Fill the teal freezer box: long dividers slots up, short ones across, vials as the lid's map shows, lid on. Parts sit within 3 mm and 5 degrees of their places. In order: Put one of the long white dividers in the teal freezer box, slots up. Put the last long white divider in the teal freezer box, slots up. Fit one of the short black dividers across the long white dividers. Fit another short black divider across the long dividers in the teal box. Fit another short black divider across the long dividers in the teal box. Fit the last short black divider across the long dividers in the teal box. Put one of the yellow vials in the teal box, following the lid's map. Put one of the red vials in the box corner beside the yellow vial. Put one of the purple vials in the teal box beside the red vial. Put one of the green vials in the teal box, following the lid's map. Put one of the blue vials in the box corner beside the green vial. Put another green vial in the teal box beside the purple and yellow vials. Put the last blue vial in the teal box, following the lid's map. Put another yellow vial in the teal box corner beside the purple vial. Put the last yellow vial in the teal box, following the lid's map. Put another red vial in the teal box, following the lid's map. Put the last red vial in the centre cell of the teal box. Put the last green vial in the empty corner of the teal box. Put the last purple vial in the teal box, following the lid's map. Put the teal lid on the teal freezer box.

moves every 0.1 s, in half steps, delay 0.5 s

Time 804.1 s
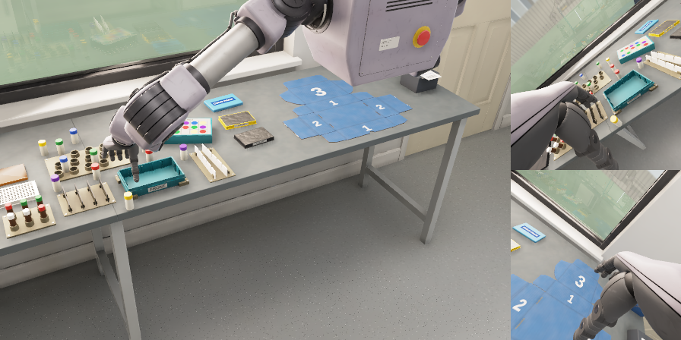C536 R590682714500600500453500588096t515488623i526605624m505606625r484606622l460602603e623657619 L415711546500600500547500412096t515512623i526395624m505394625r484394622l460398603e454620461

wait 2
Rr501490501l500498501
Rr504458494l505476507
Rr505437467l511447495
Rr503449447l512440467
Rr501478457l507462454
Rr500496479l501490466
Rr500499493l499501485
Rr500500495l500501494
Rl500500496 B500500502
B500498506
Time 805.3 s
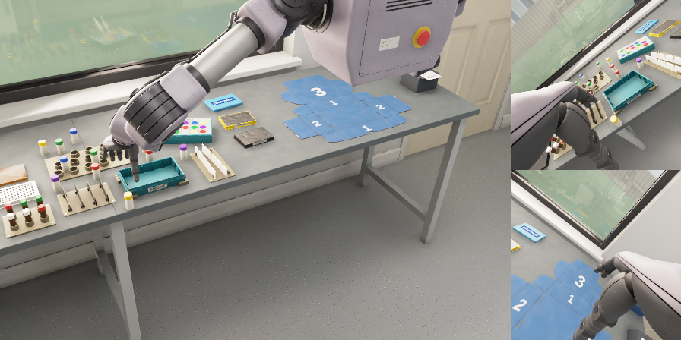C536 R590682714500600500453500588096t515488623i526605624m505606625r489543591l471548597e623657619 L415711546500600500547500412096t515512623i526395624m505394625r484394622l460398603e454620461

B500497511
B500495517
B500493523
B500491529
B500490535
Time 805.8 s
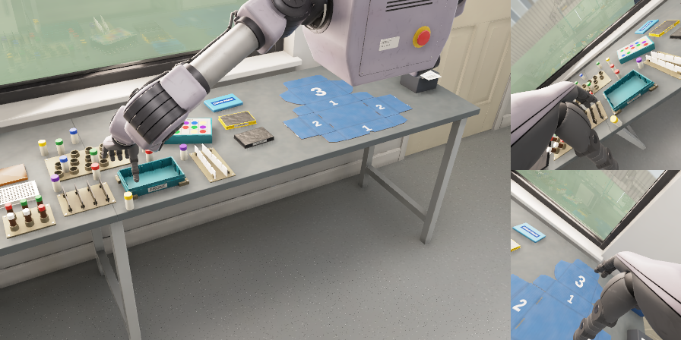C536 R590682714500600500453500588096t515488623i526605624m505606625r489540567l473538560e623657619 L415711546500600500547500412096t515512623i526395624m505394625r484394622l460398603e454620461

B500489541
B500488546
B500486550
B500484555
B500483560
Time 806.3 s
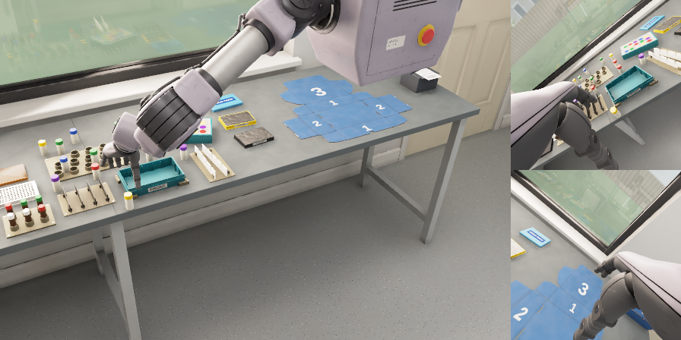C536 R579682717500600500447500585096t515488623i526605624m505606625r489540566l473538560e620657624 L417711537500600500553500415096t515512623i526395624m505394625r484394622l460398603e462620454

B501482564
B501481567
B501480570
B500479574
B500478578
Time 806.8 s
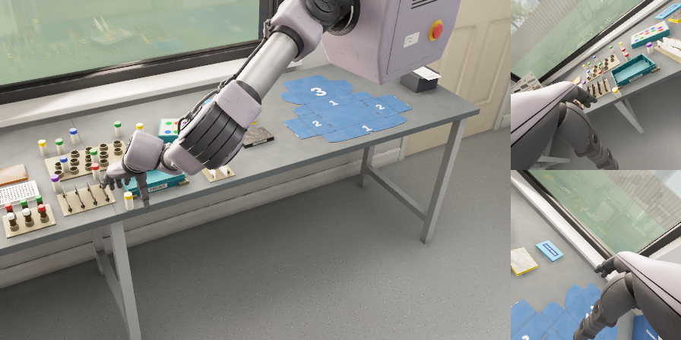C536 R553682720500600500433500574096t515488623i526605624m505606625r489540566l473538560e609657636 L425711514500600500567500426096t515512623i526395624m505394625r484394622l460398603e484620441

B501478579
B501477580
B501476584
B501476586
B501476585
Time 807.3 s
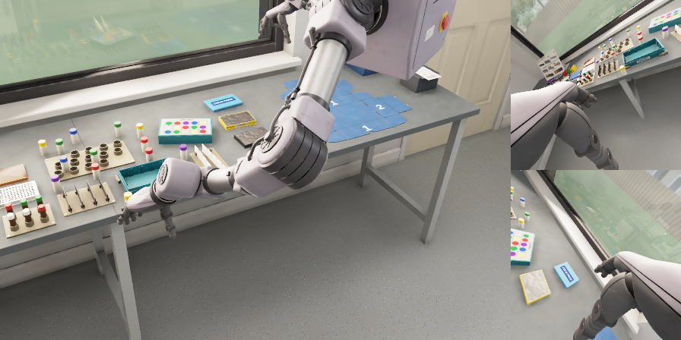C536 R519682717500600500418500557096t515488623i526605624m505606625r489540566l473538560e590657649 L441711487500600500583500443096t515512623i526395624m505394625r484394622l460398603e519620429

B501476586
B501476585
B502476587
B502476586
B501476586
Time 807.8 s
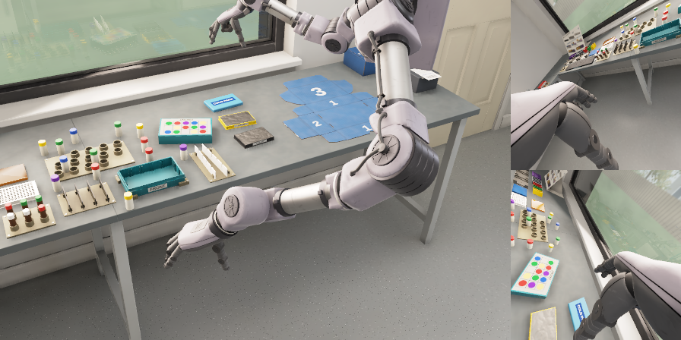C536 R471682699500600500403500526096t515488623i526605624m505606625r489540566l473538560e564657658 L475711456500600500597500474096t515512623i526395624m505394625r484394622l460398603e563620427

B500477582
B501477580
B501477580
B501479575
B501479574
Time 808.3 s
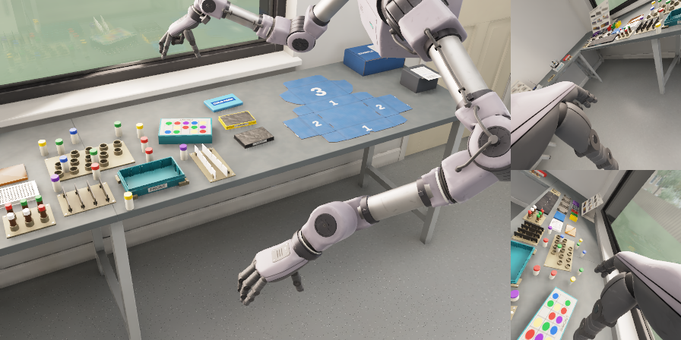C536 R433682667500600500400500493096t515488623i526605624m505606625r489540566l473538560e534657658 L515711439500600500600500507096t515512623i526395624m505394625r484394622l460398603e609620439

B501480570
B500481567
B500483563
B500484558
B500485553
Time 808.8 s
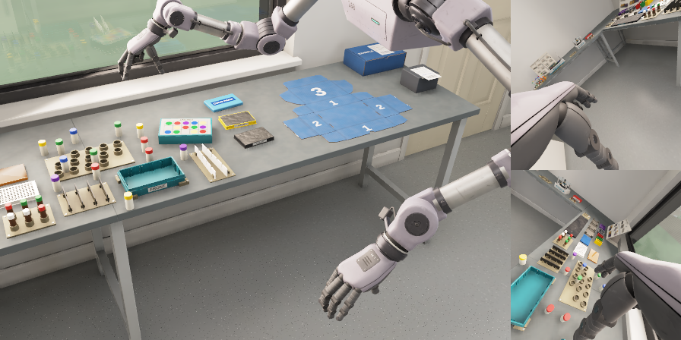C536 R410682629500600500407500464096t515488623i526605624m505606625r489540566l473538560e509657650 L555711435500600500593500536096t515512623i526395624m505394625r484394622l460398603e645620463

B500486548
B500488544
B500489538
B500491531
B500492527
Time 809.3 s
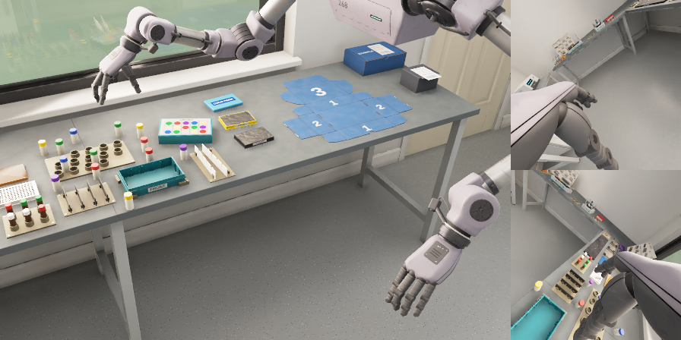C536 R400682594500600500418500442096t515488623i526605624m505606625r489540566l473538560e490657638 L588711441500600500582500558096t515512623i526395624m505394625r484394622l460398603e668620490

B500494521
B500496516
B500498509
hold
hold
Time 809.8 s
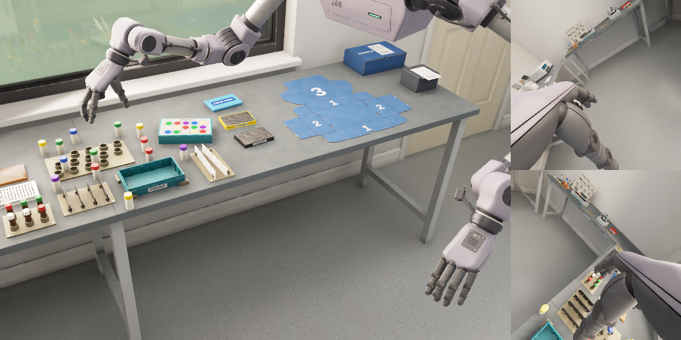C536 R398682572500600500427500431096t515488623i526605624m505606625r489540566l473538560e480657629 L606711448500600500573500569096t515512623i526395624m505394625r484394622l460398603e679620509

hold
hold
hold
R500510500e500510500 L500510500e500510500
R500526500e500526500 L500526500e500526500
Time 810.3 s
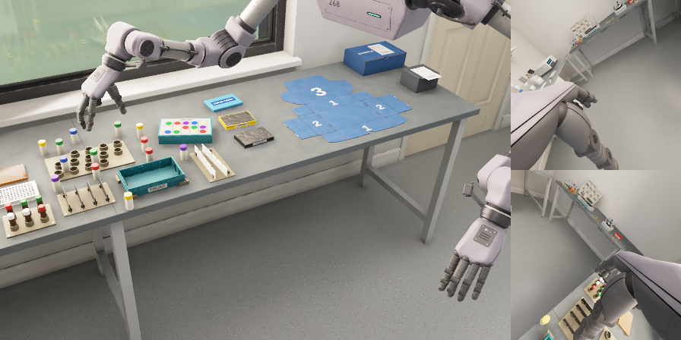C536 R398682562500600500432500427096t515488623i526605624m505606625r489540566l473538560e478657625 L614711452500600500568500573096t515512623i526395624m505394625r484394622l460398603e682620516

R500540500e500540500 L500540500e500544503
R500550500e503544500 L500550500e496560511
R500552500e503544500 L500552500e496564514
R501546501e503542500 L500546500e498552507
R500538500e500540500 L500540500e500540500
R499536499e499540499 L500540500e501538499
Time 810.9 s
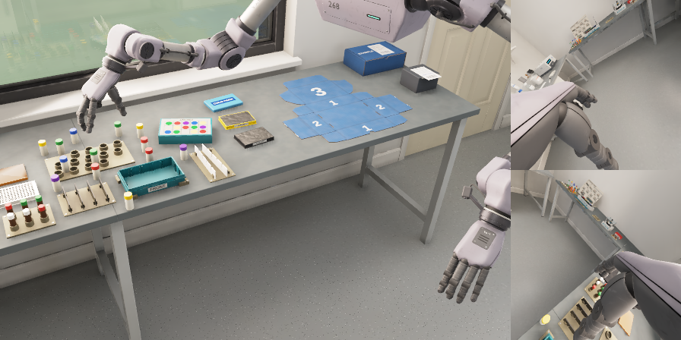C536 R398685563500600500432500427096t515488623i526605624m505606625r489540566l473538560e478659625 L614714452500600500568500573096t515512623i526395624m505394625r484394622l460398603e682622516

R500532500e497540500 L500534500e502526490
R500520500e497530500 L500520500e504506483
hold
hold
hold
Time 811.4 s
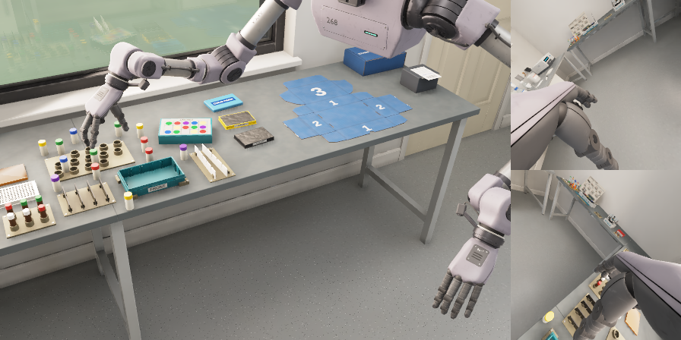C536 R398698563500600500432500427096t515488623i526605624m505606625r489540566l473538560e478671625 L614726452500600500568500573096t515512623i526395624m505394625r484394622l460398603e681637518

hold
R504502502
R512508511500502500500t500503501i500497501m500496500
R523514523500504500500t500507501i499493501m500493500
R532518530499504501500t500510501i499490501m500490500
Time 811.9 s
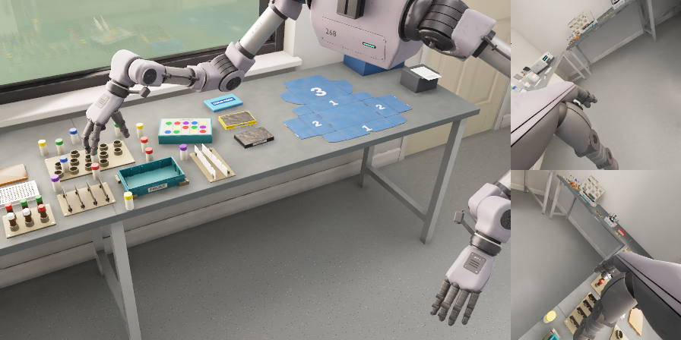C536 R398702563500600500432500427096t515488623i526605624m505606625r489540566l473538560e478677625 L614731452500600500568500573096t515512623i526395624m505394625r484394622l460398603e682639516

R538522534499506501500t500511500i499490500m500489500
R546528540499508501500t500510500i499490500m500489500 L500500500
R551530546499508501500t500510500i499490500m500489500
R553532551499508501500t500511500i499490500m500489500
R553534551499508501500t500511500i499490500m500489500
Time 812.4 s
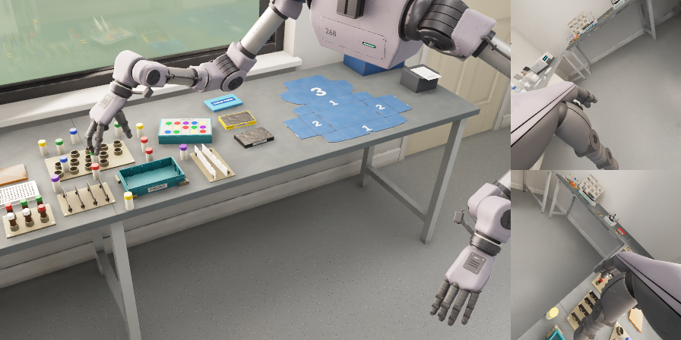C536 R401703565500600500431500428096t515491624i526602626m505603625r489540566l473538560e480678629 L614731452500600500568500573096t515512623i526395624m505394625r484394622l460398603e682640516

R554534549497508500500t500512500i499490500m500489500
R556534549497508500500t500510500i499489500m500489500
R555534550499508501500t500510500i499489500m500489500
R552534550499508501500t500509500i499489500m500489500
R554536549499508501500t500510500i499494500m500495500
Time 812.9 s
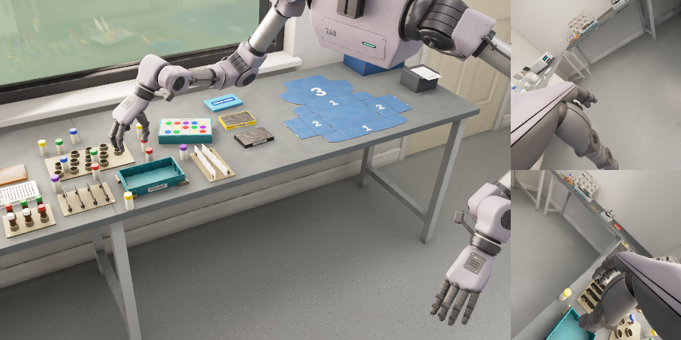C536 R413711576498600499426498433062t515508624i524585626m505585625r489540566l473538560e490682647 L614731452500600500568500573096t515512623i526395624m505394625r484394622l460398603e682639516

R554536549499508501500t500503500i500495500m500496500
R555536550499508501500t500504500m500498500
R553538551499508501500t500502499i500497499m500497499
R554538549499508501500t500507498i500496498m500496498r500500498l500500498
R552538547500508500500t500501500i500500499m500499500r500501500l500499500
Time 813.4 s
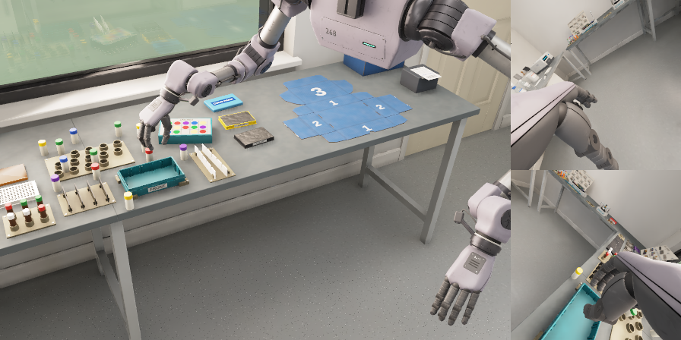C536 R428720590496600497421495439029t515523624i522568626m505568625r489540566l473538560e503681667 L614731452500600500568500573096t515512623i526395624m505394625r484394622l460398603e682639516

R552542547500510500500i500502501m500501501r500500501l500500501
R548542545500508503500r500500501l500500501
R550544544500508503500
R546542540499506501500
R535540531499506501500
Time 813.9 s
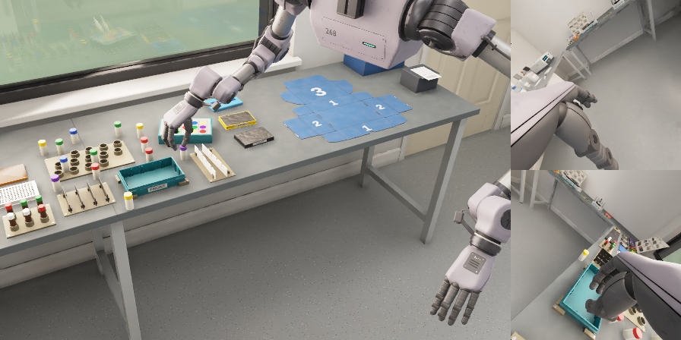C536 R441728602495600496417493444018t515530624i522562625m505563625r489540566l473538559e518676681 L614731452500600500568500573096t515512623i526395624m505394625r484394622l460398603e682640516

R525540526
R516534515500502500500
R511530509
R504518504
hold
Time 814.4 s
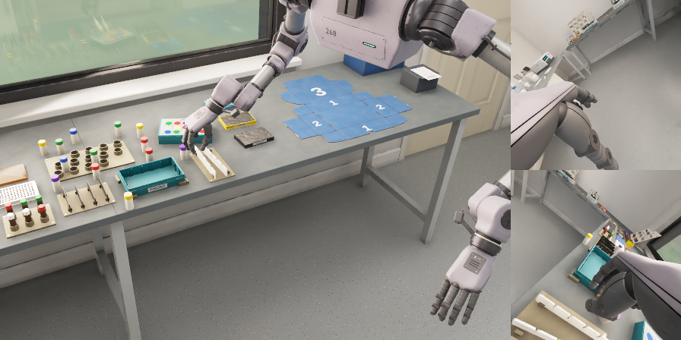C536 R456741615492600496413491451018t515530624i522564626m505563625r489540566l473538560e533672686 L614731452500600500568500573096t515512623i526395624m505394625r484394622l460398603e682640516

hold
hold
R499510499500502500500t500502500i500497500m500498500
R499520499t500505500i499493500m500495500
R499522499m500495500
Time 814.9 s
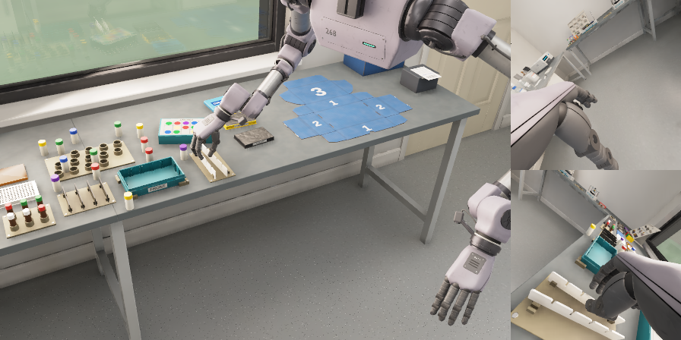C536 R460749619492600496412491453018t515530624i522564626m505563625r489540566l473538560e539672685 L614731451500600500568500573096t515512623i526395624m505394625r484394622l460398603e682640516

R500516500t500505500i499493499m500495500
R499508501t500504500i499493499m500495500
Rt500504500i499494500m500495500
Rt500504500m500494500
R500496500t500501500i500498500m500499500
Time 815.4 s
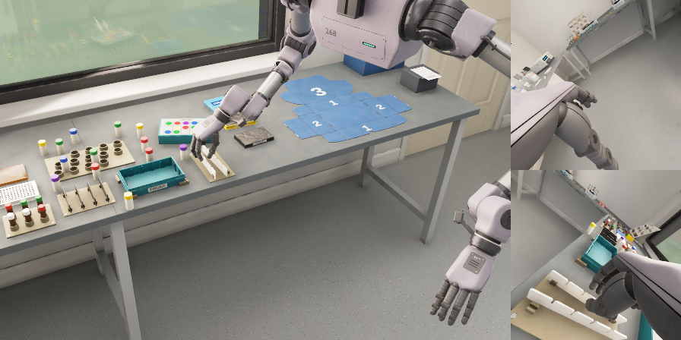C536 R460750619492600496412491454016t515531624i522562626m505562625r489540566l473538560e539674684 L614731452500600500568500573096t515512623i526395624m505394625r484394622l460398603e682640516

R500476500t501512496i499493497m500495497r500500498l500500499
R497450500500502500500t503525489i499487494m500490493r500500497l500500497
R485434495500516500500t504532483i499483491m500486491r500500497
R470430487497532500500r500500497l500500497
R453444477497546500500i498481491m500486492r500500497l500500498
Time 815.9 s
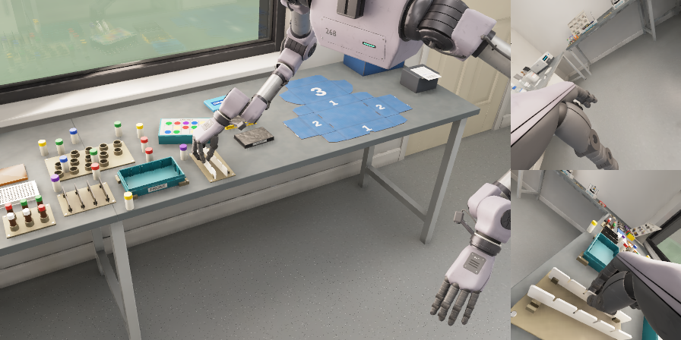C536 R459753619492600496412491454000t515538625i521553626m505553626r489540566l473538560e540675682 L614731452500600500568500573096t515512623i526395624m505394625r484394622l460398603e682640516

R443466475499556501500t505530485r500500497l500500498
R442480474499558501500r500500497l500500498
R442486474499558501500
R441492475500560503500r500501497l500501498
R441494472500560503500
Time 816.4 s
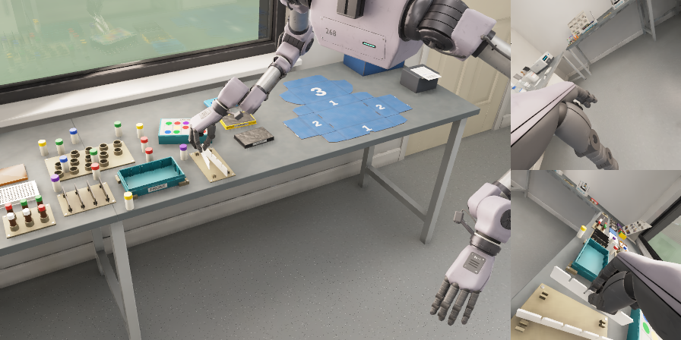C536 R456740618492600496407491465000t515541623i521552625m505552624r489540563l473538556e537672686 L614731452500600500568500573096t515512623i526395624m505394625r484394622l460398603e682640516

R441498472500560503500
R439500474500562503500m500486493r500501499l500501498
R441504472501560501500
R441506472501558501500
R441510472500558503500i498480490r500501499l500501499
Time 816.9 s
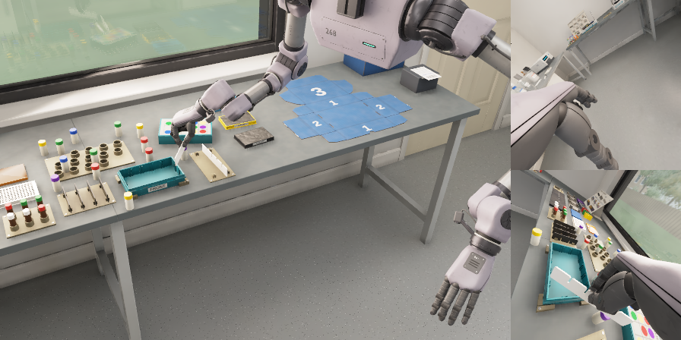C536 R441734612489599499402490518000t515541623i521552626m505552624r489540558l473538554e530687664 L614731452500600500568500573096t515512623i526395624m505394625r484394622l460398603e682640516

R443518475500556503500
R459530480501542501500
R477536489501522501500
R493526498500510500500
hold
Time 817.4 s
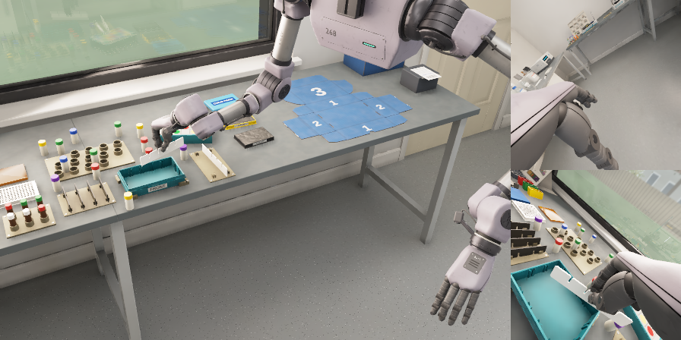C536 R425734605488599505427488567000t515541623i521552626m505551625r488542556l472539551e514692636 L614731451500600500568500573096t515512623i526395624m505394625r484394622l460398603e682640516

hold
hold
R500502500
R499504499503496503500
R497508497502494506500
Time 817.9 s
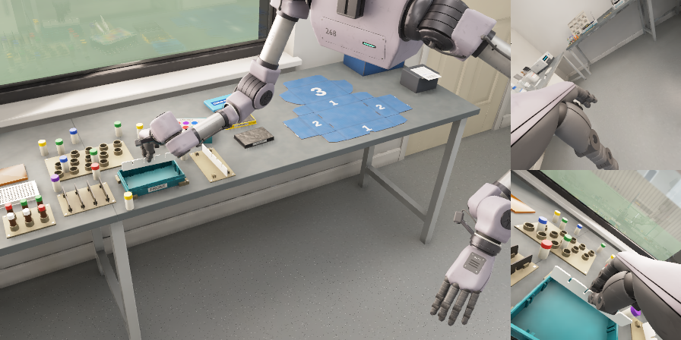C536 R415741601489599509452487587000t515540624i521552626m505551625r488543556l472540550e501688620 L614731452500600500568500573096t515512623i526395624m505394625r484394622l460398603e682640516

R499512499
R500512500
R499510499
R500510500
R504510502
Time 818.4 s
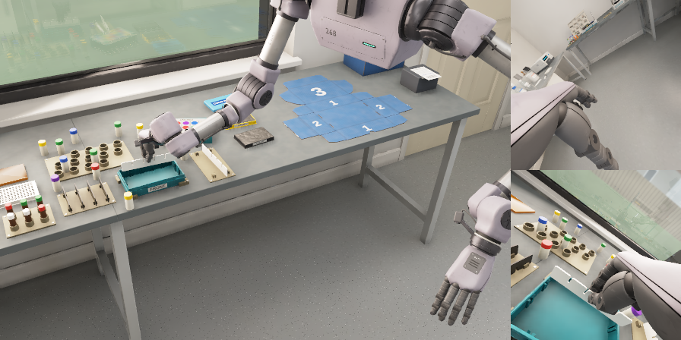C536 R415741601488599509451486586000t515540624i521552626m505551625r488543556l472540550e501689620 L614731452500600500568500573096t515512623i526395624m505394625r484394622l460398603e682640516

R505510503
R501510501503500497500
R497510500503500495500
R496510498503500492500
R497510497
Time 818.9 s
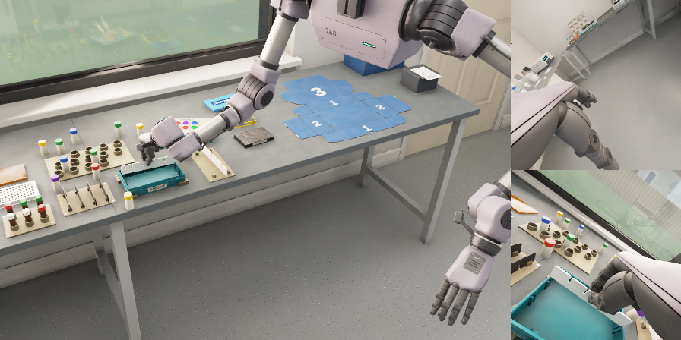C536 R415744601486599509450485585000t515540624i521552626m505551625r488543556l472540550e502689619 L614731452500600500568500573096t515512623i526395624m505394625r484394622l460398603e682640516

R497510497502500496500
R500512500501500499500
R500512500
R500512500
R500510500
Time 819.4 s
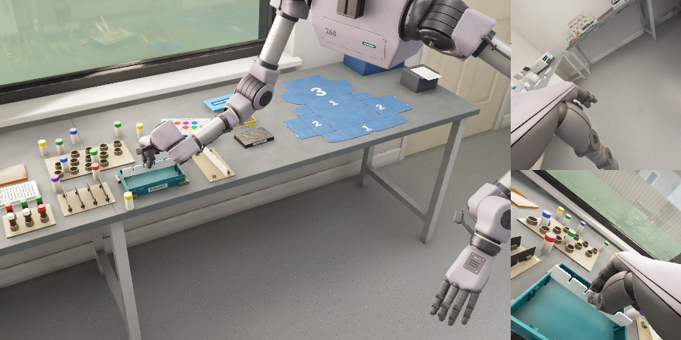C536 R415747601489599511450485585000t515540624i521552626m505551625r488543556l472540550e500688618 L614731451500600500568500573096t515512623i526395624m505394625r484394622l460398603e682640516

R500510500
R500512500
R500510500
R500510500
hold
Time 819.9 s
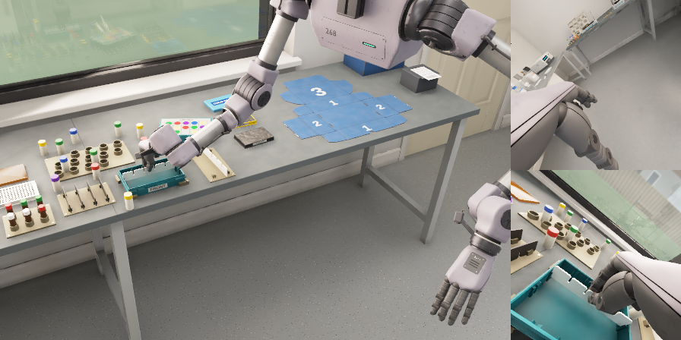C536 R415751601491599512450485585000t515540624i521552626m505551625r488543556l472540550e499687616 L614731452500600500568500573096t515512623i526395624m505394625r484394622l460398603e682640516

R500502500
hold
hold
Rt503516494i499489496m500493497
R500504500t499500500i500499500m500499500
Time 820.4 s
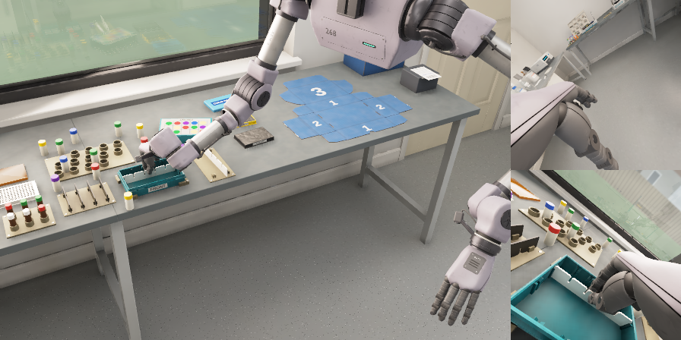C536 R415753601491599512450485585000t515540624i521552626m505551625r488543556l472540550e499687615 L614731452500600500568500573096t515512623i526395624m505394625r484394622l460398603e682640516

Rt500499500i500501500m500501500
hold
Rt500500499i500501499m500501499
Ri500501500m500501500
Rt500496500i501506500m500505500r500500501
R500496500t500491500i501511499m500510500r500498505l500499504
R500474500t500491501i501509500r500497506l501497505
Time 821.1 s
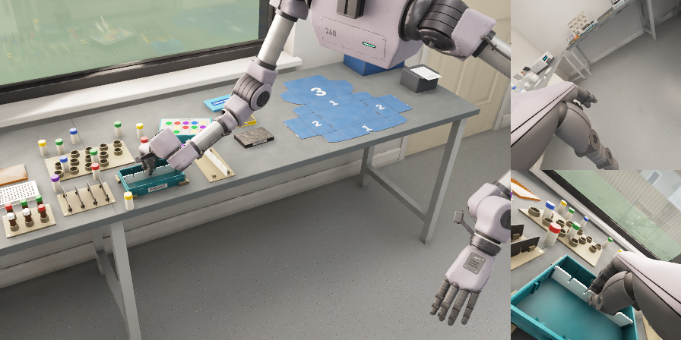C536 R415754601491599512450485585000t515538624i521553626m505553625r488543556l472540550e499687615 L614731452500600500568500573096t515512623i526395624m505394625r484394622l460398603e682640516

R503450503500496500500t500495501r500498507l501498506
R525442513499478499500t500499500i500501500r500499505l500499505
R551450522499458499500t500501500r500500504l500500504
R569466530499446499500
R572480530499440499500
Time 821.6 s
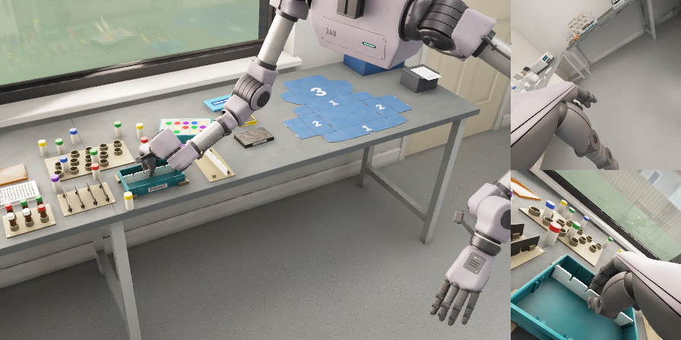C536 R415753601491599512450485585013t515532624i522561625m505560625r488541559l472539552e499687615 L614731452500600500568500573096t515512623i526395624m505394625r484394622l460398603e682640516

R570488531500438497500
R570492531500440497500
R570496531499438499500
R569500530499440499500
R569502530500440497500
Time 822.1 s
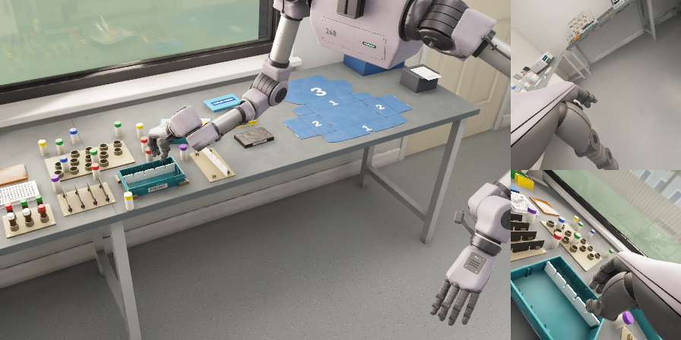C536 R426740605489599508425487565018t515530624i522564625m505563625r489540566l473538559e513692632 L614731452500600500568500573096t515512623i526395624m505394625r484394622l460398603e682640516

R569504530500440497500
R569506530497440497500
R570510531499438496500
R569520533500440497500
R566528530500442497500
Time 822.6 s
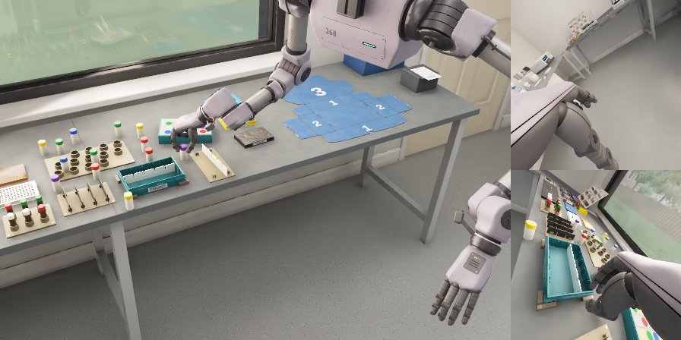C536 R445739613488599502402488513018t515530624i522564625m505563625r489540566l473538559e534688661 L614731452500600500568500573096t515512623i526395624m505394625r484394622l460398603e682639516

R547540520499460499500
R519546510499482499500
R504532502
R500512500
hold
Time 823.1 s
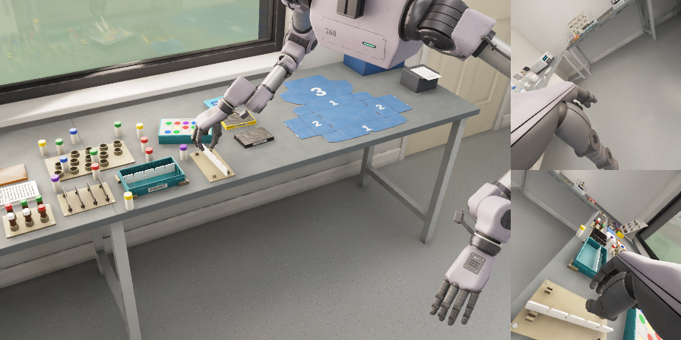C536 R461741620491600497407490464018t515530624i522564625m505563625r489540566l473538559e542670687 L614731452500600500568500573096t515512623i526395624m505394625r484394622l460398603e682639516

hold
R497510500t500501500i500499500m500499500
R497520500t500505500i500496500m500496500
R499522501
R500518500t500504500i500496500m500496500
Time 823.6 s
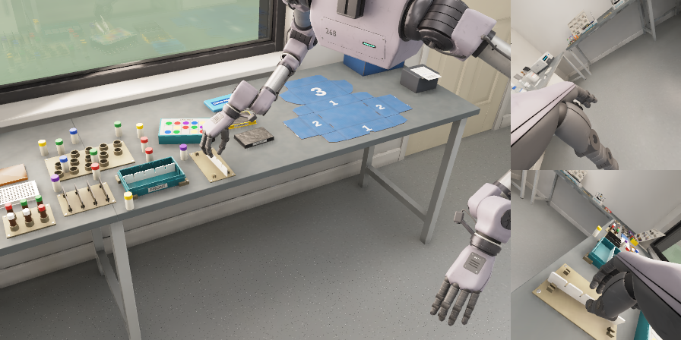C536 R468749622492600495416491447018t515530624i522564625m505563625r489540566l473538559e543668689 L614731452500600500568500573096t515512623i526395624m505394625r484394622l460398603e682640516

R500510500t500504500i500496500m500496500
Rt500504500i500496500m500496500
Rt500504500i500495500m500495500
R500496500t500504500i500495500m500495500
R500474500t500504500i500495500m500495500
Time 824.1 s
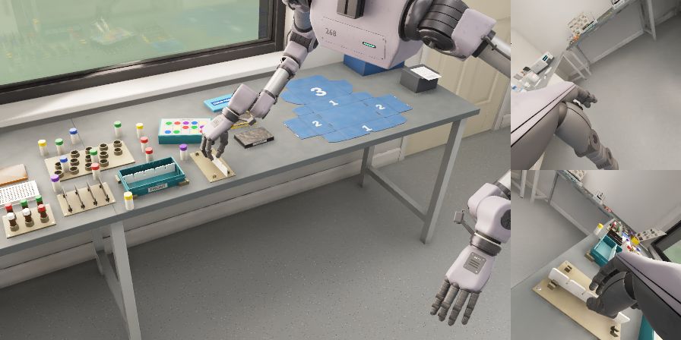C536 R468753623492600495415491447011t515534624i522560625m505560625r489540566l473538559e544669688 L614731451500600500568500573096t515512623i526395624m505394625r484394622l460398603e682640516

R496446498500504500500t501505498i500498499m500498499
R477426489500522500500t502518493i499492497m500493496r500500498l500500498
R459422475499540501500t504529485i499487493m500488492r500500497
R446436463499552501500t504531483i499484492m500486491l500500497
R440454459499558501500t504530484i499483492m500485492r500500497
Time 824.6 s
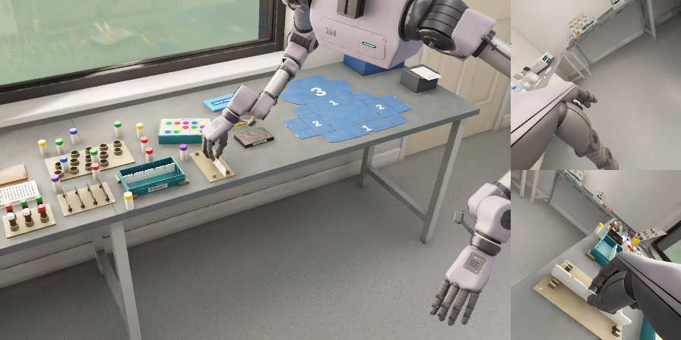C536 R468753622492600495415491447000t515539625i521554626m505554625r489540566l473538559e544670687 L614731451500600500568500573096t515512623i526395624m505394625r484394622l460398603e682640516

R437470459499560501500t504529485r500500497l500500498
R436478458499562501500l500500498
R436486458499564501500r500500497l500500498
R436492458499562501500
R437498459500562503500r500501497l500501498
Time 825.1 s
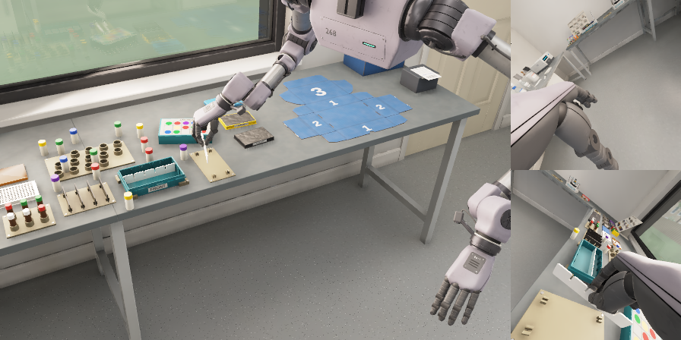C536 R458735617491600497404490476000t515542623i521554625m505553624r489540563l473538557e541671686 L614731452500600500568500573096t515512623i526395624m505394625r484394622l460398603e682640516

R436502458500562503500
R436506455500562503500
R438510456500560503500r500501499l500501498
R437522459501560501500
R440530462501556501500
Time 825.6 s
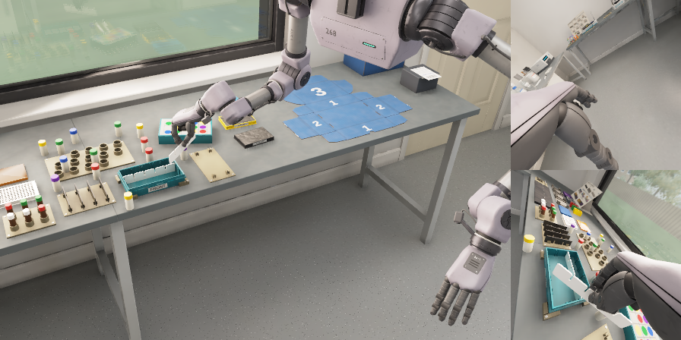C536 R441731607489599500406489532000t515542623i521554625m505552625r489540558l473538554e533689656 L614731451500600500568500573096t515512623i526395624m505394625r484394622l460398603e682640516

R456536472501540501500t505529485i499482492r500501499l500501499
R478540484501524501500
R495530497
hold
R500500500
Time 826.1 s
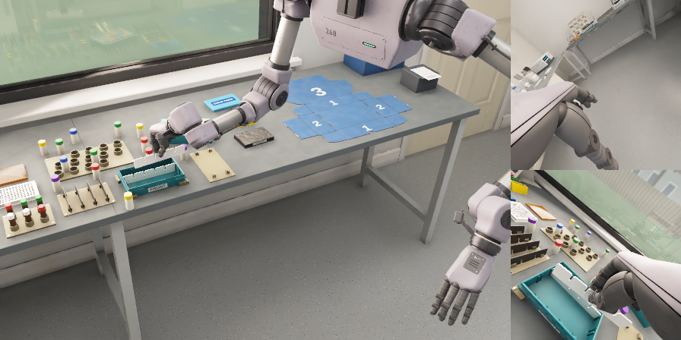C536 R424735596489599507439488578000t515542623i521554625m505552625r488542556l472539551e513692625 L614731452500600500568500573096t515512623i526395624m505394625r484394622l460398603e682640516

hold
hold
R500506497500492503500
R500510497500486506500
R501512499500490506500
R501512499
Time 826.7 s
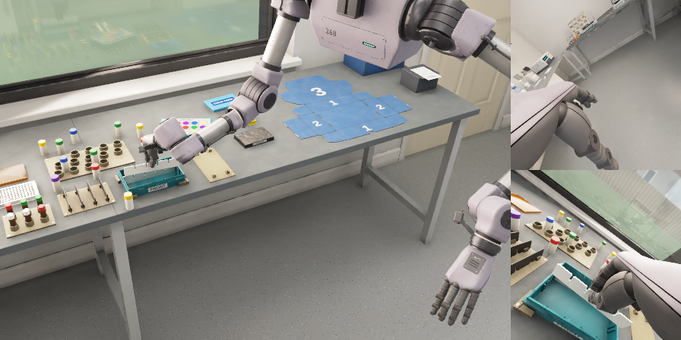C536 R419741593489599509452487587000t515542623i521553625m505552625r488543555l472540550e504688614 L614731452500600500568500573096t515512623i526395624m505394625r484394622l460398603e682640516

R499510499
R500510500
R501510501
R504510504
R503510503500498497500
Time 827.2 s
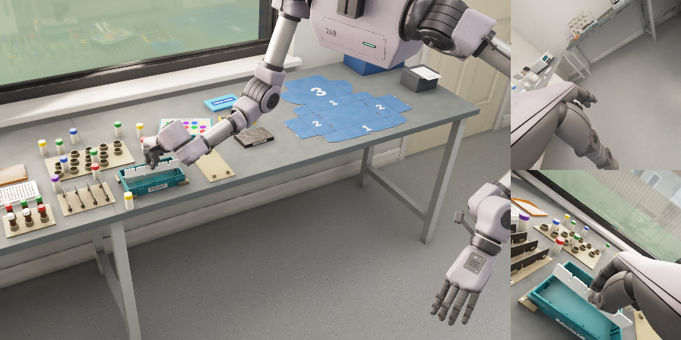C536 R420743593485599508447485583000t515542623i521553625m505552625r488543555l472540550e506689615 L614731452500600500568500573096t515512623i526395624m505394625r484394622l460398603e682640516

R499510499503498495500
R497510497505500493500
R497510497503500495500
R497510500502500496500
R500512500
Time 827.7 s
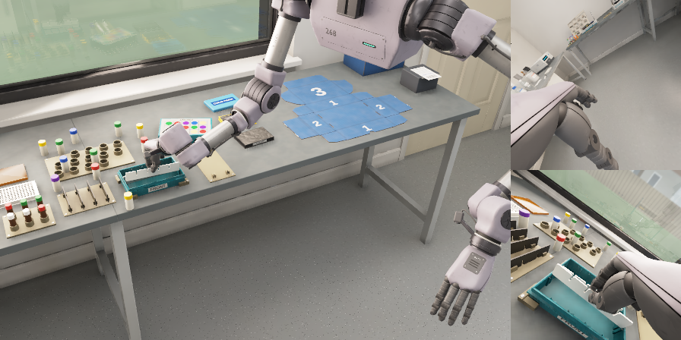C536 R420746593485599508446485583000t515542623i521553625m505552625r488543555l472540550e506690615 L614731452500600500568500573096t515512623i526395624m505394625r484394622l460398603e682640516

R500512500
R500512500
R500510500
R500510500
R500512500
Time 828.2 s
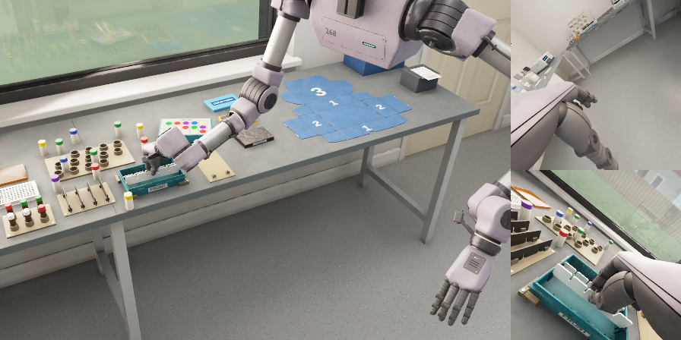C536 R420749593490599511445486583000t515542623i521553625m505552625r488543555l472540550e504688613 L614731452500600500568500573096t515512623i526395624m505394625r484394622l460398603e682640516

R500512500
R500510500
R500506500
hold
hold
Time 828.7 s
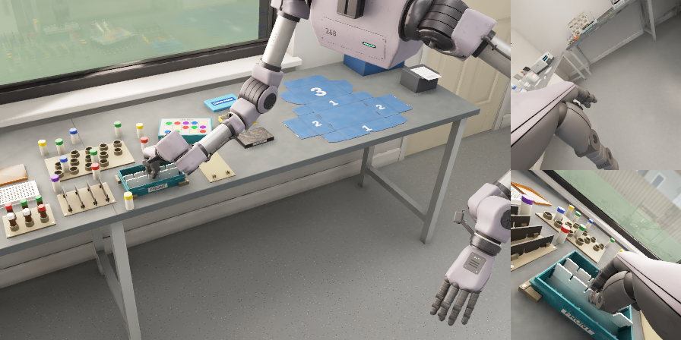C536 R420752593490599510445486583000t515542623i521553625m505552625r488543555l472540550e504688612 L614731452500600500568500573096t515512623i526395624m505394625r484394622l460398603e682640516

R500502500t502518493i499489495m500491495
R500504500t500503499i500498499m500498499
Rt500499500i500501500m500501500
hold
Ri500501500m500501500
Rt500499500i500501500m500501500
Rt500496500i500504500m500504500
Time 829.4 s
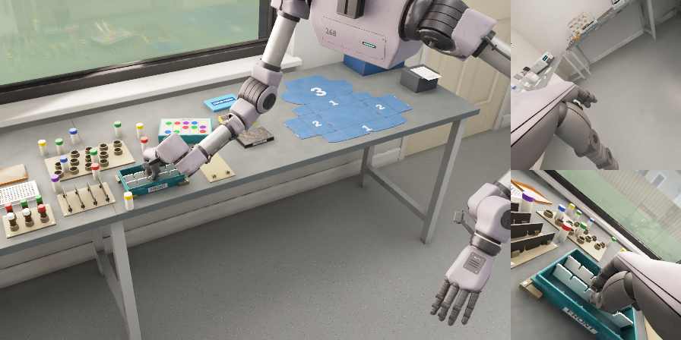C536 R420754593490599510445486583000t515542623i521553625m505552625r488543555l472540550e503688611 L614731452500600500568500573096t515512623i526395624m505394625r484394622l460398603e682640516

R500498500t500491500i501508500m500510500r500498504l500499504
R500482500t500491500m500508500r500497506l501497505
R500462500t500495500r500498508l501498506
R500444500i500501500l500499505
R500438500r500500504l500500504
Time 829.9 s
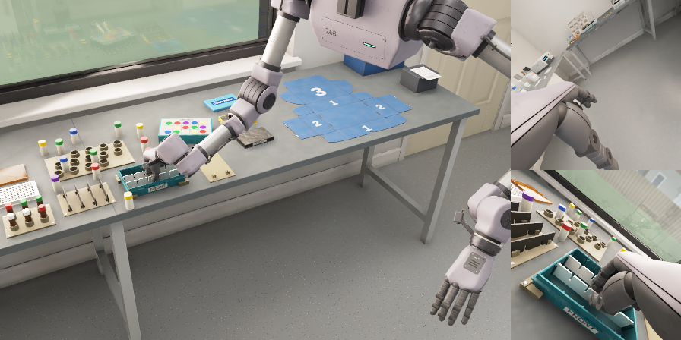C536 R420754593490599510445486583001t515539624i521556626m505555625r488543555l472540550e503688611 L614731452500600500568500573096t515512623i526395624m505394625r484394622l460398603e682640516

R500450500
R500468500t500500501r500500502
R500486500
hold
hold
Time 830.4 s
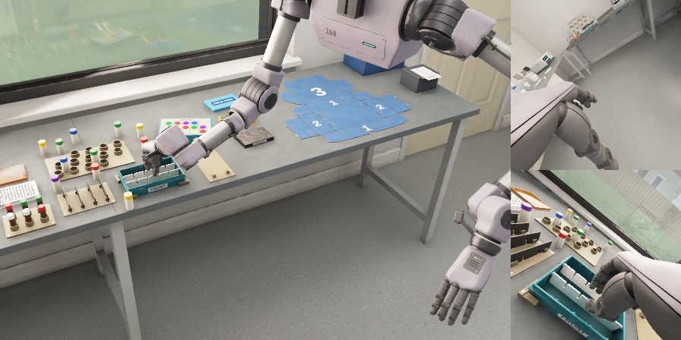C536 R420745592490599510445486583018t515531624i522564626m505563625r489540564l473538558e504689613 L614731452500600500568500573096t515512623i526395624m505394625r484394622l460398603e682640516

hold
B502498499
B509491498
B519481496
B529472494
B536464492
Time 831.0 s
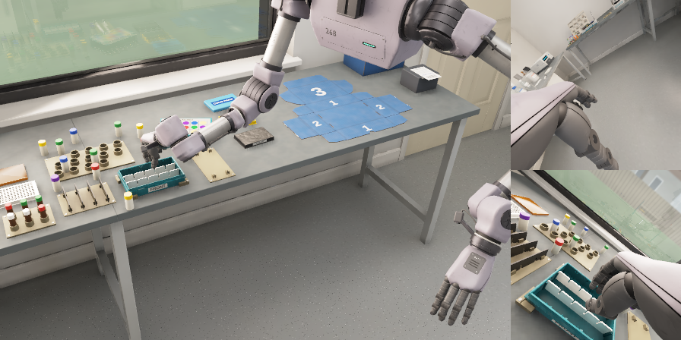C536 R420739593490599510445486583018t515530625i522563625m505563625r489540566l473538559e505689614 L614731452500600500568500573096t515512623i526395624m505394625r484394622l460398603e682640516

B541459490
B543457490
B543458490
B540460491
B535465492
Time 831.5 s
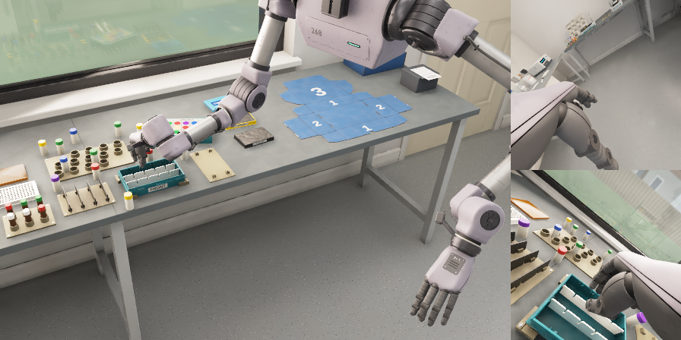C536 R407739594490599511446486583018t515531625i522563625m505563625r489540566l473538559e495689615 L599731451500600500569500572096t515512623i526395624m505394625r484394622l460398603e671640514

B529471493
B519481495
B509491498
hold
hold
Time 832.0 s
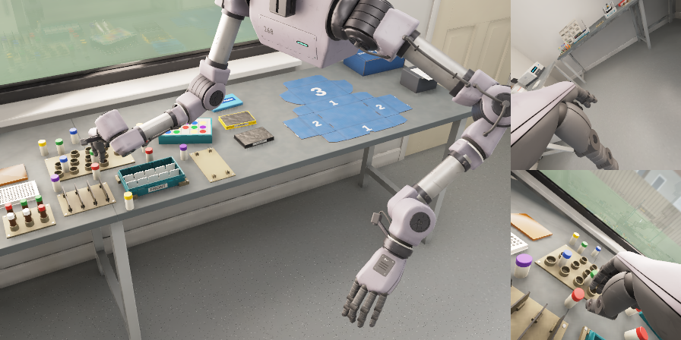C536 R375739599491599511450486585018t515531625i522563625m505563625r489540566l473538559e464689617 L561731449500600500572500570096t515512623i526395624m505394625r484394622l460398603e636640510

hold
hold
hold
hold
R498498483500480500500
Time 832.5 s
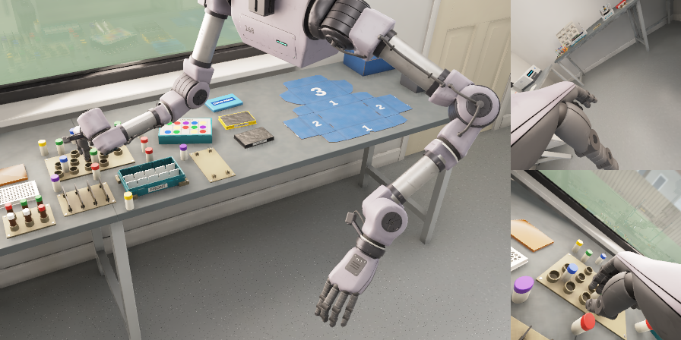C536 R365739602491599511451486586018t515531625i522563625m505563625r489540566l473538559e451689618 L550731449500600500573500569096t515512623i526395624m505394625r484394622l460398603e621640509

R494496466499458499500
R493498456499446499500
R490498455499444499500
R490498453499442499500
R492500454499442499500
R492502454499444499500
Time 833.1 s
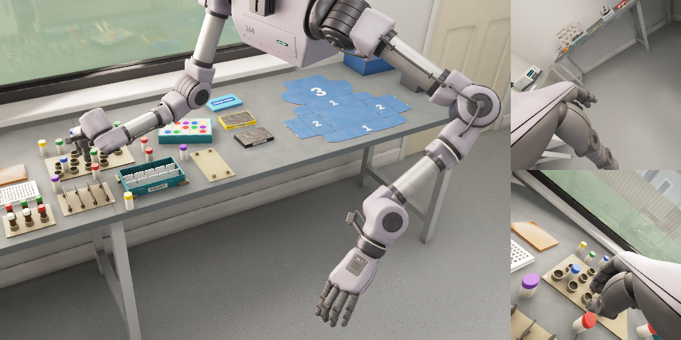C536 R365739599490599510442486580018t515531625i522563625m505563625r489540566l473538559e452689618 L550731449500600500573500569096t515512623i526395624m505394625r484394622l460398603e622640509

R490504453500442497500
R490504453500442497500
R490506453499442499500
R490508453499442499500
R490512453500442500500
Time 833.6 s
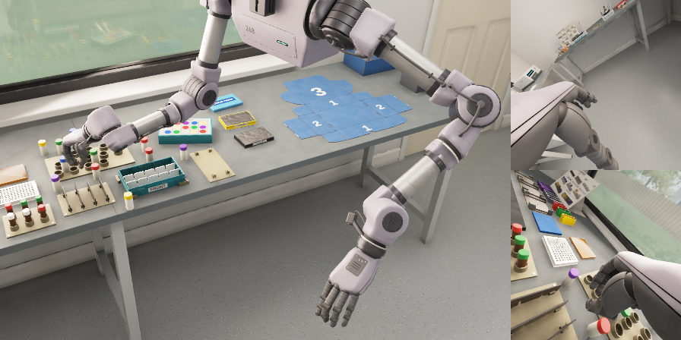C536 R362739586489599504409488540018t515531625i522563625m505563625r489540566l473538559e458691621 L550731449500600500573500569096t515512623i526395624m505394625r484394622l460398603e622640509

R490518453500442500500
R490526455500446497500
R492536467500462497500
R495538483499480499500
R500528494500490500500
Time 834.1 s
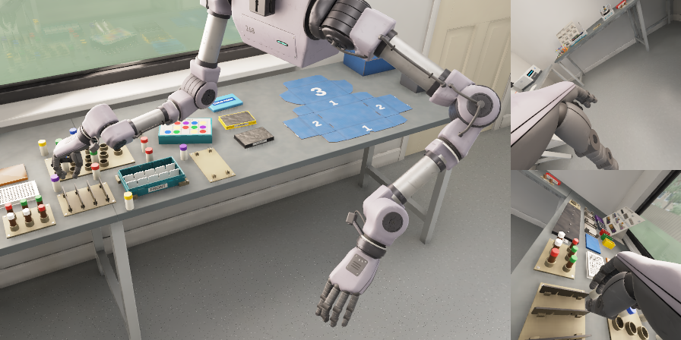C536 R359740573490599499401490487018t515531625i522563625m505563625r489540566l473538559e457691622 L550731449500600500573500569096t515512623i526395624m505394625r484394622l460398603e622640509

hold
hold
hold
R501510501t500503500i500498500m500498500
R500520503t500506500i499495500m500495500
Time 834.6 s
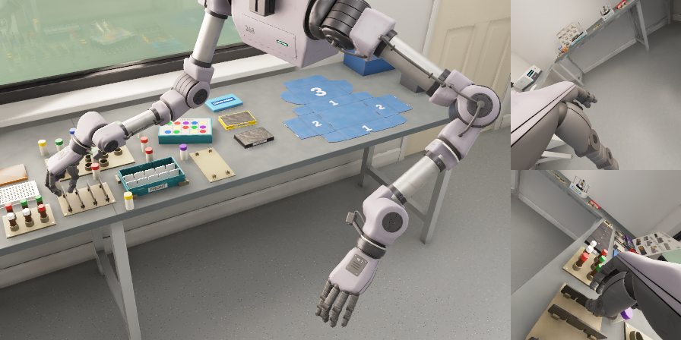C536 R358749564492600496412491454018t515531625i522563625m505563625r489540566l473538559e451689620 L550731449500600500573500569096t515512623i526395624m505394625r484394622l460398603e622640509

R500522500t500506500i499494500
R500518500t500506500i499494500m500495500
Rt500506500i499494500m500495500
Rt500506500i499494500m500495500
Ri500495500m500495500
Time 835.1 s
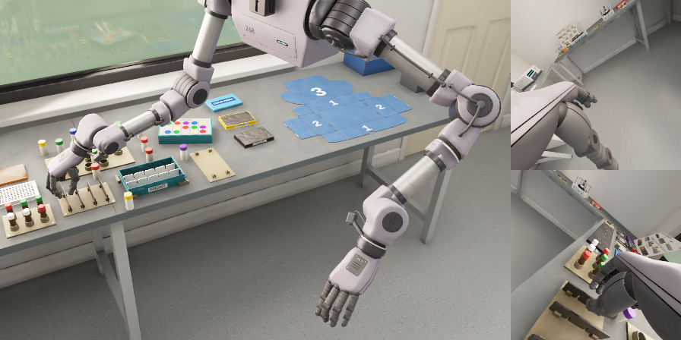C536 R358750565492600496412491453015t515532625i522562626m505562625r489540566l473538559e451689620 L550731449500600500573500569096t515512623i526395624m505394625r484394622l460398603e622640509

R499496499t501508497i500496498m500498498
R500474500t503521491i499490495m500493495r500500498l500500498
R504446502t505532484i499485492m500487492r500500497
R522430513497500500500t505533483i499482492m500485492l500500497
R544428525497498500500r500500497
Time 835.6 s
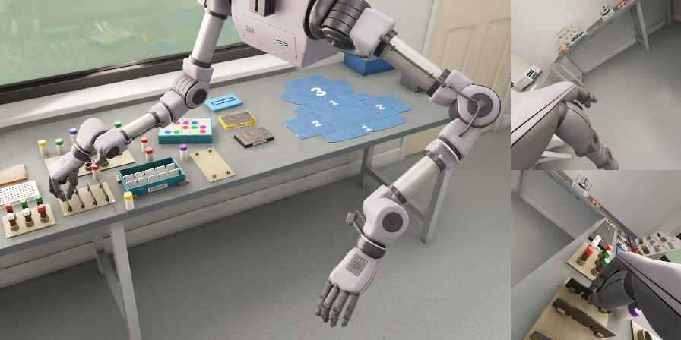C536 R358753565492600496412491453000t514539625i521554626m505555626r489540566l473538559e450689619 L550731449500600500573500569096t515512623i526395624m505394625r484394622l460398603e622640509

R568446538497496500500r500500497l500500498
R586464546496494498500i499482491l500500498
R596482551496492498500r500500497l500500498
R596490551494492500500
R599498551493494498500r500501497l500501498
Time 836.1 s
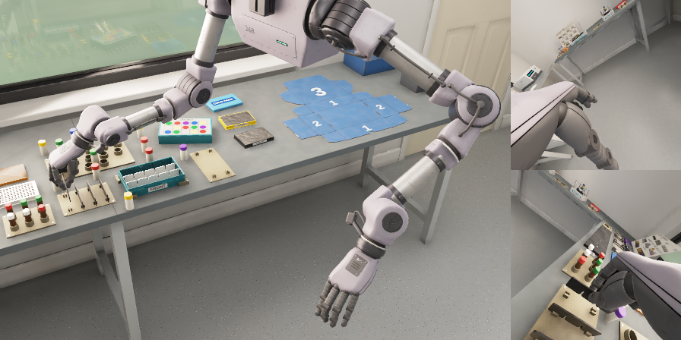C536 R361741566492600495412490453000t514542624i521554626m505554625r489540563l473538557e453690623 L550731449500600500573500569096t515512623i526395624m505394625r484394622l460398603e622640509

R596504551493494498500
R593512551496494498500
R586520546496494498500r500501498l500501498
R560532532496496498500
R532538518497496500500
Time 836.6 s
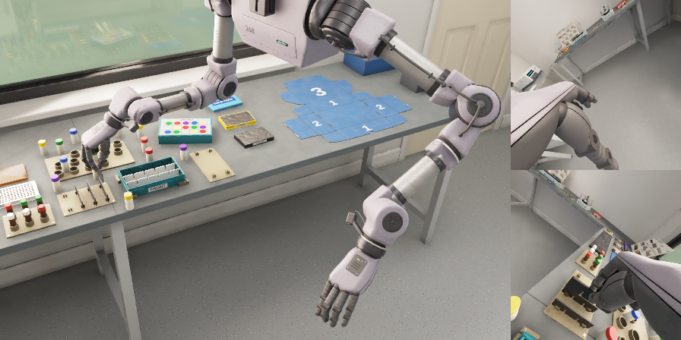C536 R384734579491599490415488449000t514542624i521553625m505554625r489540559l473538554e472693641 L550731449500600500573500569096t515512623i526395624m505394625r484394622l460398603e622639509

R511526506
hold
hold
hold
R499502499503506497500
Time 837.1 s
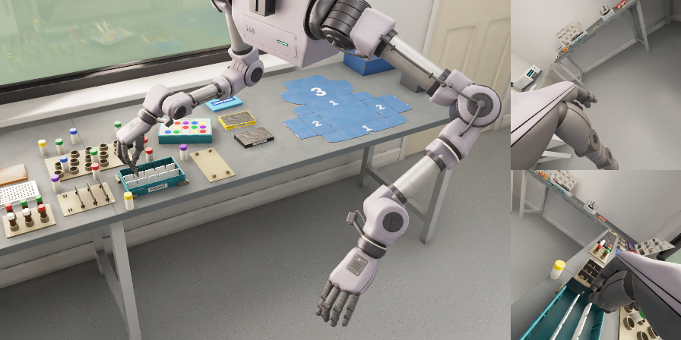C536 R406739590493599486417486445000t514542624i521553625m505554625r488542556l472539551e493688657 L550731449500600500573500569096t515512623i526395624m505394625r484394622l460398603e622640509

R500506500505512493500
R501510499505516493500
R500512500504514496500
R500512500
R500512500
R500512500
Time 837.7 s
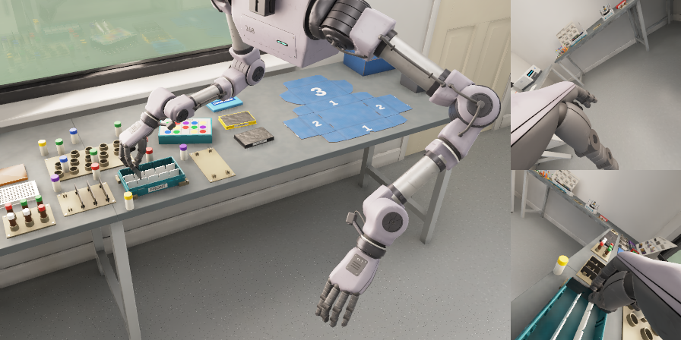C536 R406741590493599487417487446000t514542624i521553625m505554625r488542556l472539551e495688657 L550731449500600500573500569096t515512623i526395624m505394625r484394622l460398603e622640509

R499510501
R498510504
R497510503504500502500
R501510499508500503500
R505510493511500506500
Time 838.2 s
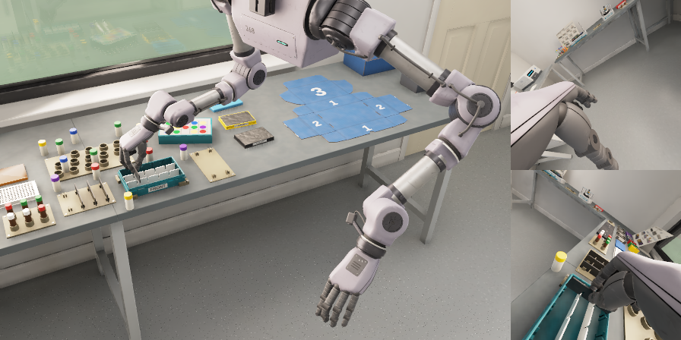C536 R406744591496599490412491453000t514542624i521553625m505554625r488542556l472539551e496689653 L550731449500600500573500569096t515512623i526395624m505394625r484394622l460398603e622640509

R503510495510500505500
R500510497
R500510500
R501512501
R501514501
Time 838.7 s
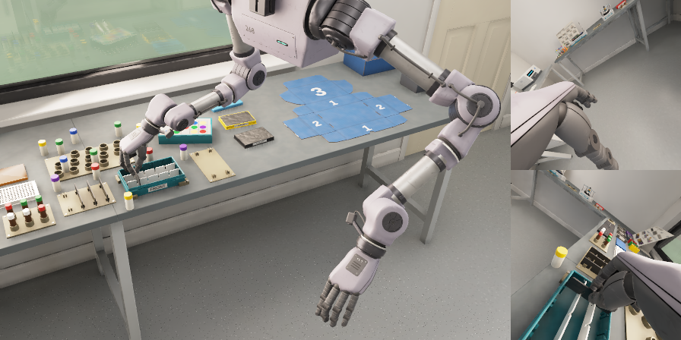C536 R406747591495600492412492453000t514542624i521553625m505554625r488542556l472539551e496689652 L550731449500600500573500569096t515512623i526395624m505394625r484394622l460398603e622640509

R500512500
R500510500
R500512500
R500512500
R500510500
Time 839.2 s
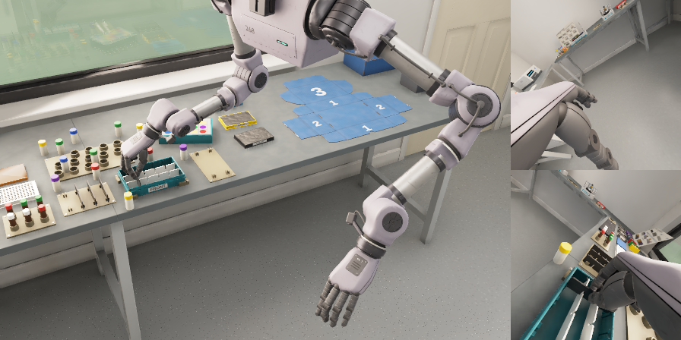C536 R407750590492600497412492453000t514542624i521553625m505554625r488542556l472539551e497690648 L550731449500600500573500569096t515512623i526395624m505394625r484394622l460398603e622640509

R500506500
hold
hold
R500504500t503517493i499491496m500493496r500501500
Rt500499500i500499500m500499500r500501500
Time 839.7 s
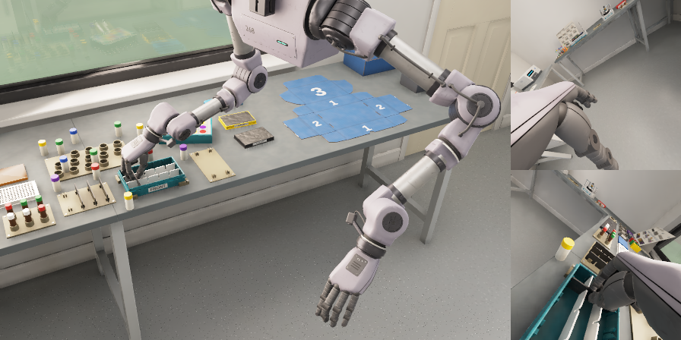C536 R407753590492600497412492453000t514542624i521553625m505554625r488542556l472539551e497690648 L550731449500600500573500569096t515512623i526395624m505394625r484394622l460398603e622640509

Ri500501500m500501500r500499500
R501504501r500499500
Rt500500499i500501500m500501500
Ri500501500m500501500
R500502500t500495500i500505500m500505500r500500501
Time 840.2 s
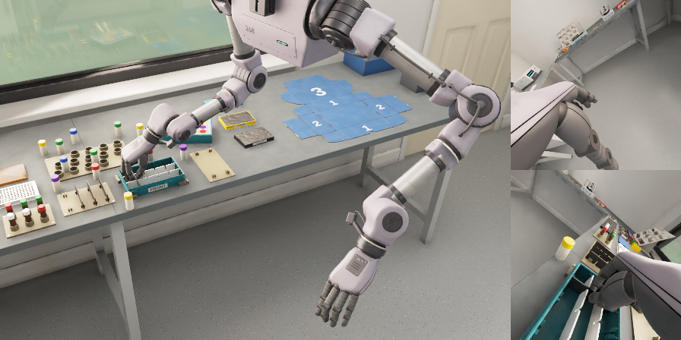C536 R406754590492600497412492453000t514542624i521554625m505554625r488542556l472539551e496690648 L550731449500600500573500569096t515512623i526395624m505394625r484394622l460398603e622640509

R500496500t501490500i501509499m500509500r500499505l500499504
R500472500t501490500i501507500r500498506l500499505
R495446497t501494500m500504500r500498506l500500506
R468436482t500498500m500500501r500500505l500499505
R435440466m500499500r500500504
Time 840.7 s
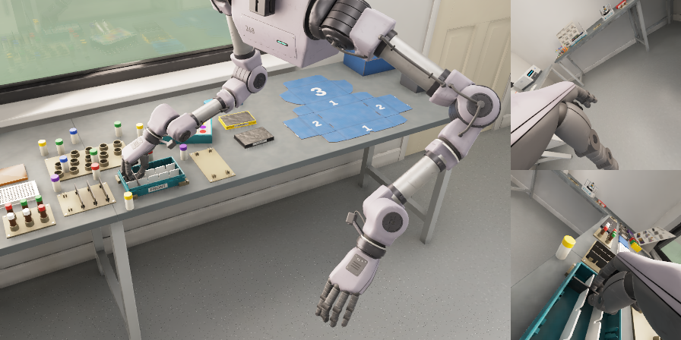C536 R407754590492600497412492453001t514539624i521556626m505556625r488542556l472539551e496690648 L550731449500600500573500569096t515512623i526395624m505394625r484394622l460398603e622640509

R414458454t500501500
R407476449499500501500l500500501
R404492449
R401502449
R404516449
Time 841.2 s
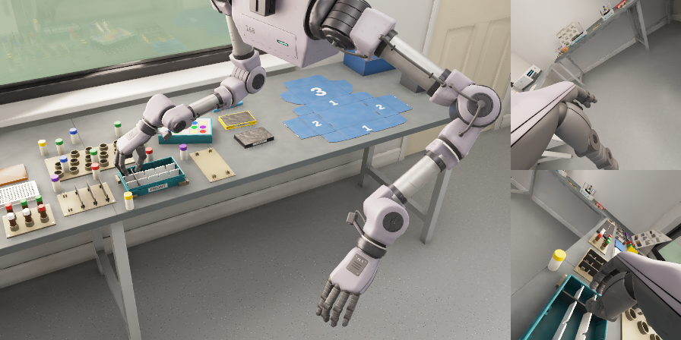C536 R402744588492600497412492453019t515530624i522564625m505564625r489540564l473538558e495690648 L550731449500600500573500569096t515512623i526395624m505394625r484394622l460398603e622640509

R414528454
R444542470499502501500
R477548486
R499536499500500500500
hold
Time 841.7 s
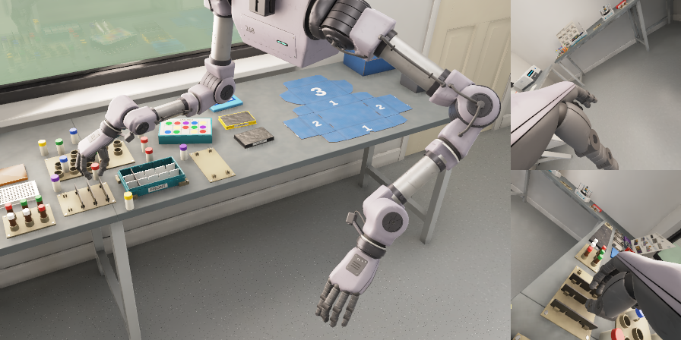C536 R376740574492600496412491453018t515531624i522564625m505563625r489540566l473538560e470693636 L550731449500600500573500569096t515512623i526395624m505394625r484394622l460398603e622640509

hold
hold
hold
hold
hold
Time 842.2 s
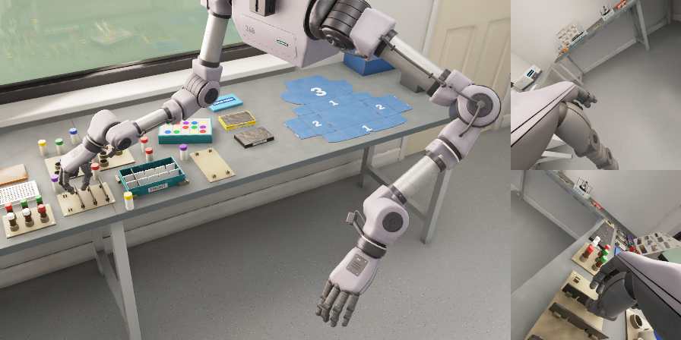C536 R366749569492600496412491453018t515531624i522564625m505563625r489540566l473538560e458692626 L550731449500600500573500569096t515512623i526395624m505394625r484394622l460398603e622640509

R501502499
hold
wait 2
R499510501t500502500i500496500m500497500
R499518501t500504500i499495500m500496500
R499520501i499494500m500496500
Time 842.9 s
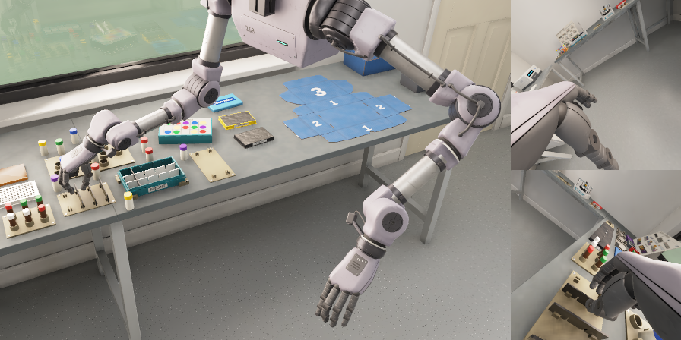C536 R366749569492600496412491453018t515531624i522564625m505563625r489540566l473538560e459692626 L550731449500600500573500569096t515512623i526395624m505394625r484394622l460398603e622640509

R499516501t500504500i499494499m500495500
R500510500t500503500i499494499m500496500
Rt500503500i500495500m500495500
Rt500503500i500496500m500495500
R500494500t500504500i500497500m500495500
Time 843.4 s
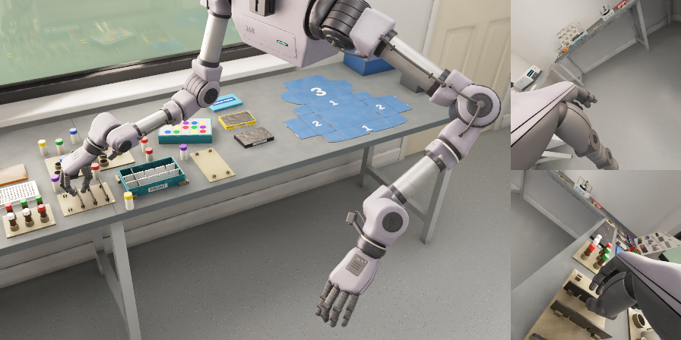C536 R366751569492600496412491453013t515532624i522561626m505561625r489540566l473538560e458692626 L550731449500600500573500569096t515512623i526395624m505394625r484394622l460398603e622640509

R500472500t500502500i500499500
R503448503t501511496i500494498m500496497r500501499l500500499
R521430511497500500500t503523490i499488495m500490494r500500497l500500497
R544428525497498500500t504531483i499483491m500487491
R568444538497496500500t504529485i499483491r500500497
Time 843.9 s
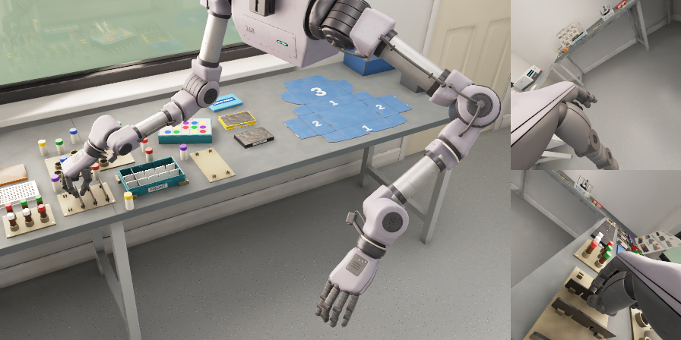C536 R366753569492600496412491453001t515537624i521553625m505553625r489540566l473538560e458692625 L550731449500600500573500569096t515512623i526395624m505394625r484394622l460398603e622640509

R585464548497494500500t504529485i498481491m500486492r500500497l500500498
R595482550496494498500l500500498
R596490551494494500500r500500497l500500498
R593496551494492500500l500500498
R596502551494492500500r500501497l500501498
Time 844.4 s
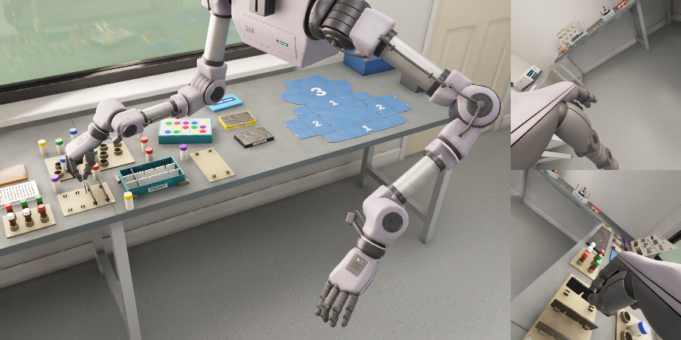C536 R372738573492599494413490453000t515541623i521552625m505551624r489540563l473538557e463693631 L550731449500600500573500569096t515512623i526395624m505394625r484394622l460398603e622640509

R595512550493494498500
R586520546495494497500
R562532534r500501499l500501498
R532538518497498500500
R510526505
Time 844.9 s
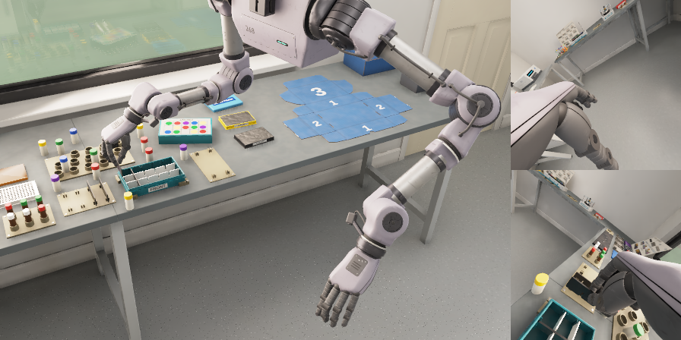C536 R398734586492599490416487448000t515540623i521552625m505551624r489540559l473538554e485691650 L550731449500600500573500569096t515512623i526395624m505394625r484394622l460398603e622639509

Rr500501499l500501499
hold
R500500500
R500502500
R500506500499500499500
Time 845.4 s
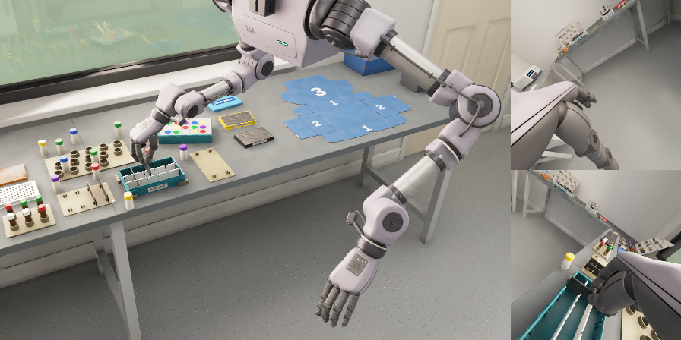C536 R414741594493599485417486445000t515540623i521552625m505551624r488542557l472539551e502684661 L550731449500600500573500569096t515512623i526395624m505394625r484394622l460398603e622640509

R500508500497502497500
R500510500497502497500
R500512500
R500512500
R500512500
R500512500
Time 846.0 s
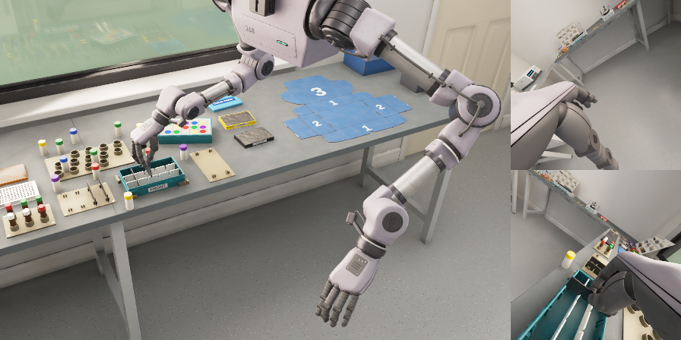C536 R414742595493599485417486445000t515540623i521552625m505551624r488542556l472540551e502684662 L550731449500600500573500569096t515512623i526395624m505394625r484394622l460398603e622640509

R497510503
R496508504
R499508501504500502500
R503510497510500505500
R505512493511500506500
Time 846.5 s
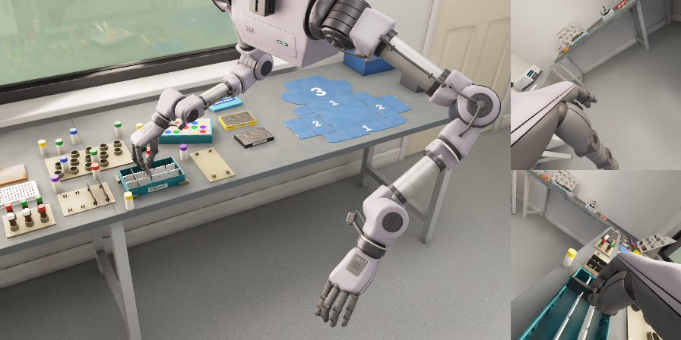C536 R414745595495599484417487446000t515540623i521552625m505551624r488542556l472540551e502684662 L550731449500600500573500569096t515512623i526395624m505394625r484394622l460398603e622640509

R503512495507500505500m500487493
R501512499
R501514499
R500512500
R501512501
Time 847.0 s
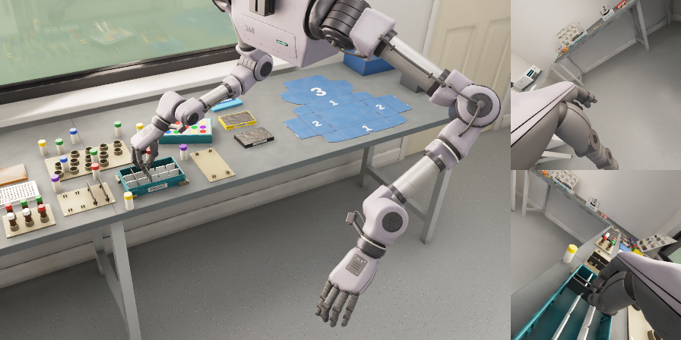C536 R414747595494599486417487446000t515540623i521552625m505551624r488542556l472540551e502685660 L550731449500600500573500569096t515512623i526395624m505394625r484394622l460398603e622640509

R501512501
R500510500
R500510500
R500512500t504529486i498480490
R500510500
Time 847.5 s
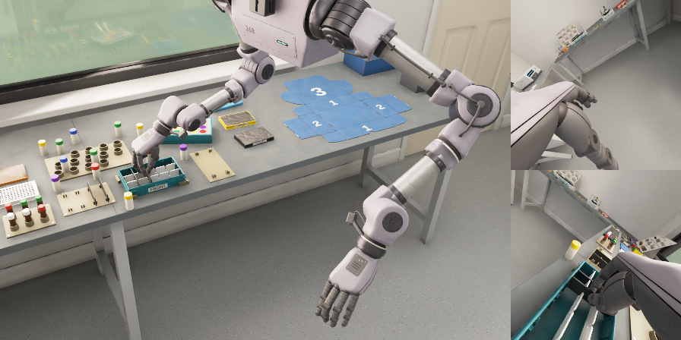C536 R414750594491599490417487445000t515540623i521552625m505551625r488542556l472540551e503686657 L550731449500600500573500569096t515512623i526395624m505394625r484394622l460398603e622640509

hold
hold
R501506501t503518493i499488495m500492496
Rt500503499i500498499m500499499
Rt500499500i500501500m500501500
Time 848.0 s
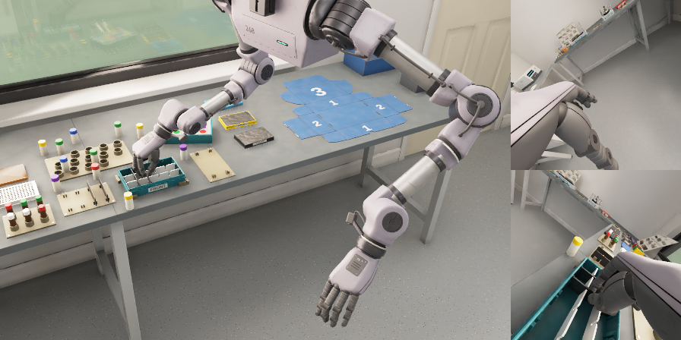C536 R414754595491599490417487445000t515540623i521552625m505551625r488542556l472540551e502686656 L550731449500600500573500569096t515512623i526395624m505394625r484394622l460398603e622640509

hold
Rt500499500i500501500m500501500
hold
Rt500496500i500504500m500504500
R500496500t500491500i501512500m500510500r500499504l500499503
R500472500i501510499m500510500r500499505l501498505
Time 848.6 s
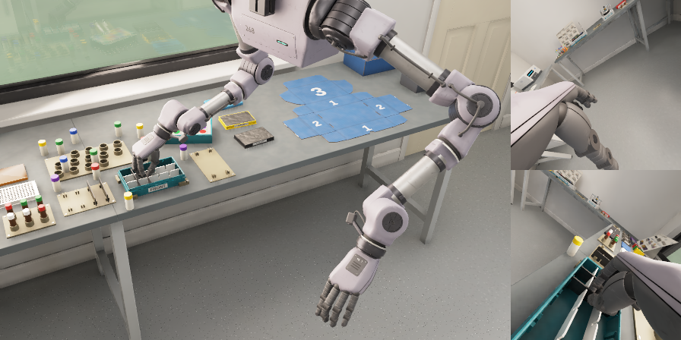C536 R414754594491599490417487445000t515539624i521553626m505552625r488542556l472540551e502686656 L550731449500600500573500569096t515512623i526395624m505394625r484394622l460398603e622640509

R495446497t500495501i501505500r500499505l501498506
R468436482503502500500t500499501r500499506l500499505
R441440467503504500500r500499505l500500504
R416456454501506499500t500501500r500499504
R407476449503506497500l500500501
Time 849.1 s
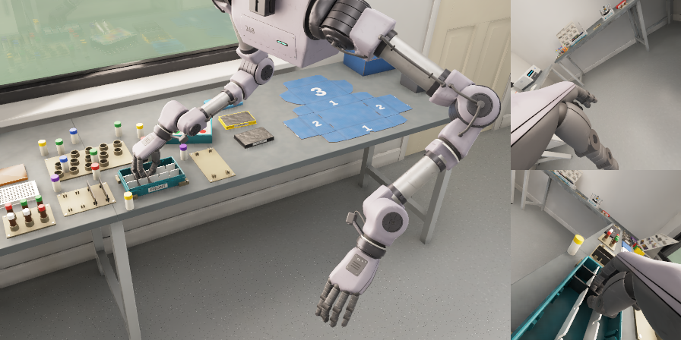C536 R414754595491599490417487445008t515534624i521558626m505557625r488542556l472540551e502686656 L550731449500600500573500569096t515512623i526395624m505394625r484394622l460398603e622640509

R404492449504508499500
R403502447503508500500
R407516449503506500500
R416528454503506500500
R445542468503504500500
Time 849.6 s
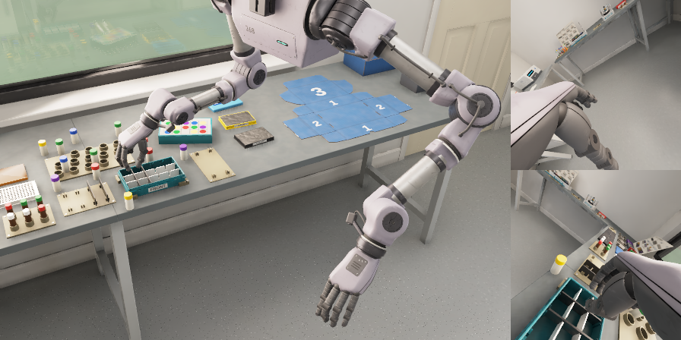C536 R403740588491599492416488448019t515530625i522564626m505564625r489540565l473538559e493690652 L550731449500600500573500569096t515512623i526395624m505394625r484394622l460398603e622640509

R478546487
R497534500
hold
hold
R501502499
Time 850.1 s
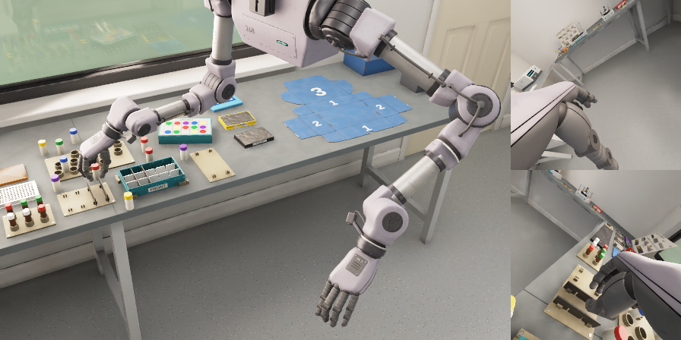C536 R378743575492600495412491453018t515530625i522564626m505564625r489540566l473538559e469693635 L550731449500600500573500569096t515512623i526395624m505394625r484394622l460398603e622640509

hold
R500502500t500502500i500497500m500499501
R499510501500502500500t500505500i499494500m500496501
R499518501t500505500i499494500
R500522500t500505500i499494500m500494500
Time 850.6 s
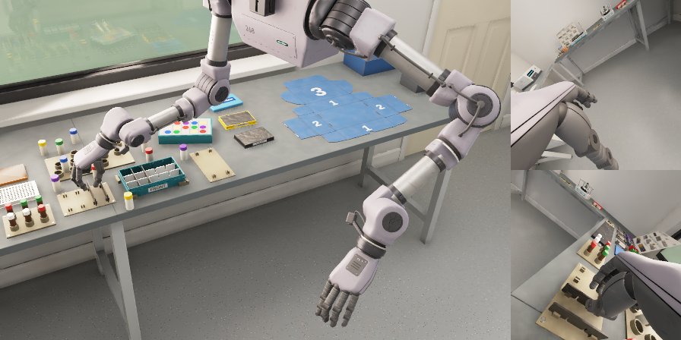C536 R375749574492600496412491453018t515530625i522564626m505564625r489540566l473538559e467693632 L550731449500600500573500569096t515512623i526395624m505394625r484394622l460398603e622640509

R500518500t500505500i499493500m500494500
R501510501t500505500i499493500m500494500
Rt500505500m500494499
Rt500501499m500498499
R500496500t501513495i499491497m500495497r500500499l500500499
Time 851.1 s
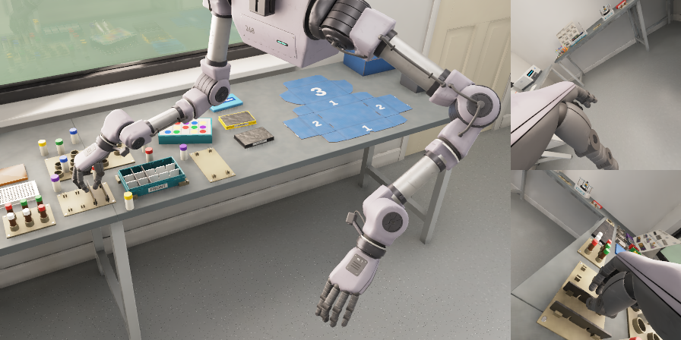C536 R375751574492600496412491454011t515534625i521559626m505561626r489540566l473538559e466693631 L550731449500600500573500569096t515512623i526395624m505394625r484394622l460398603e622640509

R500474500t503525489i499485494m500490494r500500497l500500497
R504448502t505533483i498481491m500486492
R521430511500498500500r500500497
R541428522497496500500i498481491r500500497l500500498
R567446537496496498500i498480491l500500498
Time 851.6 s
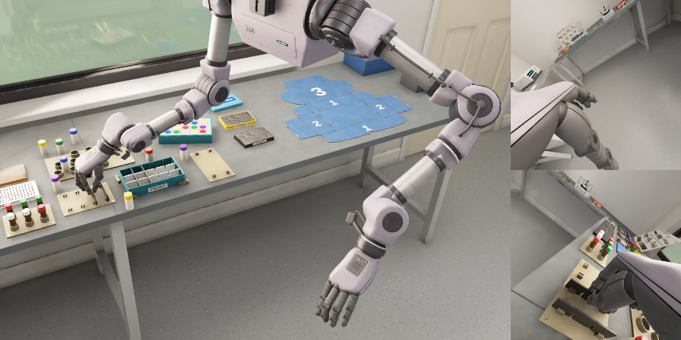C536 R375754574492600496412491454000t515538625i521553626m505553626r489540566l473538559e466693631 L550731449500600500573500569096t515512623i526395624m505394625r484394622l460398603e622640509

R584464546496494498500m500486492r500500497l500500498
R593480548494494500500t505531484r500501497l500501498
R596490551494494500500
R597498553494494500500r500501498l500501498
R596502551494492500500
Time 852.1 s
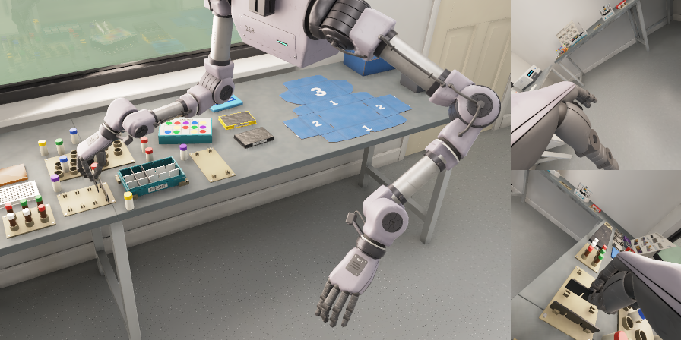C536 R379740576492600495412490453000t515541624i521552626m505552624r489540562l473538556e471693636 L550731449500600500573500569096t515512623i526395624m505394625r484394622l460398603e622640509

R592510550494492500500
R584520546496494498500i498479490m500486493r500501499l500501499
R559532531496496498500
R533538516
R511526506
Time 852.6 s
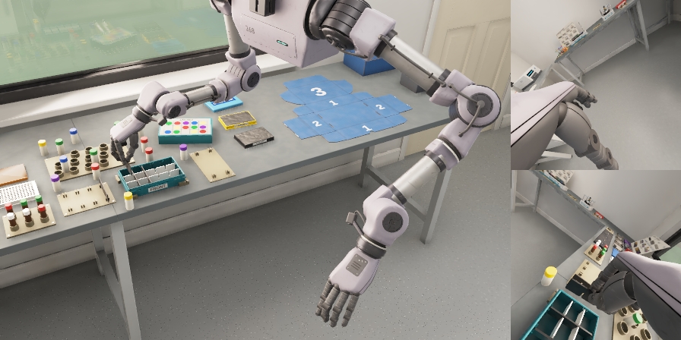C536 R403734589492599490415488449000t514541624i521552626m505552624r488541558l473539553e494689653 L550731449500600500573500569096t515512623i526395624m505394625r484394622l460398603e622639509

hold
hold
R499500499
hold
hold
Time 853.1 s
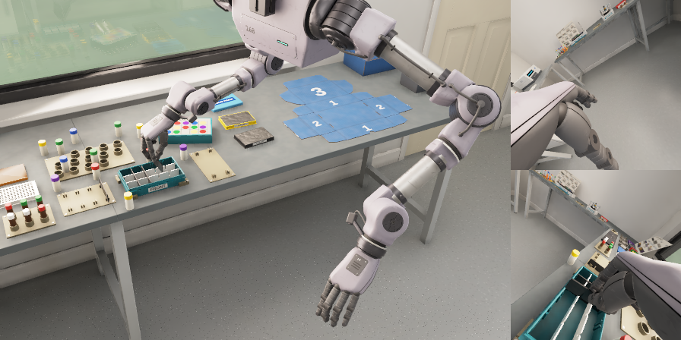C536 R422740598493599486418486445000t514541624i521551626m505552625r488542556l472540551e511680663 L550731449500600500573500569096t515512623i526395624m505394625r484394622l460398603e622640509

R500502500499506499500
R499506499497514497500
R499510499496516498500
R499512499497510500500
R501514501500504500500
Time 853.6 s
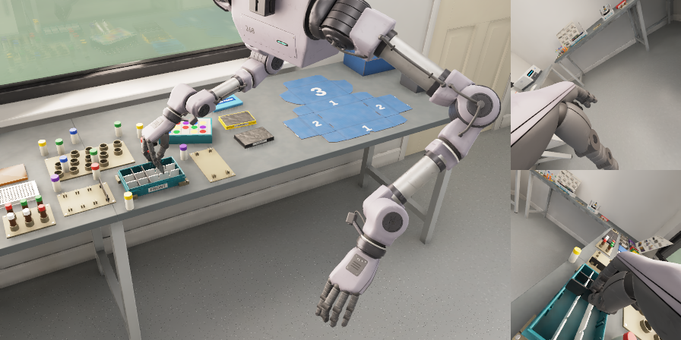C536 R422741599493599486417486445000t514541624i521551626m505552625r488542556l472540551e511680663 L550731449500600500573500569096t515512623i526395624m505394625r484394622l460398603e622640509

R500512500
R499510501
R498508504
R498510504503500500500
R500510500507500502500
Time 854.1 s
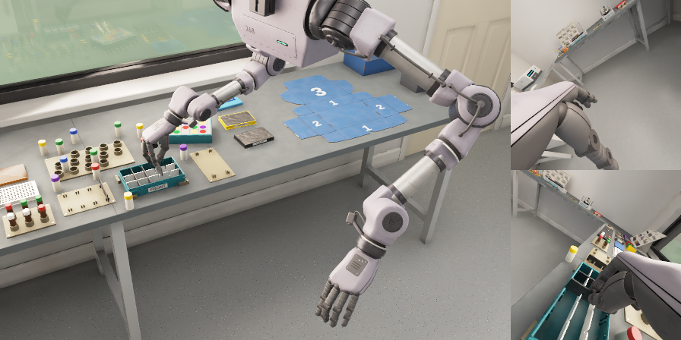C536 R422743598493598484413486453000t514541624i521551626m505552625r488542556l472540551e512680661 L550731449500600500573500569096t515512623i526395624m505394625r484394622l460398603e622640509

R502510496510500505500
R503510495511500506500
R502510496
R500512497
R500512500
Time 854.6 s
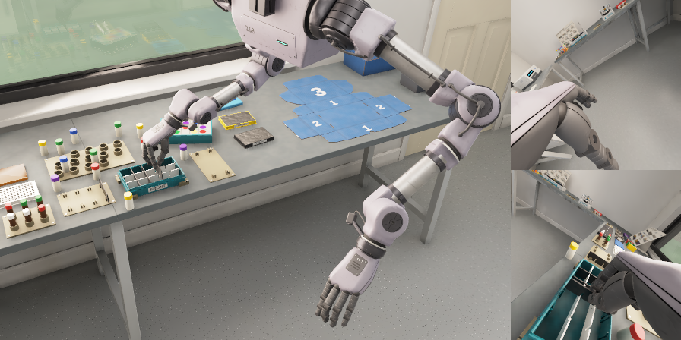C536 R422746599493599485412487454000t514541624i521551626m505552625r488542556l472540551e511681661 L550731449500600500573500569096t515512623i526395624m505394625r484394622l460398603e622640509

R500512500
R500512500
R500510500t507531484m500487492r500501499
R500512500
R500512500
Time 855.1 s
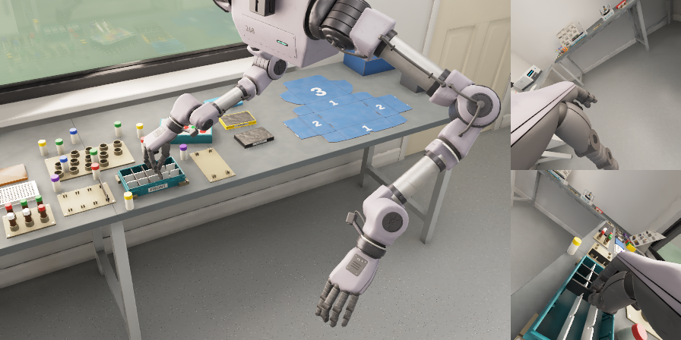C536 R422749598490599492413487453000t514541624i521551626m505552625r488542556l472540551e513682656 L550731449500600500573500569096t515512623i526395624m505394625r484394622l460398603e622640509

R500512500
R501508499
hold
hold
hold
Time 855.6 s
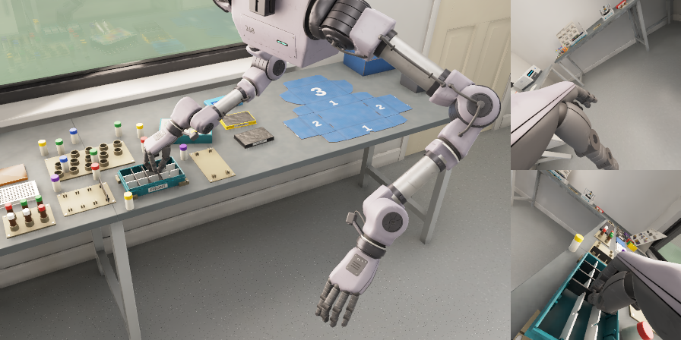C536 R422752598490599492413487453000t515541624i521551626m505552625r488543556l472540551e512682656 L550731449500600500573500569096t515512623i526395624m505394625r484394622l460398603e622640509

R500504500t503517494i499489496m500494497
Rt501500500i500499500m500499500
Rt500499500i500501500m500501500
Ri500502501
Rt500500499m500501499
Ri500505501m500501500
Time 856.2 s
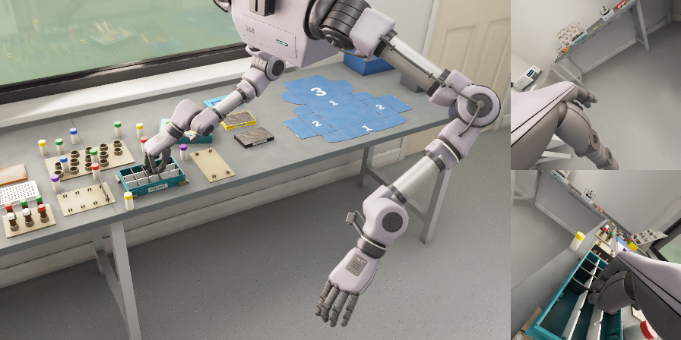C536 R422754598490599492413487453000t515540624i521551626m505552625r488543555l472540551e512682656 L550731449500600500573500569096t515512623i526395624m505394625r484394622l460398603e622640509

Rt500496500i501506500m500505500r500500501
R500496500t500491500i501511500m500510500r500498505l500499504
R500474500t500491500i501508498m500509500r500499505
R495448497t500495501r500499505l500499505
R470436484t500499500i500501499r500499505l500499504
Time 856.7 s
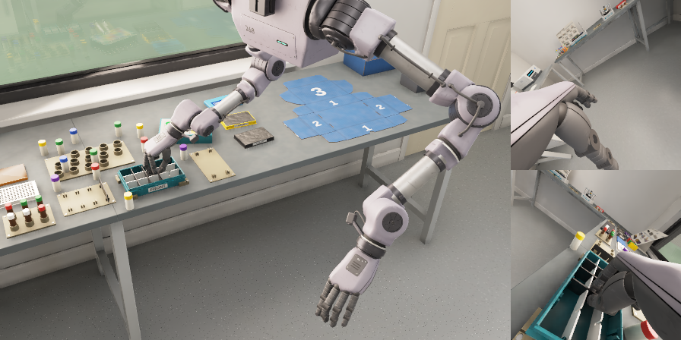C536 R422754598490599492413487453001t515538624i521554627m505554625r488543555l472540551e511682656 L550731449500600500573500569096t515512623i526395624m505394625r484394622l460398603e622640509

R440440468503500500500t500501500r500499505l500499504
R415456455504500499500t500501500r500499504
R407476449503502497500
R404492449503502497500
R404502449
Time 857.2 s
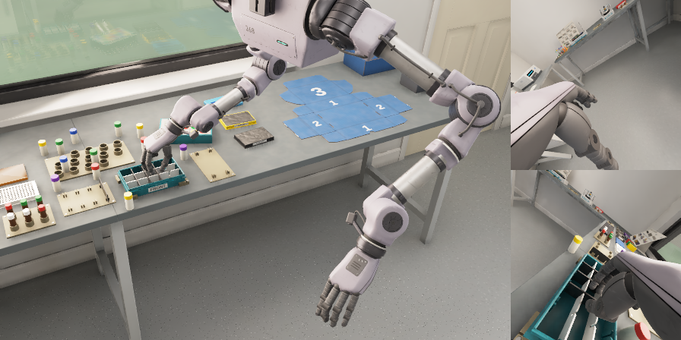C536 R422749598490599491413487453019t515529624i522564625m505563625r488542561l473539555e513682656 L550731449500600500573500569096t515512623i526395624m505394625r484394622l460398603e622640509

R408516450503500500500
R415530455504502499500
R446540473
R478546487500500500500
R499534499
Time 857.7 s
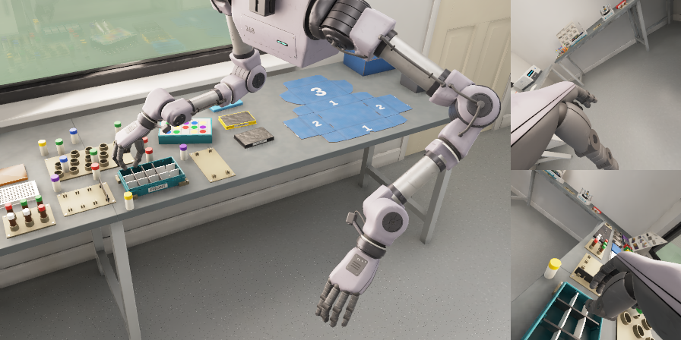C536 R401739587491599494412489453019t515530624i522564625m505564625r489540566l473538559e492691648 L550731449500600500573500569096t515512623i526395624m505394625r484394622l460398603e622640509

hold
hold
hold
R501510501t500501500i500499500m500499500
R500520503t500505500i500496500m500496500
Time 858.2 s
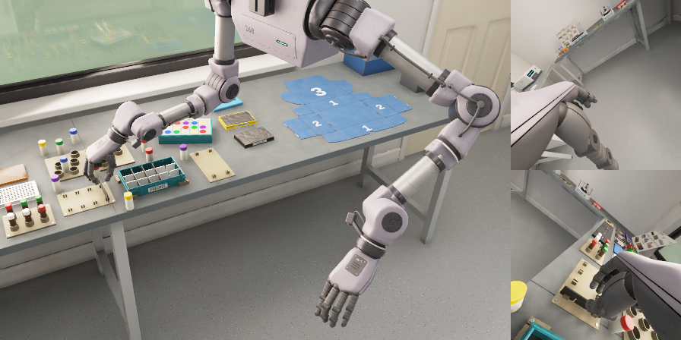C536 R383747578492600496412491454019t515530624i522564625m505564625r489540566l473538559e475694637 L550731449500600500573500569096t515512623i526395624m505394625r484394622l460398603e622640509

R499522501
R500518500t500505500i500495500m500496500
Rt500504500i500495500m500496500
R500504500t500504500i500495500m500496500
Rt500504500i500495500m500496500
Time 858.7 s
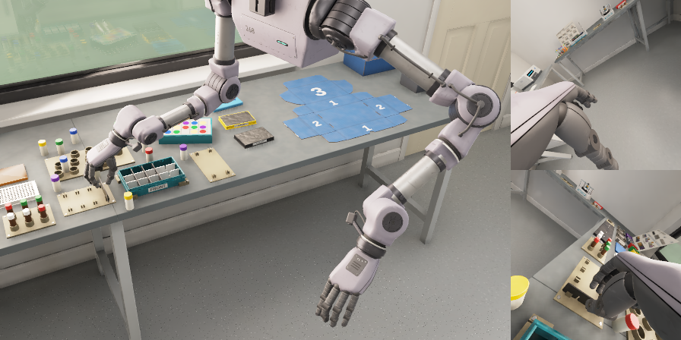C536 R383749578492600496412491453019t515530624i522564625m505564625r489540566l473538559e475694637 L550731449500600500573500569096t515512623i526395624m505394625r484394622l460398603e622640509

R500494500t500504500i500495500m500496500
R500470500t500505500i500495500m500496500
R505444503t500500499i500499500m500495500
R529426517499498501500t501513495i499494497m500496497r500500499l500500499
R560424532497496500500t503526488i499488494m500491494r500500497l500500497
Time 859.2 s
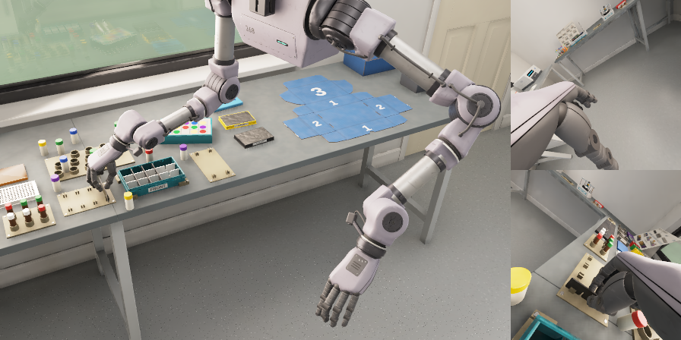C536 R383754578492600496412491453005t515537624i521557625m505557625r489540566l473538559e474694636 L550731449500600500573500569096t515512623i526395624m505394625r484394622l460398603e622640509

R591444548496494498500t505535483i499483492m500488492
R610466558494492500500t505532484r500500497
R619484565493492498500i499482492r500500497l500500498
R617496562493492498500m500486492l500500498
R611508559493492498500r500500497l500500498
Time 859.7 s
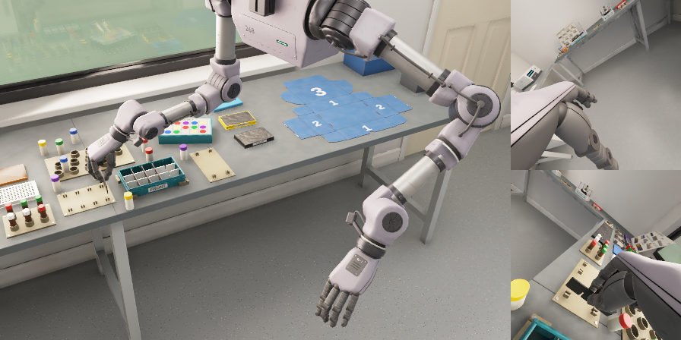C536 R385743579491600495412490453000t515539624i521553626m505552625r489540566l473538559e477693640 L550731449500600500573500569096t515512623i526395624m505394625r484394622l460398603e622640509

R606520556494492500500l500501498
R575534540r500501497l500501498
R540540521497498500500
R512528508r500501498l500501498
hold
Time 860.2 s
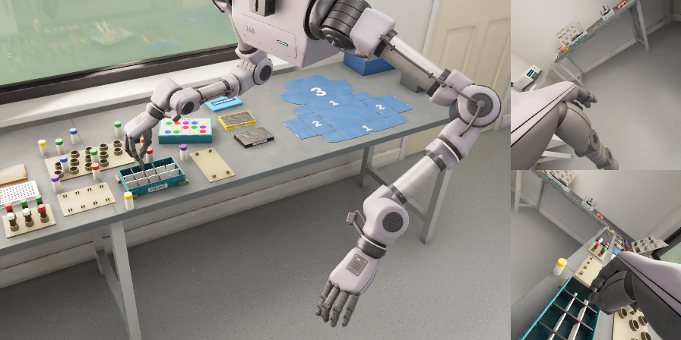C536 R414734594492599490415488448000t515542624i521553626m505553624r489540561l473538555e504685658 L550731449500600500573500569096t515512623i526395624m505394625r484394622l460398603e622639509

hold
Ri498481491m500487493r500501499l500501499
hold
hold
R499502499500502497500
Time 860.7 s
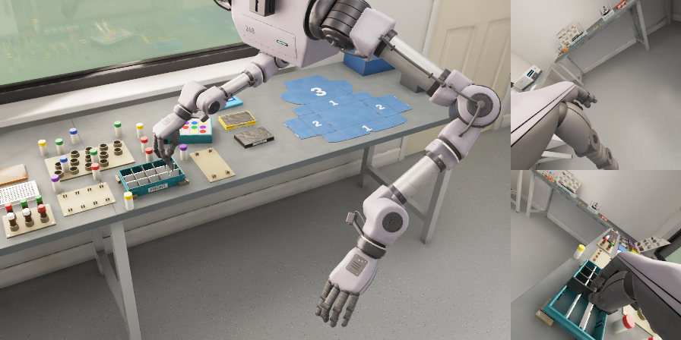C536 R430741603492599486417486445000t515542624i521553626m505553624r488541558l473539553e519675665 L550731449500600500573500569096t515512623i526395624m505394625r484394622l460398603e622640509

R499506499499506493500
R499510499498508491500
R500512500499506493500
R500512500
R500512500
R499512501
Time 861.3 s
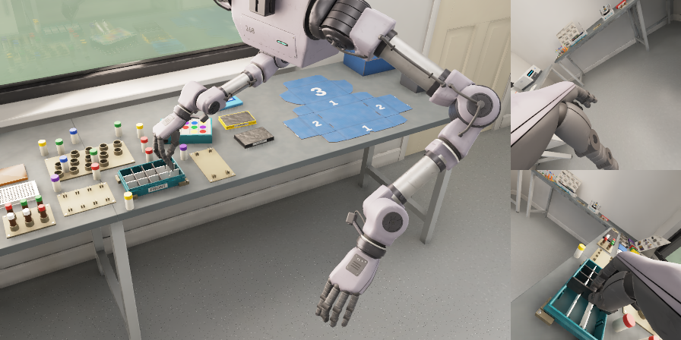C536 R430741603493599486417486445000t515542624i521553626m505553624r488543556l472541551e519675665 L550731449500600500573500569096t515512623i526395624m505394625r484394622l460398603e622640509

R497510503
R498508504
R501510501505500503500
R503510497510500505500
R503510492511500506500
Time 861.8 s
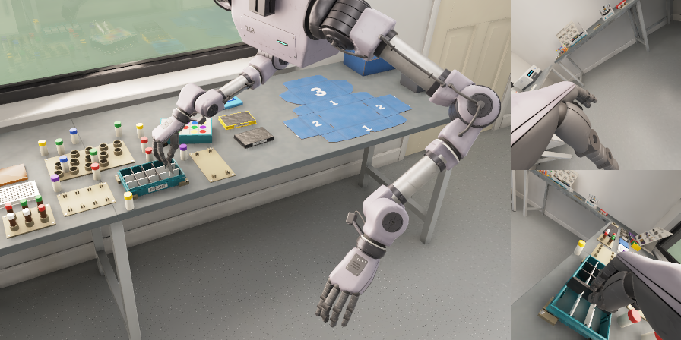C536 R430745603497599486414490449000t515542624i521553626m505553624r488543556l472541551e517676665 L550731449500600500573500569096t515512623i526395624m505394625r484394622l460398603e622640509

R502510496
R501512499
R500512500
R500512500
R500510500
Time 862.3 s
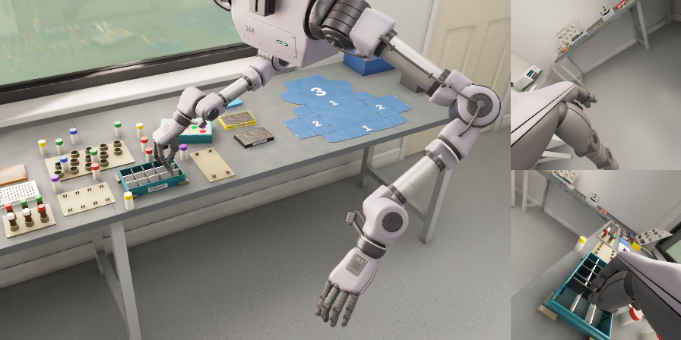C536 R430747603496599489415490449000t515542624i521553626m505553624r488543556l472541551e517677663 L550731449500600500573500569096t515512623i526395624m505394625r484394622l460398603e622640509

R500510500
R500512500
R500512500
R500512500
R500510500
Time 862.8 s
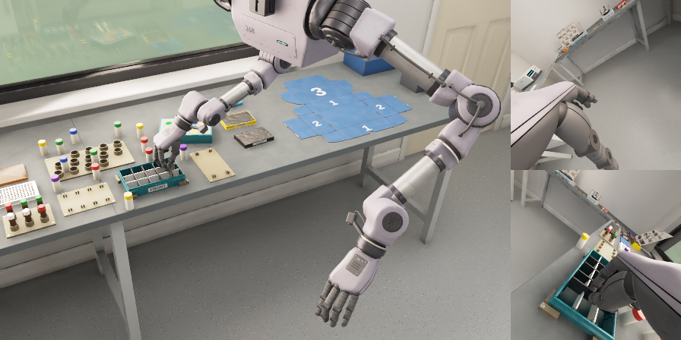C536 R430750603494599492415490448000t514542624i521553626m505553624r488543556l472541551e518678660 L550731449500600500573500569096t515512623i526395624m505394625r484394622l460398603e622640509

Rt506530484
hold
hold
R500502500t504519492i499488495m500492496
Rt500503499i500498499m500498499
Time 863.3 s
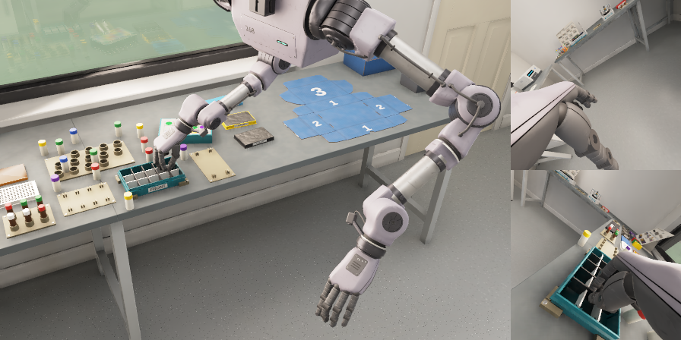C536 R430753603494599492415490449000t514542624i521553626m505553624r488543556l472541551e517678660 L550731449500600500573500569096t515512623i526395624m505394625r484394622l460398603e622640509

R500504500t500499500i500501500m500501500
hold
Rt500500499i500501500m500501500
Rt500499500i500501500m500501500
Rt500496500i500504500m500504500
R500496500t500491500i501508499m500509500r500499504l500498503
R500480500r500498506l500499504
R501462499m500504501r500497507l500499504
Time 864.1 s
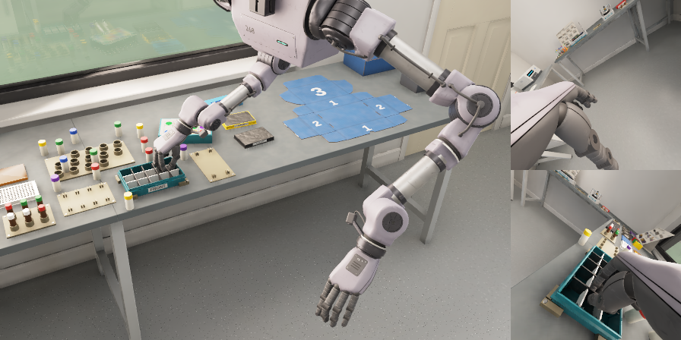C536 R430754603494599492415490449000t515540624i521555626m505555625r488543556l472541551e517678660 L550731449500600500573500569096t515512623i526395624m505394625r484394622l460398603e622640509

R501446499r500499505l500499505
R499438499r500500504
R499450501t500500501l500499504
R500470500
R500486500
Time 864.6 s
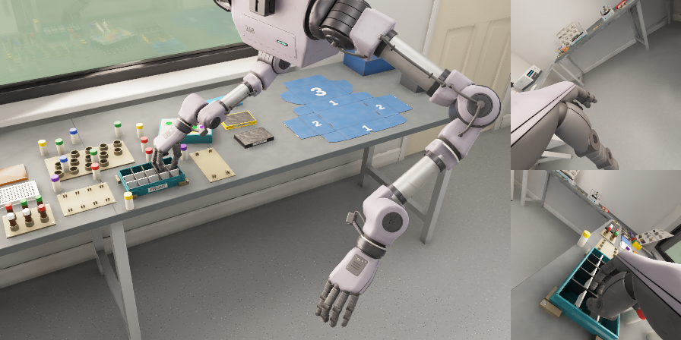C536 R430752603494599492415490449016t515532624i522563625m505563625r489541561l473539554e517678660 L550731449500600500573500569096t515512623i526395624m505394625r484394622l460398603e622640509

hold
hold
hold
Ri500500501
Rt500495501i500506502m500497497
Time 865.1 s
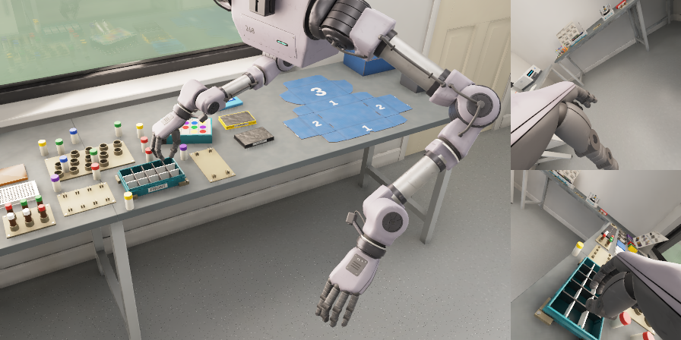C536 R430739603494599492415490449018t515530625i522564625m505563626r489540566l473538559e521676660 L550731449500600500573500569096t515512623i526395624m505394625r484394622l460398603e622640509

Rt500482502i502519503m500486485
Rt500468500i503530501m500480467
Rt501464497i503530498m500486461
Rt500474496i502523496m500497469
Rt500486497m500500483
Rt500495499m500500492
Ri500501500m500499496
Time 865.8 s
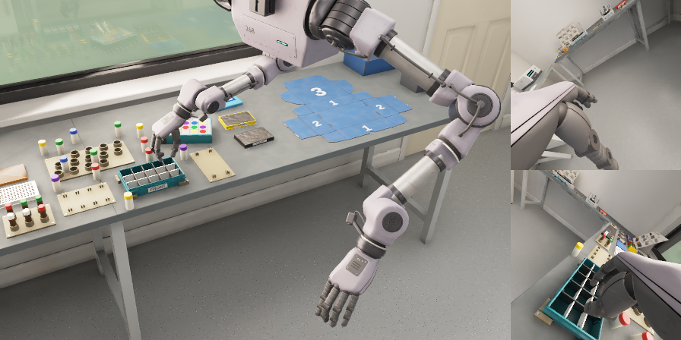C536 R430739603494599492415490449030t515520626i523576628m505553615r489540566l473538560e521676660 L550731449500600500573500569096t515512623i526395624m505394625r484394622l460398603e622640509

hold
hold
hold
hold
R476498506501504501500t500506501i500495501
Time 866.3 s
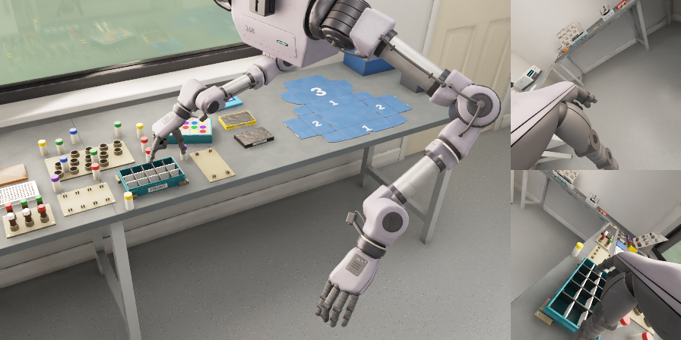C536 R430739603494599492415490449071t515488623i526605624m505543576r489540566l473538560e521676660 L550731449500600500573500569096t515512623i526395624m505394625r484394622l460398603e622640509

R447498512503510500500t500510501i499492501
R415498522501514499500t500512501i499490501
R396498528501516499500t500511500i499490500
R386498531501518499500t500511500i499490500
R383498531501520499500t500511500i499490500
R380500531503520500500t500511500i499490500
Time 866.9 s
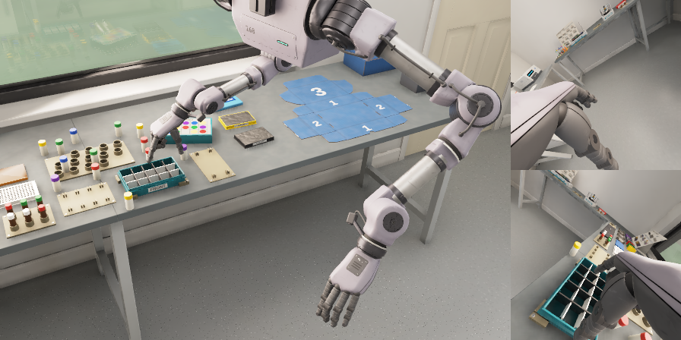C536 R427739604493600493414490450066t515491624i526602625m505543574r489540566l473538560e519676661 L550731449500600500573500569096t515512623i526395624m505394625r484394622l460398603e622640509

R380500531503520500500t500511500i499489500
R382500530501520499500t500511500i499489500
R383502531501520499500t500498500i500499500
R382502532501520499500t500507499i499491498m500500498r500500499l500500499
R383502531503520497500t500497500i500498500m500501500r500500501l500499500
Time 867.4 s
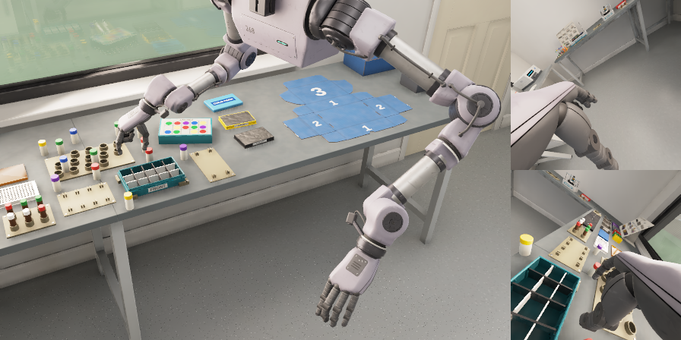C536 R398739612494600495407493465040t515509624i524585626m505543574r489540566l473538560e488681675 L550731449500600500573500569096t515512623i526395624m505394625r484394622l460398603e622640509

R380504531504520499500t500502500i500495500m500500501
R383504528503520500500i500501500m500500501r500500501
R382506530501520499500t501513498i499488497m500500498r500500498l500501499
R383508531501518499500t500501500i500499500m500500499r500500499l500501500
R385510530501518499500t500501500
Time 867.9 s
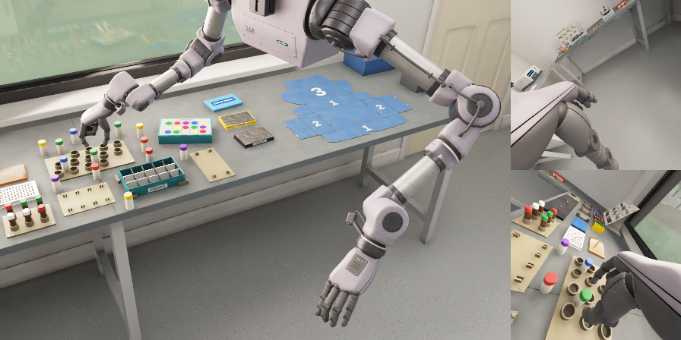C536 R365739621495600497402495483024t515519624i523572625m505543573r489540565l473538559e459679676 L550731449500600500573500569096t515512623i526395624m505394625r484394622l460398603e622640509

R395512526503518500500m500500501r500500501
R425518515503512500500
R457524506503506500500
R483520502
hold
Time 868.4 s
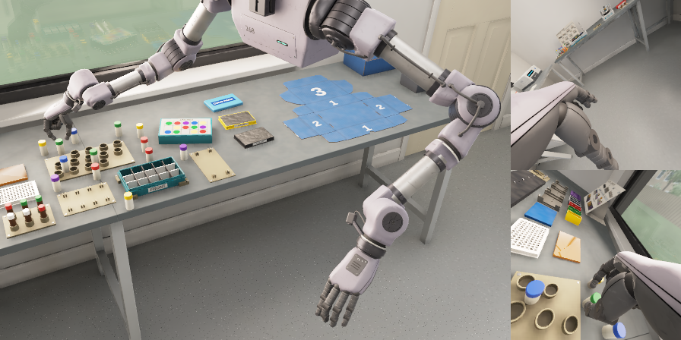C536 R333740629497600499400497501016t516524624i522567625m505544573r489540565l473538559e437678661 L550731449500600500573500569096t515512623i526395624m505394625r484394622l460398603e622640509

R501504499500500500500
hold
hold
hold
R501500499
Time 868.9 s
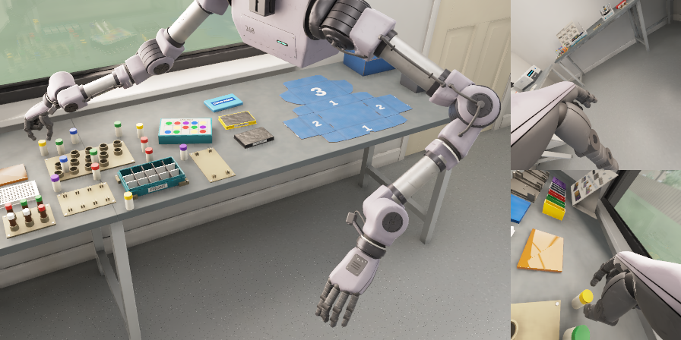C536 R318744633498600500400498509019t515522624i523570625m505544574r489540566l473538560e421673643 L550731449500600500573500569096t515512623i526395624m505394625r484394622l460398603e622640509

R501504499t500503500i500497500
R499514499t500504500i500496500
R499520499i500496500
R500518497t500503500i500496500
R503514500t500503500i500496500
Ri500496500
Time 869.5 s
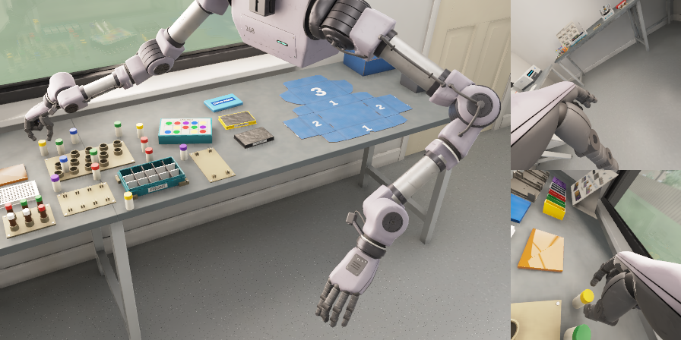C536 R319744633498600500400498510019t515522624i523570625m505544574r489540566l473538560e421673643 L550731449500600500573500569096t515512623i526395624m505394625r484394622l460398603e622640509

Rt500503500i500498500
Rt500502500i500497499
R499486501t500506499i499493498m500500498r500500498l500500498
R499460501t500509498i499491497m500500497r500500497
R507434499m500500497l500500497
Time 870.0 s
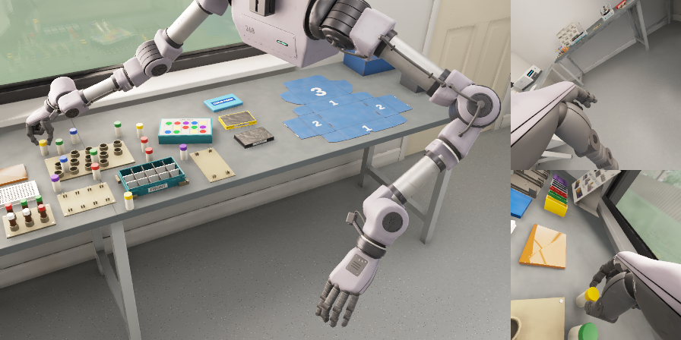C536 R319748633498600500400498509012t515527624i522564626m505544574r489540566l473538560e420672639 L550731449500600500573500569096t515512623i526395624m505394625r484394622l460398603e622640509

R527418492t502510497i499491497m500500497r500500497
R559426480m500500497r500500497l500500498
R593456466m500500497l500500498
R619478456m500500497r500500497l500500498
R623490455
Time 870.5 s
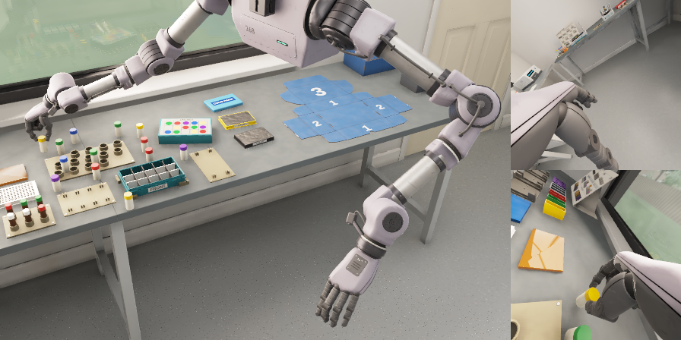C536 R319743633498600500400498510010t514528624i522562625m505544572r489540564l473538558e421673642 L550731449500600500573500569096t515512623i526395624m505394625r484394622l460398603e622640509

R623494455m500500497r500501497l500501498
R620498455
R620500455m500500497r500501498l500501498
R623502455
R622504457
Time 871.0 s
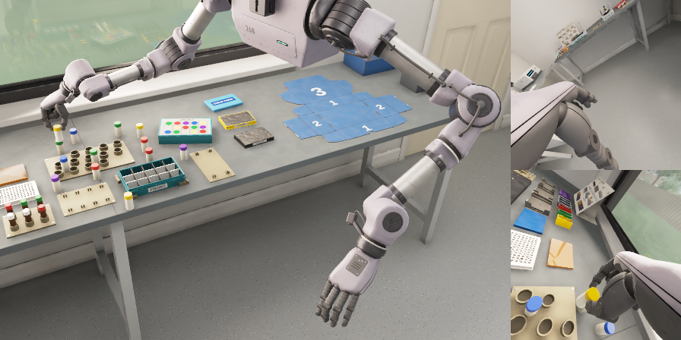C536 R337729626497600500400497510009t514529624i522562625m505544568r489540560l473538555e435677662 L550731449500600500573500569096t515512623i526395624m505394625r484394622l460398603e622640509

R623504455m500501499r500502499l500501499
R619508456
R616510456
R597512465
R571516475
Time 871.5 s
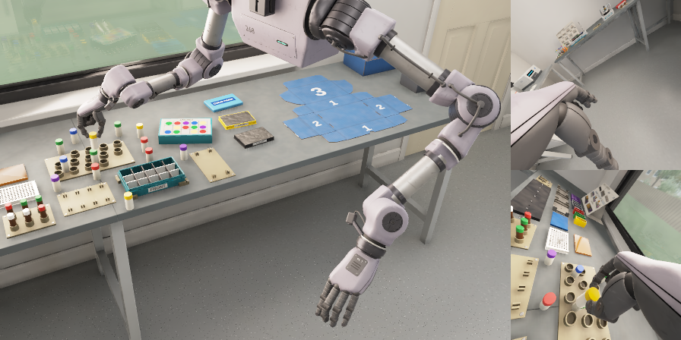C536 R373728613497600500400497510009t514529624i522562625m505544563r488542556l472539552e459685665 L550731449500600500573500569096t515512623i526395624m505394625r484394622l460398603e622640509

R541516486
hold
R501502499t503510498
hold
hold
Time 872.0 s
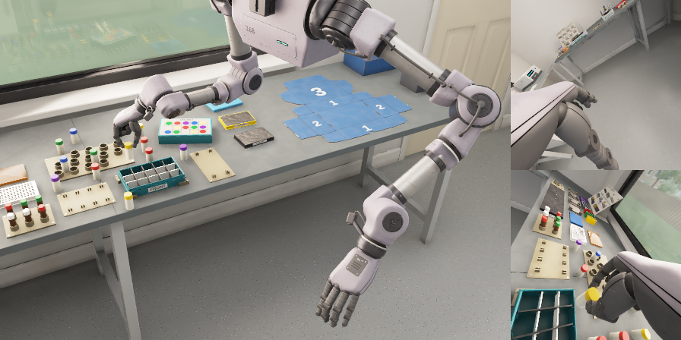C536 R402730602498600500400498510010t514529624i522562625m505545563r488543556l472540551e493691647 L550731449500600500573500569096t515512623i526395624m505394625r484394622l460398603e622640509

R499520499500500497500
R499540499
R499552499501500499500
R500556500
R500550500
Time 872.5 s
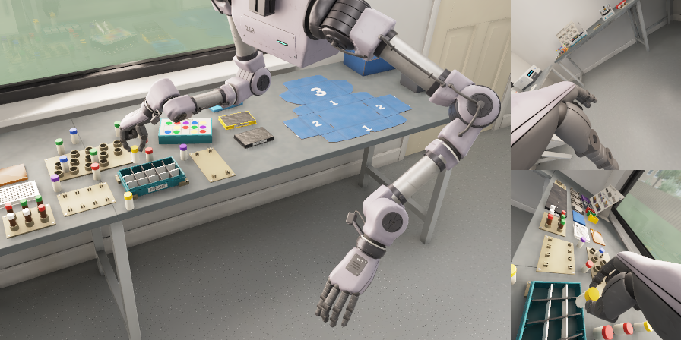C536 R406732601498600500400498509010t515528624i522562625m505545563r488543556l472540551e499690643 L550731449500600500573500569096t515512623i526395624m505394625r484394622l460398603e622640509

R501540501
R501524501
R500508500
hold
hold
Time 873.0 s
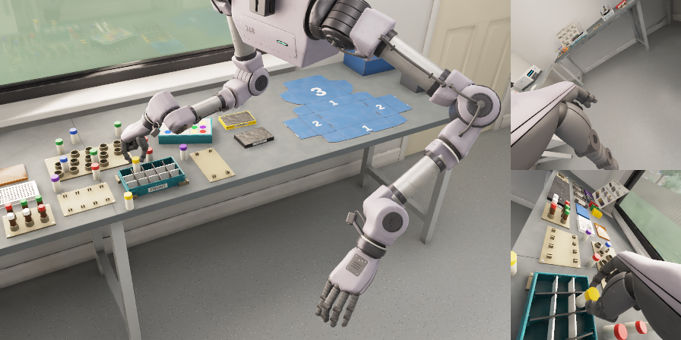C536 R405743601499600501400499509010t515529624i522562625m505545563r488543556l472540551e498690644 L550731449500600500573500569096t515512623i526395624m505394625r484394622l460398603e622640509

R500502500t502507498i500493498
Rt501502500i500498500
R500502500t500499500i500501500
hold
Rt500499500i500501500
Ri500501500
Rt500497500i500503500
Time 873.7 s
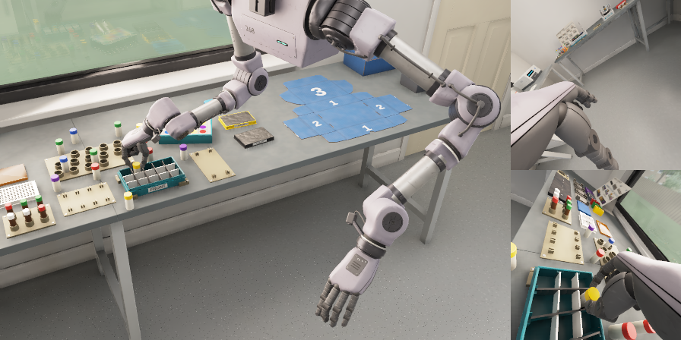C536 R405748601499600501400499509010t515528624i522562625m505545563r488543556l472540551e497690644 L550731449500600500573500569096t515512623i526395624m505394625r484394622l460398603e622640509

R500496500t500495500i500506500m500499503r500499503l500499502
R500476500t500496500m500499506r500499505l500498505
R494458500500502500500t500498500r500499505l501498506
R462460499500514500500m500500506r500499505l500499505
R427472495500526500500m500500506r500499505l500500503
R404484494500532503500r500498504l500500502
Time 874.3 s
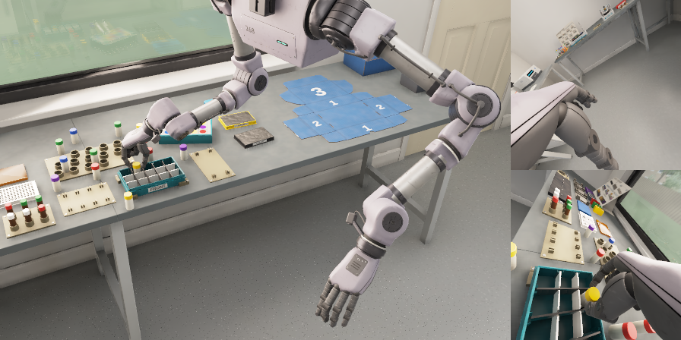C536 R405748601499600501400499509015t515525624i522566625m505545563r488543556l472540551e497690644 L550731449500600500573500569096t515512623i526395624m505394625r484394622l460398603e622640509

R405494496500532503500r500499503
R407504497500532500500m500500501
R412510497500530500500
R435520496501522501500
R466526498501512501500
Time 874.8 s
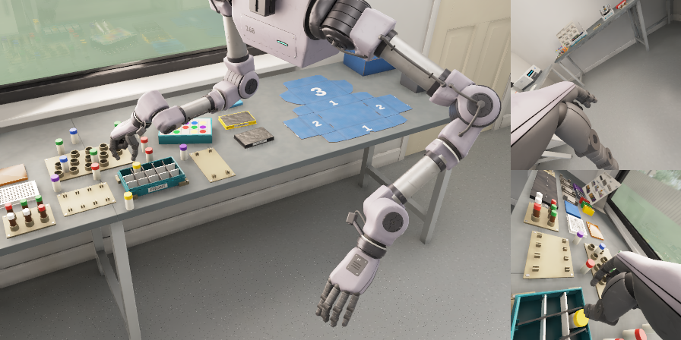C536 R395740600499600500402499522020t515522624i523570625m505544572r489541564l473538558e489692642 L550731449500600500573500569096t515512623i526395624m505394625r484394622l460398603e622640509

R489520499501506501500
hold
R500502500
hold
Rt500501500i500499500
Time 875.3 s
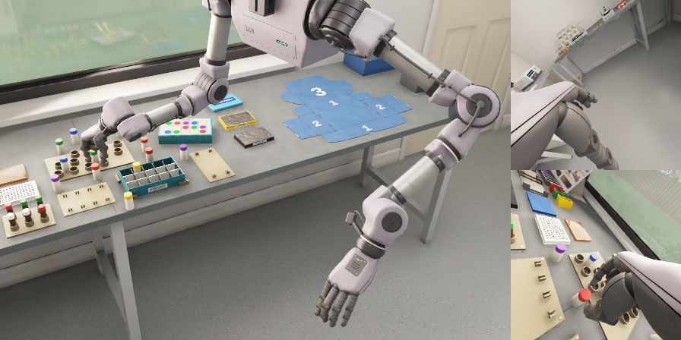C536 R374743600499600501411498546020t515522624i523570626m505544574r489540566l473538559e466693634 L550731449500600500573500569096t515512623i526395624m505394625r484394622l460398603e622640509

R500510500t500505500i500495500
R500518500
R501520501t500504500i500495500
R500516500t500504500i500495500
R500510500i500495500
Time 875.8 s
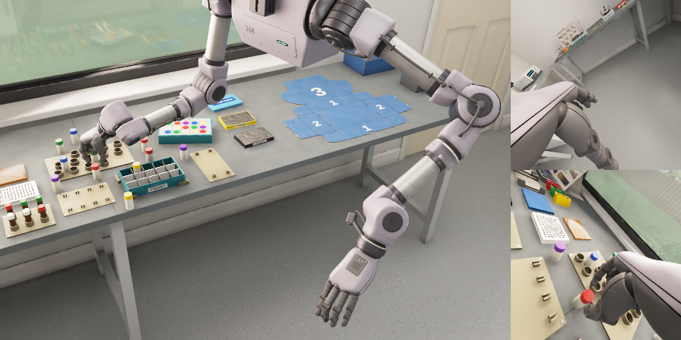C536 R373744600498600501412498547020t515522624i523570626m505544574r489540566l473538559e464693633 L550731449500600500573500569096t515512623i526395624m505394625r484394622l460398603e622640509

Rt500499500i500499500
Rt501504499i500496498r500500499
R501498501t501509498i499492497m500500497r500500497l500500498
R500478500t501510497i499491497
R501454499t501510498m500500497r500500497l500500497
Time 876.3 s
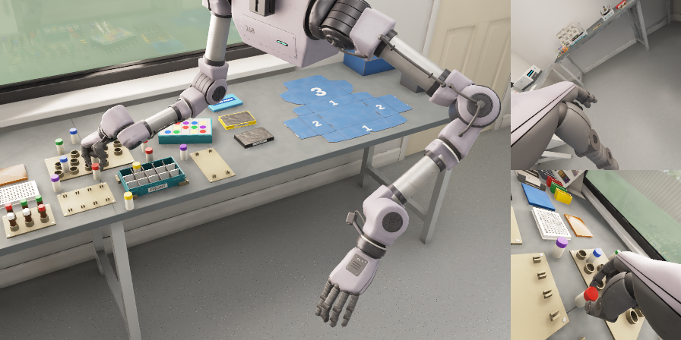C536 R373749600498600501412498547011t515528624i522564626m505544574r489540566l473538559e464693633 L550731449500600500573500569096t515512623i526395624m505394625r484394622l460398603e622640509

R510432499m500500497r500500497
R526422499i499491497m500500497l500500498
R551430495499500499500m500500497r500500497l500500498
R573452492
R587476493t502509498m500500497r500501497l500501498
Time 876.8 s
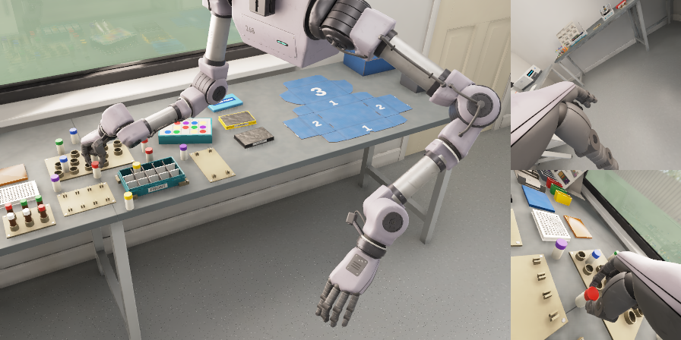C536 R373745600498600501412498547009t514529624i522563625m505544571r489541563l473538557e464693633 L550731449500600500573500569096t515512623i526395624m505394625r484394622l460398603e622640509

R586498491
R566514493m500500497r500501498l500501498
R543522494
R520518498m500501498r500501499l500501498
hold
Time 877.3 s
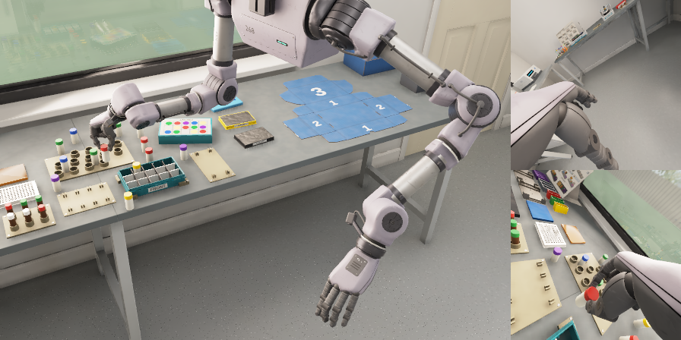C536 R385729599498600500412498547009t514529624i522562625m505544567r489541559l473538554e473694633 L550731449500600500573500569096t515512623i526395624m505394625r484394622l460398603e622640509

hold
hold
hold
R500518500501500499500
R497538500
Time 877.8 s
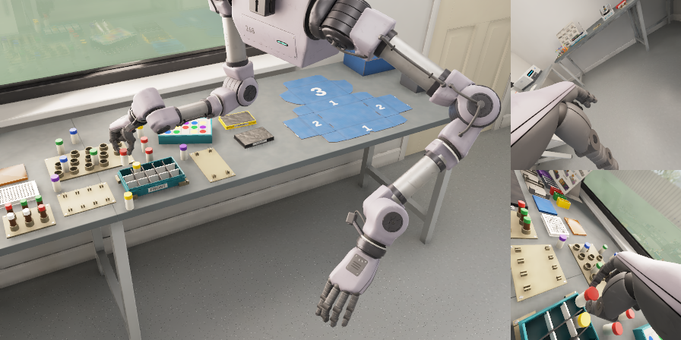C536 R398732597498600500412498547010t514529624i522562625m505544563r488542557l472539552e489693630 L550731449500600500573500569096t515512623i526395624m505394625r484394622l460398603e622640509

R497552500501500499500
R500554500
R501550499
R500540500
R500522500
hold
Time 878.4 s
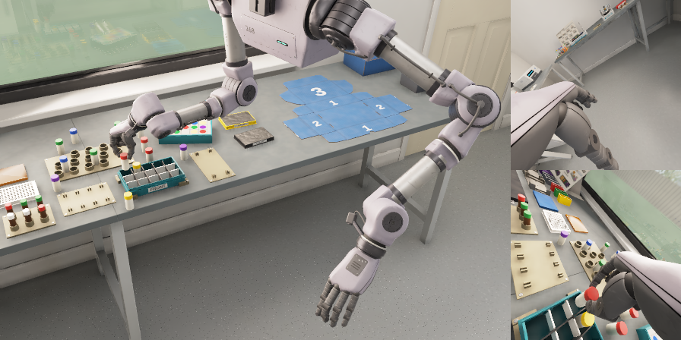C536 R398737597499600501412498547010t514529624i522562625m505545563r488543556l472540551e488693631 L550731449500600500573500569096t515512623i526395624m505394625r484394622l460398603e622640509

hold
hold
R500502500t501505499i499496499
Rt500499500i500499500
Ri500501500
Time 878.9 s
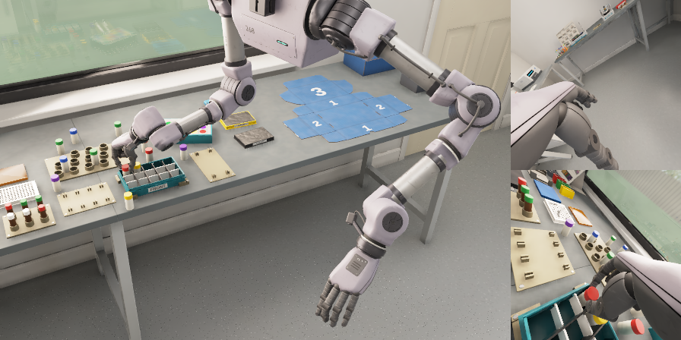C536 R398747597499600502412499547010t514529624i522562625m505545563r488543556l472540551e487693631 L550731449500600500573500569096t515512623i526395624m505394625r484394622l460398603e622640509

Rt500499500
Ri500501500
Rt500499500i500501500
Rt500495500i500505500m500500501
R500496500t501495500i501506500m500499505r500498504l500499504
R497476500m500500506r500498506l501498505
R489456496500498500500m500500506r500498507l501498506
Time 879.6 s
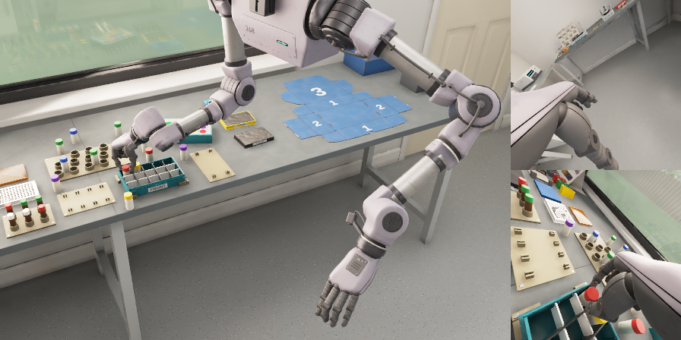C536 R398748597499600501412499547012t514527624i522564625m505545563r488543556l472540551e487693631 L550731449500600500573500569096t515512623i526395624m505394625r484394622l460398603e622640509

R451460487500488500500m500500506r500499505l500499504
R409474476500480500500m500499505r500500504l500500503
R384486469500476500500l500500502
R382494469499476501500
R384498469499474501500
R382502469499474501500
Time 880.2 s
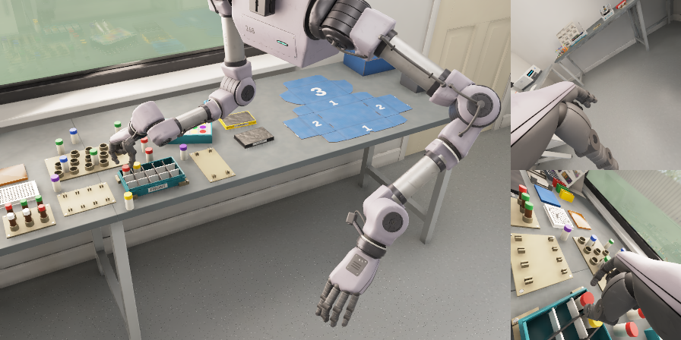C536 R396742597499600501411499546020t515522624i523570625m505544570r489540563l473537557e487693631 L550731449500600500573500569096t515512623i526395624m505394625r484394622l460398603e622640509

R383504467499476501500
R395510472499478501500
R429520480499484501500
R464528489500492503500
R488522495499496501500
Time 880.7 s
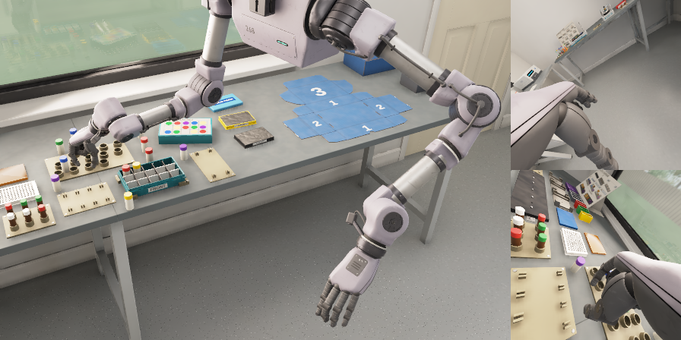C536 R365740589499600501403499524020t515522624i523571625m505543574r489540566l473537559e461692628 L550731449500600500573500569096t515512623i526395624m505394625r484394622l460398603e622640509

R497508497499498501500
hold
hold
R500512500t500502500i500499500
R500520500t500505500i500496500
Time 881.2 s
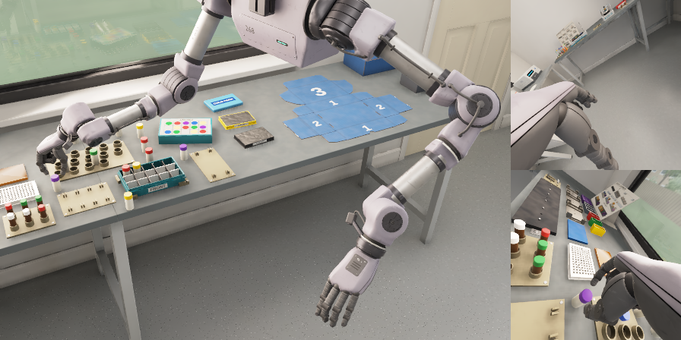C536 R345743584498600500401498510020t515522624i523571625m505543574r489540566l473537559e442686621 L550731449500600500573500569096t515512623i526395624m505394625r484394622l460398603e622640509

R500522500
R500518500t500504500i500496500
Rt500504500i500496500
Rt500504500i500496500
Rt500504500i500496500
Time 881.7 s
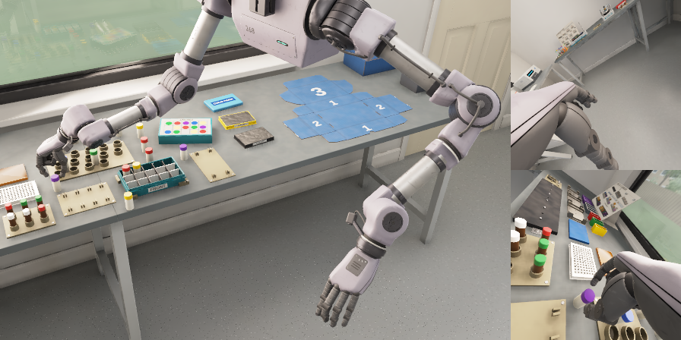C536 R345746583498600500400498509019t515523624i523570625m505543574r489540566l473537559e441686620 L550731449500600500573500569096t515512623i526395624m505394625r484394622l460398603e622640509

R501496499t500502499i500498499
R503472500t501506498i500494498m500500498r500500498l500500499
R507444502500498500500t501509497i499491497m500500497r500500497l500500497
R537426505500492500500m500500497
R572422509500486500500m500500497r500500497
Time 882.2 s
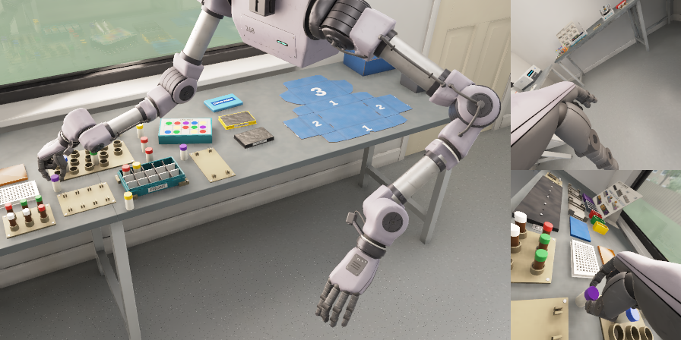C536 R345749583498600500400498509010t515529624i522565626m505543574r489540566l473537559e441685619 L550731449500600500573500569096t515512623i526395624m505394625r484394622l460398603e622640509

R604442512501480499500i499491497m500500497r500500497l500500498
R624460513500476497500m500500497l500500498
R630480514500474497500m500500497r500500497l500500498
R631492515500474500500m500500497l500501498
R630502514500474500500
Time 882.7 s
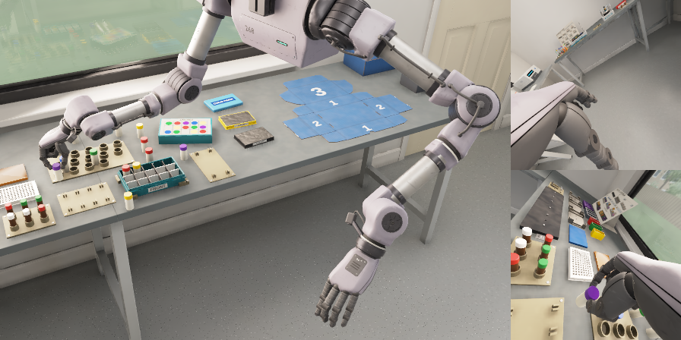C536 R350736584497600499400497506008t514530624i522564625m505543571r489540563l473537557e445687624 L550731449500600500573500569096t515512623i526395624m505394625r484394622l460398603e622640509

R620510512500476497500t502509498i499492498m500500497r500501498l500501498
R594518510500480497500
R563522508500486500500
R530516503t502508498m500501499r500501499l500501499
hold
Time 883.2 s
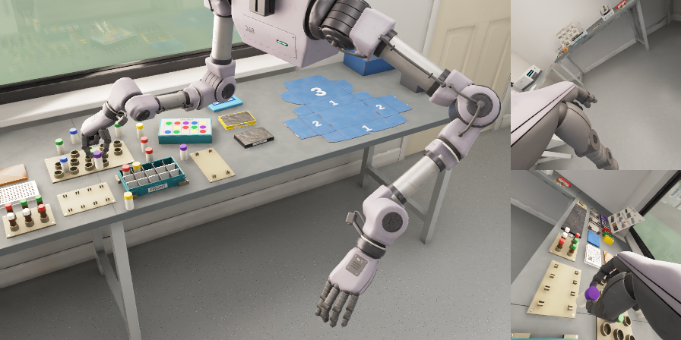C536 R380728587497600499401497485009t514530624i522563625m505543567r489540559l473538554e471693638 L550731449500600500573500569096t515512623i526395624m505394625r484394622l460398603e622640509

R500502500499500499500
R500500500
hold
R500502500
R500520500
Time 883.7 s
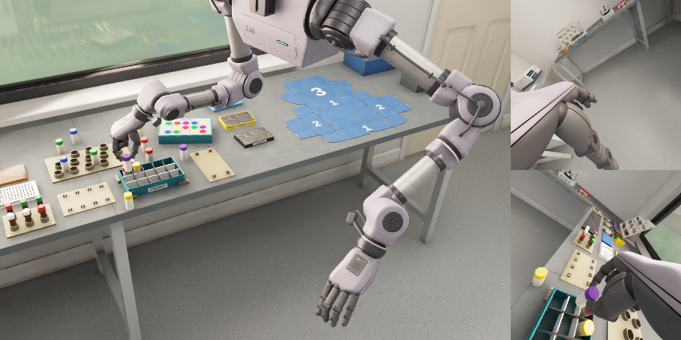C536 R402732589497600499404497471009t514530624i522564625m505544563r488542557l472539552e493692642 L550731449500600500573500569096t515512623i526395624m505394625r484394622l460398603e622640509

R501540501501500501500
R504550502
R503554500
R500550500
R499542501
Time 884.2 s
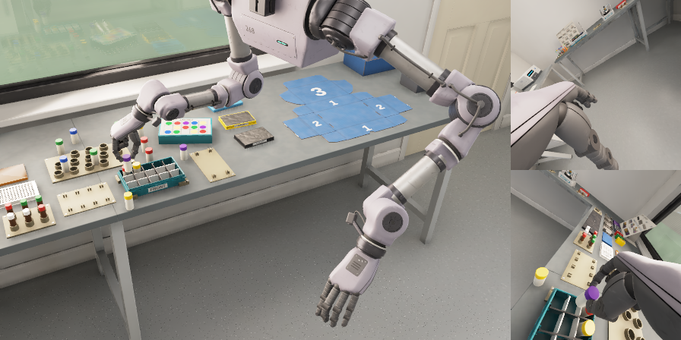C536 R402733589498600499404498471009t515530624i522564625m505544563r488542557l472540551e493692642 L550731449500600500573500569096t515512623i526395624m505394625r484394622l460398603e622640509

R500522500
R500508500
hold
hold
R500500500t502506499i499493498r500501499
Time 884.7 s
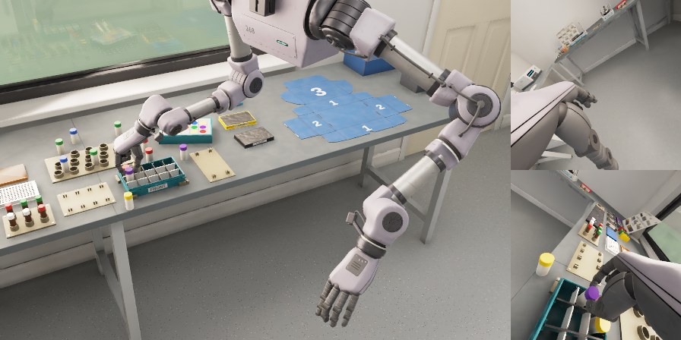C536 R402746589497600499404497471009t515530624i522564625m505544563r488542557l472540551e493691643 L550731449500600500573500569096t515512623i526395624m505394625r484394622l460398603e622640509

R500502500t501502500i500498500r500500499
Rt500499500i500501500r500499500
Rr500499501
Rt500499500i500501500
Ri500501500
Rt500497500i500503500
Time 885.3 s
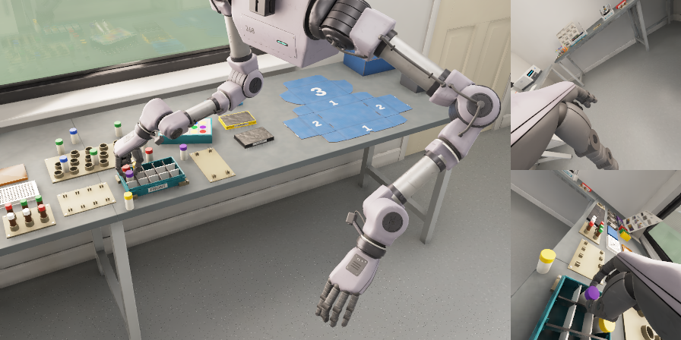C536 R402748589497600499404497471009t515530624i522564625m505544563r488542556l472540551e493691643 L550731449500600500573500569096t515512623i526395624m505394625r484394622l460398603e622640509

R500496500t500496500i500504500
R496476504m500500502r500500502l500499502
R487456512t500497500i500502500m500499506r500499505l500499504
R452458537i500501500m500500506r500498506l500499505
R421474565i500501500m500500506r500499506l500499505
R402484579m500500505l500499504
R401492582m500500504r500500503
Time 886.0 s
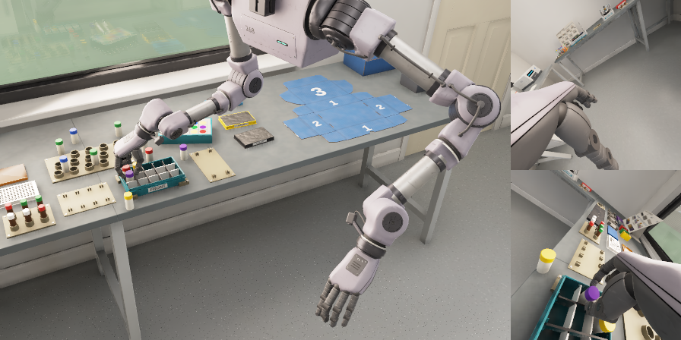C536 R402748589497600499404497471015t515526624i522568625m505544563r488542557l472540551e493691643 L550731449500600500573500569096t515512623i526395624m505394625r484394622l460398603e622640509

R404502579m500500503
R410508574
R433514557500500500500
R458518534
R481514517
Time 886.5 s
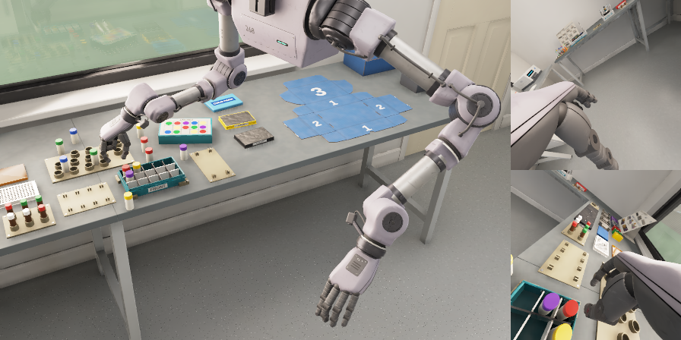C536 R387740601497600499404497471019t514523624i523570626m505544571r489540564l473538558e477689659 L550731449500600500573500569096t515512623i526395624m505394625r484394622l460398603e622639509

hold
hold
hold
R501510499t501501500i500499500
R501520499t501504500i500495500
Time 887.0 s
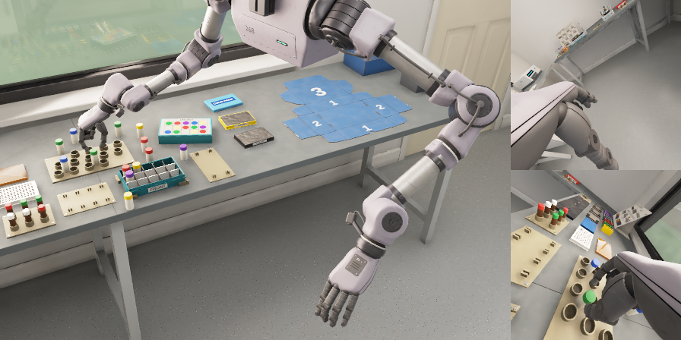C536 R368742618498600499404498471019t514523624i523570626m505544574r489540566l473537559e456680674 L550731449500600500573500569096t515512623i526395624m505394625r484394622l460398603e622640509

R500522497
R501516499t500504500i500495500
R500510500t500503500i500495500
Rt500503500i500495500
Rt500499500i500499500
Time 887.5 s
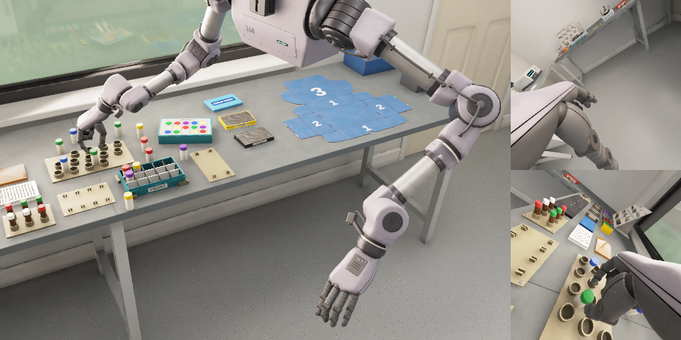C536 R366743619498600499404498471019t515523624i523570626m505544574r489540566l473537559e456680673 L550731449500600500573500569096t515512623i526395624m505394625r484394622l460398603e622640509

R501496501t500504499i500496498m500500499r500500499
R501472501t500509498i499492497m500500497r500500497l500500498
R504444499t501510498i499491497
R530426495m500500497r500500497l500500497
R566426490t502509498m500500497r500500497
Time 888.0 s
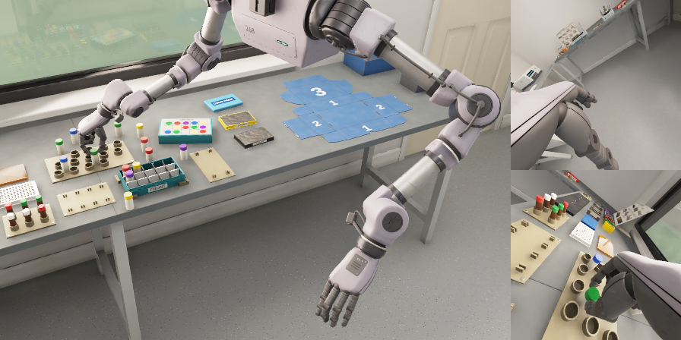C536 R366747619498600499404498471011t515527624i522564626m505544574r489540566l473537559e457682671 L550731449500600500573500569096t515512623i526395624m505394625r484394622l460398603e622640509

R602446485m500500497l500500498
R620468479m500500497r500500497l500500498
R633484476
R632496477m500500497r500501497l500501498
R630504478
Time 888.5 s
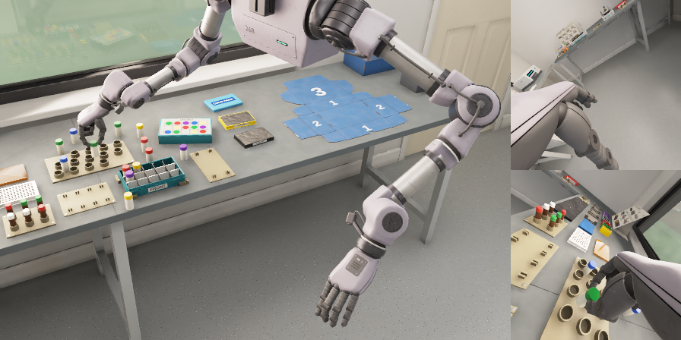C536 R369737618497600499404497471009t514529624i522562625m505544571r489540563l473538557e456678678 L550731449500600500573500569096t515512623i526395624m505394625r484394622l460398603e622640509

R617510482m500500497r500501498l500501498
R590516484
R557520489
R527514495t502507498i499493498m500501498r500501499l500501499
R510506499499500499500t502504499i499496499m500501500r500501500
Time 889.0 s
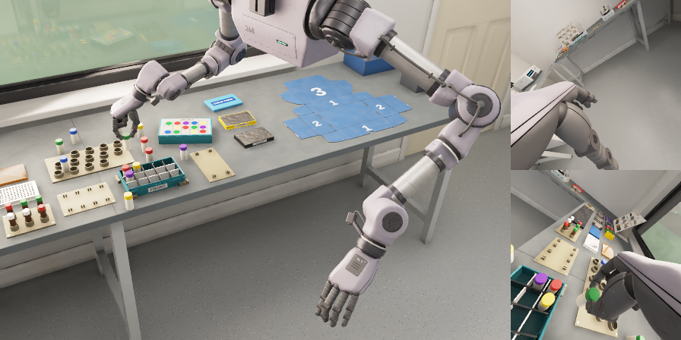C536 R400728613497600499404497471009t514529624i522562625m505544567r489540559l473538554e484680678 L550731449500600500573500569096t515512623i526395624m505394625r484394622l460398603e622640509

Rt502503499i500497499m500500502r500500501l500501501
Rm500499503r500500503l500500502
R499504499m500499503
R499520499501500499500r500500502l500499502
R501538499504500499500
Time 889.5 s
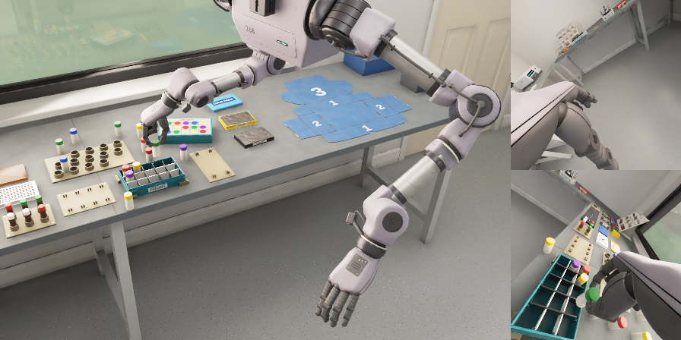C536 R421731609497600499404497471010t514529624i522563625m505544563r488542556l473539552e513679662 L550731449500600500573500569096t515512623i526395624m505394625r484394622l460398603e622640509

R501550499
R501556499
R500552500
R500542500
R500522500
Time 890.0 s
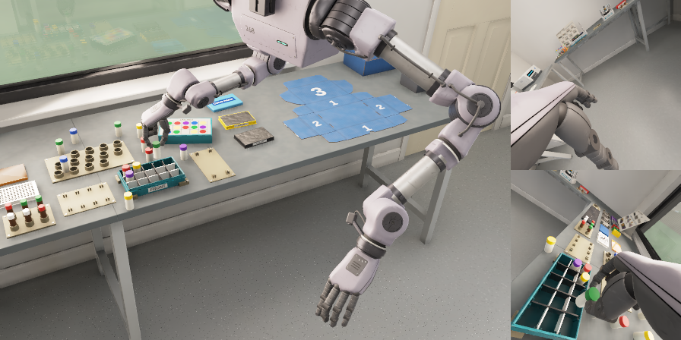C536 R421733610498600499404498471010t516528624i522563625m505544567r488542559l472539554e512680662 L550731449500600500573500569096t515512623i526395624m505394625r484394622l460398603e622640509

hold
R500500500
hold
Rt500503500i500497500m500500501
R500500500t500501500i500499500
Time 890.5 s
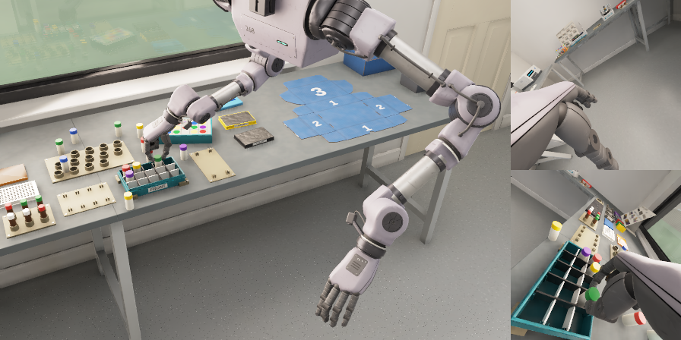C536 R421747609499600501404499471010t516528624i522563625m505544567r488542559l473539554e511681661 L550731449500600500573500569096t515512623i526395624m505394625r484394622l460398603e622640509

R500502500t500499500i500501500m500500499
Rm500500499
Rt500499500i500501500
Rt500499500i500501500
Rt500497500i500503500
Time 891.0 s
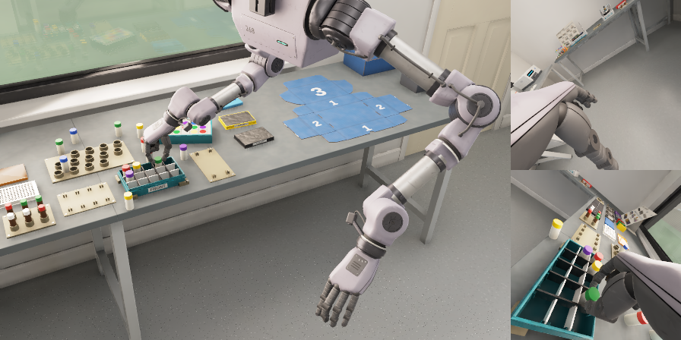C536 R421748609498600501404499471011t515528624i522563626m505544567r488542559l473539554e511681661 L550731449500600500573500569096t515512623i526395624m505394625r484394622l460398603e622640509

Rt500497500i500504500m500500501
R500496500i500504500m500500504r500499503l500499502
R499476501t500498500i500503500m500500506r500499505l500499504
R493456504m500500505r500499505
R458460521500506500500i500501500m500500503l500500503
R419478542500512500500m500500502r500499502
R395488556500514500500
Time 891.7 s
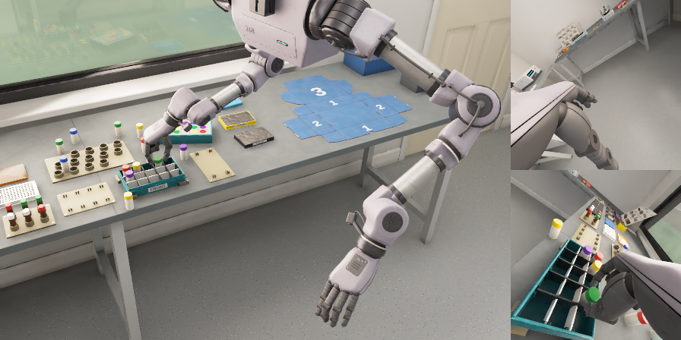C536 R421748609499600501404499471016t515524624i522567625m505544567r488542559l473539554e511681661 L550731449500600500573500569096t515512623i526395624m505394625r484394622l460398603e622640509

R392492558500514500500r500500501
R395496556500514500500
R395498556501516501500
R393498557501516501500
R395500556500514500500
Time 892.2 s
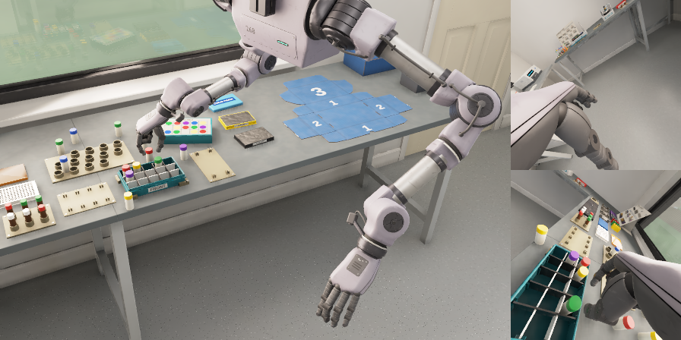C536 R413741614498600500403499475019t515523624i523570625m505543573r489540565l473538559e501681669 L550731449500600500573500569096t515512623i526395624m505394625r484394622l460398603e622640509

R393500557499514501500
R393500557500516503500
R393502557501516501500
R396504554500514500500
R400506553500514503500
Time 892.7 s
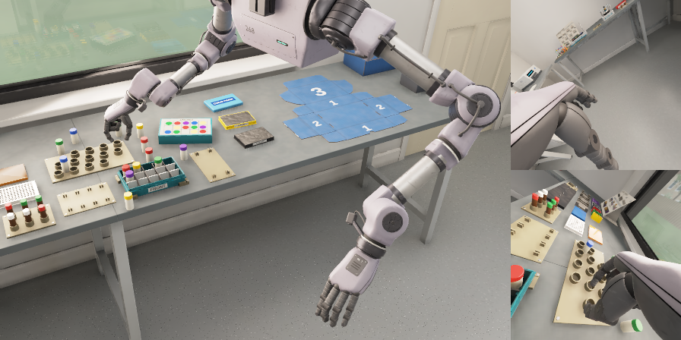C536 R384739629499600500401499488019t515523624i523570625m505543574r489540566l473538559e467673687 L550731449500600500573500569096t515512623i526395624m505394625r484394622l460398603e622640509

R410510550500512503500
R435522536501508501500
R465528518501504501500
R490522504
hold
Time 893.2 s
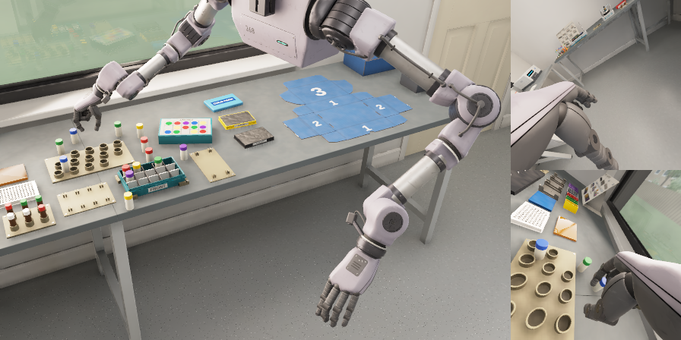C536 R354740645499600499400499502019t515523624i523570625m505543574r489540566l473538559e446667686 L550731449500600500573500569096t515512623i526395624m505394625r484394622l460398603e622640509

hold
hold
hold
hold
R499512501500502500500t500502500i500497500
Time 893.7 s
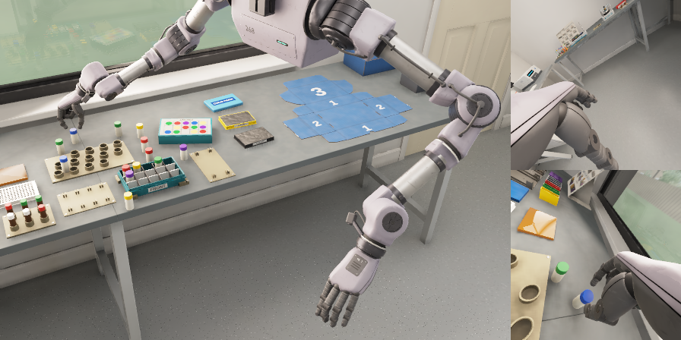C536 R340744653498600499400498509019t515523624i523570625m505543574r489540566l473538559e439670677 L550731449500600500573500569096t515512623i526395624m505394625r484394622l460398603e622640509

R499520501t500504500i500496500
R500520500i500496500
R500516500t500503500i500496500
R500510500t500503500i500496500
Rt500503500i500495500
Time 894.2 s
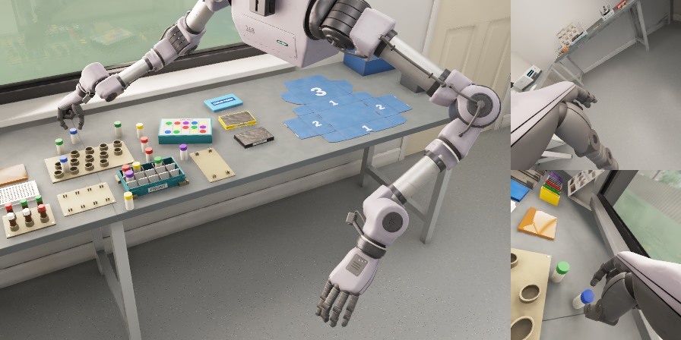C536 R340744653498600500400498509019t515523624i523570625m505543574r489540566l473538559e439670677 L550731449500600500573500569096t515512623i526395624m505394625r484394622l460398603e622640509

Rt500503500i500499500
R500496500i500497499
R500476500t501507498i500493497m500500498r500500497l500500498
R501450499500498500500t501508498i499490497m500500497
R509426495500494497500m500500497r500500497l500500497
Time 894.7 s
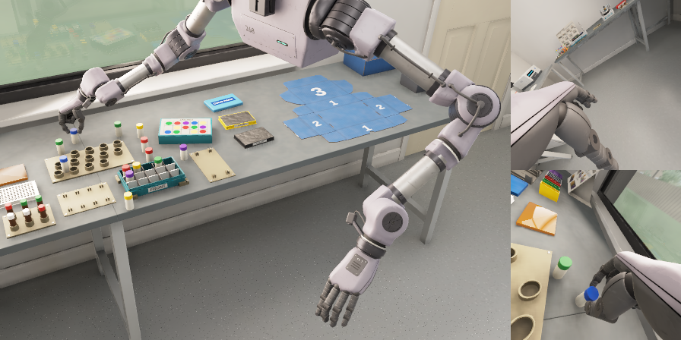C536 R340749653498600500401498510012t515527624i522565626m505543574r489540566l473538559e439673673 L550731449500600500573500569096t515512623i526395624m505394625r484394622l460398603e622640509

R525416486502488496500t501509498i499491498m500500497r500500497
R558436462503476492500m500500497r500500497l500500498
R588468446504464489500m500500497r500500497l500500498
R604486440504458489500
R608492442504458489500m500500497r500501497l500501498
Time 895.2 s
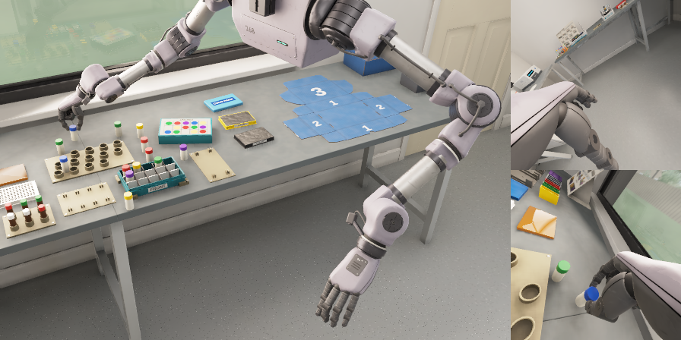C536 R340743653497600500400498509010t515528624i522563625m505544572r489540564l473538558e439670677 L550731449500600500573500569096t515512623i526395624m505394625r484394622l460398603e622640509

R608494444501458489500
R611496447499456490500t503509498i499491497m500500497r500501498l500501498
R609498452499458493500
R611498453498458494500m500501498r500501498l500501498
R612498455495460497500
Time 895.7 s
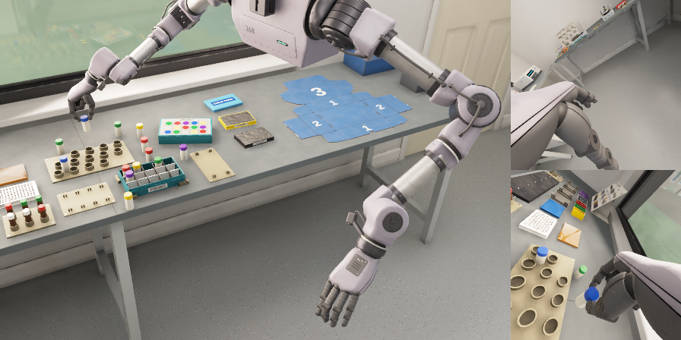C536 R357730643503600503401504485009t514528624i522562626m505544568r489540560l473538555e440653695 L550731449500600500573500569096t515512623i526395624m505394625r484394622l460398603e622640509

R615500455493458498500
R618502455493458501500
R615502458491458502500
R612504460491458505500
R600508465490462506500
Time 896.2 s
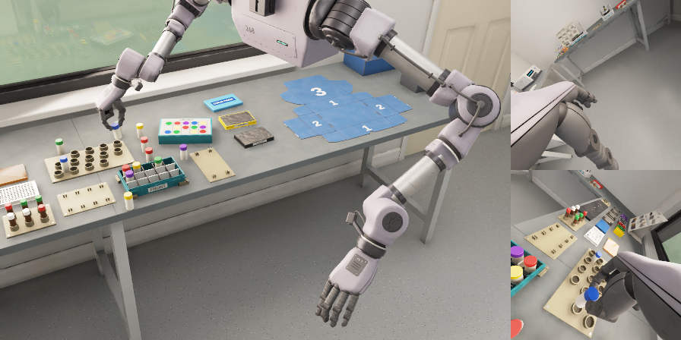C536 R386729629508599507415510449010t515528624i522562625m505544564r488542557l472539552e446647702 L550731449500600500573500569096t515512623i526395624m505394625r484394622l460398603e622640509

R578514474490472506500
R549518483494482505500
R522514491497490503500
hold
hold
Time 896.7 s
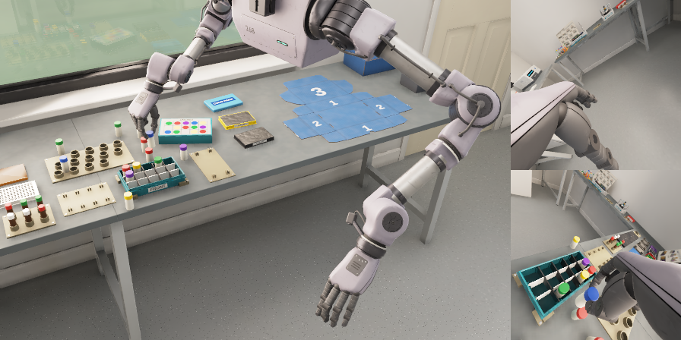C536 R417729618504600503440504420010t515528624i522562625m505545563r488542556l472540551e473658701 L550731449500600500573500569096t515512623i526395624m505394625r484394622l460398603e622640509

hold
R501520501
R500540503
R500552500499500499500
R500552500
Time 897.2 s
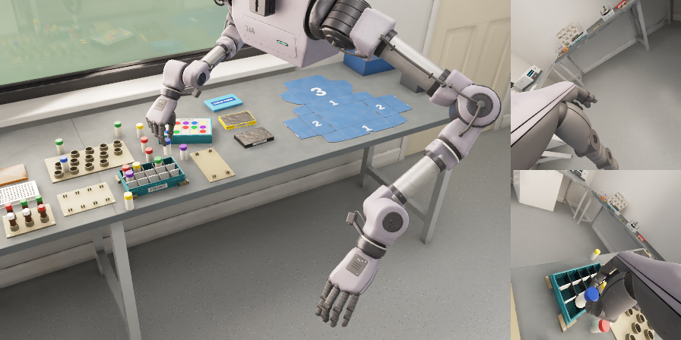C536 R429732613499600498453498412010t515528624i522562625m505545563r488542556l472540551e490664696 L550731449500600500573500569096t515512623i526395624m505394625r484394622l460398603e622640509

R499550501
R500540500
R500522500
hold
hold
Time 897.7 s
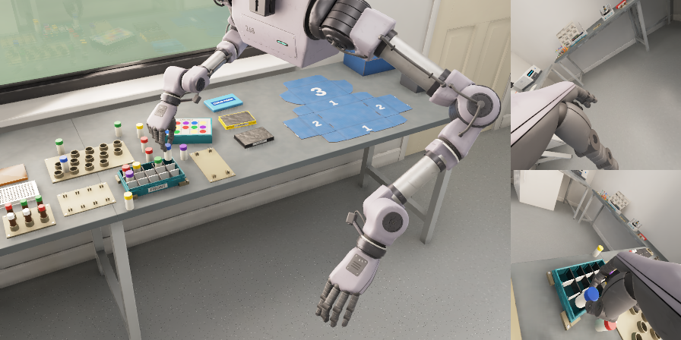C536 R429739613500600498453498412010t515528624i522562625m505545563r488542556l472540551e492667692 L550731449500600500573500569096t515512623i526395624m505394625r484394622l460398603e622640509

R500500500
Rt502507498i500494498m500500499r500501500
Rt501503499i500498499m500500499r500501500
R500502500t500499500i500501500m500500501r500499500
Rm500500501r500499500
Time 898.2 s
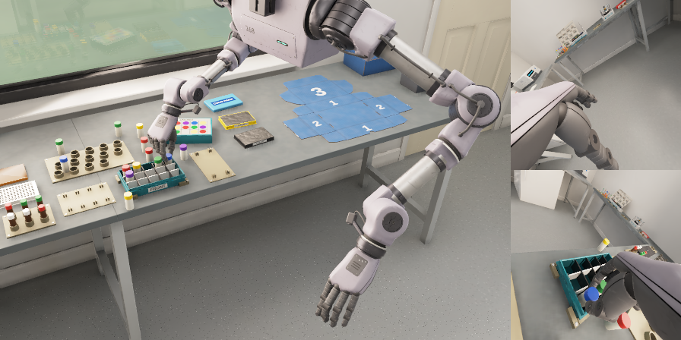C536 R428748614500600498453498412010t515528624i522562625m505545563r488542556l472540551e494671688 L550731449500600500573500569096t515512623i526395624m505394625r484394622l460398603e622640509

Rt500499500
Rt500499500i500501500
Rt500497500i500503500
Rt500495500i500507500m500499503r500499503l500499502
R500496500m500500506r500499505l500499504
R499472501t500498500m500499507r500499508l500499504
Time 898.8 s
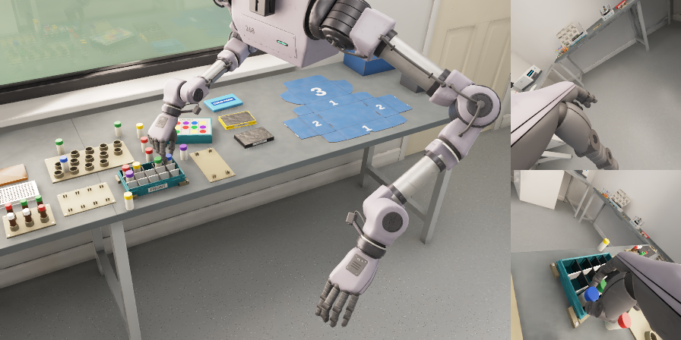C536 R428748614500600498453498412013t515526624i522564626m505545564r488542556l472540551e494671687 L550731449500600500573500569096t515512623i526395624m505394625r484394622l460398603e622640509

R489450502500504500500i500501500m500500506l500499505
R450452512500512500500m500500504r500499505l500499504
R407466521500522500500m500500503l500499503
R379478527501528501500
R372486527501530501500l500500501
R377492526500530500500
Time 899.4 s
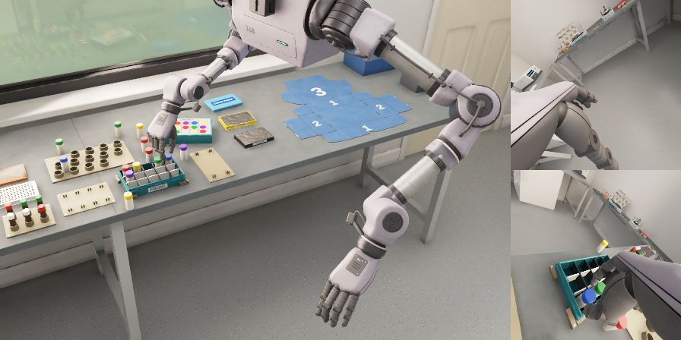C536 R428744614500600498453498412020t514522624i523571626m505544570r489541562l473539555e494670689 L550731449500600500573500569096t515512623i526395624m505394625r484394622l460398603e622640509

R372494527501530501500
R371498529501530501500
R372500527500530503500
R372502527500530503500
R371506529501530501500
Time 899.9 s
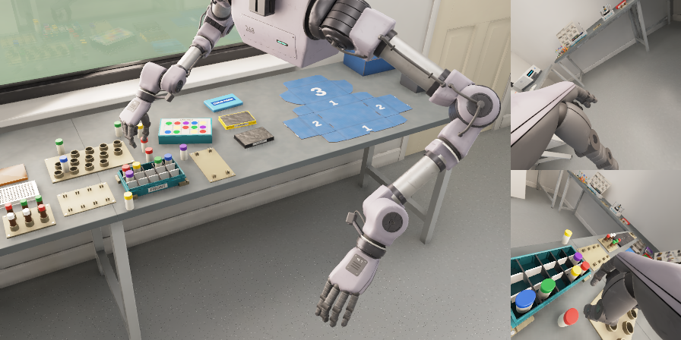C536 R402737620500600498435499424020t514522624i523571626m505543574r489540566l473538559e469662698 L550731449500600500573500569096t515512623i526395624m505394625r484394622l460398603e622640509

R371508529501530501500
R375510528501530501500
R379516527501530501500
R391524522501526501500
R423534515501520501500
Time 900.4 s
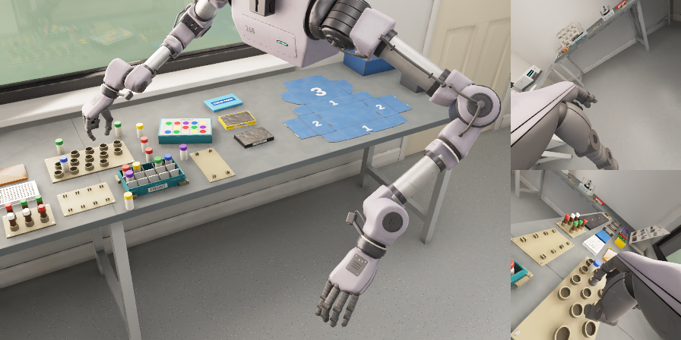C536 R367736627499600498417498445020t514522624i523571626m505543574r489540566l473538559e449661693 L550731449500600500573500569096t515512623i526395624m505394625r484394622l460398603e622640509

R460538506501510501500
R489530502
hold
hold
hold
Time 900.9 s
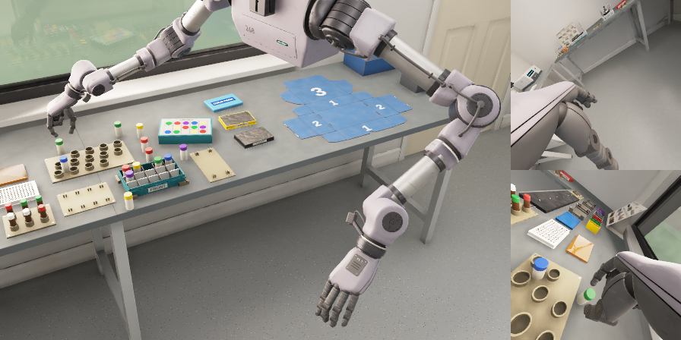C536 R335740635499600498405498468020t514522624i523571626m505543574r489540566l473538559e434671673 L550731449500600500573500569096t515512623i526395624m505394625r484394622l460398603e622640509

hold
R500510500t501501500i500498500
R499518499t501504500i500495500
R500520497t500504500
R499516499t500504500i500495500
R499510501t500503500i500495500
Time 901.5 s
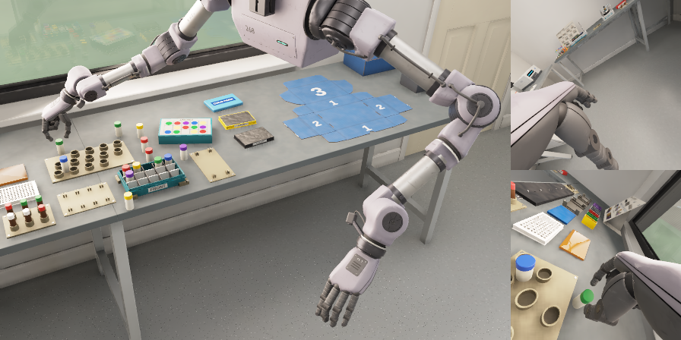C536 R332744635498600499404498471020t515522624i523571626m505543574r489540566l473538559e432673664 L550731449500600500573500569096t515512623i526395624m505394625r484394622l460398603e622640509

Rt500503500i500495500
Rt500504500i500495500
R501496501t500502500i500497499
R501476501t501507498i500493497m500500498r500501498l500500498
R501448499t501510497i499490496m500500497r500500497
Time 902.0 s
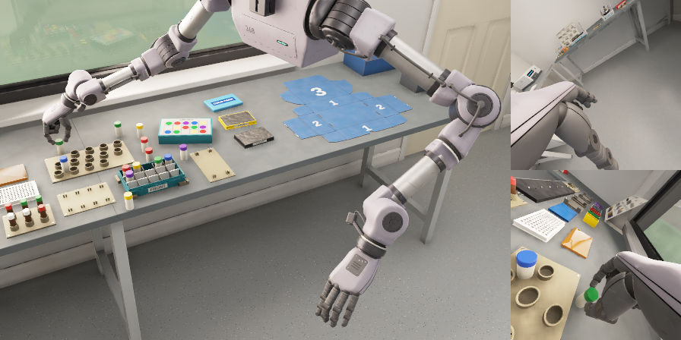C536 R332748635498600499404498470014t515526624i522566626m505543574r489540566l473538559e431674661 L550731449500600500573500569096t515512623i526395624m505394625r484394622l460398603e622640509

R512424495500496500500i499491497m500500497r500500497l500500497
R531418483500492500500t501510498i499490497m500500497r500500497
R565438464499482499500t502510498m500500497r500500497l500500498
R595466448499472499500m500500497r500500497l500500498
R610484440499468499500t503510498m500500497r500501497l500500498
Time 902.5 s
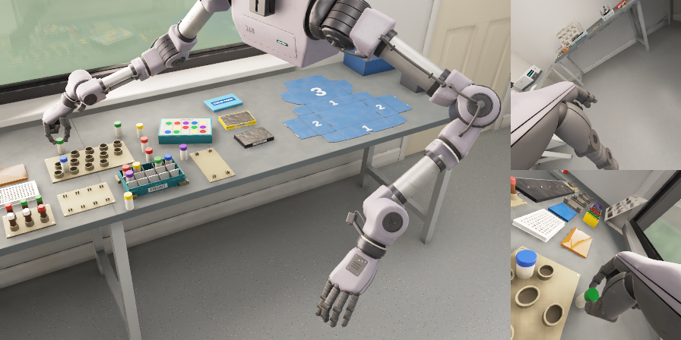C536 R332746635498600499404498471011t515527624i522562626m505543574r489540565l473538559e431674663 L550731449500600500573500569096t515512623i526395624m505394625r484394622l460398603e622640509

R610490440499468499500
R609492439499466499500m500500497r500501498l500501498
R611496439499466499500
R613500438499468499500m500500497r500501498l500501498
R609502439499468499500
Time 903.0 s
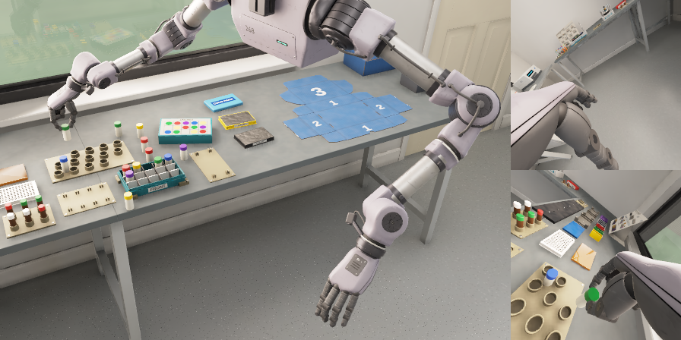C536 R345730628498600499409498459009t514528624i522562625m505544568r489540560l473538555e437666681 L550731449500600500573500569096t515512623i526395624m505394625r484394622l460398603e622640509

R609502439499466499500
R610504440500466497500m500501499r500501499l500501499
R607508440500468497500
R596510445499472499500
R572514458499478499500
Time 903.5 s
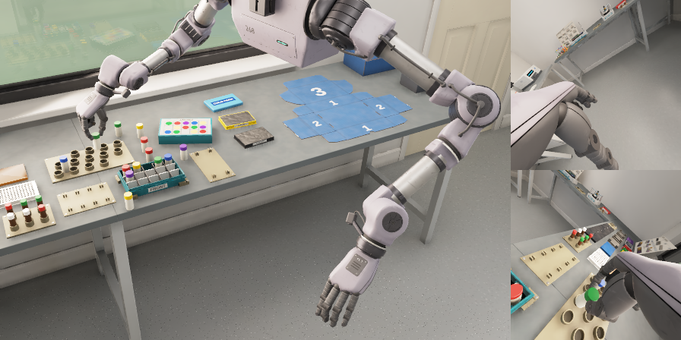C536 R371728614498600499423498436009t514528624i522562625m505544565r488541557l473539553e450668687 L550731449500600500573500569096t515512623i526395624m505394625r484394622l460398603e622640509

R547516475500486500500
R522510486500492500500
hold
hold
hold
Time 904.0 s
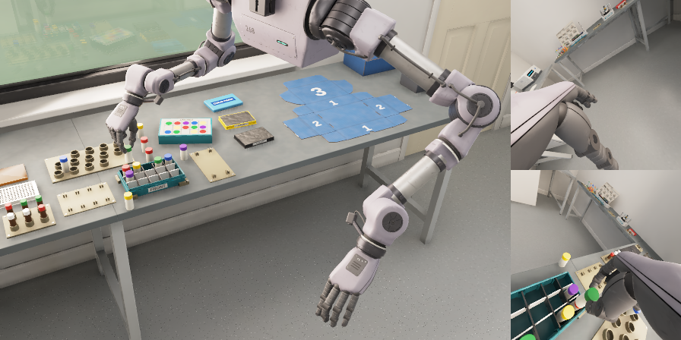C536 R403729596499600498447498415010t514528624i522562625m505545563r488543555l472540551e472681676 L550731449500600500573500569096t515512623i526395624m505394625r484394622l460398603e622640509

R503520500
R503542500503500500500
R501554501
R500554500
R500548500
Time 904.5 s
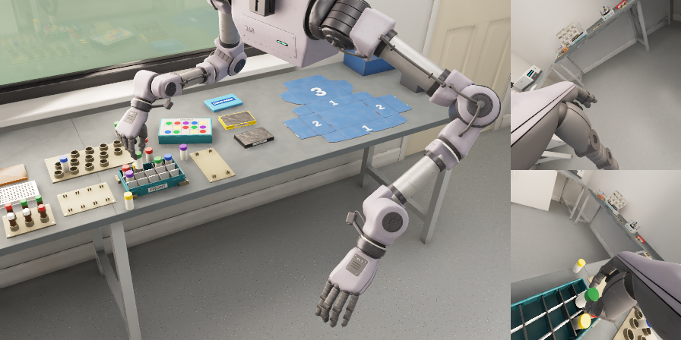C536 R409732593499600498453498412010t514528624i522562625m505545563r488543555l472540551e479685670 L550731449500600500573500569096t515512623i526395624m505394625r484394622l460398603e622640509

R500540500
R500524500
hold
hold
hold
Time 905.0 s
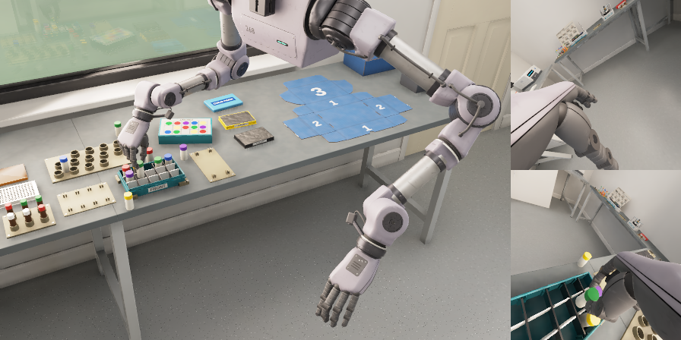C536 R409740593499600500453499412010t514528624i522562625m505545563r488543555l472540551e482686666 L550731449500600500573500569096t515512623i526395624m505394625r484394622l460398603e622640509

R500502500t502508498i499493498
Rt501503499i500498499
Rt500499500i500501500
hold
Rt500499500
Rt500499500i500501500
Rt500497500i500503500
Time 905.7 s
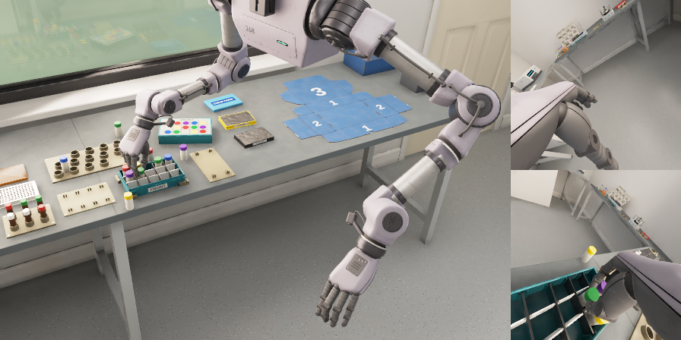C536 R409747593499600500453499412010t514528624i522562625m505545563r488543555l472540551e482687664 L550731449500600500573500569096t515512623i526395624m505394625r484394622l460398603e622640509

R500496500t501495500i501507500m500499503r500499503l500499502
R500476500m500499507r500497506l500499504
R491454502501502501500t500498500m500498507r500498507l500499504
R455450510500508500500m500500506r500498506l500499505
R417458518497514500500m500500505r500500505l500499504
R389474523500518500500t500501500r500500503l500499504
R382486527500520500500
R381492525499520501500
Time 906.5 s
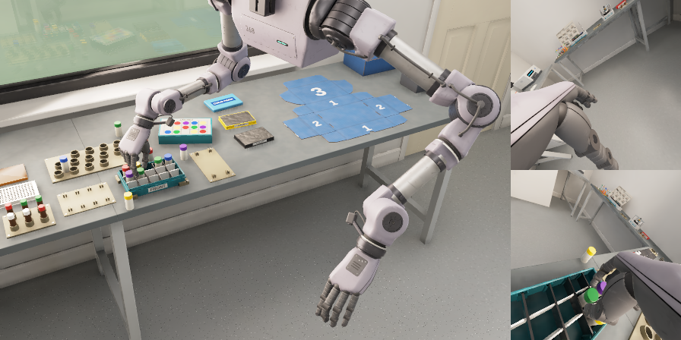C536 R409746593499600500453499412019t515522624i522569625m505544566r488542558l473539553e482687665 L550731449500600500573500569096t515512623i526395624m505394625r484394622l460398603e622640509

R378498528499522501500m500500501
R379502527500522500500
R384506525500520500500
R387514523500520503500
R399520522500518503500
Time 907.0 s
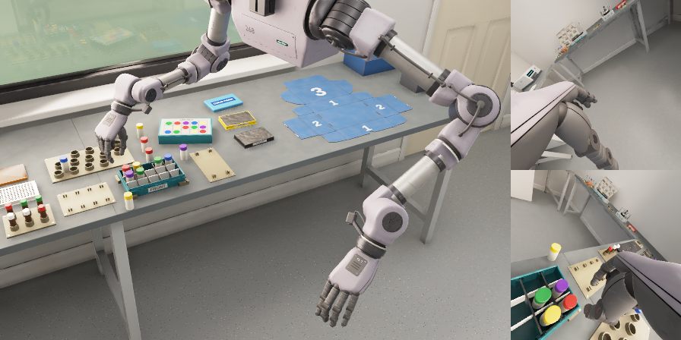C536 R388737597499600499442499418019t515522624i523571626m505543573r489540566l473538559e462682672 L550731449500600500573500569096t515512623i526395624m505394625r484394622l460398603e622640509

R427528514500514500500
R455530510501508501500
R483522502
R497510500
hold
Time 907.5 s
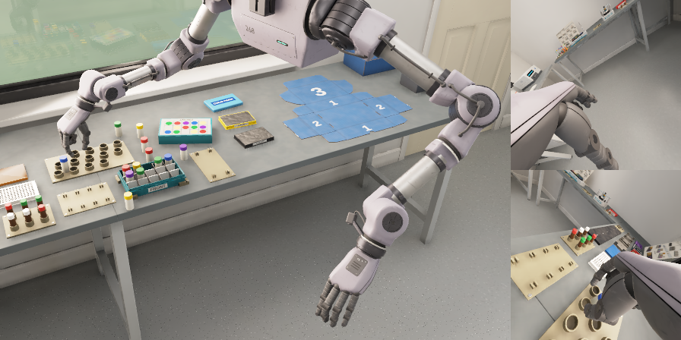C536 R355737605499600498427498431019t515523624i523571626m505543574r489540566l473537560e441679665 L550731449500600500573500569096t515512623i526395624m505394625r484394622l460398603e622640509

hold
R501510499t501501500i500499500
R501520499t500504500i499495500
R500522500
R500516500t500504500i500495500
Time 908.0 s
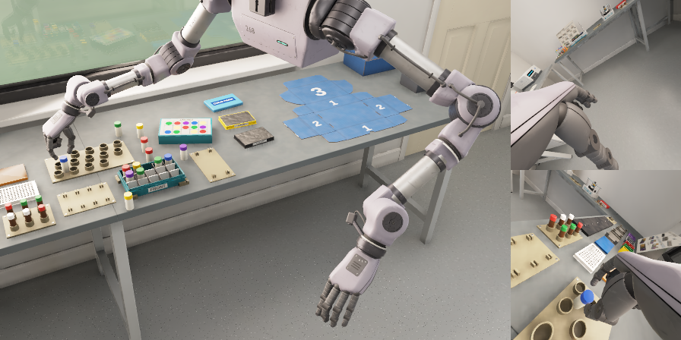C536 R344743607499600499423498436019t515523624i523571626m505543574r489540566l473537560e435679657 L550731449500600500573500569096t515512623i526395624m505394625r484394622l460398603e622640509

R500508500t500504500i499495500
Ri499495500
Rt500504500i500499500
R500496500t501503499i500496498
R500472500t501507498i499492497m500500497r500500498l500500498
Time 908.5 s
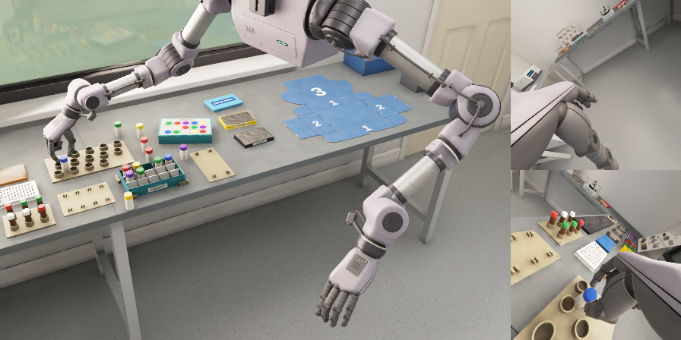C536 R344746607499600499423498436014t515526624i522567626m505543574r489540566l473537560e435680655 L550731449500600500573500569096t515512623i526395624m505394625r484394622l460398603e622640509

R504446499t501508498i499489497r500500497
R527432492500496500500t501509498i499491498m500500497l500500497
R556432485499490499500t501509498m500500497r500500497
R584450474499486499500t502510498i499491497m500500497r500500497l500500498
R598468469499484499500m500500497l500500498
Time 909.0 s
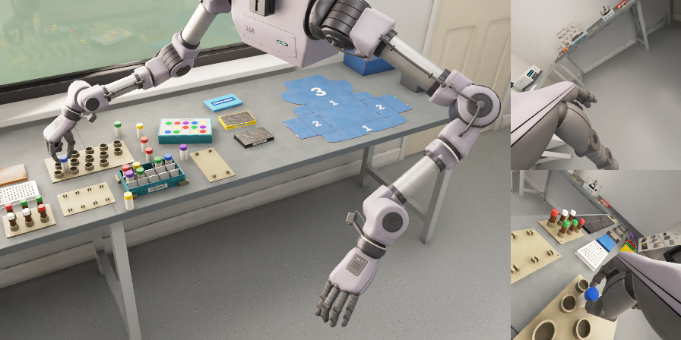C536 R344747607499600499423498436010t515528624i522564626m505543574r489540566l473537560e435680654 L550731449500600500573500569096t515512623i526395624m505394625r484394622l460398603e622640509

R606484465500484497500m500500497r500501497l500500498
R610488464500482497500
R606494465499482499500m500500497r500501497l500501498
R606498465500482500500
R607502464500482500500
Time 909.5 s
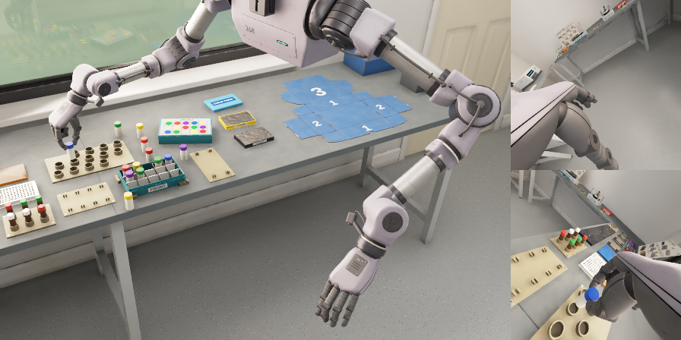C536 R355731604498600498427498432009t514529624i522562626m505543569r489540561l473537556e440677667 L550731449500600500573500569096t515512623i526395624m505394625r484394622l460398603e622640509

R607504464499482499500m500501498r500501499l500501498
R607506467499482499500
R600510468500484497500
R580516472500486497500
R555518481500490500500
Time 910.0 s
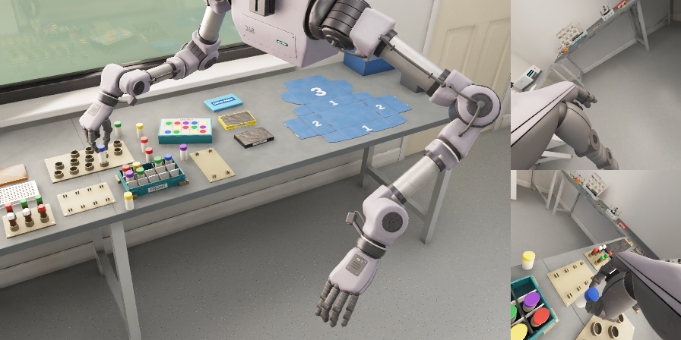C536 R380728596499600498437498422009t514529624i522562625m505543566r488542557l473538554e457682671 L550731449500600500573500569096t515512623i526395624m505394625r484394622l460398603e622640509

R526512493
R509504498
hold
hold
R500520500501500499500
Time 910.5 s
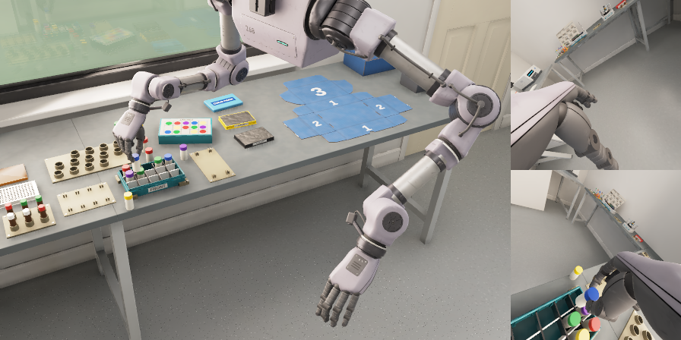C536 R410730586499600498451498413009t514529624i522562625m505544563r488543556l472539551e483689659 L550731449500600500573500569096t515512623i526395624m505394625r484394622l460398603e622640509

R500540500
R500552500
R500554500
R501550501
R500542500
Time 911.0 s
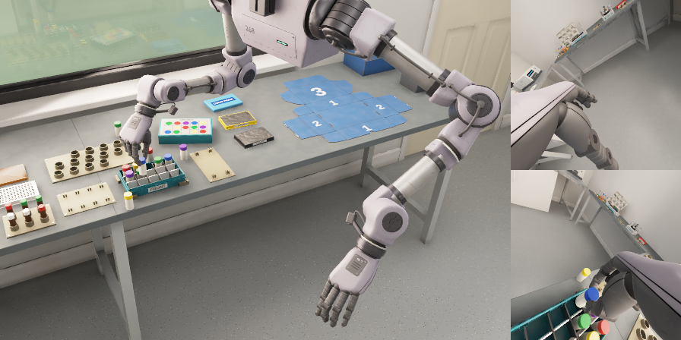C536 R413732585499600498453498412009t514529624i522562625m505544563r488543556l472539551e487689657 L550731449500600500573500569096t515512623i526395624m505394625r484394622l460398603e622640509

R500524500
hold
hold
R501502501t502507498i499493498m500501500l500501500
Rt501502499i500498499m500501500
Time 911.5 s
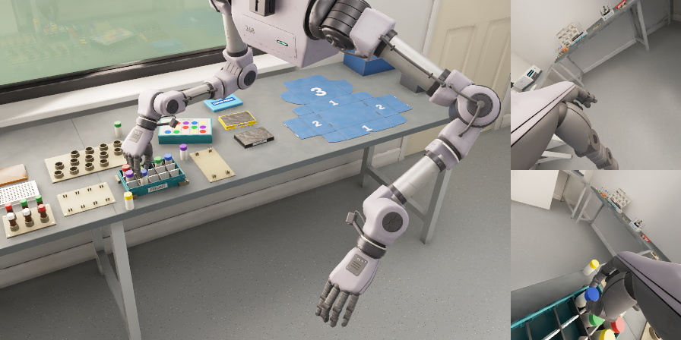C536 R414744585500600499453499412009t514529624i522562625m505544563r488543556l472539551e488690655 L550731449500600500573500569096t515512623i526395624m505394625r484394622l460398603e622640509

R500502500t500499500i500501500m500499500l500499500
Rm500499500l500499500
Rt500499500i500501500
Rt500499500i500501500
Rt500497500i500503500
R500496500t500495500i500506500m500500503r500499503l500499502
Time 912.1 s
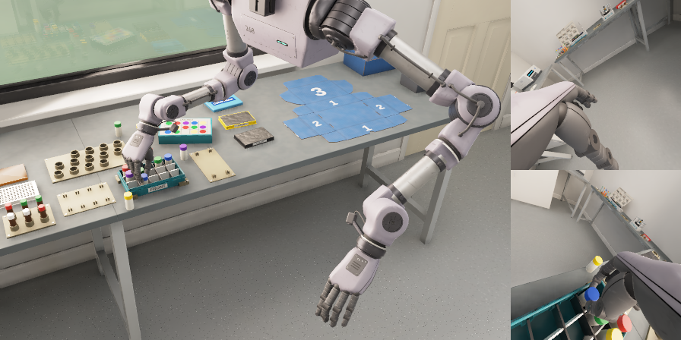C536 R413748585499600499453499412011t514528624i522563625m505545563r488543556l472540551e488690654 L550731449500600500573500569096t515512623i526395624m505394625r484394622l460398603e622640509

R500474500m500500506r500499505l500499505
R498456494t501498500m500499508r500499505
R486458459m500500506r500499505l500499505
R473474425m500500505r500499505l500500504
R469490405r500499504
R469504410499500501500
R478520436m500500501
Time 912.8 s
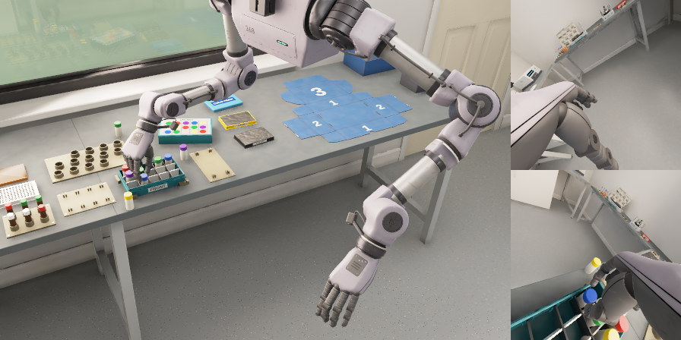C536 R414746585500600499453499412019t514523624i522569625m505544566r488542559l473538553e488690655 L550731449500600500573500569096t515512623i526395624m505394625r484394622l460398603e622640509

R489530467
R496522490
hold
R500500500
R500500500499500499500
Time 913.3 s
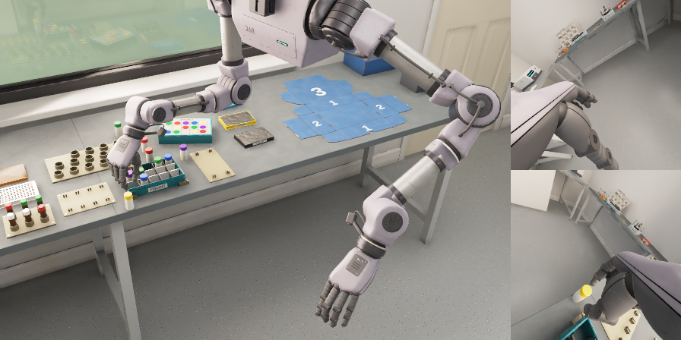C536 R407741565499600498453498412019t515522624i523570625m505543574r489540566l473538559e484693634 L550731449500600500573500569096t515512623i526395624m505394625r484394622l460398603e622640509

hold
R500500500
R500502500t500501500i500499500
R500510500t500505500i500495500
R500518503
R499520501501500501500t500504500i500495500
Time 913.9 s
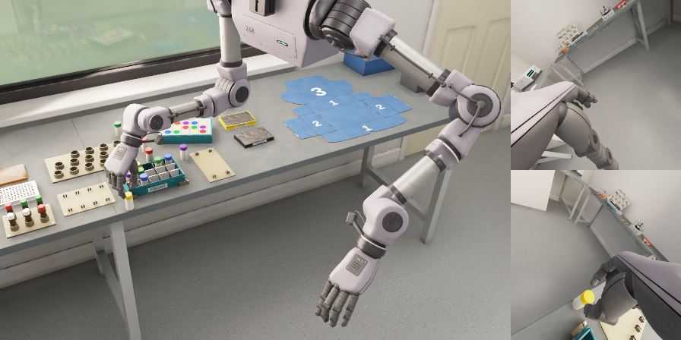C536 R406744562499600498453498412019t515522624i523570625m505543574r489540566l473538559e482694630 L550731449500600500573500569096t515512623i526395624m505394625r484394622l460398603e622640509

R500518500t500504500i500495500
Ri500495500
Rt500499500i500499500
Rt501504499i500496498m500500499r500500499
R501498501t501509498i499492497m500500497r500500497l500500497
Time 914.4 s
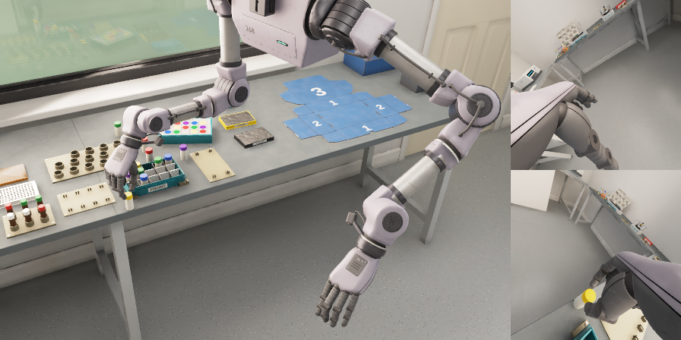C536 R406746562500600498453498412014t515526624i522567626m505543574r489540566l473538559e482694630 L550731449500600500573500569096t515512623i526395624m505394625r484394622l460398603e622640509

R501476501t501510497i499491497
R500446503t501510498m500500497r500500497
R498420513m500500497r500500497l500500498
R498412531m500500497l500500498
R498434561m500500497r500500497l500500498
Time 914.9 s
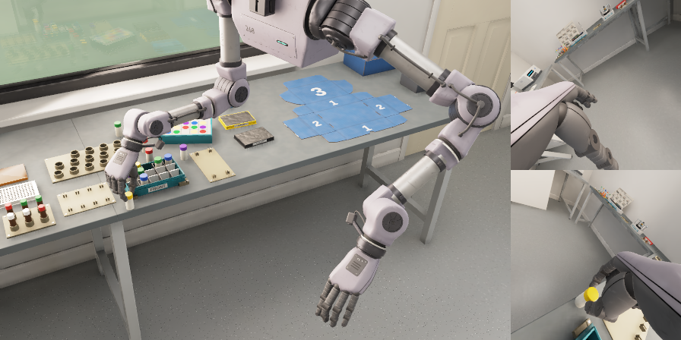C536 R406748562499600498453498412011t515527624i522563626m505543574r489540566l473538559e482694630 L550731449500600500573500569096t515512623i526395624m505394625r484394622l460398603e622640509

R499464581
R498498571m500500497r500501497l500501498
R499518547
R500520521t502509498m500500497r500501498l500501498
hold
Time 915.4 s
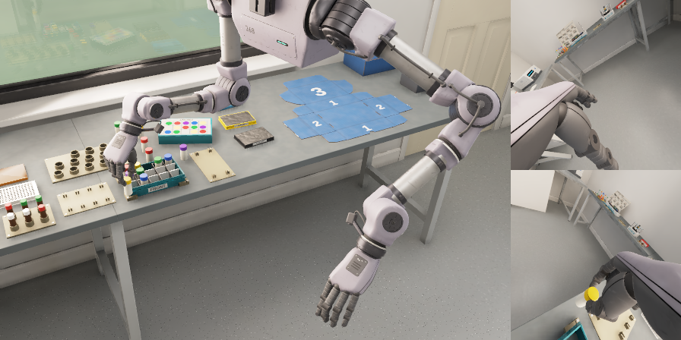C536 R405733566499600498453498412009t514529624i522563625m505543569r489540561l473538555e482694633 L550731449500600500573500569096t515512623i526395624m505394625r484394622l460398603e622640509

hold
Rm500501499r500501499l500501499
R500502500
R501520501
R501538501
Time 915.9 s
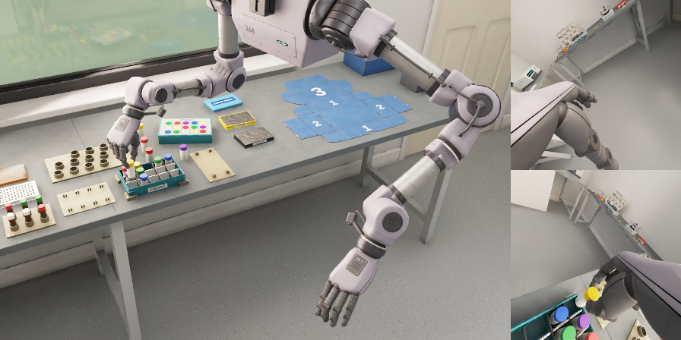C536 R405731580499600498453498412009t514529624i522563625m505544565r488541557l473539553e479691653 L550731449500600500573500569096t515512623i526395624m505394625r484394622l460398603e622640509

R501548501
R501554501
R500550500
R500540500
R499522501
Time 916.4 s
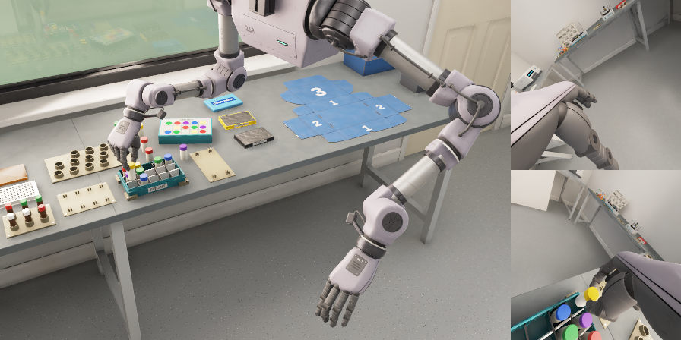C536 R405735581499600498453498412009t514529624i522563625m505544563r488542556l472540551e479691653 L550731449500600500573500569096t515512623i526395624m505394625r484394622l460398603e622640509

hold
R500500500
hold
Rt503509498m500501499r500501500
hold
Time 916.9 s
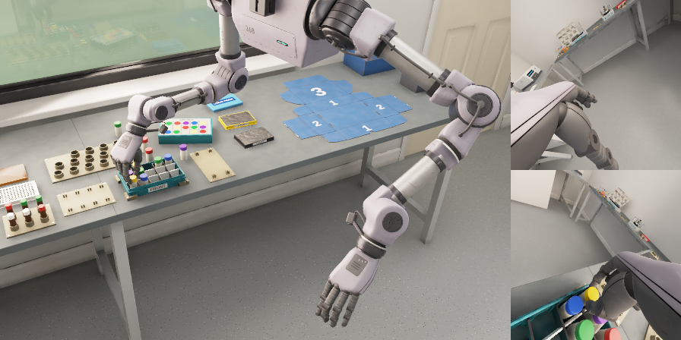C536 R406747581499600498453498412009t514529624i522563625m505544563r488542556l472540551e481691651 L550731449500600500573500569096t515512623i526395624m505394625r484394622l460398603e622640509

R499500499
R497502497501498499500
R497504497
hold
hold
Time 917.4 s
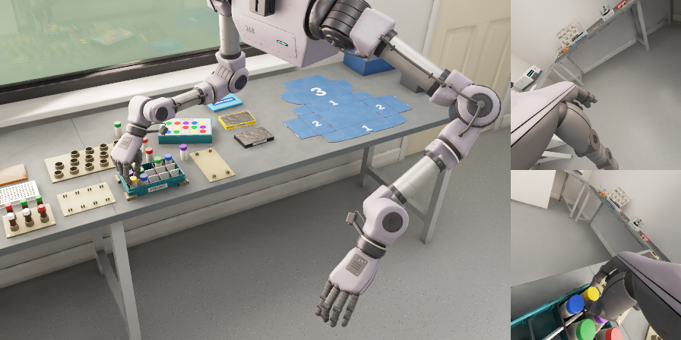C536 R406747581499600498453498412010t514529624i522563625m505545563r488542556l472540551e481691651 L550731449500600500573500569096t515512623i526395624m505394625r484394622l460398603e622640509

hold
hold
Rt501505499i500495499
R500504500t500501500i500499500
Rt500499500i500501500
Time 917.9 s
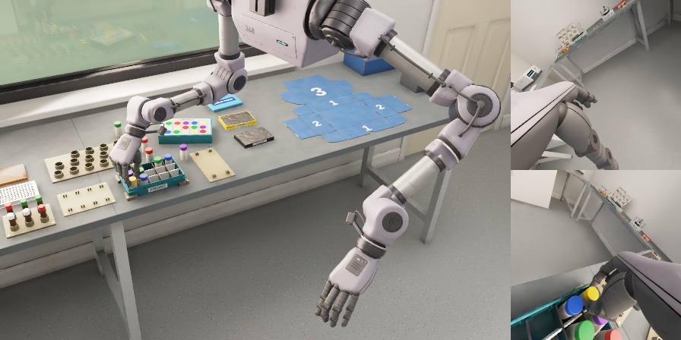C536 R405748580500600499454499411010t515529624i522563625m505545562r488543556l472540551e480692650 L550731449500600500573500569096t515512623i526395624m505394625r484394622l460398603e622640509

Rt500499500
Rt500499500i500501500
Rt500499500i500501500
Rt500495500i500505500m500500501
R500498500i500505500m500499505r500498504l500499504
R500480500m500498507r500499505
R500462500i500502500m500498507r500499505l500499505
R500458500m500500506r500499505l500499504
R500466500m500500505r500499505l500499504
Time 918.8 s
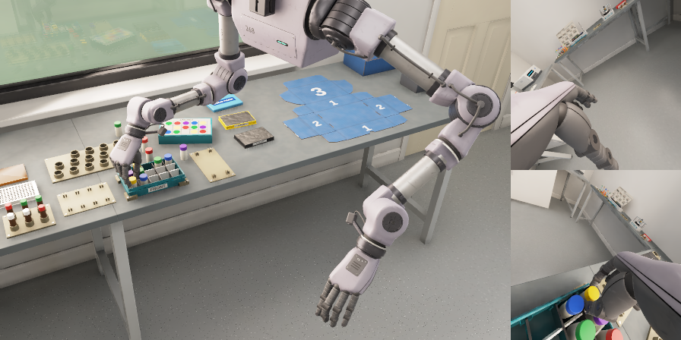C536 R405748580500600499454499411013t515527624i522565625m505545562r488543556l472540551e480692650 L550731449500600500573500569096t515512623i526395624m505394625r484394622l460398603e622640509

R500480500r500499504
hold
R500498500
hold
B499500500
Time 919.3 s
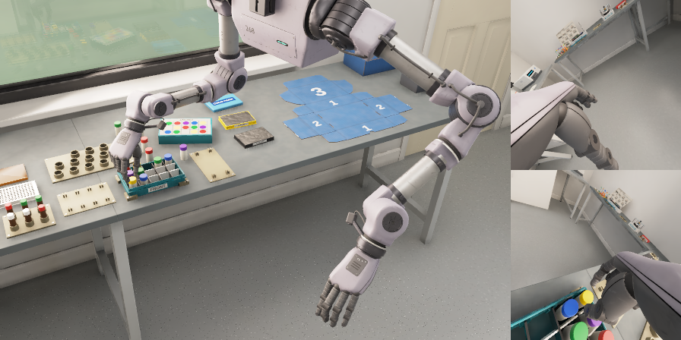C536 R405742580500600499454499411019t515522624i523570625m505543571r488541562l473539557e480691651 L550731449500600500573500569096t515512623i526395624m505394625r484394622l460398603e622640509

B493499501
B483497502
R502502506 B471495503
B460494504
B449492505
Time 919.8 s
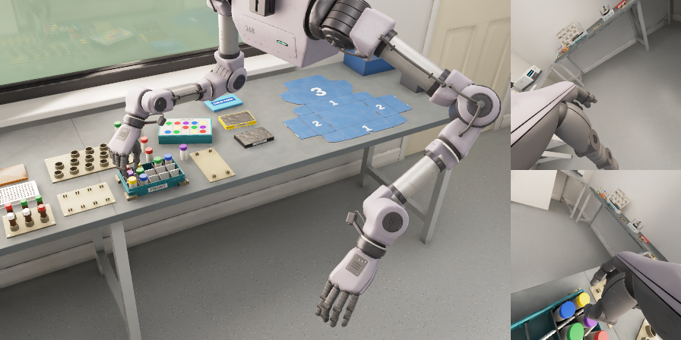C536 R405739580500600499454499411019t515522624i523570625m505543574r489540566l473538559e479691651 L550731449500600500573500569096t515512623i526395624m505394625r484394622l460398603e622640509

B443490506
B439489507
B437489507
B438489506
B439490506
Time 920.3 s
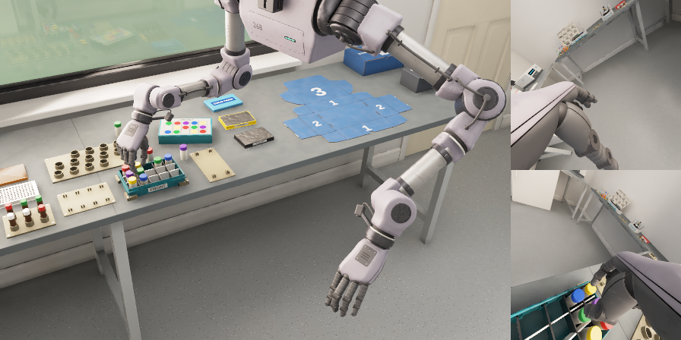C536 R412739588500600499454499411019t515522624i523570625m505543574r489540566l473538559e486691661 L558731458500600500572500569096t515512623i526395624m505394625r484394622l460398603e630639519

B445491506
B453492505
B462493504
B474495503
B485497502
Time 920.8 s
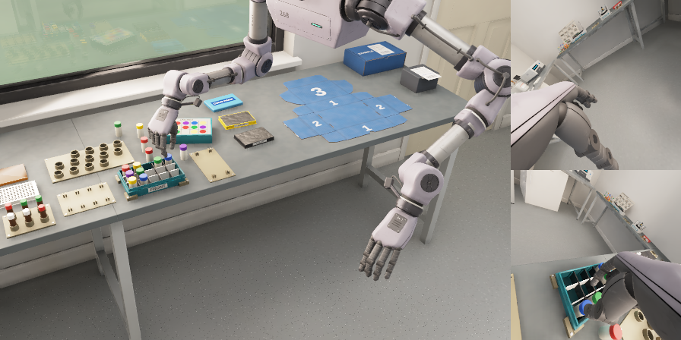C536 R432739613500600499456499410019t515522624i523570625m505543574r489540566l473538559e504691686 L581731486500600500570500571096t515512623i526395624m505394625r484394622l460398603e651640548

hold
hold
hold
hold
hold
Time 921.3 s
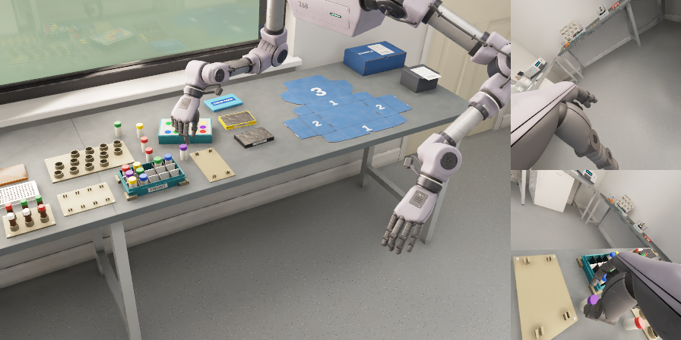C536 R447739631500600499458499409019t515522624i523570625m505543574r489540566l473538559e517691705 L598731507500600500569500572096t515512623i526395624m505394625r484394622l460398603e666640570

hold
hold
R479500513500510500500
R456500528500522500500
R429498547500532500500
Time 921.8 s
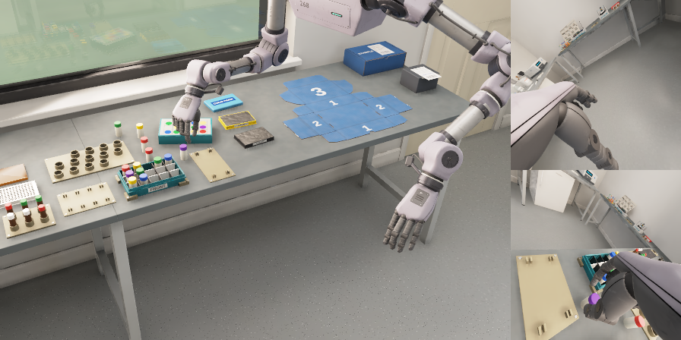C536 R447739631500600499458499409019t515522624i523570625m505543574r489540566l473538559e517691706 L598731507500600500569500572096t515512623i526395624m505394625r484394622l460398603e667640571

R414498557500540500500
R404500563499546501500
R399502567499550501500
R399504567501550501500
R398506566501550501500
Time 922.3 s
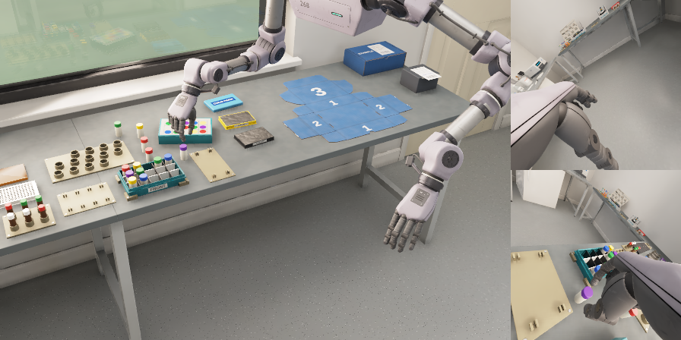C536 R441739636500600499449499414019t515522624i523570625m505543574r489540566l473538559e514691709 L598731507500600500569500572096t515512623i526395624m505394625r484394622l460398603e667640571

R403508562500546503500
R413512556500542503500
R434520543501532501500
R459522526501520501500
R482516513
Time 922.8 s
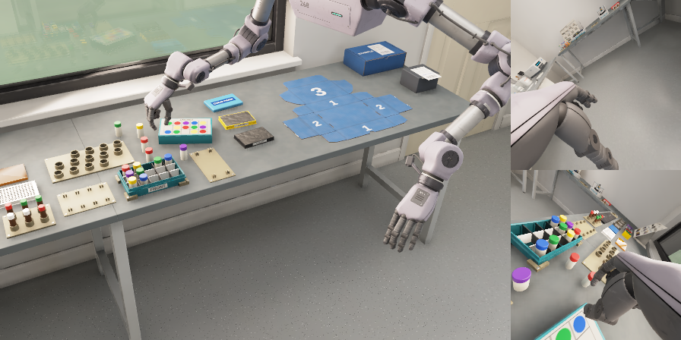C536 R414740653500600499417499444019t515522624i523570625m505543574r489540566l473538559e498685720 L599731507500600500569500572096t515512623i526395624m505394625r484394622l460398603e667640571

R497506503
hold
R501502499500502500500
R500500500
R500500500500500500500
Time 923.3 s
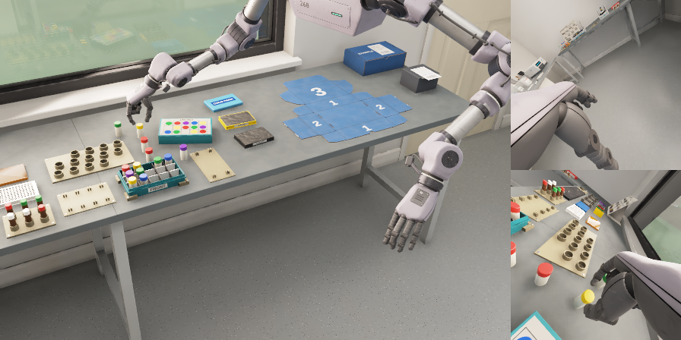C536 R397744665498600499405498470019t515522624i523570625m505543574r489540566l473538559e487682719 L598731507500600500569500572096t515512623i526395624m505394625r484394622l460398603e667640571

Rt500502500i500499500
R499510501t500505500i499496500
R497518500t500505500
R499520499t500505500i500496500
R499516499t500504500i499495500
Rt500504500
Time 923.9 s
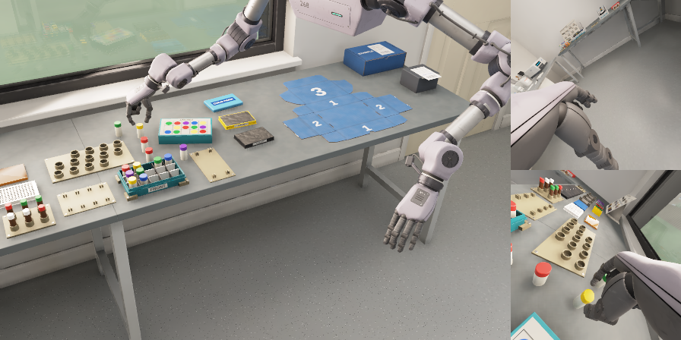C536 R397744665498600499404498471019t515522624i523570625m505543574r489540566l473538559e488682718 L598731507500600500569500572096t515512623i526395624m505394625r484394622l460398603e667640571

R500502500t500500499i500499500
Rt501505499i500496499m500500499r500500499
R500496500t501509497i499492497m500500497r500500497l500500497
R500472500t501510498i499491497
R502444496t501510498i499490497m500500497r500500497
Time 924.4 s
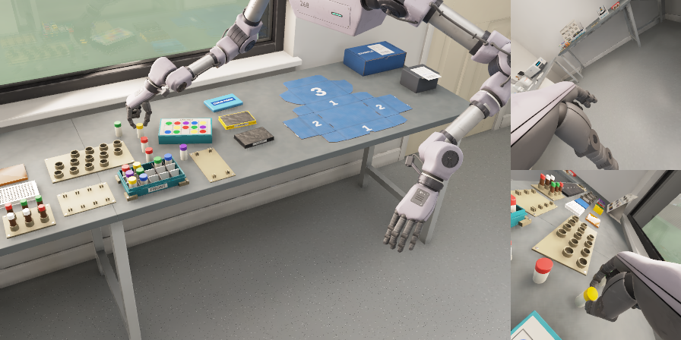C536 R396748665498600499404498471011t515528624i522565626m505543574r489540566l473538559e488683716 L599731507500600500569500572096t515512623i526395624m505394625r484394622l460398603e667640571

R512426474500494500500m500500497r500500497l500500498
R526420442500488500500m500500497l500500498
R541440410501484499500m500500497r500500497l500500498
R551462388501482499500
R554480380499480499500m500500497r500501497l500501498
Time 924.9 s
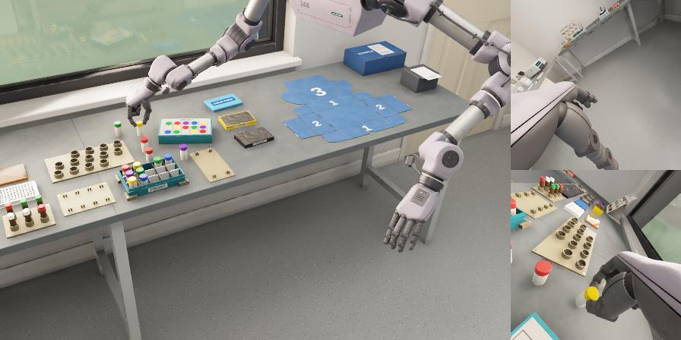C536 R396744665498600499404498471009t514530624i522564625m505543571r489540563l473538557e488683717 L599731507500600500569500572096t515512623i526395624m505394625r484394622l460398603e667640571

R554488380499478499500
R554496380500478500500t502509497m500500497r500501498l500501498
R554500380500478500500
R553506381500478500500
R549510393500480500500m500501499r500501499l500501499
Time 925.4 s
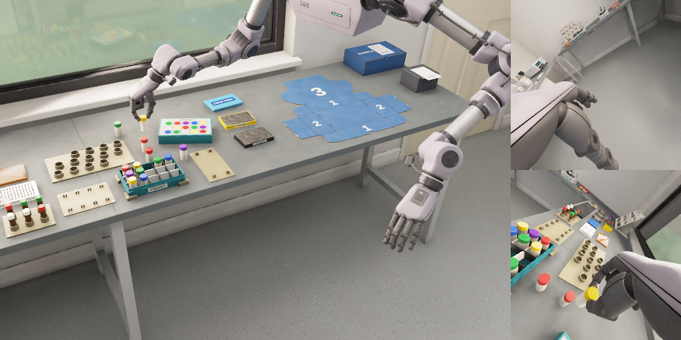C536 R406729644498600499409498459008t514530624i522564625m505544567r489541559l473538554e490686710 L599731507500600500569500572096t515512623i526395624m505394625r484394622l460398603e667640571

R539516415499484499500
R526520445499490499500
R510514475
hold
R500500500499500501500
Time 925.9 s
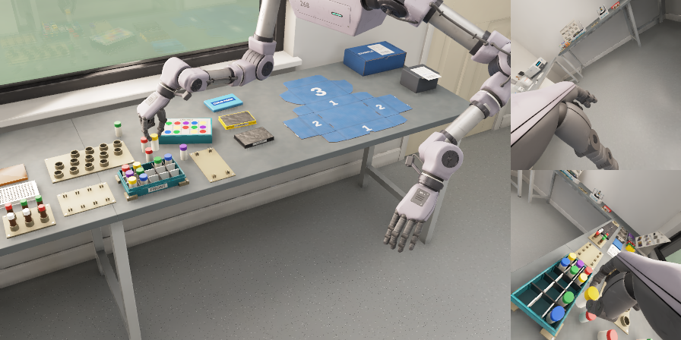C536 R420729612498600499419498441008t514530624i522564625m505544564r488542557l472539552e503692678 L598731507500600500569500572096t515512623i526395624m505394625r484394622l460398603e667640571

hold
hold
Rt503509498
hold
R499500501
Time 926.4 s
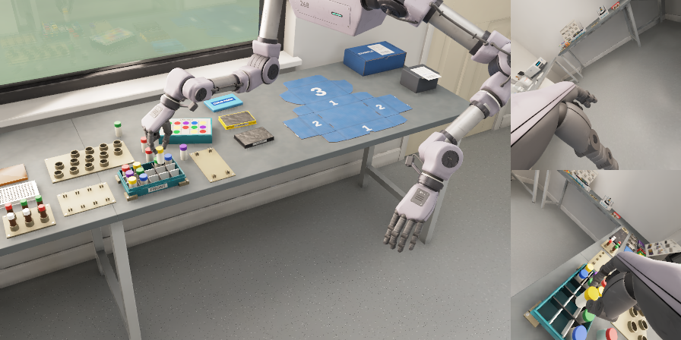C536 R425732601499600499423499436009t514530624i522564625m505545563r488543556l472540551e507691667 L599731507500600500569500572096t515512623i526395624m505394625r484394622l460398603e667640571

R496500501
hold
hold
hold
R504518502500500503500
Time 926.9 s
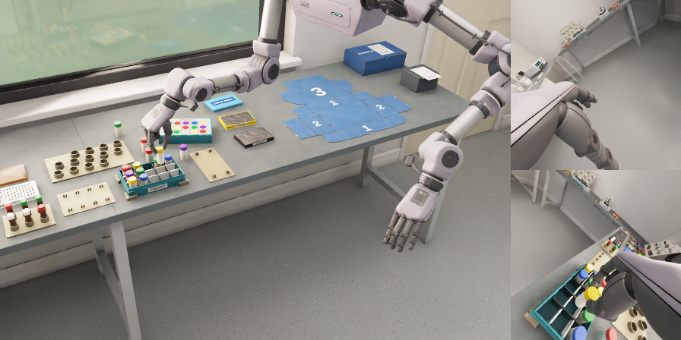C536 R425732601499600498423498436009t515530624i522564625m505545563r488543556l472540551e508691667 L599731507500600500569500572096t515512623i526395624m505394625r484394622l460398603e667640571

R507538505
R508552503499500501500
R501554501
R500548500
R500540500
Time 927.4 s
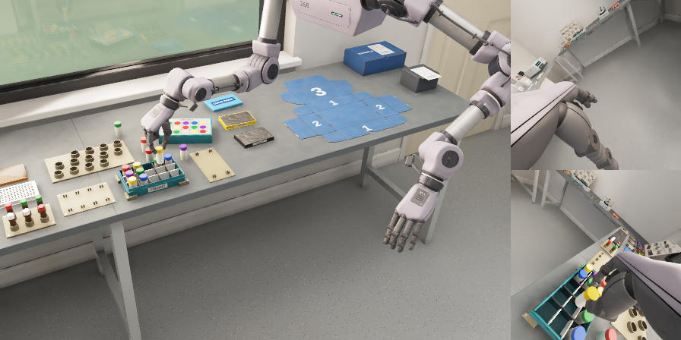C536 R424732601498600498423497436009t515530624i522564625m505545563r488543556l472540551e507691667 L598731507500600500569500572096t515512623i526395624m505394625r484394622l460398603e667640571

R500522500
hold
R499500499
hold
Rt501507499i499493498
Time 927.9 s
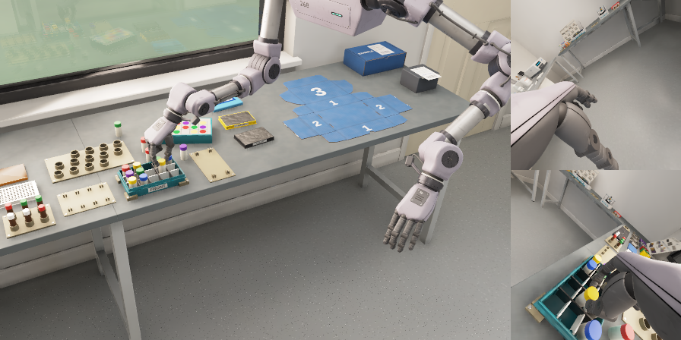C536 R425745602497600497423496436009t515530624i522564625m505545563r488543556l472540551e508692669 L598731507500600500569500572096t515512623i526395624m505394625r484394622l460398603e667640571

Rt500502499i500498499
R500502500t500499500i500501500
hold
Rt500499500i500501500
Ri500501500
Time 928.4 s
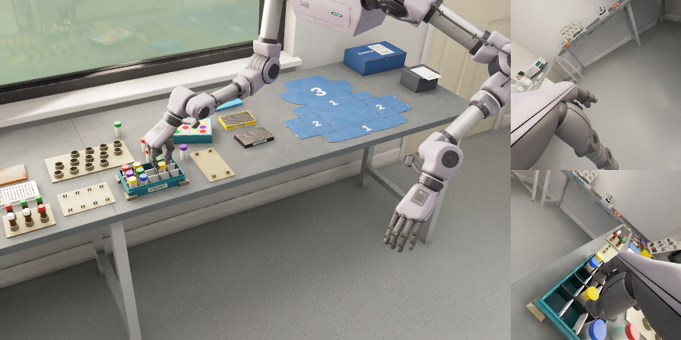C536 R425747602497600497423496436009t515530624i522564625m505545563r488543556l472540551e508692669 L599731507500600500569500572096t515512623i526395624m505394625r484394622l460398603e667640571

Rt500497500i500503500
Rt500495500i500504500m500499503r500499503l500499502
R501496501i500504500m500500506r500498506l500498505
R498474504m500500506r500497507l501498506
R493454514m500500506r500499506l500499505
R471460549m500499505r500500504l500500503
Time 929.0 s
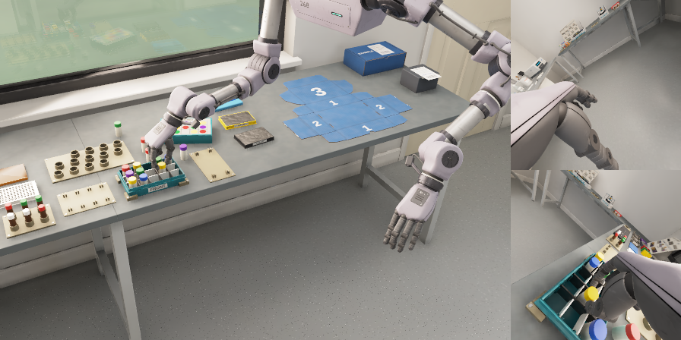C536 R425747602497600497423496436012t515528624i522566625m505545563r488543556l472540551e508692669 L598731507500600500569500572096t515512623i526395624m505394625r484394622l460398603e667640571

R451478589l500500502
R439492612501500499500m500500502r500500502
R438498614
R441504608m500500501
R446510601501500499500
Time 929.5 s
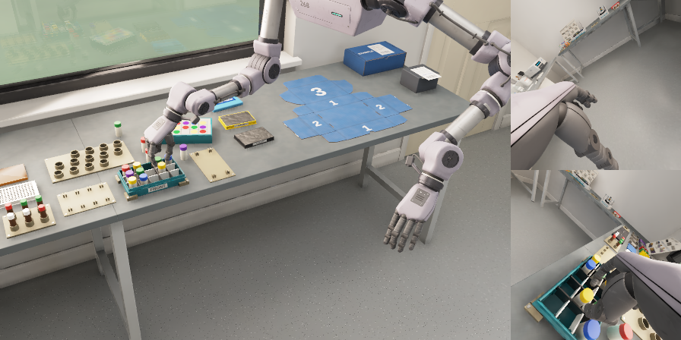C536 R425742603497600497423496436019t515523624i523570625m505544570r489540563l473538557e508692670 L599731507500600500569500572096t515512623i526395624m505394625r484394622l460398603e667640571

R461520574
R476528542
R492520515
hold
hold
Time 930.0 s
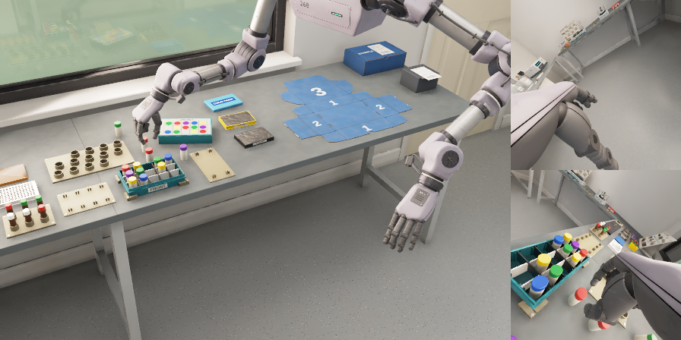C536 R410740631498600498423497436019t515523624i523570625m505543574r489540566l473538559e494690696 L598731507500600500569500572096t515512623i526395624m505394625r484394622l460398603e667639571

hold
hold
hold
R501500499
hold
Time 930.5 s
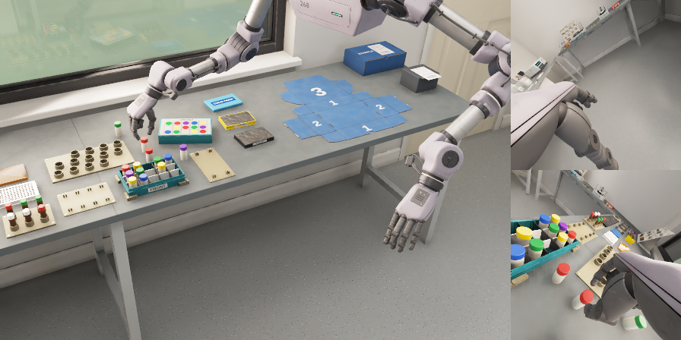C536 R404744642498600498423498436019t515523624i523570625m505543574r489540566l473538559e489687705 L599731507500600500569500572096t515512623i526395624m505394625r484394622l460398603e667640571

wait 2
R500510500t501503500i500497500
R500520500t500504500i499496500
R501522499i499496500
R500518497t500503500i500496500
R500510500501500499500t500503500i499495500
Rt500503500
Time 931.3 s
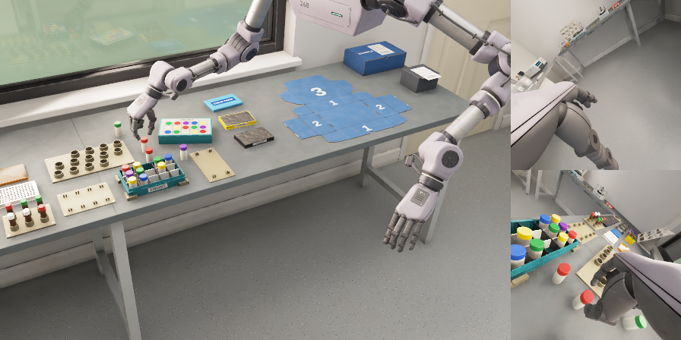C536 R404744641498600498423498436019t515523624i523570625m505543574r489540566l473538559e489687705 L598731507500600500569500572096t515512623i526395624m505394625r484394622l460398603e667640571

R499500501t500501500i500500499
R500496500t501503500i500496499r500500499
R500472500t501507498i499492497m500500497r500500497l500500498
R502444496t501509497i499490497
R513424475500494500500t501510497i499490497m500500497r500500497l500500497
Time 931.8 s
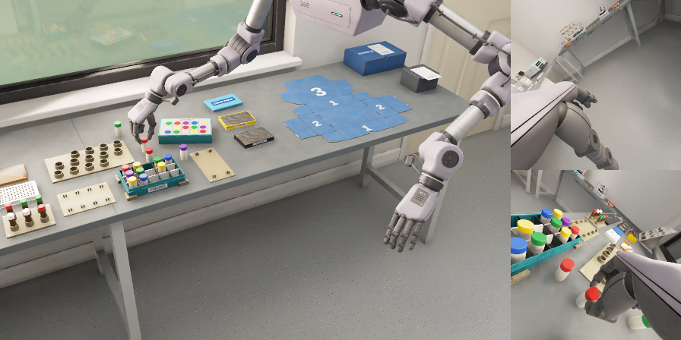C536 R404749641499600499423498436011t515527624i522564626m505543574r489540566l473538559e490688702 L599731507500600500569500572096t515512623i526395624m505394625r484394622l460398603e667640571

R527416446499488499500i499491498m500500497r500500497
R544434413499480499500m500500497l500500498
R553464394500476500500m500500497r500500497l500500498
R559482386500474500500
R560492383500472500500t502509498m500500497r500501497l500501498
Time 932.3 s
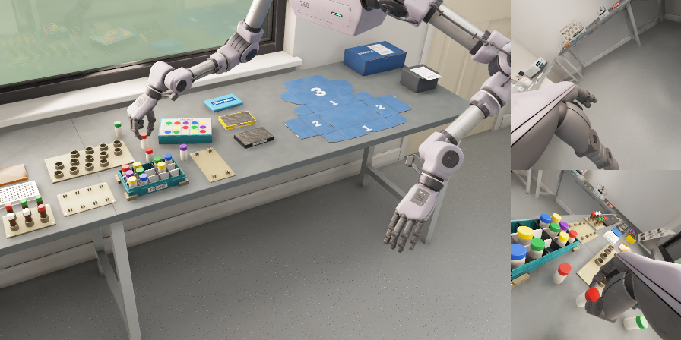C536 R404743641499600499423498436009t515528624i522562625m505543572r489540564l473538558e489687704 L598731507500600500569500572096t515512623i526395624m505394625r484394622l460398603e667640571

R558502387500472500500
R555508393499474499500m500500497r500501498l500501498
R543516419499482499500
R529520448500488500500m500501498r500501498l500501498
R511514477500494500500
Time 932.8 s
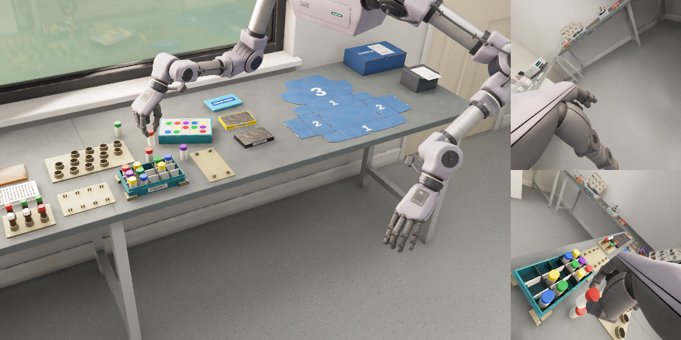C536 R415729621499600498434498425009t514529624i522562626m505543568r489540560l473538555e495691687 L599731507500600500569500572096t515512623i526395624m505394625r484394622l460398603e667640571

hold
R500500500
hold
hold
hold
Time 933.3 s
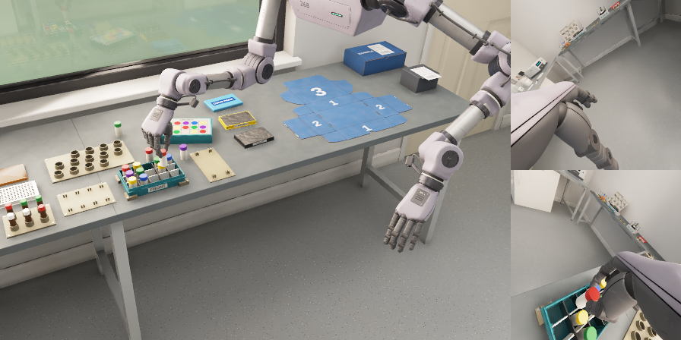C536 R429731594499600498452498412009t514529624i522562626m505544564r488542557l472539552e503690665 L599731507500600500569500572096t515512623i526395624m505394625r484394622l460398603e667640571

R499500501
hold
R499500501
hold
hold
hold
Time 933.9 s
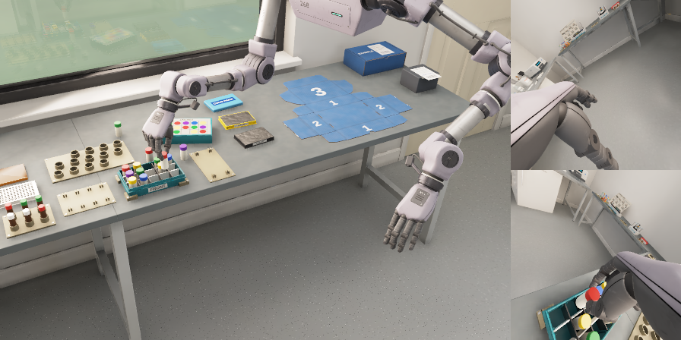C536 R429732593500600498453498412010t514529624i522562626m505544563r488542556l472540551e503690664 L599731507500600500569500572096t515512623i526395624m505394625r484394622l460398603e667640571

R504520502497500503500
R505540503496500504500t503509498m500501499r500501500
R505554503497500503500
R500554500
R499548499
R500540500
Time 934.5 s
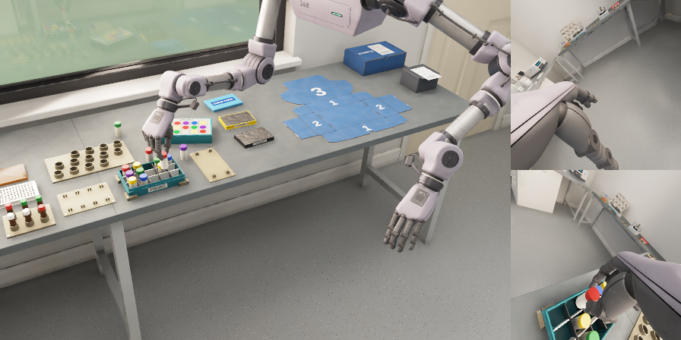C536 R429732593499600498453498412010t514529624i522562626m505544563r488542556l472540551e503690665 L598731507500600500569500572096t515512623i526395624m505394625r484394622l460398603e667640571

R500524500
R500508500
hold
hold
R500502500t501507499i499493498
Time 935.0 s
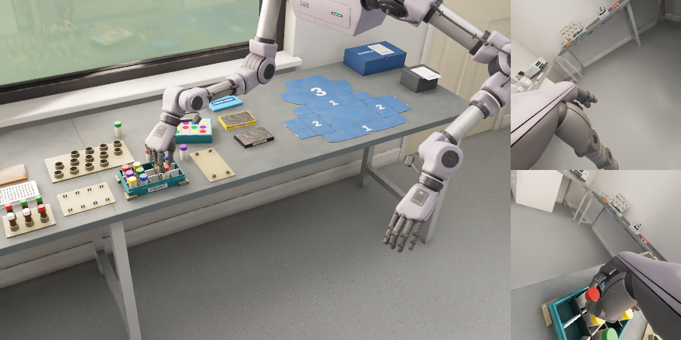C536 R430746593498600496453496412010t515528624i522562626m505545562r488543556l472540551e504691666 L598731507500600500569500572096t515512623i526395624m505394625r484394622l460398603e667640571

Rt501502499i500498499
Rt500499500i500501500
hold
Rt500499500i500501500
Rt500499500i500501500
Rt500497500i500503500
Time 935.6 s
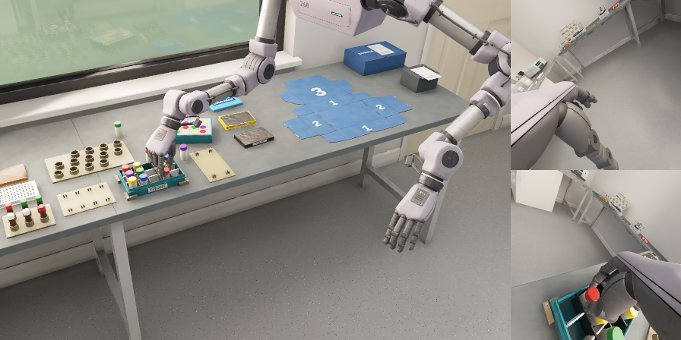C536 R430748593498600496453495412010t515528624i522562626m505545562r488543556l472540551e504691666 L599731507500600500569500572096t515512623i526395624m505394625r484394622l460398603e667640571

R500496500t500495500i500506500m500499503r500499503l500499502
R498476504m500498507r500498506l500499504
R494458511t500498500m500498507r500497507l500499505
R475460538m500499507r500498506l500499505
R458474567501500499500m500500505r500499504l500499504
R448486586r500500503l500499503
R448496586501500499500m500501502
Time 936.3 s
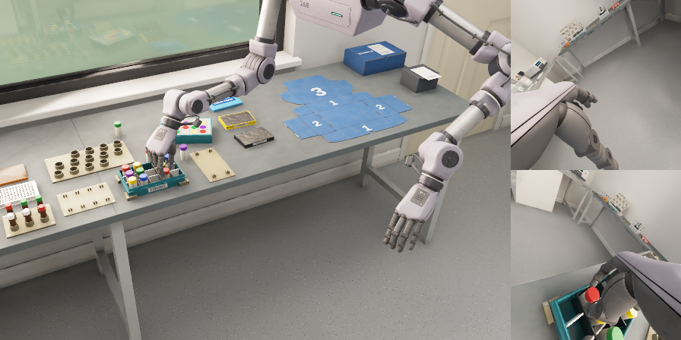C536 R430747594498600496453495412018t515523624i522568626m505545564r488542557l472539552e504691666 L599731507500600500569500572096t515512623i526395624m505394625r484394622l460398603e667640571

R449504585
R450512579501500499500m500500501
R464522559
R479528534501500499500
R492520515
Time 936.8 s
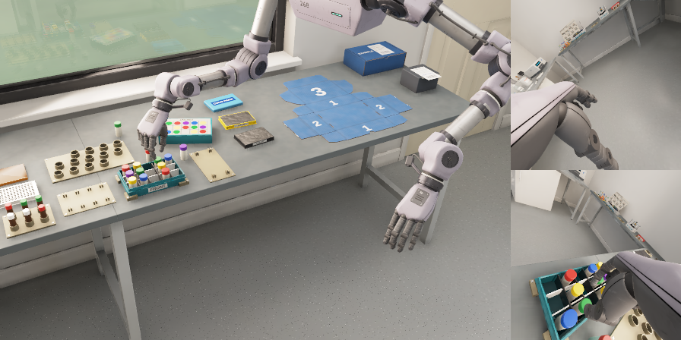C536 R420739609498600497453496412019t515522624i523570626m505543573r489540565l473538559e497691678 L598731507500600500569500572096t515512623i526395624m505394625r484394622l460398603e667640571

hold
hold
hold
hold
hold
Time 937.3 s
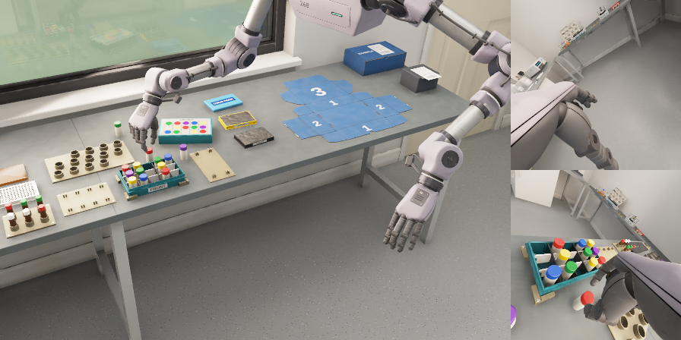C536 R411744624499600498453498412020t515522624i523570626m505543574r489540566l473537559e487689693 L598731507500600500569500572096t515512623i526395624m505394625r484394622l460398603e667640571

R499510499t500502501i500496500
R500520497t500504501i499495500
R500520497i499495500
R500518500t500506500i499494500
Rt500506500i499494500
Rt500506500i499494500
Rt501504499i500496499
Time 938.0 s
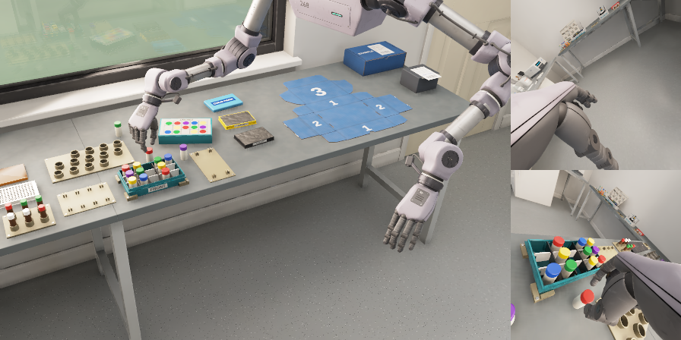C536 R411744624499600498453498412019t515522624i523570626m505543574r489540566l473537559e487689693 L598731507500600500569500572096t515512623i526395624m505394625r484394622l460398603e667640571

R501498501t501508497i499492497m500500497r500500498l500500498
R501476501t501511497i499490496r500500497
R500448497500498500500m500500497l500500497
R501426480500492500500t502512497i499489496m500500497r500500497
R507416462500484500500m500500497r500500497l500500498
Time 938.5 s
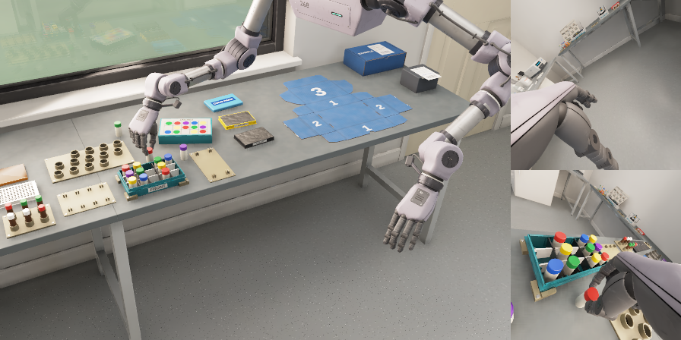C536 R411748624499600498453498412010t515528625i522563626m505543574r489540566l473537559e487689692 L598731507500600500569500572096t515512623i526395624m505394625r484394622l460398603e667640571

R512432438500476500500m500500497l500500498
R519456422500470500500m500500497r500500497l500500498
R520480413499466499500
R519498416500466497500t503511497m500500497r500501497l500501498
R514514434501472499500
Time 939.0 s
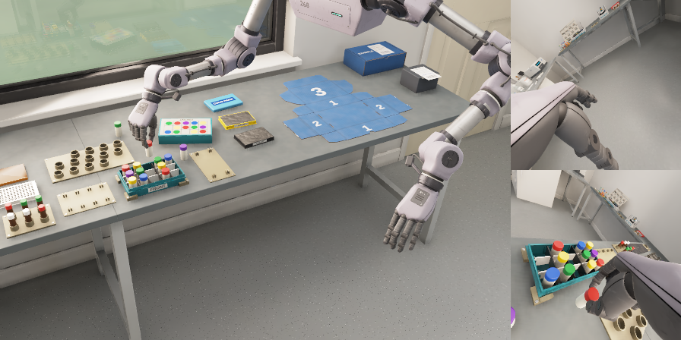C536 R411739623499600498455498411009t514529624i522562626m505543571r489540563l473537556e486688693 L599731508500600500569500572096t515512623i526395624m505394625r484394622l460398603e667640571

R511522453500480500500m500500497r500501498l500501498
R507516478
R502506493
R499500501500500500500m500501499r500502499l500501499
R499500501
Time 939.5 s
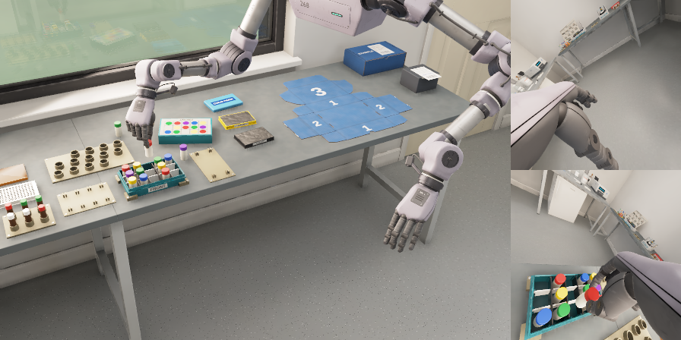C536 R416729603500600498481498402009t514529624i522562626m505544566r489540558l473538553e483687675 L598731507500600500569500572096t515512623i526395624m505394625r484394622l460398603e667640571

R499504501
R499520501499500501500
R498536504497500500500
R500550506
R499554501
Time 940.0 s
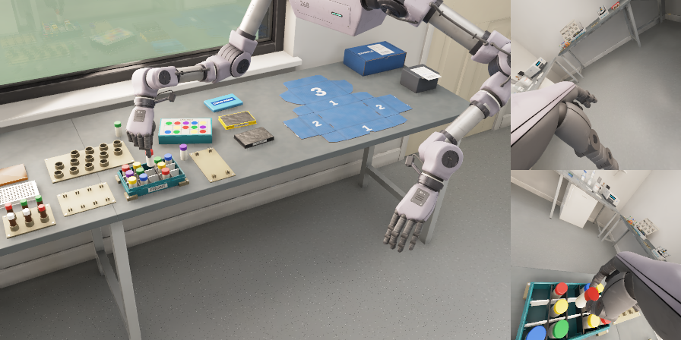C536 R417732596500600498490498400009t514529624i522562625m505544563r488542556l473539551e482685668 L598731507500600500569500572096t515512623i526395624m505394625r484394622l460398603e667640571

R501550499
R501540499
R499524501
hold
hold
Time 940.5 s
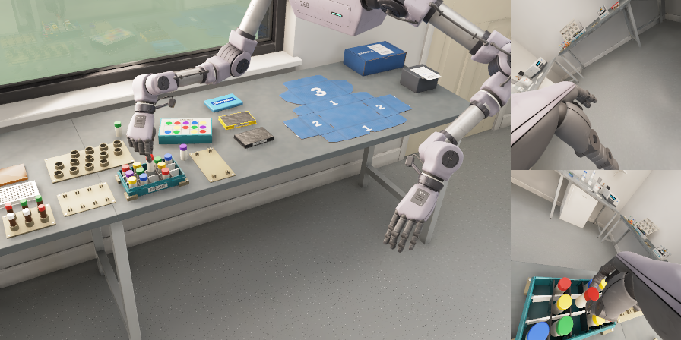C536 R417737597501600497490497401009t514529624i522562625m505545563r488543555l472539551e482685669 L599731507500600500569500572096t515512623i526395624m505394625r484394622l460398603e667640571

hold
Rt502509498i499491497l500501500
R500502500t501503499i500497499
Rt500499500i500501500l500499500
Rl500499500
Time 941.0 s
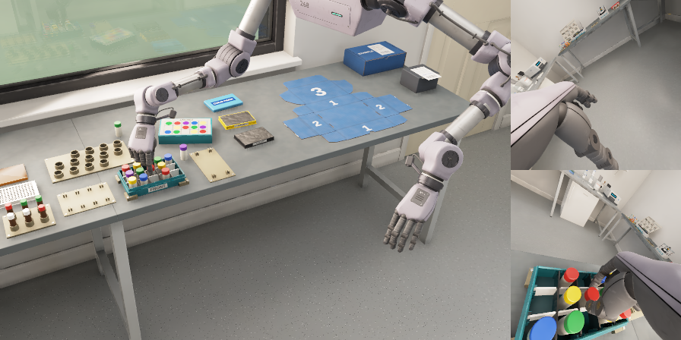C536 R417748597501600497490497401009t514529624i522562625m505545563r488543555l472539551e481684667 L599731507500600500569500572096t515512623i526395624m505394625r484394622l460398603e667640571

Rt500499500i500501500
Rt500499500
Rt500497500i500503500
R500496500t501494500i501507500m500499503r500499503l500499502
R500474500t501495500i501506500m500499507r500497506l500499504
R495456510500502500500t501498500m500498507r500497506l500499506
R475462544500514500500m500500506r500498506l500499505
R452478582500526500500m500500505r500500505l500499504
R440490601500532500500m500501504l500500503
R438494605500534500500r500500502
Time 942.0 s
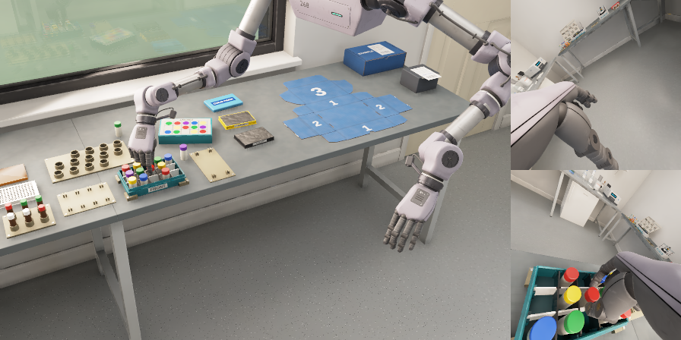C536 R417747597500600497490497401016t514524624i522567626m505544563r488543556l473539551e482684667 L599731507500600500569500572096t515512623i526395624m505394625r484394622l460398603e667640571

R437498607500534500500
R437500607500534500500
R437500604500534500500
R438500602500534500500
R437504607503534500500
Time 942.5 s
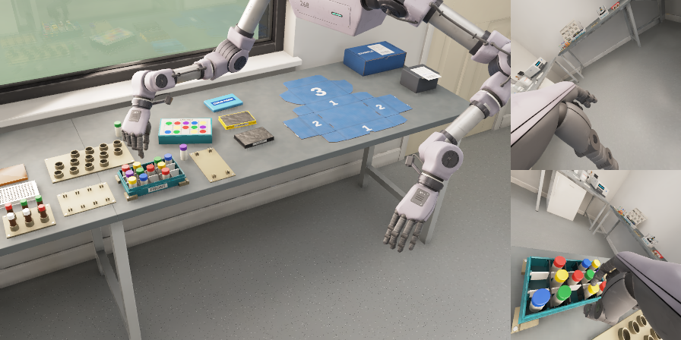C536 R408740612500600497475497403020t515522624i523571626m505543573r489540565l473537559e479686681 L598731507500600500569500572096t515512623i526395624m505394625r484394622l460398603e667640571

R438504605503534500500
R440506601500534500500
R446510590500530500500
R463520564501520501500
R478526538501512501500
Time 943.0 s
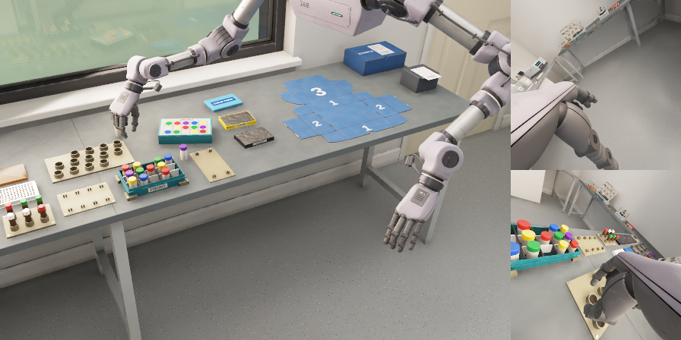C536 R391739640499600497445497417020t515522624i523571626m505544574r489540566l473538559e473681703 L599731507500600500569500572096t515512623i526395624m505394625r484394622l460398603e667639571

R492520512
hold
hold
R500500500
R500502500t500502500i500498500
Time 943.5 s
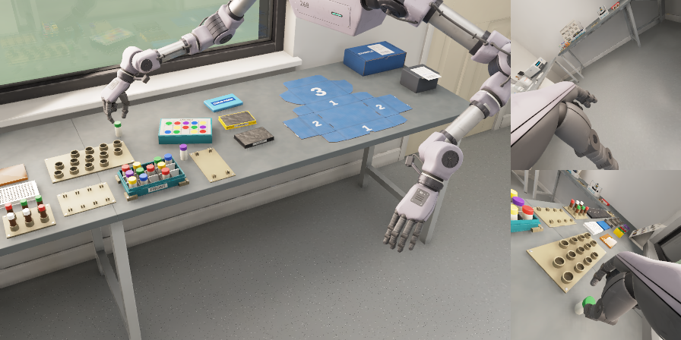C536 R377742665499600498424498435020t515522624i523571626m505544574r489540566l473538559e468674712 L598731507500600500569500572096t515512623i526395624m505394625r484394622l460398603e667640571

R500510500t500505500i499495500
R500518500t500505500
R500520500t500505500i500495500
R500516500t500504500i500495500
R500510500t500504500i500495500
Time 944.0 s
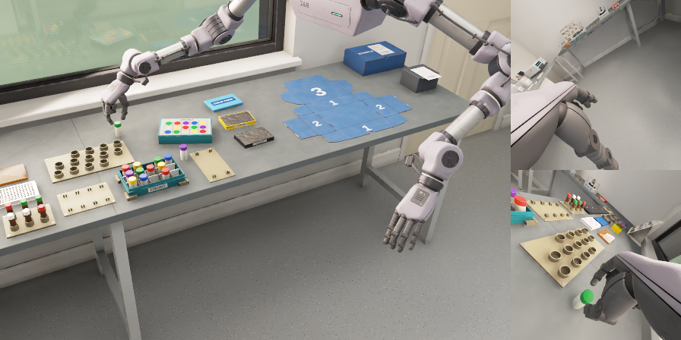C536 R375744667499600498423498436020t515522624i523571626m505544574r489540566l473538559e467674711 L598731507500600500569500572096t515512623i526395624m505394625r484394622l460398603e667640571

Rt500501499i500498499
Rt501505498i500494498m500500499r500500499l500500499
R501496499t501510497i499491496m500500497r500500497l500500497
R500474500i499491497
R501446499m500500497r500500497
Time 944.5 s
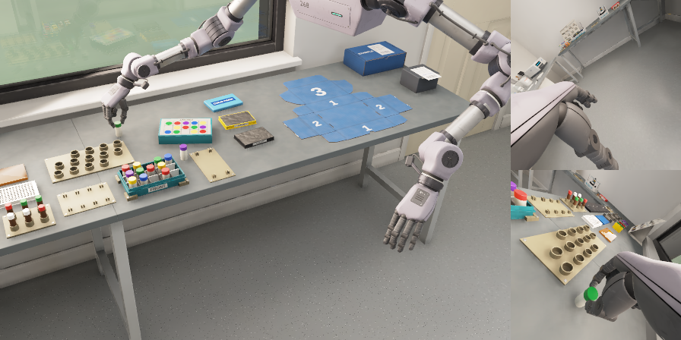C536 R375748667499600498423498436011t515528625i522564626m505544574r489540566l473538559e467675708 L598731507500600500569500572096t515512623i526395624m505394625r484394622l460398603e667640571

R512424487500498500500m500500497r500500497l500500498
R528416468500494500500t502509498m500500497l500500498
R553440440500490500500m500500497r500500497l500500498
R575466415500486500500m500500497r500501497l500500498
R590484402499484499500
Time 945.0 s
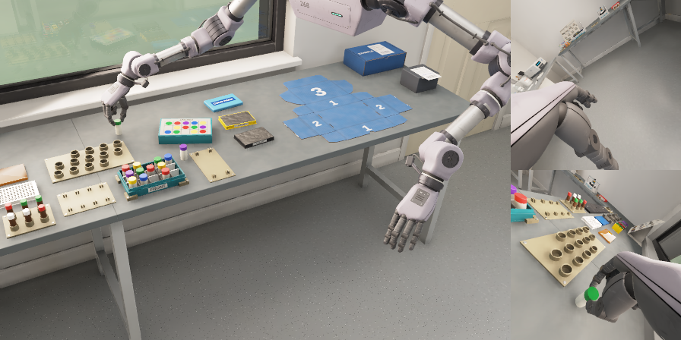C536 R376745667499600498423498436009t514529624i522563625m505544571r489540563l473538557e467675709 L599731507500600500569500572096t515512623i526395624m505394625r484394622l460398603e667640571

R588492403499484499500m500500497r500501498l500501498
R584496405499484499500
R584496402500484500500m500501497r500501498l500501498
R585498403500484500500
R587500402500484497500
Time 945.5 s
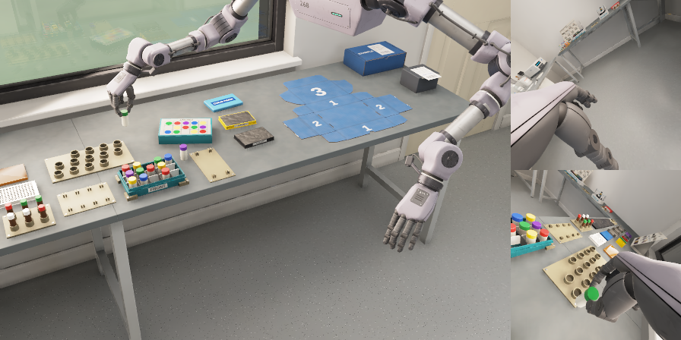C536 R389729652498600499429498430009t514529624i522563625m505544567r488541559l473538554e472675717 L599731507500600500569500572096t515512623i526395624m505394625r484394622l460398603e667640571

R585502403500484497500t503509498r500501499l500501499
R582504406500484500500
R582506409500484500500
R579510414499486499500
R558514433499490499500
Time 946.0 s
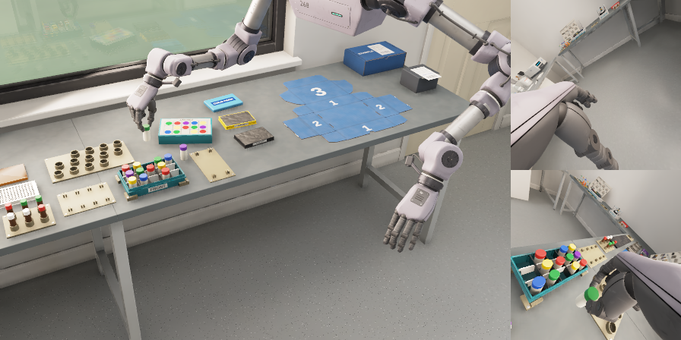C536 R412728626498600498440498420010t514529624i522563625m505545563r488542556l473539551e487688700 L599731507500600500569500572096t515512623i526395624m505394625r484394622l460398603e667640571

R538516456500492500500
R518512481
hold
hold
hold
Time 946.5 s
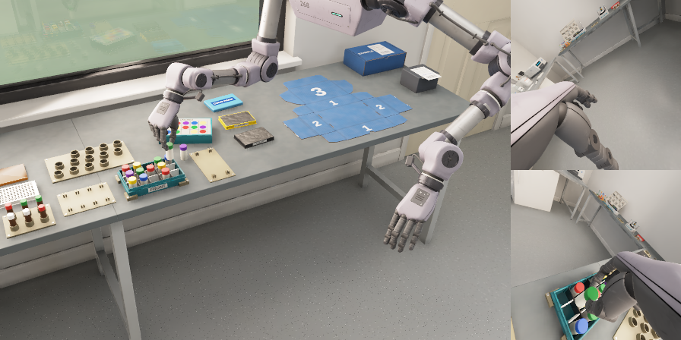C536 R434730601499600498451498413010t515529624i522563625m505545563r488543555l472540551e506692674 L599731507500600500569500572096t515512623i526395624m505394625r484394622l460398603e667640571

R499520501
R499540501500500497500
R499552501
R497552500
R500550500
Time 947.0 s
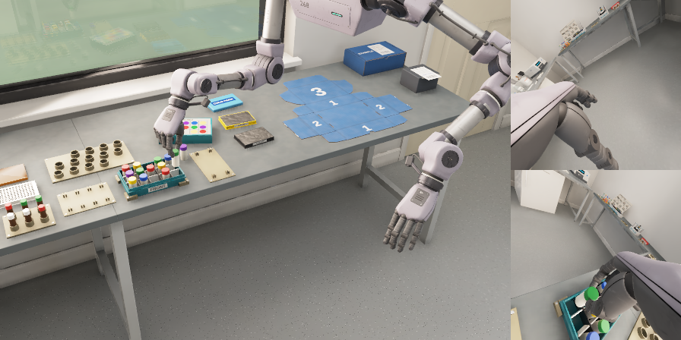C536 R437732598499600498453498412010t515529624i522563625m505545563r488543555l472540551e511692668 L598731507500600500569500572096t515512623i526395624m505394625r484394622l460398603e667640571

R501540501
R499524501
hold
R500500500
hold
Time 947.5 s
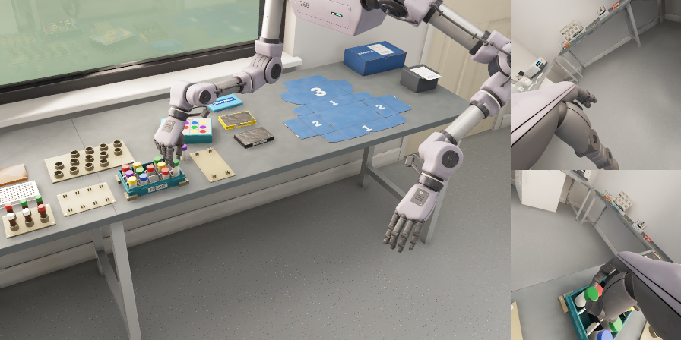C536 R437742598501600498453499412010t515529624i522563625m505545563r488543555l472540551e510692669 L598731507500600500569500572096t515512623i526395624m505394625r484394622l460398603e667640571

hold
hold
Rt501505499i500496499
R500502500t500501500i500499500
Rt500499500i500501500
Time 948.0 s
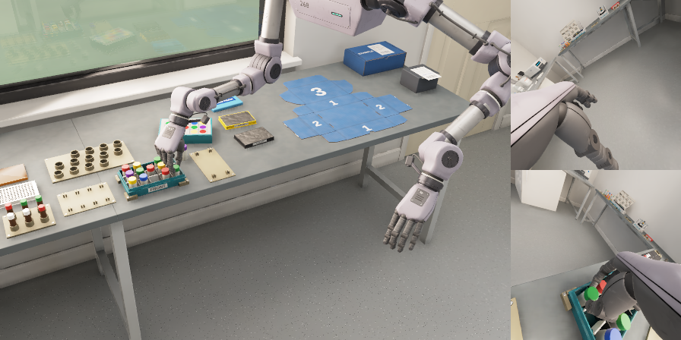C536 R437748598501600498453499412010t515529624i522563625m505545563r488543555l472540551e509692670 L598731507500600500569500572096t515512623i526395624m505394625r484394622l460398603e667640571

Rt500499500
Rt500499500i500501500
Rt500499500i500501500
Rt500496500i500504500
R500496500
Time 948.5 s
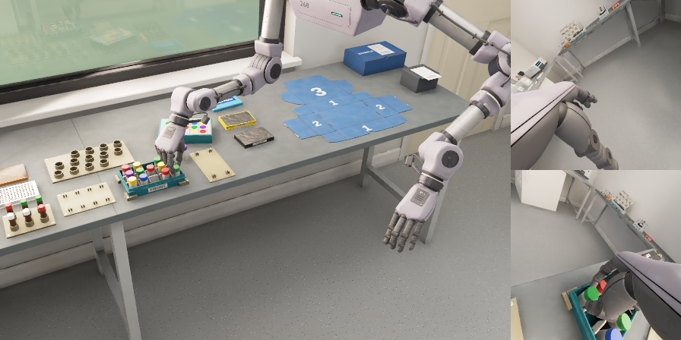C536 R437748598501600498453499412011t515528624i522564625m505545563r488543555l472540551e510692670 L598731507500600500569500572096t515512623i526395624m505394625r484394622l460398603e667640571

R500476500i500503500m500499503r500499503l500499502
R500458506t500498500i500502500m500499506r500499505l501498505
R503460537i500502500r500499505l501498507
R505472573501500501500m500500506r500499506
R508488594m500500506r500499505l500500504
R509496598r500499504
R508504597
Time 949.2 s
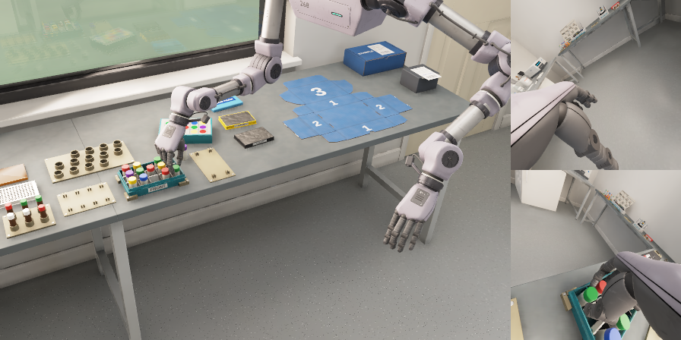C536 R437746598500600498453499412018t515524624i522568625m505544563r488543556l472540551e510692670 L599731507500600500569500572096t515512623i526395624m505394625r484394622l460398603e667640571

R507510587m500500501r500499501
R503522561500500500500r500500501
R502528536
R502520511
hold
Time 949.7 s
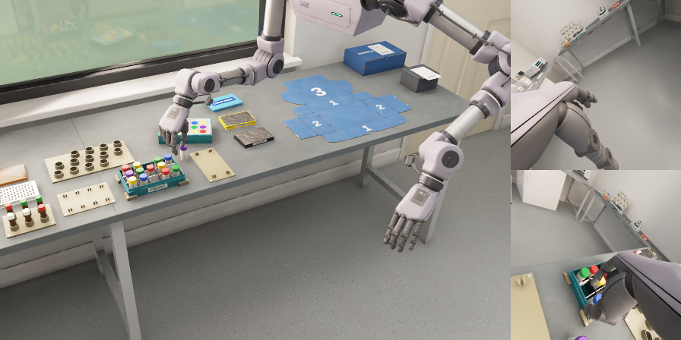C536 R439739616499600499453499412019t515523624i523570625m505544573r489541565l473538559e512694688 L599731507500600500569500572096t515512623i526395624m505394625r484394622l460398603e667639571

hold
hold
R499510501t500503500i500498500
R497518500t500504500i499496500
R497520500t500504500
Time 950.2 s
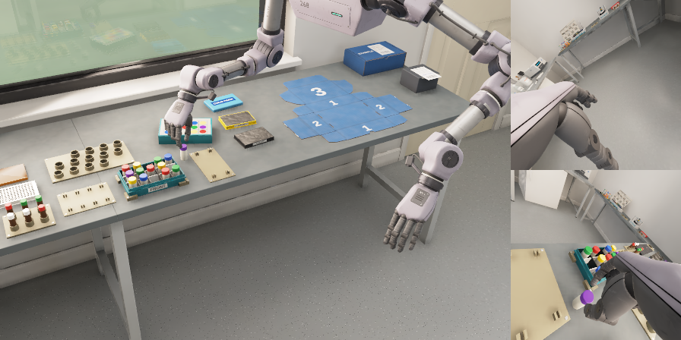C536 R440744631499600498453498412019t515523624i523570625m505544574r489540566l473538559e512692704 L599731507500600500569500572096t515512623i526395624m505394625r484394622l460398603e667640571

R500516500t500504500i499496500
R500510500t500504500i499496500
Ri499496500
Rt500499500i500499500
R500496500t501504499i500496499m500500499r500500499
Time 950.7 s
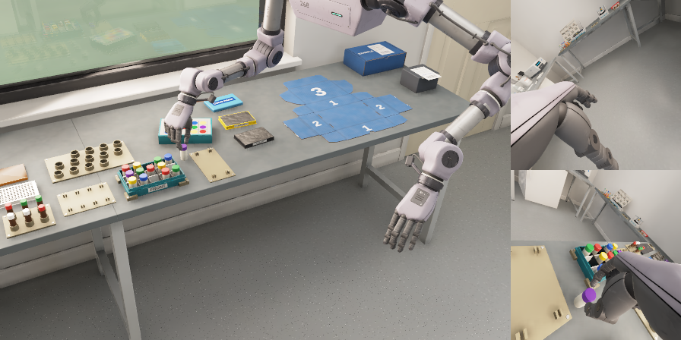C536 R439747631500600499453499412015t515526624i522568625m505544574r489540566l473538559e512692704 L598731507500600500569500572096t515512623i526395624m505394625r484394622l460398603e667640571

R500474500t501509498i499492498m500500497r500500497l500500497
R499448496t501510497i499491497
R490428477t501510498i499491497m500500497r500500497
R479422452i499490497m500500497r500500497l500500498
R468436427m500500497l500500498
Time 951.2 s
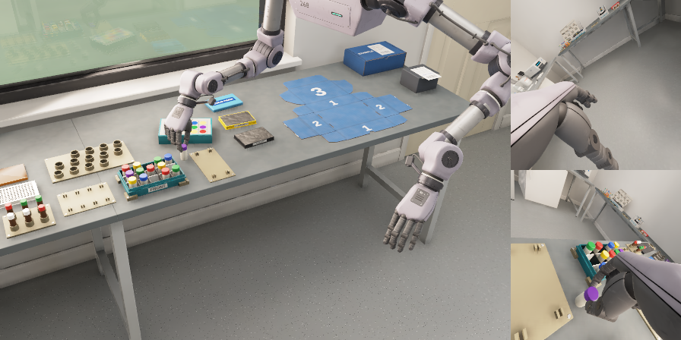C536 R439748631499600499453498412011t515528624i522565626m505544574r489540566l473538559e512692703 L598731507500600500569500572096t515512623i526395624m505394625r484394622l460398603e667640571

R461456414m500500497r500500497l500500498
R458474404
R458488401i499491497m500500497r500501497l500501498
R459500403
R460506407499500501500m500500497r500501498l500501498
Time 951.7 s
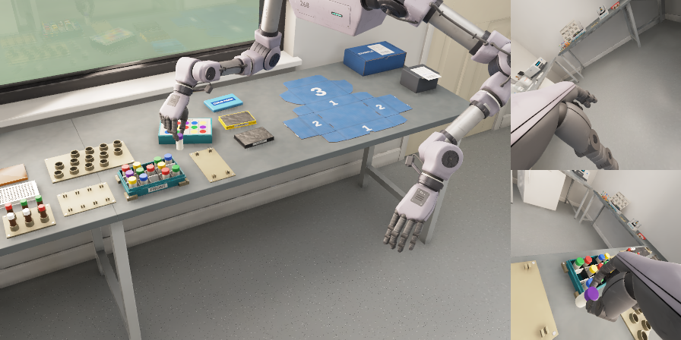C536 R436733624499600498453498412009t514529624i522563625m505544569r489540561l473538556e509692699 L599731507500600500569500572096t515512623i526395624m505394625r484394622l460398603e667640571

R469514429
R479522452m500501498r500501499l500501498
R490516477
hold
hold
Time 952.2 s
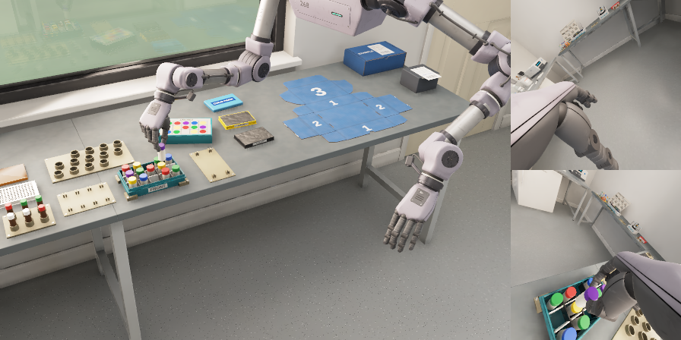C536 R425728598500600499453499412009t514529624i522563625m505544565r488541558l473539553e499691671 L598731507500600500569500572096t515512623i526395624m505394625r484394622l460398603e667640571

hold
R500520503
R501540504
R501554504
R501554501
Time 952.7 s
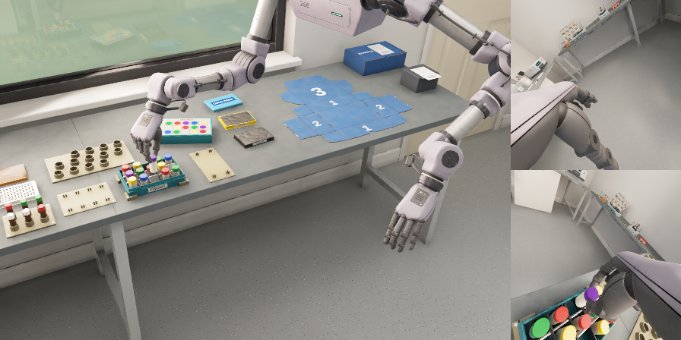C536 R421732589499600498453498412010t514529624i522563625m505545563r488542556l472540551e495687661 L598731507500600500569500572096t515512623i526395624m505394625r484394622l460398603e667640571

R500550500
R500540500t503510497r500501499
R499522501
hold
R500500500
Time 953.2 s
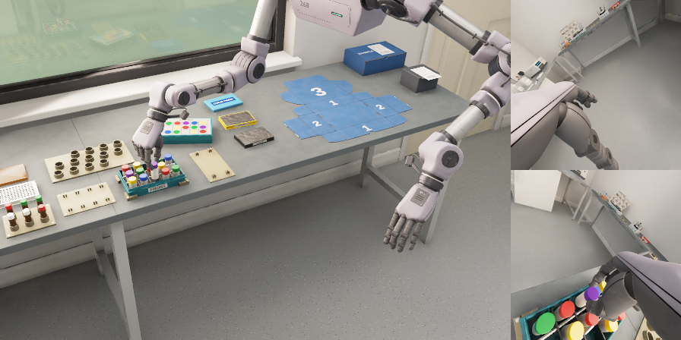C536 R421740590499600498453498412010t514529624i522563625m505545563r488542556l472540551e495688661 L599731507500600500569500572096t515512623i526395624m505394625r484394622l460398603e667640571

hold
hold
hold
R499500499t501505499i500495499
R499502499t499500500i500499500
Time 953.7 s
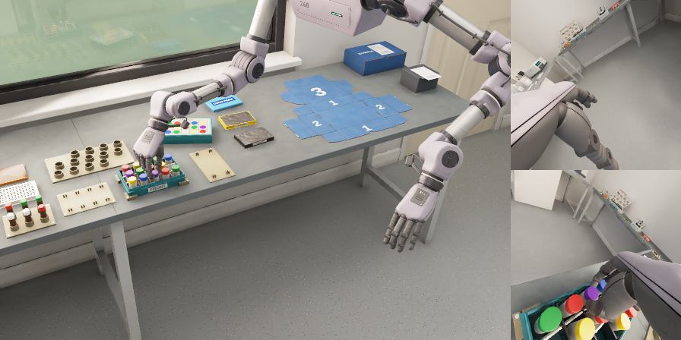C536 R421747590499600498453498412009t515530624i522564625m505545563r488543556l472540551e494687661 L598731507500600500569500572096t515512623i526395624m505394625r484394622l460398603e667640571

Rt500499500i500501500
hold
Rt500499500i500501500
Rt500499500i500501500
Rt500495500i500505500m500500501
R500498500m500499505r500498504l500499504
R500480500m500500506r500499505l500499505
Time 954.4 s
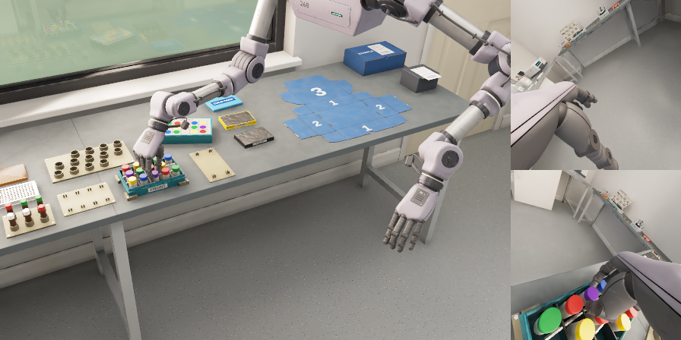C536 R421747589499600498453498412012t515528624i522565626m505545563r488543556l472540551e494687661 L598731507500600500569500572096t515512623i526395624m505394625r484394622l460398603e667640571

R500464500m500500506r500499505l500499506
R500460500m500500506r500499506l500499505
R501468501m500499505
R501480501r500499504l500499502
R500494500r500499502
hold
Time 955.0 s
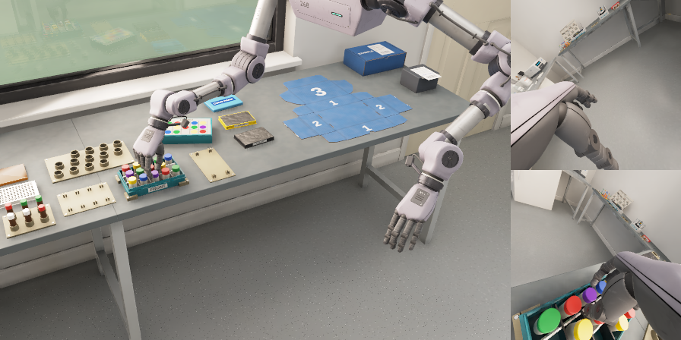C536 R421745589499600498453498412019t515523624i523570626m505544568r488542560l473539555e495687661 L599731507500600500569500572096t515512623i526395624m505394625r484394622l460398603e667640571

hold
Ri500501500
Rt500493501i501511500m500501505r500500501
Rt500473501i503526498m500511523r500500513l500499507
Rt500456494i505549486m500545539r499524541l499507529
Rt501451483i505546483m500574530r494571543l492542544
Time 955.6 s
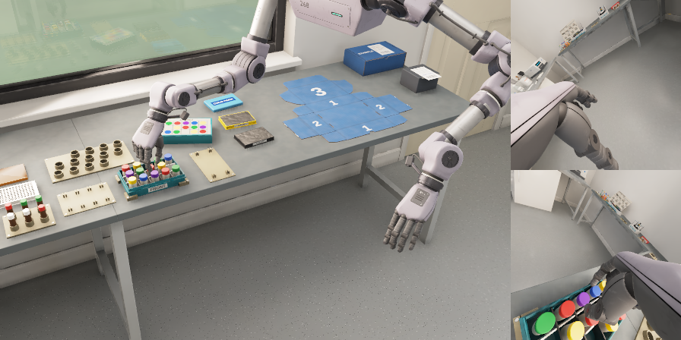C536 R421739590499600498453498412019t515523624i523570626m505543574r489540566l473537559e495688661 L598731507500600500569500572096t515512623i526395624m505394625r484394622l460398603e667640571

Rt501466484i504534482m500572509r492589520l483583519
Rt501482488i502516489r494562498l484576496
Rm500519493r497530488
Rm500510495r499511493
Rt500498497l499505493
Rl499504494
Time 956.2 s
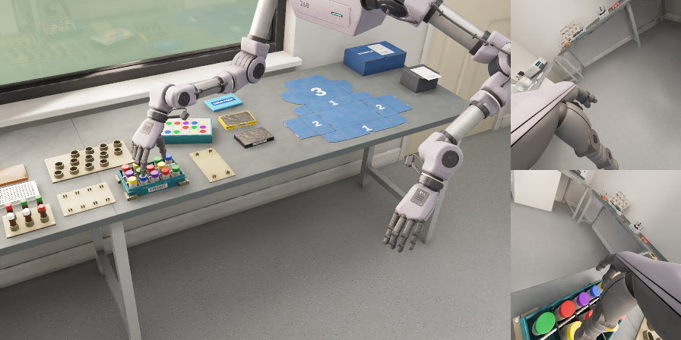C536 R421739590499600498453498412096t515481620i527616615m505584614r487563608l472546591e495688661 L598731507500600500569500572096t515512623i526395624m505394625r484394622l460398603e667640571

R501500504t499500499i500498502m500498502r500498502l501497503
R506500524500496500500t500504503i499494505m500494506r501494506l501494507
R512500550500490500500t500507506i499491508m500491508r501491508l502492509
R518502580501484499500t500509509i499490509m500489509r501490509l501495505
R521502602501480499500t500511508i499489508m500489508r501489508l501495504
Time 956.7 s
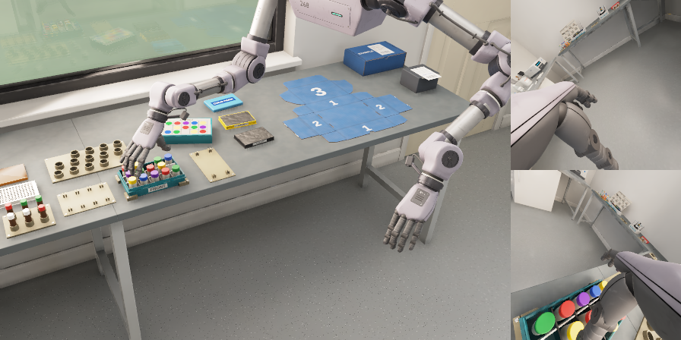C536 R421739590499600498453498412096t516463608i529632605m505632607r481632603l456621587e495688661 L598731507500600500569500572096t515512623i526395624m505394625r484394622l460398603e667640571

R523502613501478499500t500507504i499489508m500492506r501489508l501495504
R525502619501476499500i499494504m500495504r501494504
R527502621501476499500i500496503m500496503r500496502
R527502621501476499500r500499501
R525504619501476499500t499502500
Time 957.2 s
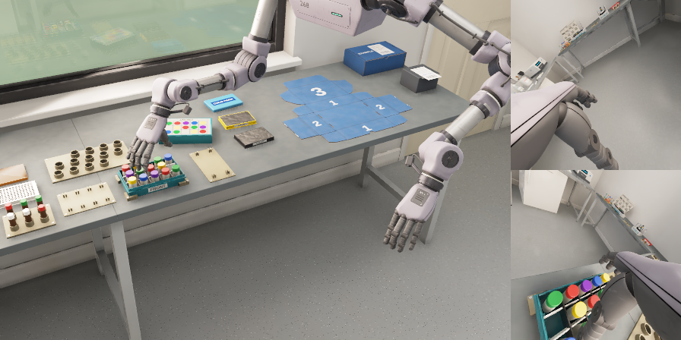C536 R423739597499600498458498409096t515467611i528625611m505626612r482626608l457615594e496690671 L598731507500600500569500572096t515512623i526395624m505394625r484394622l460398603e667640571

R524504618501478499500i500498501m500499500
R525506619503478497500t500506502i500496501m500498500
R527508621503476497500t500502501i500500499m500500499
R524512612501478499500i500502499m500501500
R522518601501480499500m500501500
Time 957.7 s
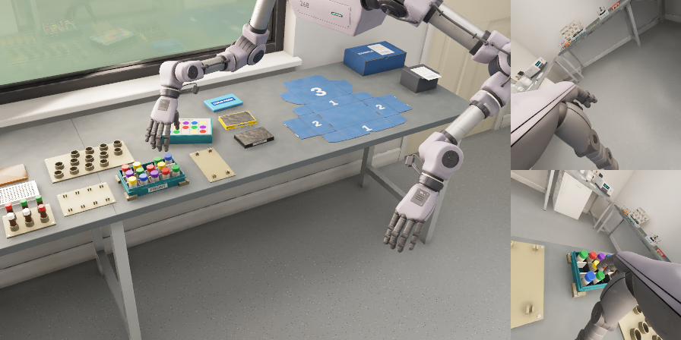C536 R430740628499600500478500402096t516477618i527614620m505615621r483614617l459609598e495688707 L599731507500600500569500572096t515512623i526395624m505394625r484394622l460398603e667639571

R513530566501488499500i500501500
R505536527500496500500
R502526506500498500500
R501510501
hold
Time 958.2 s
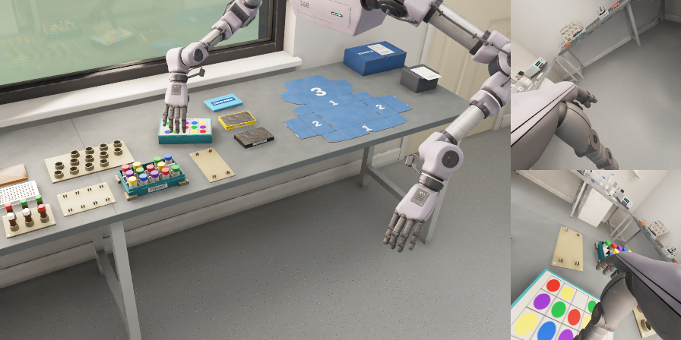C536 R438741663500600502501502400096t515481619i527612620m505614621r483614618l459609598e486666742 L598731507500600500569500572096t515512623i526395624m505394625r484394622l460398603e667639571

hold
hold
hold
Ri501506497m500501501r499506497
hold
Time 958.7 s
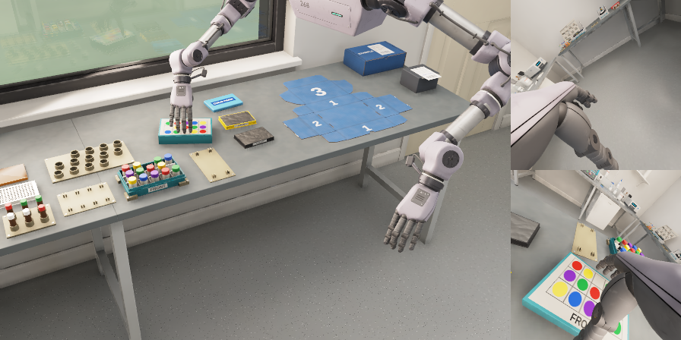C536 R440748672500600502508502400096t515480619i527613620m505614621r483614618l459609598e486662746 L599731507500600500569500572096t515512623i526395624m505394625r484394622l460398603e667640571

Ri501506497m500502500
Ri501506497m500502500r500502499
Ri501506497m500503500
Ri501506496r500501500
Ri501506496m500502500r500501500
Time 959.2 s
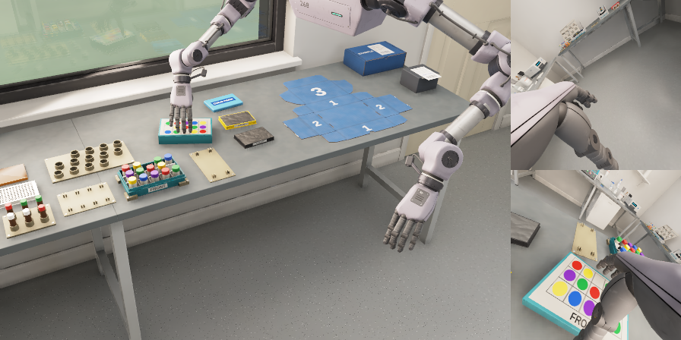C536 R440748672500600502508502400096t515480619i527616619m505615622r483617616l459609598e486662746 L598731507500600500569500572096t515512623i526395624m505394625r484394622l460398603e667640571

Ri501506496m500502500r500501500
Ri501506496m500502500r500502500
Ri500504497m500502500
Rm500502500r500502499
Ri500502498m500502500r500503499
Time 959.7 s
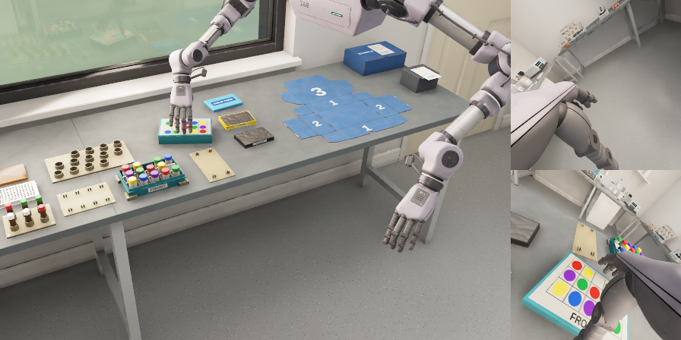C536 R440748672500600502508502400096t515480619i528625613m505618622r482621615l459609598e486662746 L598731507500600500569500572096t515512623i526395624m505394625r484394622l460398603e667640571

R500502500i500502498m500503499
R500516500i500502498r500502499
R499530499m500503499r500502499
R499534499
R500530500
R500518500m500501500
R500506500m500501500
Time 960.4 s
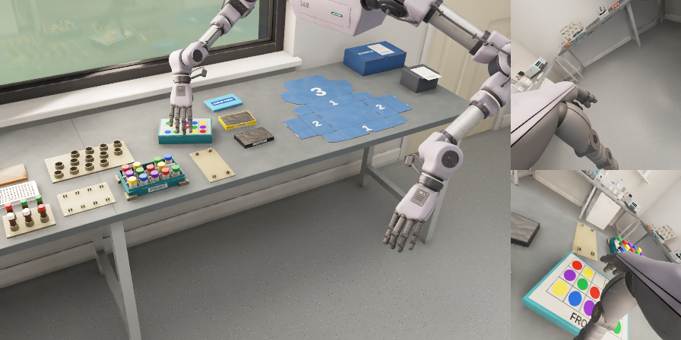C536 R440748672500600502508502400096t515480619i529632609m505623621r482626613l459609598e486662746 L598731507500600500569500572096t515512623i526395624m505394625r484394622l460398603e667640571

hold
hold
Rt500498499
Rt500503502
Rt501509504
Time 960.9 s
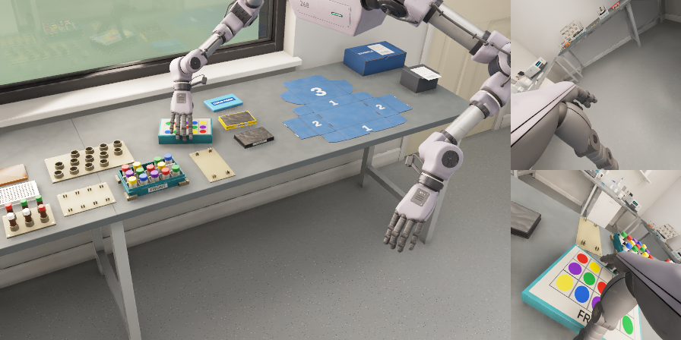C536 R440755672500600502508502400096t515480619i529632609m505626620r482628612l459609598e489668741 L599731507500600500569500572096t515512623i526395624m505394625r484394622l460398603e667640571

Rt500503502
Rt501508503
Rt501512504
hold
Rt502516504r500499500
Rt502516503m500498501r500498501
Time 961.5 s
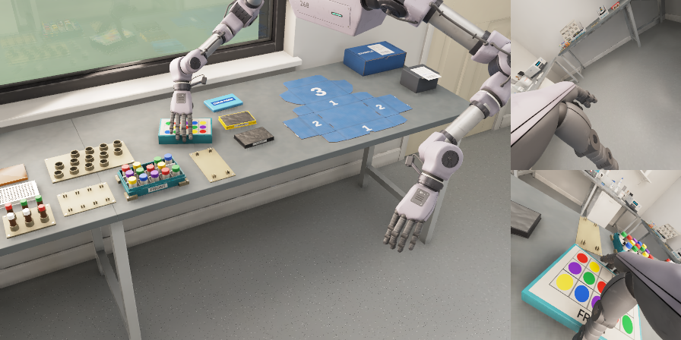C536 R439755672500600502508502400096t515484621i529633608m505627620r482628612l459609598e489668741 L598731507500600500569500572096t515512623i526395624m505394625r484394622l460398603e667640571

Rm500496502r500497502
Ri500502498m500494503r501494504
Ri500502498
hold
R500496500
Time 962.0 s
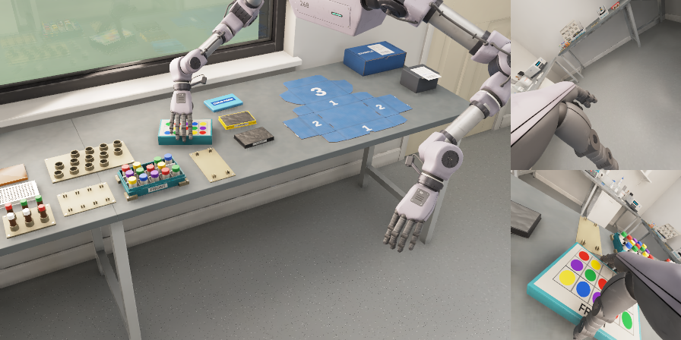C536 R439755672500600503508503400096t517493624i529633608m505629619r482629611l459609598e489668741 L598731507500600500569500572096t515512623i526395624m505394625r484394622l460398603e667640571

R500488500
R499470501
R499452501
R499432501
R500422500
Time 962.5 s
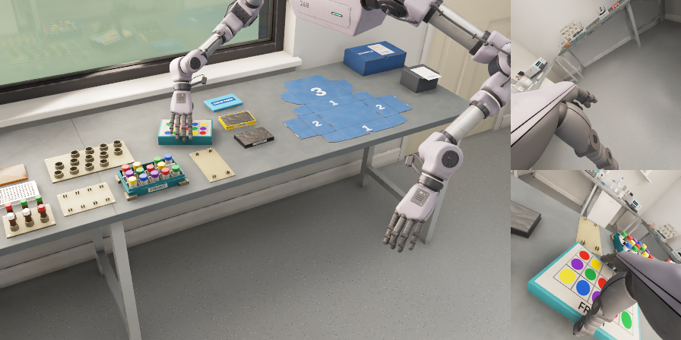C536 R439755672500600502508502400096t519495625i529634608m505629619r482629611l459609598e489668741 L598731507500600500569500572096t515512623i526395624m505394625r484394622l460398603e667640571

R500436500
R501458499
R501480499
hold
hold
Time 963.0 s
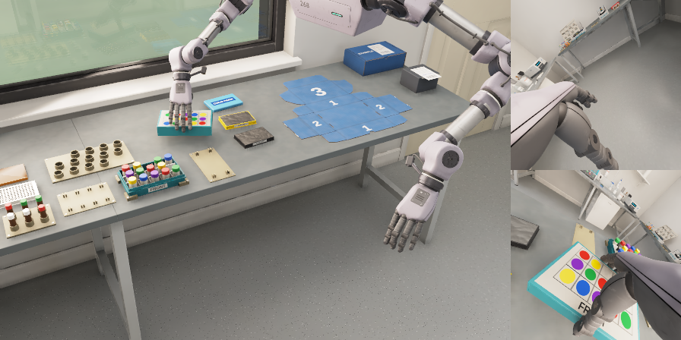C536 R439745672499600502508502400096t519495625i529634608m505629619r482629612l459609598e484659748 L599731507500600500569500572096t515512623i526395624m505394625r484394622l460398603e667640571

hold
B504500505
B512498518
B520497531
B522497534
B516498524
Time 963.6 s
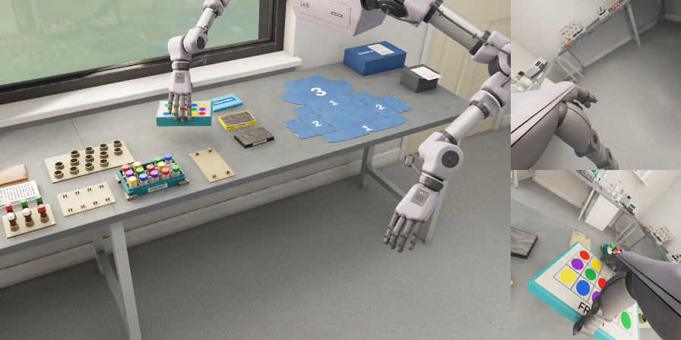C536 R439735672500600502508502400096t519495625i529634607m505629619r482628612l459609598e475645752 L599731507500600500569500572096t515512623i526395624m505394625r484394622l460398603e667640571

hold
hold
hold
hold
hold
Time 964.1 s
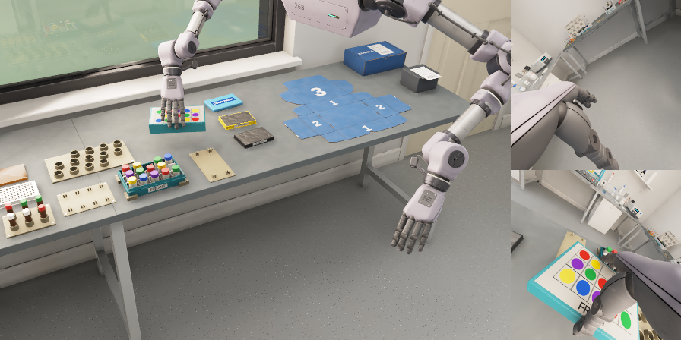C536 R433735658499600502515502401096t519495625i529634607m505629619r482628612l459609598e463645741 L603731506500600500564500577096t515512623i526395624m505394625r484394622l460398603e668640574

hold
R495500483500524500500
R491498463500548500500
R493500450500560500500
R490500450500560500500
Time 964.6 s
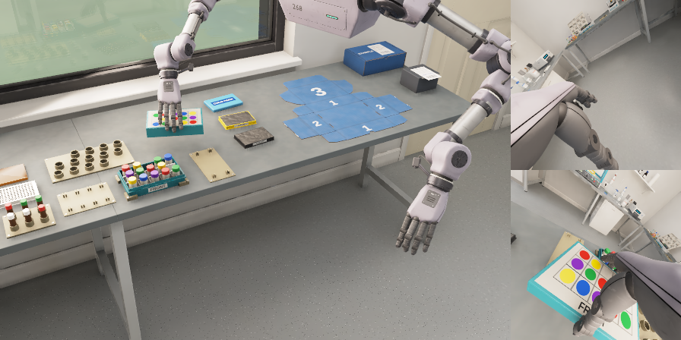C536 R432735655499600502516502401096t519495625i529634607m505629619r482628612l459609598e460645738 L605731506500600500562500578096t515512623i526395624m505394625r484394622l460398603e668640575

R489498448499564501500
R489498448500564503500
R490498450500564503500
R490498450500564500500
R488500450500566500500
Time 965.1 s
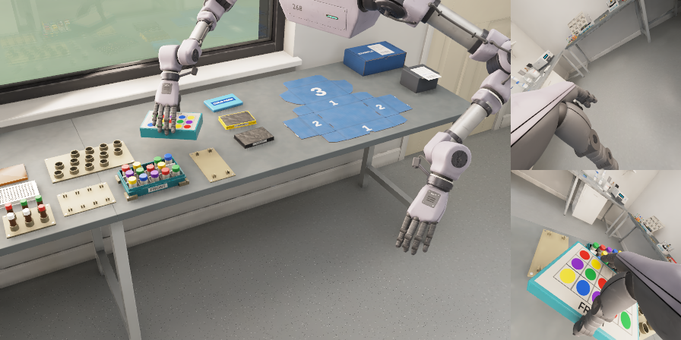C536 R430735649501600503488503401096t519495625i529634607m505629619r482628612l459609598e471657737 L605731506500600500562500578096t515512623i526395624m505394625r484394622l460398603e668640575

R489500448501564501500
R489500448501564501500
R489500448501564501500
R489500448501564501500
R489500448501564501500
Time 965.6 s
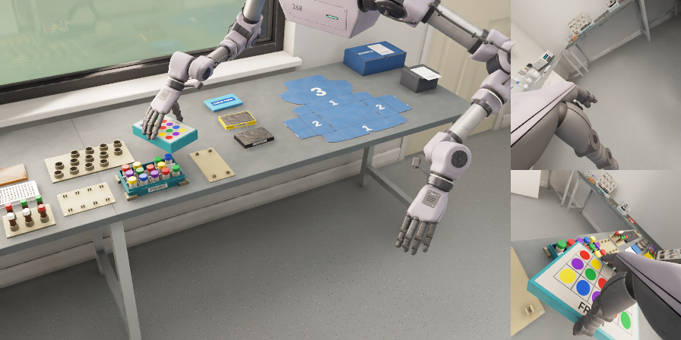C536 R428735636502600502435503424096t519495625i529634607m505629619r482628612l459609598e493682717 L605731506500600500562500578096t515512623i526395624m505394625r484394622l460398603e668640575

R490500450501562501500
R489500448501564501500
R489500448500564500500
R489500448500564500500
R489500451501562501500
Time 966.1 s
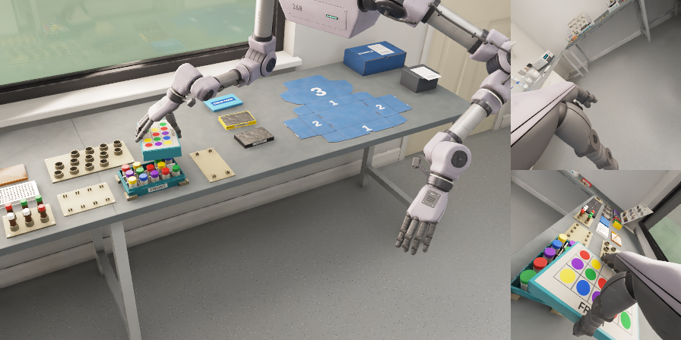C536 R425735622503600500403503475096t519495625i529634607m505629619r482628612l459609598e506693684 L605731506500600500562500578096t515512623i526395624m505394625r484394622l460398603e668640575

R490502450501564501500
R489504451500562500500
R489504451500562500500
R489506454500558500500
R491508460500548500500
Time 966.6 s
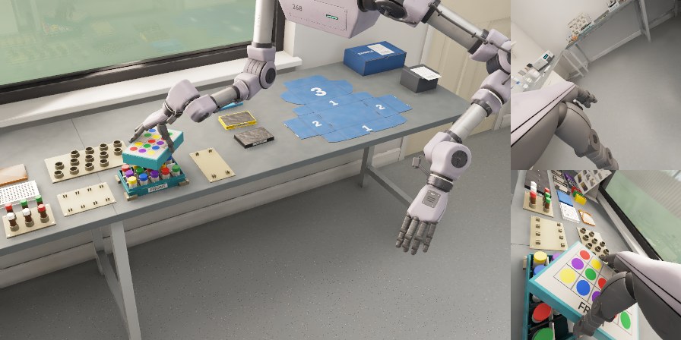C536 R422736609503600499406503533096t519495625i529634607m505629619r482628612l459609598e504692657 L605731506500600500562500578096t515512623i526395624m505394625r484394622l460398603e668640575

R494506478500528500500
hold
hold
hold
R500514500502498496500
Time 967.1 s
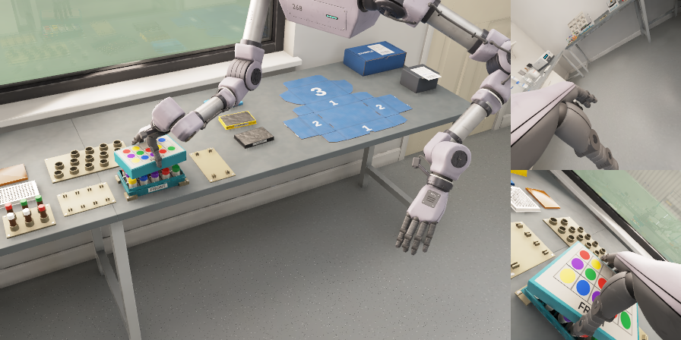C536 R419737596501600498440502580096t519495625i529634607m505629619r482628612l459609598e490682635 L605731506500600500562500578096t515512623i526395624m505394625r484394622l460398603e668640575

R501528501502498493500
R501530501
R501526501500500497500
R501514501
R500504500
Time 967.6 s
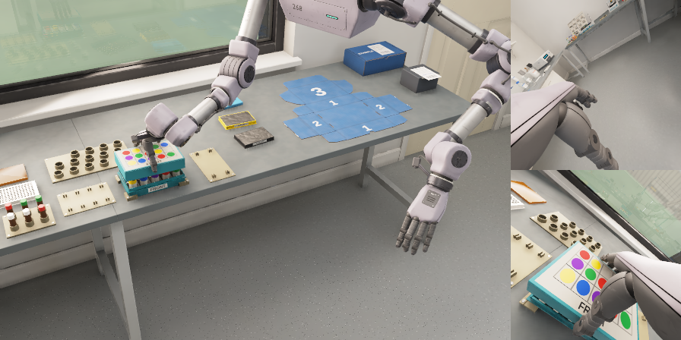C536 R418738593501600498450502587096t519495625i529634607m505629619r482628612l459609598e486678630 L605731506500600500562500578096t515512623i526395624m505394625r484394622l460398603e668640575

hold
hold
hold
R499500499
R499504496
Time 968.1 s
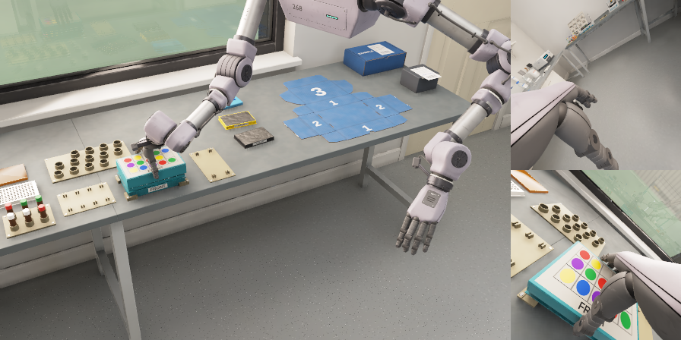C536 R419745593505600499450503586096t519495625i529634607m505629619r482628612l459609598e484676629 L605731506500600500562500578096t515512623i526395624m505394625r484394622l460398603e668640575

R497506497
R499508499
R500510500
R500510500
R501514501
R501516501
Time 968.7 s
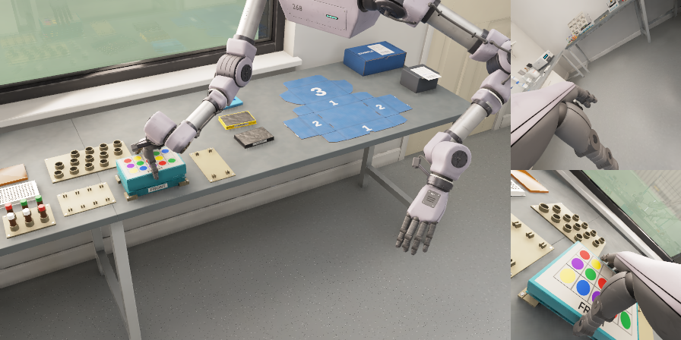C536 R419745593505600499450503586096t519495625i529634607m505629619r482628612l459609598e484676629 L605731506500600500562500578096t515512623i526395624m505394625r484394622l460398603e668640575

R503516500500500500500
R504518502
R504520502
R504522502
R504524502
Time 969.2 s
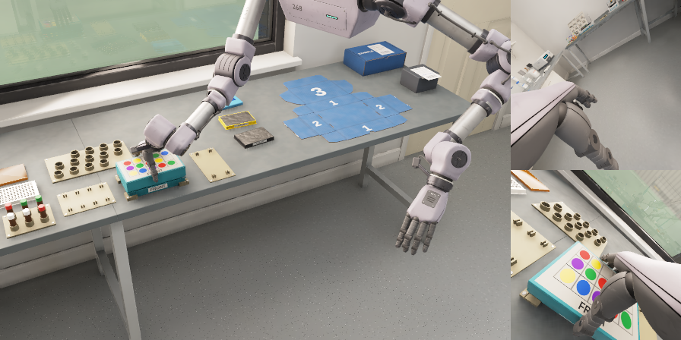C536 R418747593505600499450503586096t519495624i529634607m505629619r482629612l459609598e483675628 L605731506500600500562500578096t515512623i526395624m505394625r484394622l460398603e668640575

R505528503
R507530505t501510502i500502498
R507532505i500502498
R504498502499500499500i500502498m500495503r500495503
R505496503i500502498
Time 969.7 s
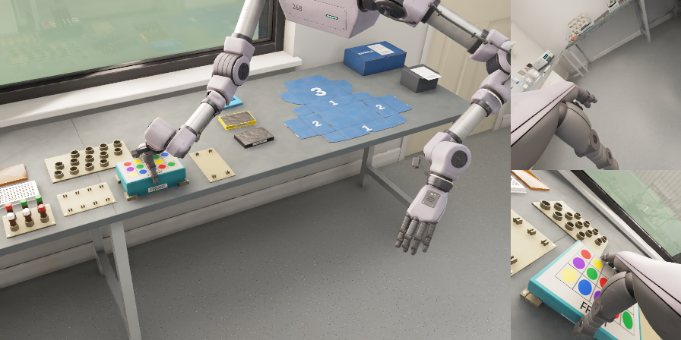C536 R418749593504600500450502586096t518495624i529635606m505630618r482629611l459609598e482674627 L605731506500600500562500578096t515512623i526395624m505394625r484394622l460398603e668640575

Ri500501499
Rt499509502i500499501
hold
hold
R505492503497500497500t500506502m500497502r500497502
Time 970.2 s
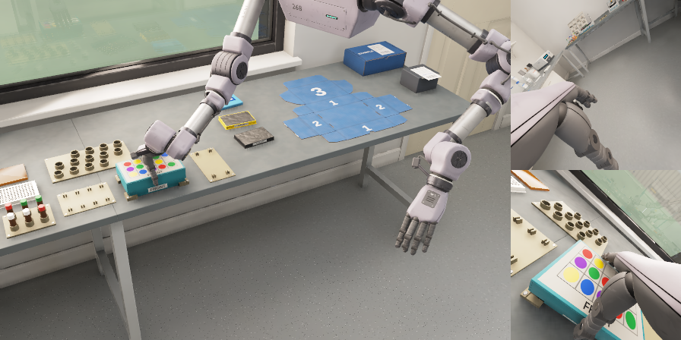C536 R418750592503600501450501587096t517494624i530637604m505631618r482630610l459610598e481673626 L605731505500600500562500578096t515512623i526395624m505394625r484394622l460398603e668640575

R505478503t500501500i500501499m500499500r500499500
R503470503t500499500m500501500r500501499l500501500
R499468501t500499499i500502498m500502499l500501499
R497468500t500498499i500502498m500502498r500503498l500501499
R500466500t499495498i500498502m500499499r500500499l499503497
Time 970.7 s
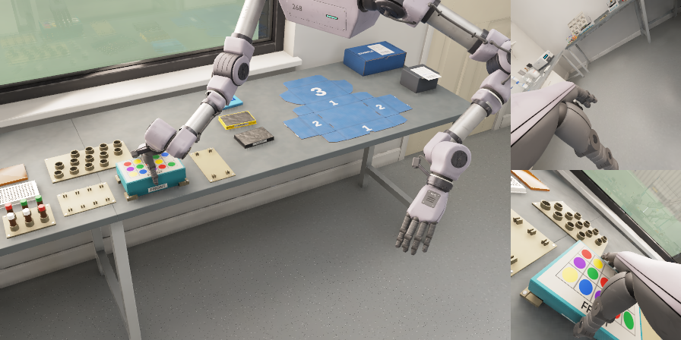C536 R418749593504600500450502586096t518494624i530637604m505631618r482630610l459609598e482674627 L605731506500600500562500578096t515512623i526395624m505394625r484394622l460398603e668640575

R500456500t498486496i499494506m500497498r500497500l499504497
R500444500t498481493i499489508m500496497r500497499l498508494
R499432501t498481489i499492504m500498495r500499497l498511490
R499426501t499486489m500500495r500501497
R499436501t499493493i500498499m500500497r500500499l499505495
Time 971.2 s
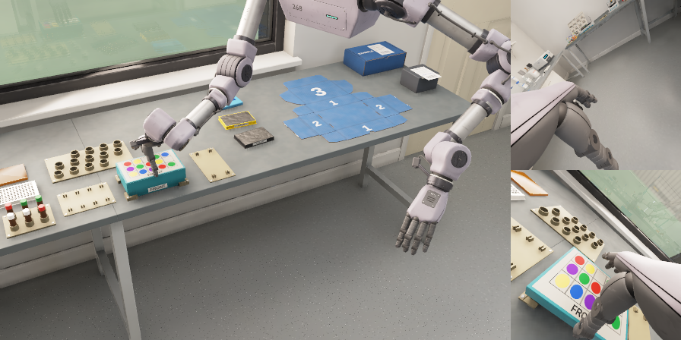C536 R418741593505600499450503586096t518493624i530639602m505632617r481631609l459608599e484677629 L605731506500600500562500578096t515512623i526395624m505394625r484394622l460398603e668640575

R500452500i500498500l500502498
R500474500m500499500r500499501
hold
Ri500500501
Rr500499500
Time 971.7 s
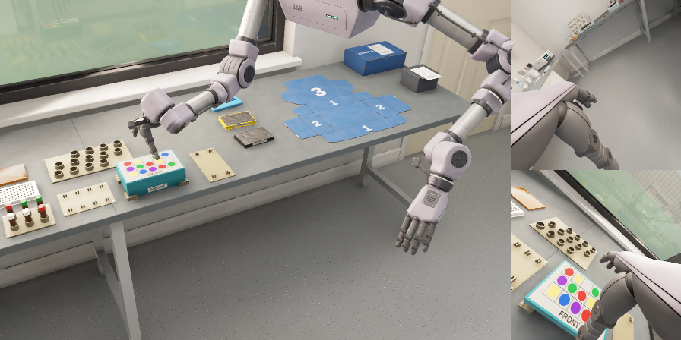C536 R418724593505600499450503586096t515468611i528628609m505628612r482628607l456619589e486678630 L605731506500600500562500578096t515512623i526395624m505394625r484394622l460398603e668640575

hold
hold
hold
hold
hold
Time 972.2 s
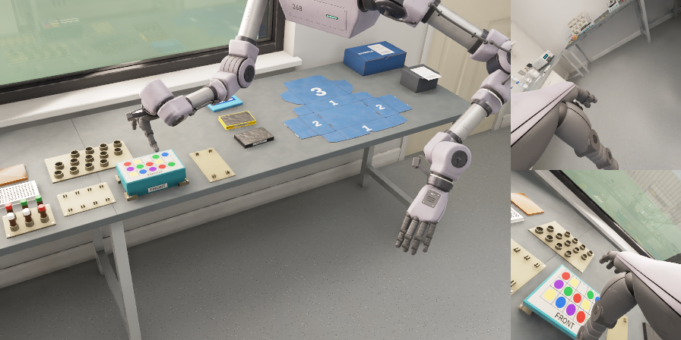C536 R418720593505600499450503586096t515467610i528626610m505627611r482627608l456620588e486677629 L605731506500600500562500578096t515512623i526395624m505394625r484394622l460398603e668640575

hold
hold
hold
hold
hold
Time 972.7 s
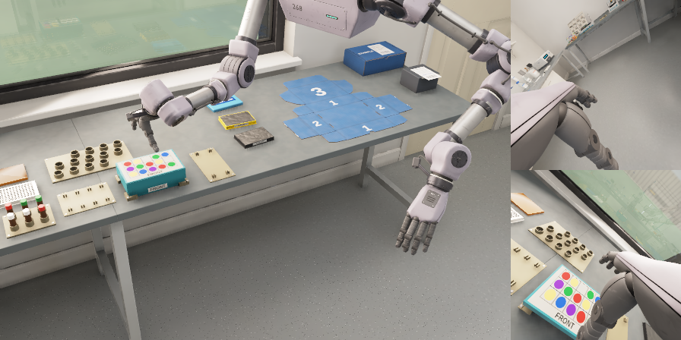C536 R418720593505600499450503586096t515467610i528626611m505627611r482626608l456620588e486677629 L605731506500600500562500578096t515512623i526395624m505394625r484394622l460398603e668640575

done
